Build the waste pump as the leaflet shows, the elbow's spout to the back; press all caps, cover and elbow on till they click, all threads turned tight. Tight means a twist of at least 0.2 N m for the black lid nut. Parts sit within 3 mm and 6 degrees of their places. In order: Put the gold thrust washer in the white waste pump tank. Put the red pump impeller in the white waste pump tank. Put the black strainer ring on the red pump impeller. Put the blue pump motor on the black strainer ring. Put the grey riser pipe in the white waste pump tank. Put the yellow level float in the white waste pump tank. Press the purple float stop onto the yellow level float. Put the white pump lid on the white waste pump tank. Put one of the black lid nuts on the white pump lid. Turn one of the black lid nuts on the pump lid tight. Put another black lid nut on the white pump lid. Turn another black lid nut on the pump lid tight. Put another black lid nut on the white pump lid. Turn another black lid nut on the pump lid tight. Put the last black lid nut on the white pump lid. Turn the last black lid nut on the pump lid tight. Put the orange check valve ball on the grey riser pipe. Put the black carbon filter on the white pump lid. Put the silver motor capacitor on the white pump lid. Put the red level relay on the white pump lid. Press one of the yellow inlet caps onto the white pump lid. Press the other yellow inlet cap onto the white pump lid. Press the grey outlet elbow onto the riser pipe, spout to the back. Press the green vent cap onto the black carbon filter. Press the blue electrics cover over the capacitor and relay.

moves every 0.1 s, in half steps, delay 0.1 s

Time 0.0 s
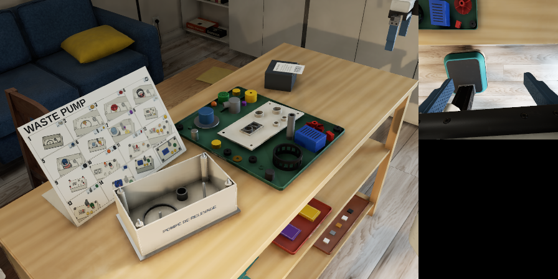C537 R630621507500600499561501579110e647521425

hold
B503500499
B511500497
B521500495
B530500491
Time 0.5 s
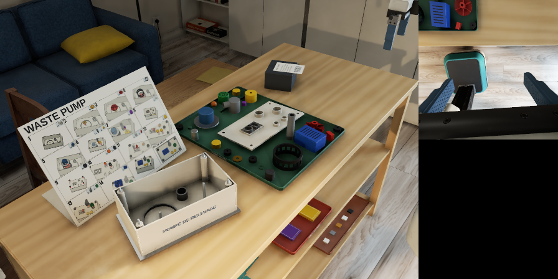C537 R628621508500600499561501579110e646521426

B538499487
B545499483
B548499482
B548499482
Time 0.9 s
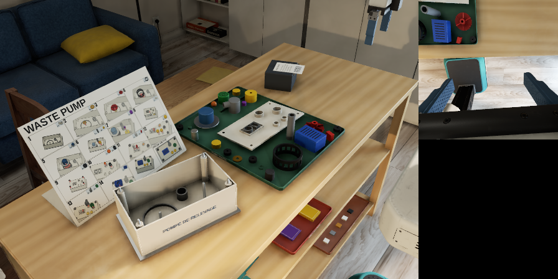C537 R617621521500600499563501578110e632521438

B545499483
B539498485
B531498488
B521497492
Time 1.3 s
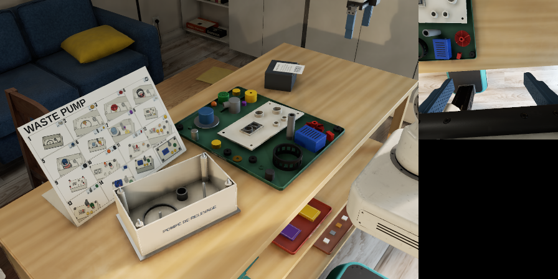C537 R608621532500600499566501575110e621521448

hold
hold
hold
hold
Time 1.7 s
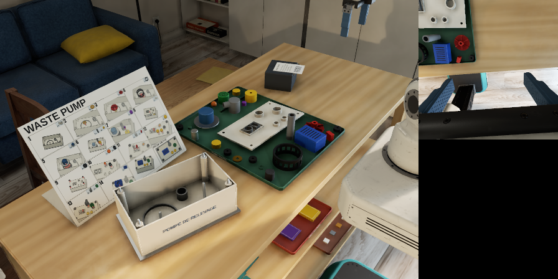C537 R608621533500600499567501575110e619521450

hold
hold
hold
hold
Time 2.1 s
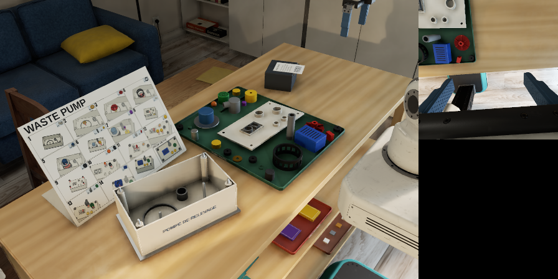C537 R608621533500600499567501575110e619521450

hold
R488508492500498500460 B500500500
R472518483500496500460
R453530473498492498460
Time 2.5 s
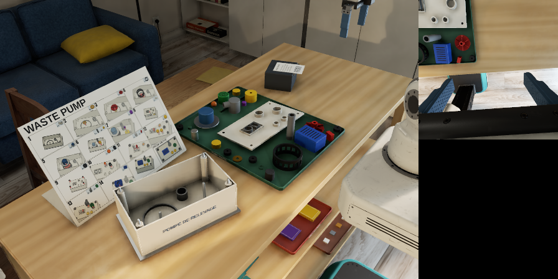C537 R605623532500600499566501575105e618521450

R440536468497486497460
R428546458497480495460
R417552454497476495460
R412556451497476495461
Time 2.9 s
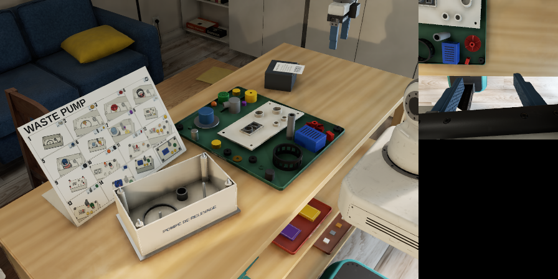C537 R591631524504600497556500583069e614521451

R412556449497476495500
R412556449497474495500
R412556449497474495500
R412556451497474495500
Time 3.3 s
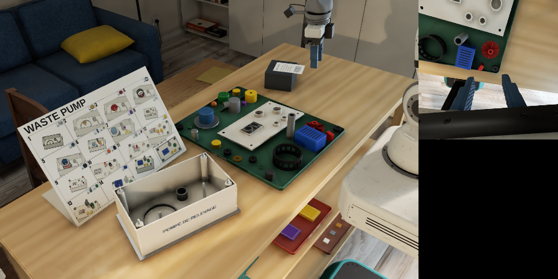C537 R574643514509600496540500592039e605524454

R412556451497476495500
R412556449497476495500
R412556449497476495500
R412556449497476495500
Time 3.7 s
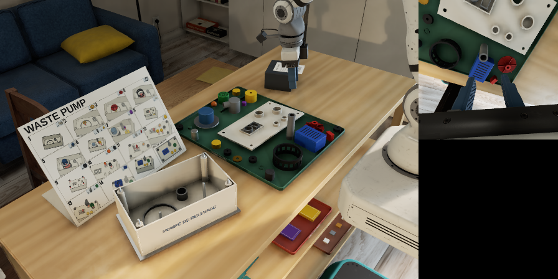C537 R556654504515599497524500597039e592528458

R412554451499474494500
R412554451499474494500
R412554451499476494500
R410556450499476494500
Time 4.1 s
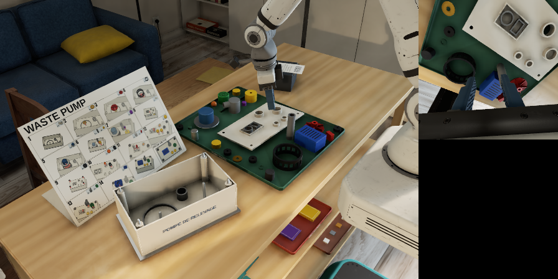C537 R538665494520598499507500600039e576536459

R410556450501476496500
R414560451501474496500
R421562455501476494500
R442560467499478494500
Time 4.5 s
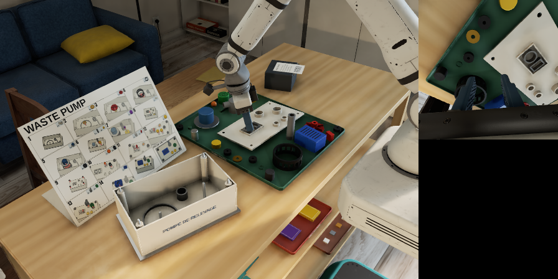C537 R521678484525597503489500599039e559547456

R463552479501480496500
R483540489502484498500
R493530495500490498500
R498516498500494498500
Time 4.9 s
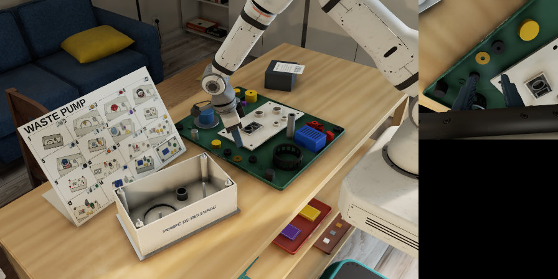C537 R516687481527596506478500598039e551554455

hold
R500498500
R500500500
hold
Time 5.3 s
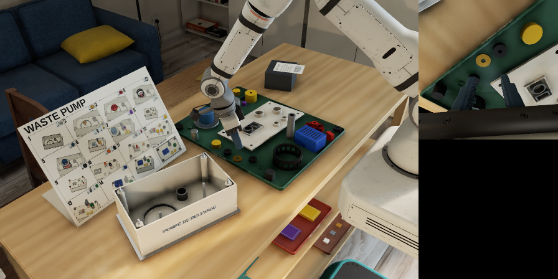C537 R516687481527596507477500597039e551555455

hold
R504512491
R507526486
R505536487
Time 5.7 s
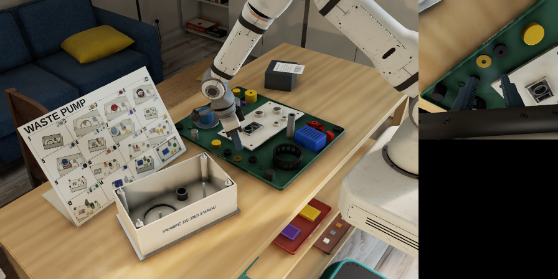C537 R516689480527596507477500597039e550555455

R503536495
R500534500
R500534500
R500528500
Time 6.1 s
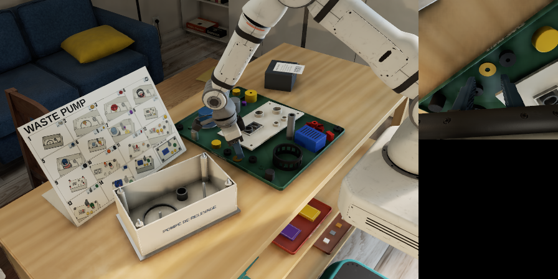C537 R517696479527596507477500597039e547559456

R500524500
R500516500
R500510500
R500506500
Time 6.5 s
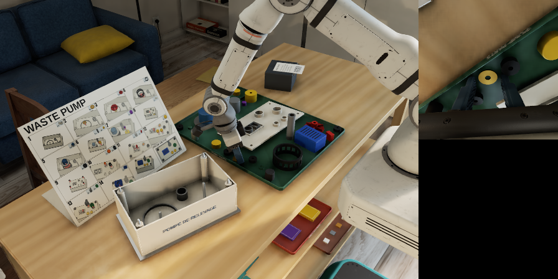C537 R517701479527596507477500597039e545563457

R500502500
hold
hold
R500500500500500500461
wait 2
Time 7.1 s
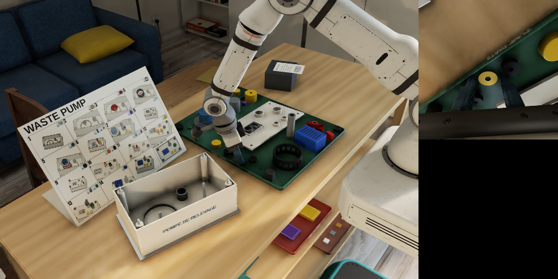C537 R517701479527596506477500597036e545563457

hold
hold
hold
R500492500
R500474500
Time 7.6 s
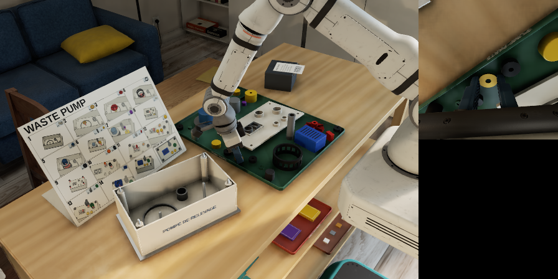C537 R517701479527596506477500597026e545563457

R500452498
R497430495
R491414488
R483398479500498500500
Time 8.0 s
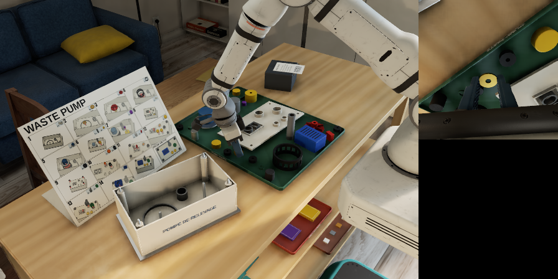C537 R516693479527596507477500597026e548557455

R470396465
R457404450
R444424436
R433444424
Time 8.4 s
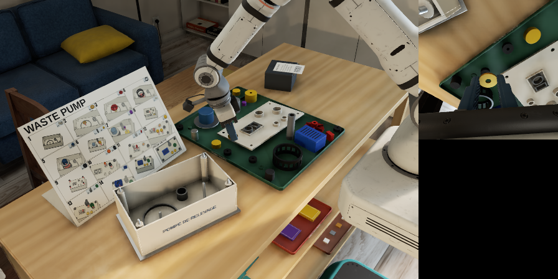C537 R509671471527596507476499597026e556546445

R427464417498498500500
R422484412
R422498410498498500500
R422510410
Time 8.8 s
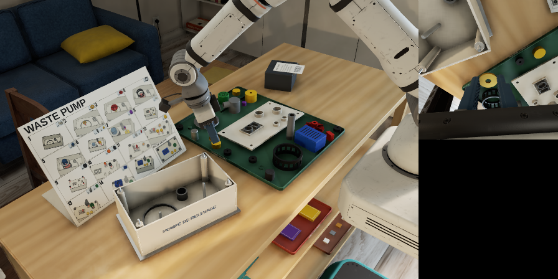C537 R494664454527596507475500597026e550550436

R422516410
R422520412498498500500
R423526414
R425534416
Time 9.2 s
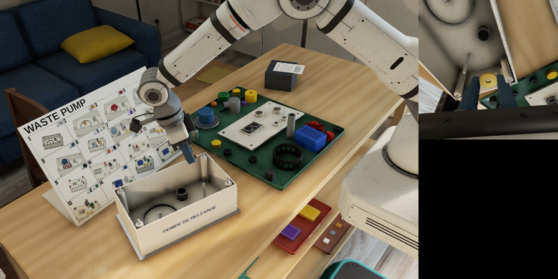C537 R481667438527596507474500597026e542557429

R430550421
R438568429500498500500
R452576447
R471568467
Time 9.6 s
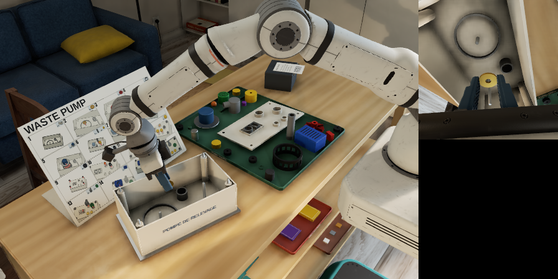C537 R467677422528596507473501596026e532574421

R487552486498498502500
R497538495
R498524498
hold
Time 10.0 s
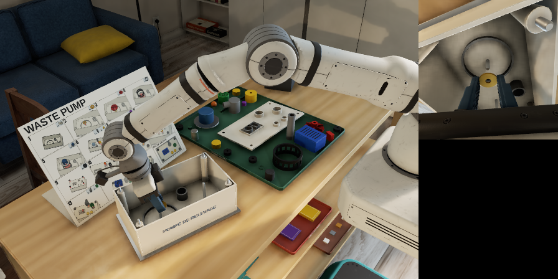C537 R463689417527596507472501596026e528585418

R500502502
hold
hold
R500500500
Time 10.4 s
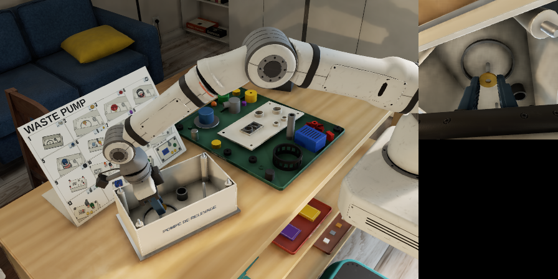C537 R463690418527596507472501596026e528585419

R498502498
R493506497
R493510497
R498510500
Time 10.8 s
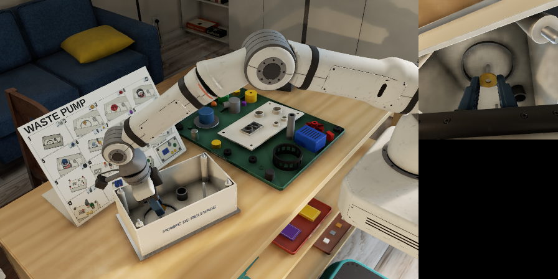C537 R462691417527596507472501596026e527587418

R500510500
R500510500
R500512500
R500512500
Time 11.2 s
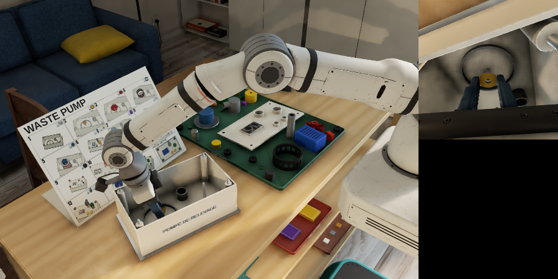C537 R462693417527596507472501596026e527588418

R500512500
R500512500
R500512500
R500510500
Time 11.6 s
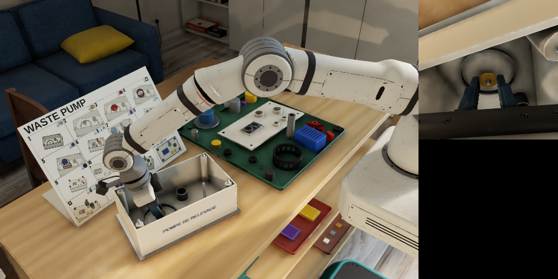C537 R462696417527596507472501596026e526590418

R500510500
R500512500
R500512500
R500512500
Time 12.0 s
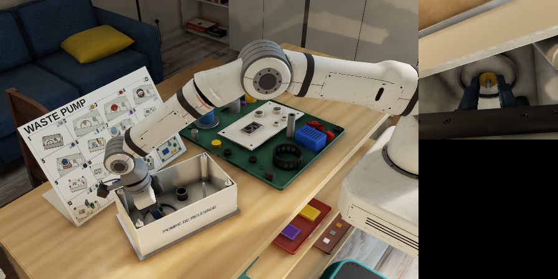C537 R462698417527596507472501596026e525592418

R500508500
hold
hold
R500500500500500500510
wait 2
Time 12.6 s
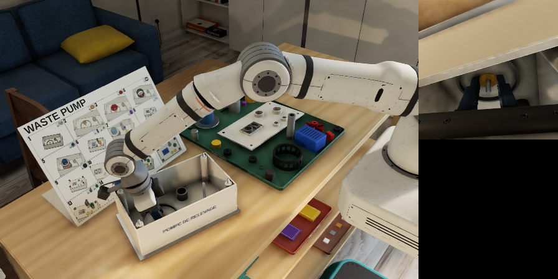C537 R462699417527596507472501596026e525593418

hold
hold
hold
R500494500
R500478500
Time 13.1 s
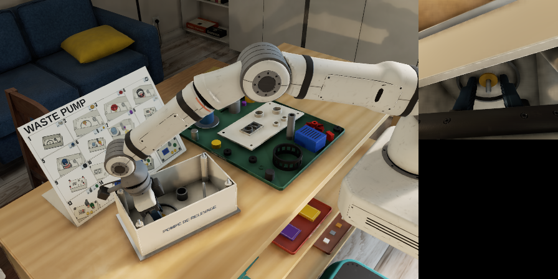C537 R462699417527596507472501596036e525593418

R502458500
R504436501
R510420508500502502500
R522404518499504504500
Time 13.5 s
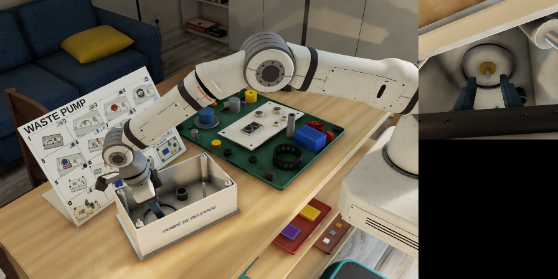C537 R462690418527596507472501596036e527587418

R537400531499504504500
R557408545499504504500
R571426556499504504500
R584448566499504504500
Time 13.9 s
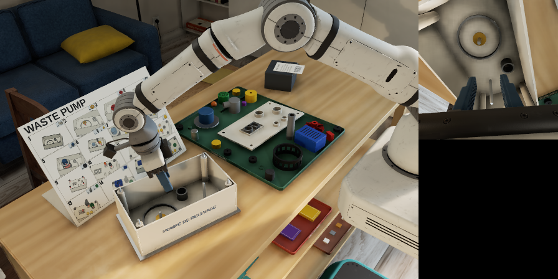C537 R472670426523597505475500597036e539562424

R589464571498504502500
R591480575498504502500
R591490575499504504500
R594500576499504504500
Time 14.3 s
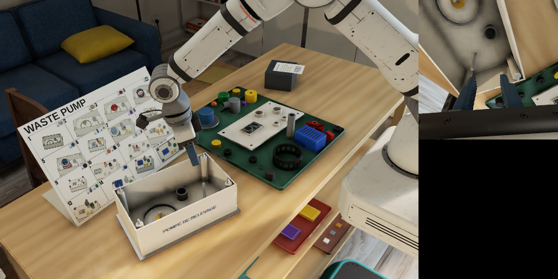C537 R490664441520598503478501598036e551547432

R593506574501504504500
R594508576501504504500
R593508574501504504500
R594508576499502504500
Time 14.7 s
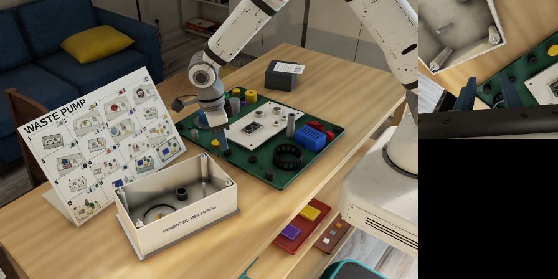C537 R509666456516599503481501598036e562539439

R593510574499502504500
R593510574499504504500
R593508574501504504500
R593508574501504504500
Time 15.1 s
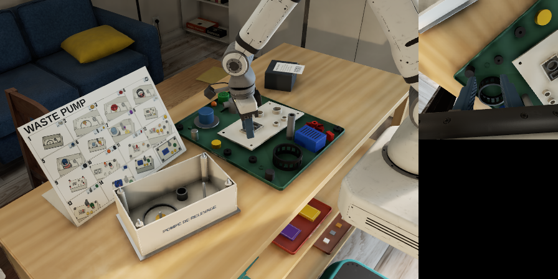C537 R528668471513599501483501599036e572534447

R591508575501504504500
R592508577501504504500
R592508577501504504500
R594508576501504504500
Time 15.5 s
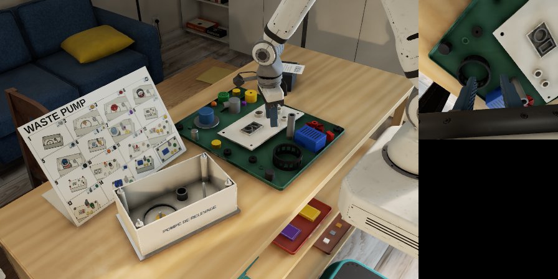C537 R546669486509600500486501599036e581532455

R591508575501504504500
R591510575501504504500
R591516575499504504500
R591524575499504504500
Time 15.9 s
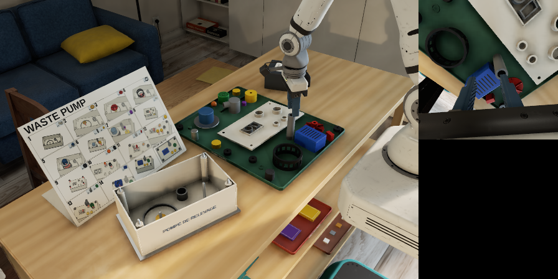C537 R565672501506600500488501599036e591531464

R587536574501504504500
R578556567
R563570554501504504500
R540568536
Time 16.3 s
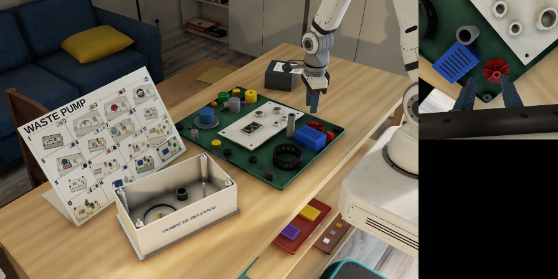C537 R581682514502600499491501600036e596538479

R521556520501504504500
R508542507
R502530502
R500514502
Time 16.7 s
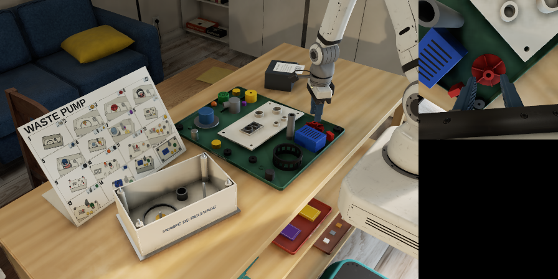C537 R584691516501600499493501600036e596543486

hold
hold
R502508498500500500492
R502518498
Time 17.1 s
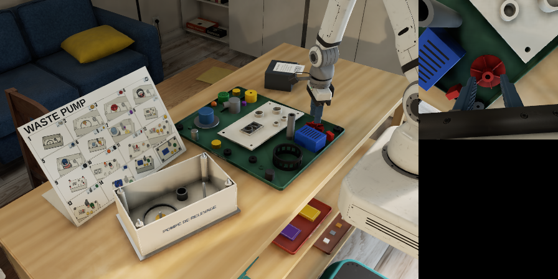C537 R584692516501600499493501600036e596544487

R502524498
R500524500
R500522500
R500518500
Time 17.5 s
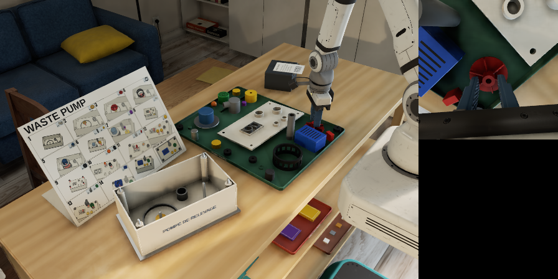C537 R584697516501600499493501600028e594548491

R500510500
hold
hold
R500500500500500502471
hold
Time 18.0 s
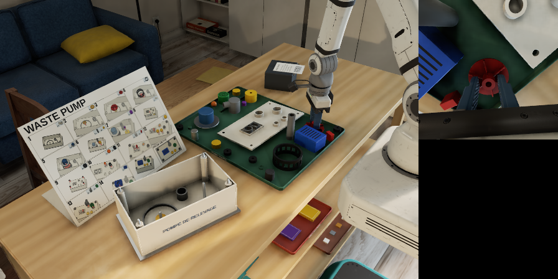C537 R584698516501600499493501600028e594549492

R500500500
hold
hold
hold
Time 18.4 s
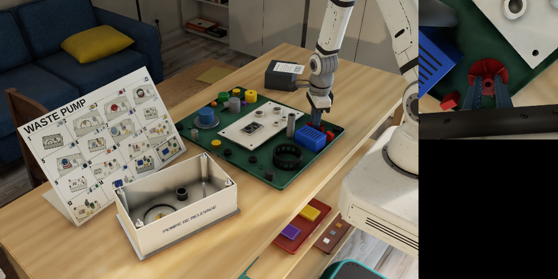C537 R584698516500600499493501600018e594549492

R500496500
R500482500
R500462498
R495440495
R490424492
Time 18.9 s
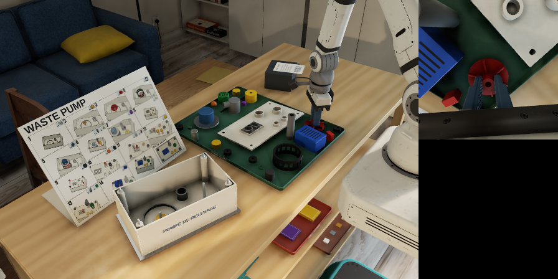C537 R584695516500600499493501600017e595547490

R478408484
R466400473
R450404457
R437418446
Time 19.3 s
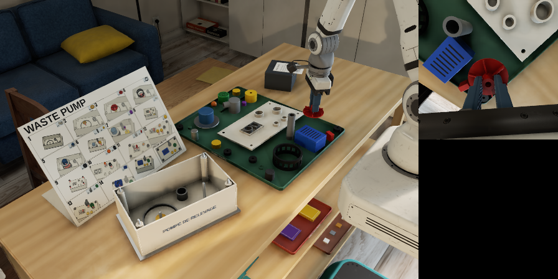C537 R579677513500600500493500600017e598535475

R424436439
R416450434
R411466429
R409478425
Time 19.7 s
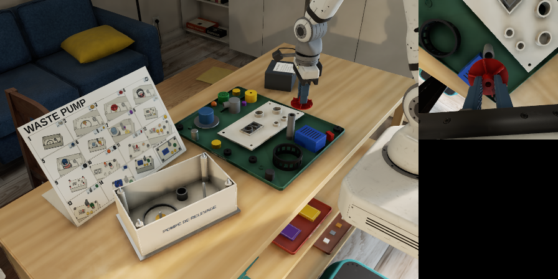C537 R563662500501600500493500600017e596526456

R406490424
R404498424
R404504424
R404508424
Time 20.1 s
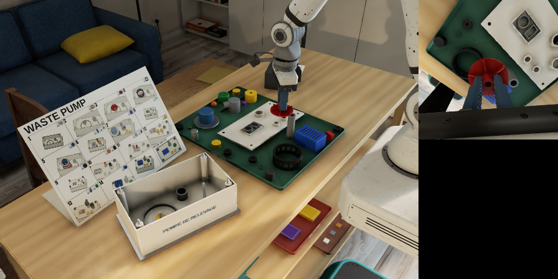C537 R544660485501600500493500600017e588527449

R404510424
R406512424
R406512424
R404512424
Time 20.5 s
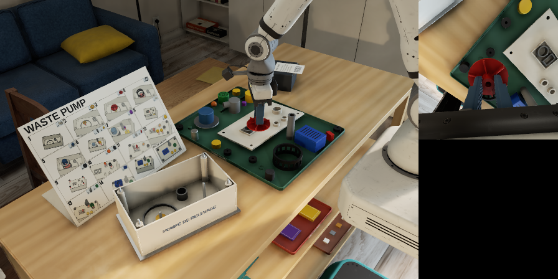C537 R526662469501600500493500600017e577530444

R404512424
R404512424498500500500
R404512424
R404512424
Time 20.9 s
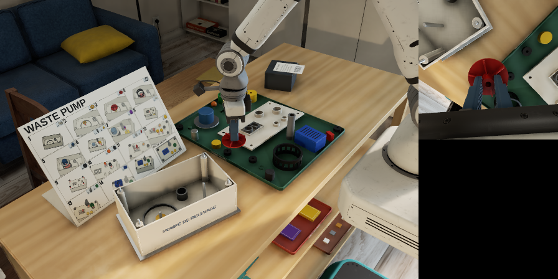C537 R509664456501600500493500600017e569534439

R406512424
R406512424
R407512426
R407516426
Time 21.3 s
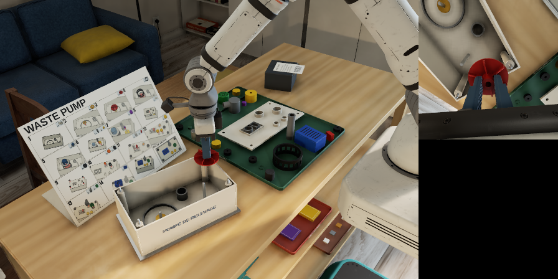C537 R488666439501600500493500600017e554544431

R407524426
R411534427
R419554435
R431570445
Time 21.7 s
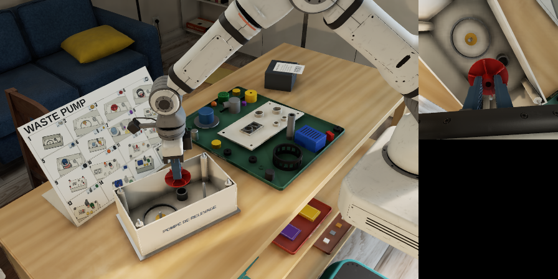C537 R470672424501600500493500600017e542557424

R453572463
R475560479
R491542494
R498530498
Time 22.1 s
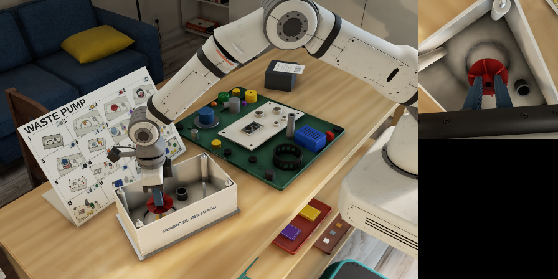C537 R462685417501600500493500600017e535569421

R500518500
hold
hold
hold
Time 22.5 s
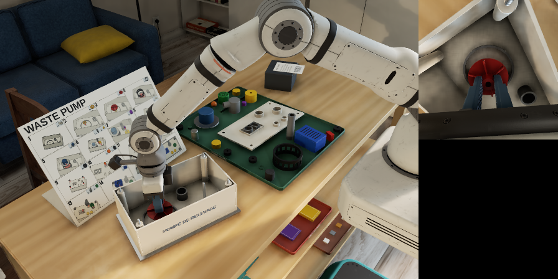C537 R462688417501600500493500600017e534570421

R498500500
R498504500
R500508500
R500512500
R502512500
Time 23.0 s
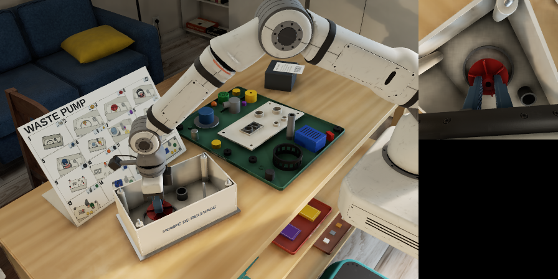C537 R462689417501600500493500600017e534571421

R500510500
R500510500
R500510500
R502510500
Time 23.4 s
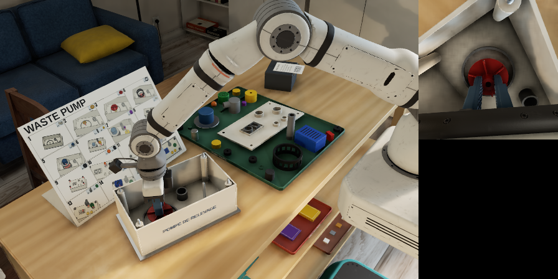C537 R462692417501600500493500600017e533572421

R502510500
R500510500
R500510500
R500510500
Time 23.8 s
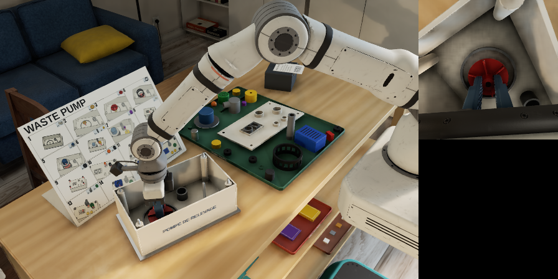C537 R462694417501600500493500600017e532574421

R500510500
R500508500
R500504500
hold
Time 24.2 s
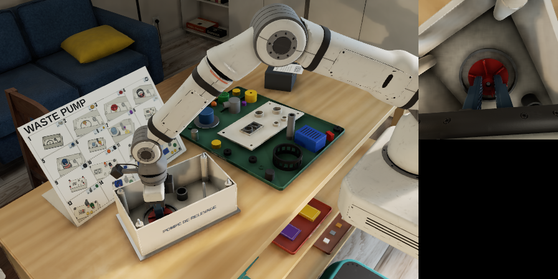C537 R462696417501600500493500600017e532575421

hold
R500500500500500500540
R500498500500500500540
R500498500500500500540
R500498500500500500540
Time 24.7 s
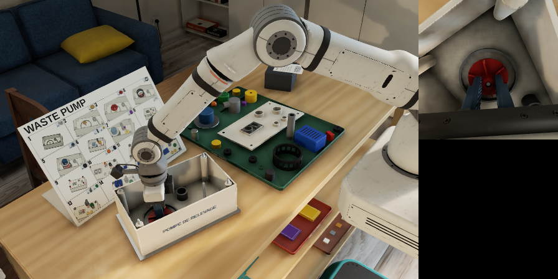C537 R462696417501600500493500600024e532575421

R500500500500500500540
R500500500500500500540
R500500500500500500540
R500500500500500500540
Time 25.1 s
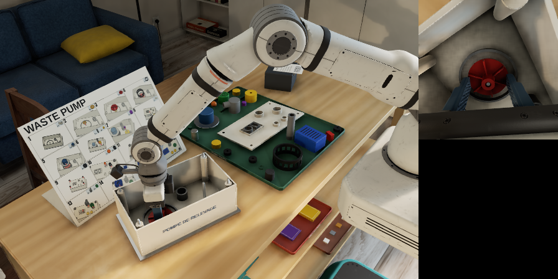C537 R462696417501600500493500600065e532575421

R500500500500500500534
hold
hold
hold
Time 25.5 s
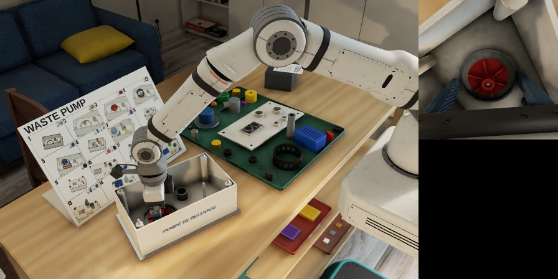C537 R462696417501600500493500600099e532575421

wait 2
R502498500
R502496500
R500488500
R500476500
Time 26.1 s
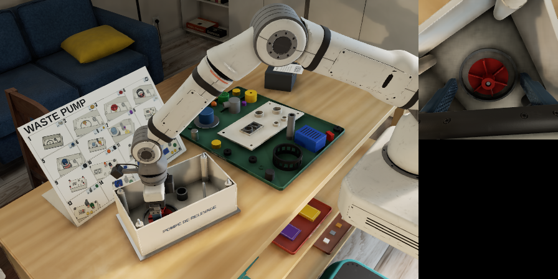C537 R462695417501600500493500600099e532574421

R502454502
R509434504
R521416514
R540408524
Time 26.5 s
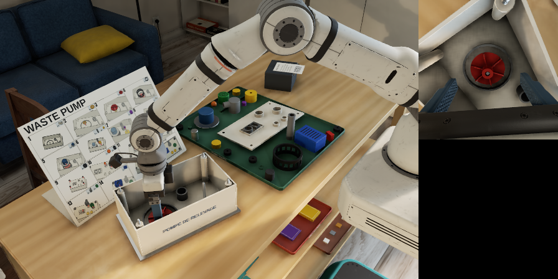C537 R463683418501600500492500600099e537566421

R561412538
R582430548
R594456558
R601478562
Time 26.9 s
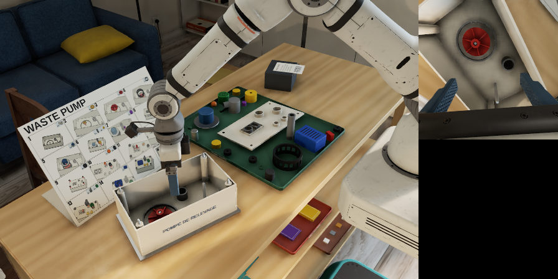C537 R476670426500600500493500600099e546552425

R604494564
R605506564
R604514564
R603520562
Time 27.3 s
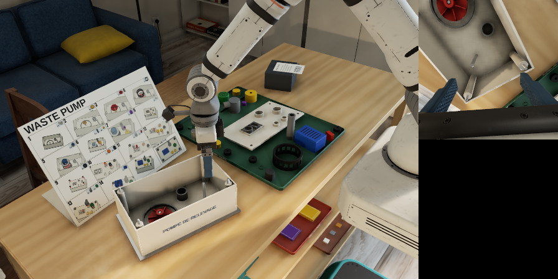C537 R499669440500600499493501600099e560539433

R603520562
R603522562
R603522562
R603522562
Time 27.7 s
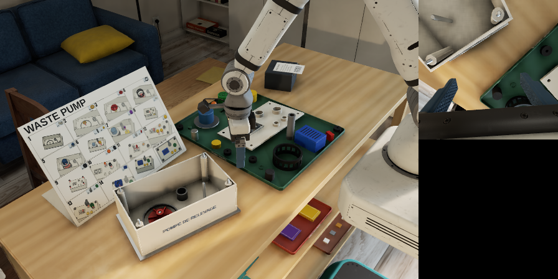C537 R517673451500600499493501600099e566536438

R603520562
R603520562
R601524562
R599530561
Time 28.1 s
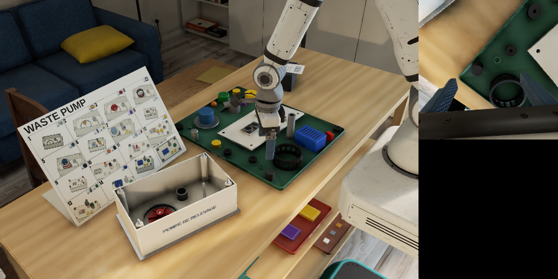C537 R540678465500600499493501600099e574533449

R585536552
R561538536
R533538522
R515532511
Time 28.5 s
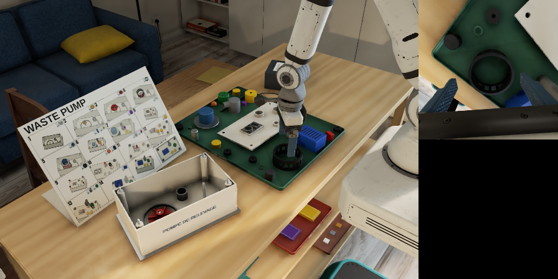C537 R553685473500600499493501600099e575536458

R505522505
R502510502
hold
hold
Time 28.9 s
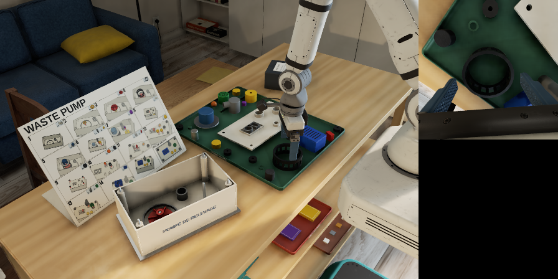C537 R554688474501600499493501600099e573538460

hold
R500512498
R498524498
R498532500
R498530502
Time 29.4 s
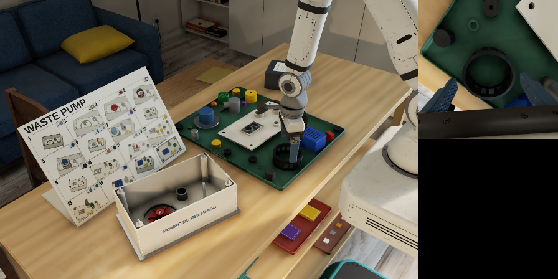C537 R554690474501600499493501600099e571540461

R502524500
R500518500
R500510500
hold
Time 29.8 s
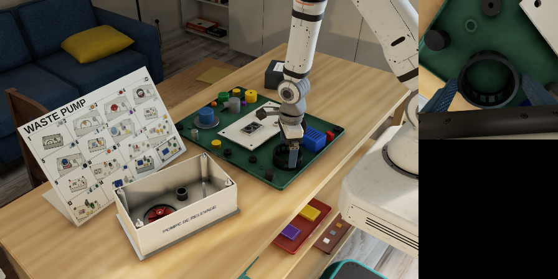C537 R554696474501600499493501600099e567544465

hold
hold
R500500500500500500460
R500500500500500500460
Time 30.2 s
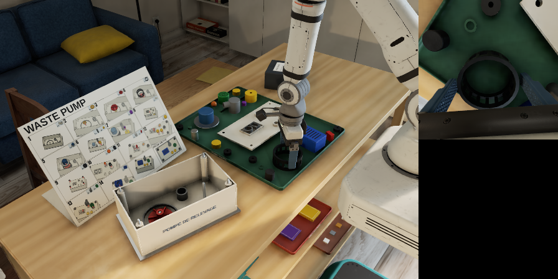C537 R554696474501600499493501600099e567544465

R500500500500500500460
R500498500500500500460
R500498500500500500490
R500500500500500500490
R500490500500500500490
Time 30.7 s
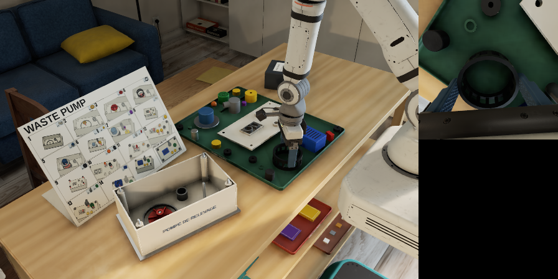C537 R554696474501600499493501600088e567544465

R500474498
R497452497
R492432493
R479418488
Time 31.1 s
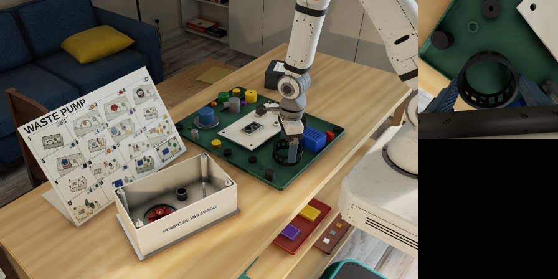C537 R553687473501600499493501600088e573538459

R464410477
R445414465
R427426456
R416444450
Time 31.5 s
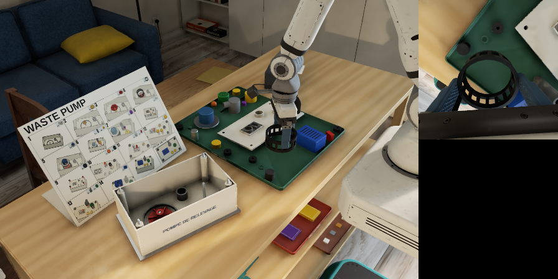C537 R543670467501600500493500600088e582529446

R409462446
R406474442
R404486441
R402494441
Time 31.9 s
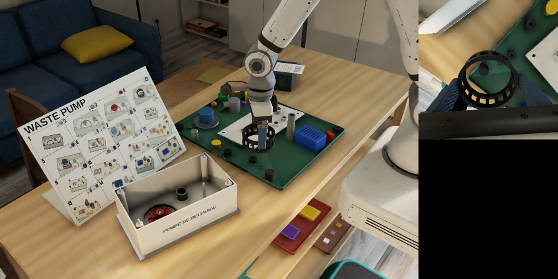C537 R527665457501600500493500600088e579529440

R401502439
R401504439
R401506439
R402504441
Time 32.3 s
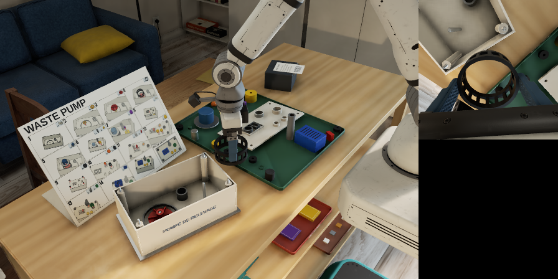C537 R504665444501600500493500600088e565536434

R402506441
R402506441
R402508441
R402514441
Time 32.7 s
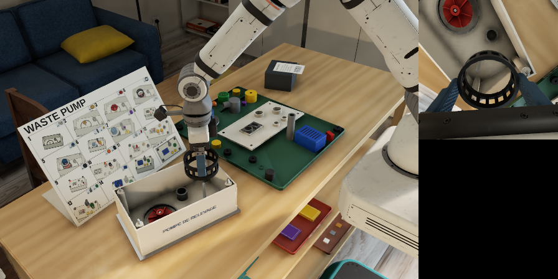C537 R487666433501600500493500600088e557542430

R404522443
R411538445
R420558451
R439568462
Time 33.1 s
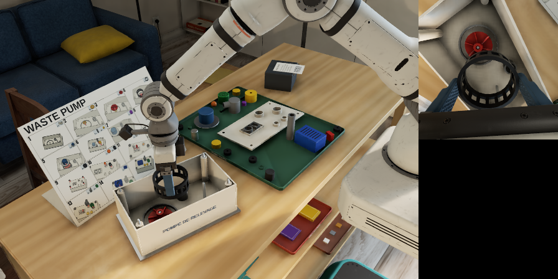C537 R469672422502600500492500600088e544554424

R462564475
R481550490
R495538497
R498524500
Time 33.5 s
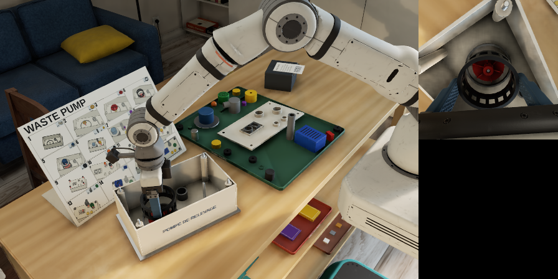C537 R461685417501600500493500600088e535568421

hold
hold
hold
hold
R500500500
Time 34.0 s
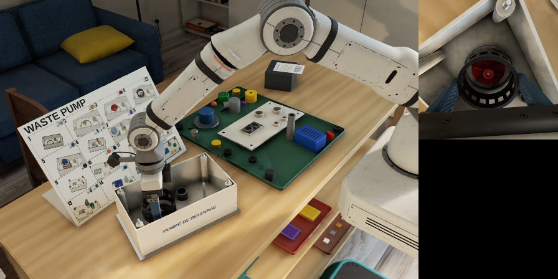C537 R461686417501600500492500600088e535569421

R500504500
R502506500
R502510500
R500510500
R500512500
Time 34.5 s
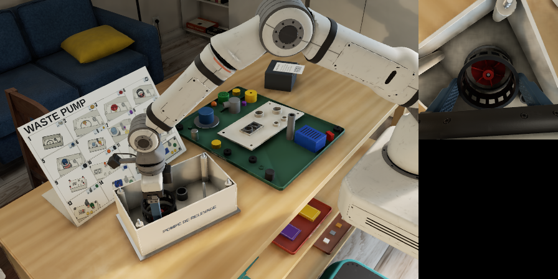C537 R462688417501600500492500600088e534570421

R500510500
R500512500
R500510500
R500512500
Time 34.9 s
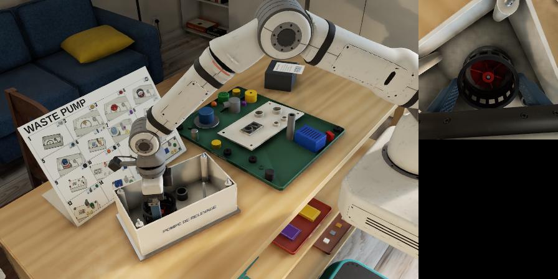C537 R462690417501600500492500600088e533571421

R500510500
R500510500
R500510500
R502512500
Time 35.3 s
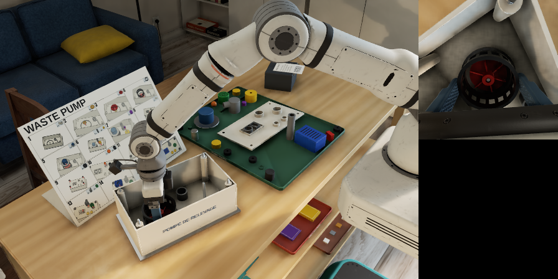C537 R461693417501600500492500600088e533573421

R502510500
R500506500
hold
R500500500
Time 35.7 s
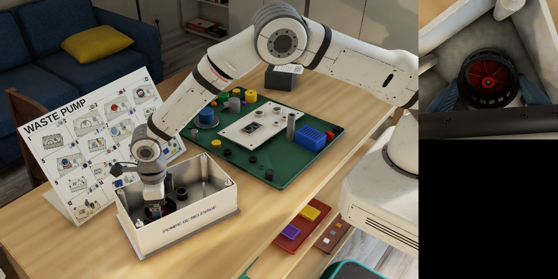C537 R462694417501600500492500600088e532574421

hold
hold
R500500500500500500510
R500500500500500500508
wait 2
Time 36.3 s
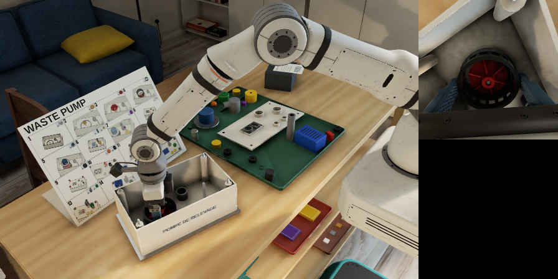C537 R462694417501600500493500600096e532574421

R500490500
R500474500
R500450500
R502430500
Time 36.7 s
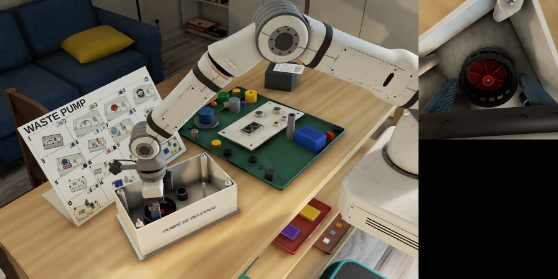C537 R461690417501600500492500600096e534571421

R504414509
R507402523
R513412550
R521440581
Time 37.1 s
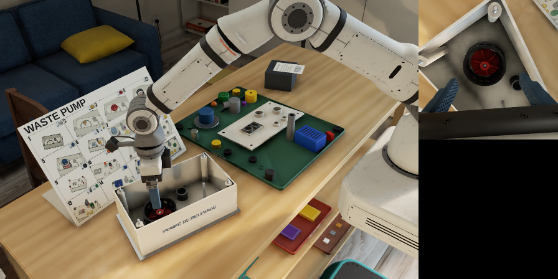C537 R462672422500600500493500600096e540560423

R528476604
R528498615
R528510615
R530514614
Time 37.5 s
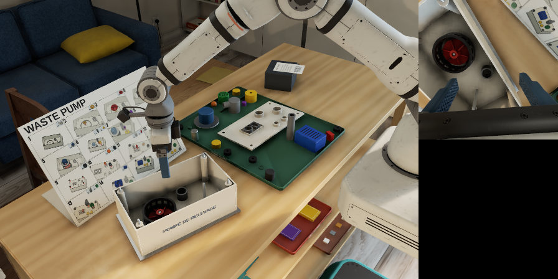C537 R467669441501600499493501600096e543556432

R531514616
R531514616
R530514614
R530516614
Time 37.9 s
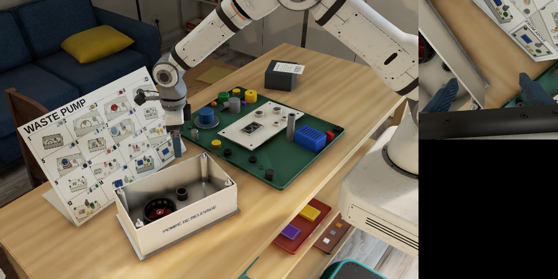C537 R474673467501600499492501600096e546557447

R530516614
R530516614
R530514614
R528514615
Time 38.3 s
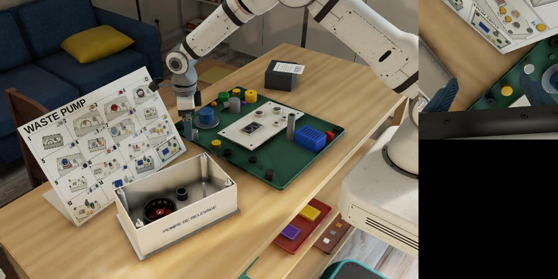C537 R480676490501600499492501600096e548560459

R530514614
R530514614
R530514614
R528516615
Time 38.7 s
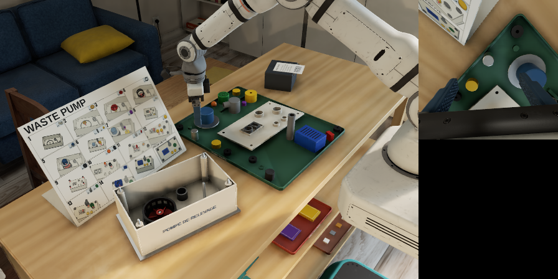C537 R486679513501600499492501600096e550566471

R526516603
R521516579
R514518548
R507522521
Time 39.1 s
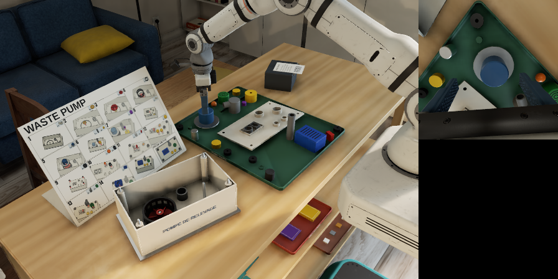C537 R490682529501600499493501600096e552572479

R499520506
hold
R500502500
hold
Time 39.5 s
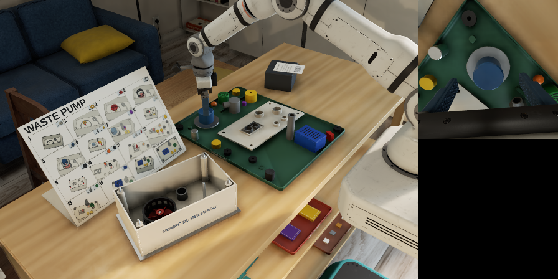C537 R490685530501600499492501600096e552575481

hold
R500508500500500500467
R502518500
R502526500
R500526500
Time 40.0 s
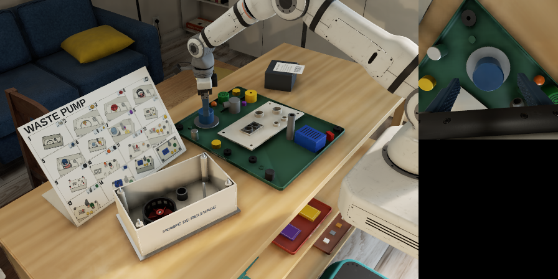C537 R491687530501600499492501600086e551576482

R500524500
R500524500
R500520500
R500518500
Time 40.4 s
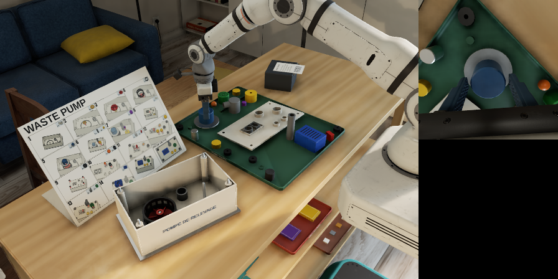C537 R491692530501600499492501600063e550579483

R500510500
hold
hold
hold
hold
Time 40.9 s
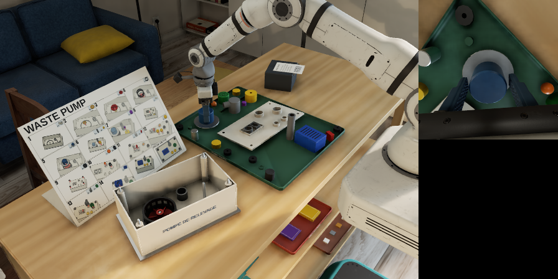C537 R491694530501600499492501600063e550581483

R500500498500500500460
R500500498500500500460
R500498500500500500460
R500498500500500500460
R500498500500500500490
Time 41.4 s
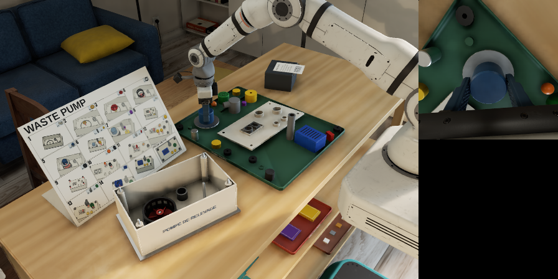C537 R491694530501600499492501600053e550581483

R500498500500500500490
R500490500500500500490
R500472498
R498450488
R494430473
R489424447
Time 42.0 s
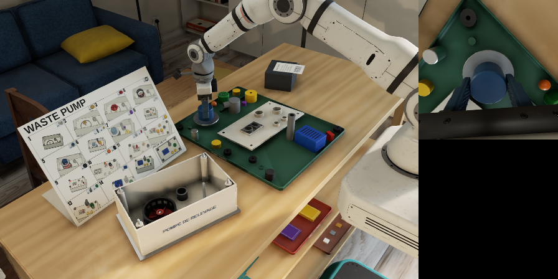C537 R490687528501600499493501600053e551575481

R480430423
R475444401
R473458391
R472464389
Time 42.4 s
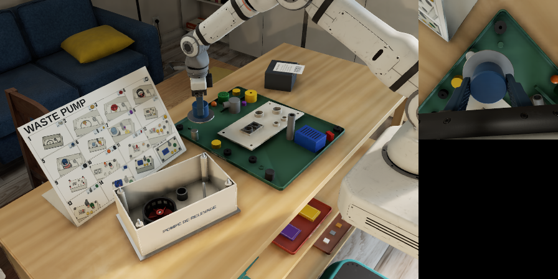C537 R485676510501600499492501600053e551564469

R472468389
R472468387
R472470387
R472470389
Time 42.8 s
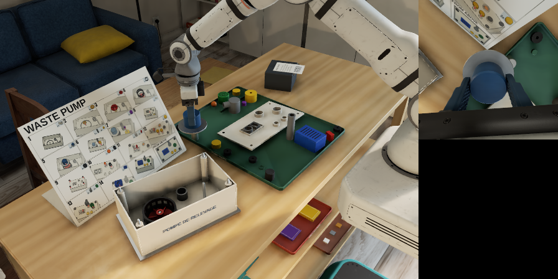C537 R480672491501600499493501600053e550559460

R472470389
R472468389
R472468389
R472470389
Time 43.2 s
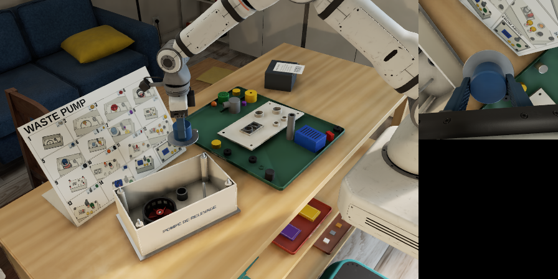C537 R474666469501600500493501600053e548554448

R472470389
R472476387
R472480387
R472492387
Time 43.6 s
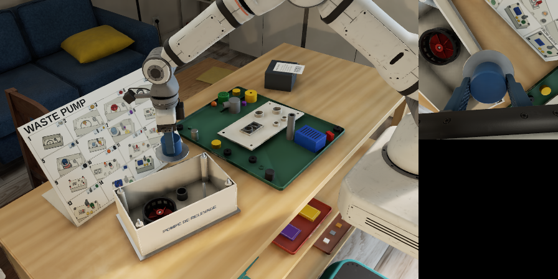C537 R468662443501600500493500600053e547553434

R470506390
R474530397
R477554411
R484568434
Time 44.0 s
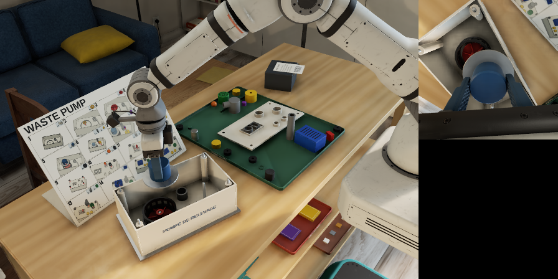C537 R463666425501600500493500600053e543556426

R492564463
R497548484
R500532498
R500518500
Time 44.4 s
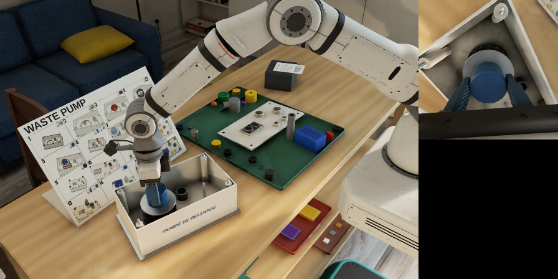C537 R461679417501600500492500600053e538564421

hold
hold
hold
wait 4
R502494500
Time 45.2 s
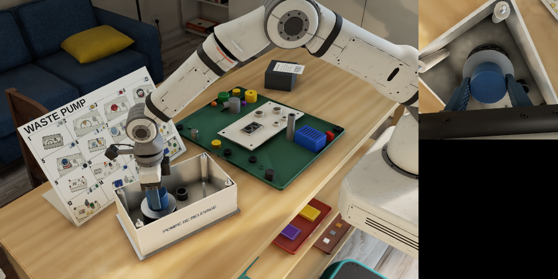C537 R461681417501600500492500600053e537566421

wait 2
R502496500
R500500500
R500502500
R500504500
R502502500
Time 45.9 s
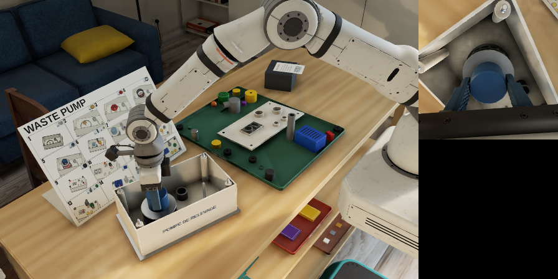C537 R461682417501600500492500600053e536567421

R502502500
R500502500
R500504500
R500502500
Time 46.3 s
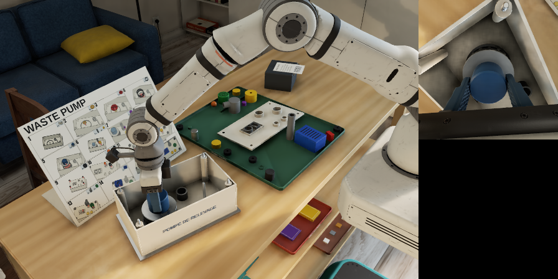C537 R461683417501600500492500600053e536567421

hold
hold
R502500500500500500510
R502500500500500500506
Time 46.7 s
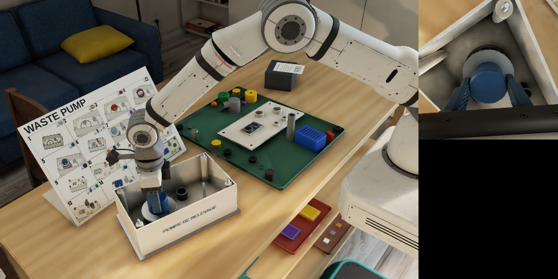C537 R461684417501600500492500600053e535568421

hold
hold
R500498502
R500482502
R502464502
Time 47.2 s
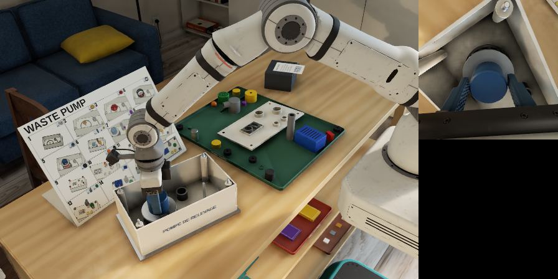C537 R461684417501600500492500600059e536567421

R507440503500502500500
R514426509500504500500
R531420528500508500500
R553428548500512500500
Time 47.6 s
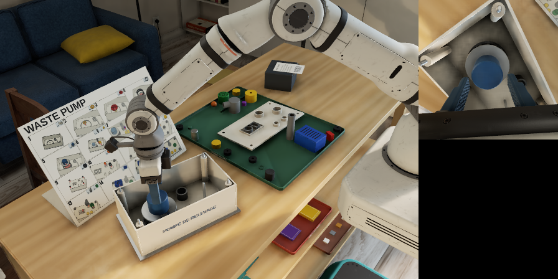C537 R463672419501600500494500600059e542558422

R572448562500512500500
R582470568500512500500
R587492574500512498500
R588502575500514498500
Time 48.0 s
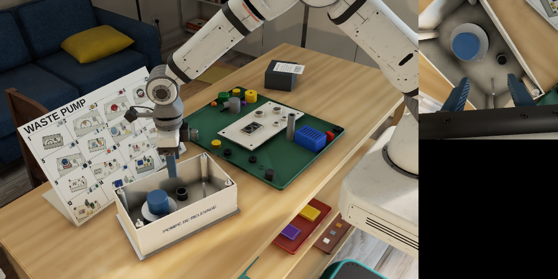C537 R475663429500600499502501600059e551548427

R588506575502514498500
R587506574502514500500
R587508574502512500500
R588508575500512500500
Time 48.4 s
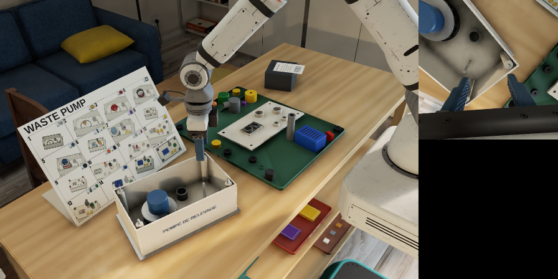C537 R495664446500600500513500599059e562538436

R586508576500514498500
R588508575500514498500
R585508574502512500500
R587508574502512500500
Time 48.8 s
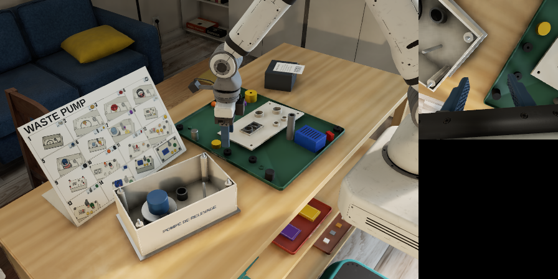C537 R512665462501600499521501598059e571534443

R587508574502514500500
R588508575500514500500
R586508576500514498500
R588508575500512498500
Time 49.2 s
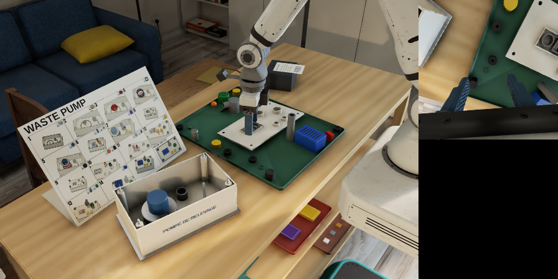C537 R530667477500600499530501595059e578532451

R585508574502512498500
R585508574502514500500
R587508574502514500500
R585510574502512500500
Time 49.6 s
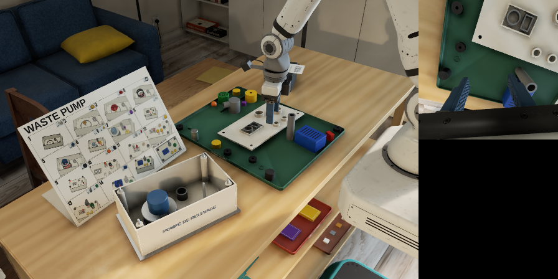C537 R547669491500600499539501592059e586531459

R570512561502512498500
R548516545500510498500
R526520527500508500500
R515522513502506500500
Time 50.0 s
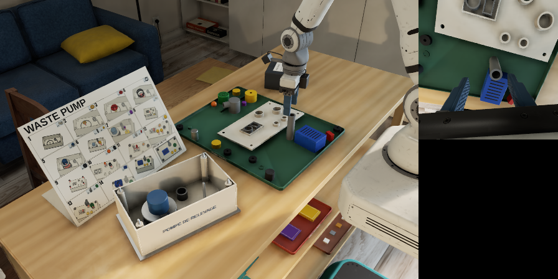C537 R560671502500600499546501589059e590532466

R507514505
hold
hold
hold
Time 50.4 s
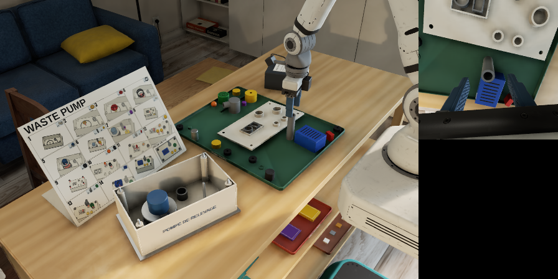C537 R561674504500600499548500588059e589533467

hold
hold
R498500500
hold
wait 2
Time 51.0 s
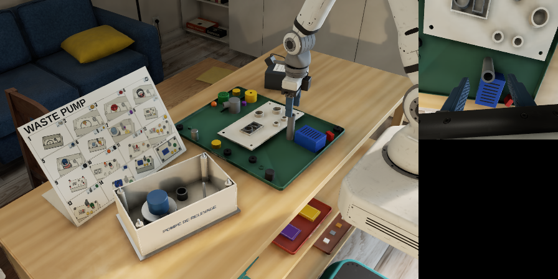C537 R560674504500600500548500588059e589533467

R500512500500500500473
R500524498
R500532498
R502530500
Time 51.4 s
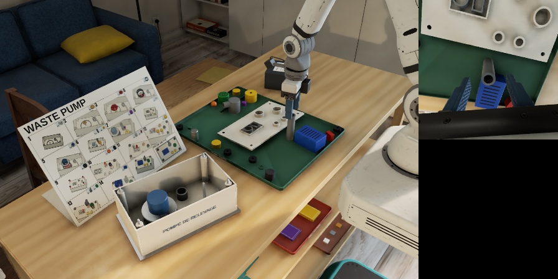C537 R560678503501600499548500588046e587535469

R502530500
R500530500
R498524500
R500518500
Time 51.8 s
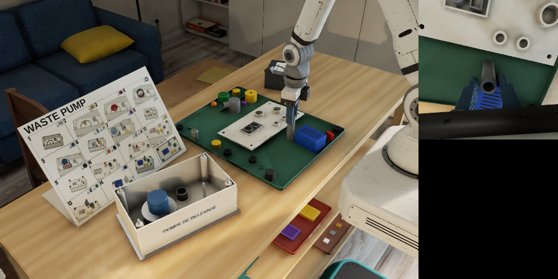C537 R560684503501600499548500588032e584539473

R500510500
hold
R500500500
hold
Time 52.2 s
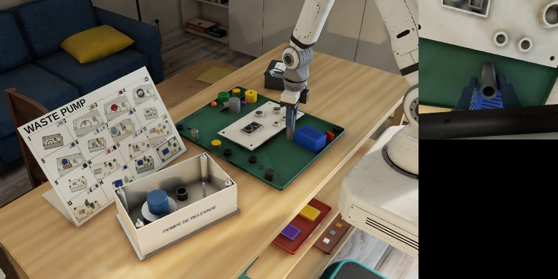C537 R560685503500600500548500588032e583540474

hold
hold
R500500500500500500467
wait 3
R500496500
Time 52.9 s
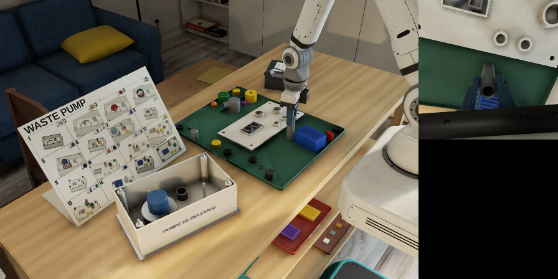C537 R561685503500600500548500588022e583540474

R500482500
R500462498
R497440495
R490424492500502500500
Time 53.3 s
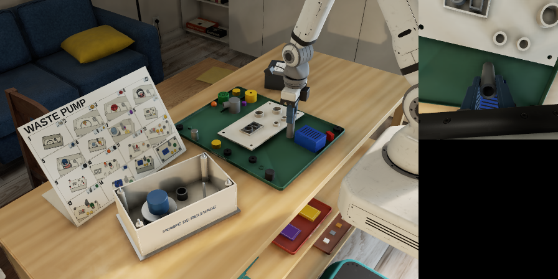C537 R560682503500600500548500588021e585538472

R481410486
R468402476
R454406465
R441416455498502500500
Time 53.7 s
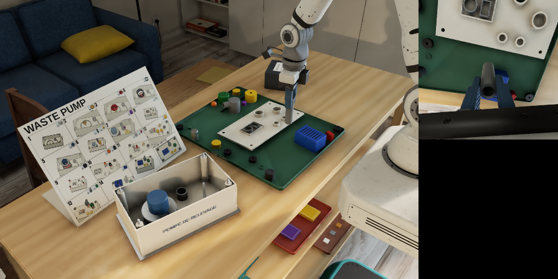C537 R556662500500600500549500587021e593527456

R432434447
R422446441
R417460436
R412470433
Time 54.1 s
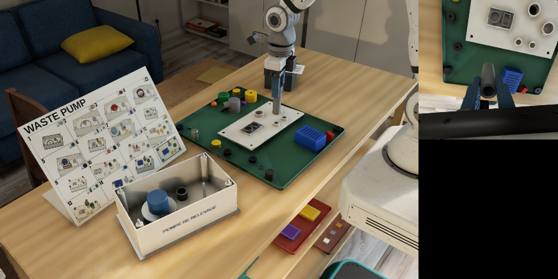C537 R541649489501600500549500587021e593524446

R412482433498502500500
R410492431
R410498431
R410504431
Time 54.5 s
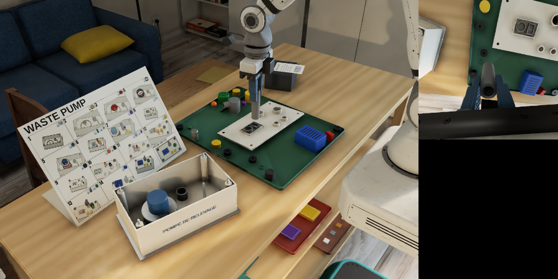C537 R524646475501600499550500587021e586526442

R410506431500502502500
R410508431
R410510431
R410514431
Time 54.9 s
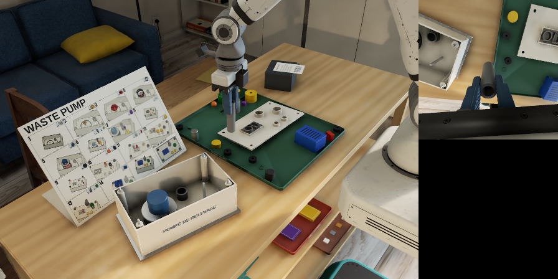C537 R506647461501600500551499586021e575531438

R410522431498502500500
R412530433
R417542438
R424554440
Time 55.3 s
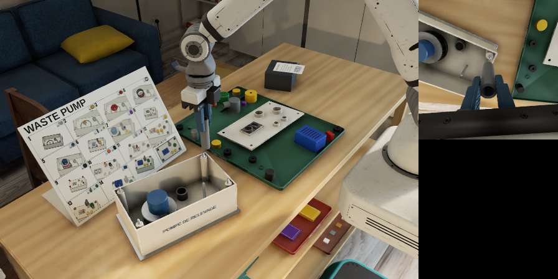C537 R490651449501600500552500586021e564537435

R434572449
R447584460500502502500
R466578476
R483564487
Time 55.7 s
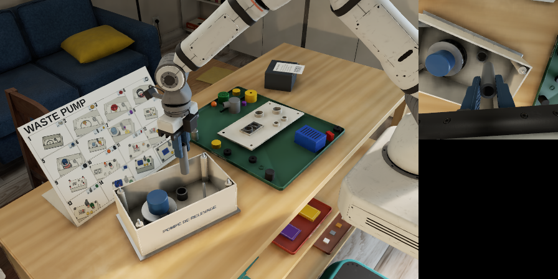C537 R477664439501600500552499585021e550548432

R493544495
R498532498
R500516500
hold
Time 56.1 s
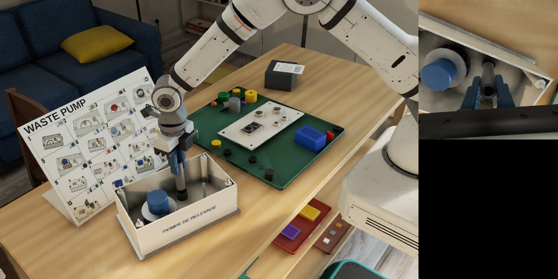C537 R474675437501600500552500585021e545555431

hold
hold
R500500500
R500502500500500502500
R502506500503500505500
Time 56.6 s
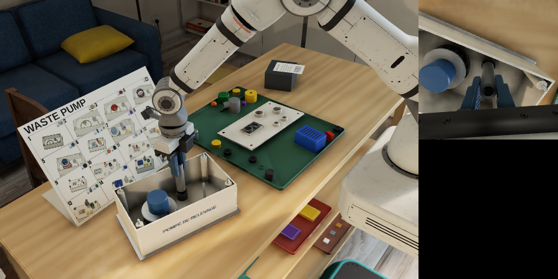C537 R474675437500600500552500585021e545555431

R503508497504500507500
R503508497506500509500
R503506497
R503504497503500503500
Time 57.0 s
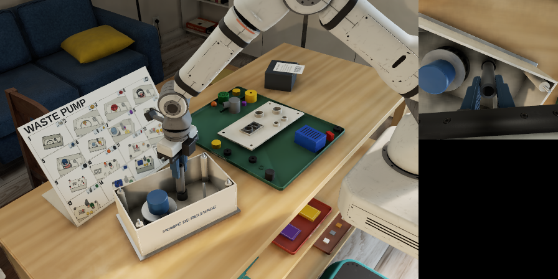C537 R475677437495600503552500585021e545554430

R505504497
hold
R504504499500500498500
R498506500497500495500
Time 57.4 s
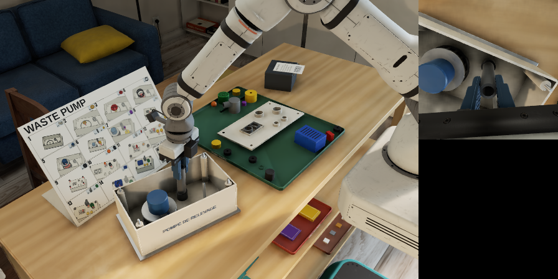C537 R475678436494600504552500585021e546553430

R497508503494500493500
R497508503494500493500
R497508503496500493500
R497510503
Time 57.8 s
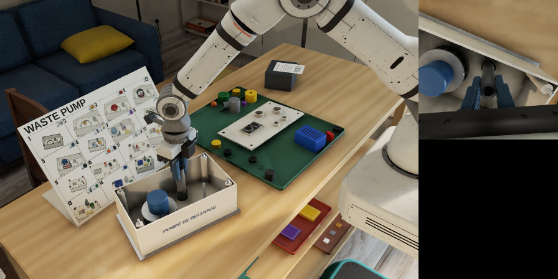C537 R475679437500600500552500585021e543556431

R498512502
R498510500
R500510500
R500510500
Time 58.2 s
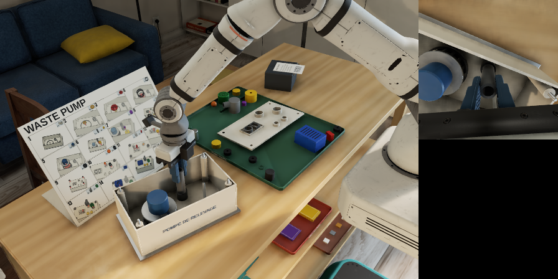C537 R474681437500600500552500585021e542558431

R500510500
R500506500
hold
hold
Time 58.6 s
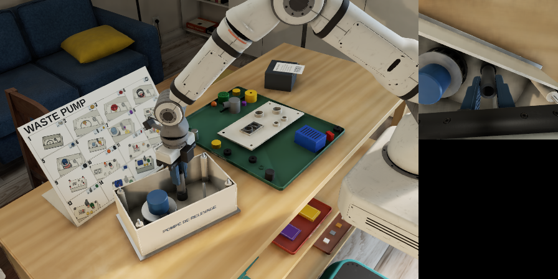C537 R474683437501600500552500585021e541559431

R500500500500500500533
hold
hold
hold
hold
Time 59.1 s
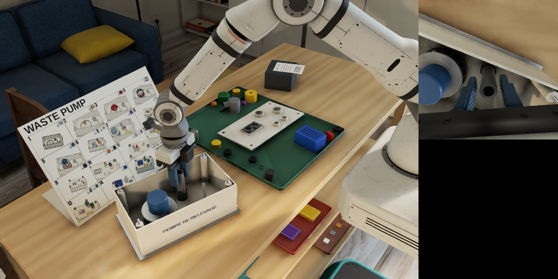C537 R474683437501600500552499585045e541559431

hold
hold
R500498500
R500492500
R500478500
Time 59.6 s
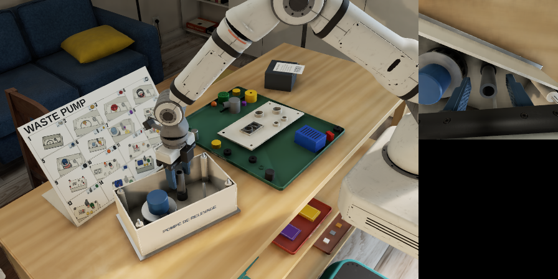C537 R474683437501600500552499585054e541559431

R503462503
R507444513
R515442534
R531460567
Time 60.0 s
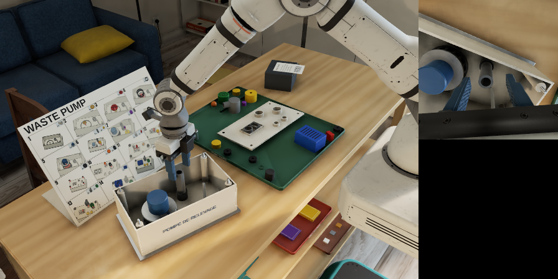C537 R475673440500600500552500585054e546553432

R545486595
R549504608
R550510610
R550514610
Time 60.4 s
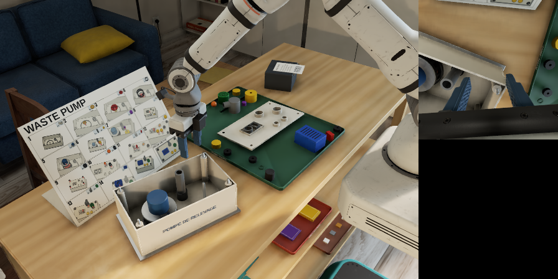C537 R483672457500600500552500585054e550550440

R550514610
R552514610
R550512610
R550512610
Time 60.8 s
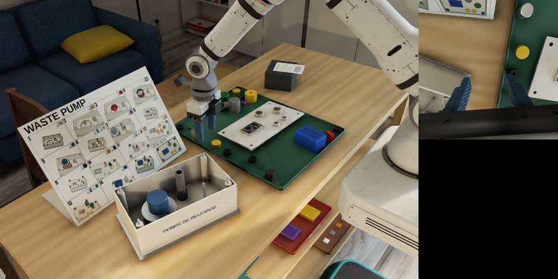C537 R493675479500600500552500585054e554549452

R550514610
R550514610
R550514610
R550514610
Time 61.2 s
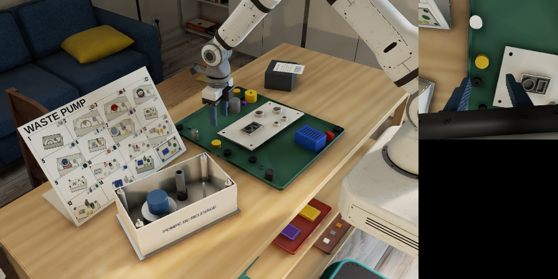C537 R505678504500600499552500585054e559552467

R552514610
R552514610
R550512610
R550514610
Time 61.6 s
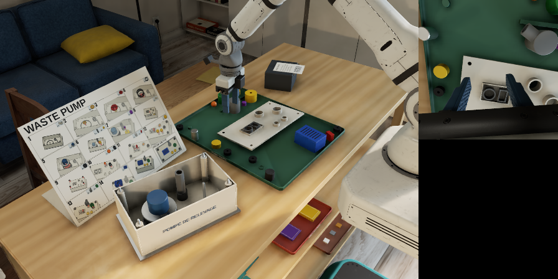C537 R515681526500600499552501585054e564557480

R550514610
R550514610500502500500
R550514610
R550514610
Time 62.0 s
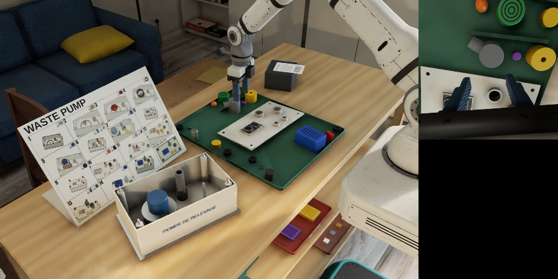C537 R525684548500600499553501585054e570565492

R546514603
R537516580
R526520554
R513522530
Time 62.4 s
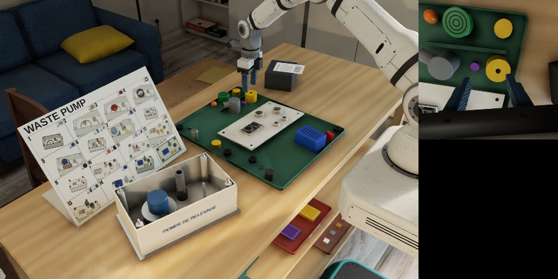C537 R532687565500600499553501585054e574575501

R505520515
R501512506
hold
hold
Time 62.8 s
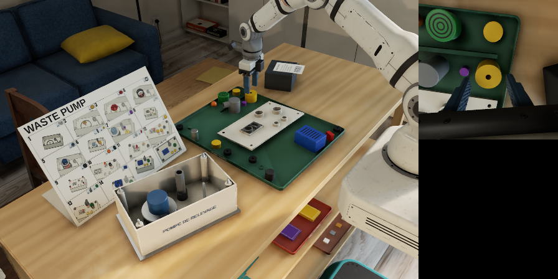C537 R533690567500600499553501585054e574578502

R500508498
R500520498
R502528500
R500528502
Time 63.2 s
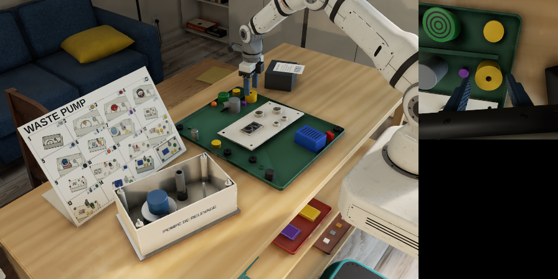C537 R533694567500600499553501585054e573579503

R500524500
R500520498
hold
hold
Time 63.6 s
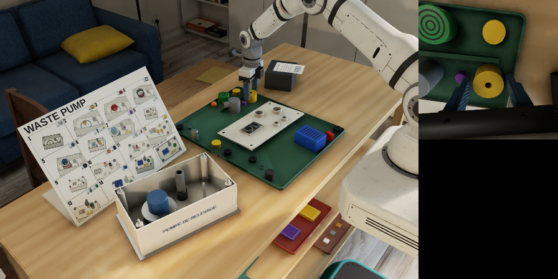C537 R533698567500600499553501585054e573582504

hold
R500500500
hold
R500500500500500500460
R500500500500500500460
R500500500500500500460
R502500500500500500460
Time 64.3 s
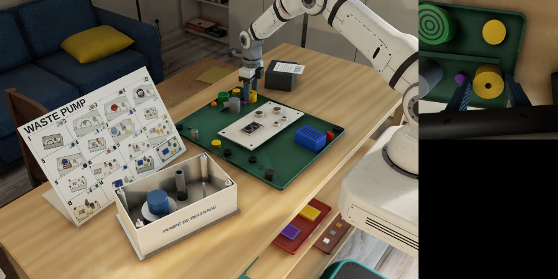C537 R533698567500600499553501585043e573582504

R502500500500500500490
R500500500500500500490
R500490498500500500490
R500474498
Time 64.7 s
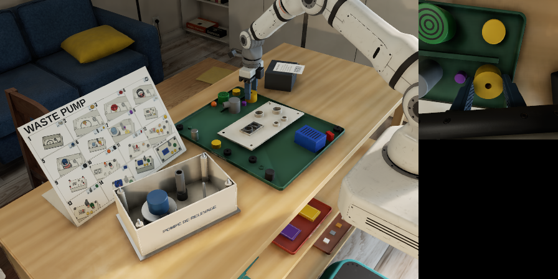C537 R533698567500600499553501585042e573582504

R498452488
R492438473
R483436446
R475444421
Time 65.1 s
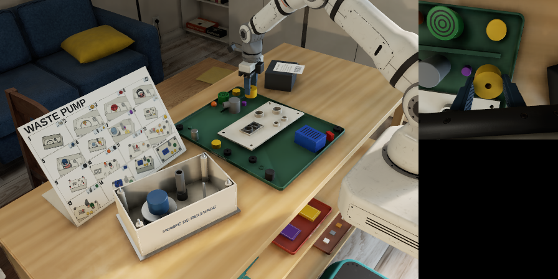C537 R533690565500600499553501585042e574575501

R471458402
R467470394
R467478393
R467480391
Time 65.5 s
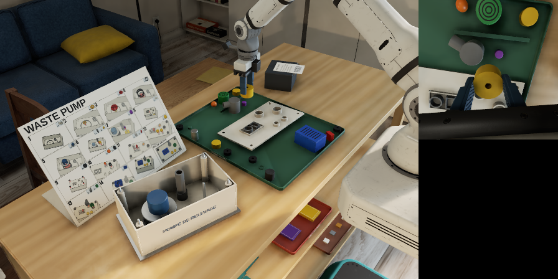C537 R526680544500600500553500585042e571559487

R467480391
R467480391
R467482391
R467482391
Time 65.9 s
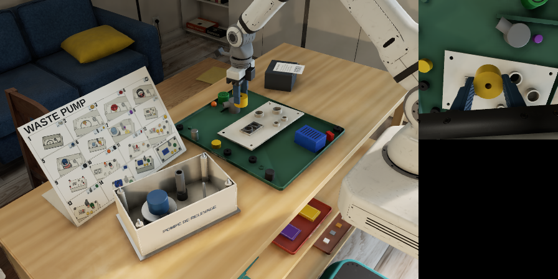C537 R520677525500600500553500585042e568552478

R467480391
R467480393
R467482393
R467482391
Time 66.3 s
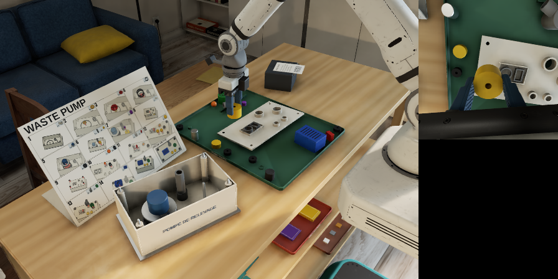C537 R513672501500600500553500585042e565545462

R467480391
R467480391
R467480391
R467482391
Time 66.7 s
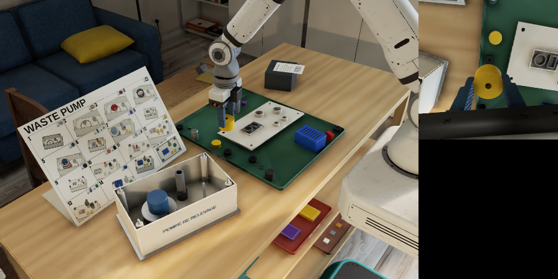C537 R506669479500600500553500585042e564541450

R467482393
R467482393
R467482393
R467482391
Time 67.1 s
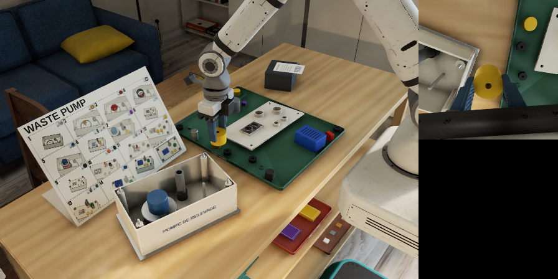C537 R499665457501600500553500585042e562539439

R467490391
R467506393
R471524410
R481538439
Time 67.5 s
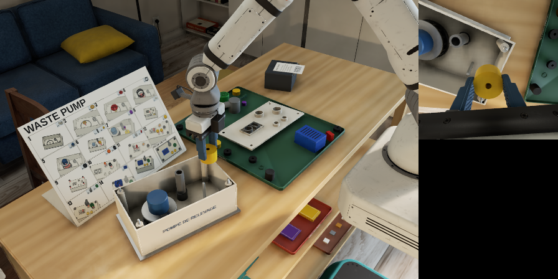C537 R493664438501600500553499585042e560539431

R489540470
R498534488
R499522496
R500512498
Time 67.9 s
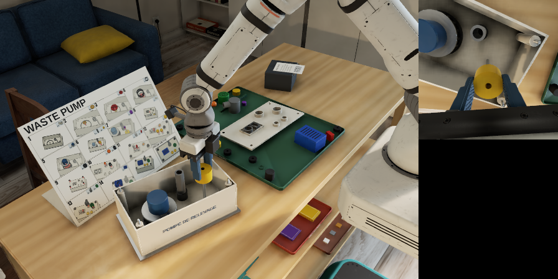C537 R491671429501600500553500585042e555544427

hold
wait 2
R500500500
R500504500
R500508500
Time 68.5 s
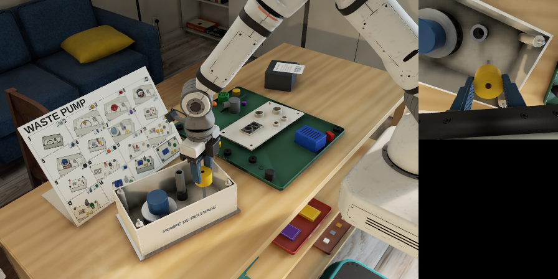C537 R491673429501600500553500585042e554544427

R500510500
R500512500
R500512500
R500508500
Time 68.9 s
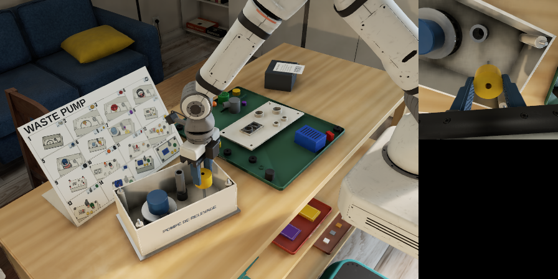C537 R490675429501600500553500585042e552546427

R500504500
hold
hold
hold
R502514500
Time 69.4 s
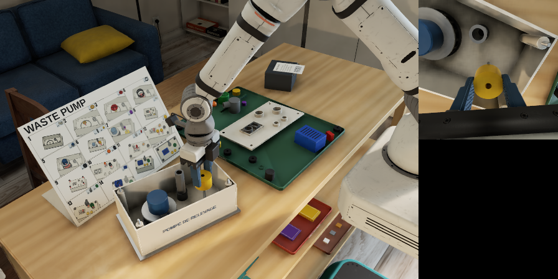C537 R490676429501600500553500585042e552546427

R502530500
R502540500
R500540500
R500540500
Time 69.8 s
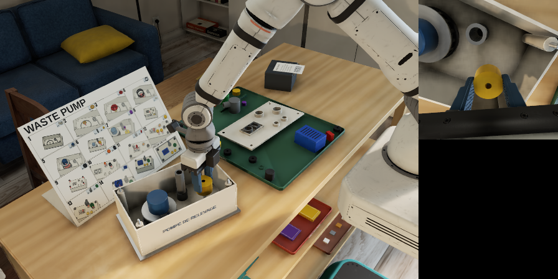C537 R491683429501600500553500585042e548550427

R498538500
R500538500
R500538500
R502532500
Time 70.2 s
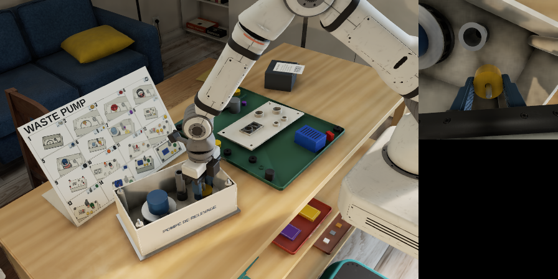C537 R491690429501600500553500585042e545553427

R500524500
R500516500
R500510500
R500506500
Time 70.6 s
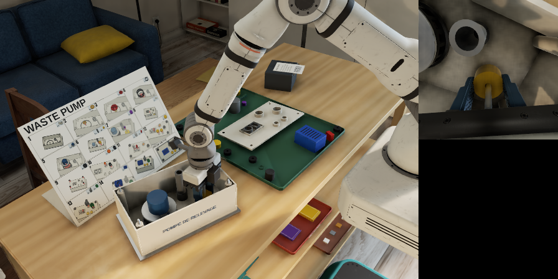C537 R491695429501600500553500585042e543557427

hold
hold
R500500500500498500510
hold
R500500500500500500500
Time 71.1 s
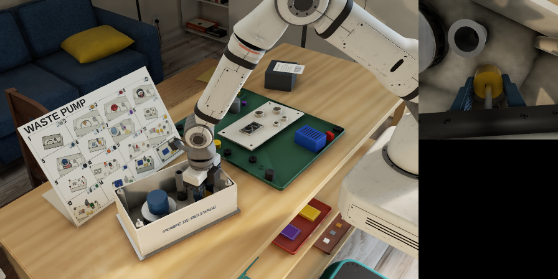C537 R491695429501600500552500585048e542558427

hold
R500496500
R500482500
R500462500
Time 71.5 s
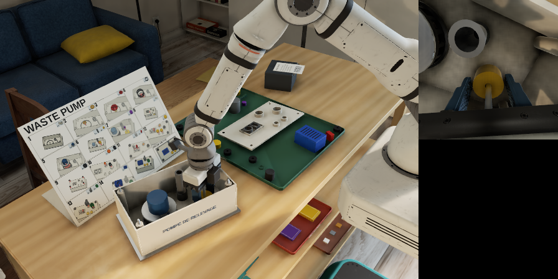C537 R491694429501600500553500585052e543557427

R502440500
R502422502
R502406512500498500500
R506400527500494500500
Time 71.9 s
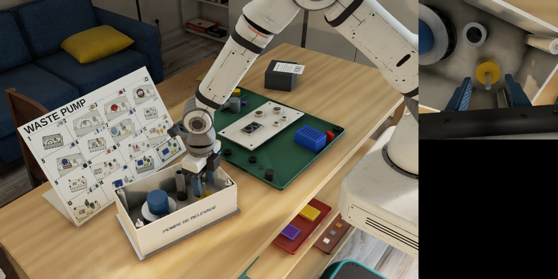C537 R491679430500600500552500585052e550548428

R516414554500490500500
R523438581500488498500
R527470600500488498500
R530492610500488500500
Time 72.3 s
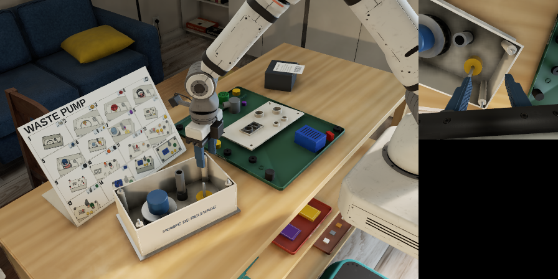C537 R494666444501600499546500589052e560540434

R532508612500488500500
R531514610502486500500
R531520610502486500500
R530520610502488500500
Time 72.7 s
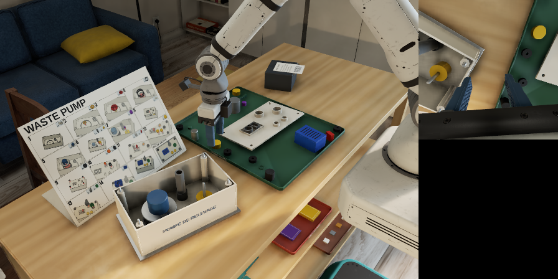C537 R501669467500600499537501593052e561541446

R530518610500488500500
R530518610500488500500
R531518608502486500500
R531520610502486500500
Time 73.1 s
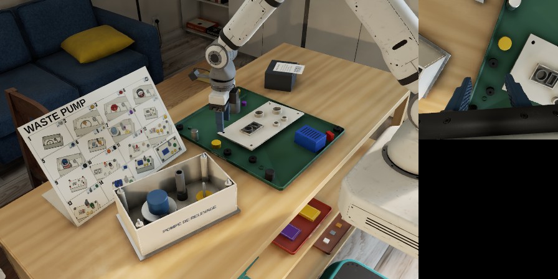C537 R506672486500600498530501595052e562544455

R531518610502488500500
R531518610502488500500
R531518610502488500500
R531520608500488500500
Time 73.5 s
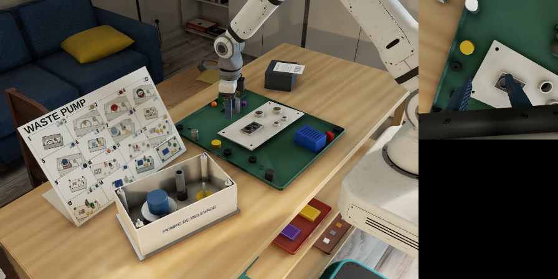C537 R513676511501600499520501598052e564550470

R530518610500488500500
R530518610502486500500
R530518610502486500500
R531520608502488500500
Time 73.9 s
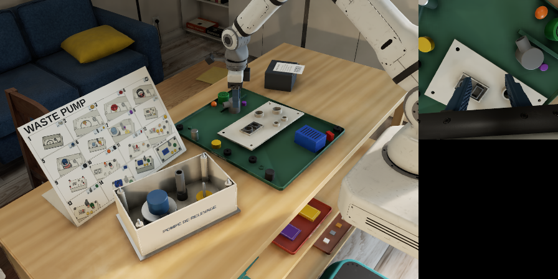C537 R519680533501600499511501599052e567558483

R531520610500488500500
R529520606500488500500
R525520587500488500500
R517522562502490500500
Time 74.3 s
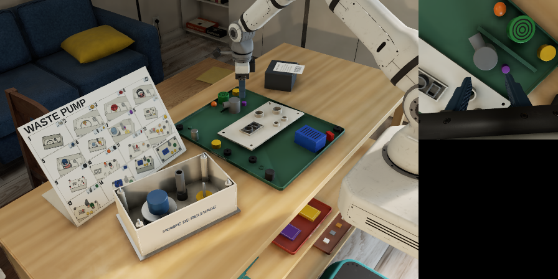C537 R524684552501600498504502600052e569566492

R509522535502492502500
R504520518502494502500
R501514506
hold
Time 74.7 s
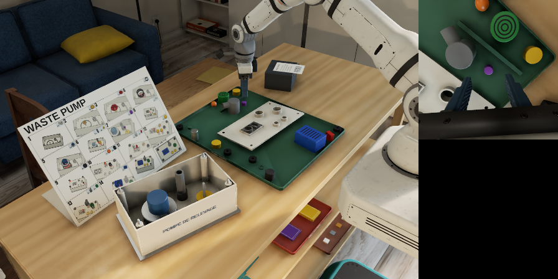C537 R526689558500600499498501600052e570573498

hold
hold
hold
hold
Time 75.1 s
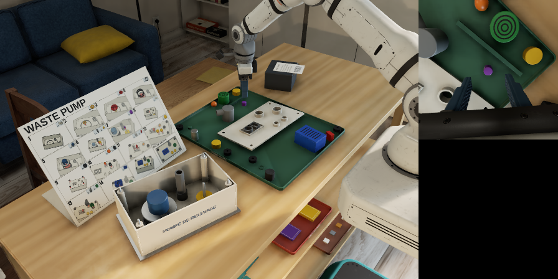C537 R526689558500600499498501600052e570573498

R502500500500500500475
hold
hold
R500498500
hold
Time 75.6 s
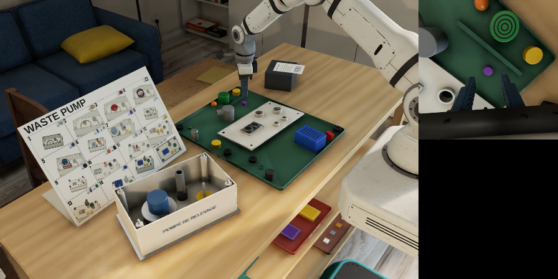C537 R526689558500600499498501600035e570573498

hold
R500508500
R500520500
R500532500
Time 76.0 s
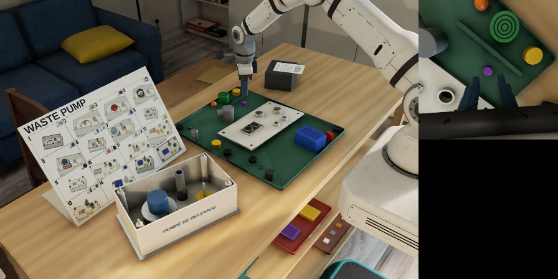C537 R526690558500600499498501600027e570575498

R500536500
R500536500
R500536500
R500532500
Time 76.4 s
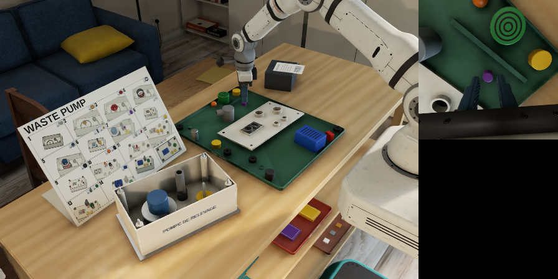C537 R526698558500600499498501600027e568579500

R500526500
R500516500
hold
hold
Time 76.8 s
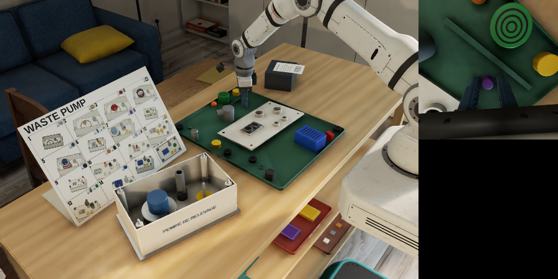C537 R526701558500600499498501600027e568582501

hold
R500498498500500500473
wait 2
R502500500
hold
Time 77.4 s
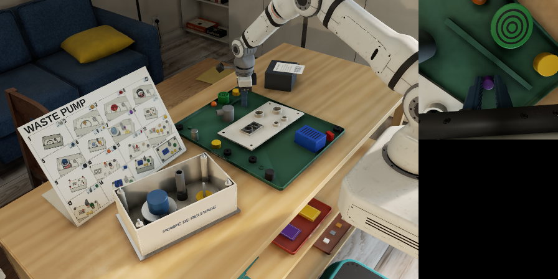C537 R526701558500600499498501600017e568582500

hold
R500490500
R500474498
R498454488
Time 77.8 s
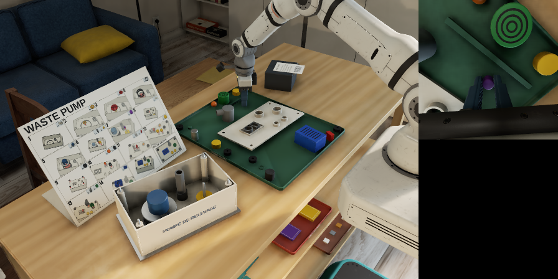C537 R526700558500600499498501600017e568581500

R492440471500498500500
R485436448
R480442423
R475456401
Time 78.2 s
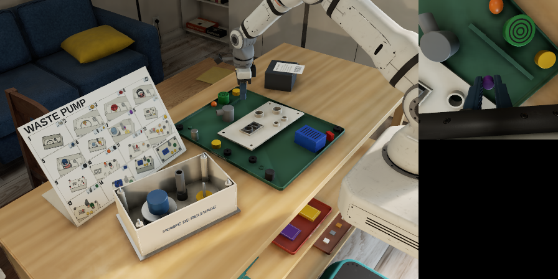C537 R523688549500600500497500600017e568568493

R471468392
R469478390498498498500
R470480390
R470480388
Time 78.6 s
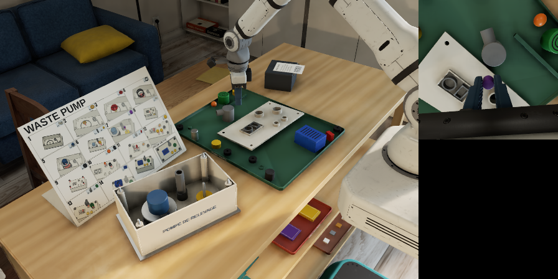C537 R517682527501600499496501600017e565557480

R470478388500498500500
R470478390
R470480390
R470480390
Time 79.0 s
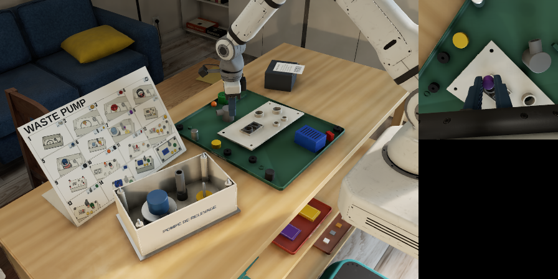C537 R512678508501600500496500600017e563551471

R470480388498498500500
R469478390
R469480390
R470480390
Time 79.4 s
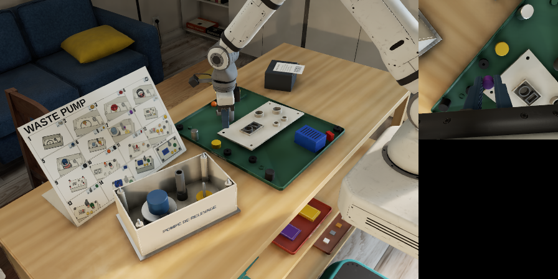C537 R506674485501600500495500600017e561546458

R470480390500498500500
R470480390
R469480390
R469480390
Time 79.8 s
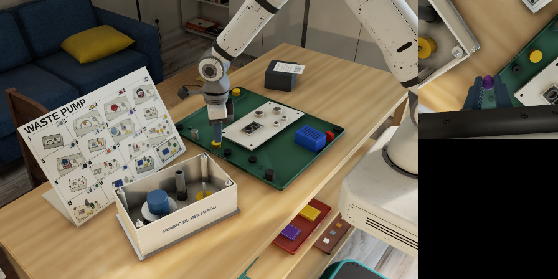C537 R500670463501600500494500600017e560542446

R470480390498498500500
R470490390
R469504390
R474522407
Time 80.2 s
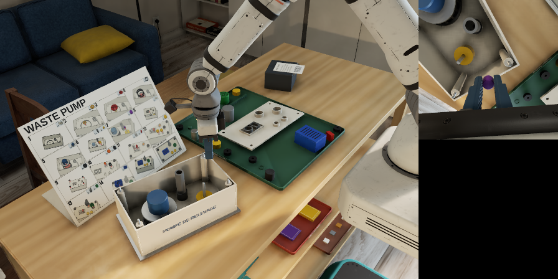C537 R493668438501600500493500600017e558541431

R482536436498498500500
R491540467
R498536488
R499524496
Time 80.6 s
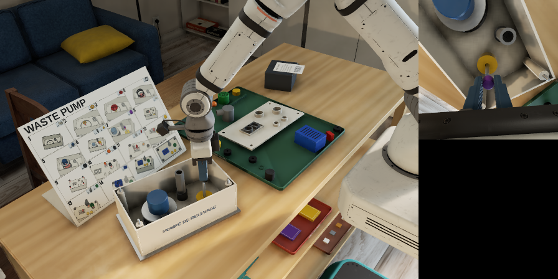C537 R491674429501600499492501600017e554545427

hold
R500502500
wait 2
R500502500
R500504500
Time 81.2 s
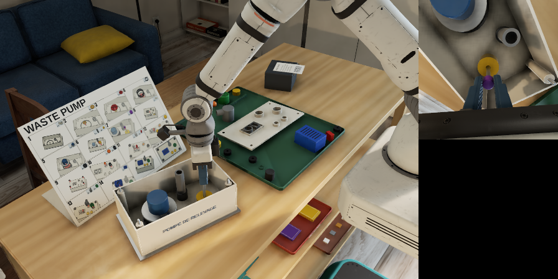C537 R491677429501600499492501600017e552547427

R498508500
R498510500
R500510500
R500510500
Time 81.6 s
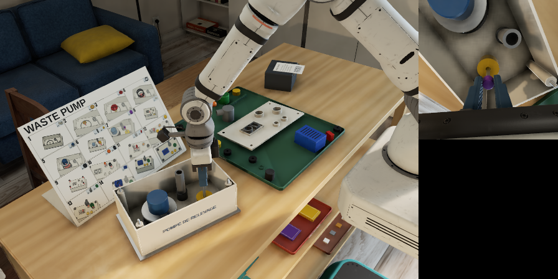C537 R490679429501600499492501600017e551548427

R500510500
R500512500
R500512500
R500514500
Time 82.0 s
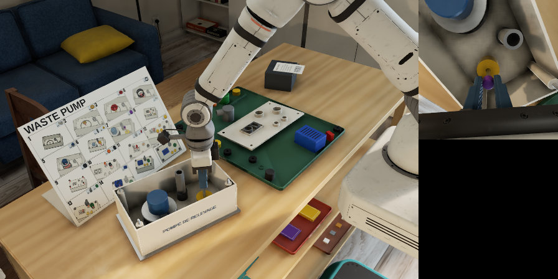C537 R490680429501600499492501600017e550548427

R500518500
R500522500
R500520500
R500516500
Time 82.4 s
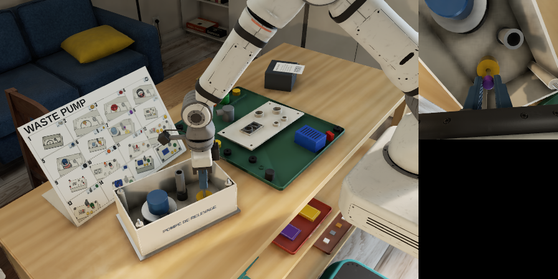C537 R491680429501600499492501600017e549549427

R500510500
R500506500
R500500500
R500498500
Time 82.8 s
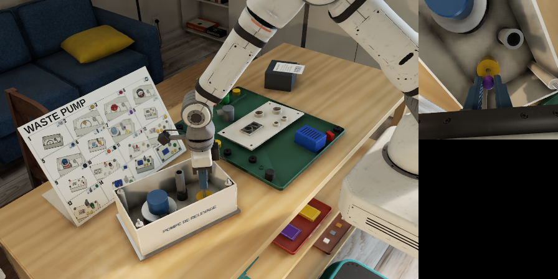C537 R491680429501600499492501600017e550549427

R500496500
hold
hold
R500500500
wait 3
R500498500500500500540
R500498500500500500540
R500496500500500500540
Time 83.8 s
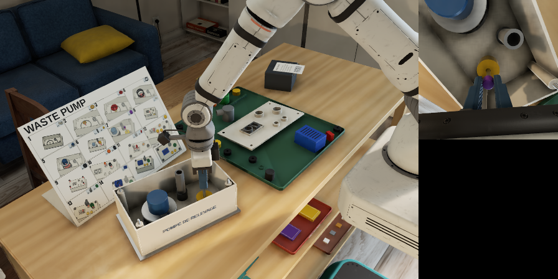C537 R491680429501600499492501600017e550548427

R500496500500500500540
R500498500500500500540
R500500500500500500540
R500500500500500500540
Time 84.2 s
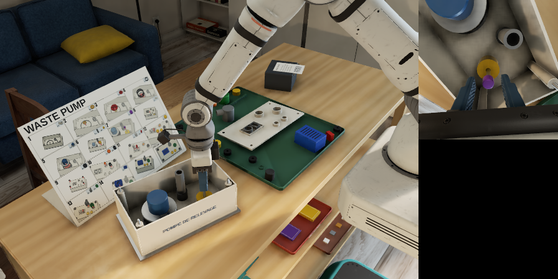C537 R490680429501600499492501600044e550548427

hold
hold
hold
hold
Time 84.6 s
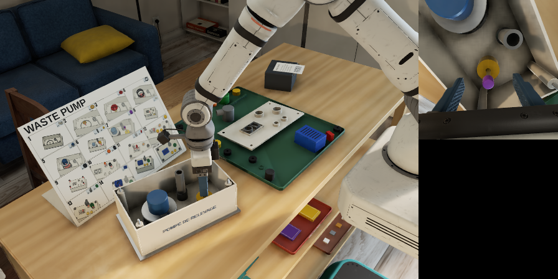C537 R490680429501600499492501600080e550548427

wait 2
R502498500
R502494500
R500480502
R501466506
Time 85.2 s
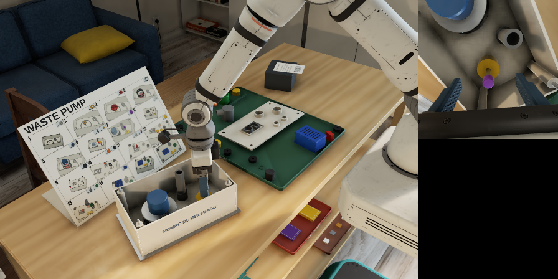C537 R491679429501600499492501600084e550548427

R508450521500506500500
R521446541500514498500
R534464573502522498500
R545490595501526496500
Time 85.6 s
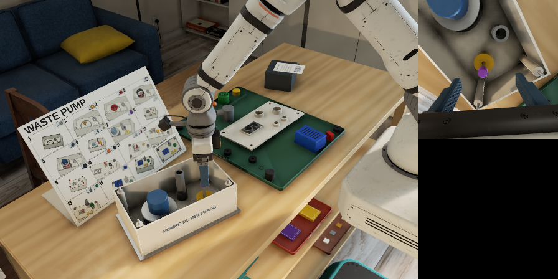C537 R492671433501600499497501600084e556543429

R549512606499528496500
R549522606499530496500
R549526606499530496500
R549528604501528496500
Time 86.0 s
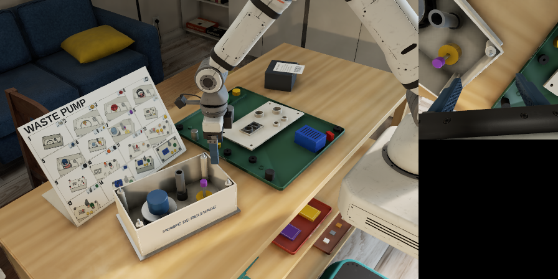C537 R503672456503600498518501598084e560541443

R549528606501528496500
R551526606501528496500
R549526606500530498500
R549526604500530498500
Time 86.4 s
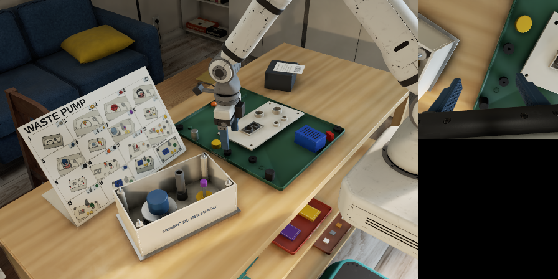C537 R513677477506600497537501593084e561544455

R549528604499530496500
R549526606499528496500
R549528606499528496500
R548526600499528496500
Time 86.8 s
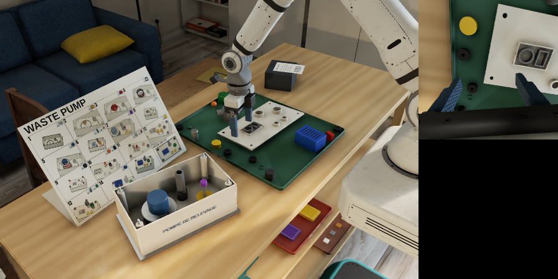C537 R522683498507600494556501583084e564550470

R537526580502526498500
R526526556502524498500
R514524530500518498500
R507522515500512498500
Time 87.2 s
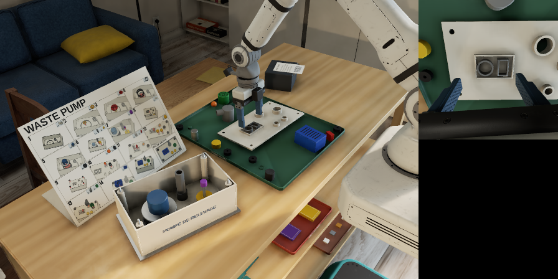C537 R529688513508599493570500572084e566555479

hold
R500504500
hold
R500500500
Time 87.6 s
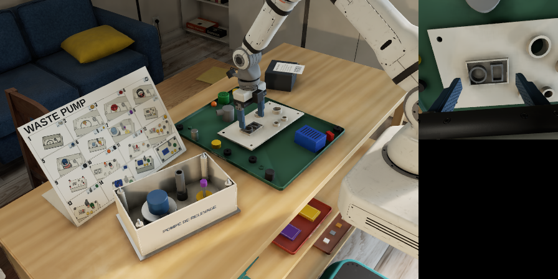C537 R530691514508599492572500569084e565556479

hold
R500506500
R500512500
R500518500
R500520500
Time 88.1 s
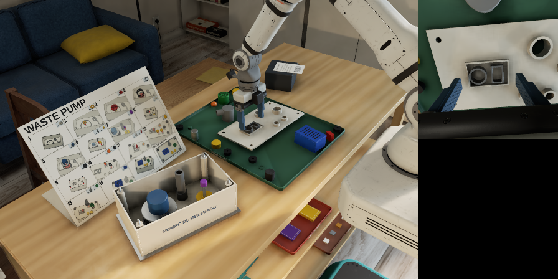C537 R530693514508599492572499570084e565558480

R500522500
R500522500
R500518500
R500514500
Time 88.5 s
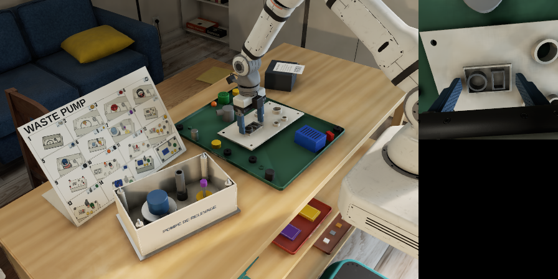C537 R530697514508599492572499570084e563561482

hold
hold
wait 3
R500500500500500502460
R502500500500500502460
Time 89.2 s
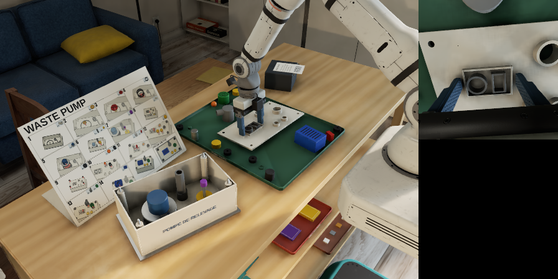C537 R530698514508599492572500570084e563561482

R502500500500500500460
R500500500500500500460
R498500500500500500460
R500500500500500500490
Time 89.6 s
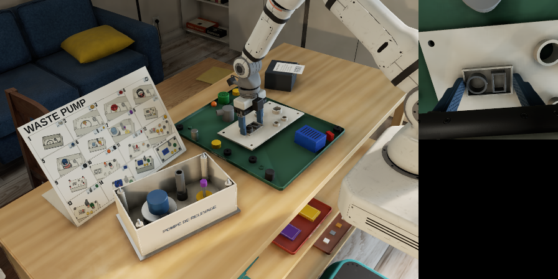C537 R530698514507599493572500570075e563561482

R500496500500500500490
R500480498500500500490
R497460497
R494436491502502500500
R488420482
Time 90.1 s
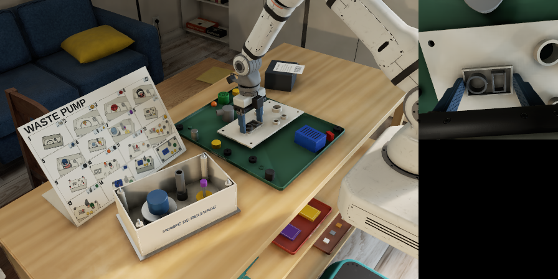C537 R530695514507599492572500569074e564559481

R476412464502504500500
R462414445502506502500
R450428429502506502500
R444444418502504502500
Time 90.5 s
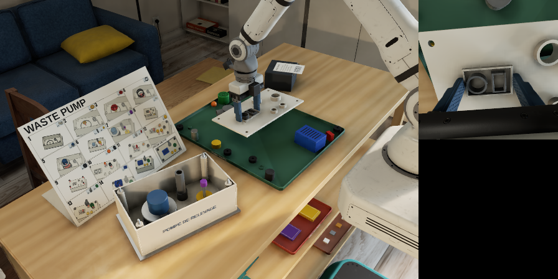C537 R523677505506600494574500567074e568546468

R439462413502504500500
R436472409500504502500
R433480406500506502500
R433486406502506502500
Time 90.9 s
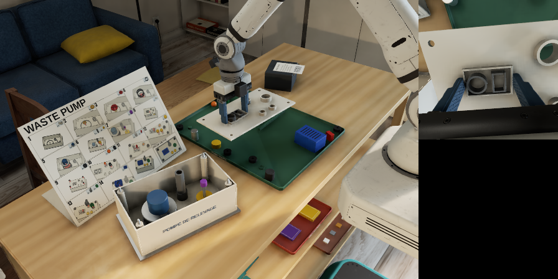C537 R513670490505600494576499565074e565543459

R433488406502506502500
R433490406
R433488408500504502500
R433488406502506502500
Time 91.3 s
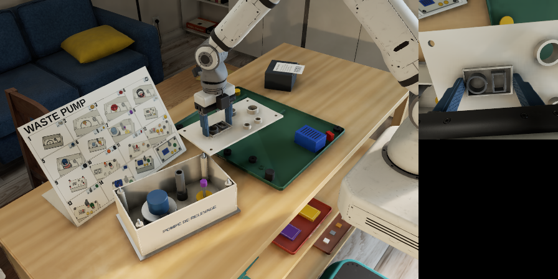C537 R499668471504600496579500562074e560543449

R433488406502506502500
R433488406502504502500
R433488406500504502500
R433488406502504502500
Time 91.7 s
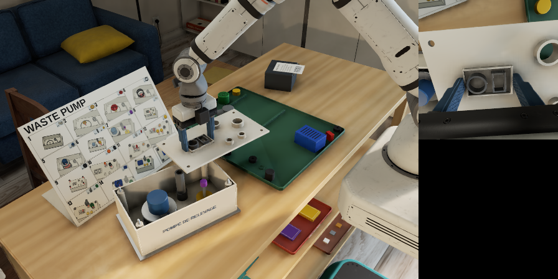C537 R484666450503600497581500558074e553547437

R435488405502506502500
R433490408502506502500
R435494407
R436500411500504502500
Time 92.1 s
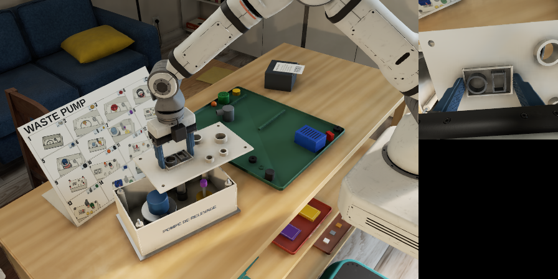C537 R471664431502600499584500555074e546553427

R451512431502504502500
R468522454502504502500
R485528479
R494524491500502500500
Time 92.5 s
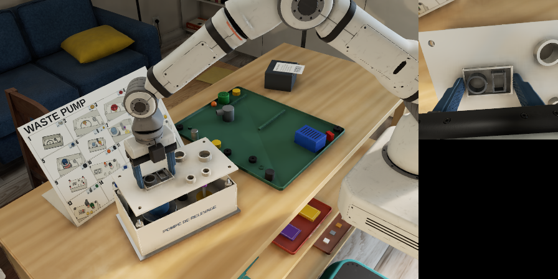C537 R462667418501600500585500553074e541559421

R500512498
hold
hold
hold
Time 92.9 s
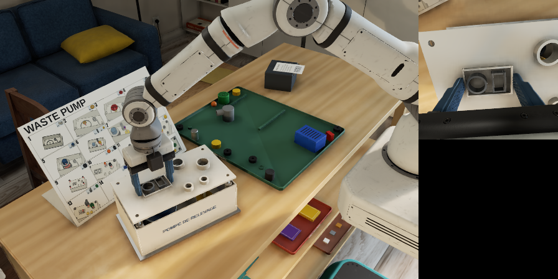C537 R461670417500600499585500552074e540560421

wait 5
R502498500
R504502499
R504506499
R502508500
R500508500
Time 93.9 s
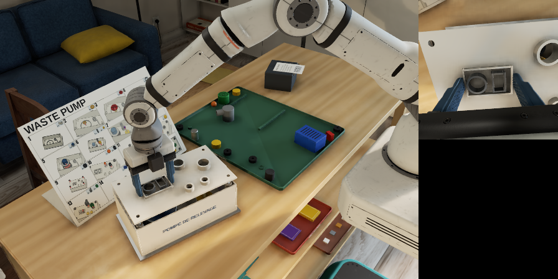C537 R462671417500600499585500552074e540561421

R500508500
R502508500
R502508500
R502508500
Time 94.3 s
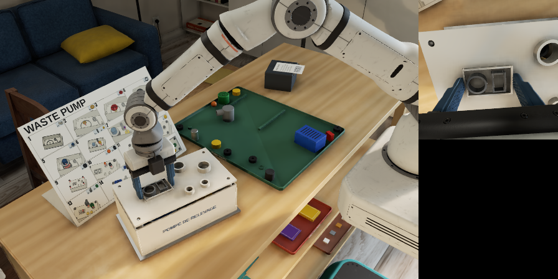C537 R462673417500600499585500552074e539561421

R500510500
R500508500
R500504500
hold
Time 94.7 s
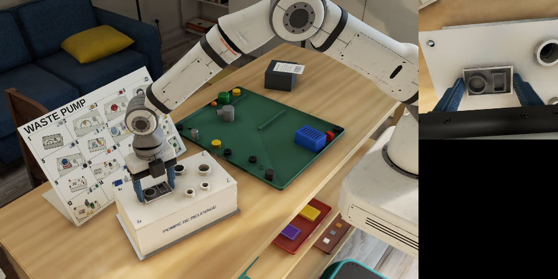C537 R462676417501600500585500552074e538563421

hold
R500498500
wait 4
R502500500500500500510
R500500500500500500506
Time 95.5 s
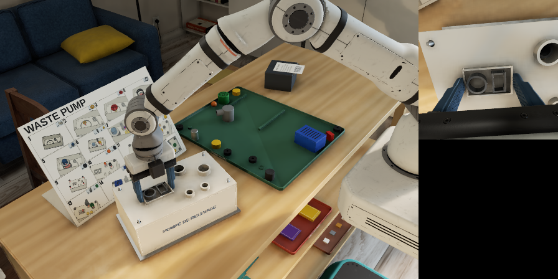C537 R461676417501600500585500552074e538563421

hold
hold
hold
R502488500
R504470501
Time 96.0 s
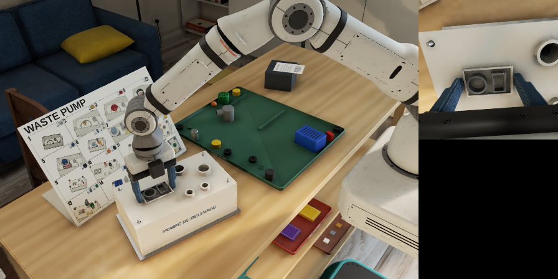C537 R461676417501600500585500552080e538563421

R512450508500490500500
R523440520500476500500
R545448539500456500500
R565468558500438500500
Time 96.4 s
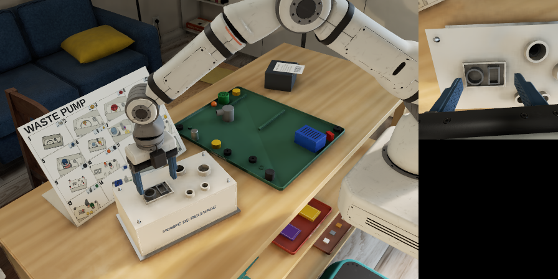C537 R464666420500600500579500561080e545554423

R578492567500428500500
R580508571502426500500
R582516570502426500500
R582518570502426500500
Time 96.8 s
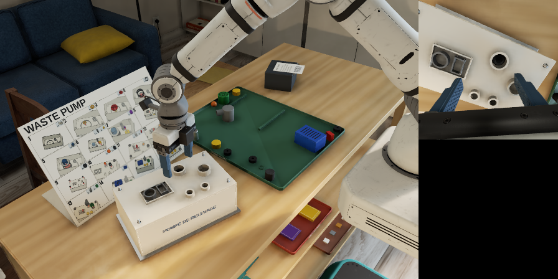C537 R478664431500600500547500588080e551547428

R582518570500426498500
R580518571502426498500
R580518571502426500500
R580518571502424500500
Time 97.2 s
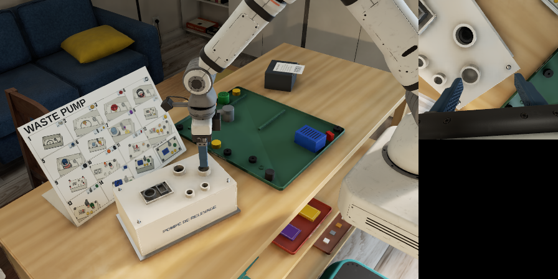C537 R496668447501600500491500600080e560540437

R580520569500424500500
R580524569500426500500
R578532567502426500500
R575540566502426500500
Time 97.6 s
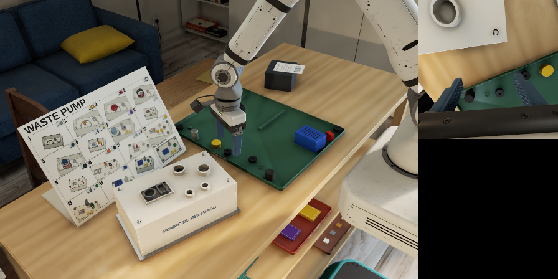C537 R512673461500600499443501582080e565538445

R568556559502424498500
R560568553502426498500
R543570538502430500500
R525562521500436500500
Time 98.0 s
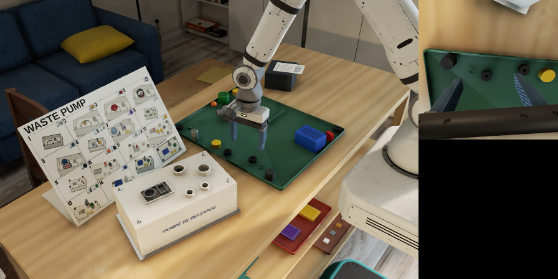C537 R524682472501600499413501548080e564541453

R512548510500446500500
R505536503500460500500
R502520502500476500500
R500508500
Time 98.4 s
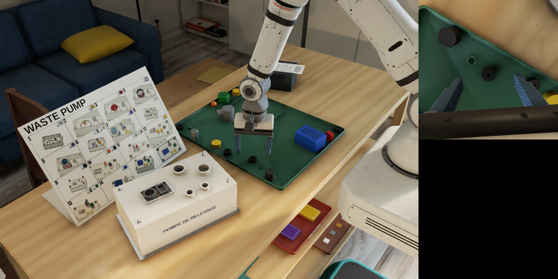C537 R528694475501600499401501510080e559548459

hold
hold
R500508500502500500460
R500518500500500500460
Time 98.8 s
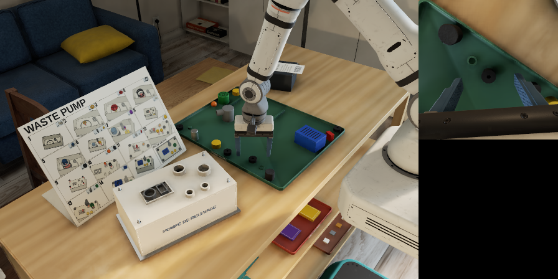C537 R528694475501600499400501508080e558549459

R500526500500500500460
R500524500
R502522500500500502464
R500516500
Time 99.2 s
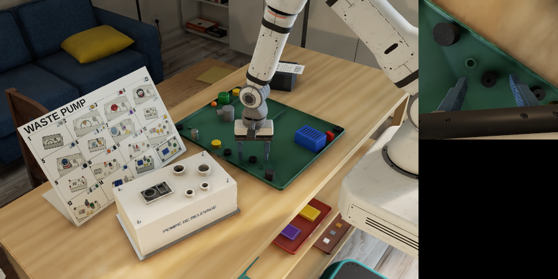C537 R528699475501600499400501508062e556551460

R500510500
hold
R500500500
hold
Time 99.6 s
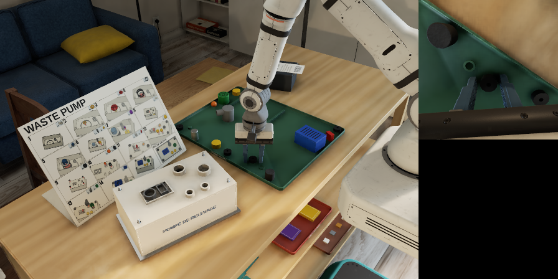C537 R528701475500600499400500508035e555553461

hold
hold
hold
R500500500500500500465
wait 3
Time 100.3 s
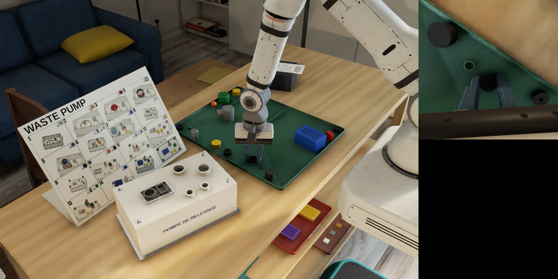C537 R528701475500600499400500508024e555553461

hold
hold
R500490500
R500472500
R497450497500494500500
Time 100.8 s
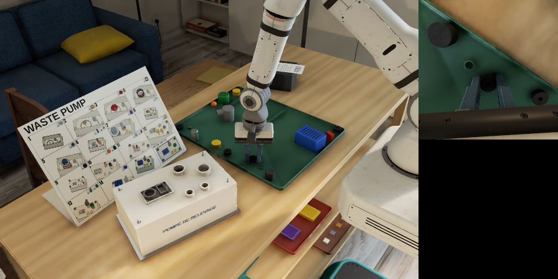C537 R528700475500600499400500508023e555553461

R494432491500484498500
R484418481500474498500
R471408467500468500500
R455408450500464500500
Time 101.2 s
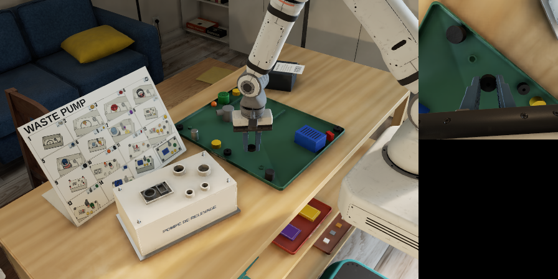C537 R524683472500600500400500492023e564541453

R443420434500462500500
R433440424500460500500
R426456420500460500500
R421470417500462500500
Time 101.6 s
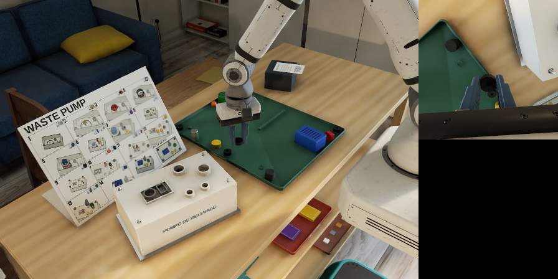C537 R511670457501600500406501466023e566536441

R418482413498462500500
R418490411498462500500
R418496411498462500500
R420498411500462500500
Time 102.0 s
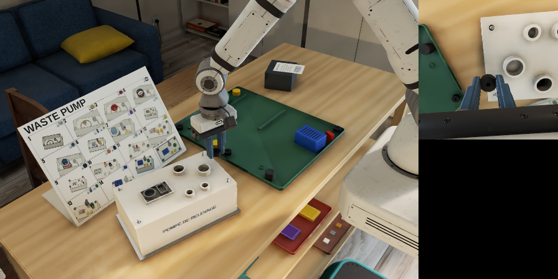C537 R495667440501600500418501442023e559540432

R420500411500462500500
R420498411498462502500
R418498413498462502500
R418500413498462500500
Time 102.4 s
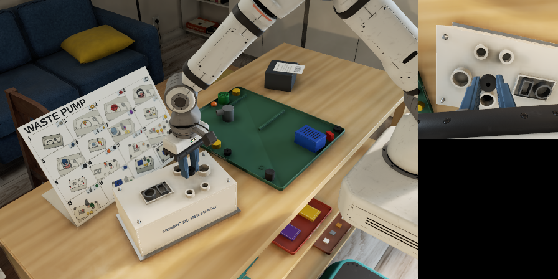C537 R479667422501600500437501422023e551548423

R418500411500462500500
R420500411500462500500
R420498411500462502500
R428502421498462502500
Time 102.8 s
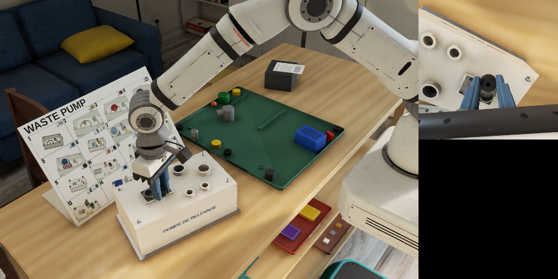C537 R463667404501600501460501409023e541559414

R444508440498466500500
R465514462498472500500
R479518480500480500500
R490516490500486502500
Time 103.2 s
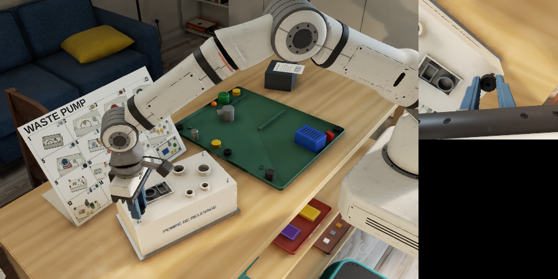C537 R454670395501600500479500402023e536569409

R497510497
hold
hold
R500500500
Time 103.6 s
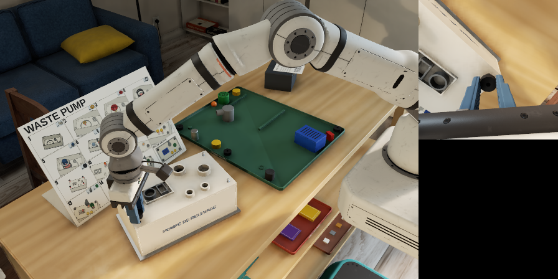C537 R454671394500600500482500402023e536569409

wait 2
R500500500
R502504500
R502508498
R502510498
R500510500
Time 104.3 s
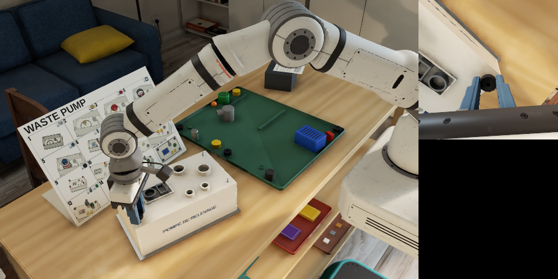C537 R454672394500600500482500402023e535570409

R500508500
R500508500
R500510500
hold
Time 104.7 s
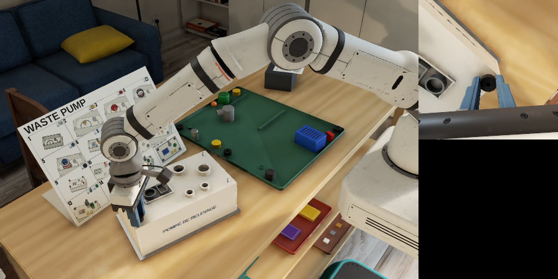C537 R454674394500600500482500402023e535571409

R500504500
hold
hold
R502504500500544500500
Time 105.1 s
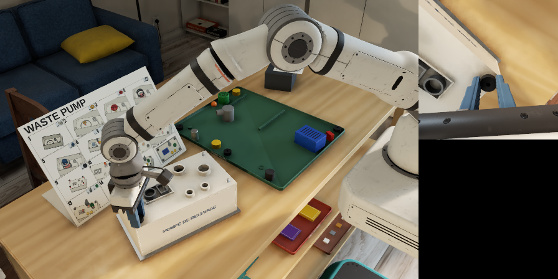C537 R454675394500600500482500402023e535571409

R502504500500590500500
R502504500500616500500
R502504500500618500500
R502502500500618500500
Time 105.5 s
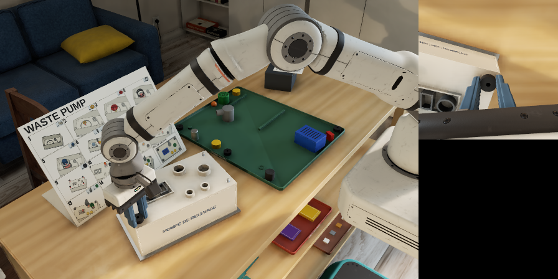C537 R454675394500600500430500428023e535571409

R502502500500618500500
R502502500500618500500
R500502500500618500500
R500502500500618500500
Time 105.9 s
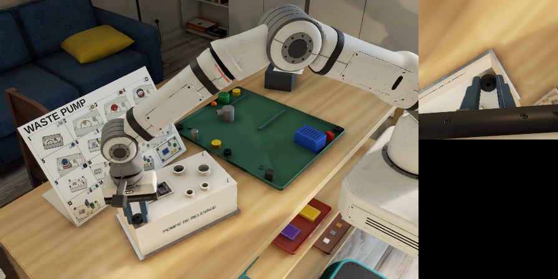C537 R454675394501600501400501501023e535571409

R500502500500616500500
R500502500498616500500
R500502500498618500500
R500502500500618500500
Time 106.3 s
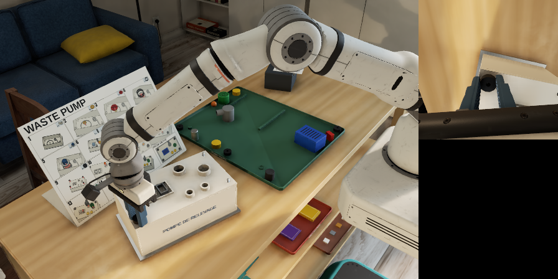C537 R454675394501600500440500580023e535571409

R500502500500618500500
R500502500500616500500
R500502500500616500500
R500502500500618500500
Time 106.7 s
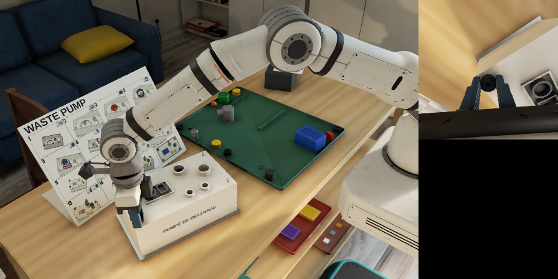C537 R454675394501600500516500599023e535571409

R500502500500618500500
R500502500500618500500
R500502500500616500500
R500502500500616500500
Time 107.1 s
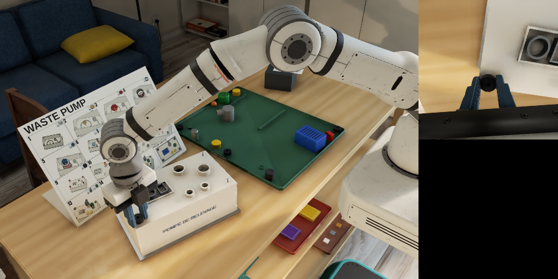C537 R454675394501600500577499564023e535571409

R500502500500618500500
R500502500500618500500
R500502500500618500500
R500502500500616500500
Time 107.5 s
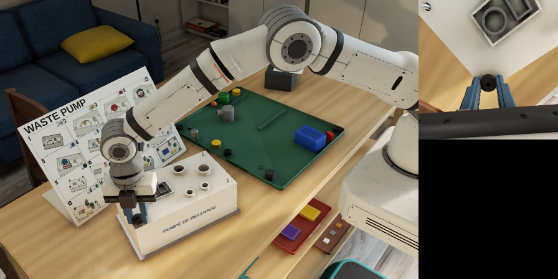C537 R454675394501600500599499489023e535571409

R500502500500616500500
R500502500500618500500
R500502500500610500500
R502502500500572500500
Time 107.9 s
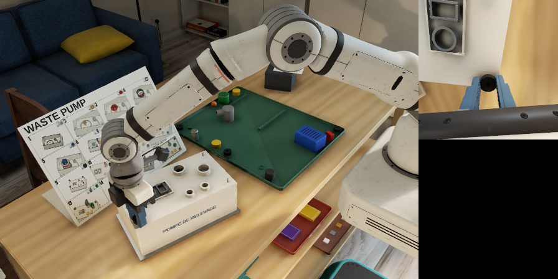C537 R454675394501600500553500415023e535571409

R502502500500530500500
hold
hold
R502502500500500500510
R502502500500500500508
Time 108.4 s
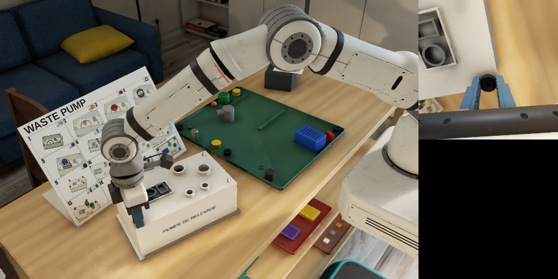C537 R454675394501600500541500409023e535571409

hold
hold
R500498500500492500500
R500498500500456500500
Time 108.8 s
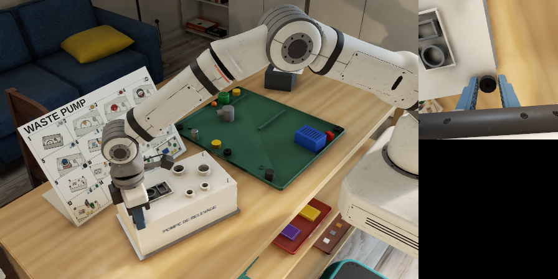C537 R454675394501600500541500409031e535571409

R500498500500416500500
R500500500500392500500
R500500500500388500500
R500500500500386500500
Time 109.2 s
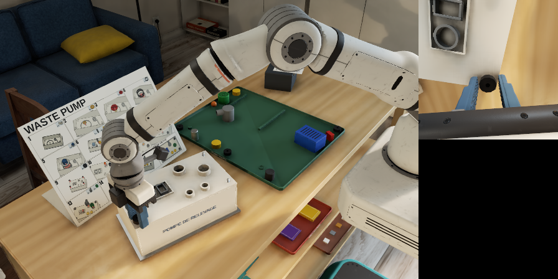C537 R454675394501600500584499446031e535571409

R500498500500386500500
R500498500500386500500
R500500500500388500500
R500500500500388500500
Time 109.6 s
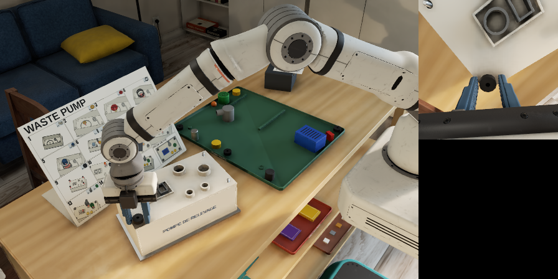C537 R454675394501600500599499512031e535571409

R500500500500386500500
R500498500500386500500
R500500500500388500500
R500500500500388500500
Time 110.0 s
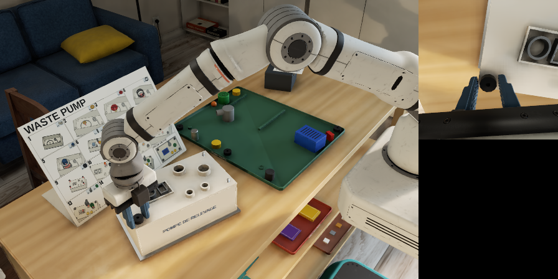C537 R454675394501600500554500584031e535571409

R500500500502386500500
R500498500502388500500
R500500500500388500500
R500500500500388500500
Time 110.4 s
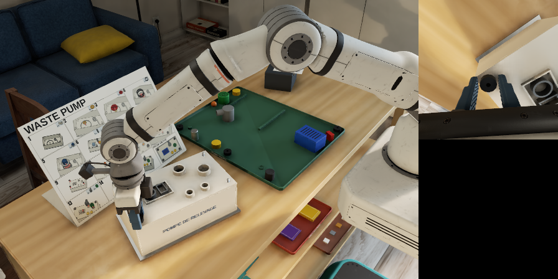C537 R454675394501600501489500599031e535571409

R500500502500386500500
R502498500500386500500
R502498500500386500500
R500498500500386500500
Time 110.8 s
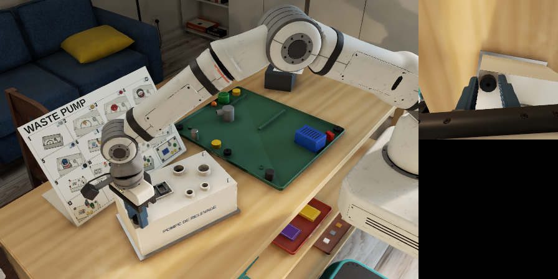C537 R454675394501600500416501554031e535571409

R500500500500386500500
R500500500500388500500
R500500500500394500500
R500500500500430500500
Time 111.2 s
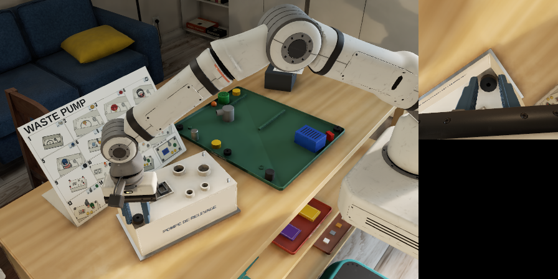C537 R454675394501600500401501488031e535571409

hold
hold
hold
R500498500500500500469
hold
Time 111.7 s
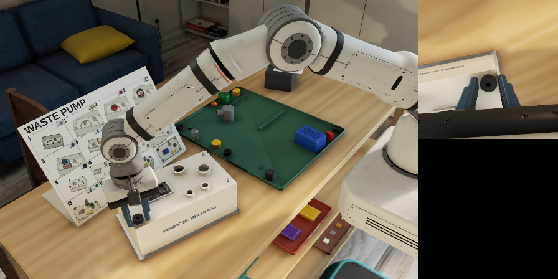C537 R454675394501600500409501459031e535571409

hold
hold
hold
hold
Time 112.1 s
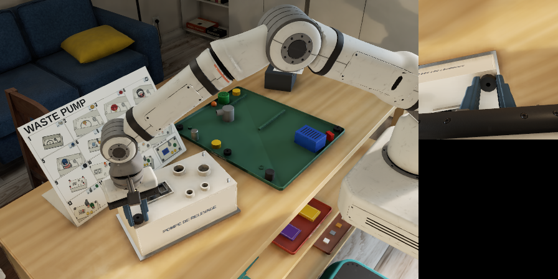C537 R454675394501600500409501459023e535571409

R500500500500524500500
R500500500500566500500
R500500500500598500500
R500500500500610500500
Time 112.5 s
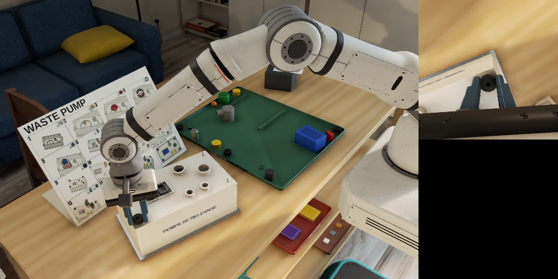C537 R454675394501600500401501486023e535571409

R500500500500614500500
R500500500500614500500
R500500500500614500500
R500500500500614500500
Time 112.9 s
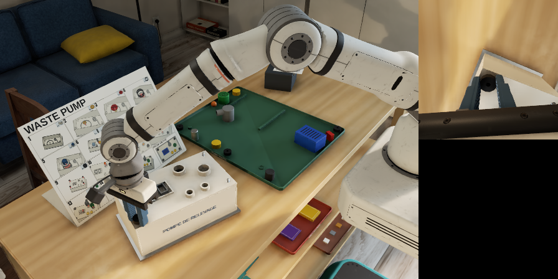C537 R454675394501600500426501567023e535571409

R500500500500614500500
R500500500500612500500
R500500500500612500500
R500500500500614500500
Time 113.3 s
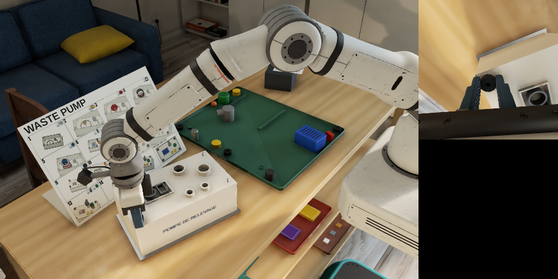C537 R454675394501600500495500600023e535571409

R500500500500614500500
R500500500500614500500
R500500500500614500500
R500500500500614500500
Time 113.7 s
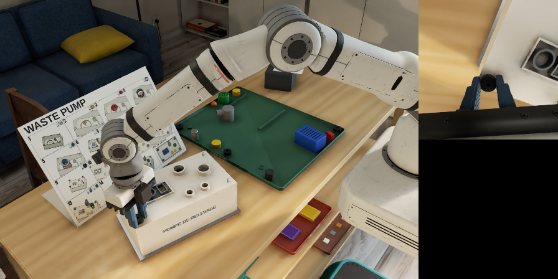C537 R454675394501600500560499580023e535571409

R500500500500612500500
R500498500500612500500
R500498500500614500500
R500498500500614500500
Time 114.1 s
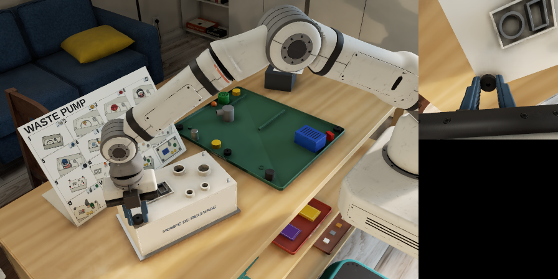C537 R454675394501600500600499504023e535571409

R500498500500614500500
R500498500500614500500
R500498500500614500500
R500498500500612500500
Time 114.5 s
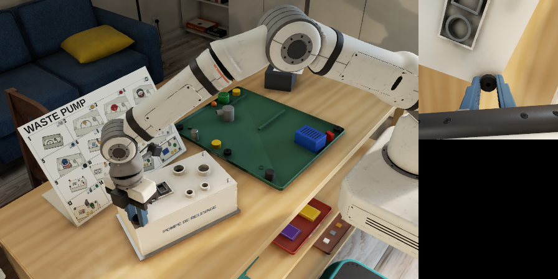C537 R454675394501600500580499440023e535571409

R500498500500590500500
R500498500500548500500
hold
hold
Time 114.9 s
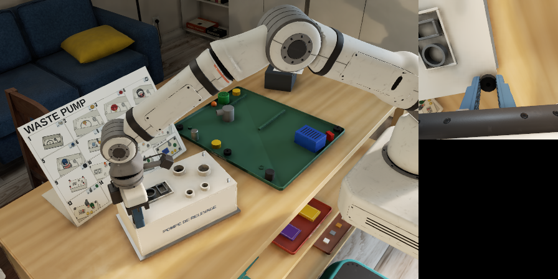C537 R454675394501600500541500409023e535571409

R502498500500500500510
R502498500500500500508
hold
hold
R500500500500492500500
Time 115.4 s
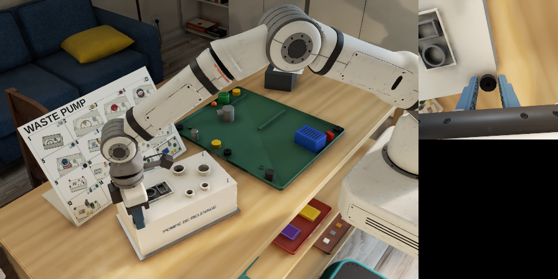C537 R454675394501600500540499409031e535571409

R500502500500456500500
R500500500500416500500
R500500500500392500500
R500500500500388500500
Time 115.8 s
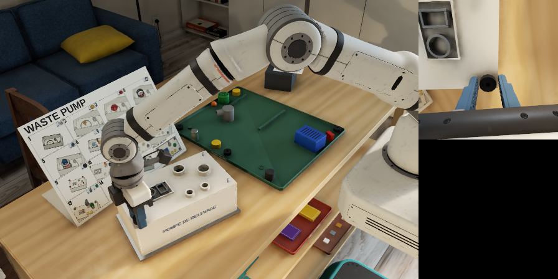C537 R454675394501600500564499424031e535571409

R500500500500388500500
R500500500500388500500
R500500500500386500500
R500500500500386500500
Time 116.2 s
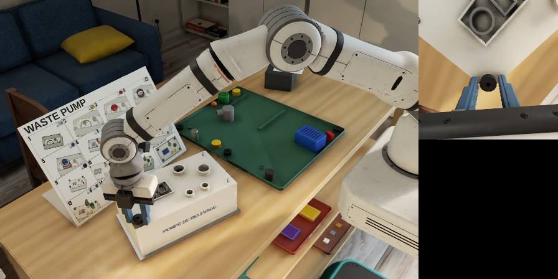C537 R454675394501600500600499501031e535571409

R500500500500386500500
R500498500500388500500
R502500500500388500500
R502500500500388500500
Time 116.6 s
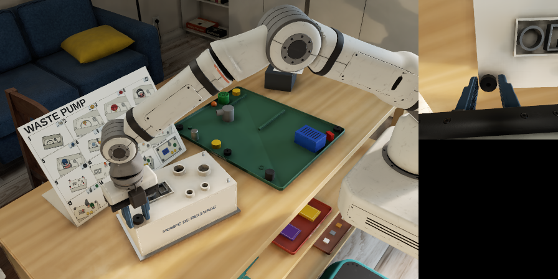C537 R454675394501600500570499571031e535571409

R500500500500386500500
R500498500500386500500
R500500502500388500500
R500500500502390500500
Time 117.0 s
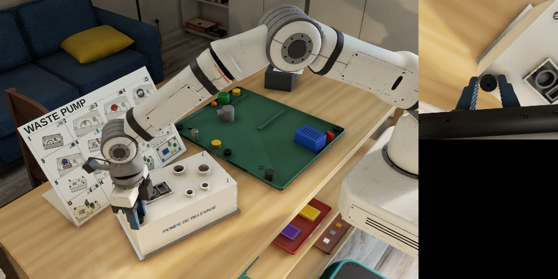C537 R454675394501600500499500600031e535571409

R500500500502388500500
R500500500500386500500
R500500500500384500500
R500498500500386500500
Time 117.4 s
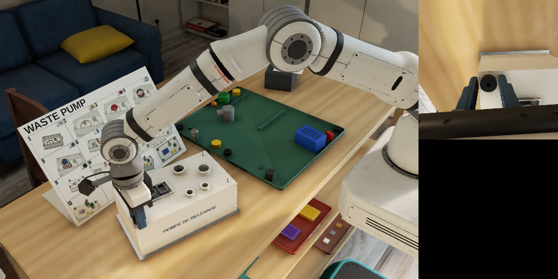C537 R454675394501600500429500570031e535571409

R500500500500386500500
R500500500500388500500
R500500500500388500500
R502500500500394500500
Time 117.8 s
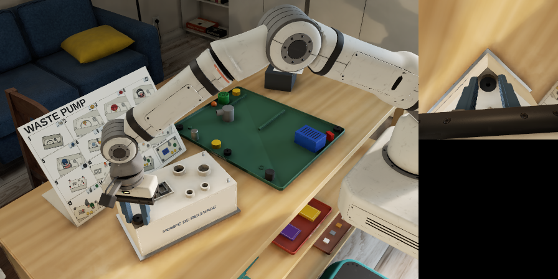C537 R454675394501600500400501499031e535571409

R502500500500430500500
R500498500500470500500
hold
R500500500
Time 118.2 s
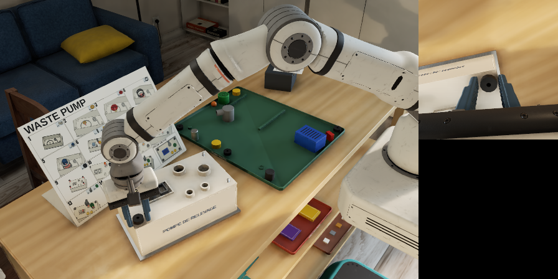C537 R454675394501600500409501459031e535571409

hold
R500500500500500500469
hold
hold
hold
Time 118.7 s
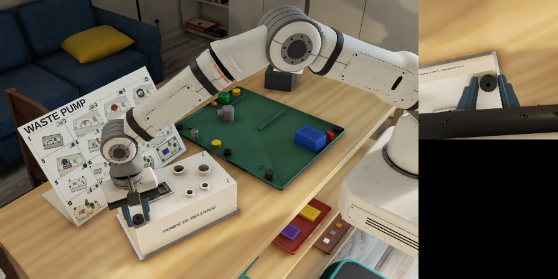C537 R454675394501600500409501459024e535571409

hold
hold
R500498500500524500500
R500498500500566500500
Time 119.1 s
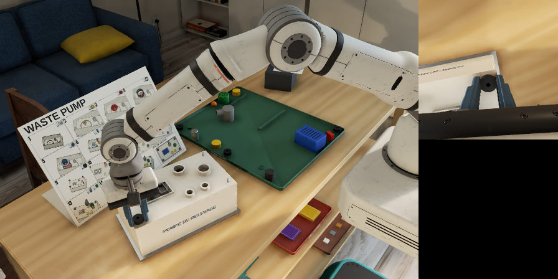C537 R454675394501600500407501464023e535571409

R500498500500600500500
R500498500500612500500
R500498500500612500500
R500498500500612500500
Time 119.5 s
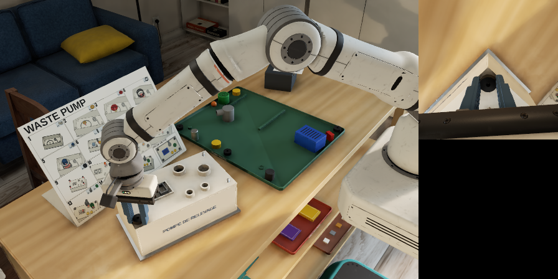C537 R454675394501600500406501534023e535571409

R500498500500614500500
R500498500500614500500
R500498500500614500500
R500498500500612500500
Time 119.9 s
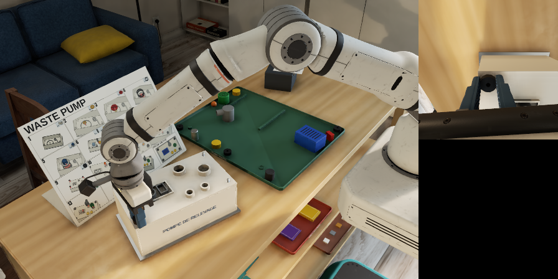C537 R454675394501600500449501586023e535571409

R500498500500612500500
R500498500500614500500
R500498500500614500500
R500498500500614500500
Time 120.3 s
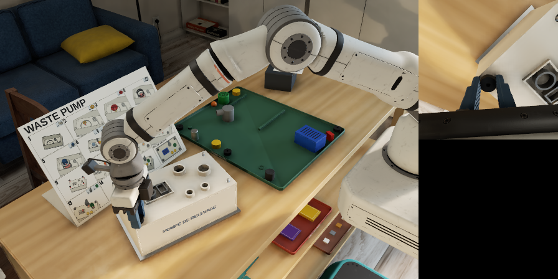C537 R454675394501600500535500594023e535571409

R500498500500612500500
R500498500500612500500
R500498500500612500500
R500498500500614500500
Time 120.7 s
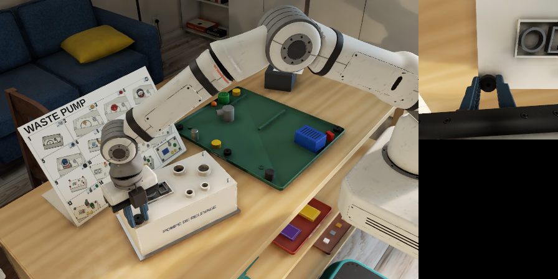C537 R454675394501600500591499542023e535572409

R500498500500614500500
R500498500500614500500
R500498500500614500500
R500498500500614500500
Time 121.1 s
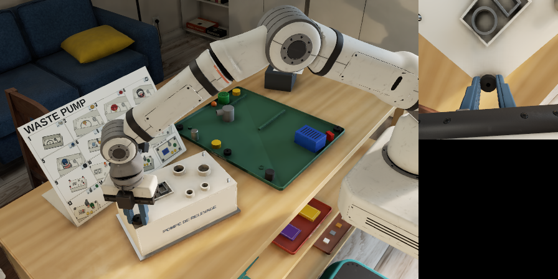C537 R454675394501600500597499475023e535572409

R500498500500614500500
R500498500500614500500
R500498500500590500500
R500498500500548500500
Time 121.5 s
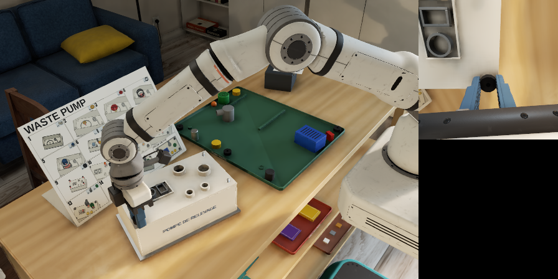C537 R454675394501600500546499411023e535572409

hold
hold
hold
R500498500500500500510
R500498500500500500508
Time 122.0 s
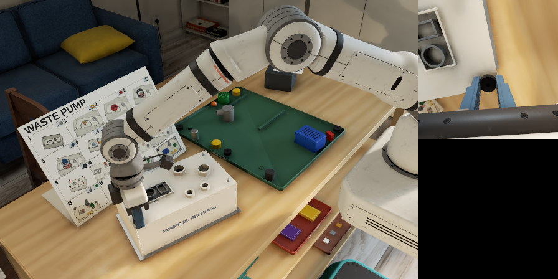C537 R454675394501600500540499408023e535572409

hold
hold
R502500500500476500500
R502500500500434500500
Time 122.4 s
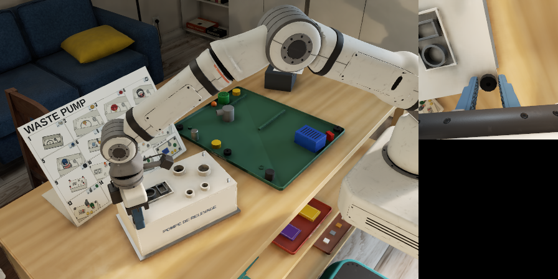C537 R454675394501600500541500409031e535571409

R502500500500400500500
R500500500500388500500
R500500500500388500500
R500500500500388500500
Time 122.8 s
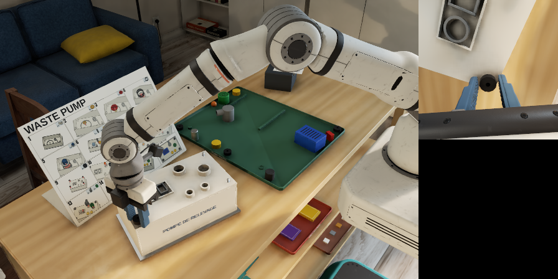C537 R454675394501600500593499462031e535571409

R500500500500386500500
R500500500500386500500
R500500500500388500500
R502500500500388500500
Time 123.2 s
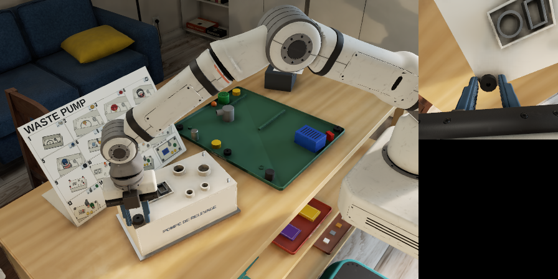C537 R454675394501600500595499530031e535571409

R502498500500386500500
R500498500500386500500
R500500500500388500500
R500500500500388500500
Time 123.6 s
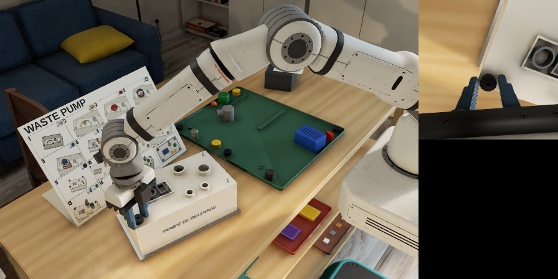C537 R454675394501600500538500593031e535571409

R500500500500388500500
R500500500502388500500
R500500502502388500500
R500500500500386500500
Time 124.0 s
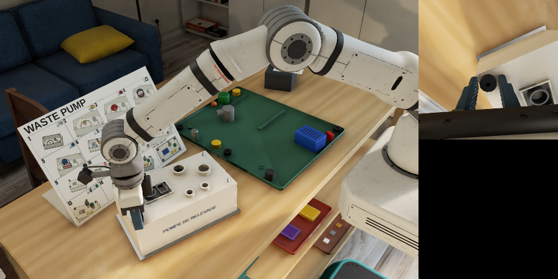C537 R454675394501600501462500592031e535572409

R500498500500386500500
R500500500500386500500
R500500500500386500500
R500500500500386500500
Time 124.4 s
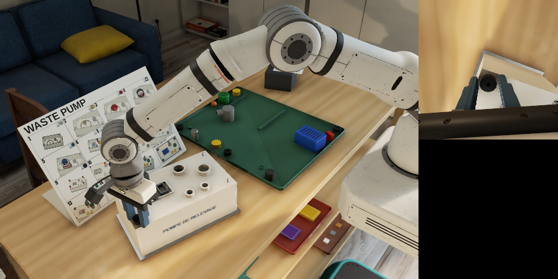C537 R454675394501600500412501547031e535571409

R500500500500386500500
R502500500500388500500
R502500500500410500500
R500498500500452500500
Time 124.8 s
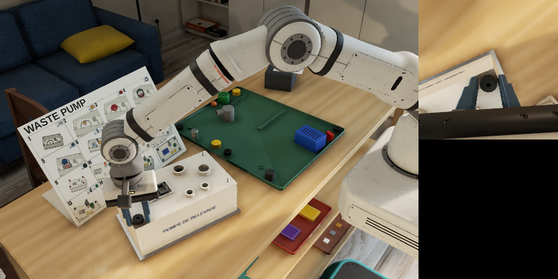C537 R454675394501600500404501471031e535572409

hold
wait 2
R500500500500500500469
hold
hold
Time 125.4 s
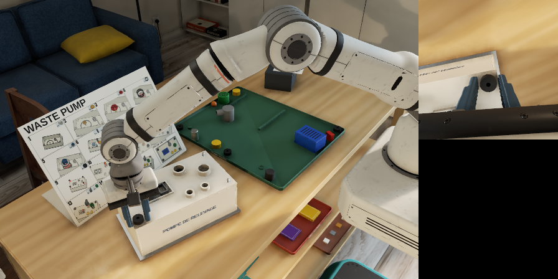C537 R454675394501600500409501460031e535572409

hold
hold
hold
R500498500500524500500
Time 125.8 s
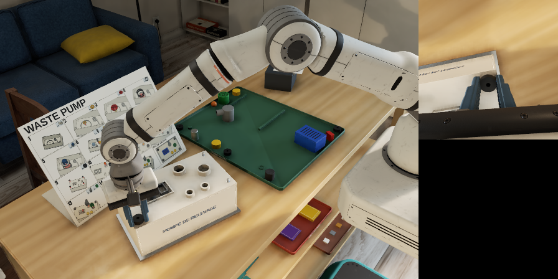C537 R454675394501600500409501459023e535572409

R500498500500566500500
R500498500500600500500
R500498500500612500500
R500498500500614500500
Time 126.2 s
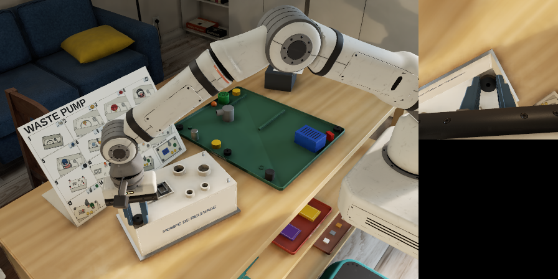C537 R454675394501600500400501506023e535572409

R500498500500614500500
R500498500500614500500
R500498500500614500500
R500498500500614500500
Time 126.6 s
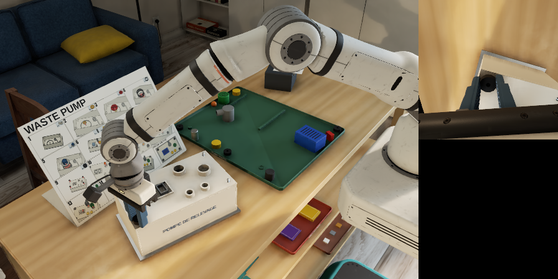C537 R454675394501600500434501575023e535572409

R500498500500614500500
R500498500500614500500
R500498500500616500500
R500498500500616500500
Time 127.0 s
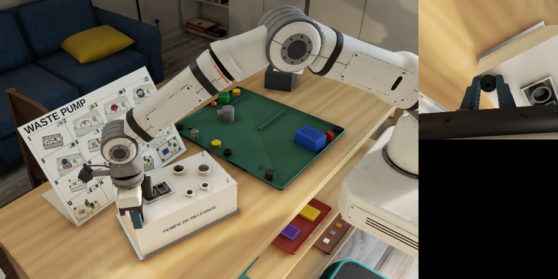C537 R454675394501600500507500600023e535572409

R500498500500614500500
R500498500500614500500
R500498500500614500500
R500498500500614500500
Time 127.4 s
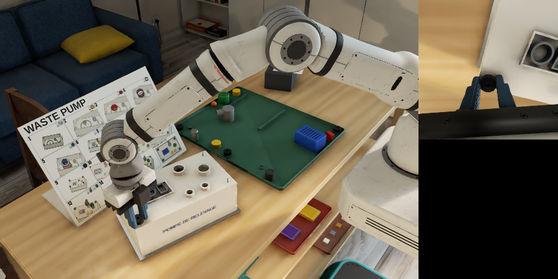C537 R454675394501600500577499564023e535572409

R500498500500614500500
R500498500500614500500
R500498500500614500500
R500498500500606500500
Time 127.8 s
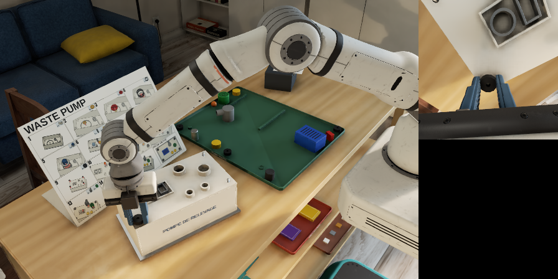C537 R454675394501600500600499491023e534572409

R500498500500592500500
R500498500500576500500
R500498500500560500500
R500498500500542500500
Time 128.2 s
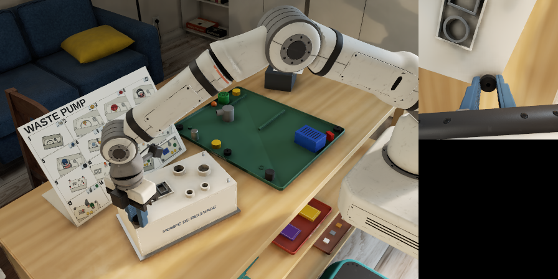C537 R454675394501600500580499441023e534572409

R500498500500522500500
hold
hold
R502498500500502500512
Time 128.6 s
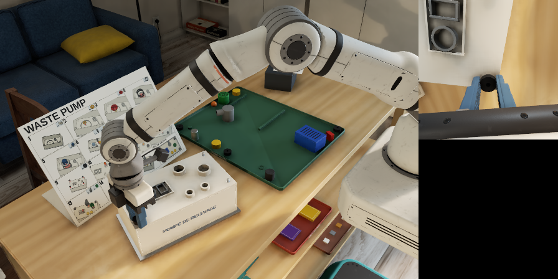C537 R454675394501600500568499427023e534572409

hold
hold
hold
R500498502
R500482502
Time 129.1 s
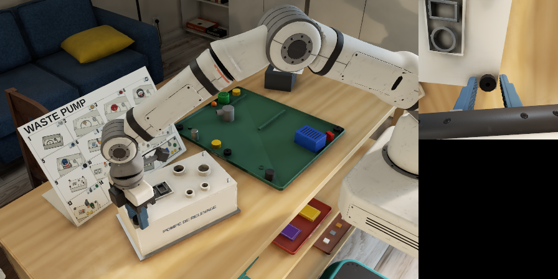C537 R454675394501600500568499427035e535571409

R503466505500498500500
R515454523500482500500
R528458547500464500500
R542470575500442500500
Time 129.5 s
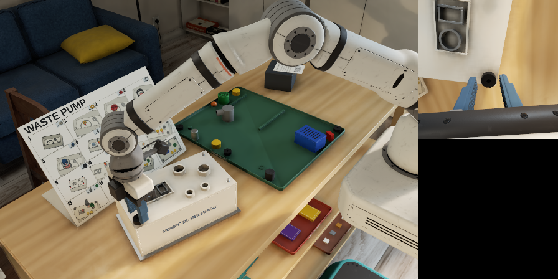C537 R455670396501600500571499430035e537568410

R554488591500426500500
R560498598500416500500
R562502599500416500500
R560502600502416500500
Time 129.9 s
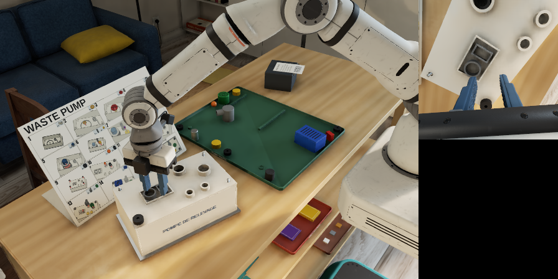C537 R464666412501600499595499470035e543556419

R560504600502416500500
R560502600502414500500
R560502600500414500500
R560502600500416498500
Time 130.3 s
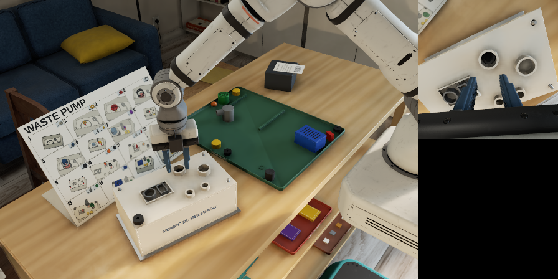C537 R477667433500600500596500527035e550549429

R560504598502416498500
R558506598502416500500
R560510598502414500500
R560516598500416500500
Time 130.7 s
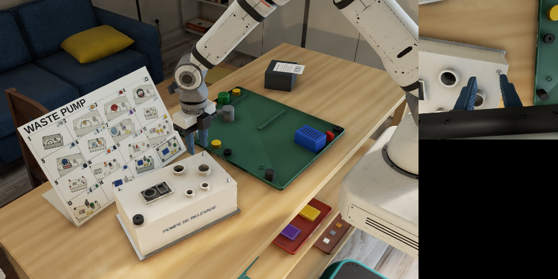C537 R490668455500600500559500581035e557544441

R557524596500416500500
R554538593502416500500
R553552587502414500500
R546570574502414498500
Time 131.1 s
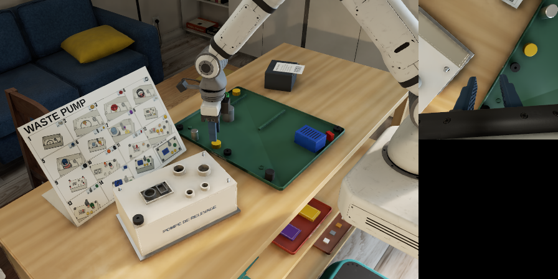C537 R500672472500600499512501599035e559544449

R537582560500416500500
R522578538500422500500
R512564520502432500500
R504544507502446500500
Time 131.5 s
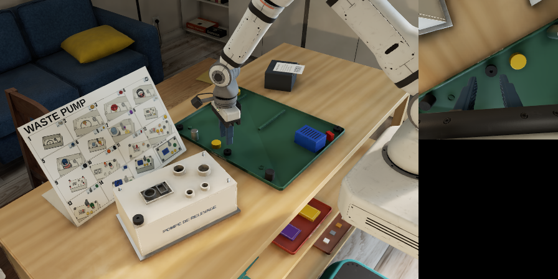C537 R508687484501600499456502590035e556552460

R502532502502460500500
R500516502500478500500
hold
hold
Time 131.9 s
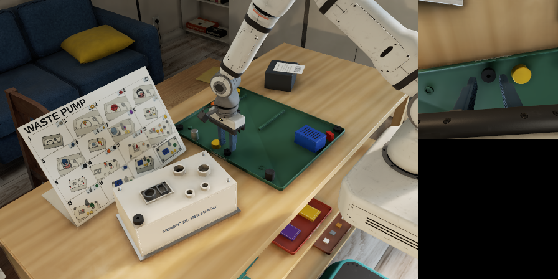C537 R508695485501600499432501573035e552556462

hold
R500508498
R500518498
R500524500
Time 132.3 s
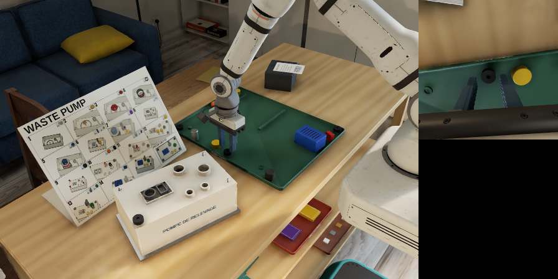C537 R508696485501600499432501573035e552557462

R500524500
R500522500
R500518500
R500510500
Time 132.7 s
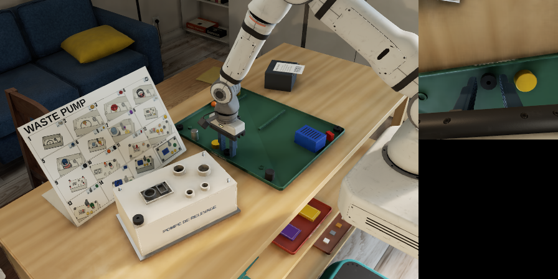C537 R508700485501600499432501573035e550560463

hold
hold
R500500500500500500465
hold
hold
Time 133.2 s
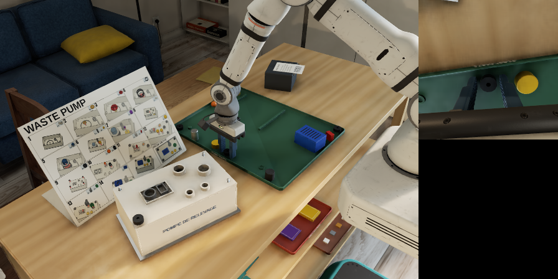C537 R508701485501600499432501573035e549561463

R500498500
hold
hold
R500496500
R500482498500496502500
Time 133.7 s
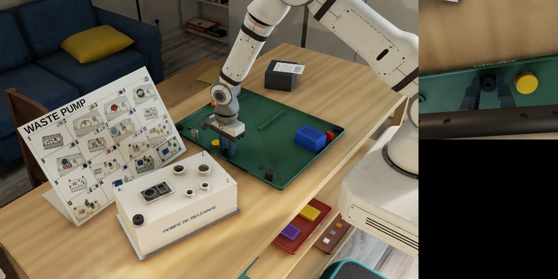C537 R508701485501600499432501573023e549561463

R499464496500492502500
R495444487500474500500
R487430476500456498500
R480428463500434498500
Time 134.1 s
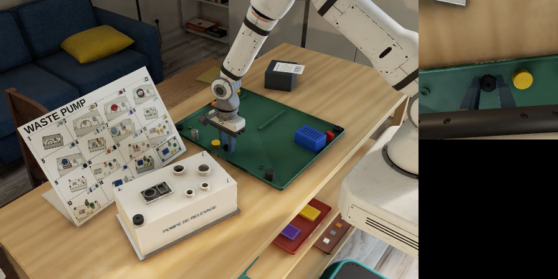C537 R507693484501600500423501564023e553554459

R476432456500420500500
R473440449500414500500
R470446443500412500500
R467450440500412500500
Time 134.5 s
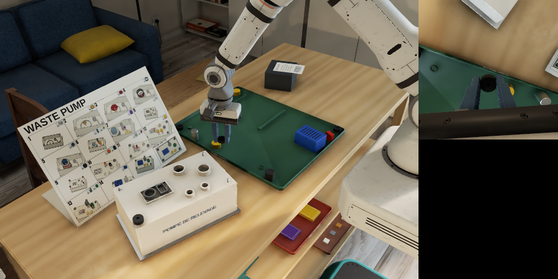C537 R502680475501600500401501515023e556547451

R464452438500412500500
R464454438498412500500
R464458438498414500500
R470476443500420500500
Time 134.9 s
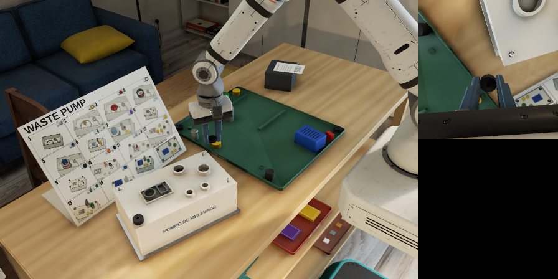C537 R495670462501600500411501455023e558543443

R473494450500428500500
R483512469500442500500
R491520486498458500500
R499516496500478500500
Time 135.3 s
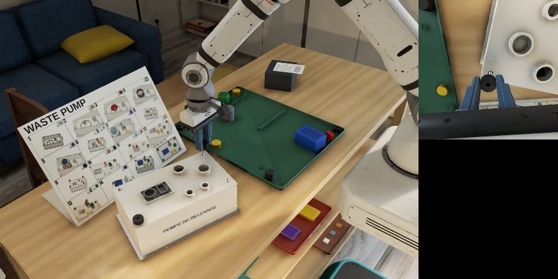C537 R491669454501600500438501422023e556544439

hold
R500500500500500500500
hold
hold
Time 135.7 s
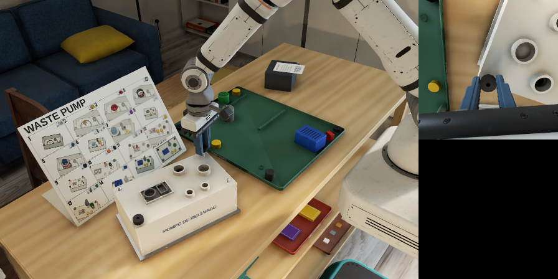C537 R490671453501600500446501416023e555545439

hold
R502504500
R502508500
R500510500
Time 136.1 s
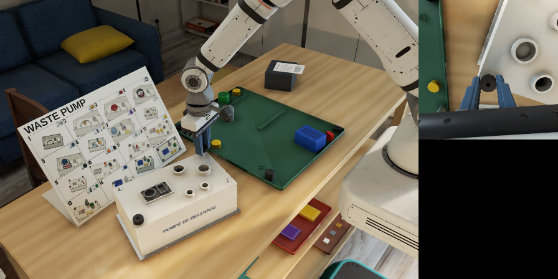C537 R490672453501600500445500416023e554545439

R500510500
R500508500
R500508500
R500508500
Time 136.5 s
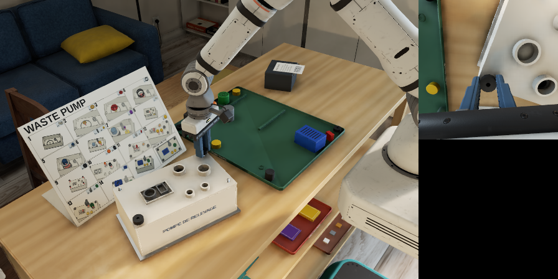C537 R490674454501600500445500416023e553547440

R500508500
hold
hold
R500504500500544500500
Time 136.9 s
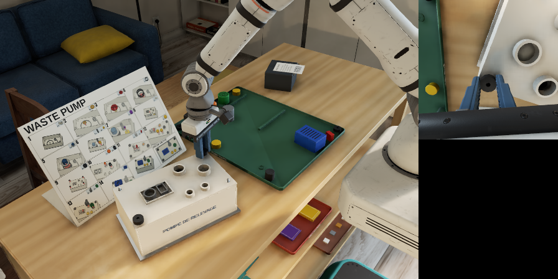C537 R490674453501600500445500416023e553547440

R500504500500590500500
R500504500500616500500
R500504500500618500500
R500504500500618500500
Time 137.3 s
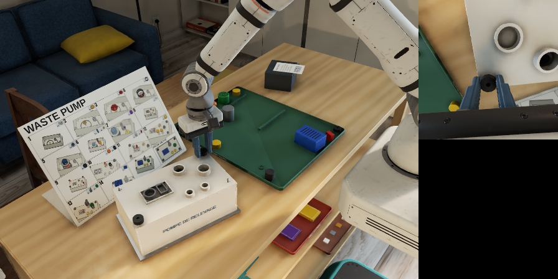C537 R490674453501600500405501470023e553547440

R500504500500618500500
R500504500500618500500
R500504500500618500500
R500504500500618502500
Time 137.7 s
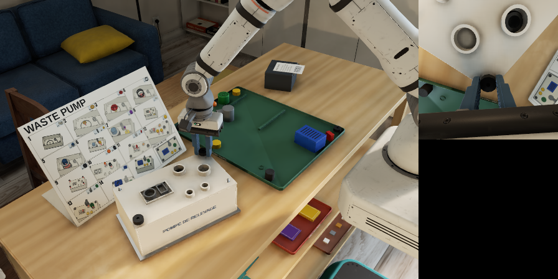C537 R490674453501600500408501539023e553547440

R500504500500618500500
R500504500500618500500
R500504500500618500500
R500504500500618500500
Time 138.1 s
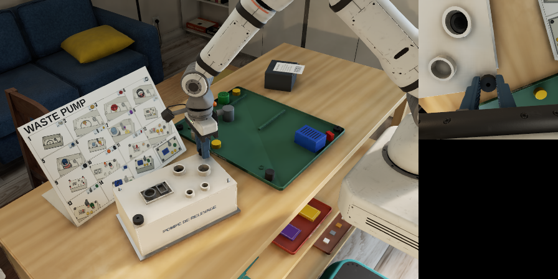C537 R490674453501600500465501594023e553547440

R500504500500618500500
R500504500500618500500
R500504500502618500500
R500502500502620500500
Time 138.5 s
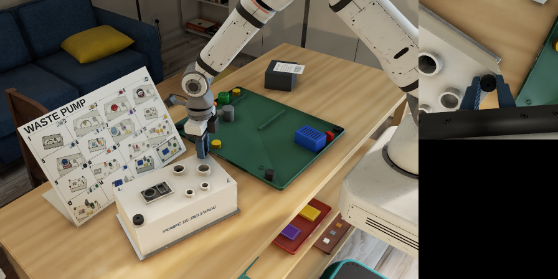C537 R490674453501600500552500585023e553547440

R500502500500620500500
R500502500500618500500
R500502500502618500500
R500502500502618500500
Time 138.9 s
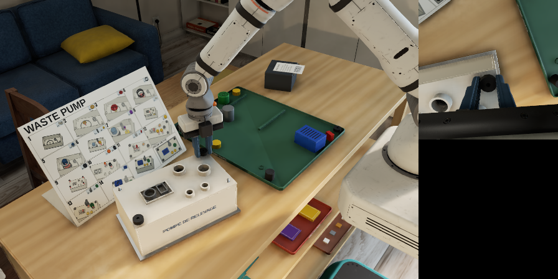C537 R490674453501600499598499520023e553547440

R500502500502618500500
R500502500500618500500
R500502500500618500500
R500502500500618500500
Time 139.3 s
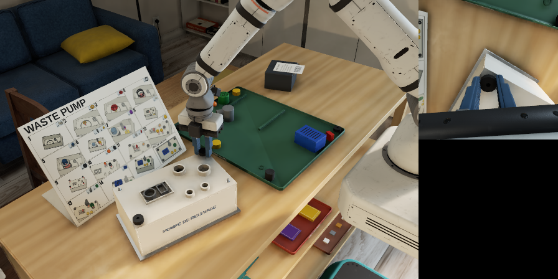C537 R490674453501600499582499443023e553547440

R500502500502618500500
R500502500502618500500
R500502500500610500500
R500502500500574500500
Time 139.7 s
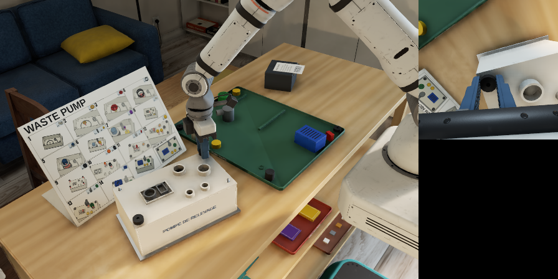C537 R490674453501600500526499403023e553547440

hold
hold
hold
R500502500500500500510
R500502500500500500508
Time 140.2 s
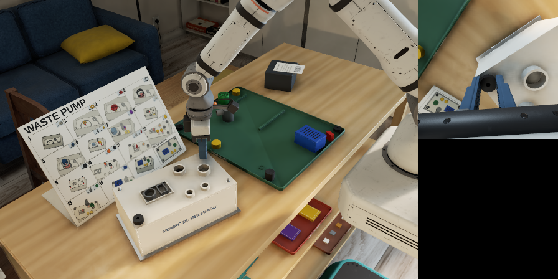C537 R490675453501600500503500400023e553547440

hold
hold
R500498500500476500500
R500500500500436500500
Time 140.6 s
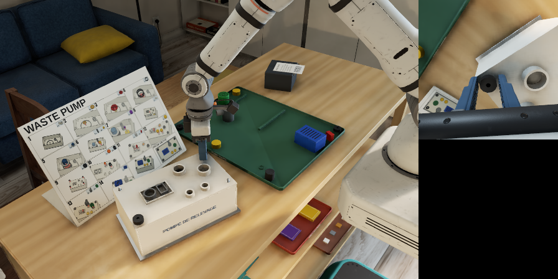C537 R490675453501600500504500400031e553547440

R500500500500402500500
R502500500500388500500
R500498500500386500500
R500498500500386500500
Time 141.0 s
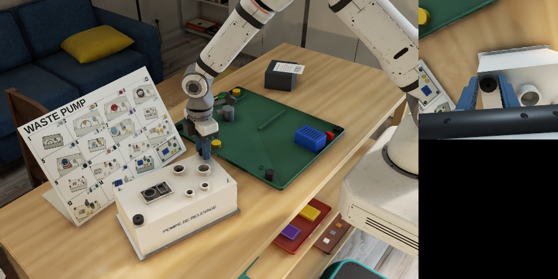C537 R490675453501600500565499424031e553547440

R500500500500388500500
R502500500500388498500
R502500500500388498500
R500500500500386500500
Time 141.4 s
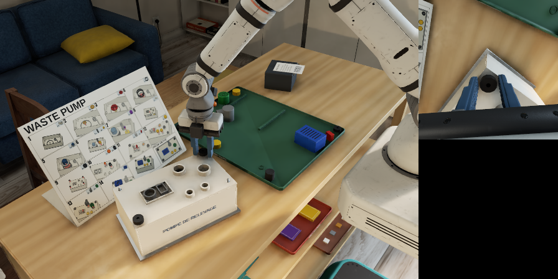C537 R491675453501600500600499491031e553547440

R500500500500386500500
R500498500500386500500
R500498500500388498500
R500500500500388500500
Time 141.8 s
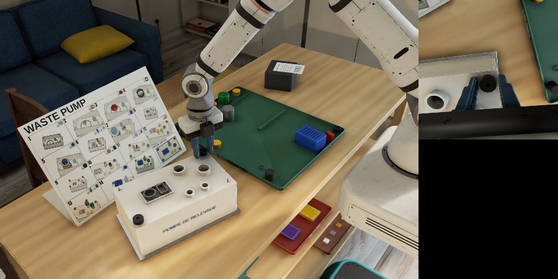C537 R490675453501600500582499557031e553547440

R500500500500388500500
R500500500500388500500
R500498500500388498500
R500500500500386498500
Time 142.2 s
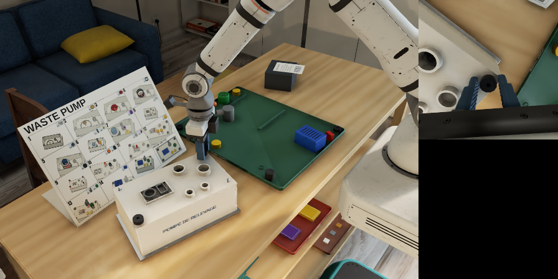C537 R490675453501600500519500598031e553547440

R500500500500386500500
R500500500500386500500
R500498500500386500500
R500498500500386500500
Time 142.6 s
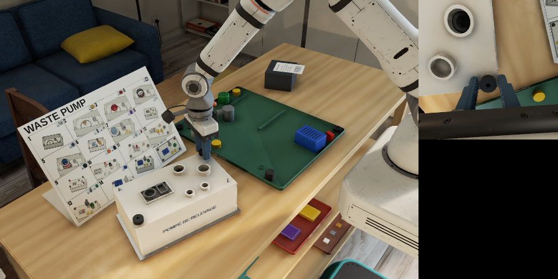C537 R490675453501600500436501576031e553547440

R500500500500388500500
R502500500500388500500
R500500500500410500500
R500498500500452500500
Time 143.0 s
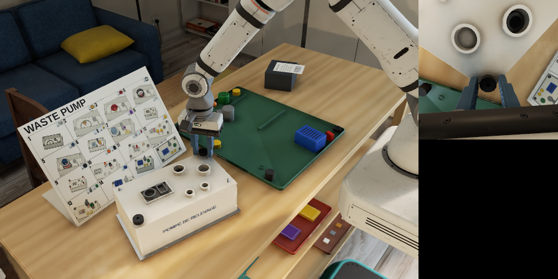C537 R490675453501600500402501518031e553547440

R500500500500486500500
hold
hold
R500498500500500500469
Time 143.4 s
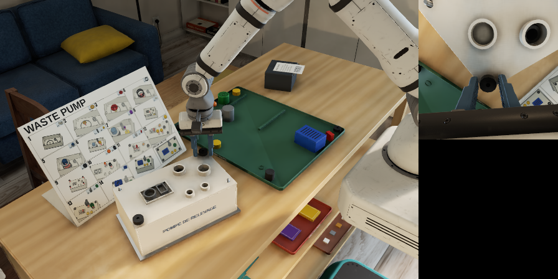C537 R490675453501600500400501497031e553547440

hold
hold
hold
R500500500
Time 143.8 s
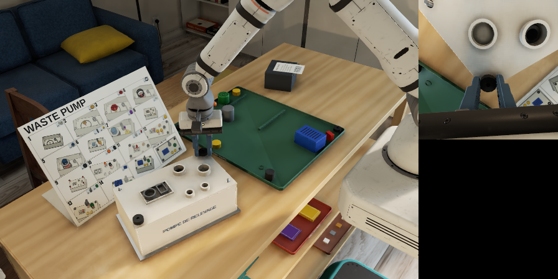C537 R490675453501600500400501497023e553547440

hold
R500500500500508500500
R500500500500544500500
R500500500500584500500
R500500500500608500500
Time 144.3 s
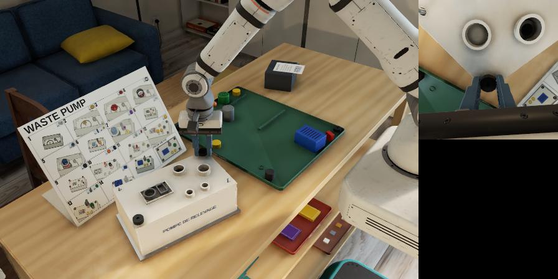C537 R490675453501600500403501525023e553547440

R500500500500612500500
R500500500500612500500
R500500500500612500500
R500500500500614500500
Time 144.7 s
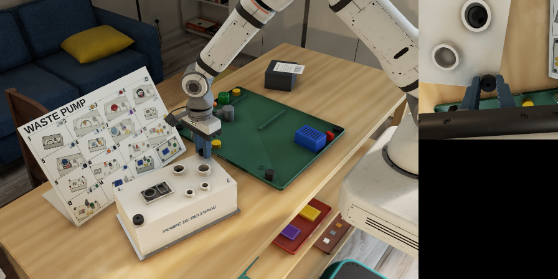C537 R490675453501600500448501586023e553547440

R500500500500614500500
R500500500500614500500
R500500500500614500500
R500500500500614500500
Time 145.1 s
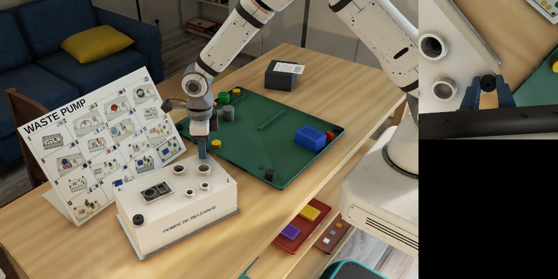C537 R490675453501600500515500599023e553547440

R500500500500612500500
R500500500500612500500
R500500500502612500500
R500500500502612500500
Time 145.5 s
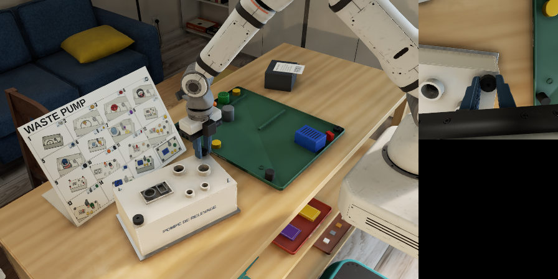C537 R490675453501600499580499560023e553547440

R500500500502612500500
R500500500502614500500
R500500500502614500500
R500500500502614500500
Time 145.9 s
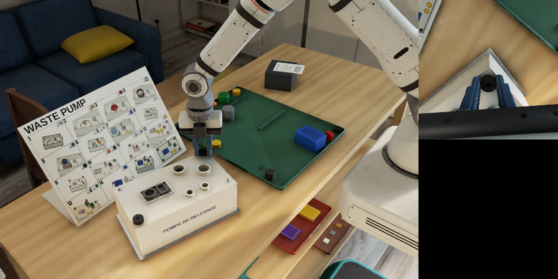C537 R490675453501600500597499476023e553547440

R500500500500614500500
R500498500500614500500
R500498500500614500500
R500498500500612500500
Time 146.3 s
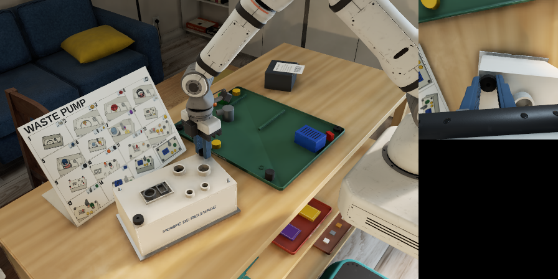C537 R490675453501600500551499414023e553547440

R500498500500606500500
R500498500500570500500
R500498500500530500500
hold
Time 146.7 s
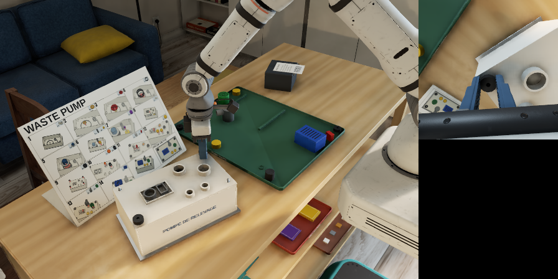C537 R490675453501600500503500400023e553547440

hold
R500498500500500500510
R500498500500500500508
hold
hold
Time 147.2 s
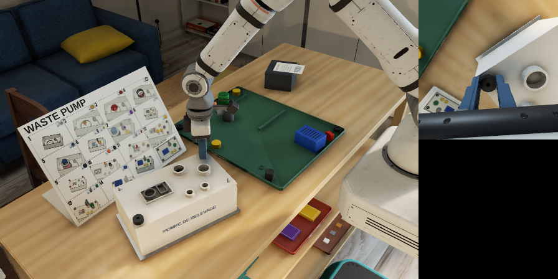C537 R490675453501600500503500400032e553547440

R500500500500492500500
R500500500500456500500
R502500500500416500500
R502500500500392500500
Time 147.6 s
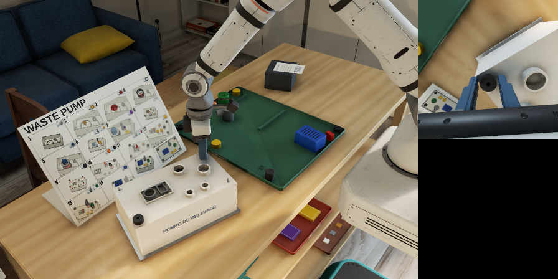C537 R490675453501600500514500401031e553547440

R500500500500388500500
R500500500500386500500
R500500500500386498500
R502500500500386498500
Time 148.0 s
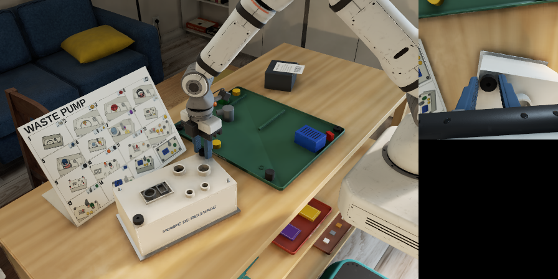C537 R490675453501600500578499438031e553547440

R500500500500388500500
R500500500500388500500
R500500500500388500500
R500500500500386500500
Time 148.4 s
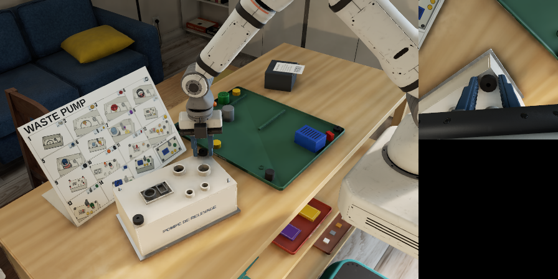C537 R490675453501600500598499521031e553547440

R500500500500386500500
R500498500500386498500
R502500500500388498500
R500500500500388500500
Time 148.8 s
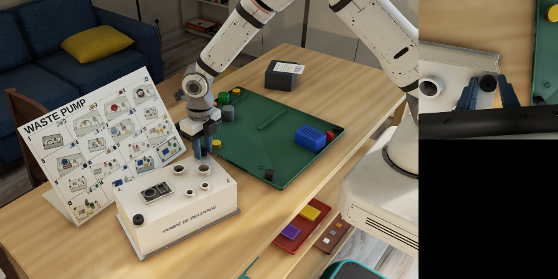C537 R490675453501600500554499584031e553547440

R500500500500388500500
R500498500500388500500
R500500500500386500500
R500500500500386500500
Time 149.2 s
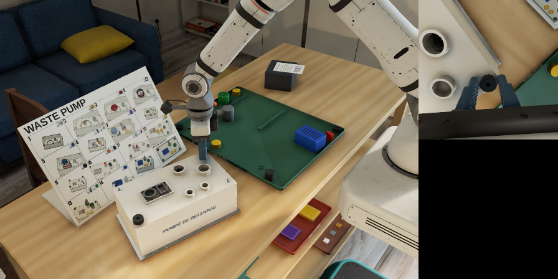C537 R490675453501600500479500598031e553547440

R502500500500386500500
R502500500500386500500
R500500500500388500500
R500500500500388500500
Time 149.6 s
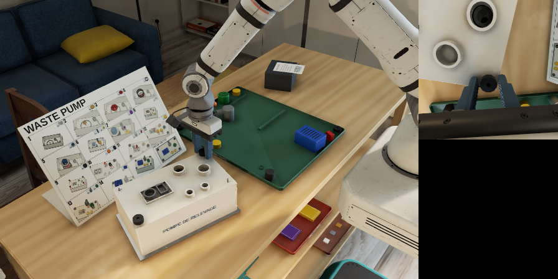C537 R490675453501600500416500554031e553547440

R500500500500394500500
R500498500500430500500
R500498500500470500500
hold
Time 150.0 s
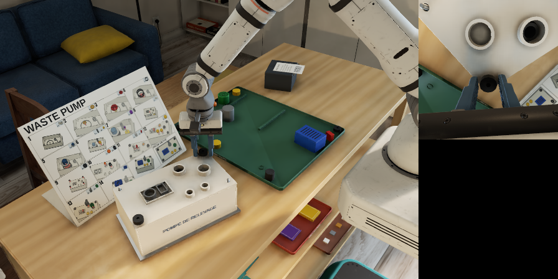C537 R490675453501600500400501499031e553547440

hold
R500500500500502500469
hold
hold
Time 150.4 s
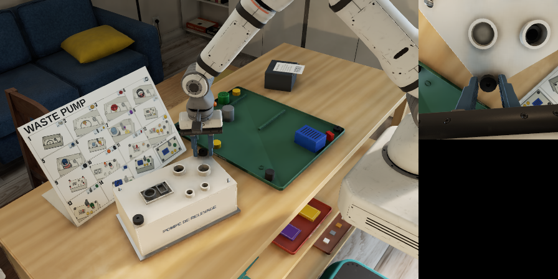C537 R490675453501600500400501497026e553547440

hold
hold
hold
R500500500500506500500
R500500500500544500500
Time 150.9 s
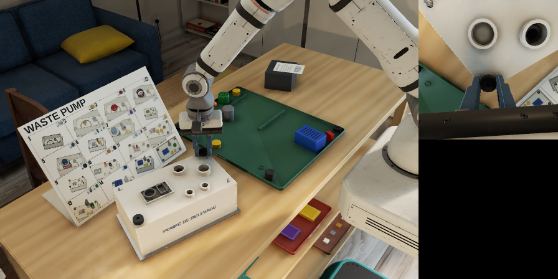C537 R490675453501600500400501497023e553547440

R500500500500584500500
R500500500500608500500
R500500500500612500500
R500500500500614500500
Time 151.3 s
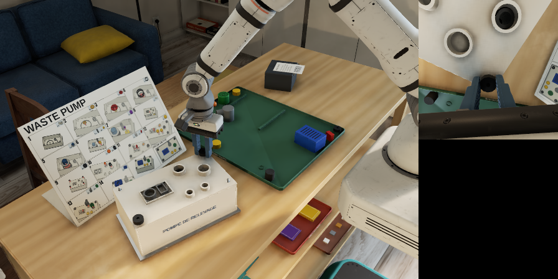C537 R490675453501600500420501560023e553547440

R500500500500614500500
R500500500500614500500
R500500500500614500500
R500500500500614500500
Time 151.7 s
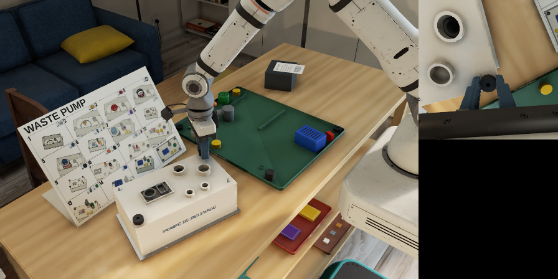C537 R490675453501600500476500597023e553547440

R500500500500614500500
R500498500500614500500
R500498500500612500500
R500498500500612500500
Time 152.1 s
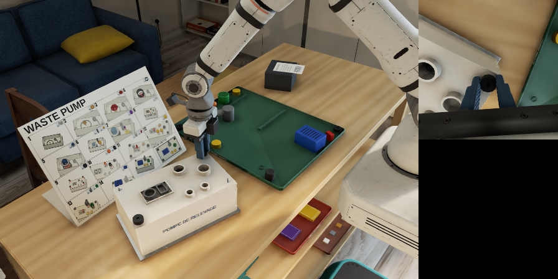C537 R490675453501600500560500580023e553547440

R500498500500614500500
R500498500500614500500
R500498500500614500500
R500498500500614500500
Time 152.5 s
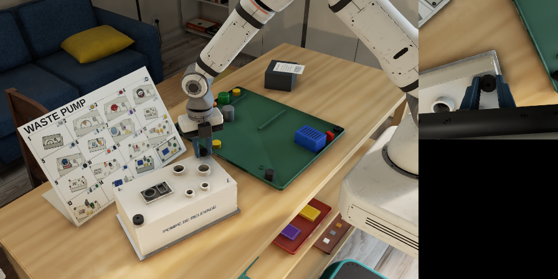C537 R490675453501600500599499514023e553547440

R500498500500614500500
R500498500502614500500
R500498500502614500500
R500498500500614500500
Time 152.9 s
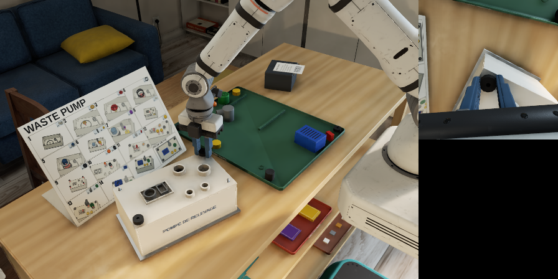C537 R490675453501600500579499439023e553547440

R500498500500612500500
R500498500500612500500
R500498500500606500500
R500498500502570500500
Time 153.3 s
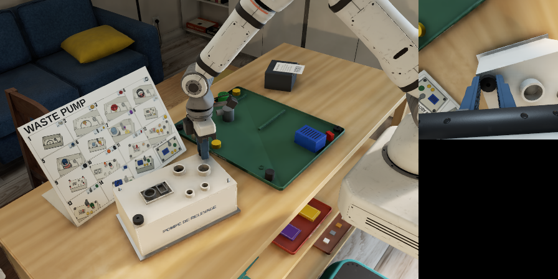C537 R490675453501600499515499401023e553547440

R500498500502530500500
hold
hold
R500498500500500500510
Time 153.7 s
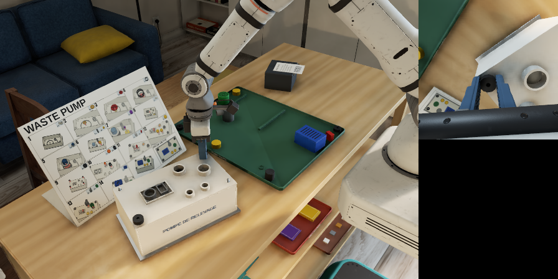C537 R490675453501600500502500400023e553547440

R500498500500500500508
hold
hold
R500500500500492500500
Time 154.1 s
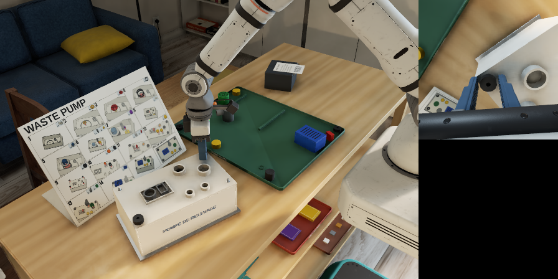C537 R490675453501600500502500400031e553547440

R502500500500456500500
R502500500500416500500
R500500500500392500500
R500500500500388500500
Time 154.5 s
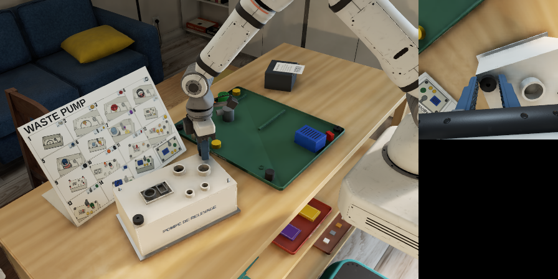C537 R490675453501600500547499412031e553547440

R500500500500388500500
R500500500500386500500
R500500500500386500500
R500500500500386500500
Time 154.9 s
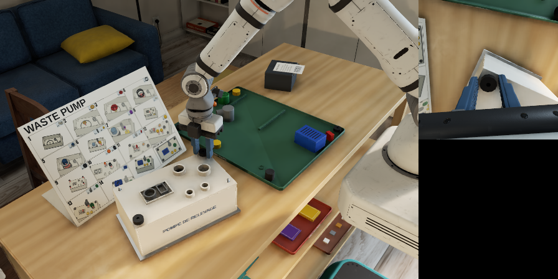C537 R490675453501600500593499462031e553547440

R502498500500388498500
R502498500500388498500
R500500500500388500500
R500500500498386500500
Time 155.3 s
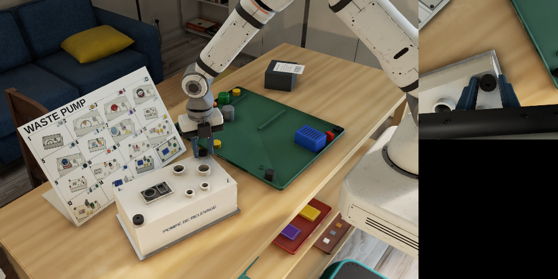C537 R490675453501600500592499538031e553547440

R500500500500386500500
R500500500500386500500
R500500500500388500500
R500500500500390498500
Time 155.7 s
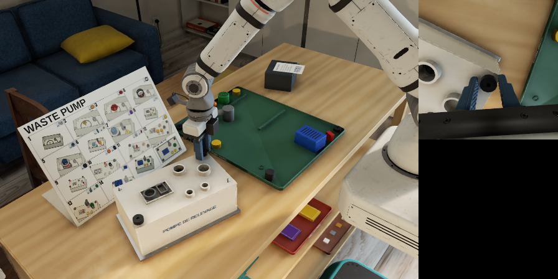C537 R490675453501600500529500596031e553547440

R500500500500388498500
R500500500500386500500
R500498500500386500500
R502498500500386500500
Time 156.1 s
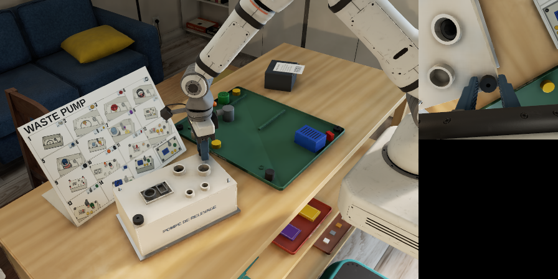C537 R490675454501600500453501588031e553547440

R500500500500386500500
R500500500500386500500
R500500500500388500500
R500500500500394500500
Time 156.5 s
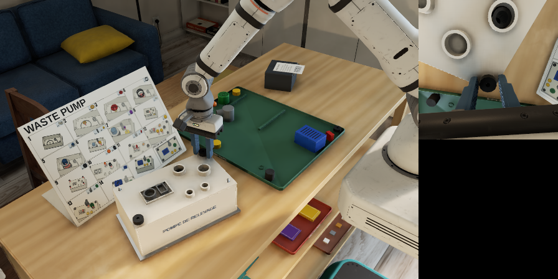C537 R490675453501600500404501529031e553547440

R500500500500430500500
hold
hold
R502500500500500500500
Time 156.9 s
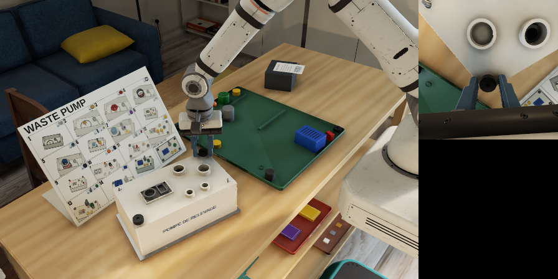C537 R490675453501600500400501498031e553547440

hold
hold
R500498500500500500469
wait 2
R500500500
hold
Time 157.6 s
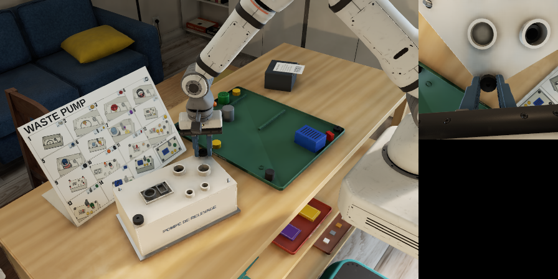C537 R490675453501600500400501498023e553547440

hold
R500500500500524500500
R500500500500566500500
R500500500500600502500
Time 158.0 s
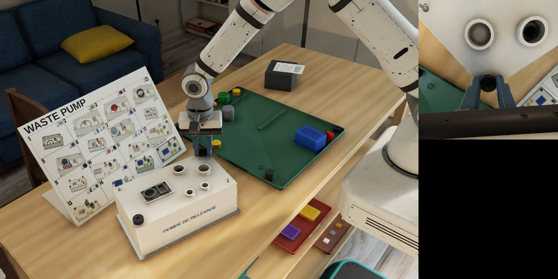C537 R490675453501600500401501517023e553547440

R500500500500612502500
R500500500500614500500
R500500500500614500500
R500500500500616502500
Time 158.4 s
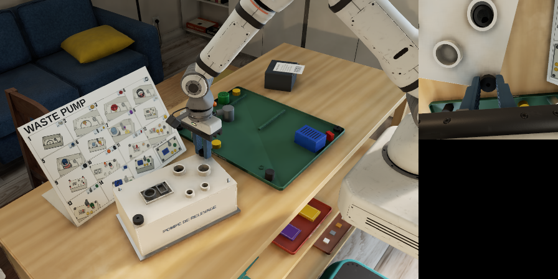C537 R490675453501600500434501576023e553547440

R500500500500616500500
R500500500500614500500
R500500500502614500500
R500500500502614500500
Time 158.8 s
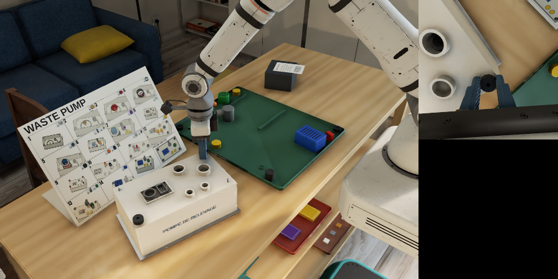C537 R490675453501600500508500600023e553547440

R500500500502614500500
R500500500502614500500
R500500500502614500500
R500500500502614500500
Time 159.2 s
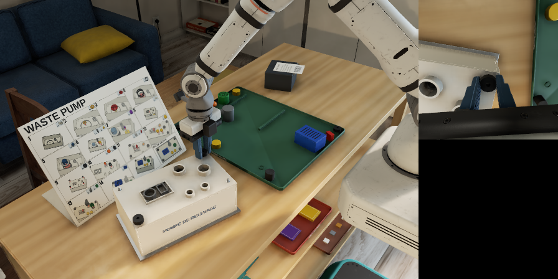C537 R490675453501600499583499556023e553547440

R500500500502616500500
R500500500502616500500
R500500500502614500500
R500500500502614500500
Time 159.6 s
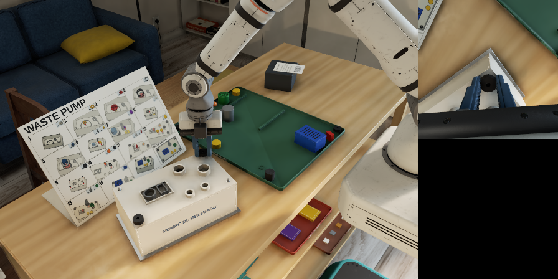C537 R490675453501600499598499480023e553547440

R500500500502614500500
R500498500502606500500
R500498500500592500500
R500498500500576500500
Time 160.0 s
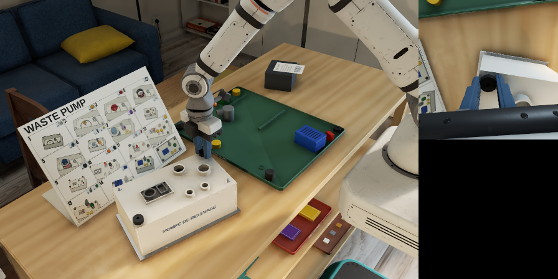C537 R490675453501600500566499425023e553547440

R500498500500560500500
R500498500500542500500
R500498500500522500500
hold
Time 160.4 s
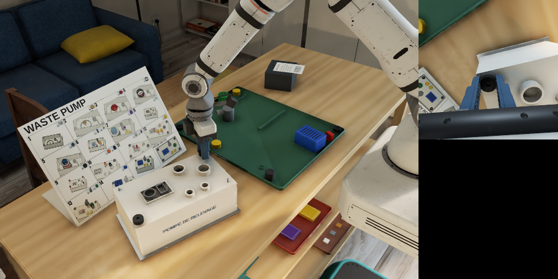C537 R490675453501600500535499406023e553547440

hold
R500498500500504500512
hold
hold
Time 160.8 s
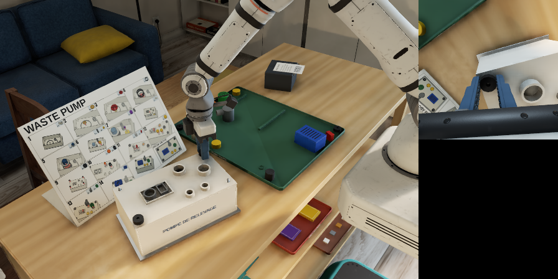C537 R490675453501600500534499406034e553547440

R502500500500500500500
R500498500
R500484502
R498468511500498500500
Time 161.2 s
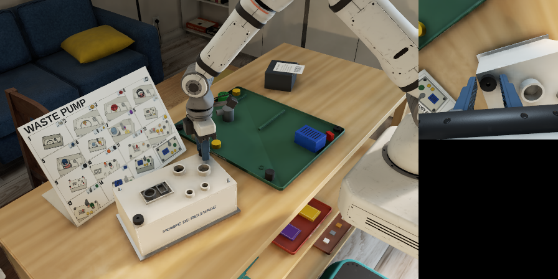C537 R490674453501600500534499406035e553547440

R489462533500482500500
R480468559500462500500
R471480584500438500500
R469484596500422500500
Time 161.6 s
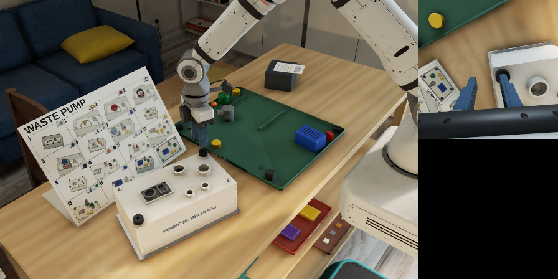C537 R487668462501600500549499413035e555546442

R468486601500414500500
R466486599500412500500
R466486599500412500500
R466488601502412500500
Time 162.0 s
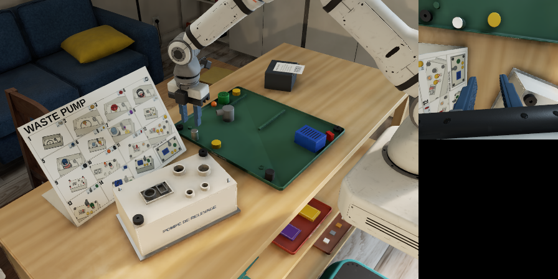C537 R481665481501600499589499455035e552552452

R466494601502412502500
R466502601500412502500
R466516599500412500500
R467532595500412500500
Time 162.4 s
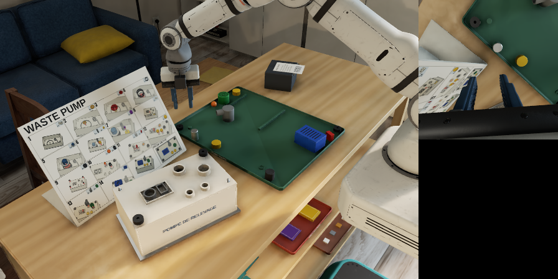C537 R473665504501600499597499522035e547565465

R471554584500412500500
R477570572500412500500
R483586555502412502500
R486592538502414502500
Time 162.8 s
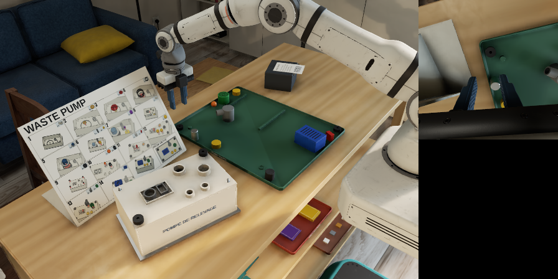C537 R468679519501600499567500574035e542585474

R492584520500420502500
R496566511500428500500
R499546504500444502500
R500530500502458502500
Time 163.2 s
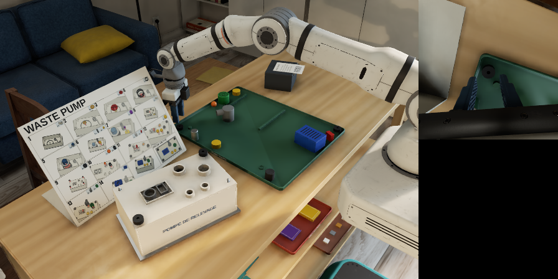C537 R467693522501600499523501597035e539597477

R500516500502478500500
R500506500500492500500
hold
hold
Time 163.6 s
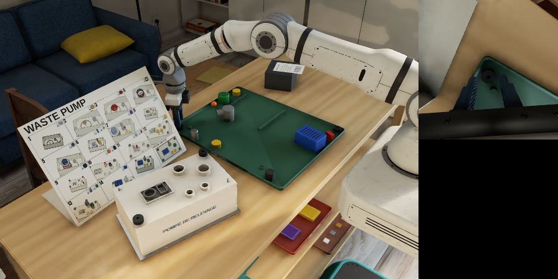C537 R467695522501600499513500599035e539598477

hold
R500510500
R500522500
R502526500
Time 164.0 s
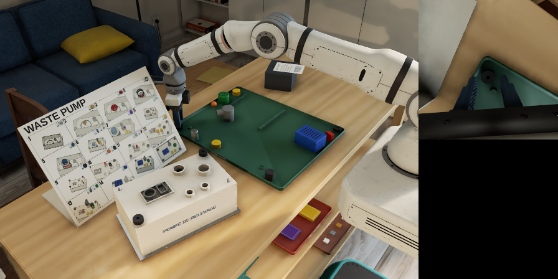C537 R467697522501600499514501599035e539599477

R500518500
R500510500
hold
hold
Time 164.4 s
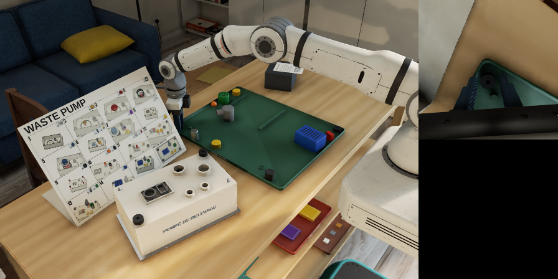C537 R467700522501600499514501599035e539601477

hold
R502498498500500500465
hold
hold
R500500500
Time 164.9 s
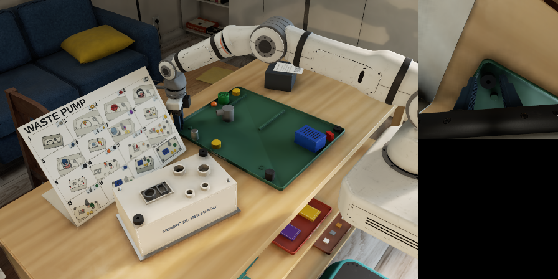C537 R467700522501600499514501599031e539601477

hold
hold
R500496500
R500482500500498500500
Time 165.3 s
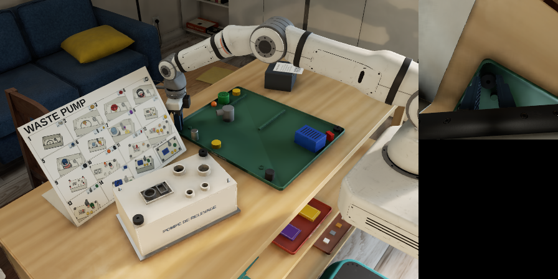C537 R467700522501600499514501599023e539601477

R500462500500494500500
R502440500500482500500
R502420500500470500500
R500402500500454500500
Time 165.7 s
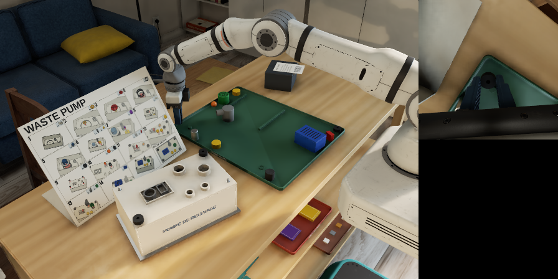C537 R467689522500600499502501600023e540594476

R500388498500446500500
R498384490500440498500
R495386477500440498500
R487396456500440500500
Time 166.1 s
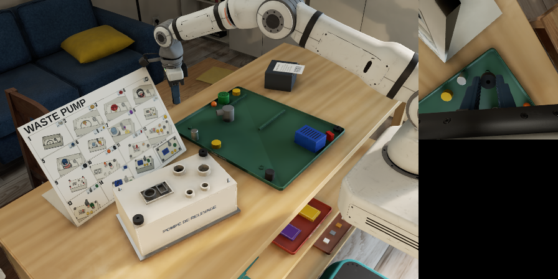C537 R466667520501600499463501593023e543582474

R480408437500440500500
R476426415500440500500
R473444403500440498500
R469460394500440500500
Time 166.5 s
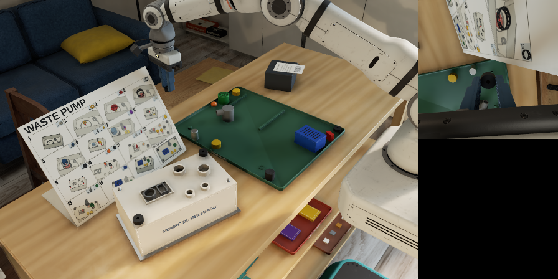C537 R462651505501600500428501570023e543571464

R467472391500440500500
R466482389500440500500
R468488386500440498500
R468492386498440500500
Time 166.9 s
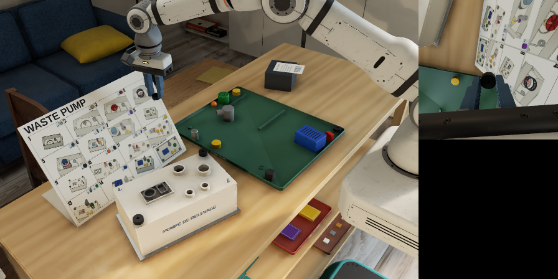C537 R456647486501600500408501539023e542567456

R468492386498440500500
R466494389498440500500
R466494387500440500500
R466494387500440500500
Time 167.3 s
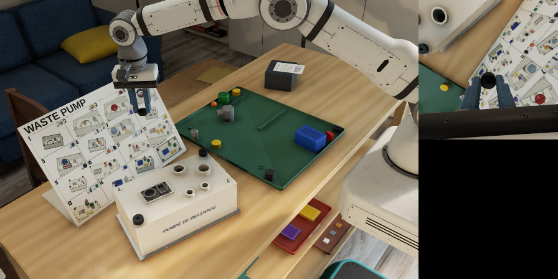C537 R449646463501600500400501498023e539566445

R468492386500440500500
R468498388498440500500
R466506389498440500500
R469522392500440500500
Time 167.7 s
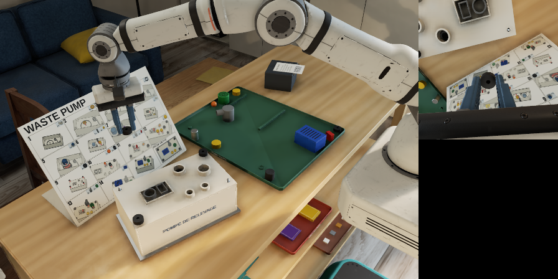C537 R442645437501600500412501452023e533572431

R471540402500440500500
R479572429500440500500
R487592458498442500500
R496590482498446500500
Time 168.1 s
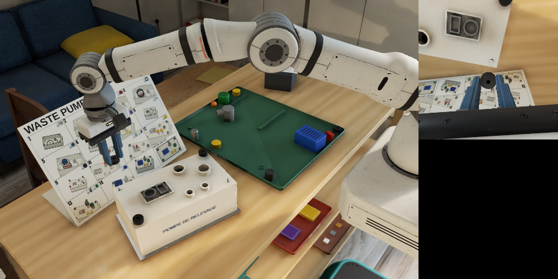C537 R438655423502600501436502424023e529579424

R499568494498452500500
R500546500500460502500
R500530500500472502500
R500516500500484500500
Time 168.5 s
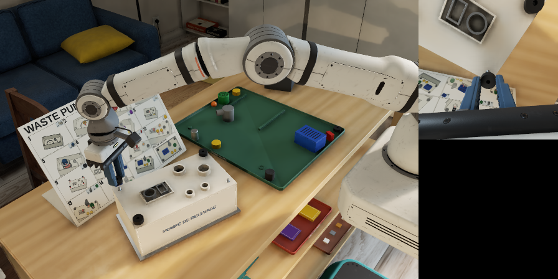C537 R437669421501600500464500407023e527585423

hold
hold
hold
hold
R500502500
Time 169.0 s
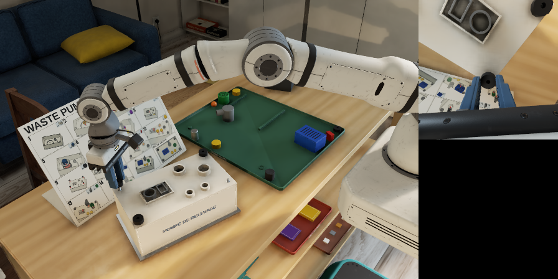C537 R437670421501600500467500406023e527586423

R500506500
R500508500
R500508500
R502508500
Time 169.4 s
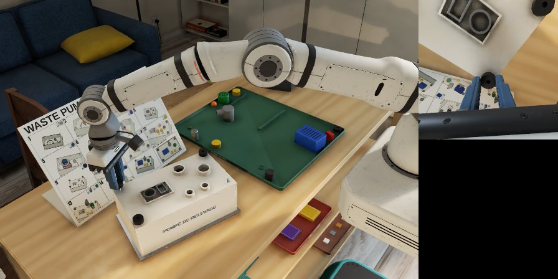C537 R437671421501600500467500406023e527587423

R502508500
R500508500
R500508500
R500506500
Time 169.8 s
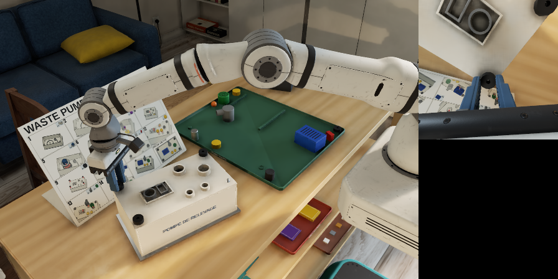C537 R437673422501600500467500406023e527588423

hold
hold
R500502500500546500500
R500502500500590502500
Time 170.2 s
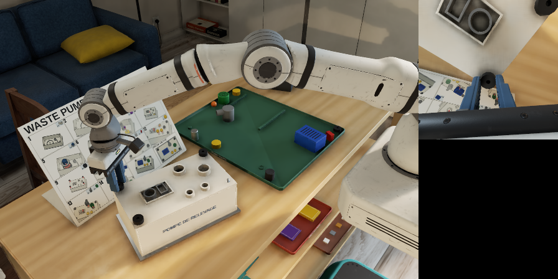C537 R437673422501600500458501409023e526588423

R500502500500616502500
R500502500500618500500
R500502500500618500500
R500502498500618500500
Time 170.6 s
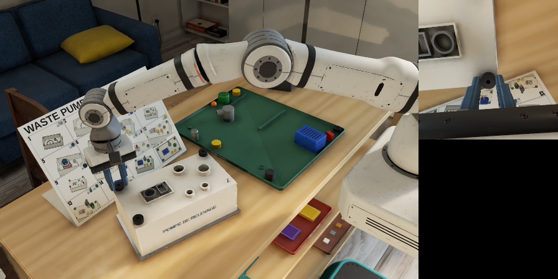C537 R437673422501600500405501467023e527587423

R500502498500616500500
R500502498500616500500
R500502498500616500500
R500502500500618500500
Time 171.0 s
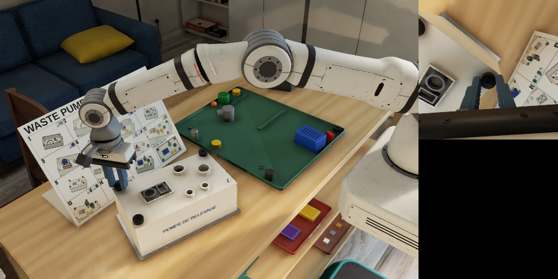C537 R437673422501600500411501546023e527588423

R500502500500618500500
R500502500500618500500
R500502500502616500500
R500502500502616500500
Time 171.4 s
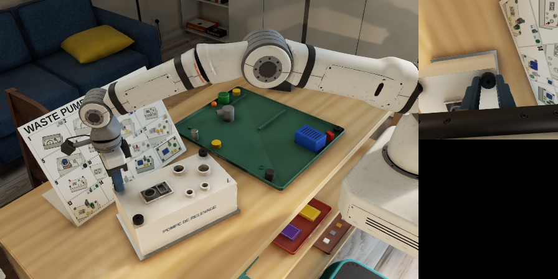C537 R437673422501600500463501593023e527588423

R500502500500618500500
R500502500500618500500
R500502500502618500500
R500502500502616500500
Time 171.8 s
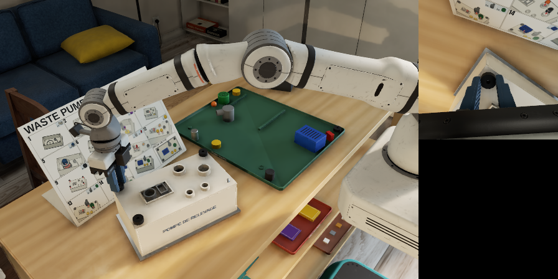C537 R437673422501600500551499586023e526588423

R500502500500616500500
R500502500500618500500
R500502500502618500500
R500502500502618500500
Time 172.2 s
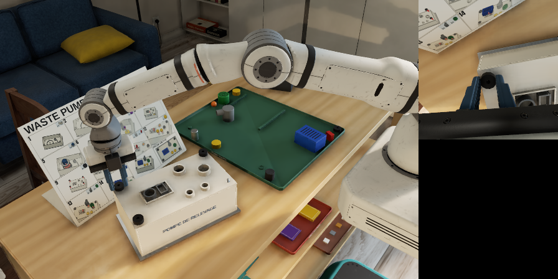C537 R437673421501600500595499532023e527588423

R500502500500616500500
R500502500500616500500
R500502500500616500500
R500502500500618500500
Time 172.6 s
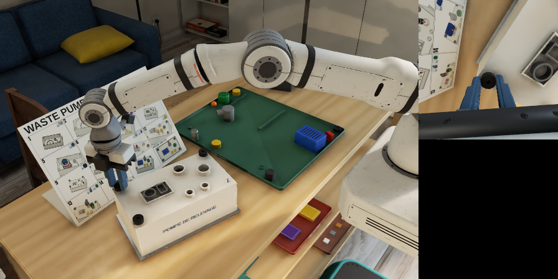C537 R437673421501600500589499454023e527588423

R500502500500618500500
R500502500500610500500
R500502500500572500500
R500502500500530500500
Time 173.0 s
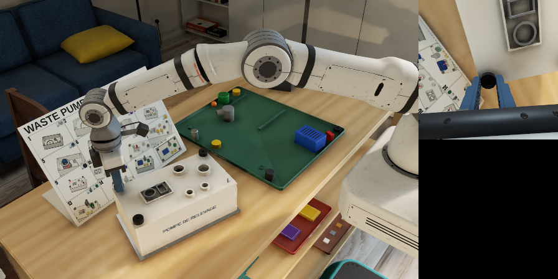C537 R437673422501600500528499404023e527588423

hold
hold
R500502500500500500510
R500502500500500500508
hold
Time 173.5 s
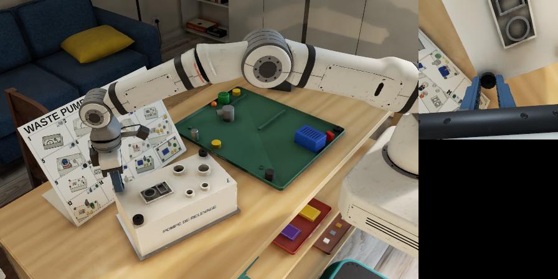C537 R437673422501600500525499403025e527588423

hold
R500498500500492500500
R500498500500456500500
R500500500500416500500
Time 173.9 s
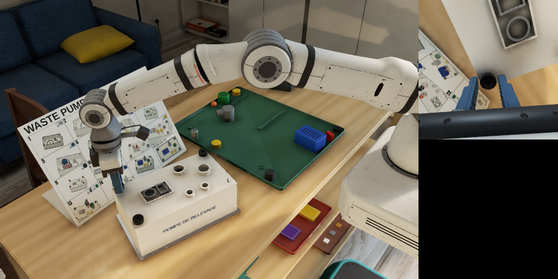C537 R437673422501600500529499404031e526588423

R500500500500392500500
R500500500500386500500
R500500500500386500500
R502502500500386500500
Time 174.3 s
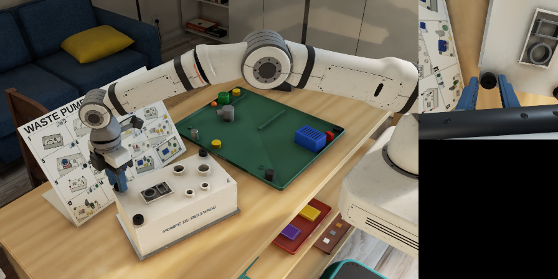C537 R437673422501600500580499440031e526588423

R502502500500388500500
R500502500500388500500
R500500500500388500500
R500500500500386500500
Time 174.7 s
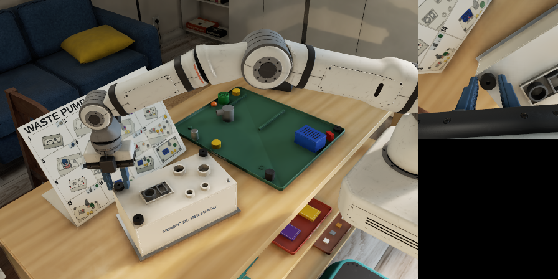C537 R437674422501600500599499514031e526588423

R500500500500386500500
R500500500500386498500
R500502500500388498500
R500502500500388500500
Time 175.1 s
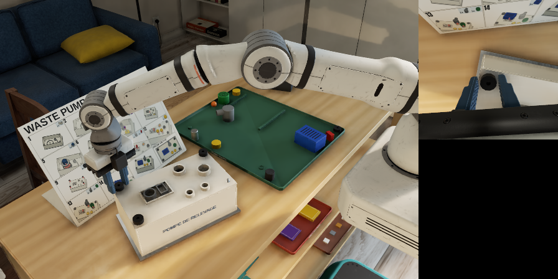C537 R437674422501600500560499580031e526588423

R502502500500388500500
R502500500500388500500
R500500500500388500500
R500500500500386500500
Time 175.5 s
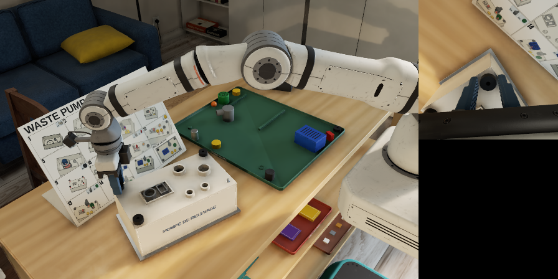C537 R437674422501600500477500597031e526588423

R500500500500386500500
R500502500500386500500
R500502500500386500500
R500502500500386500500
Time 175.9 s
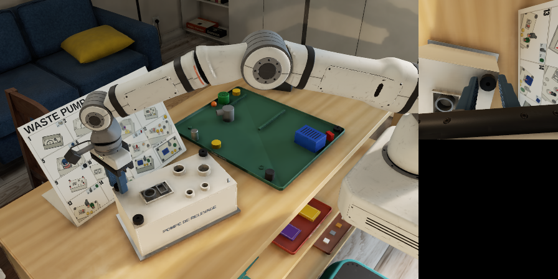C537 R437674422501600500420501560031e526588423

R502500500500386500500
R500500500500394500500
R500500500500432500500
R500500500500472500500
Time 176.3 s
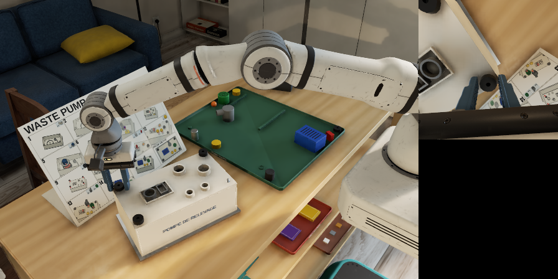C537 R437675422501600500402501480031e526588423

hold
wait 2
R500500500500500500469
hold
hold
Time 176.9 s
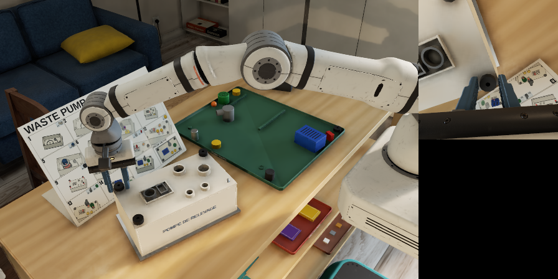C537 R437675422501600500403501474031e526588423

hold
hold
hold
R500500498500524500500
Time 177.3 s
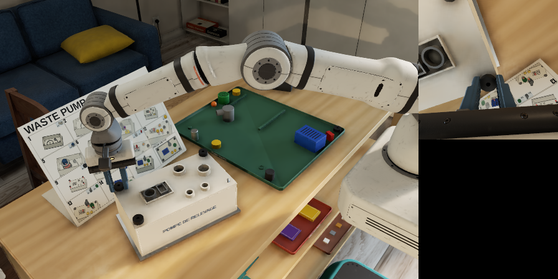C537 R437675422501600500403501474023e526588423

R500500498500566500500
R500500498500598500500
R500500498500612500500
R500500498500614500500
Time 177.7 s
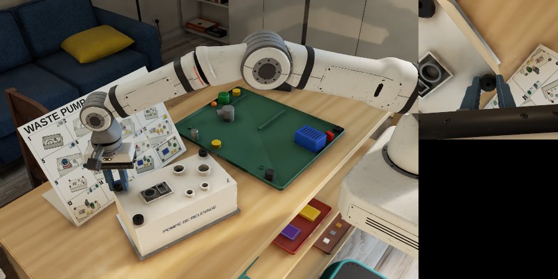C537 R437675422501600500402501521023e526589423

R500500498500614500500
R500500498500614500500
R500498498500614500500
R500498498502614500500
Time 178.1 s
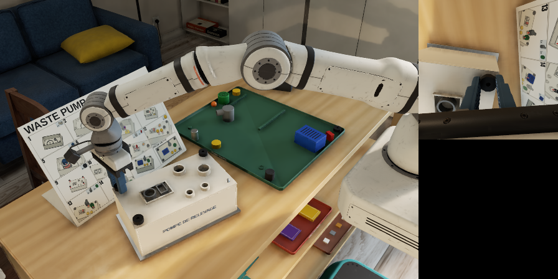C537 R437675422501600500446501584023e526588423

R500498500502614500500
R500498500500614500500
R500498500500614500500
R500498500500614500500
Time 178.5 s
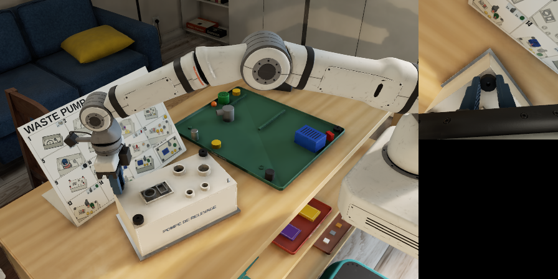C537 R437675422501600500522500598023e526589423

R500498500502614500500
R500498500502612500500
R500498500502610500500
R500498500502612500500
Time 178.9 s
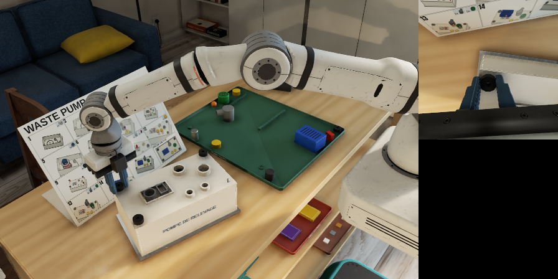C537 R437675421501600500579499562023e526589423

R500498500502614500500
R500498500502614500500
R500498500502614500500
R500498500502614500500
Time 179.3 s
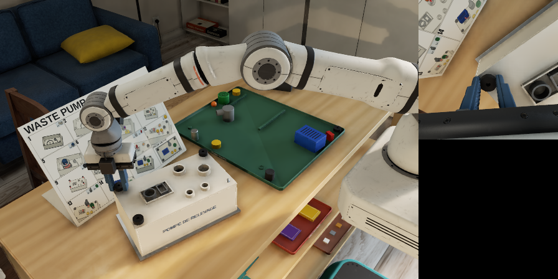C537 R437675421501600499599499489023e526589423

R500498500502614500500
R500498500502614500500
R500498500500614500500
R500498500500590500500
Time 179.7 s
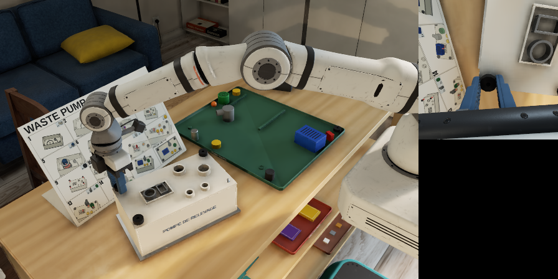C537 R437675421501600500554499416023e526588423

R500498500500548500500
hold
hold
hold
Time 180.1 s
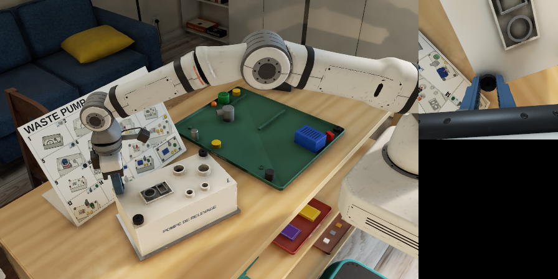C537 R437675422501600500525499403023e526588423

R500498500500500500510
R500498500500500500508
hold
hold
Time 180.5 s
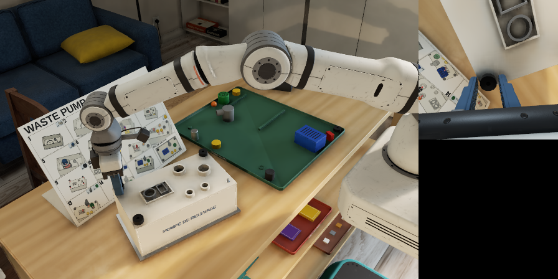C537 R437675422501600500525499403033e526588423

R502500500500476500500
R502500500500434500500
R500500500500400500500
R500500500500388500500
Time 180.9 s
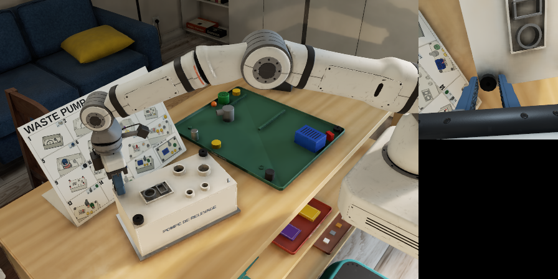C537 R437675421501600500551499414031e526588423

R500500500500388500500
R502500500500388500500
R500500500500386500500
R500500500500386500500
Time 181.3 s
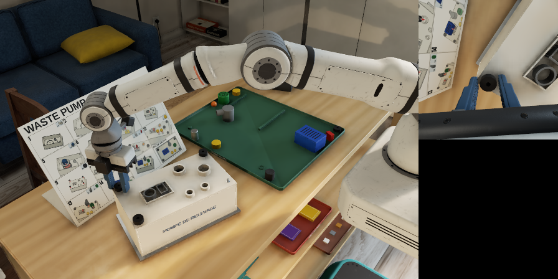C537 R437675421501600500599499485031e526588423

R500498500500388500500
R502498500500388500500
R500500500500386500500
R500500500500386500500
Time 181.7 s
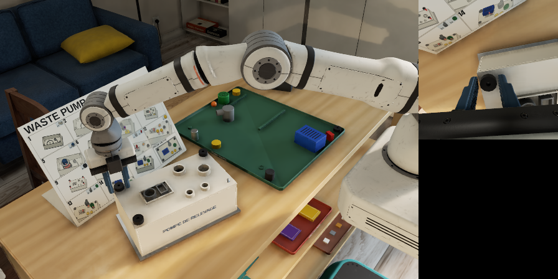C537 R437675421501600500580499559031e526588423

R500500500500388500500
R500498500500388500500
R500500500500388500500
R500500500502388500500
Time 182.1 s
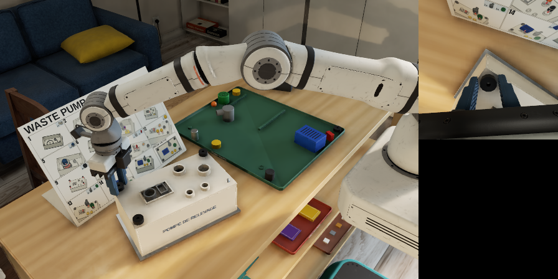C537 R437675422501600500515500599031e526589423

R502500500502388500500
R502500500500386500500
R500500500500386498500
R500500500500386498500
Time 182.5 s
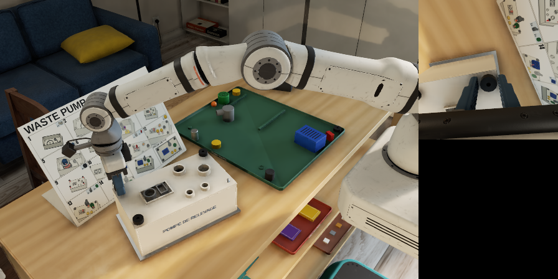C537 R437675422501600500449500586031e526588423

R500500498500386500500
R500498500500386500500
R500498500500386500500
R500500500500388500500
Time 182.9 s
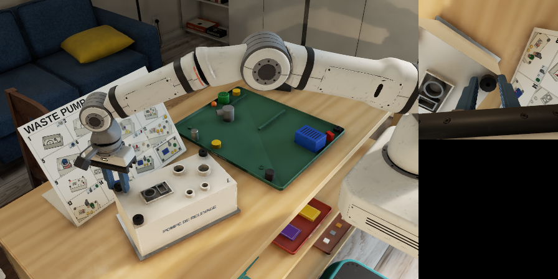C537 R437675422501600500401501515031e526589423

R500500500500410500500
R502498500500452500500
hold
R500500500
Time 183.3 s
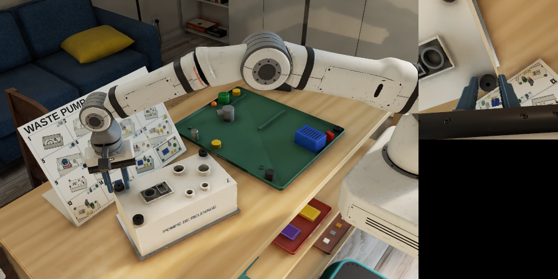C537 R437675421501600500403501474031e526589423

hold
hold
R500500500500500500469
hold
hold
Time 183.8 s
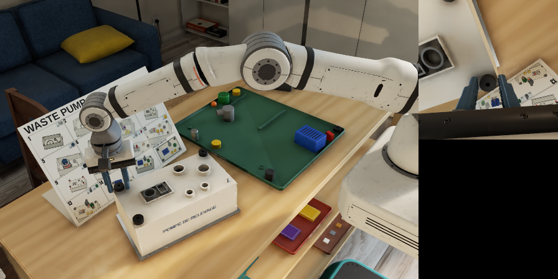C537 R437675422501600500403501474031e526589423

hold
hold
hold
R500500500500508500500
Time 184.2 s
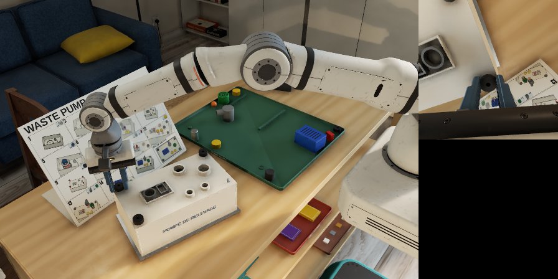C537 R437675422501600500403501474023e526589423

R500500500500544500500
R500500500500584502500
R500500500500608502500
R500500500500612502500
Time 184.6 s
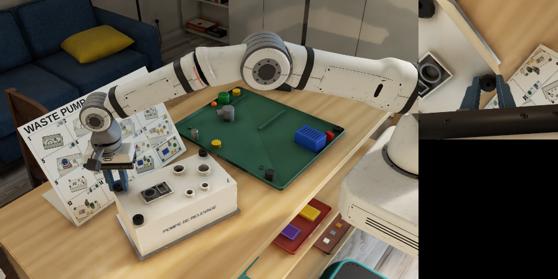C537 R437675422501600500402501522023e526589423

R500500500500612502500
R500500500500612500500
R500500500500614500500
R500498500502614500500
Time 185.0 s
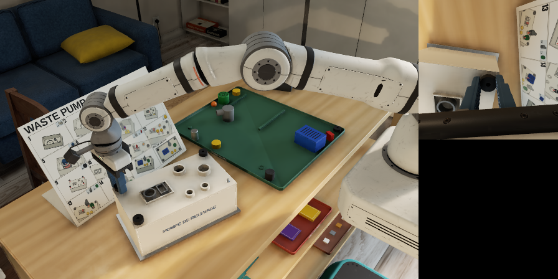C537 R437675422501600500438501578023e526589423

R500498500502614500500
R500498500502612500500
R500498500502612502500
R500498500502614500500
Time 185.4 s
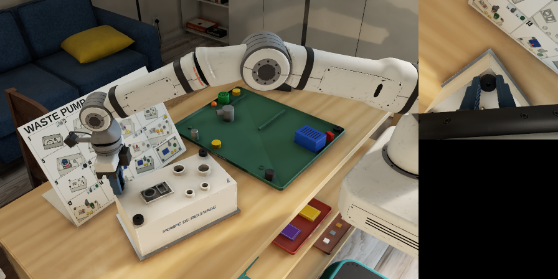C537 R437675422502600500511500599023e526589423

R500498500502614500500
R500498500502612500500
R500498500502612500500
R500498500502612500500
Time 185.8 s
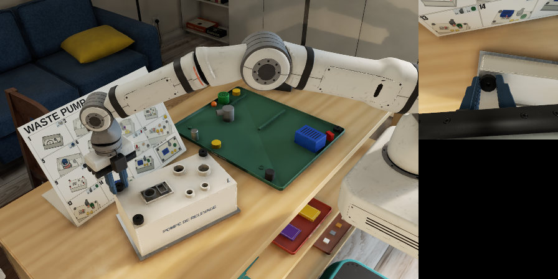C537 R437675422501600499584499554023e526589423

R500498500502612500500
R500498500502614500500
R500498500502614500500
R500498500502614500500
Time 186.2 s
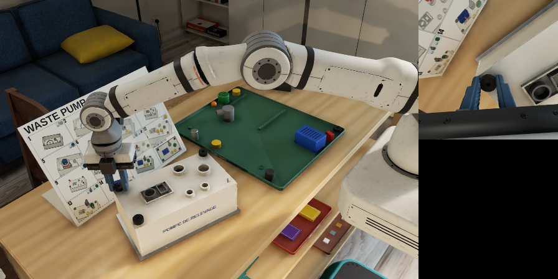C537 R437675422501600500598499479023e526589423

R500498500502614500500
R500498500500614500500
R500498500500614500500
R500498500500606500500
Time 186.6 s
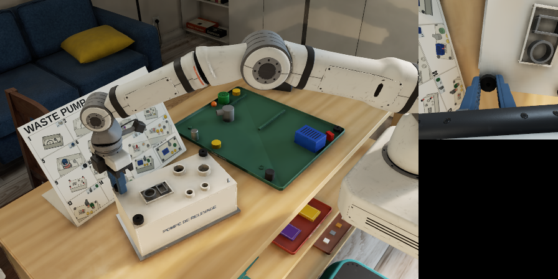C537 R437675422501600500562499422023e526588423

R500498500500570500500
hold
hold
hold
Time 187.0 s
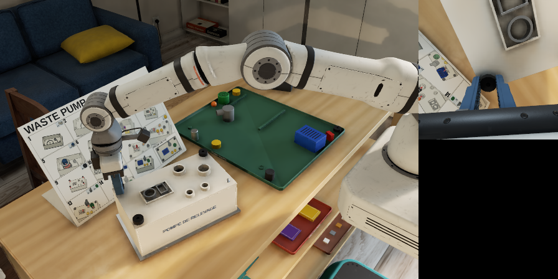C537 R437675422501600500526500403023e526588423

R500498500500500500510
R500498500500500500508
hold
hold
R500500500500476500500
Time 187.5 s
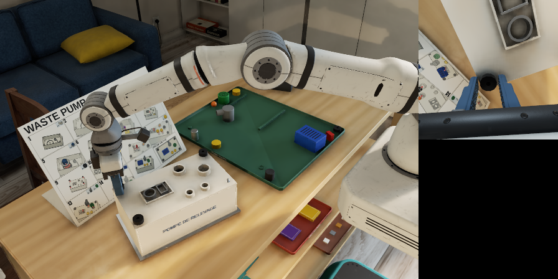C537 R437675422501600500526500403031e526588423

R500500500500434500500
R502500500500402500500
R502500500500390498500
R500500500500388500500
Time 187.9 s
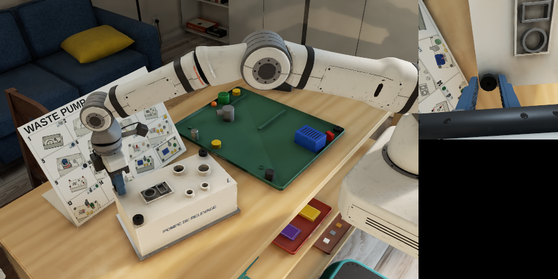C537 R437675422501600500567499426031e526588423

R500500500500386500500
R500500500500386500500
R500498500500386500500
R500500500500388500500
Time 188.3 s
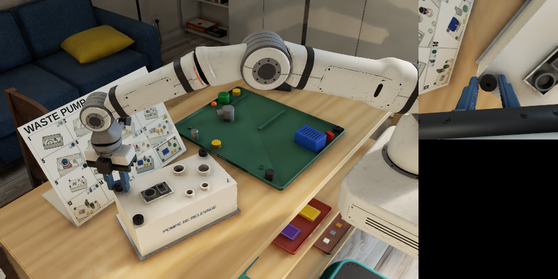C537 R437675422501600500599499485031e526589423

R502500500500388500500
R502500500500386500500
R500498498500386500500
R500498500500386498500
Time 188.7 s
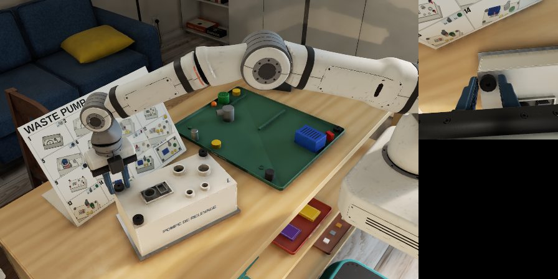C537 R437675422501600500580499560031e526588423

R500500500500388498500
R500502500500388500500
R500500500500388500500
R502498500500388500500
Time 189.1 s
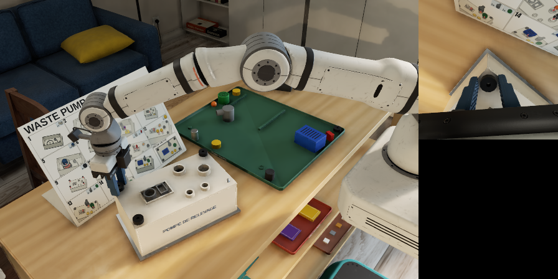C537 R437675422501600500515500599031e526589423

R500500500500386500500
R500500500500386500500
R500500500500386500500
R500498500500386500500
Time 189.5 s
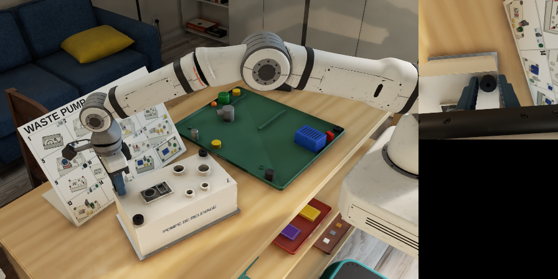C537 R437675422501600500433501574031e526589423

R500498500500386500500
R500500500500388500500
R502500500500388500500
R502500500500410500500
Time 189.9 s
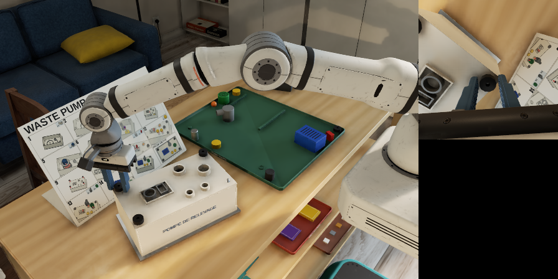C537 R437675422501600500401501514031e526589423

R500498500500452500500
hold
hold
hold
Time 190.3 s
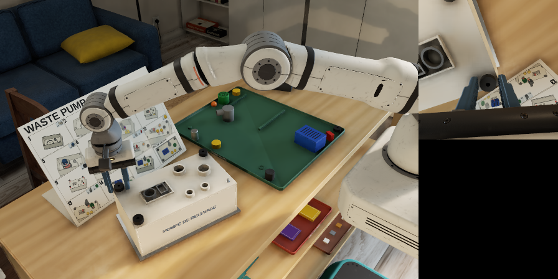C537 R437675421501600500403501474031e526589423

R500500500500500500469
hold
hold
hold
hold
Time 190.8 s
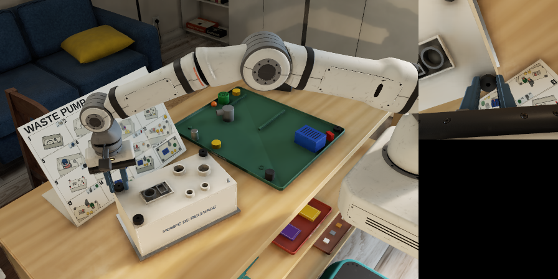C537 R437675422501600500403501474023e526589423

hold
R500498500500508500500
R500498500500544500500
R500498500500584500500
R500498500500608500500
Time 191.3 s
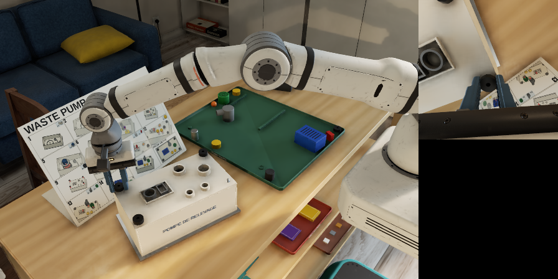C537 R437675422501600500400501493023e526589423

R500498500500614500500
R500498500500616502500
R500498500500616502500
R500498500502614500500
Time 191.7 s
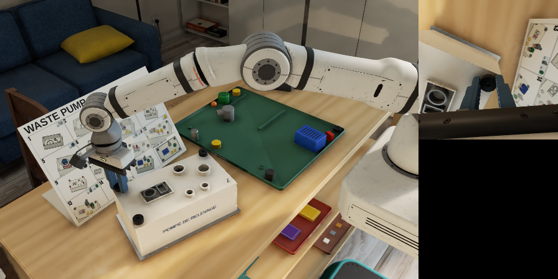C537 R437675422501600500425501566023e526589423

R500498500502614500500
R500498500502614500500
R500498500502614502500
R500498500502614502500
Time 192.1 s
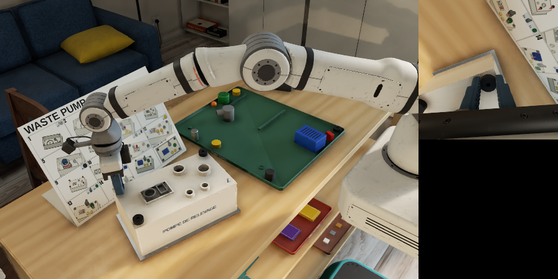C537 R437675422502600500494500600023e526589423

R500498500502616500500
R500498500502616500500
R500498500502614500500
R500498500502614500500
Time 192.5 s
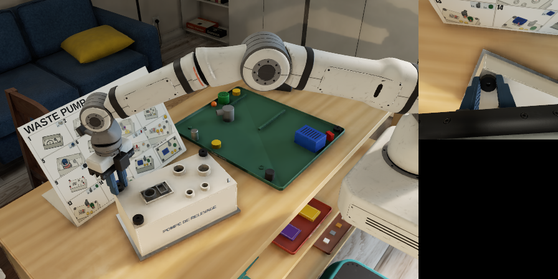C537 R437675422501600500567499574023e526589423

R500498500502614500500
R500498500502614500500
R500498500502614500500
R500498500502616500500
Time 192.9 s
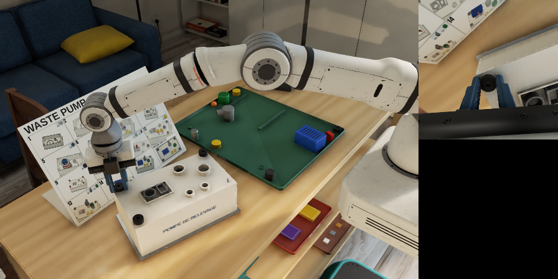C537 R437675422501600499600499505023e526589423

R500498500502612500500
R500498500502600500500
R500498500502584500500
R500498500500566500500
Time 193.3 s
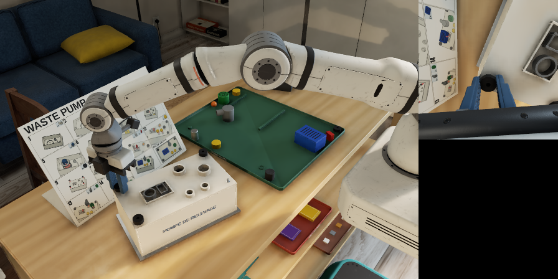C537 R437675422501600500578499437023e526589423

R500498500500552500500
R500498500500532500500
hold
hold
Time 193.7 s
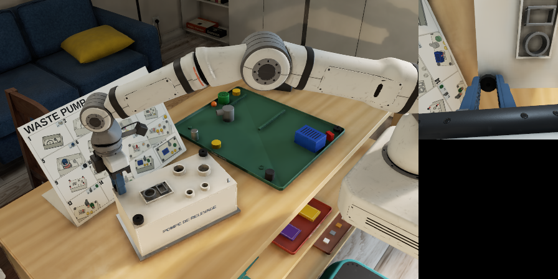C537 R437675422501600500556499417023e526589423

hold
R500498500500502500512
hold
hold
hold
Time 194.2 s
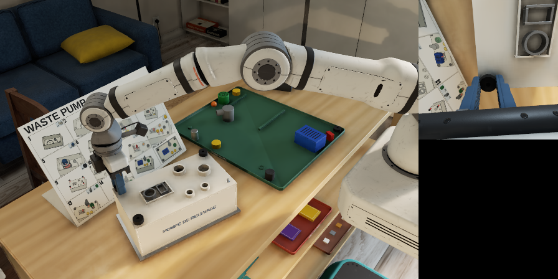C537 R437675422501600500556499417027e526589423

hold
hold
R502490500
R502474500
R507452503500496500500
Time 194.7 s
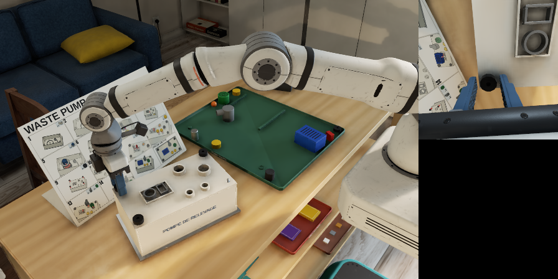C537 R437674422501600500555499417035e527588423

R516434509500486500500
R537428521500474500500
R567438537500464500500
R592460550500458500500
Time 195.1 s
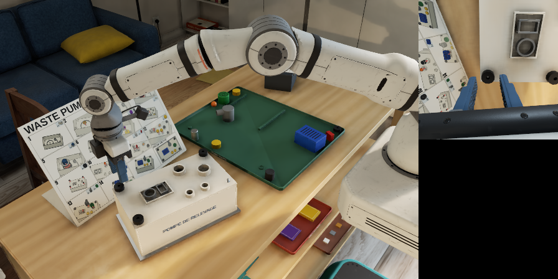C537 R442662424501600500565499424035e533572425

R604484556500454500500
R608504557500454500500
R606516557500454498500
R609518559500456498500
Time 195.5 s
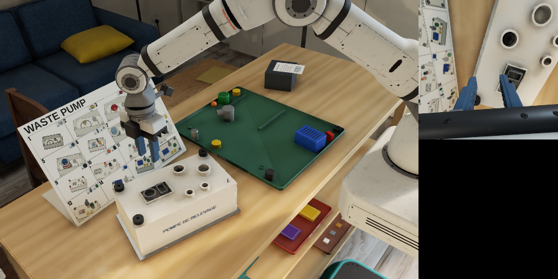C537 R460659434500600500583500444035e543557429

R606520557502456498500
R606520557502454500500
R606522557500454500500
R606520557500456498500
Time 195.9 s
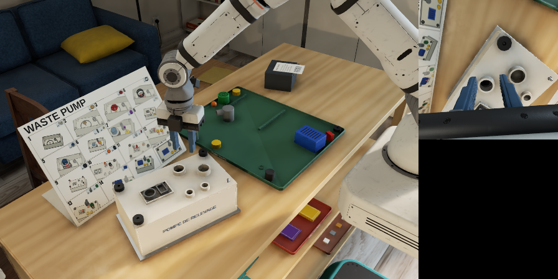C537 R484663447500600500597500477035e556543436

R606520557500456498500
R606520557500454500500
R606520557500454500500
R606520557502454500500
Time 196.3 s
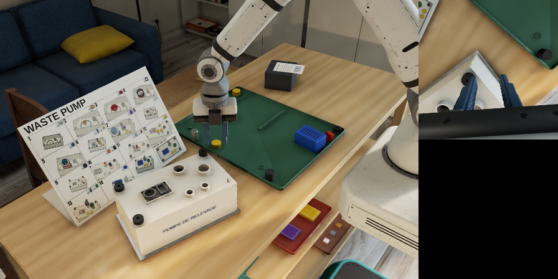C537 R505667459500600499600500508035e566537442

R606522557502456498500
R606522557502456498500
R606520557500456498500
R606520557500454500500
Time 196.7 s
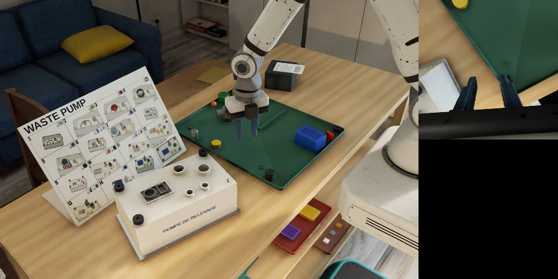C537 R527672470500600499592500538035e574534449

R606520557502454500500
R606520557502454500500
R606520557502456498500
R606520557500456498500
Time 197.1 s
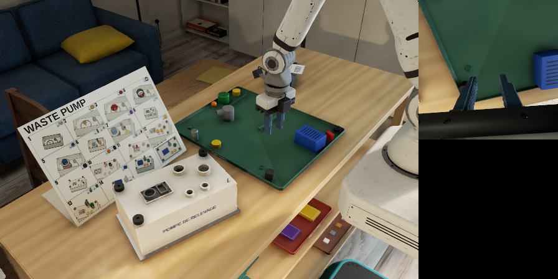C537 R548676482500600499576501565035e582532458

R607520559500454498500
R607522559502454500500
R607522559502456500500
R606520557502456498500
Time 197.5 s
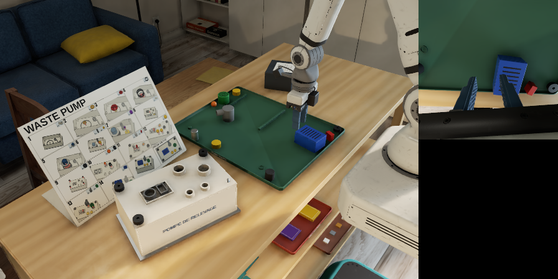C537 R566679492500600499555501583035e589533466

R605520560502454498500
R604524558502454498500
R604528558500456498500
R588534549500458498500
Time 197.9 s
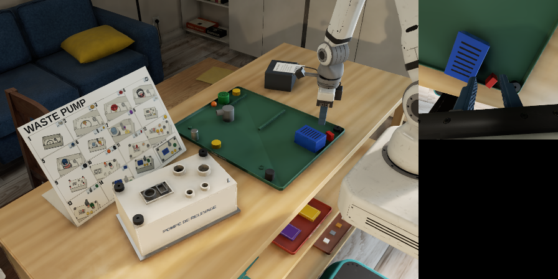C537 R590684504500600499523501597035e602537480

R563538536502460500500
R535538521502466500500
R517532511502474500500
R506522507500484498500
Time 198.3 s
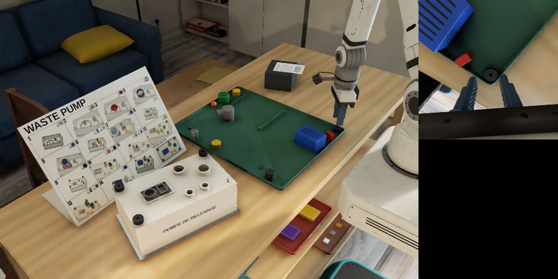C537 R601691510500600499500501600035e607541487

R500510502500492498500
hold
hold
hold
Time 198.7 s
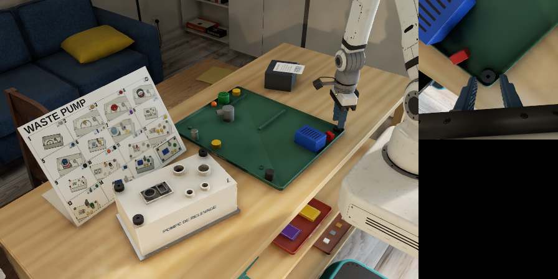C537 R602694511501600499492501600035e607543490

R500512500
R500524500
R500526500
R500518500
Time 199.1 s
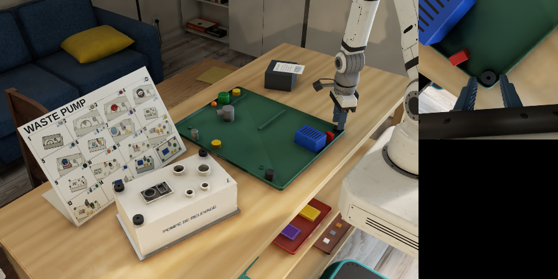C537 R602697511501600499492501600035e606546493

R502510500
hold
hold
hold
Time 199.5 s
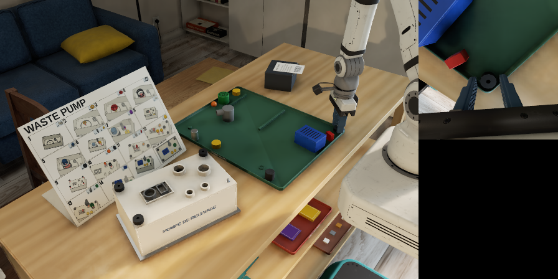C537 R602699511501600499492501600035e606547494

R500500500500500500465
hold
hold
hold
hold
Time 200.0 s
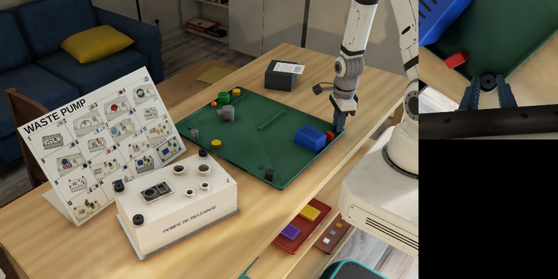C537 R602699511501600499492501600025e606548494

hold
R500496500
R498482498500498500500
R495464495500494500500
R485446485500482500500
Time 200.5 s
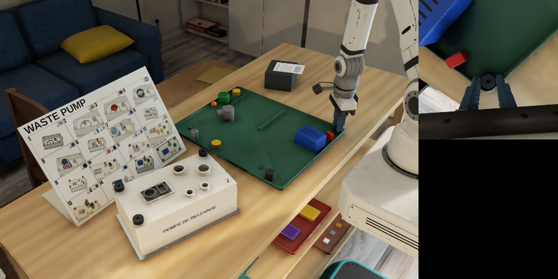C537 R602697511501600499492501600024e606547493

R471438471500468500500
R447440454500452500500
R429452437500440500500
R417466428498436500500
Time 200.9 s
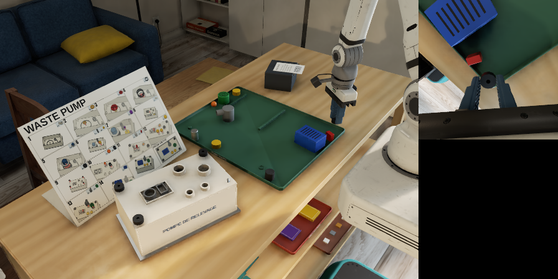C537 R596686506501600500472501596024e604537481

R414476424498436502500
R414480422498436502500
R414482422500434502500
R412482423498434500500
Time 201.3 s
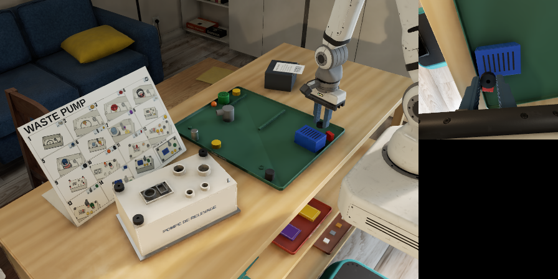C537 R580680491501600500433501574024e595532468

R412482423498436500500
R412482423498436500500
R412482423498436502500
R412482423498434502500
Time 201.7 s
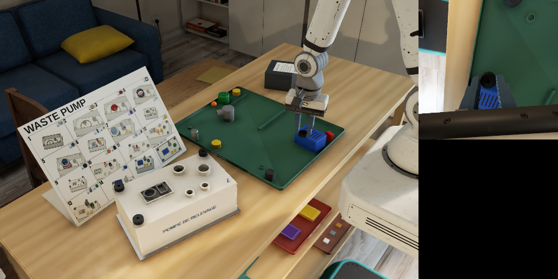C537 R560676474501600500405501532024e585529452

R412482423498434500500
R410482423498436500500
R410482421498436500500
R412482421498436502500
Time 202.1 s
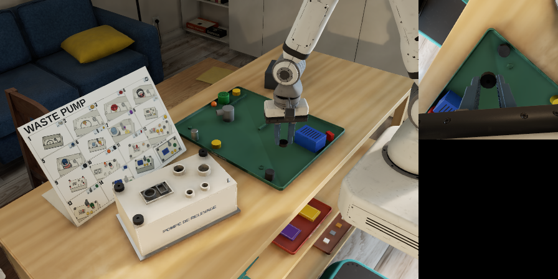C537 R545673460501600500400502493024e580529444

R412482423498434502500
R412482423498436500500
R410482423498436500500
R410482423498436500500
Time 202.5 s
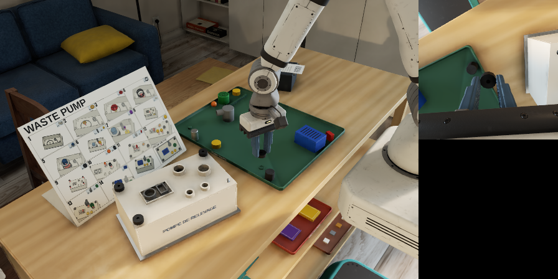C537 R528669445501600500413501450024e575530434

R414484424498436500500
R429490437500440500500
R447500454500446502500
R468510474498458502500
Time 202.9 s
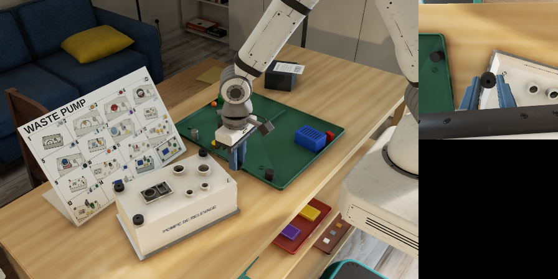C537 R511666430502600500443501418024e569533427

R483516485498470500500
R493512495500484500500
R498506498500494500500
hold
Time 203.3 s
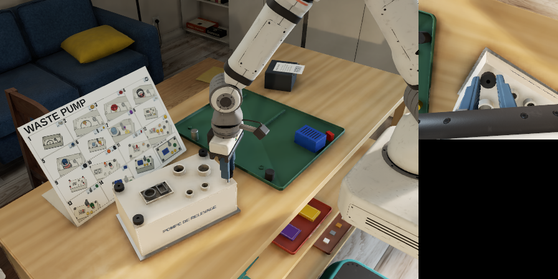C537 R507669426501600500463501407024e565536425

hold
hold
R500500500
R500504500
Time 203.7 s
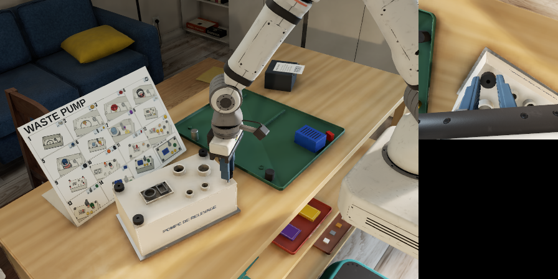C537 R507669426501600500463500407024e564536425

R500508500
R500510500
R500508500
R500508500
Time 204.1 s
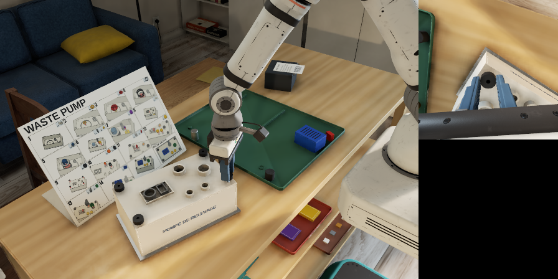C537 R507670426501600500463500407024e563537425

R500508500
R500508500
R500506500
hold
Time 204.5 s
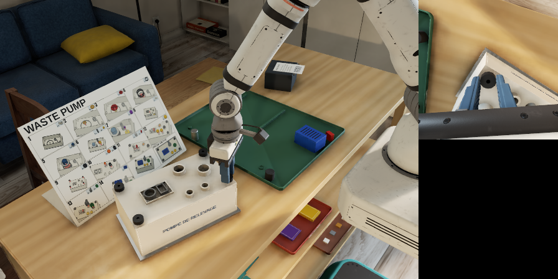C537 R507672426501600500463500407024e562537425

hold
R500504500500544500500
R500504500500590500500
R500504500500616500500
R500504500500618500500
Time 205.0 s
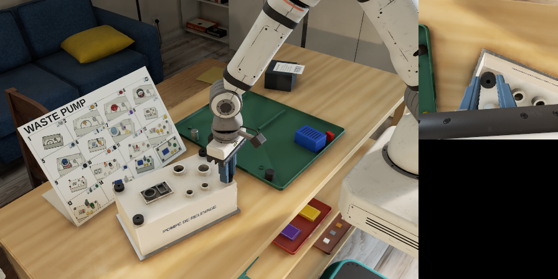C537 R507672426501600500431501428024e562537425

R500504500500618500500
R500504500500618500500
R500504500500618500500
R500504500500618500500
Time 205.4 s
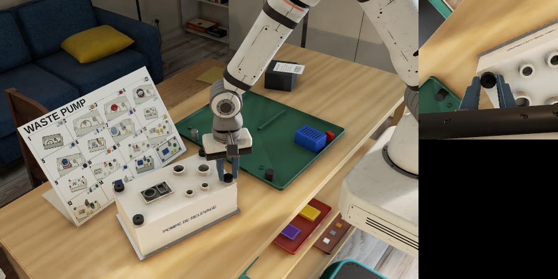C537 R507672426501600500401501490024e562537425

R500502500500618500500
R498502500500618500500
R498502500500620500500
R498502500500620500500
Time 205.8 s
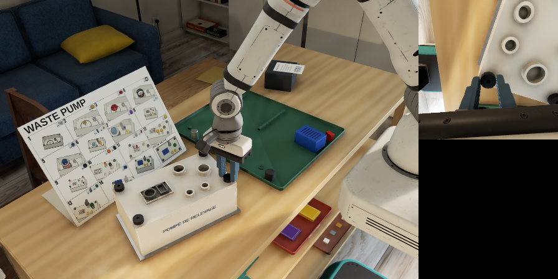C537 R507672426501600500431501572024e562537425

R498502500500618500500
R498502500502618500500
R498502500502618500500
R498502500500618500500
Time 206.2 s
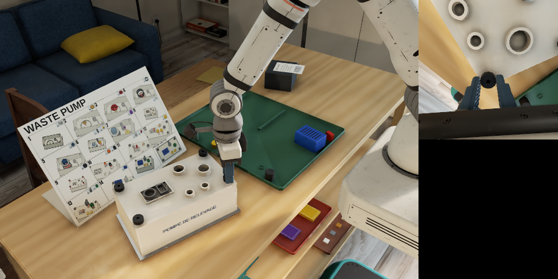C537 R507672426502600500505500600024e562538425

R498502500500618502500
R498502500502618502500
R498502502502618502500
R498502502500618500500
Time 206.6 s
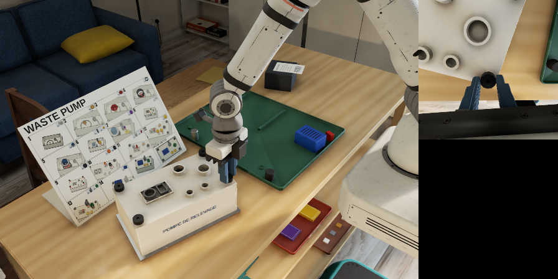C537 R507672426501600500576499565024e562537425

R498502502500618500500
R498502502500618500500
R498502502502618500500
R498502502502618500500
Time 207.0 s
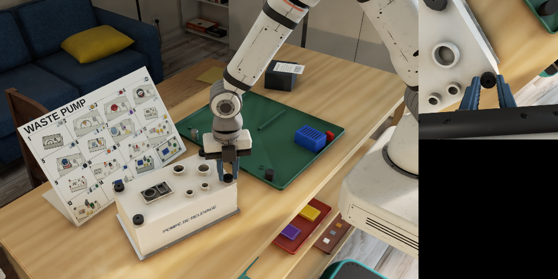C537 R507672426501600499599499490024e562538425

R500502502500618500500
R500502502500618500500
R500502502500618500500
R500502502502612500500
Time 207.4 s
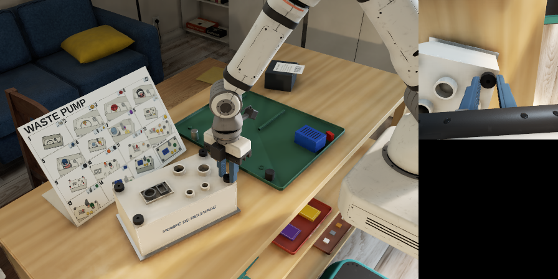C537 R507672426501600500561499421024e562537425

R500502502500574500500
hold
R500502502500506500500
hold
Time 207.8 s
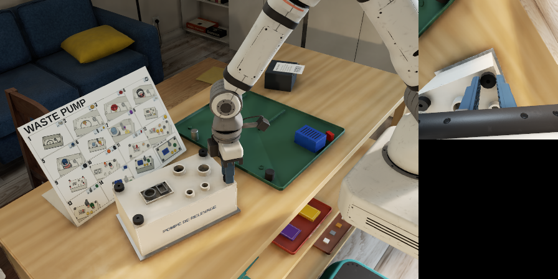C537 R507672426501600500523499403024e562537425

hold
hold
R500500500500500500500
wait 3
R500500500500500500510
R500500500500500500506
hold
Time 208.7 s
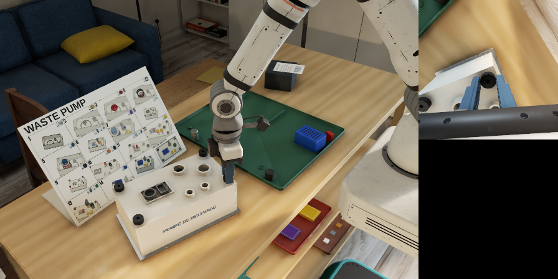C537 R507672426501600500522499402025e562537425

hold
R500500500500482500500
R500502502500438500500
R500502502500400500500
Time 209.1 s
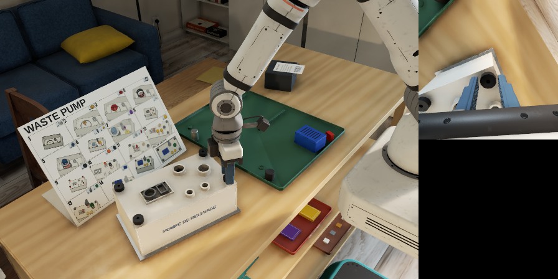C537 R507672426501600500530499405030e562538425

R500502500500384500500
R500500500500382500500
R500502500500380500500
R500502500500380500500
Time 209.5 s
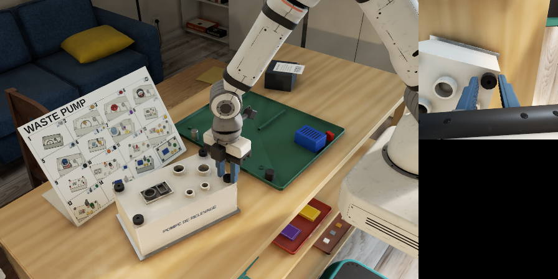C537 R507673426501600500584499446030e562538425

R502502500500380500500
R502500500500380500500
R500500500500380500500
R500500500500382500500
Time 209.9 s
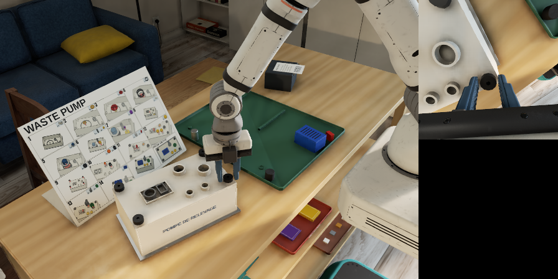C537 R507673426501600500593499536030e562538425

R500502500500382500500
R500502500500380500500
R500502500500380500500
R500500500500380500500
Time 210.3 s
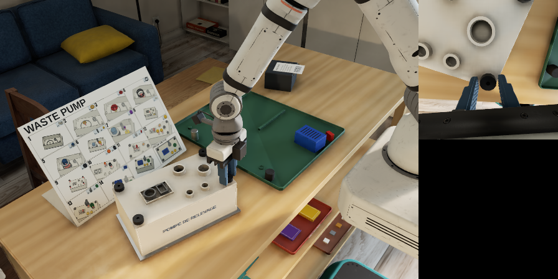C537 R507673426501600500546500589030e561538425

R500500500500382500500
R500500500500382500500
R500502500500380500500
R500502500500380500500
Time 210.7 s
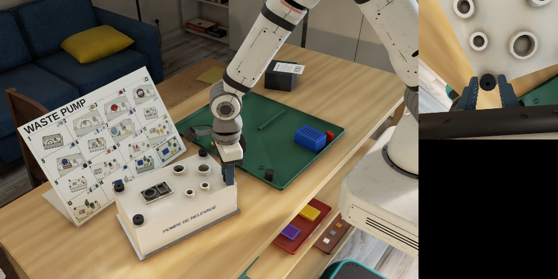C537 R507673426501600500457501590030e561538425

R500502500500380500500
R500500500500380500500
R500500500500380500500
R500500500500382500500
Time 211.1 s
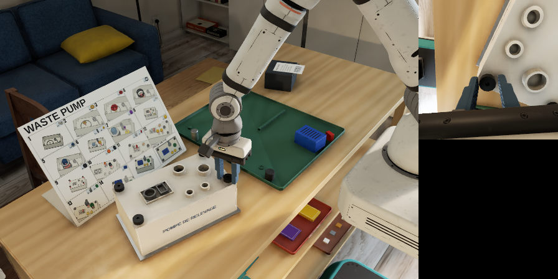C537 R507674426501600500408501538030e561539425

R500502500500382500500
R502502500500398500500
R502500500500440502500
R500498500500478502500
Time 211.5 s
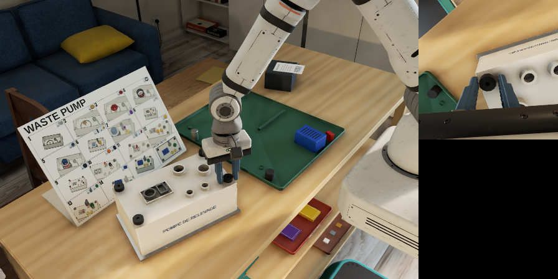C537 R507674426501600500410501456030e561539425

hold
hold
hold
hold
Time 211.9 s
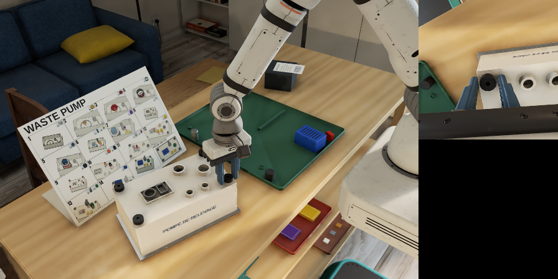C537 R507674426501600500412501453030e561538425

R500500500500500500469
hold
hold
hold
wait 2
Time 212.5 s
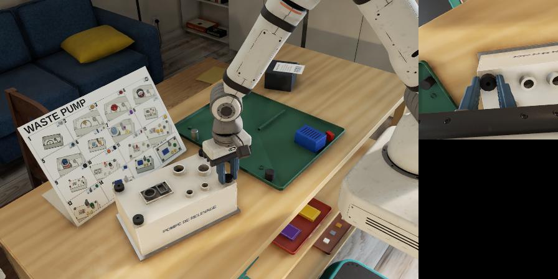C537 R507674426501600500412501453024e561538425

R500500500500518500500
R500500500500560500500
R500500500500598500500
R500500500500616500500
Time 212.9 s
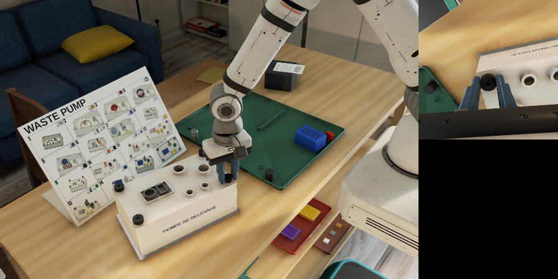C537 R507674426501600500405501468024e561538425

R500500500500620500500
R500500500500620500500
R498500500500620500500
R498500500500620500500
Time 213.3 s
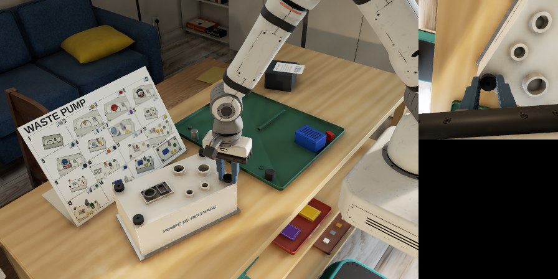C537 R507674426501600500417501556024e561539425

R498500500500620500500
R498500500500618500500
R498500500500618500500
R498498500500620500500
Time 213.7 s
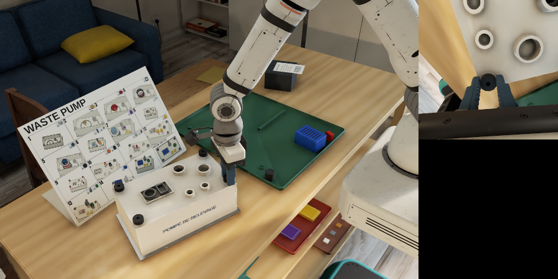C537 R507674426501600500484500599024e561539425

R498498500500620500500
R498498500500620502500
R498498502500620502500
R498498502500620500500
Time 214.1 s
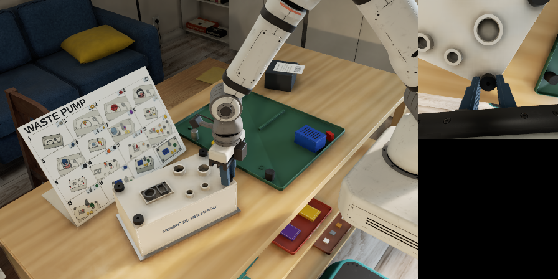C537 R507674426501600500563499578024e561539425

R498498502500620500500
R498498502500620500500
R498498502500620500500
R498498502502620500500
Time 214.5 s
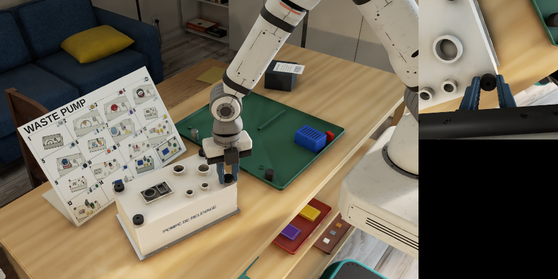C537 R507674426501600500599499517024e561539425

R498498502502620500500
R500498502500620500500
R500498502500620500500
R500498502500618500500
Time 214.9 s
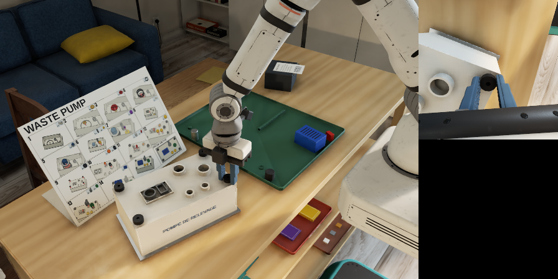C537 R507674426501600500579499438024e561539425

R500498502502602500500
R500498502502560500500
hold
hold
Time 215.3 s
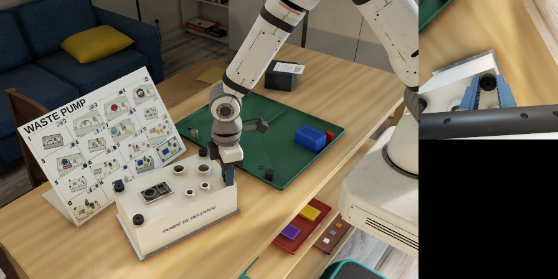C537 R507674426501600500524499403024e561539425

R500498502500500500510
R500498502500500500507
hold
hold
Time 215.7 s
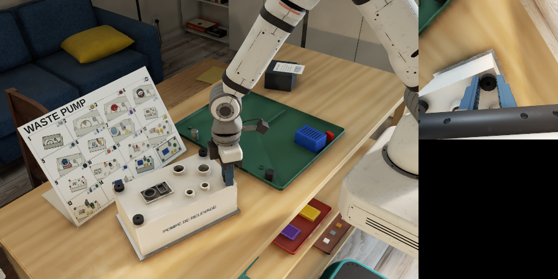C537 R507674426501600499523499403029e561539426

R502500500502496500500
R502500500502462500500
R500500500500420500500
R500500498498390500500
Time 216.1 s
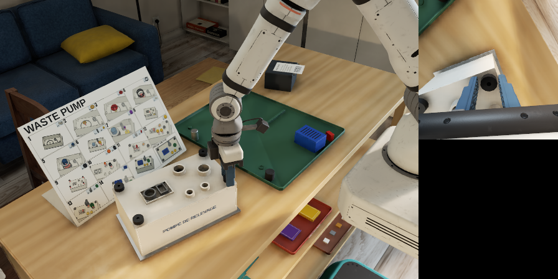C537 R507674426501600500538500408031e561539425

R500500500500382500500
R500500500500380500500
R500500500500380500500
R500500500500380500500
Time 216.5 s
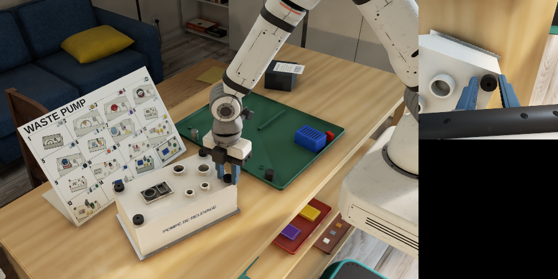C537 R507674426501600500589499455031e561539425

R502500500500380500500
R500498500500380500500
R500498500500380500500
R500500500500382498500
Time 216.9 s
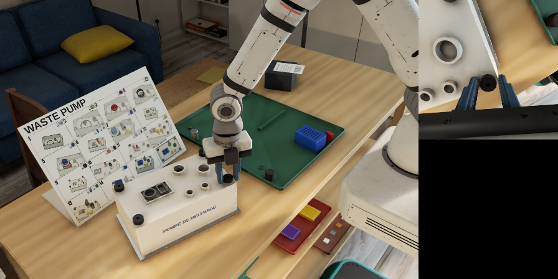C537 R507674426501600500589499545031e561538425

R500500500500382498500
R500500500500380500500
R500500500500380500500
R502500500500380500500
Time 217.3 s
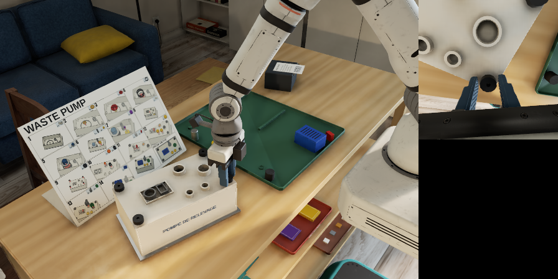C537 R507674426501600500537500593031e561539425

R500500500500380500500
R500500500500380500500
R500500500500382500500
R500500500500382500500
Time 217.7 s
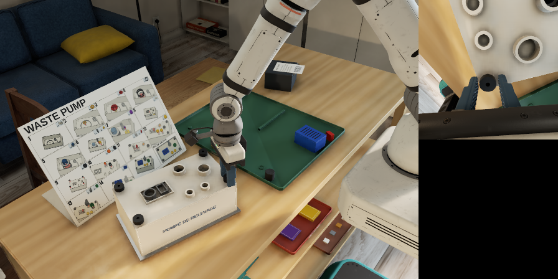C537 R507674426501600500447500585031e561539425

R500500500500380500500
R500498500500380500500
R500498500500380500500
R500500500500382500500
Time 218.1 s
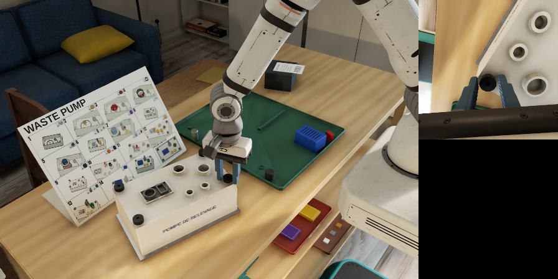C537 R507674426501600500402501519031e561539425

R500500500500384500500
R500500500500418500500
R500500500500462500500
hold
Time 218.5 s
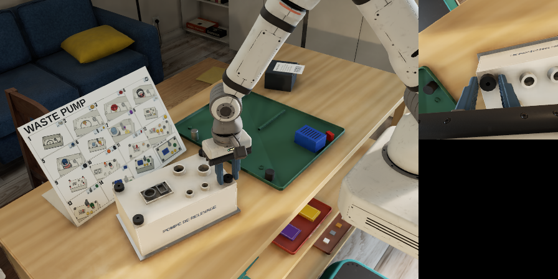C537 R507674426501600500411501454031e561539425

hold
hold
R500498500500500500469
hold
hold
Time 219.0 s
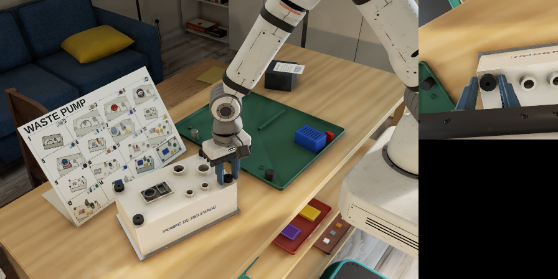C537 R507674426501600500412501453031e561539425

hold
hold
hold
R500500500500518500500
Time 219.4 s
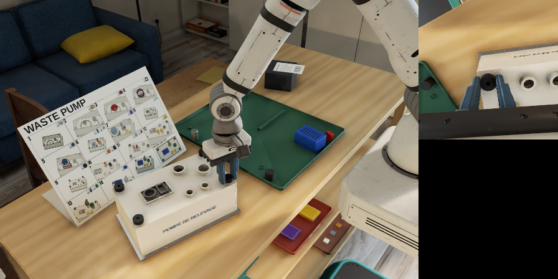C537 R507674426501600500412501453023e561539425

R500500500500560500500
R500500500500598500500
R500500500500616500500
R500500498500618500500
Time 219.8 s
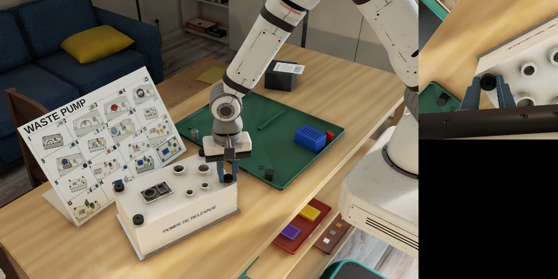C537 R507674426501600500400501497023e561539425

R500500498500620500500
R498500498500620500500
R498500498500620500500
R498500500500620500500
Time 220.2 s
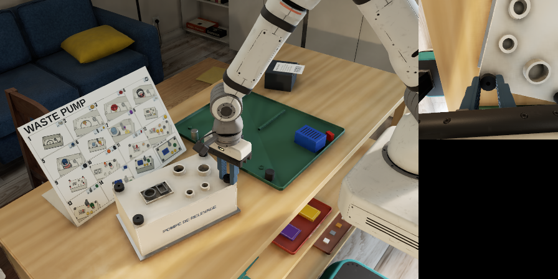C537 R507674426501600500438501578023e561539425

R498500500500620500500
R498500500500620500500
R498500500500620500500
R498500500500620500500
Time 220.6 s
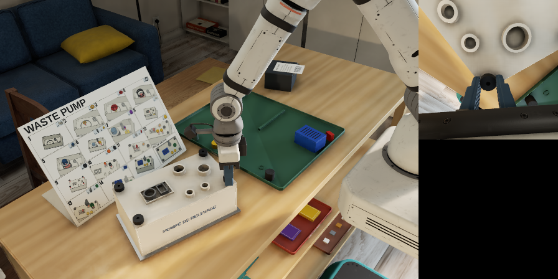C537 R507674426501600500516500599023e561539425

R498500500500618500500
R498500502500618500500
R498500502502620500500
R498500502502620500500
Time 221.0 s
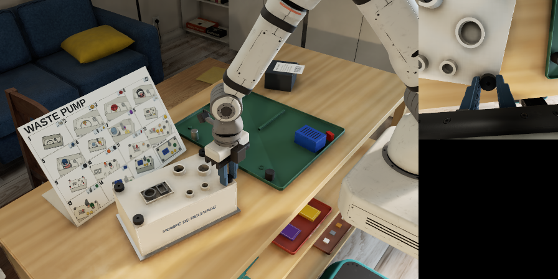C537 R507674426501600500577499564023e561539425

R498500502502620500500
R498500502502620500500
R498500502502620500500
R498500502502620500500
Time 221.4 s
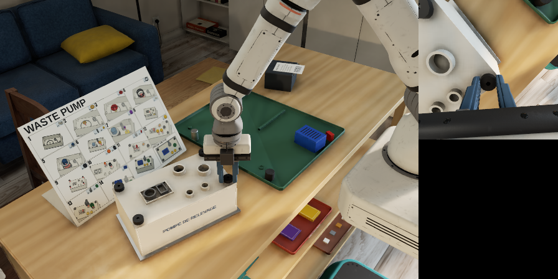C537 R507674426501600500597499475023e561539425

R500500502500620500500
R500500502500620500500
R500500502500618500500
R500498502500602500500
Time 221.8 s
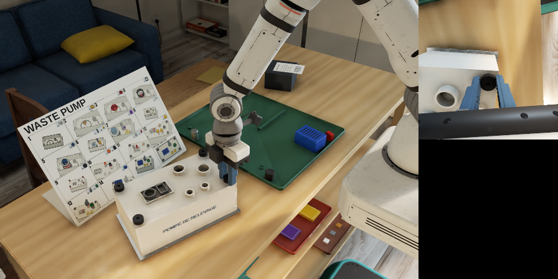C537 R507674426501600500556499417023e561539425

R500498502500560500500
hold
hold
R500498502500500500510
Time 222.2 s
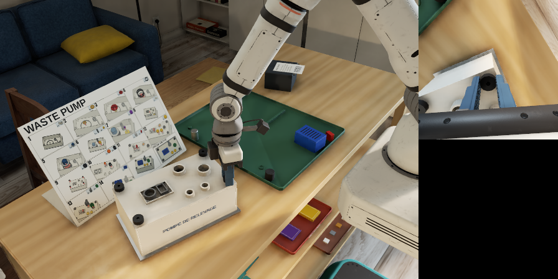C537 R507674426500600500522500403023e561539425

R500498502500500500508
hold
hold
R500500500502496500500
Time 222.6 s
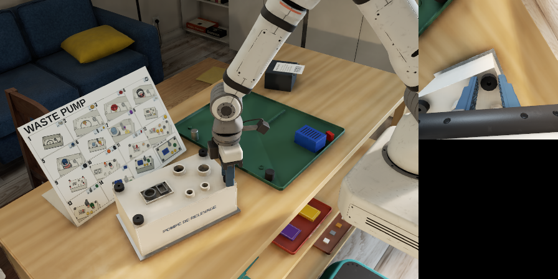C537 R507674426500600500522499403031e561538426

R500500500502462500500
R502500498500418498500
R502500498500388498500
R500500500500380500500
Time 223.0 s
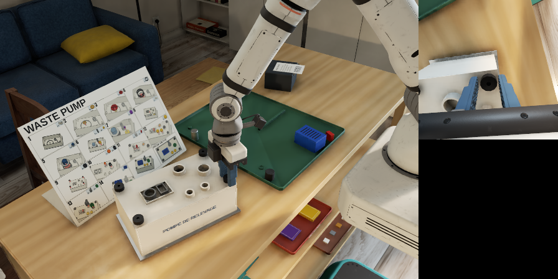C537 R507674426501600500555499417031e561539425

R500500500500380500500
R500500500500380500500
R500500500500378500500
R500500500500378498500
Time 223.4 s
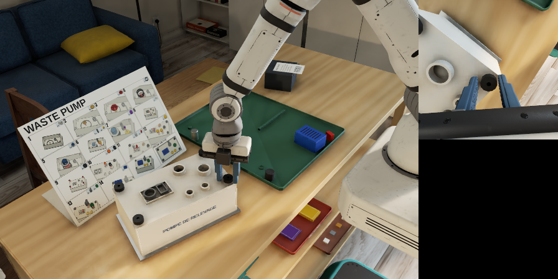C537 R507674426501600500600499496031e561539425

R500500500500380498500
R500500500500380500500
R502500500500380500500
R502500500500380500500
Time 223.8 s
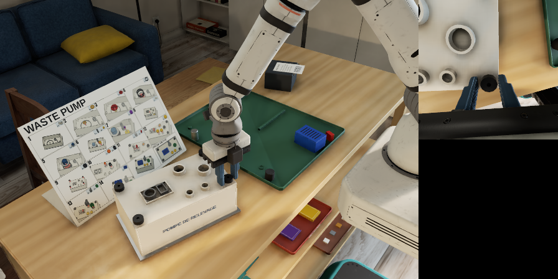C537 R507674426501600500570499571031e561539425

R500500500500380500500
R500500500500378500500
R500498500500378498500
R500500500500380498500
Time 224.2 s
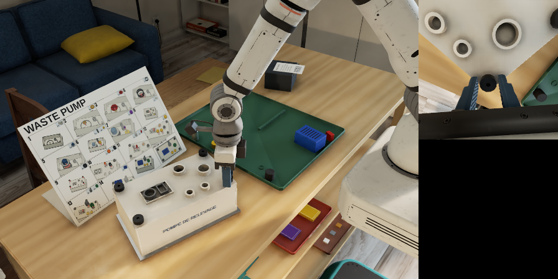C537 R507674426501600500494500600031e561539425

R500500500500380500500
R500500502500380500500
R500498500500378500500
R500500500500382500500
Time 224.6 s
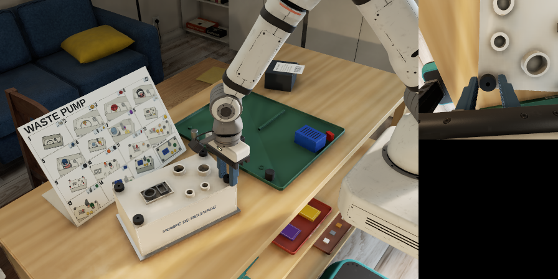C537 R507674426501600500422501562031e561539425

R500500500500416500500
R500500500500462500500
hold
hold
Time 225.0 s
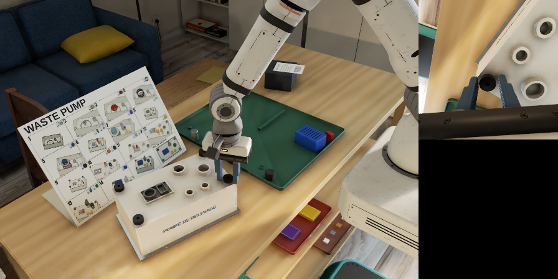C537 R507674426501600500404501529031e561539425

hold
R502500500500500500469
hold
hold
hold
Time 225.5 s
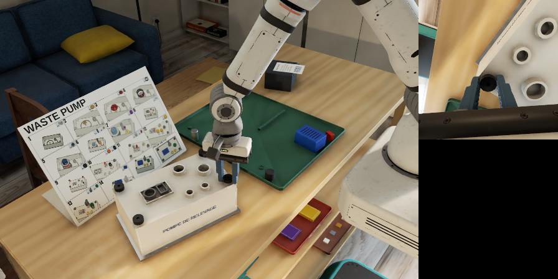C537 R507674426501600500404501529025e561539425

R498498500500516500500
R498498500500556500500
R498498500500592500500
R498498500500610500500
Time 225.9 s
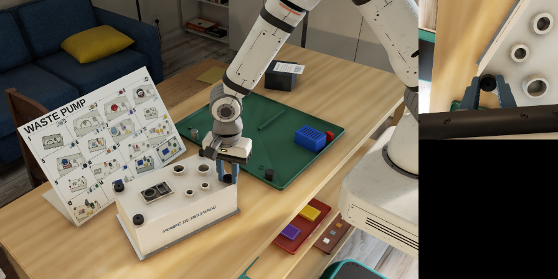C537 R507674426501600500410501543025e560539425

R498498500500612500500
R498498500500612500500
R498498500500612500500
R498498500500612500500
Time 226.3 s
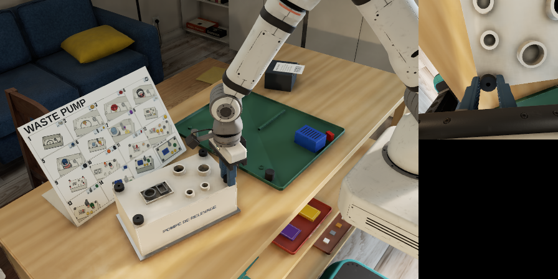C537 R507675426501600500464501593025e560539425

R498498500500612500500
R498498500502612500500
R498498500502612500500
R498498500502612500500
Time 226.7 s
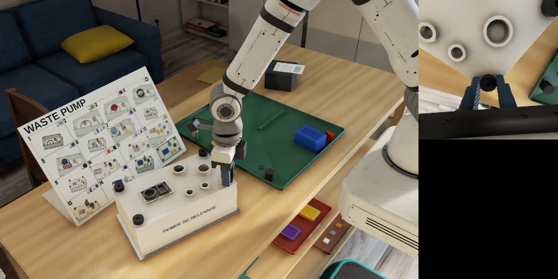C537 R507675426501600500548499588025e560539425

R498498500500614502500
R498498500502614500500
R498498500502612500500
R498498500500610500500
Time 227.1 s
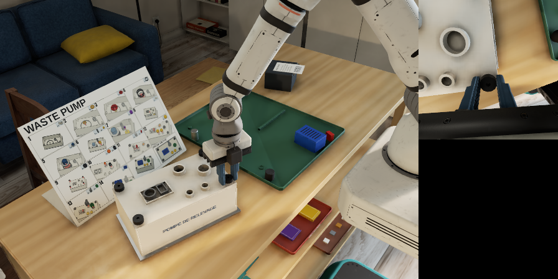C537 R507675426501600500596499529025e560539425

R498498500500612500500
R498498500500612500500
R498498500500606500500
R500498500502594500500
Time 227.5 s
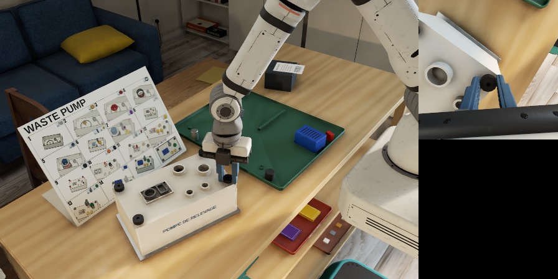C537 R507675426501600499593499463025e560539425

R500498500502578500500
R500498500500562500500
R500498502500546502500
R500498502500524502500
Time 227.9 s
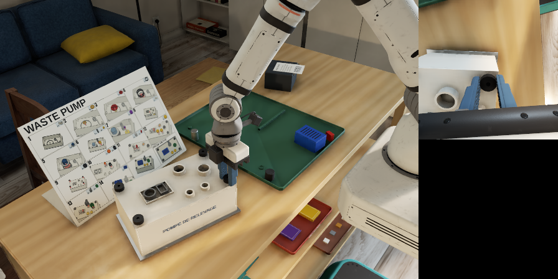C537 R507675426501600500559499419024e560539425

R500498500500508500500
hold
hold
R500498500500516500500
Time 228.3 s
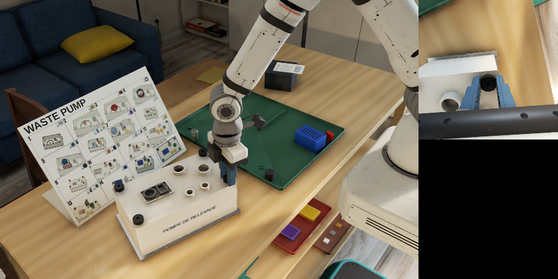C537 R507675426501600500550499414023e561539425

R500498500500532500500
R500498500500542500500
R500498500500540500500
R500498500500526500500
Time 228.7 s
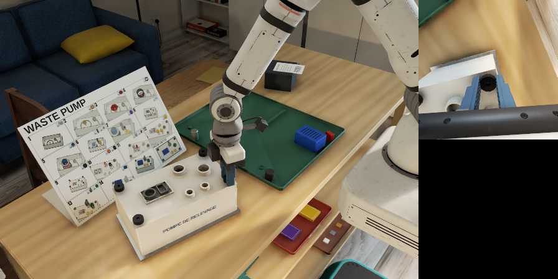C537 R507675426501600500532499405023e561539425

R500498502500512500500
hold
hold
R500498500500504500510
R500498500500504500509
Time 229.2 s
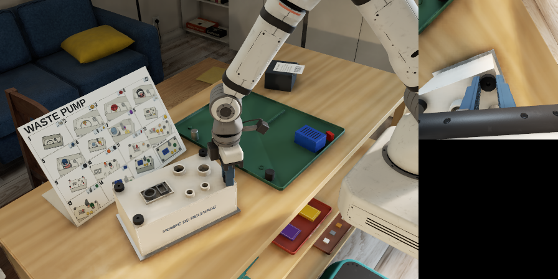C537 R507675426501600500525499403023e560539425

hold
hold
R500500502500500500500
hold
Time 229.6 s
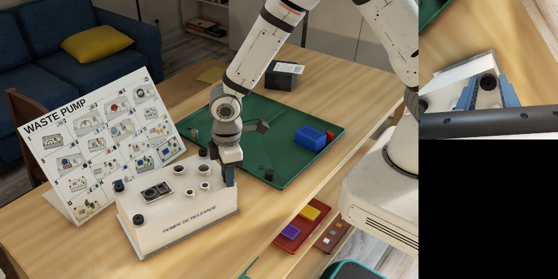C537 R507674426501600500524499403032e561539425

R500490500
R500474500
R500456510502496500500
R500444531502488498500
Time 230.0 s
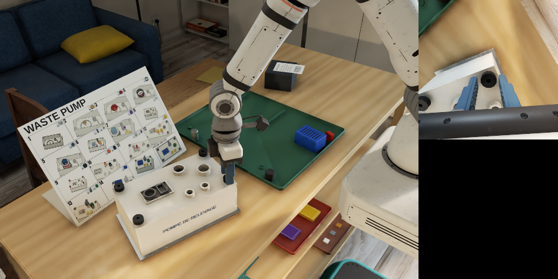C537 R507670427501600500525500403032e564537426

R496450558503480493500
R494472585502472491500
R491496604504466489500
R493512610506462489500
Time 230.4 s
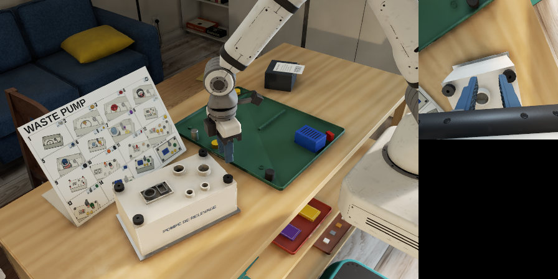C537 R505663442506600502542499409032e565536432

R493520610506462491500
R492522608506464491500
R492524608509464492500
R493522610509464492500
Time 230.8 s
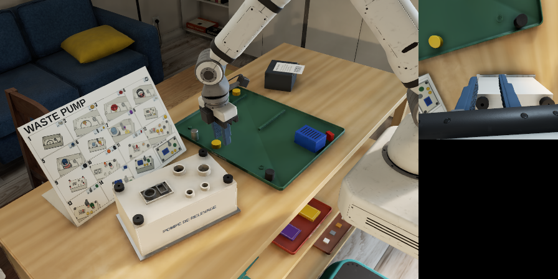C537 R504668464511599508564499423032e560541442

R492522608509464492500
R492522608509464492500
R492524608511462494500
R492522608511462496500
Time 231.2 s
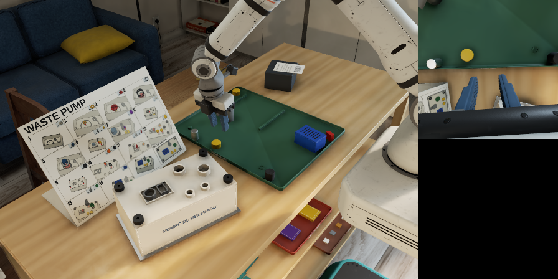C537 R503672483514598515579498439032e557546449

R492522608511464496500
R493522610511464496500
R493524610511464496500
R492522608512462498500
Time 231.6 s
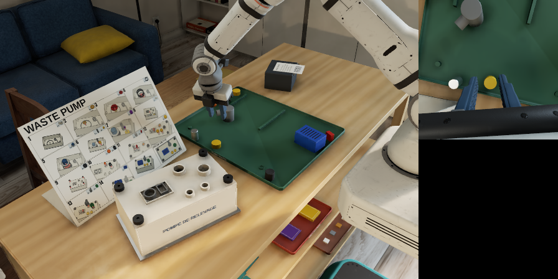C537 R501677508511596526593499464032e554555461

R492522606512464498500
R490522608512464499500
R490522608512464499500
R490522608512464499500
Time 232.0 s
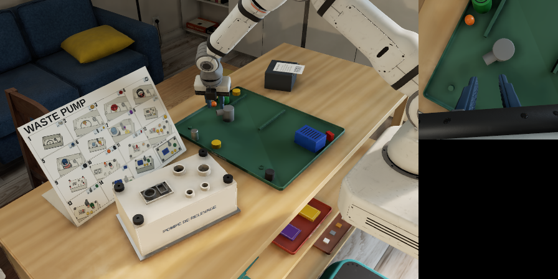C537 R499682530505594535599499488032e553562471

R492522608512464499500
R490522608513464501500
R492522596511464502500
R493524575511468504500
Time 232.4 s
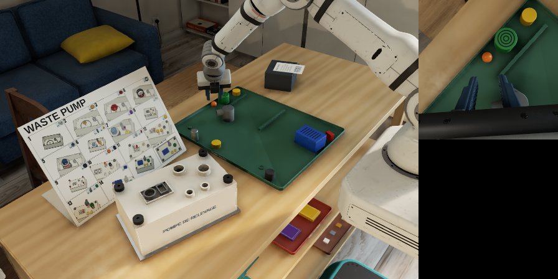C537 R498687551495591541599499513032e555570481

R496524548509474504500
R497524525507480503500
R496516511504488501500
R498510502
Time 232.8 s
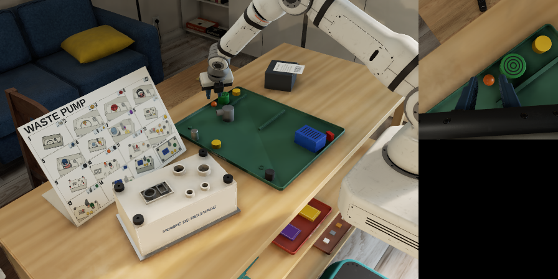C537 R497691558488589544596500527032e556574485

hold
hold
hold
R500512500
R500524502
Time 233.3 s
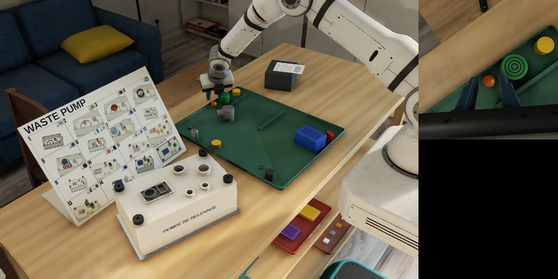C537 R497692558487589545596500528032e555575486

R500532502
R500530502
R500526500
R500520500
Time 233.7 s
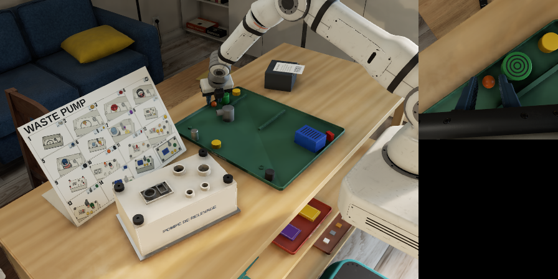C537 R497698558488589545596499528032e554580487

hold
hold
hold
hold
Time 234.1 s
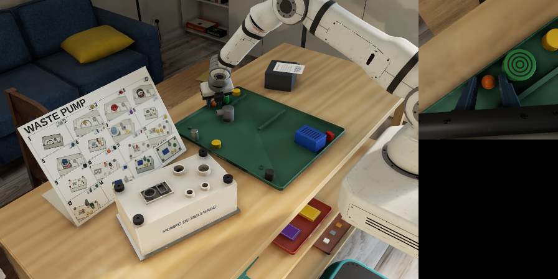C537 R497700558488589545596500528032e554581487

R500500500
R500500500500500500468
hold
hold
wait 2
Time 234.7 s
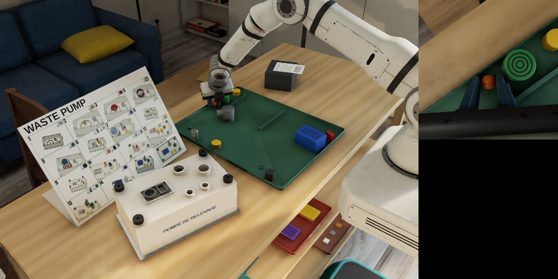C537 R497700558488589545596500528021e554581487

hold
R500490498
R499474496
R498454488498500500500
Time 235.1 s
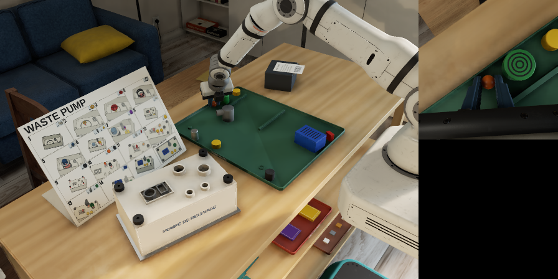C537 R497698558487589545596500528020e554579487

R496440472496500499500
R491436447493500497500
R485444419491500496500
R481458402489500496500
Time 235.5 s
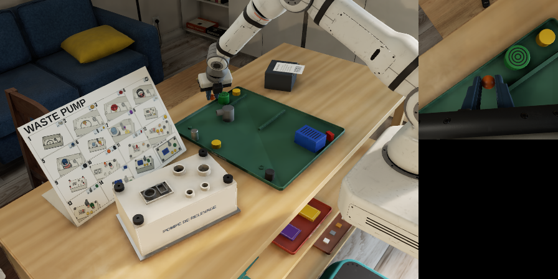C537 R495686548489590541596499528020e555569480

R480470394487498497500
R481478392487500497500
R481480390487500497500
R479482390487500497500
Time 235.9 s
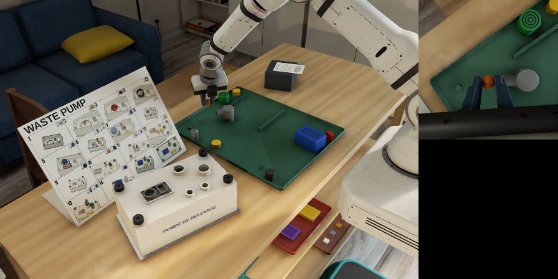C537 R491681527491594534596500528020e554560470

R479482390487500497500
R481482390489500496500
R479480390489500496500
R479480390487500497500
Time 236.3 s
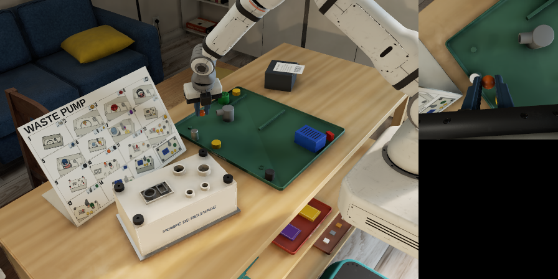C537 R487677505493596527596499528020e552555459

R479482390487500497500
R481482390487500497500
R481482390489500496500
R479480390487500497500
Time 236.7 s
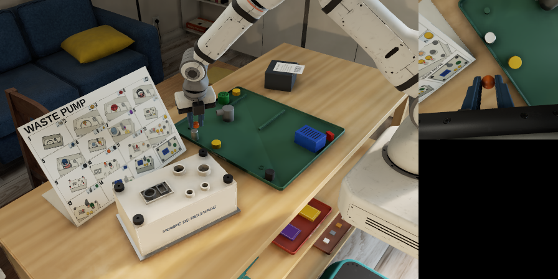C537 R483673483495598519596499528020e551551449

R479480390487500497500
R479480390487500497500
R479482392489500496500
R479482392489500496500
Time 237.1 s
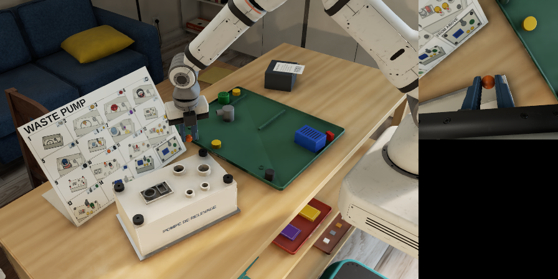C537 R479670463497599512596499528020e551550442

R479482390487500497500
R481484402487500499500
R485492421489500498500
R491504449491500498500
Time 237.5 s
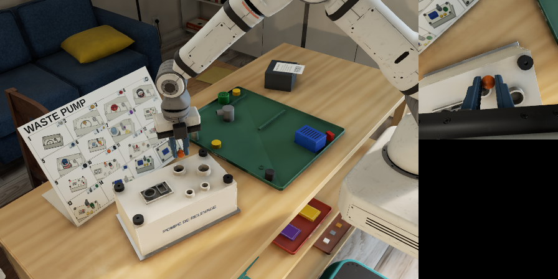C537 R475667443499600504596499528020e549549433

R494516471493500497500
R497516486496500499500
hold
R502502500498500500500
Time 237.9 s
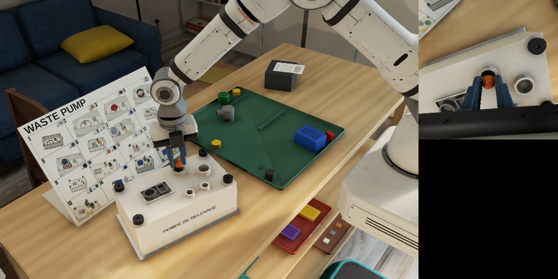C537 R474669437501600500596499528020e547551431

hold
R500500500
hold
hold
hold
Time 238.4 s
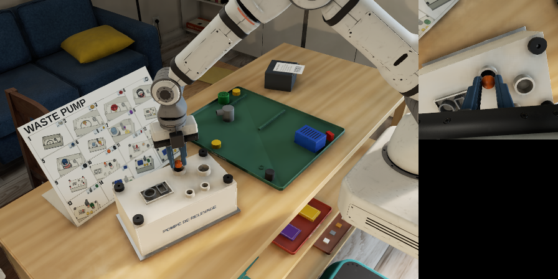C537 R474669437501600500596499528020e547551431

hold
R500498498
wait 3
R500502502
R500506502
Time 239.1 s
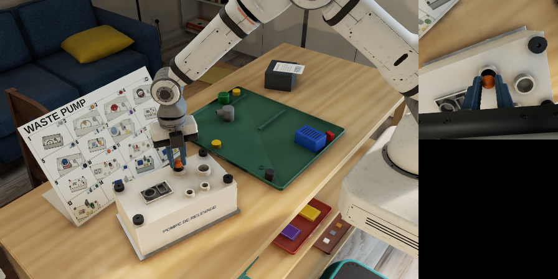C537 R474669437501600500596499528020e547551431

R500510500
R500510500
R500510500
R500510500
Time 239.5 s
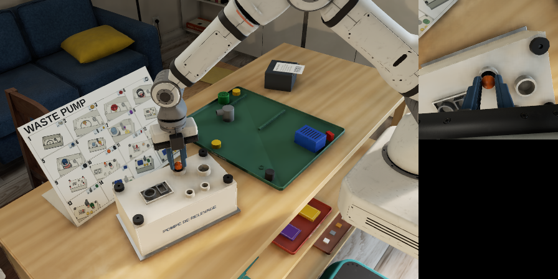C537 R474671437501600500596499528020e547552431

R500508500
hold
hold
R500500500
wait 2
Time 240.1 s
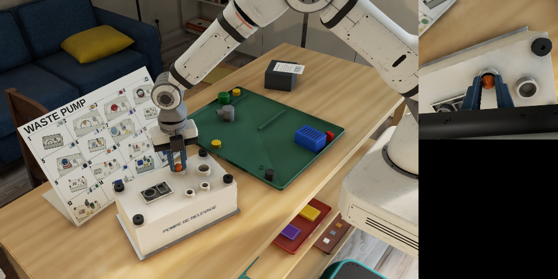C537 R474672437501600500596499528020e546553431

hold
R502500500500500500517
hold
hold
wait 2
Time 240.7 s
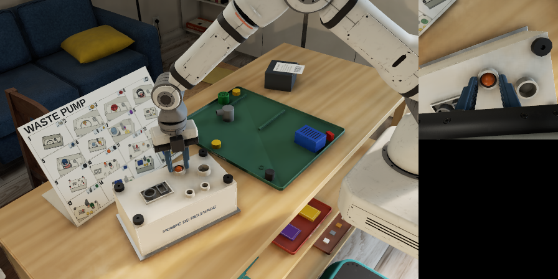C537 R474672437501600500596499528036e546553431

hold
R500490500
R500472500
R511454504
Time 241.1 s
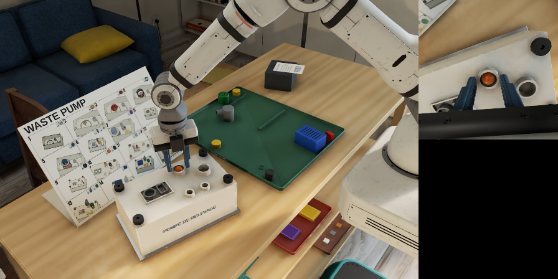C537 R474671437501600500596499528037e546553431

R528444508
R552456515
R576482523
R591512526
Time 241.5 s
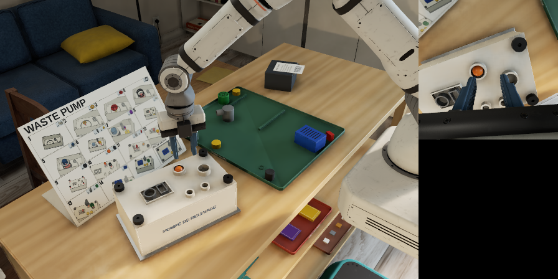C537 R484662440500600500596500528037e556543432

R596528527
R594536527
R592538528
R592538528
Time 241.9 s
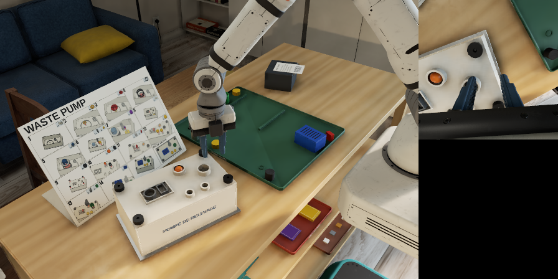C537 R502669445500600500596500528037e562538435

R593538525
R593538525
R592538528
R590540528
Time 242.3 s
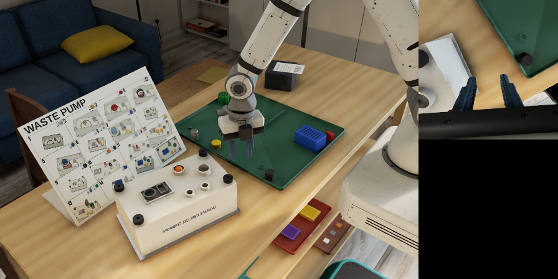C537 R521676450500600499596500528037e566536439

R589546526
R576548521
R554548515
R530542508
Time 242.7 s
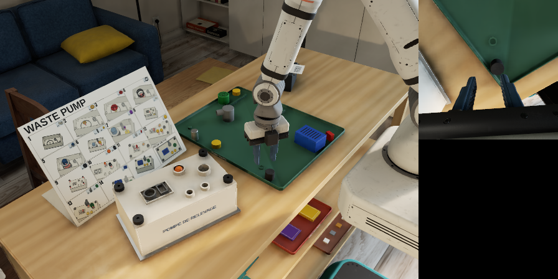C537 R535684455500600499596500528037e566537443

R515534505
R506522501
hold
R500502500
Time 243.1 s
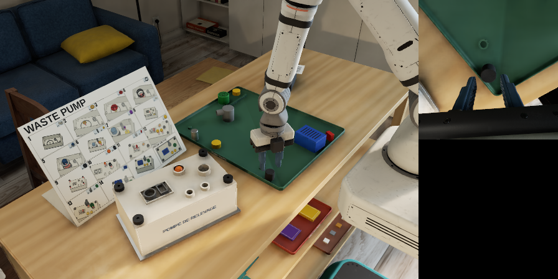C537 R538691455501600500596499528037e562541447

hold
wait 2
R500510500
R500520500
R500526500
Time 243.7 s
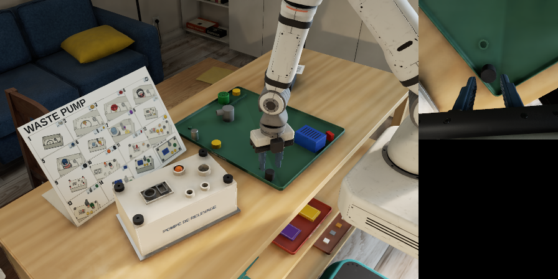C537 R538692455501600500596499528037e560543448

R500524500
R502520500
R500516500
R500510500
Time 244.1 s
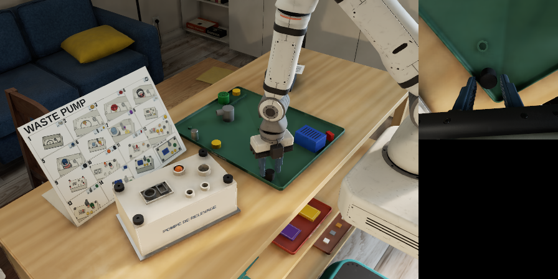C537 R538696455501600500596499528037e557545449

hold
hold
hold
R500500500500500500463
hold
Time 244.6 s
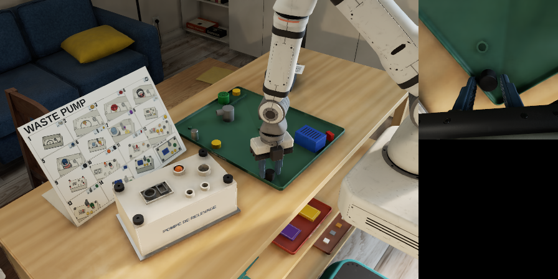C537 R538697455501600500596499528037e556547449

hold
hold
hold
hold
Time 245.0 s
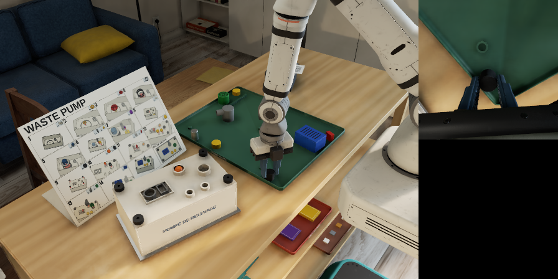C537 R538697455501600500596499528026e556547449

R500490500
R498474498
R491452496
R480436492
R460426484
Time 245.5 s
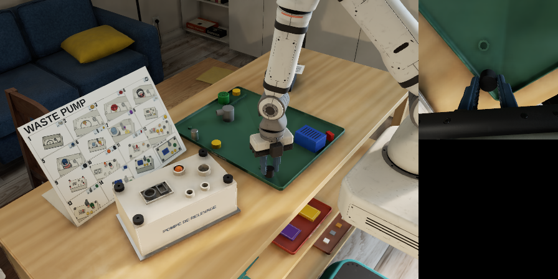C537 R537691455501600500596499528026e562540446

R439424474
R419428464
R408438460
R403444459
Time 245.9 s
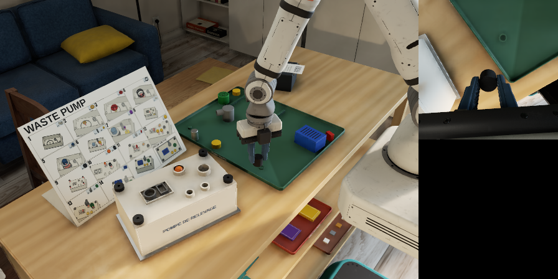C537 R524676449501600500596499528026e567535437

R401448460
R401448460
R401452458
R412466461
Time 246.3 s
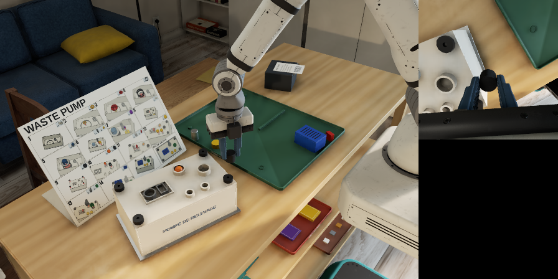C537 R504666441501600500596499528026e564536432

R430488470
R455508483
R478520490
R493520495
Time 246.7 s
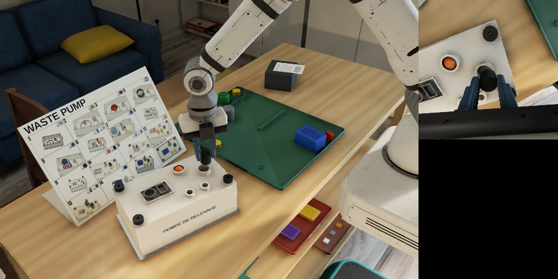C537 R491664436501600500596499528026e558541430

hold
R500502500
hold
hold
hold
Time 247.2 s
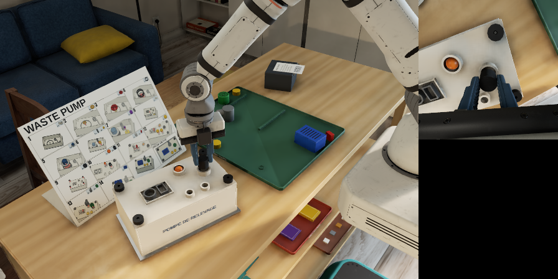C537 R491666436501600500596499528026e558541430

R500500502
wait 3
R500502500
R500506500
R500510500
R502510500
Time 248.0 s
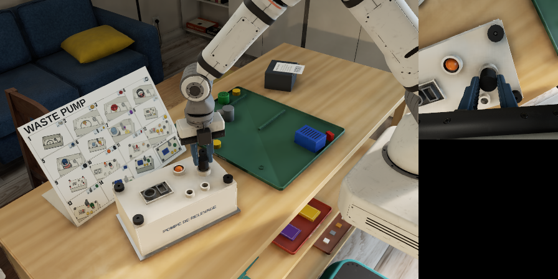C537 R491667436501600500596499528026e557542430

R502510500
R500510500
R500510500
R500510500
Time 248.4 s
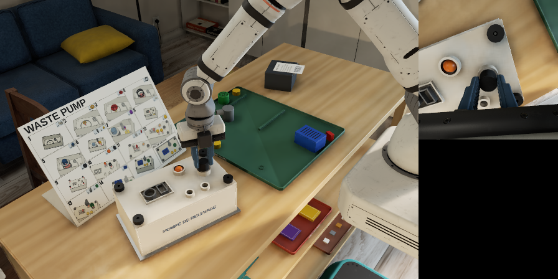C537 R491669436501600500596499528026e556543430

R500510500
R500510500
R500508500
hold
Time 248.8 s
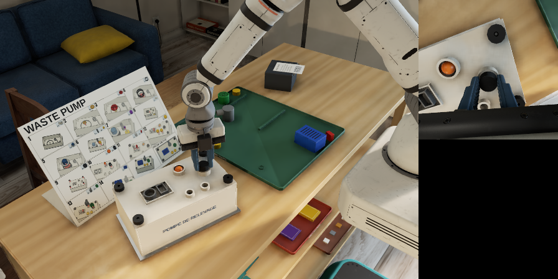C537 R491671436501600500596499528026e555544430

hold
R500502500500500500510
R500502500500500500507
hold
hold
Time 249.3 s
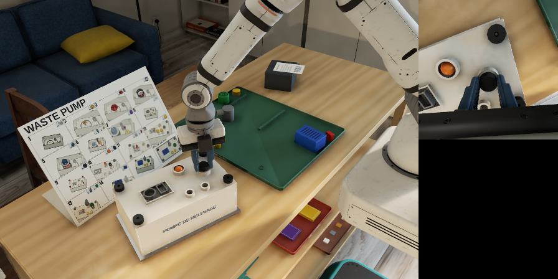C537 R491672436501600500596499528030e555544430

R500496500
R500482502
R499464506
R499450523
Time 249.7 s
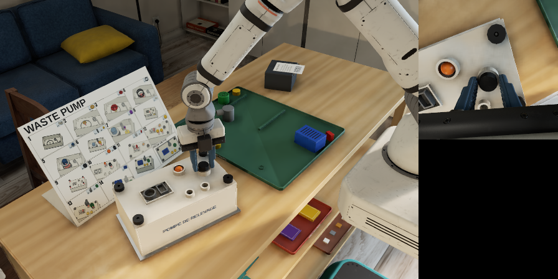C537 R491671436501600500596499528033e555544430

R495450544500498500500
R491472571
R487500591500498500500
R485524601
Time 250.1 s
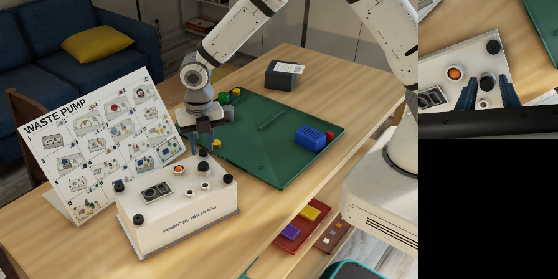C537 R490662446501600500596500529033e558542436

R485536601500498500500
R487540601
R486540599502498500500
R486538599
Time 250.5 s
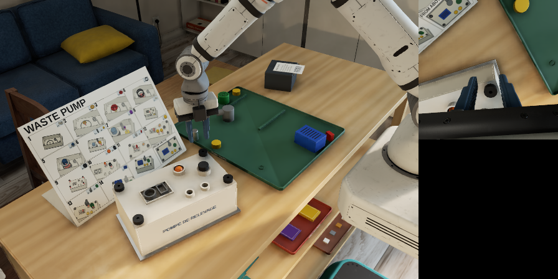C537 R487669467501600499595500530033e553549447

R486538599502498502500
R486538599500498502500
R486538599
R486538599500498500500
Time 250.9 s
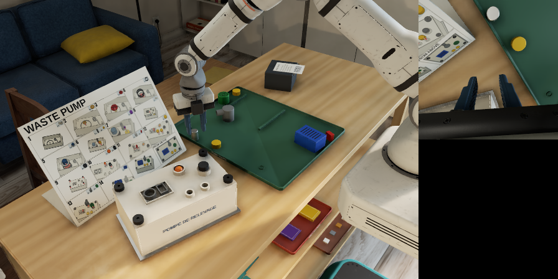C537 R484676484501600499595500531033e550556456

R488540597502498500500
R490538580
R494534557502498500500
R494528532
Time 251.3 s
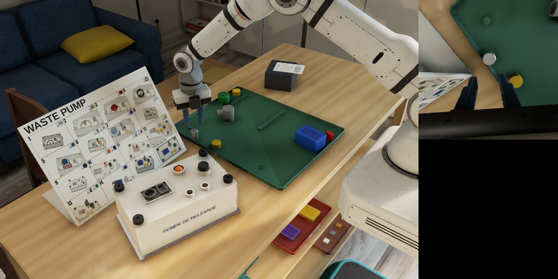C537 R482684503501600499595499532033e546568467

R497524515500498502500
R499514506
R500504502
hold
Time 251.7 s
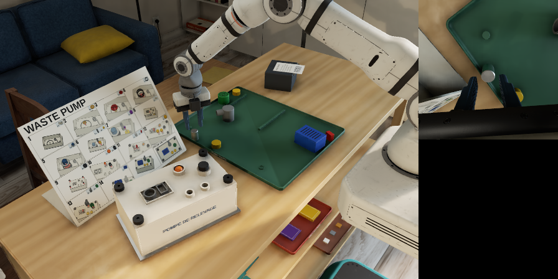C537 R481689507500600499594500533033e545573470

hold
hold
R500512500
R500524500
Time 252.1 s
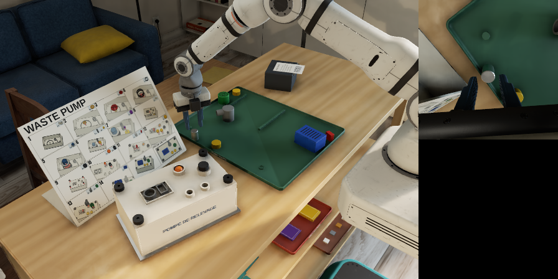C537 R481690507500600500594500533033e545573470

R500532500
R500532500
R500526500
R500520500
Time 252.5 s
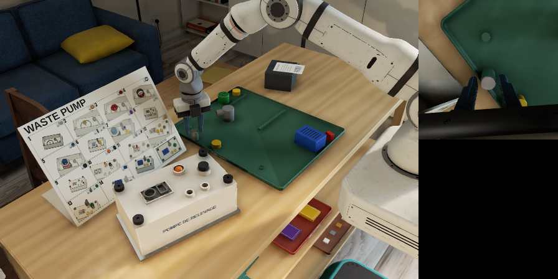C537 R481696507500600500594500533033e544576471

hold
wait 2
R502500500
hold
R500500500500500500466
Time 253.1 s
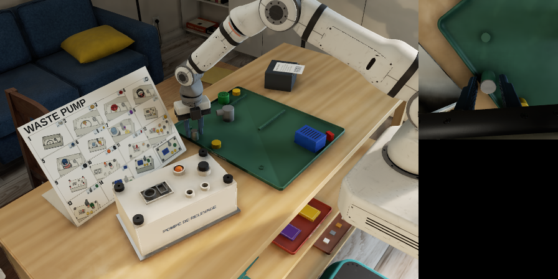C537 R481698507500600500594500533033e543578471

hold
hold
hold
hold
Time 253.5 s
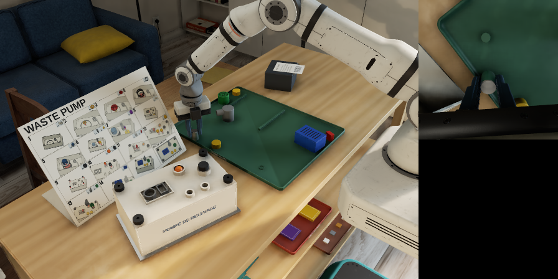C537 R481698507500600500594500533023e543578471

hold
R502490498
R502472498
R499450494
R497432486
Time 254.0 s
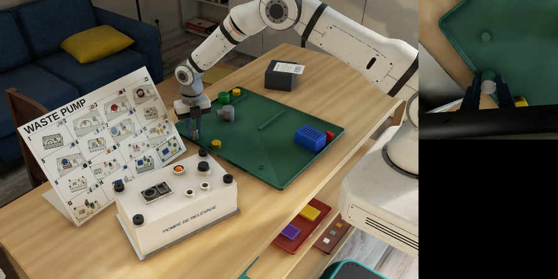C537 R481694507500600500594500533022e544575470

R491420469
R487416450
R483422428500498498500
R477434413
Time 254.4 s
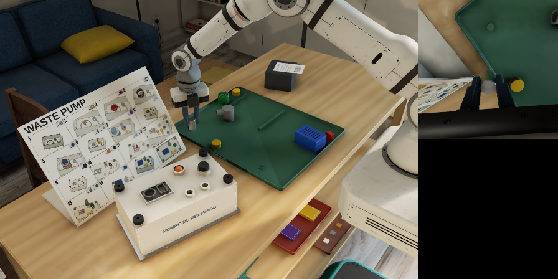C537 R479681502500600500594500533022e547566465

R475452401500498500500
R474466395500498500500
R473476393
R473482391
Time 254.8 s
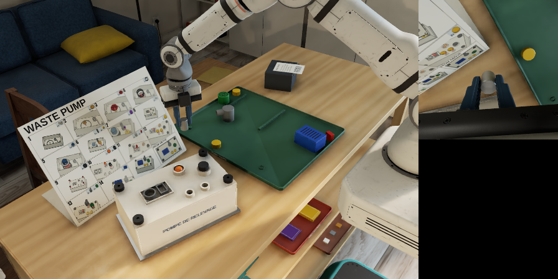C537 R475670483501600500594499535022e547559454

R473488391498498500500
R473490391
R471488392
R472488389500498500500
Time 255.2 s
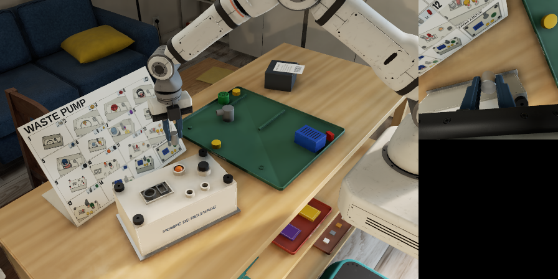C537 R468667458501600500593499536022e545556440

R472488389
R472488389
R471488392
R473490391498498500500
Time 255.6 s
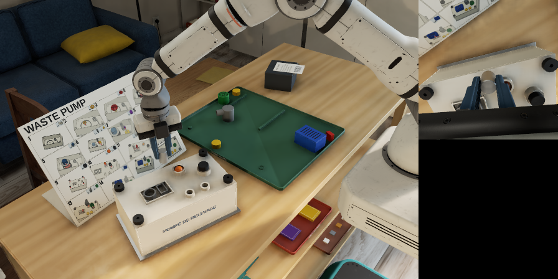C537 R463664436501600500593499537022e542557429

R477494403
R481500422
R487508448
R492516471500498500500
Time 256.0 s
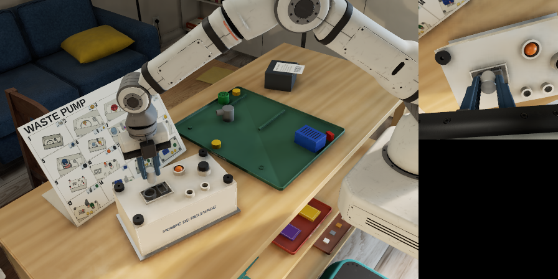C537 R459664420501600500593499538022e541559422

R497518486
hold
hold
hold
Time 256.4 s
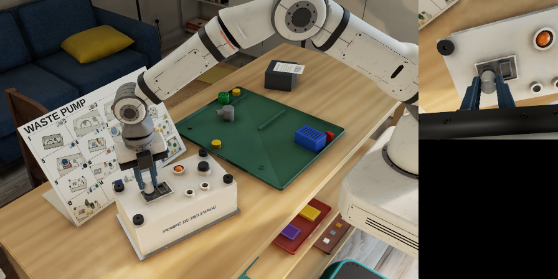C537 R458667415501600500592499538022e539562420

hold
hold
R500502500
R500506500
R500510500
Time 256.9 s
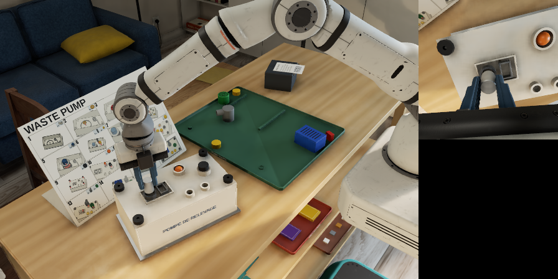C537 R458667415501600500592499538022e539562420

R500510500
R500510500
R500510500
R500510500
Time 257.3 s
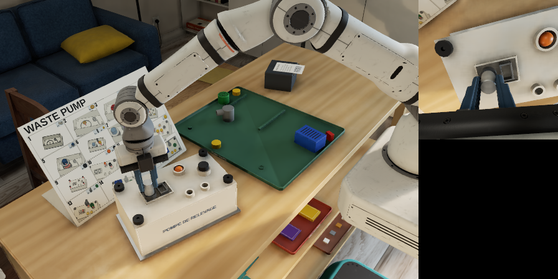C537 R458669415501600500592499538022e538563420

R502508500
R502508500
R500508500
R500506500
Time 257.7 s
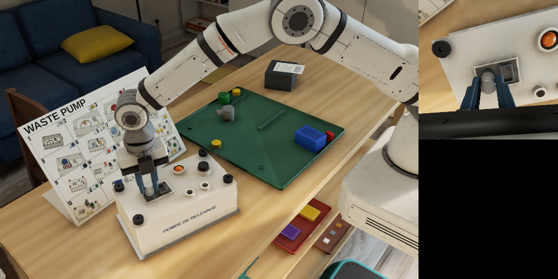C537 R458671415501600500592499538022e538564420

hold
hold
R500500500500500500512
hold
hold
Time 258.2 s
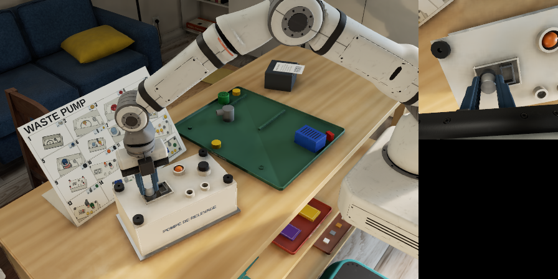C537 R458671415501600500592499538023e538564420

hold
hold
hold
R500490500
R500474500
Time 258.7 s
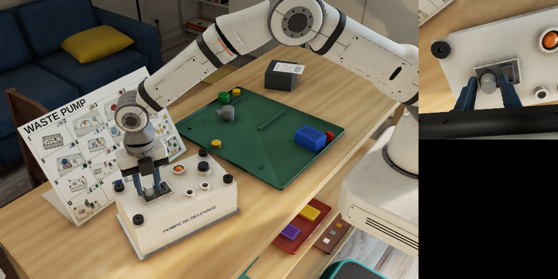C537 R458671415501600500592499538034e538564420

R507452505500498500500
R519438510500492500500
R544442525500484500500
R571460544500476500500
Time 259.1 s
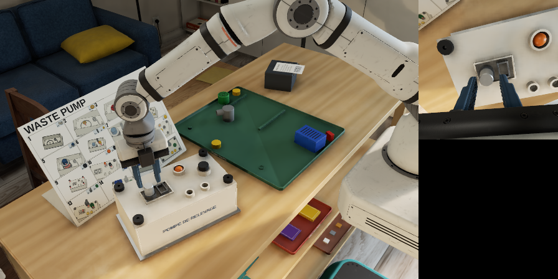C537 R459663416501600500591499540034e541559420

R592484558500470500500
R597504563500468500500
R599516563500468500500
R599520561500468498500
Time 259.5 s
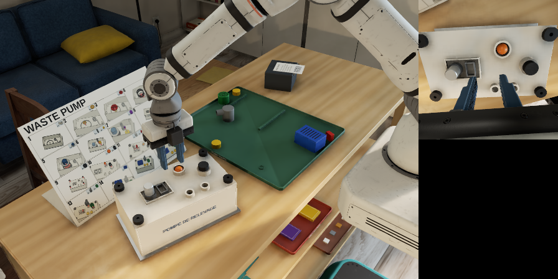C537 R478659428500600500581500559034e555544427

R599520561500468498500
R599522561502468498500
R599522563502468500500
R599520563500468500500
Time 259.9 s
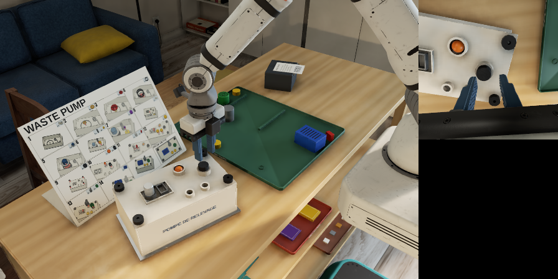C537 R495663439501600499567500574034e562538432

R599520563500468500500
R599520561502468498500
R599520561502468498500
R599520561502468500500
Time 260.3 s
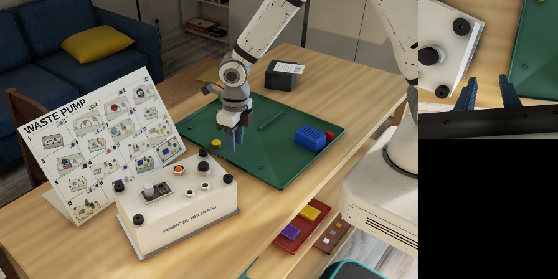C537 R517668453501600500547500588034e572532439

R599520563500468500500
R599520561500468500500
R599520563502468498500
R599522561502468498500
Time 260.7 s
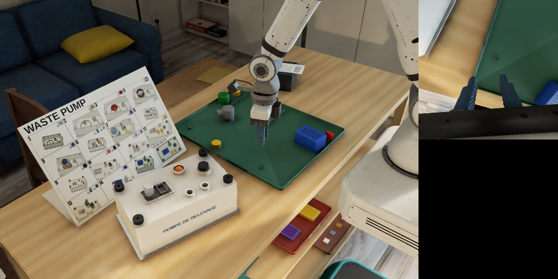C537 R537671465500600499526501597034e579530447

R599522561502468500500
R599520563500468500500
R599520563502468500500
R597520563502468498500
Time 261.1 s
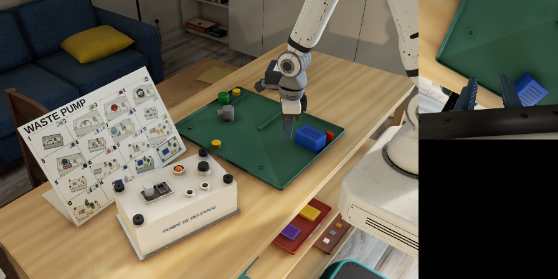C537 R555675476500600499506501600034e584530454

R597522563502468498500
R599522563502468498500
R599524563502468500500
R597528561500468500500
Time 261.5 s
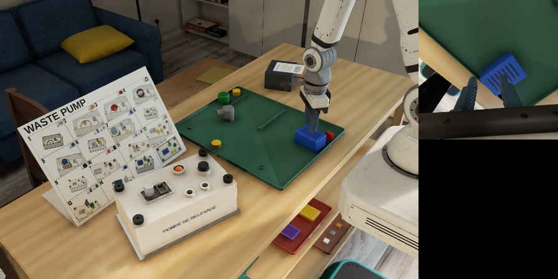C537 R574680489500600499484501599034e592532465

R583534554500470500500
R559538539502472498500
R534538524502476498500
R515534511502482498500
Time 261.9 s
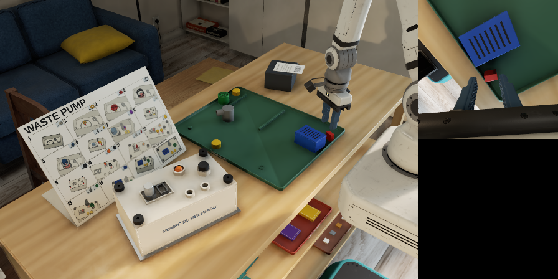C537 R591686499500600499464501593034e600536478

R506522507502488500500
R500510502
hold
hold
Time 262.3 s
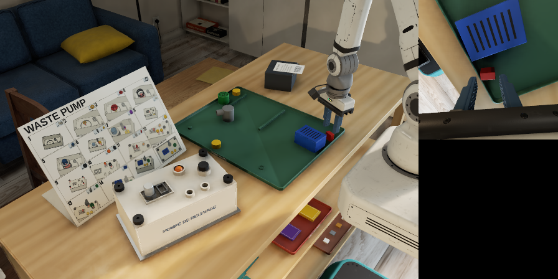C537 R593691500500600500455500589034e599540483

hold
R500510500
R502520498
R500526500
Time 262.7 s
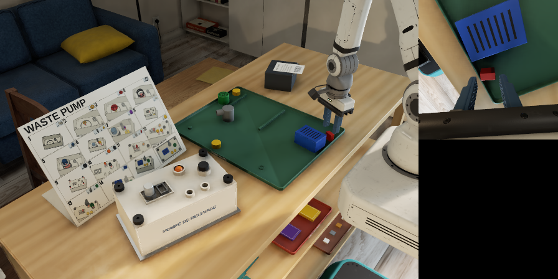C537 R593692500500600500455500589034e599542485

R500526500
R500522500
R500518500
R500510500
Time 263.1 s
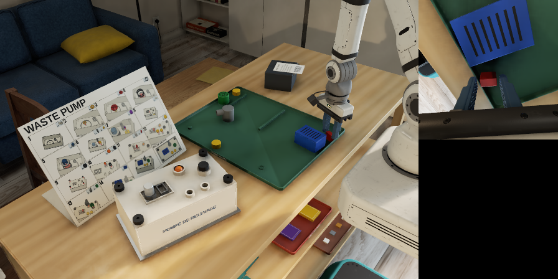C537 R593697500500600500455500589034e597545488

hold
R500500500
hold
hold
R500500500500500500465
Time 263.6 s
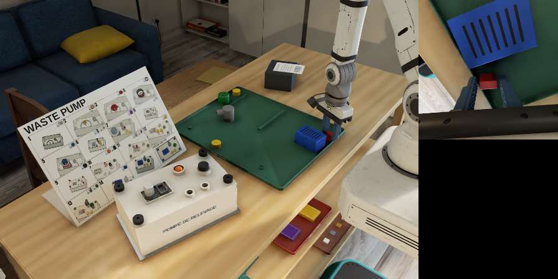C537 R593698500500600500455500589034e597546489

hold
hold
hold
hold
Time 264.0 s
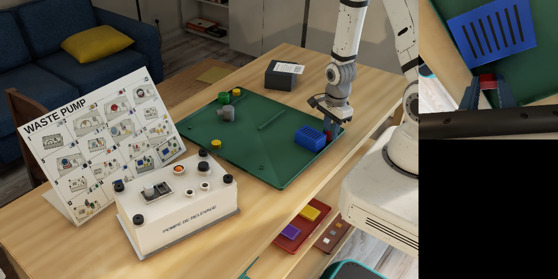C537 R593698500500600500455500589025e597546490

hold
R500490500
R500474498
R495452495
R488432492
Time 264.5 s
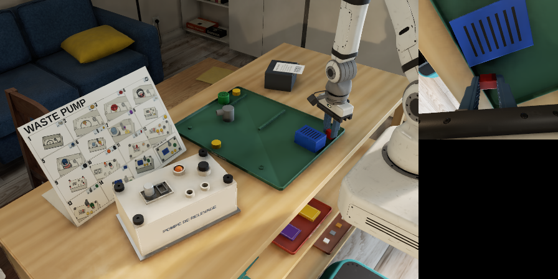C537 R592693500500600500455500589025e598542485

R474420483
R457414472498498500500
R436420460
R422434451
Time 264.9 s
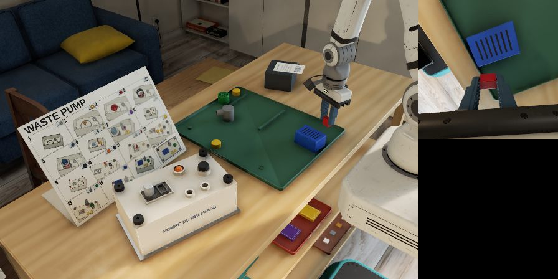C537 R584677495500600500454500589025e599530467

R412450443500498500500
R406464440
R403474439498498500500
R401484439
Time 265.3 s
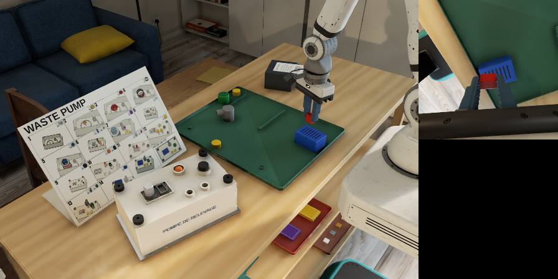C537 R569669485501600500454500589025e596526455

R399486440
R399488438498498502500
R399488438
R401488437
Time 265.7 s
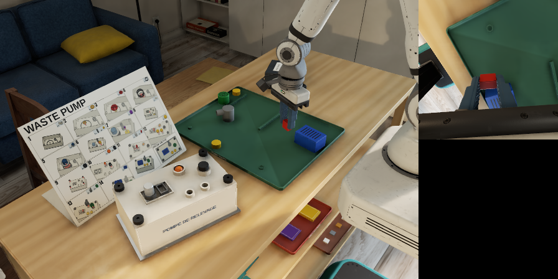C537 R546666471501600500452500588025e587526446

R401488437
R399488438498498500500
R399488438
R399490438
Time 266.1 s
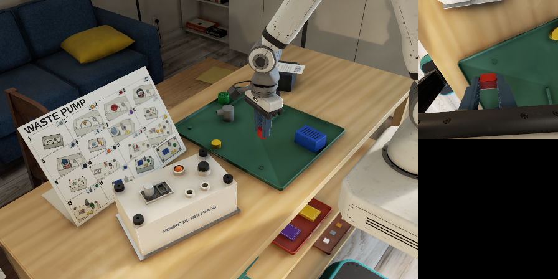C537 R529663460501600500452501588025e581528441

R399490438
R399490438500498502500
R401488439
R401486439498498500500
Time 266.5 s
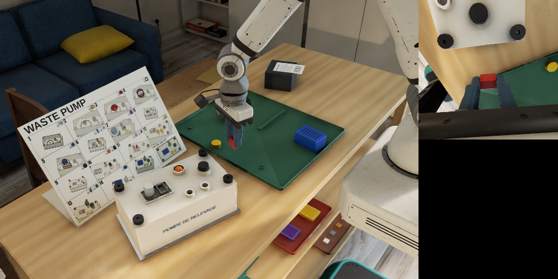C537 R509661448501600500451500587025e572532436

R401486439498498500500
R401488437
R401490437
R401490437
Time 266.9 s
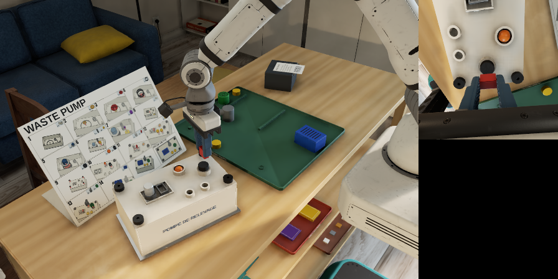C537 R489659435501600500450501587025e562538430

R403498439500498502500
R406512440
R422530449498498500500
R446542466498498500500
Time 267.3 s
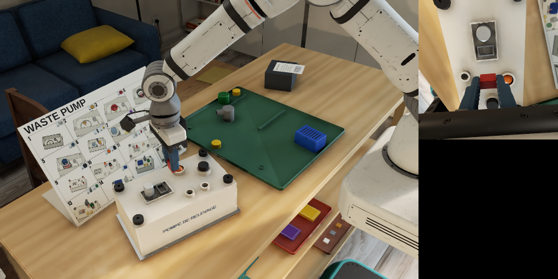C537 R468661422501600500449501586025e547551423

R472542483
R488534492500498502500
R497522497
R500510500
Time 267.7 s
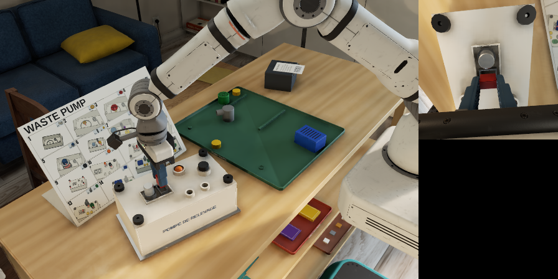C537 R465668419501600500448501585025e543557422

hold
hold
R500500500
hold
R500504500
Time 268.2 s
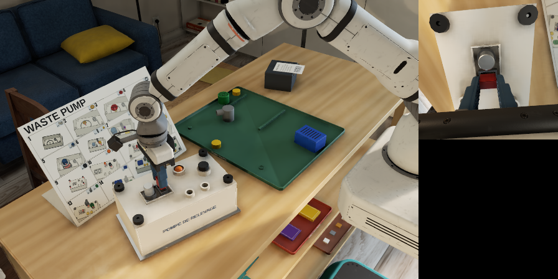C537 R465668419501600500448501585025e542557422

R500508500
R502510500
R502510500
R502510500
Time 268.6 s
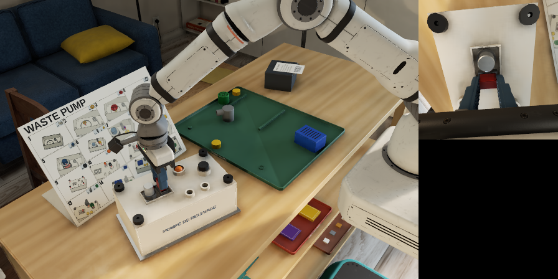C537 R465670419501600500448501585025e542558422

R500510500
R500510500
R500510500
R500506500
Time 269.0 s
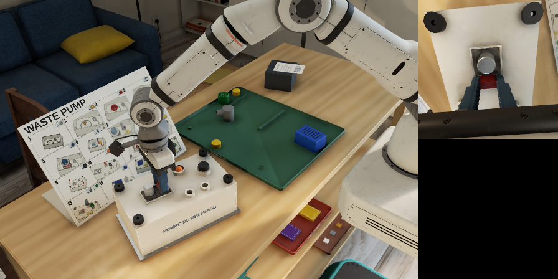C537 R465672419501600500448501585025e541559422

hold
hold
R500502500500500500516
hold
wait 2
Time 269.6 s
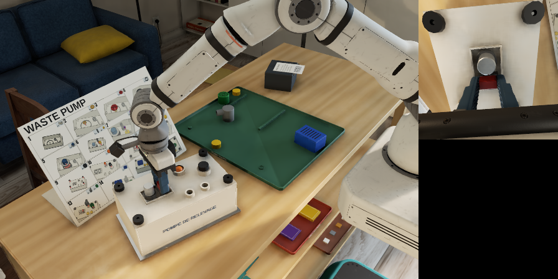C537 R465673419501600500448501585037e541559422

R500498500
hold
R500488500
R500472502
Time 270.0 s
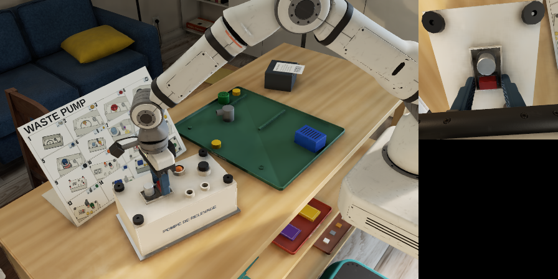C537 R465672419501600500448501585041e541559422

R504454509
R512444526
R523450552500502500500
R538470582
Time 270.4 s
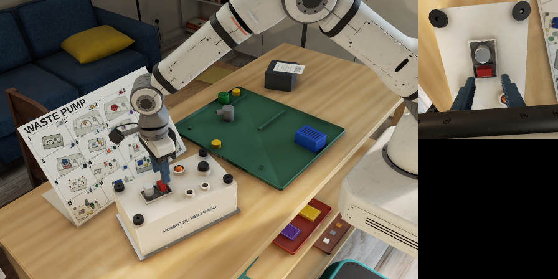C537 R467662424501600500448500586041e546553425

R546494603
R548512609
R547522607500502500500
R549524606
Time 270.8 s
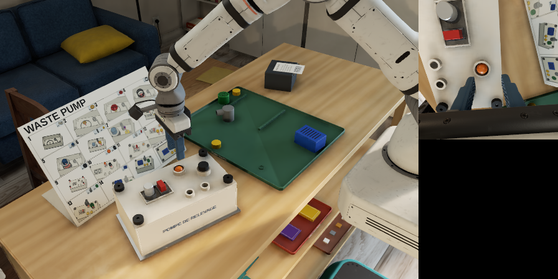C537 R476663445500600499449501586041e551548435

R549524608
R549524608502502498500
R547526607
R547528607500502500500
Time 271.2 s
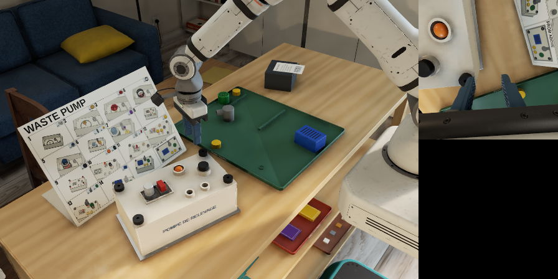C537 R486668467501600499450501587041e553548446

R547534605500502500500
R546544601
R542558591502502500500
R538574582
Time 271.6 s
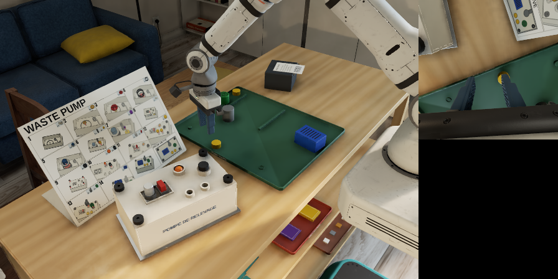C537 R495677487501600499451501587041e554552458

R528576564
R516568537
R508552517500502500500
R503536505
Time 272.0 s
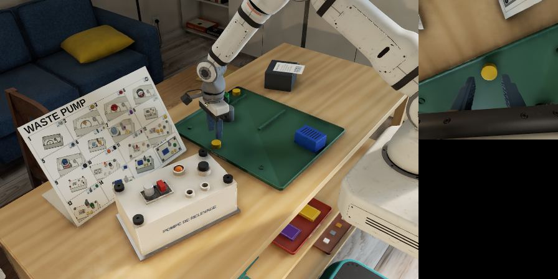C537 R499691496501600499452501588041e551560466

R502522502
R500510500
hold
hold
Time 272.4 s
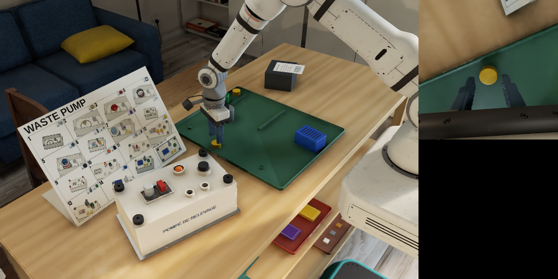C537 R499694496501600499453501588041e550562467

R500510500
R500520500
R500526500
R500524500
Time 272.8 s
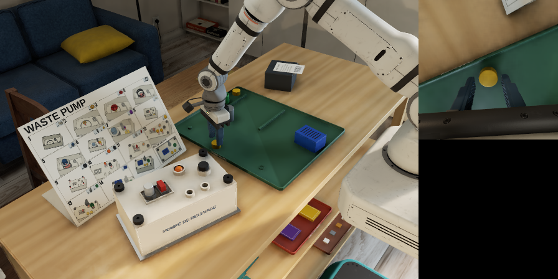C537 R499697496501600499453501588041e549564467

R500520500
R500518500
R500510500
hold
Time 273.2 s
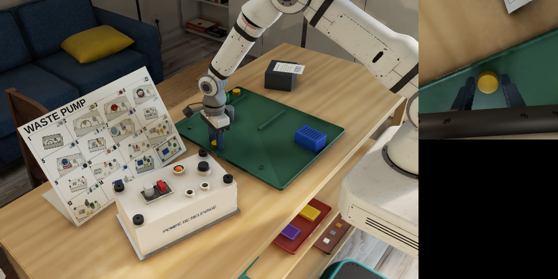C537 R499701496501600499453501588041e548567468

hold
hold
hold
R500500500500500500460
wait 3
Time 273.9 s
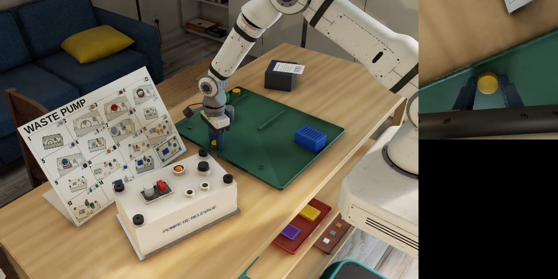C537 R499701496501600499453501588031e548567468

hold
hold
R502490500
R502474498
R499450494
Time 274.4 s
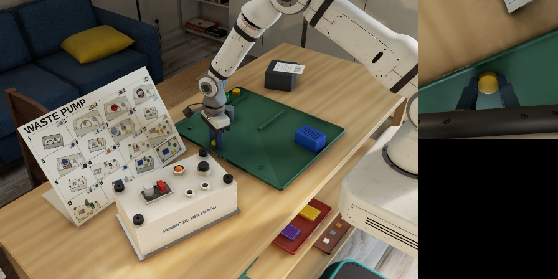C537 R499700496501600499453501588031e548565468

R497432486
R494418471
R491410449
R485412428
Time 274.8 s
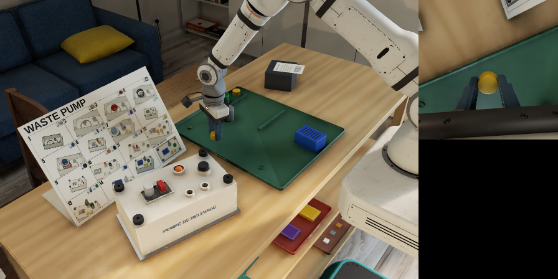C537 R498688494501600499453501588031e552558464

R481422410
R480440398500500500500
R479452390
R478464386
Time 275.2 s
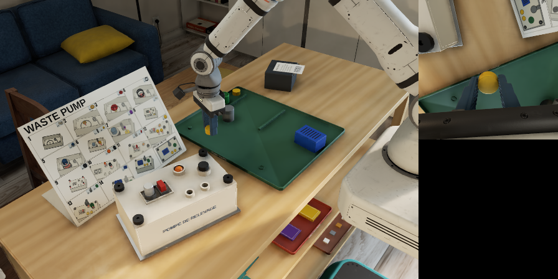C537 R494671474501600500453500588031e557546448

R476470385
R475474383
R477474382
R477476382
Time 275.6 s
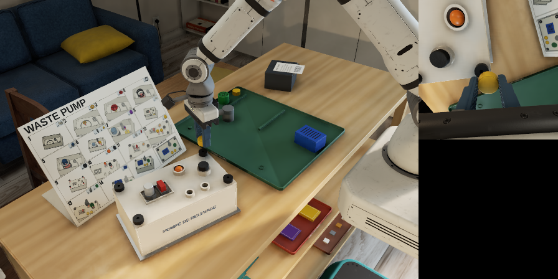C537 R490665451501600500453500588031e557542436

R475476383
R476486385
R477502384
R482520404
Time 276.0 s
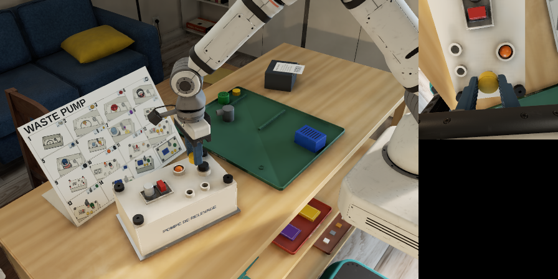C537 R485662427501600500453500588031e556543424

R488534433
R493538467
R497534486
R499524496
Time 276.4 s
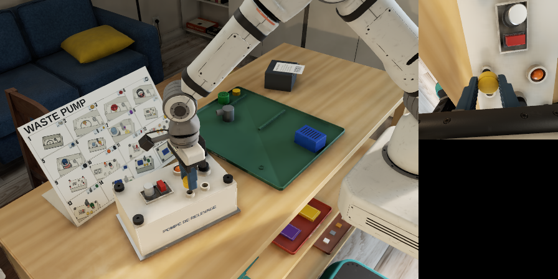C537 R483667415501600500453500588031e552546420

hold
hold
hold
hold
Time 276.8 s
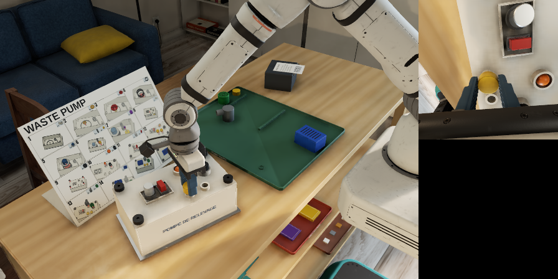C537 R483670415501600500453501588031e551547420

R500500500
R500504500
R500508500
R500510500
R500510500
R502510500
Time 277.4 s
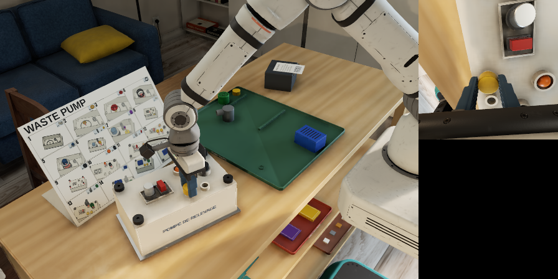C537 R482672415501600500453501588031e550548420

R500510500
R500510500
R500512500
R500512500
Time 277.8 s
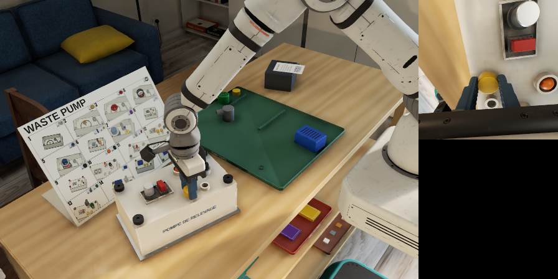C537 R483674415501600500453501588031e549549420

R500510500
R500516500
R500518500
R500514500
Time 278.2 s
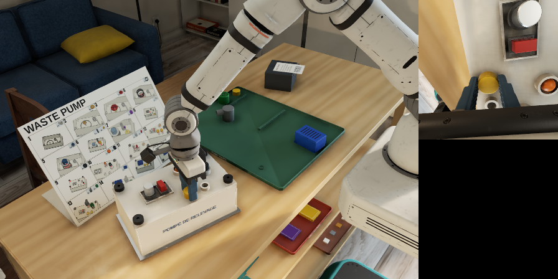C537 R483675415501600500453501588031e549550420

R500508500
R500504500
R502498500
R502496500
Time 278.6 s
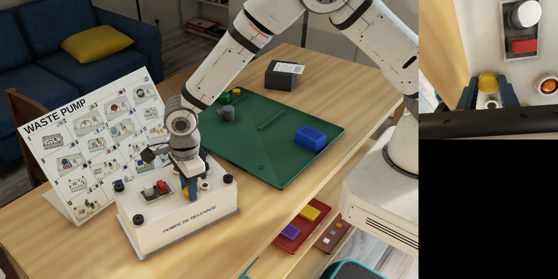C537 R482675415501600500453501588031e549550420

hold
hold
R502498500
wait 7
R500500500500500500510
hold
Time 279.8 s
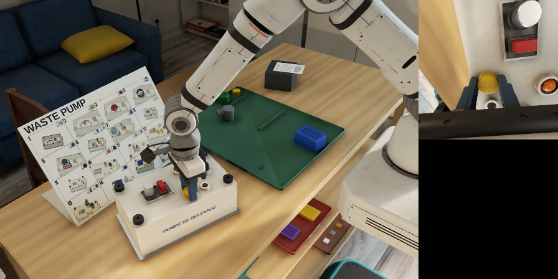C537 R483675415501600500453501588031e549549420

hold
hold
R500496500
R502480500
R503460503
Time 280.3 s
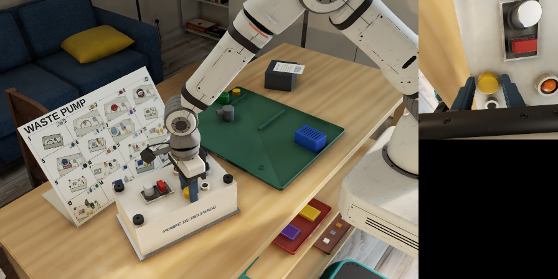C537 R483674415501600500453501588041e550549420

R504444520500504500500
R508440539500510500500
R515456570500518500500
R522478595498522500500
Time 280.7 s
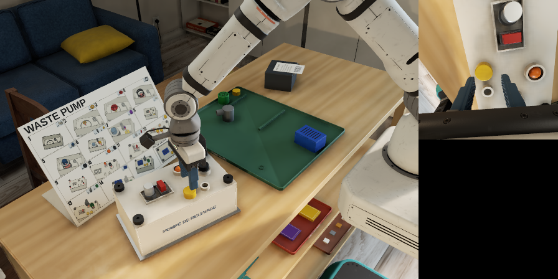C537 R483664420500600500456500590041e556543424

R525500609498522502500
R526510611500522502500
R528518611500522502500
R526518611500524502500
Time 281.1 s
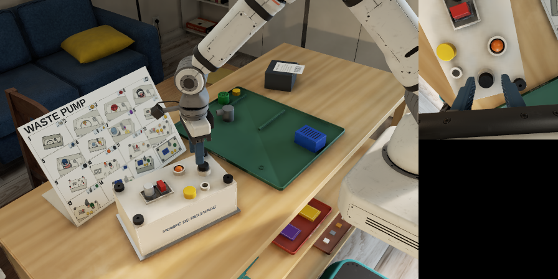C537 R488663441499600499471501596041e558541434

R526518613500524502500
R526518611500522502500
R525518609500522500500
R526518611500524500500
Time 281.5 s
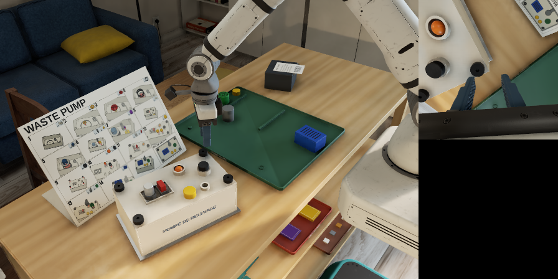C537 R494667464497600498487501599041e559543446

R524518612502524502500
R526518611502522502500
R526518611502522502500
R526518611500524502500
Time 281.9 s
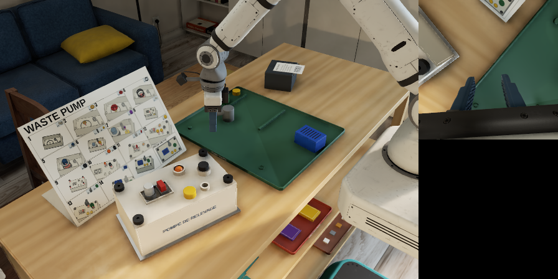C537 R498671483497600499501501600041e560545455

R526518611500524502500
R526516611500522502500
R526518611502522502500
R526518611502522502500
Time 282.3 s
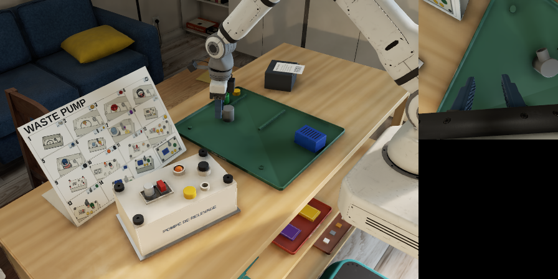C537 R504675509495600500519501598041e562552470

R525518609502524502500
R525516609502524502500
R526516611502522502500
R526516611502522502500
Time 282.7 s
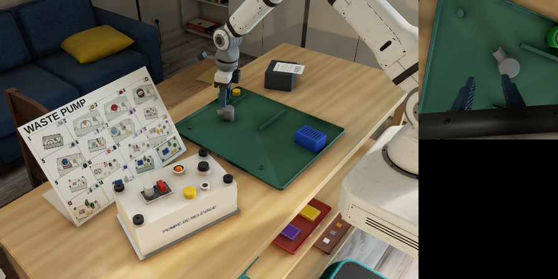C537 R508678528494600501533501594041e564558479

R526518611500522502500
R526518611502524502500
R526518611502524502500
R526518611502522502500
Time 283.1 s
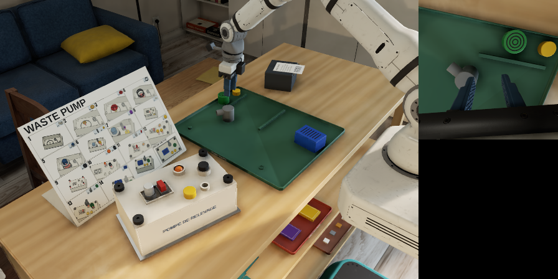C537 R514682553494600503549500587041e567571494

R525522609503522503500
R524528603502522502500
R519534580502522502500
R511538553502520502500
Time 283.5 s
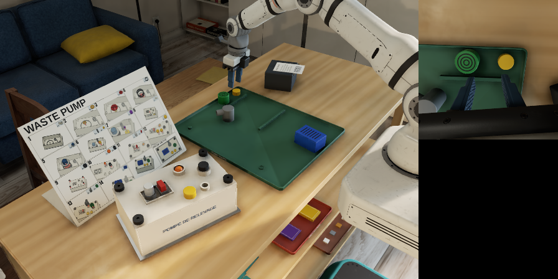C537 R519687574493600505562500579041e570587504

R505534525502514502500
R502526512502510502500
R501514504
hold
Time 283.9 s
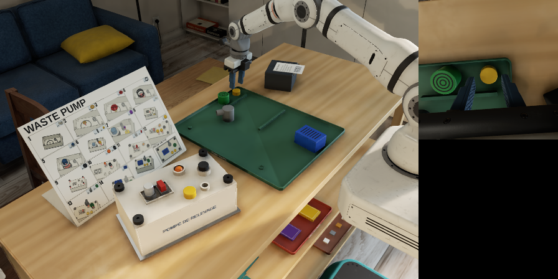C537 R520693580493600506569500573041e570592506

hold
hold
R500500500
R500502500
R500510498
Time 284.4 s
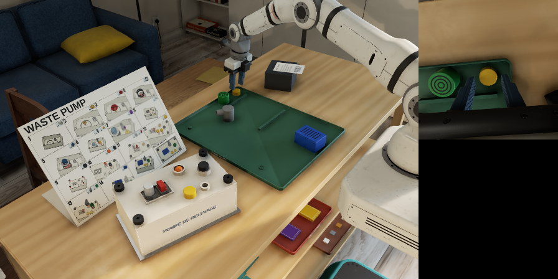C537 R520694580493600507569500572041e570592506

R500518498
R500524498
R500526500
R500524500
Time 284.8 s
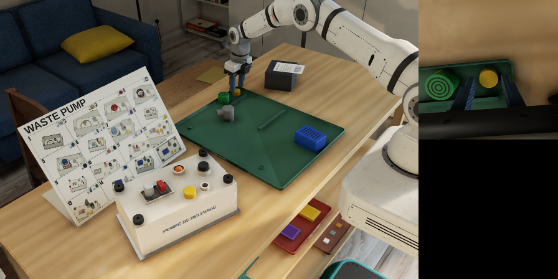C537 R520698579493600507569500572041e569595506

R500518502
R500508502
hold
hold
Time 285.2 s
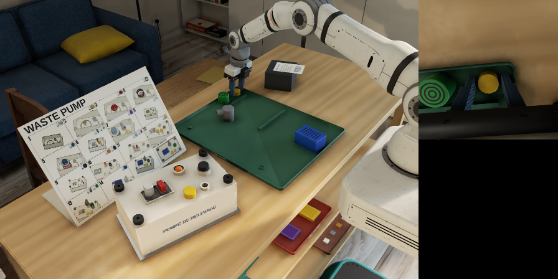C537 R520701580493600507569500572041e569597507

R500500498500500500460
hold
hold
hold
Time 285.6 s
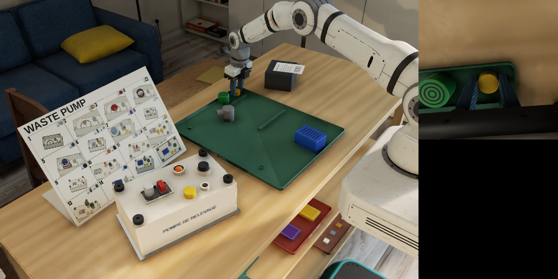C537 R520701579493600507569500572031e569597507

R500496500
R502482498
R501464494500502500500
R498444480500506500500
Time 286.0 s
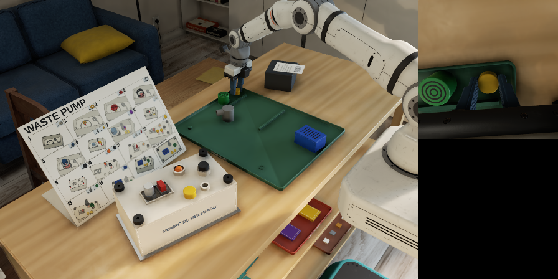C537 R520699579493600507569500572031e569596507

R494436460500510500500
R485438432500516500500
R482448406498518498500
R481460390498520498500
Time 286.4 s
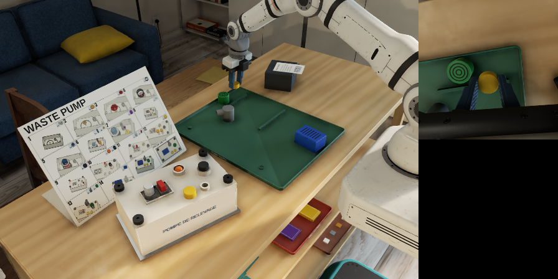C537 R518687570493599508575500566031e569582501

R482470385498520500500
R481476383500520500500
R479478384500520500500
R479478384500520500500
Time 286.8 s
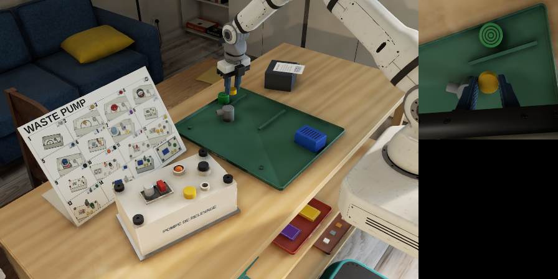C537 R514681547495599509584500555031e566565489

R479478384498520500500
R481478383498520498500
R479478384498520498500
R479480384498518500500
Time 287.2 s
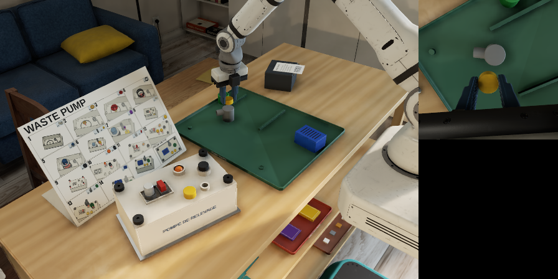C537 R510677524496600509591499542031e564554476

R479478384498518500500
R479478384500520500500
R479478384500520500500
R479478384498520500500
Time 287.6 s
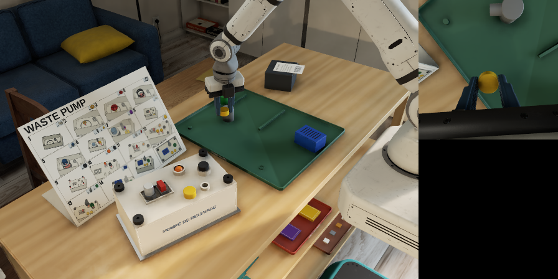C537 R505672497498599510596499528031e563545459

R481478383498520500500
R481478383498520500500
R479478384500520500500
R479478384498520500500
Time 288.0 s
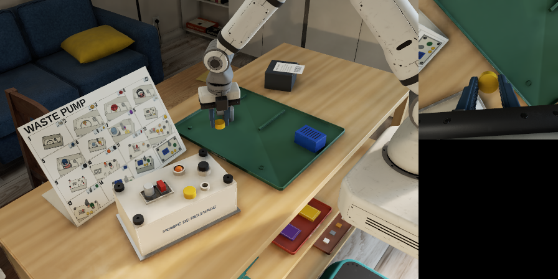C537 R501667474499599510599500514031e563540446

R479478384498520500500
R479480384498520498500
R479478384500520500500
R479480384500520500500
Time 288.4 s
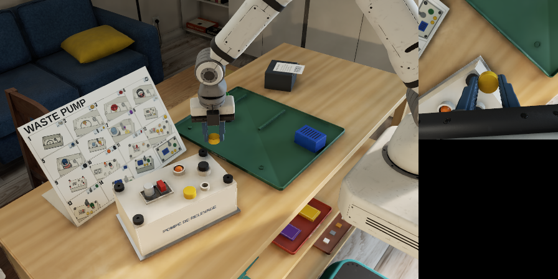C537 R498664454501599510600499502031e562538437

R479482384498520500500
R480496386498520500500
R481512392498520500500
R487530417500518500500
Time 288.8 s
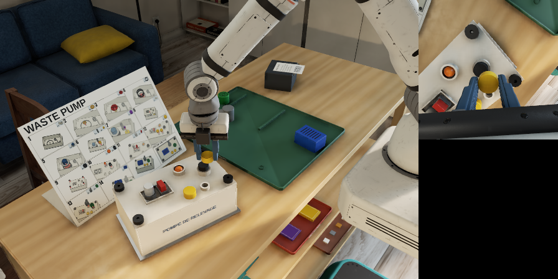C537 R493662428502599510599500486031e560539423

R492538451498516500500
R495538478498512500500
R496530493498510500500
R500518498
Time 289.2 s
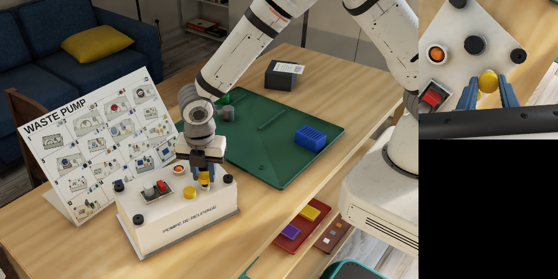C537 R492669421503599510598499478031e557542420

hold
hold
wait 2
R500502500
R502504500
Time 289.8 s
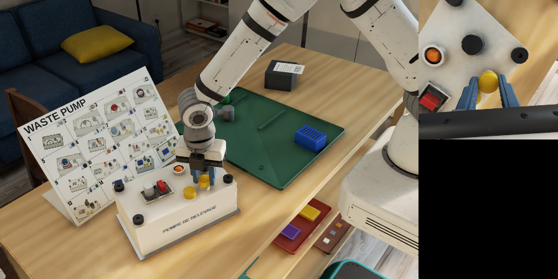C537 R492670421503600509597499476031e555543420

R502508500
R500510500
R500512500
R500512500
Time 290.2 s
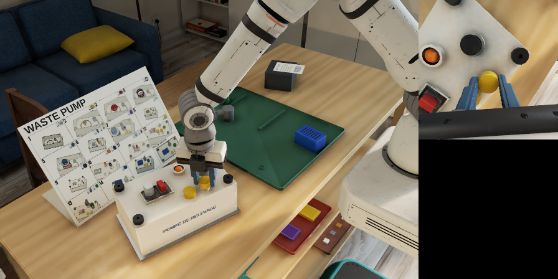C537 R492672421503600510597499476031e554544420

R500510500
R500510500
R500510500
R500510500
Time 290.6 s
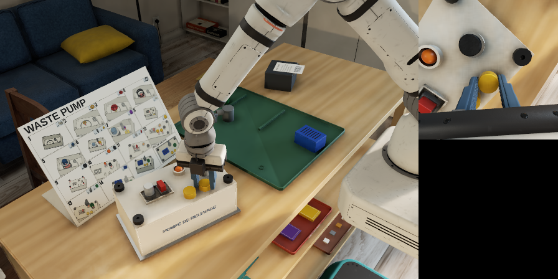C537 R492674421503599510597499476031e553545420

R500514500
R500518500
hold
R500512500
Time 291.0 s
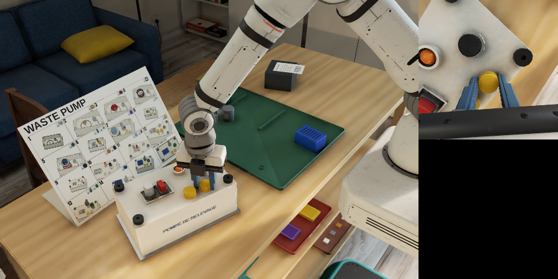C537 R492674421503599510597499476031e553546420

R500506500
R500502500
R500498500
R500496500
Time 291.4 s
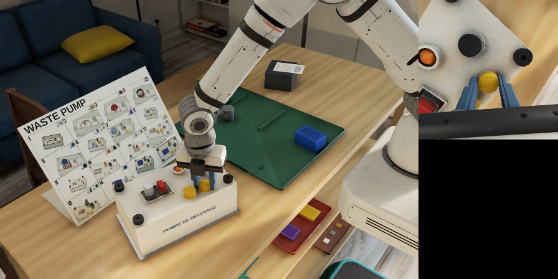C537 R492674421503599510597499476031e553546420

hold
hold
R500500500
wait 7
R500500500500500500521
hold
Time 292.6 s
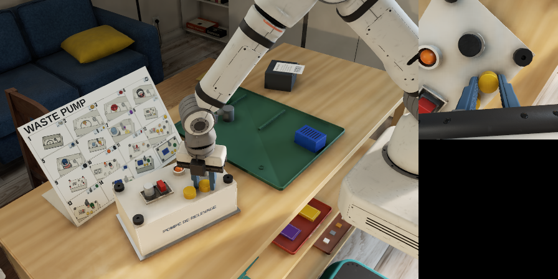C537 R492674421503599510597500476031e553545420

hold
hold
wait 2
R500496500
R500480500
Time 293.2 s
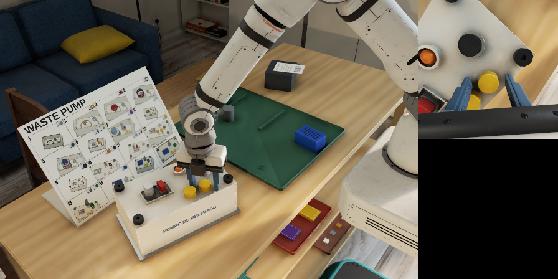C537 R492674421503599510597500476052e553545420

R501460504500498500500
R504444520500488500500
R509442541500476498500
R511458573498462498500
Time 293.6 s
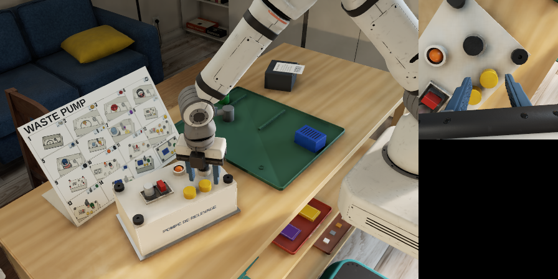C537 R492666423502600510598500481052e559540422

R517482599498452498500
R518506613498446500500
R518516615498444500500
R518522615498444498500
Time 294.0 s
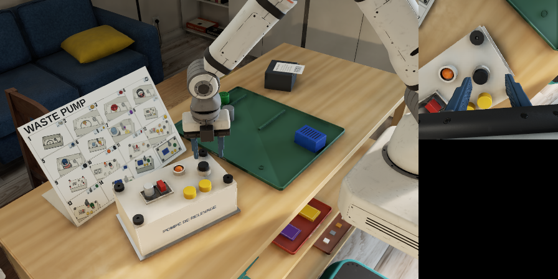C537 R495663440500600508600499510052e562538429

R519524617498444498500
R518524615498444498500
R520522614498446498500
R520522614500446498500
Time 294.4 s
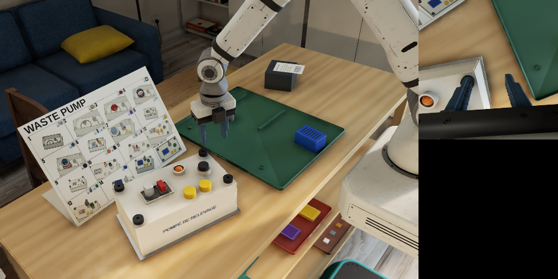C537 R499668466498600504586500551052e562541445

R518522615500444500500
R518524615500444498500
R518522615500444498500
R518524615500444498500
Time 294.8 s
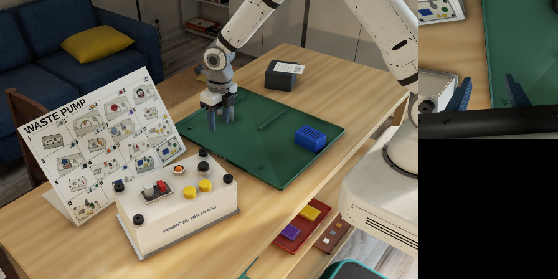C537 R503673489497600502561500579052e561546459

R518522615500444498500
R518522615500444498500
R518522615500444498500
R518524615502446498500
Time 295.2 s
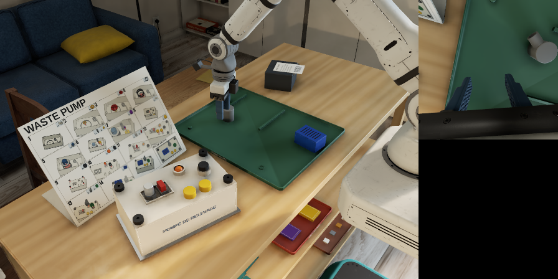C537 R506677509498600500531501595052e561552469

R517524611502446498500
R515522589502450498500
R511522563502454498500
R507522535502464498500
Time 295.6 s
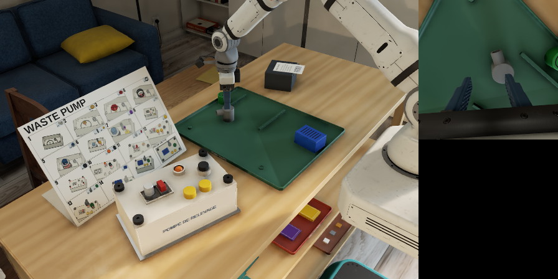C537 R510682532500600498491501600052e562564483

R504522518502474498500
R500514508502486500500
hold
hold
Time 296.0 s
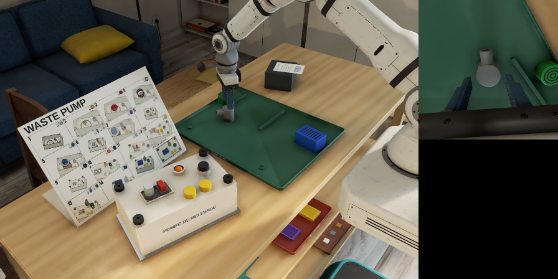C537 R510686536501600499474501597052e561567485

hold
hold
R502512498
R502522498
R502530498
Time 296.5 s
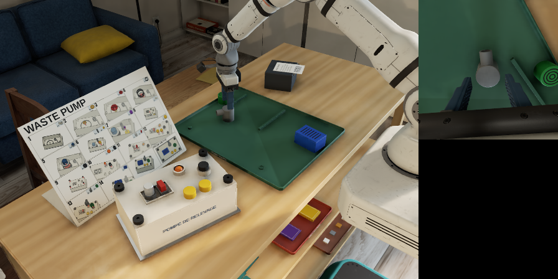C537 R510687535501600499475501597052e561568486

R500528500
R500528500
R500528500
R500524500
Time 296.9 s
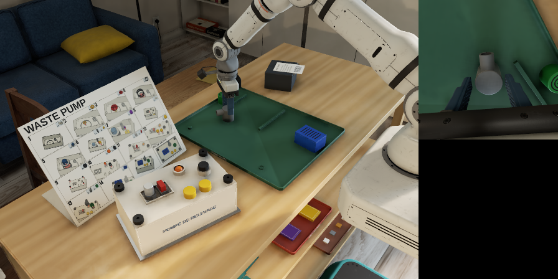C537 R510693535501600499475501597052e559571487

R500518500
R500508502
R500504500
R500500500
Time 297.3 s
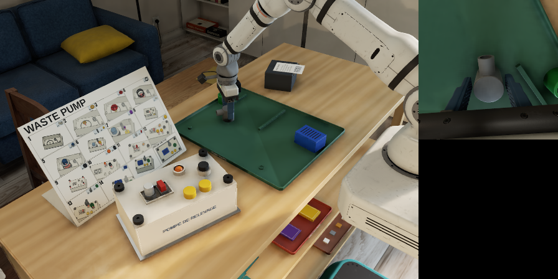C537 R510697535501600499475501597052e559573488

hold
hold
R500500500500500500460
R500500500500500500460
R500500500500500500460
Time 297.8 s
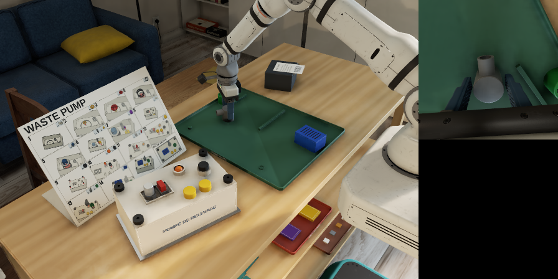C537 R510697535501600499475501597043e558573488

R500498500500500500460
R500498500500500500490
R500500500500500500490
R500490500500500500490
R500474498
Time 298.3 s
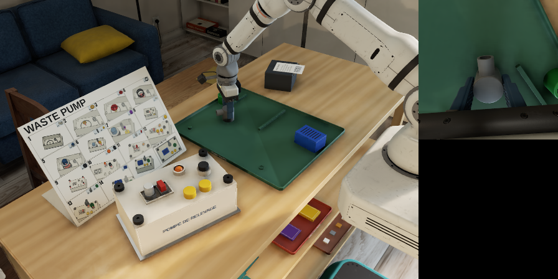C537 R510696535501600499475501597042e559573488

R498452492500506500500
R494434481500514500500
R488424464500522500500
R479422441500528500500
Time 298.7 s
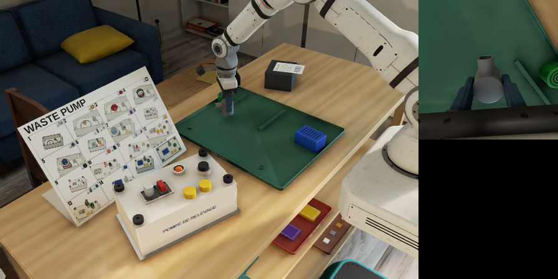C537 R509685532501600500483500599042e561565483

R473432422500532500500
R468448409498534500500
R465462401498534500500
R462472398498534500500
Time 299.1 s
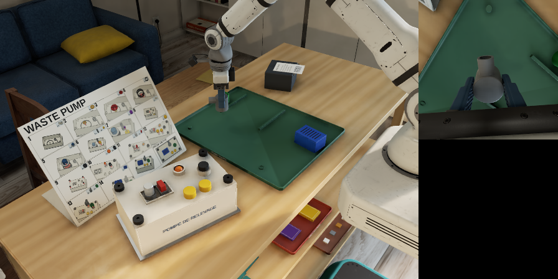C537 R503673515500600500506500600042e560554471

R462478398500532500500
R464480397500532500500
R464480397498534500500
R462478396498534500500
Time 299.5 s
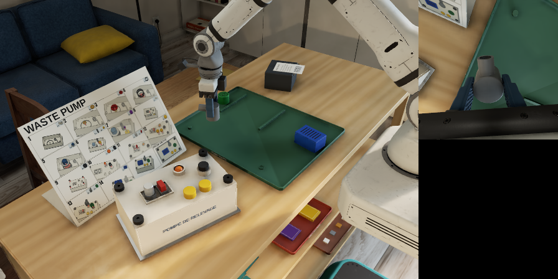C537 R495669494501600500529500596042e558549460

R462480396498534500500
R462480396500532500500
R464480397500534500500
R464480397498534500500
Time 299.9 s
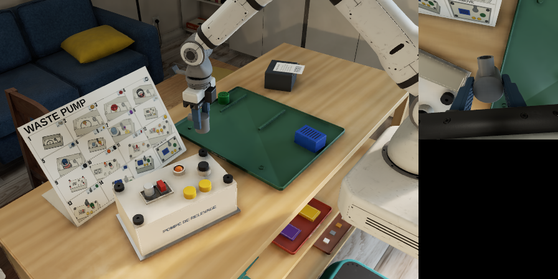C537 R488666476501600500548500588042e556547451

R462480398498534500500
R462480396498532500500
R462482396500532500500
R464486395500534500500
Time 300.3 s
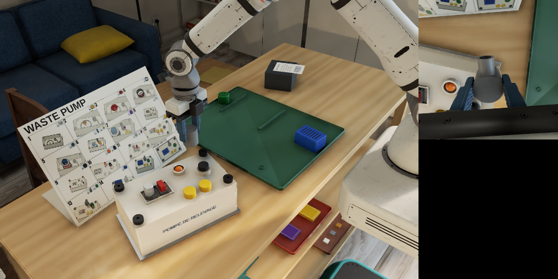C537 R481662455501600500567500574042e554546441

R466496409498532500500
R475512432498530500500
R485524458498526500500
R492528479500520500500
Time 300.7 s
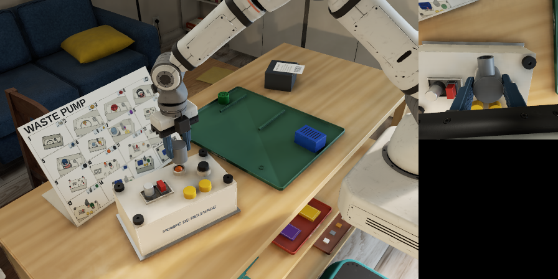C537 R475662439501600500581499558042e551548432

R496520493500512500500
R500510498
hold
hold
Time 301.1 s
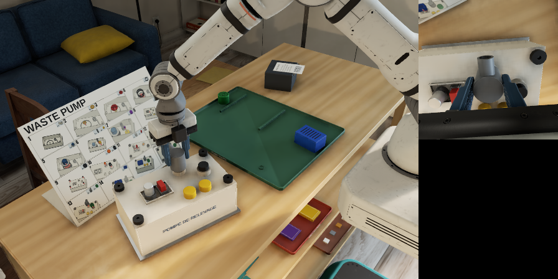C537 R474666437501600499585499552042e549550431

hold
hold
R502502500502502502500
R503506497505502503500
R503508495507502505500
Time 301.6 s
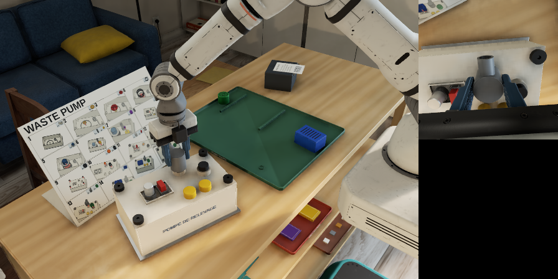C537 R475666437500600501586499551042e549550430

R501506496507500505500
R500504500
R498504502
R499504504
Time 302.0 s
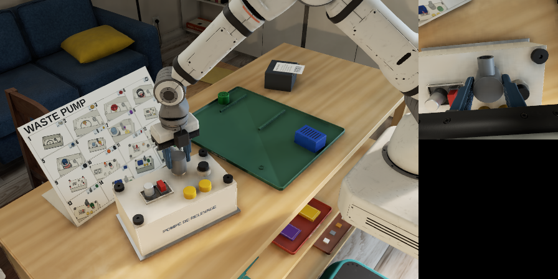C537 R475667436498600504586500551042e549549429

R497504505
R499508504495500497500
R498506500491500496500
R500510500493500495500
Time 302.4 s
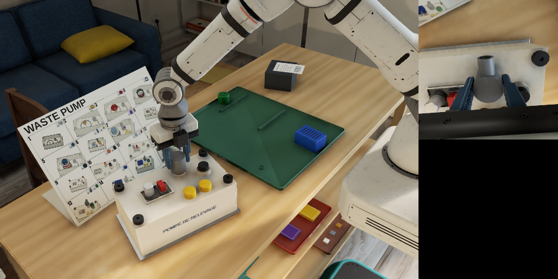C537 R474669437500600501586500551042e548551431

R500510500495500497500
R502510500
R500510500
R500514500
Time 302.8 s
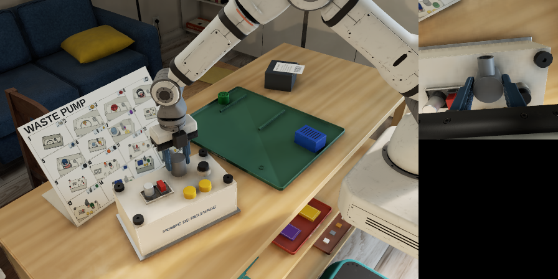C537 R474670437501600499586500551042e547552431

R500518500
R500522500
R500526500
R500520500
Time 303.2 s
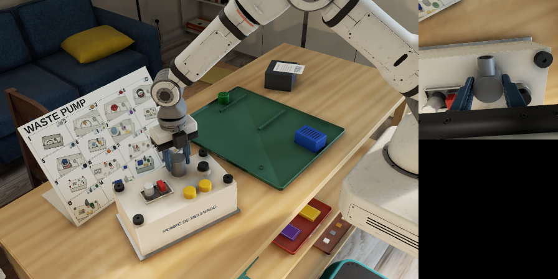C537 R474670437501600499586500551042e546553431

R500516500
R500510500
R500506500
R500500500
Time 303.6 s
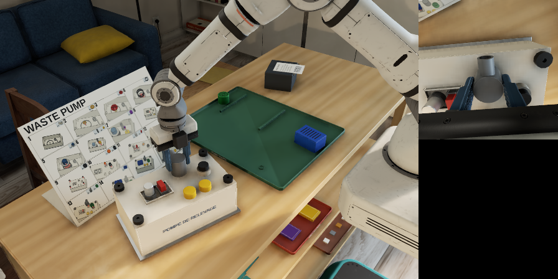C537 R474670437501600499586500551042e547552431

R500496500
hold
hold
R500496500500500500511
hold
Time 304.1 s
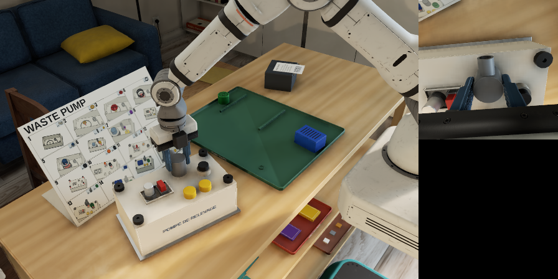C537 R474670437501600499586500551042e547552431

hold
hold
R502490500
R502474500
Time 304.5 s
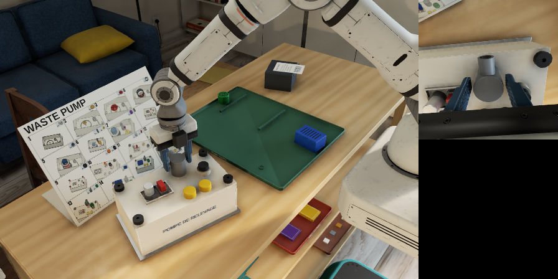C537 R474670437501600499586500551053e547552431

R502452502
R501432506
R504420520
R511414543
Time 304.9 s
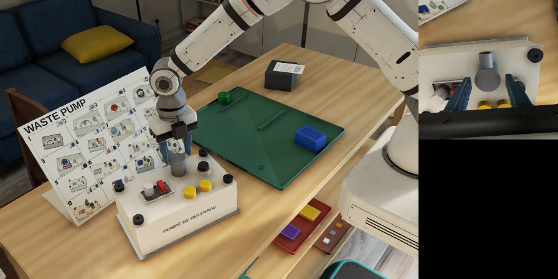C537 R474661437501600499586500551053e551548431

R519430570
R523458591
R526490603
R525510607
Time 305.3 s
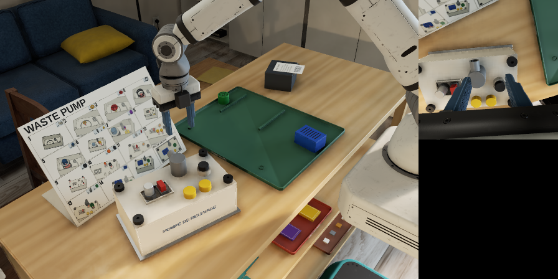C537 R478647452501600499586500551053e558542438

R527524607
R527532607
R528536604
R528538604
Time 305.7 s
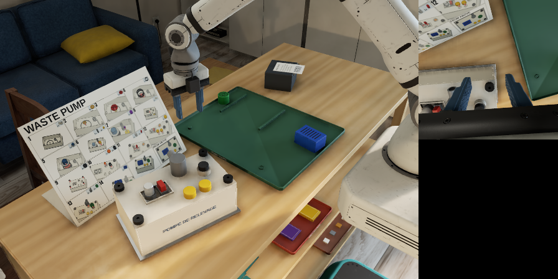C537 R483652474501600498586500551053e558545449

R526538605
R526538605
R526538603
R526538603
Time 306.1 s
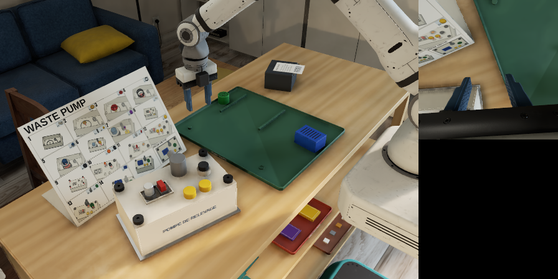C537 R488659492501600498586500551053e558549457

R526536603
R526538605
R528538604502498500500
R528538604
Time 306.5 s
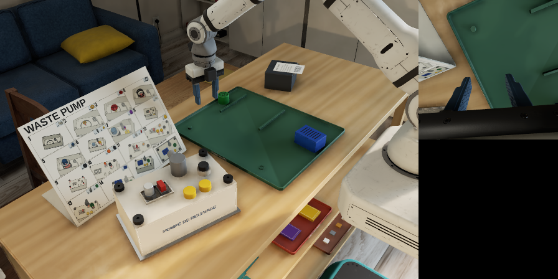C537 R494668516501600498586500551053e557558473

R526536603
R526536603
R526538605
R528538604
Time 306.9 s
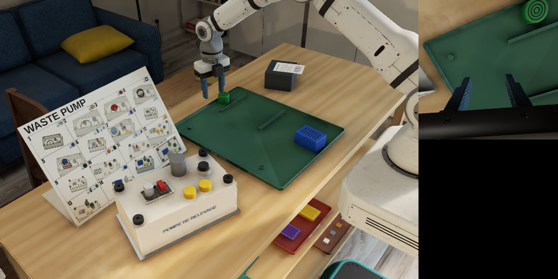C537 R499675536501600498585500552053e558569485

R526538605
R526536603
R523536591
R519534570
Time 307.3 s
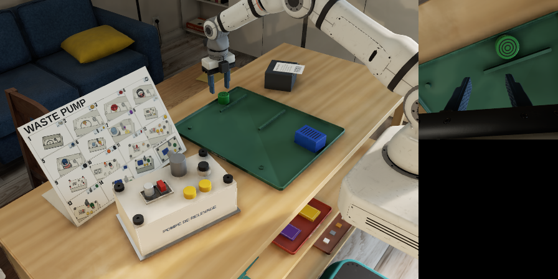C537 R505683557501600498585500552053e560585496

R511530545502500502500
R505526523
R502520512
hold
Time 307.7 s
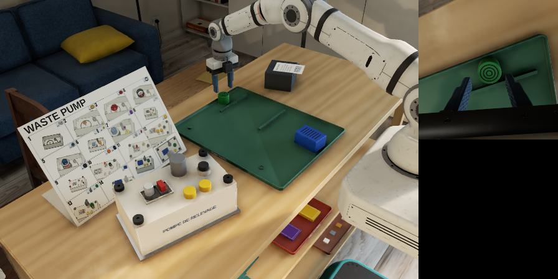C537 R507689566500600499585500552053e561593500

hold
hold
hold
R500510498
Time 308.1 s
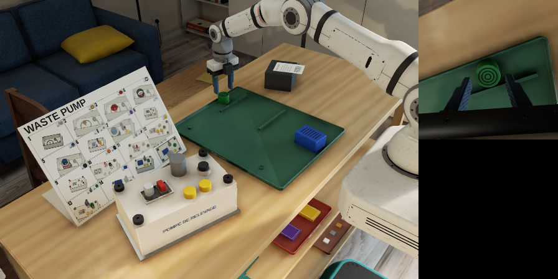C537 R507690566500600499585500552053e561593500

R500522498
R500530498
R500530500
R500526500
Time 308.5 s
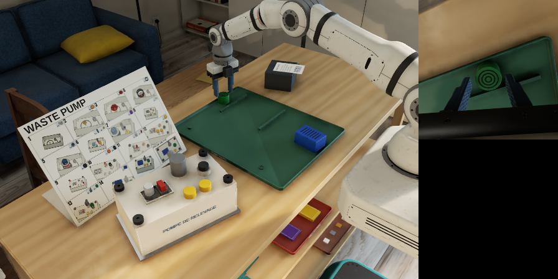C537 R507694566501600499585500552053e560596500

R500518502
R500510500
hold
hold
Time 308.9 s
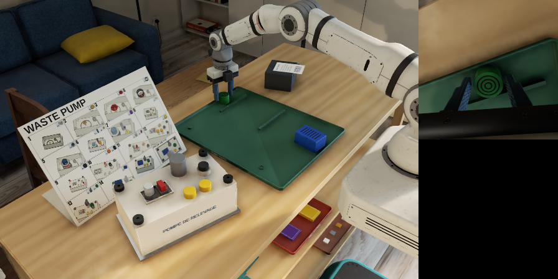C537 R507698566500600499585500552053e560598501

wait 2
R500500500500500500460
R500500500500500500460
R500500500500500500460
R502498500500500500460
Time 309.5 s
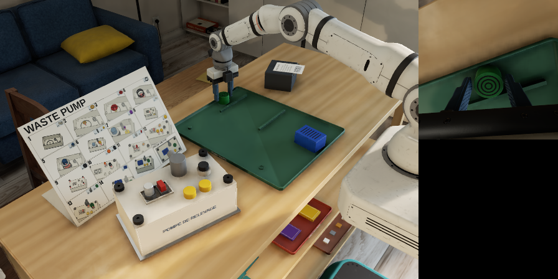C537 R507698566500600499585500552043e560598501

R502498500500500500490
R500498500500500500490
R500490500500500500490
R500474498
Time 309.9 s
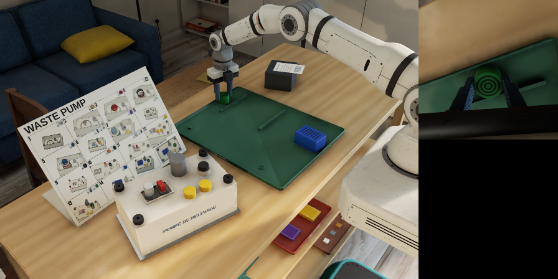C537 R507698566500600499585500552043e560598501

R499456486
R496446464
R493446436
R490454412
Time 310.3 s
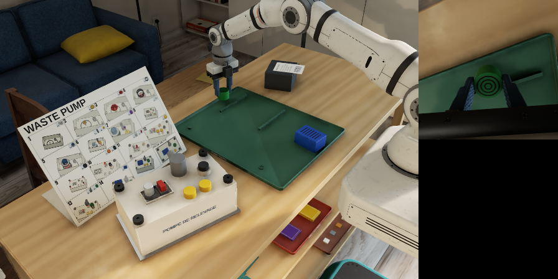C537 R506691563500600499585500552042e560590498

R489464398500498498500
R488470394
R487472392498498500500
R487472392
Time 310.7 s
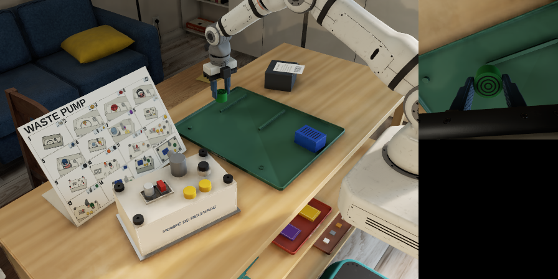C537 R504682541501600500585499553042e559569485

R487472392
R487472392
R487472392500498500500
R487472392
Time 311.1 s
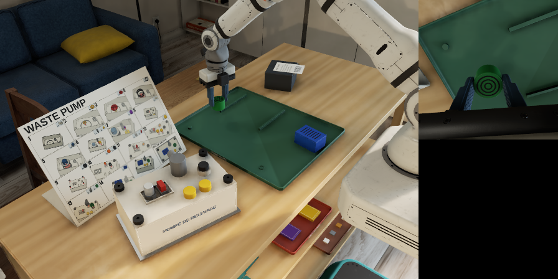C537 R502677523500600500585500553042e559560476

R485472393
R485474393498498498500
R487474392
R487472392
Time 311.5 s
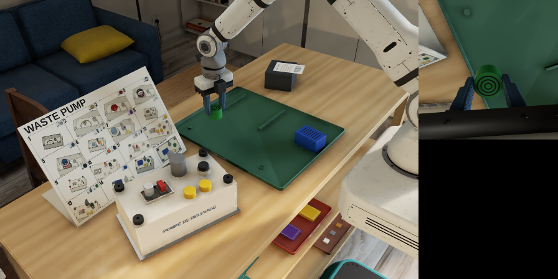C537 R499672501501600500584500554042e559551464

R487472392
R488472394500498500500
R488474394
R487472392
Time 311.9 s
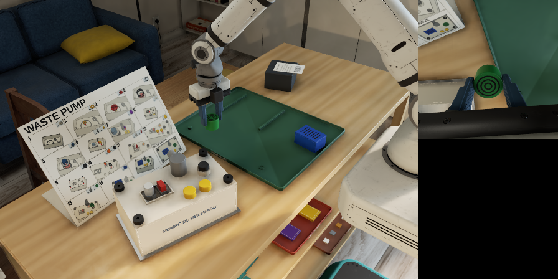C537 R496666477501600500584499555042e560543449

R487474392498498500500
R487472392
R487474392
R487478392
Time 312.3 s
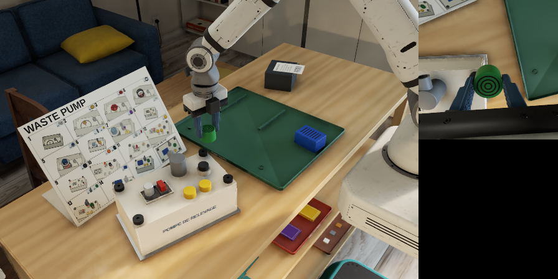C537 R493660455501600500583499556042e562539437

R488490404
R491508426
R494520454498498500500
R497526478
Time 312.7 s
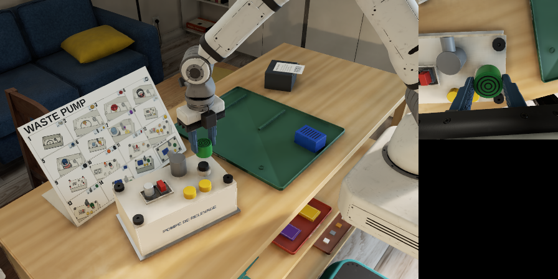C537 R491659438501600500583499556042e561539430

R498520492
hold
R500502500
hold
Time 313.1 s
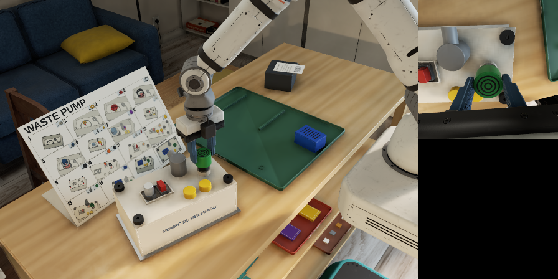C537 R491663436501600499583500557042e559540430

hold
R500502500
R502508500502500500500
R502510500502500502500
R502512498502500502500
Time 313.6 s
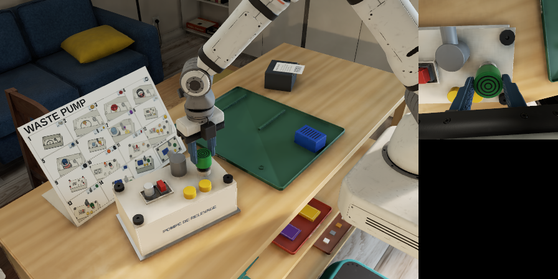C537 R491664436500600500583500556042e559540430

R502510498502500502500
R500512498502500502500
R500512498502500502500
R502510498505500503500
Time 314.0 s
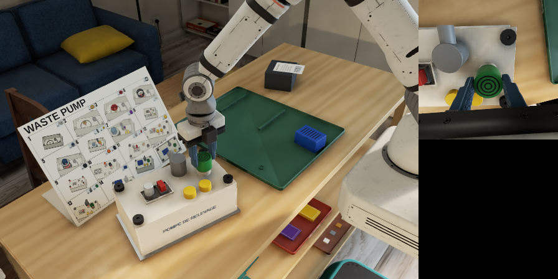C537 R491666435499600502583500556042e558541429

R502508498507500505500
R500504500
R498504502
R497502507
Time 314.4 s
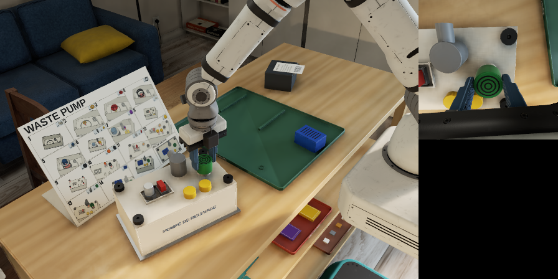C537 R491668435497600505583499556042e558541428

R497504507
R499506504495500497500
R498508500493500495500
R500510500493500495500
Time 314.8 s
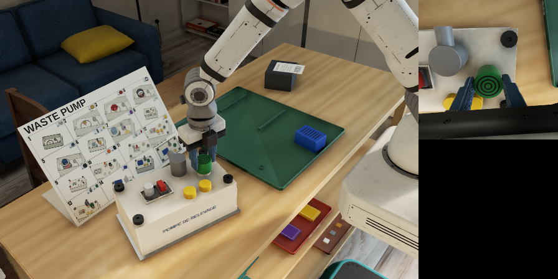C537 R491668436499600503583500556042e557542429

R500510500495500497500
R500510500
R500510500
R500510500
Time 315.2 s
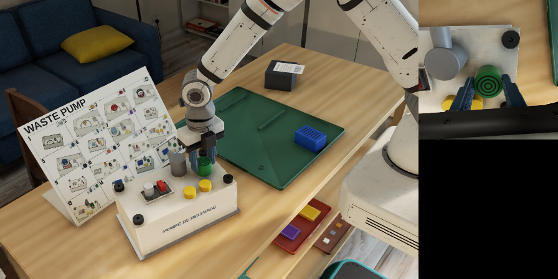C537 R491671436501600500583500556042e555544430

R502512500
R502516500
R502518500
R500512500
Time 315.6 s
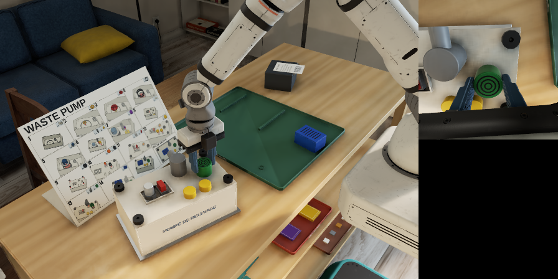C537 R491671436501600500583500556042e555544430

R500508500
R500504500
R500498500
R500496500
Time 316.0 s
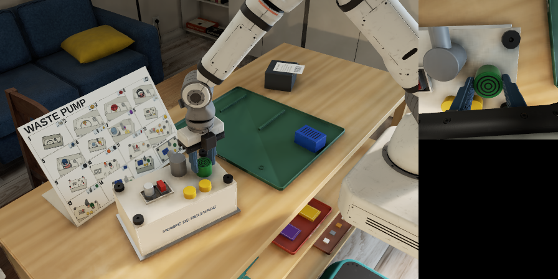C537 R491671436501600500583500556042e555544430

hold
hold
R500500500
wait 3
R500500500500500500522
hold
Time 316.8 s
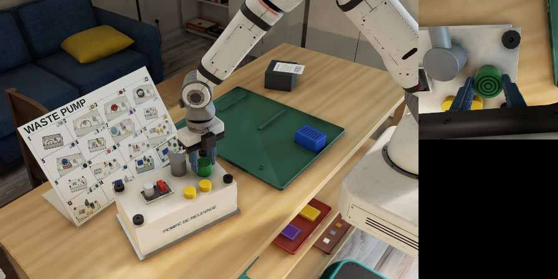C537 R491671436501600500582500557045e555544430

hold
hold
hold
hold
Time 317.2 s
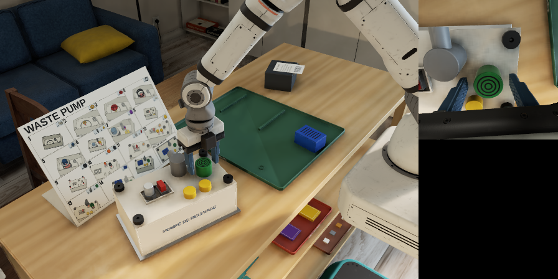C537 R491671436501600500583500556064e555544430

R502494500
R502476500
R505456503
R517440511
R536442525500498500500
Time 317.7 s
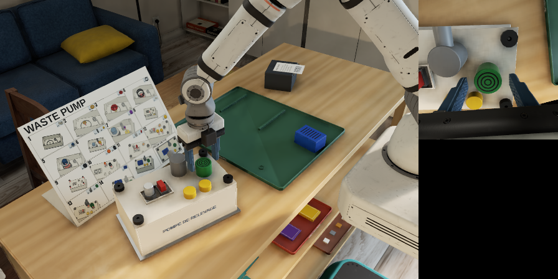C537 R491667436501600500582500557064e557541430

R562464544
R586492559500496498500
R596514568500496498500
R596524568500496500500
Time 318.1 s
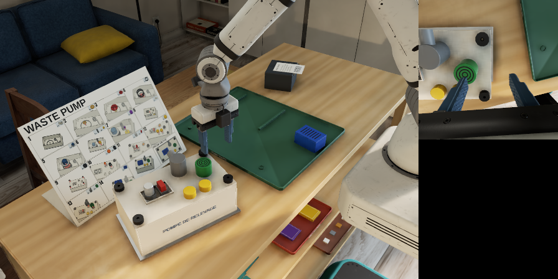C537 R505660446501600499581500558064e570533435

R594530566500496500500
R593532564
R594532566502496500500
R596532566502496500500
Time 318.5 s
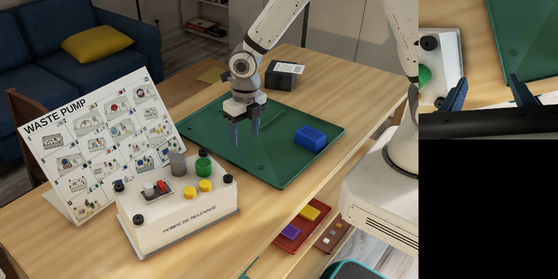C537 R524666459500600499580500560064e576530442

R596530566502496500500
R594530566502496498500
R594530566
R594532566500496500500
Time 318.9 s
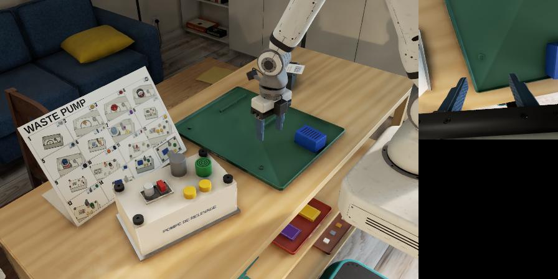C537 R543672472500600499578500563064e581530451

R594532566500496500500
R594532566
R594530566502496498500
R589530563
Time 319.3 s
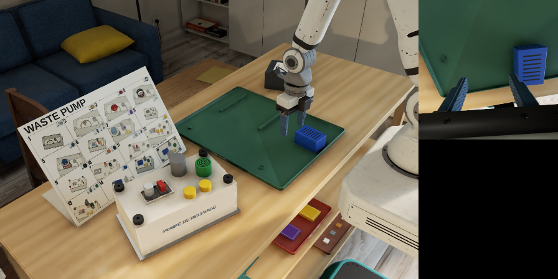C537 R562678485500600499577501564064e587532463

R570530549502496500500
R548528533
R525526519
R513522512
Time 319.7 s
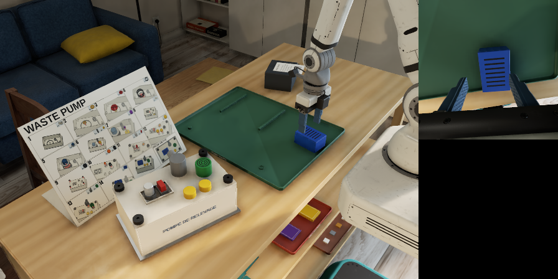C537 R575684494500600499575501566064e590536472

R503514505500498498500
hold
hold
hold
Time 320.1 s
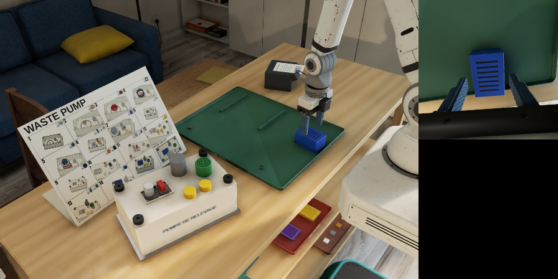C537 R575686495501600499574500567064e589537474

R502510500
R500520500
R500526500
R498524500
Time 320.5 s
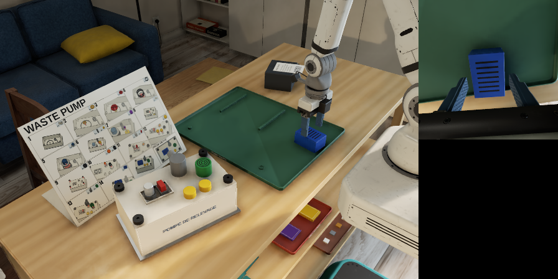C537 R575689495501600499575500567064e588540477

R500524500
R500524500
R500522500
R500518500
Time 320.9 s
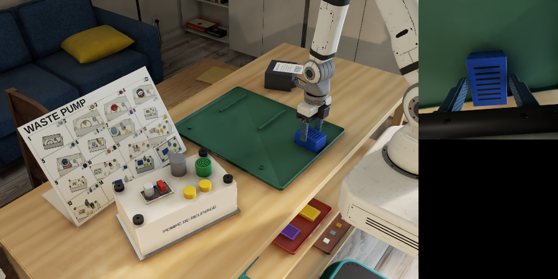C537 R575694495501600499575500567064e585543480

R500510500
hold
hold
R500500500500500500460
R500500500500500500460
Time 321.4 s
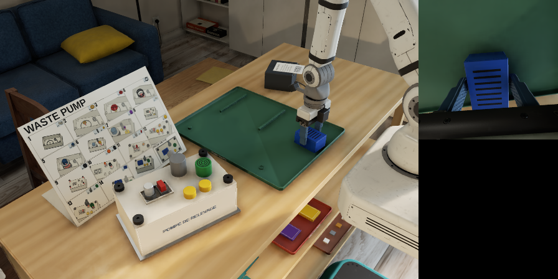C537 R575696495501600499575500567064e584545481

R500500500500500500460
R500498500500500500460
R500496500500500500490
R500482500500500502490
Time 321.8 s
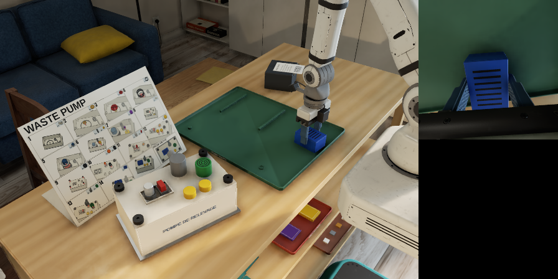C537 R575696495501600499575500567055e584544481

R497464497500498500490
R485444489500492500500
R469434478500484500500
R447434464500478500500
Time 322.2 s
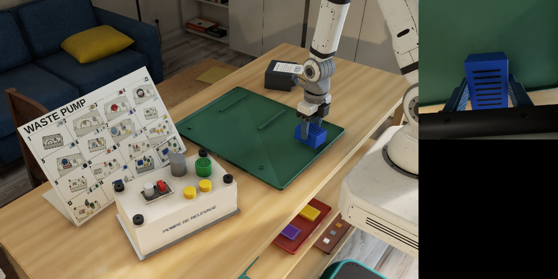C537 R573688494500600499572500569055e587537472

R430440451500474500500
R417450444500472500500
R411460439500472500500
R409466437498472500500
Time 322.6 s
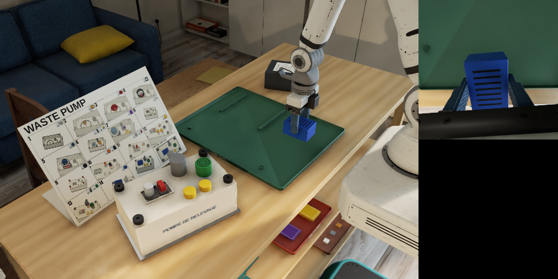C537 R559676484501600500559499581055e585531457

R407466438498472500500
R407466438498472502500
R407466438498470502500
R409468437498470500500
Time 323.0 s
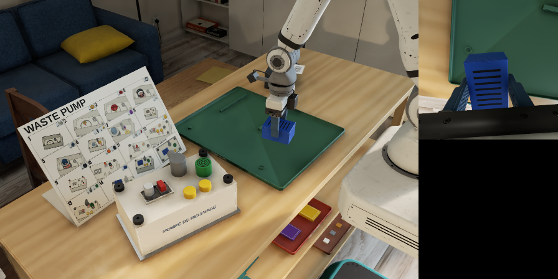C537 R541669471501600500542500591055e581529447

R407468438498472500500
R407468438500472500500
R407466438500472502500
R407466438498472502500
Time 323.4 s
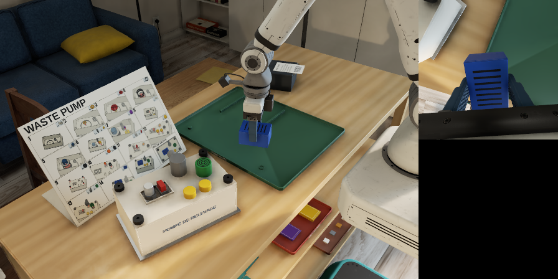C537 R523663459501600500523499597055e576530439

R408466440498472500500
R409468439498470500500
R409468437500470500500
R409466437500472502500
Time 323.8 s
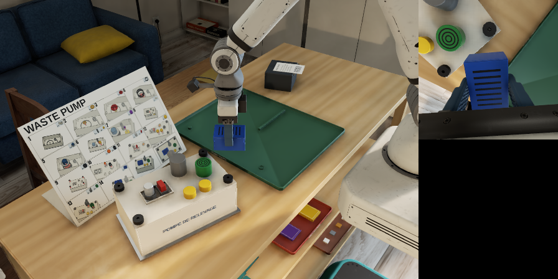C537 R504656447501600500502500600055e570533433

R407466438500472502500
R408466440498472500500
R408468440498472500500
R407476438500472500500
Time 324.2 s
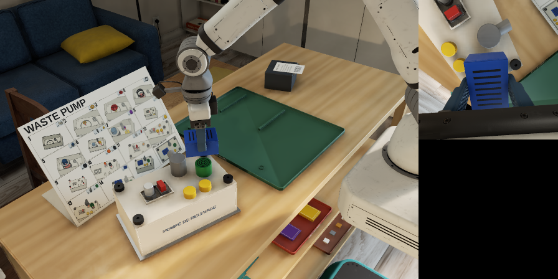C537 R488651436501600500485500599055e564537429

R409486436500472502500
R411510437500472500500
R419532444498472500500
R441548461498474500500
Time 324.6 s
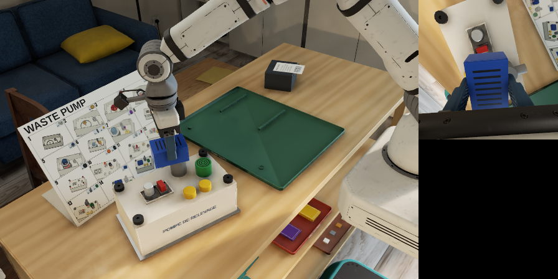C537 R470648423501600500466500594055e552546424

R467550478498476502500
R491542494500482502500
R498530498500486502500
R500518500
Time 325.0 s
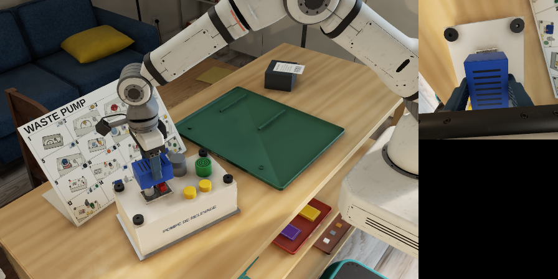C537 R461658417501600500450501587055e544556421

R500506500
hold
hold
hold
hold
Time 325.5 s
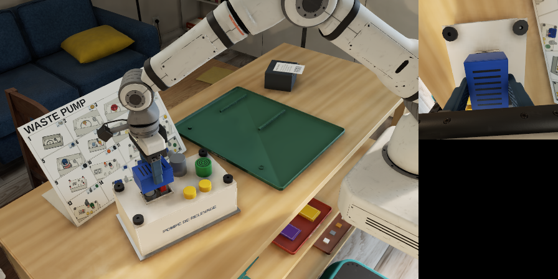C537 R461660417501600500448500586055e543556421

R502504500
R502508500502500500500
R502512500
R502512500
R502512500500500502500
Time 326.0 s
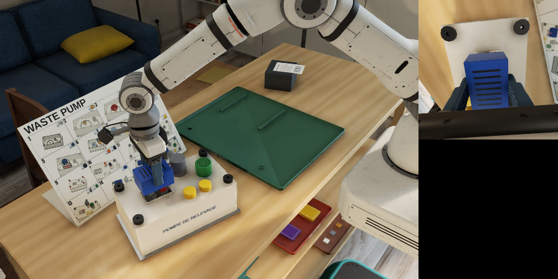C537 R461662417501600501448500586055e543556421

R502512500
R502512500
R502512500
R500510500500500502500
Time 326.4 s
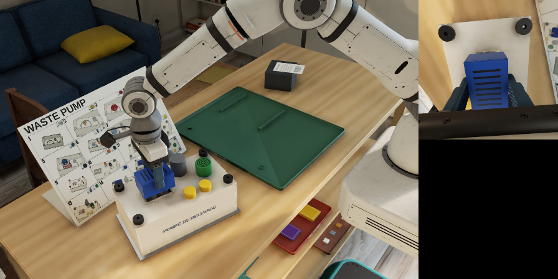C537 R462665417500600501448499586055e542557421

R500510500
R502512500
R502514500
R502512500
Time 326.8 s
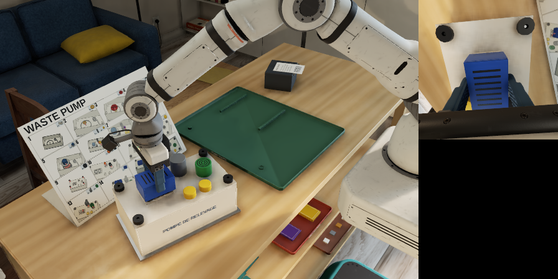C537 R462667417499600501448499586055e542558421

R502510500501500504500
R502508500501500506500
R500504500501500506500
R496502501
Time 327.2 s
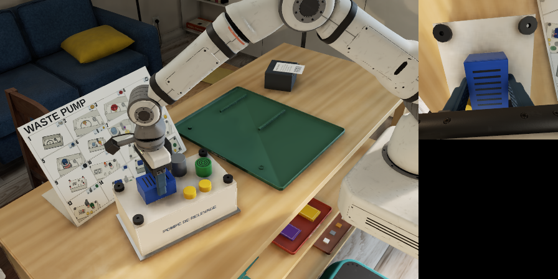C537 R462669417496600502448497586055e542557420

R494502501
R494504501
R496506501499500496500
R498506500498500490500
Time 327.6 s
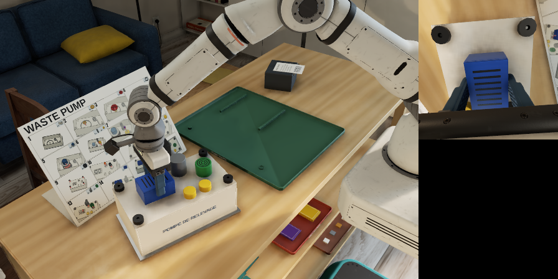C537 R461669417497600501448497585055e541559420

R498508500
R500510500499500496500
R502512500
R502516500
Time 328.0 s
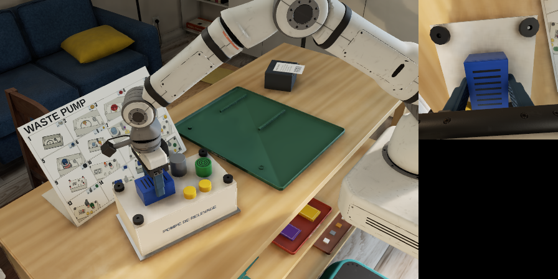C537 R461670417501600500448500586055e540561421

R502520500
R500522500
R500526500
R500530500
R500526500
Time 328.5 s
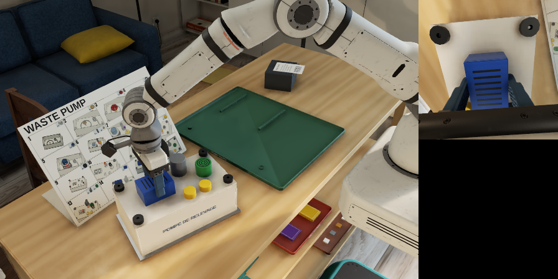C537 R461670417501600500448500586055e539561421

R500520500
R500516500
R500510500
R500506500
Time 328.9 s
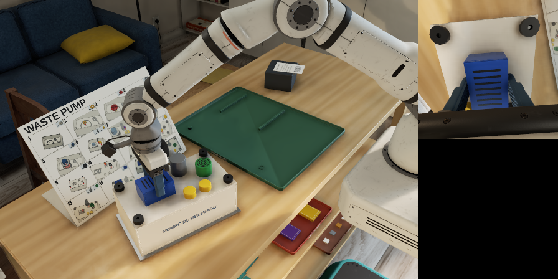C537 R461670417501600500448500586055e540561421

R500500500
R500496500
hold
R500494500
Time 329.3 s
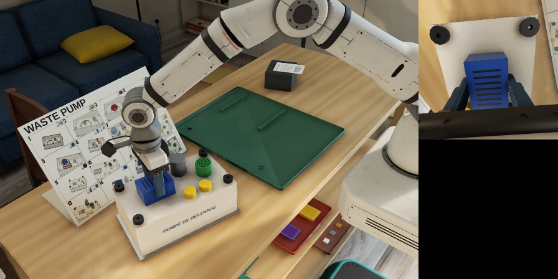C537 R461670417501600500448500586055e540561421

hold
hold
R500498500
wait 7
R500500500500500500513
hold
hold
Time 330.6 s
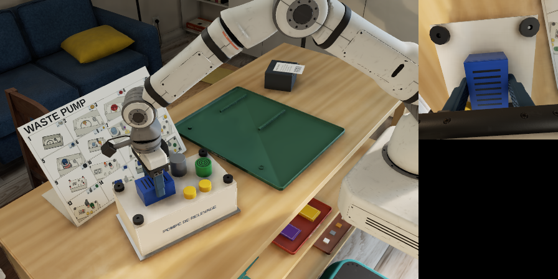C537 R461670417501600500448500586066e540561421

hold
R502498500
R502482500
R502462500
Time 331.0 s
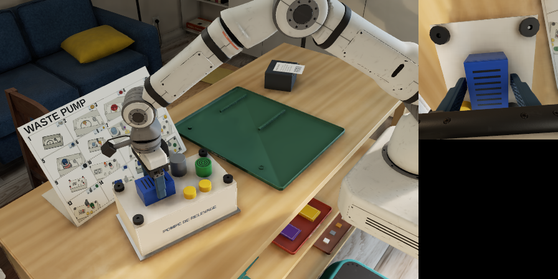C537 R461669417501600500448500586068e540560421

R506440501
R516426501
R533422501
R551426501
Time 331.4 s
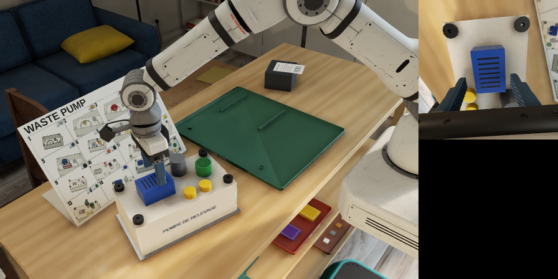C537 R464656417501600500448500586068e547552421

R570438502
R580448503
R584458503
R585462505
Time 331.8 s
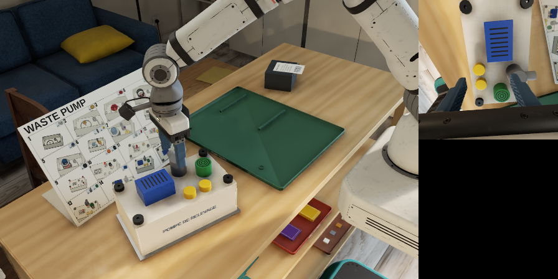C537 R479645418501600500448500586068e560539422

R576472502
R564482503
R543500501
R525512501
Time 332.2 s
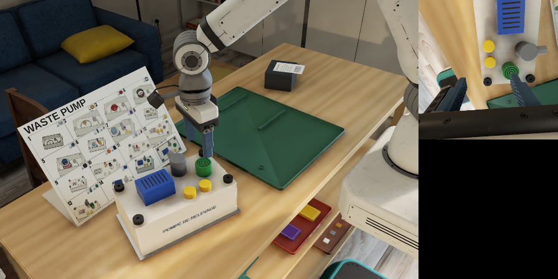C537 R492641418501600500448500586068e571532422

R510512500
R504504499498500500500
hold
hold
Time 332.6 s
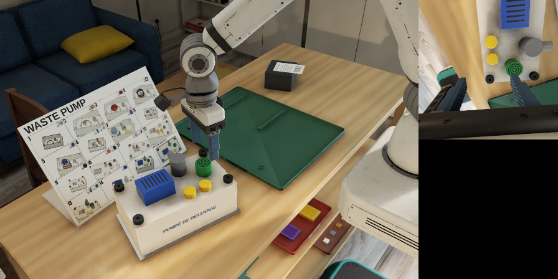C537 R494642418501600500448501586068e571531422

hold
hold
hold
hold
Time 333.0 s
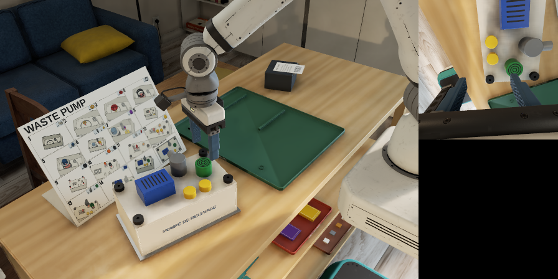C537 R494642418501600499448501586068e572531422

hold
hold
hold
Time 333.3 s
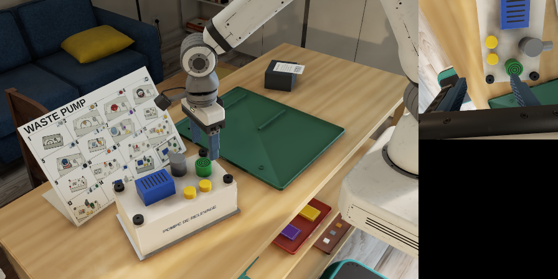C537 R494642418501600499448501586068e572531422

R500500500
done
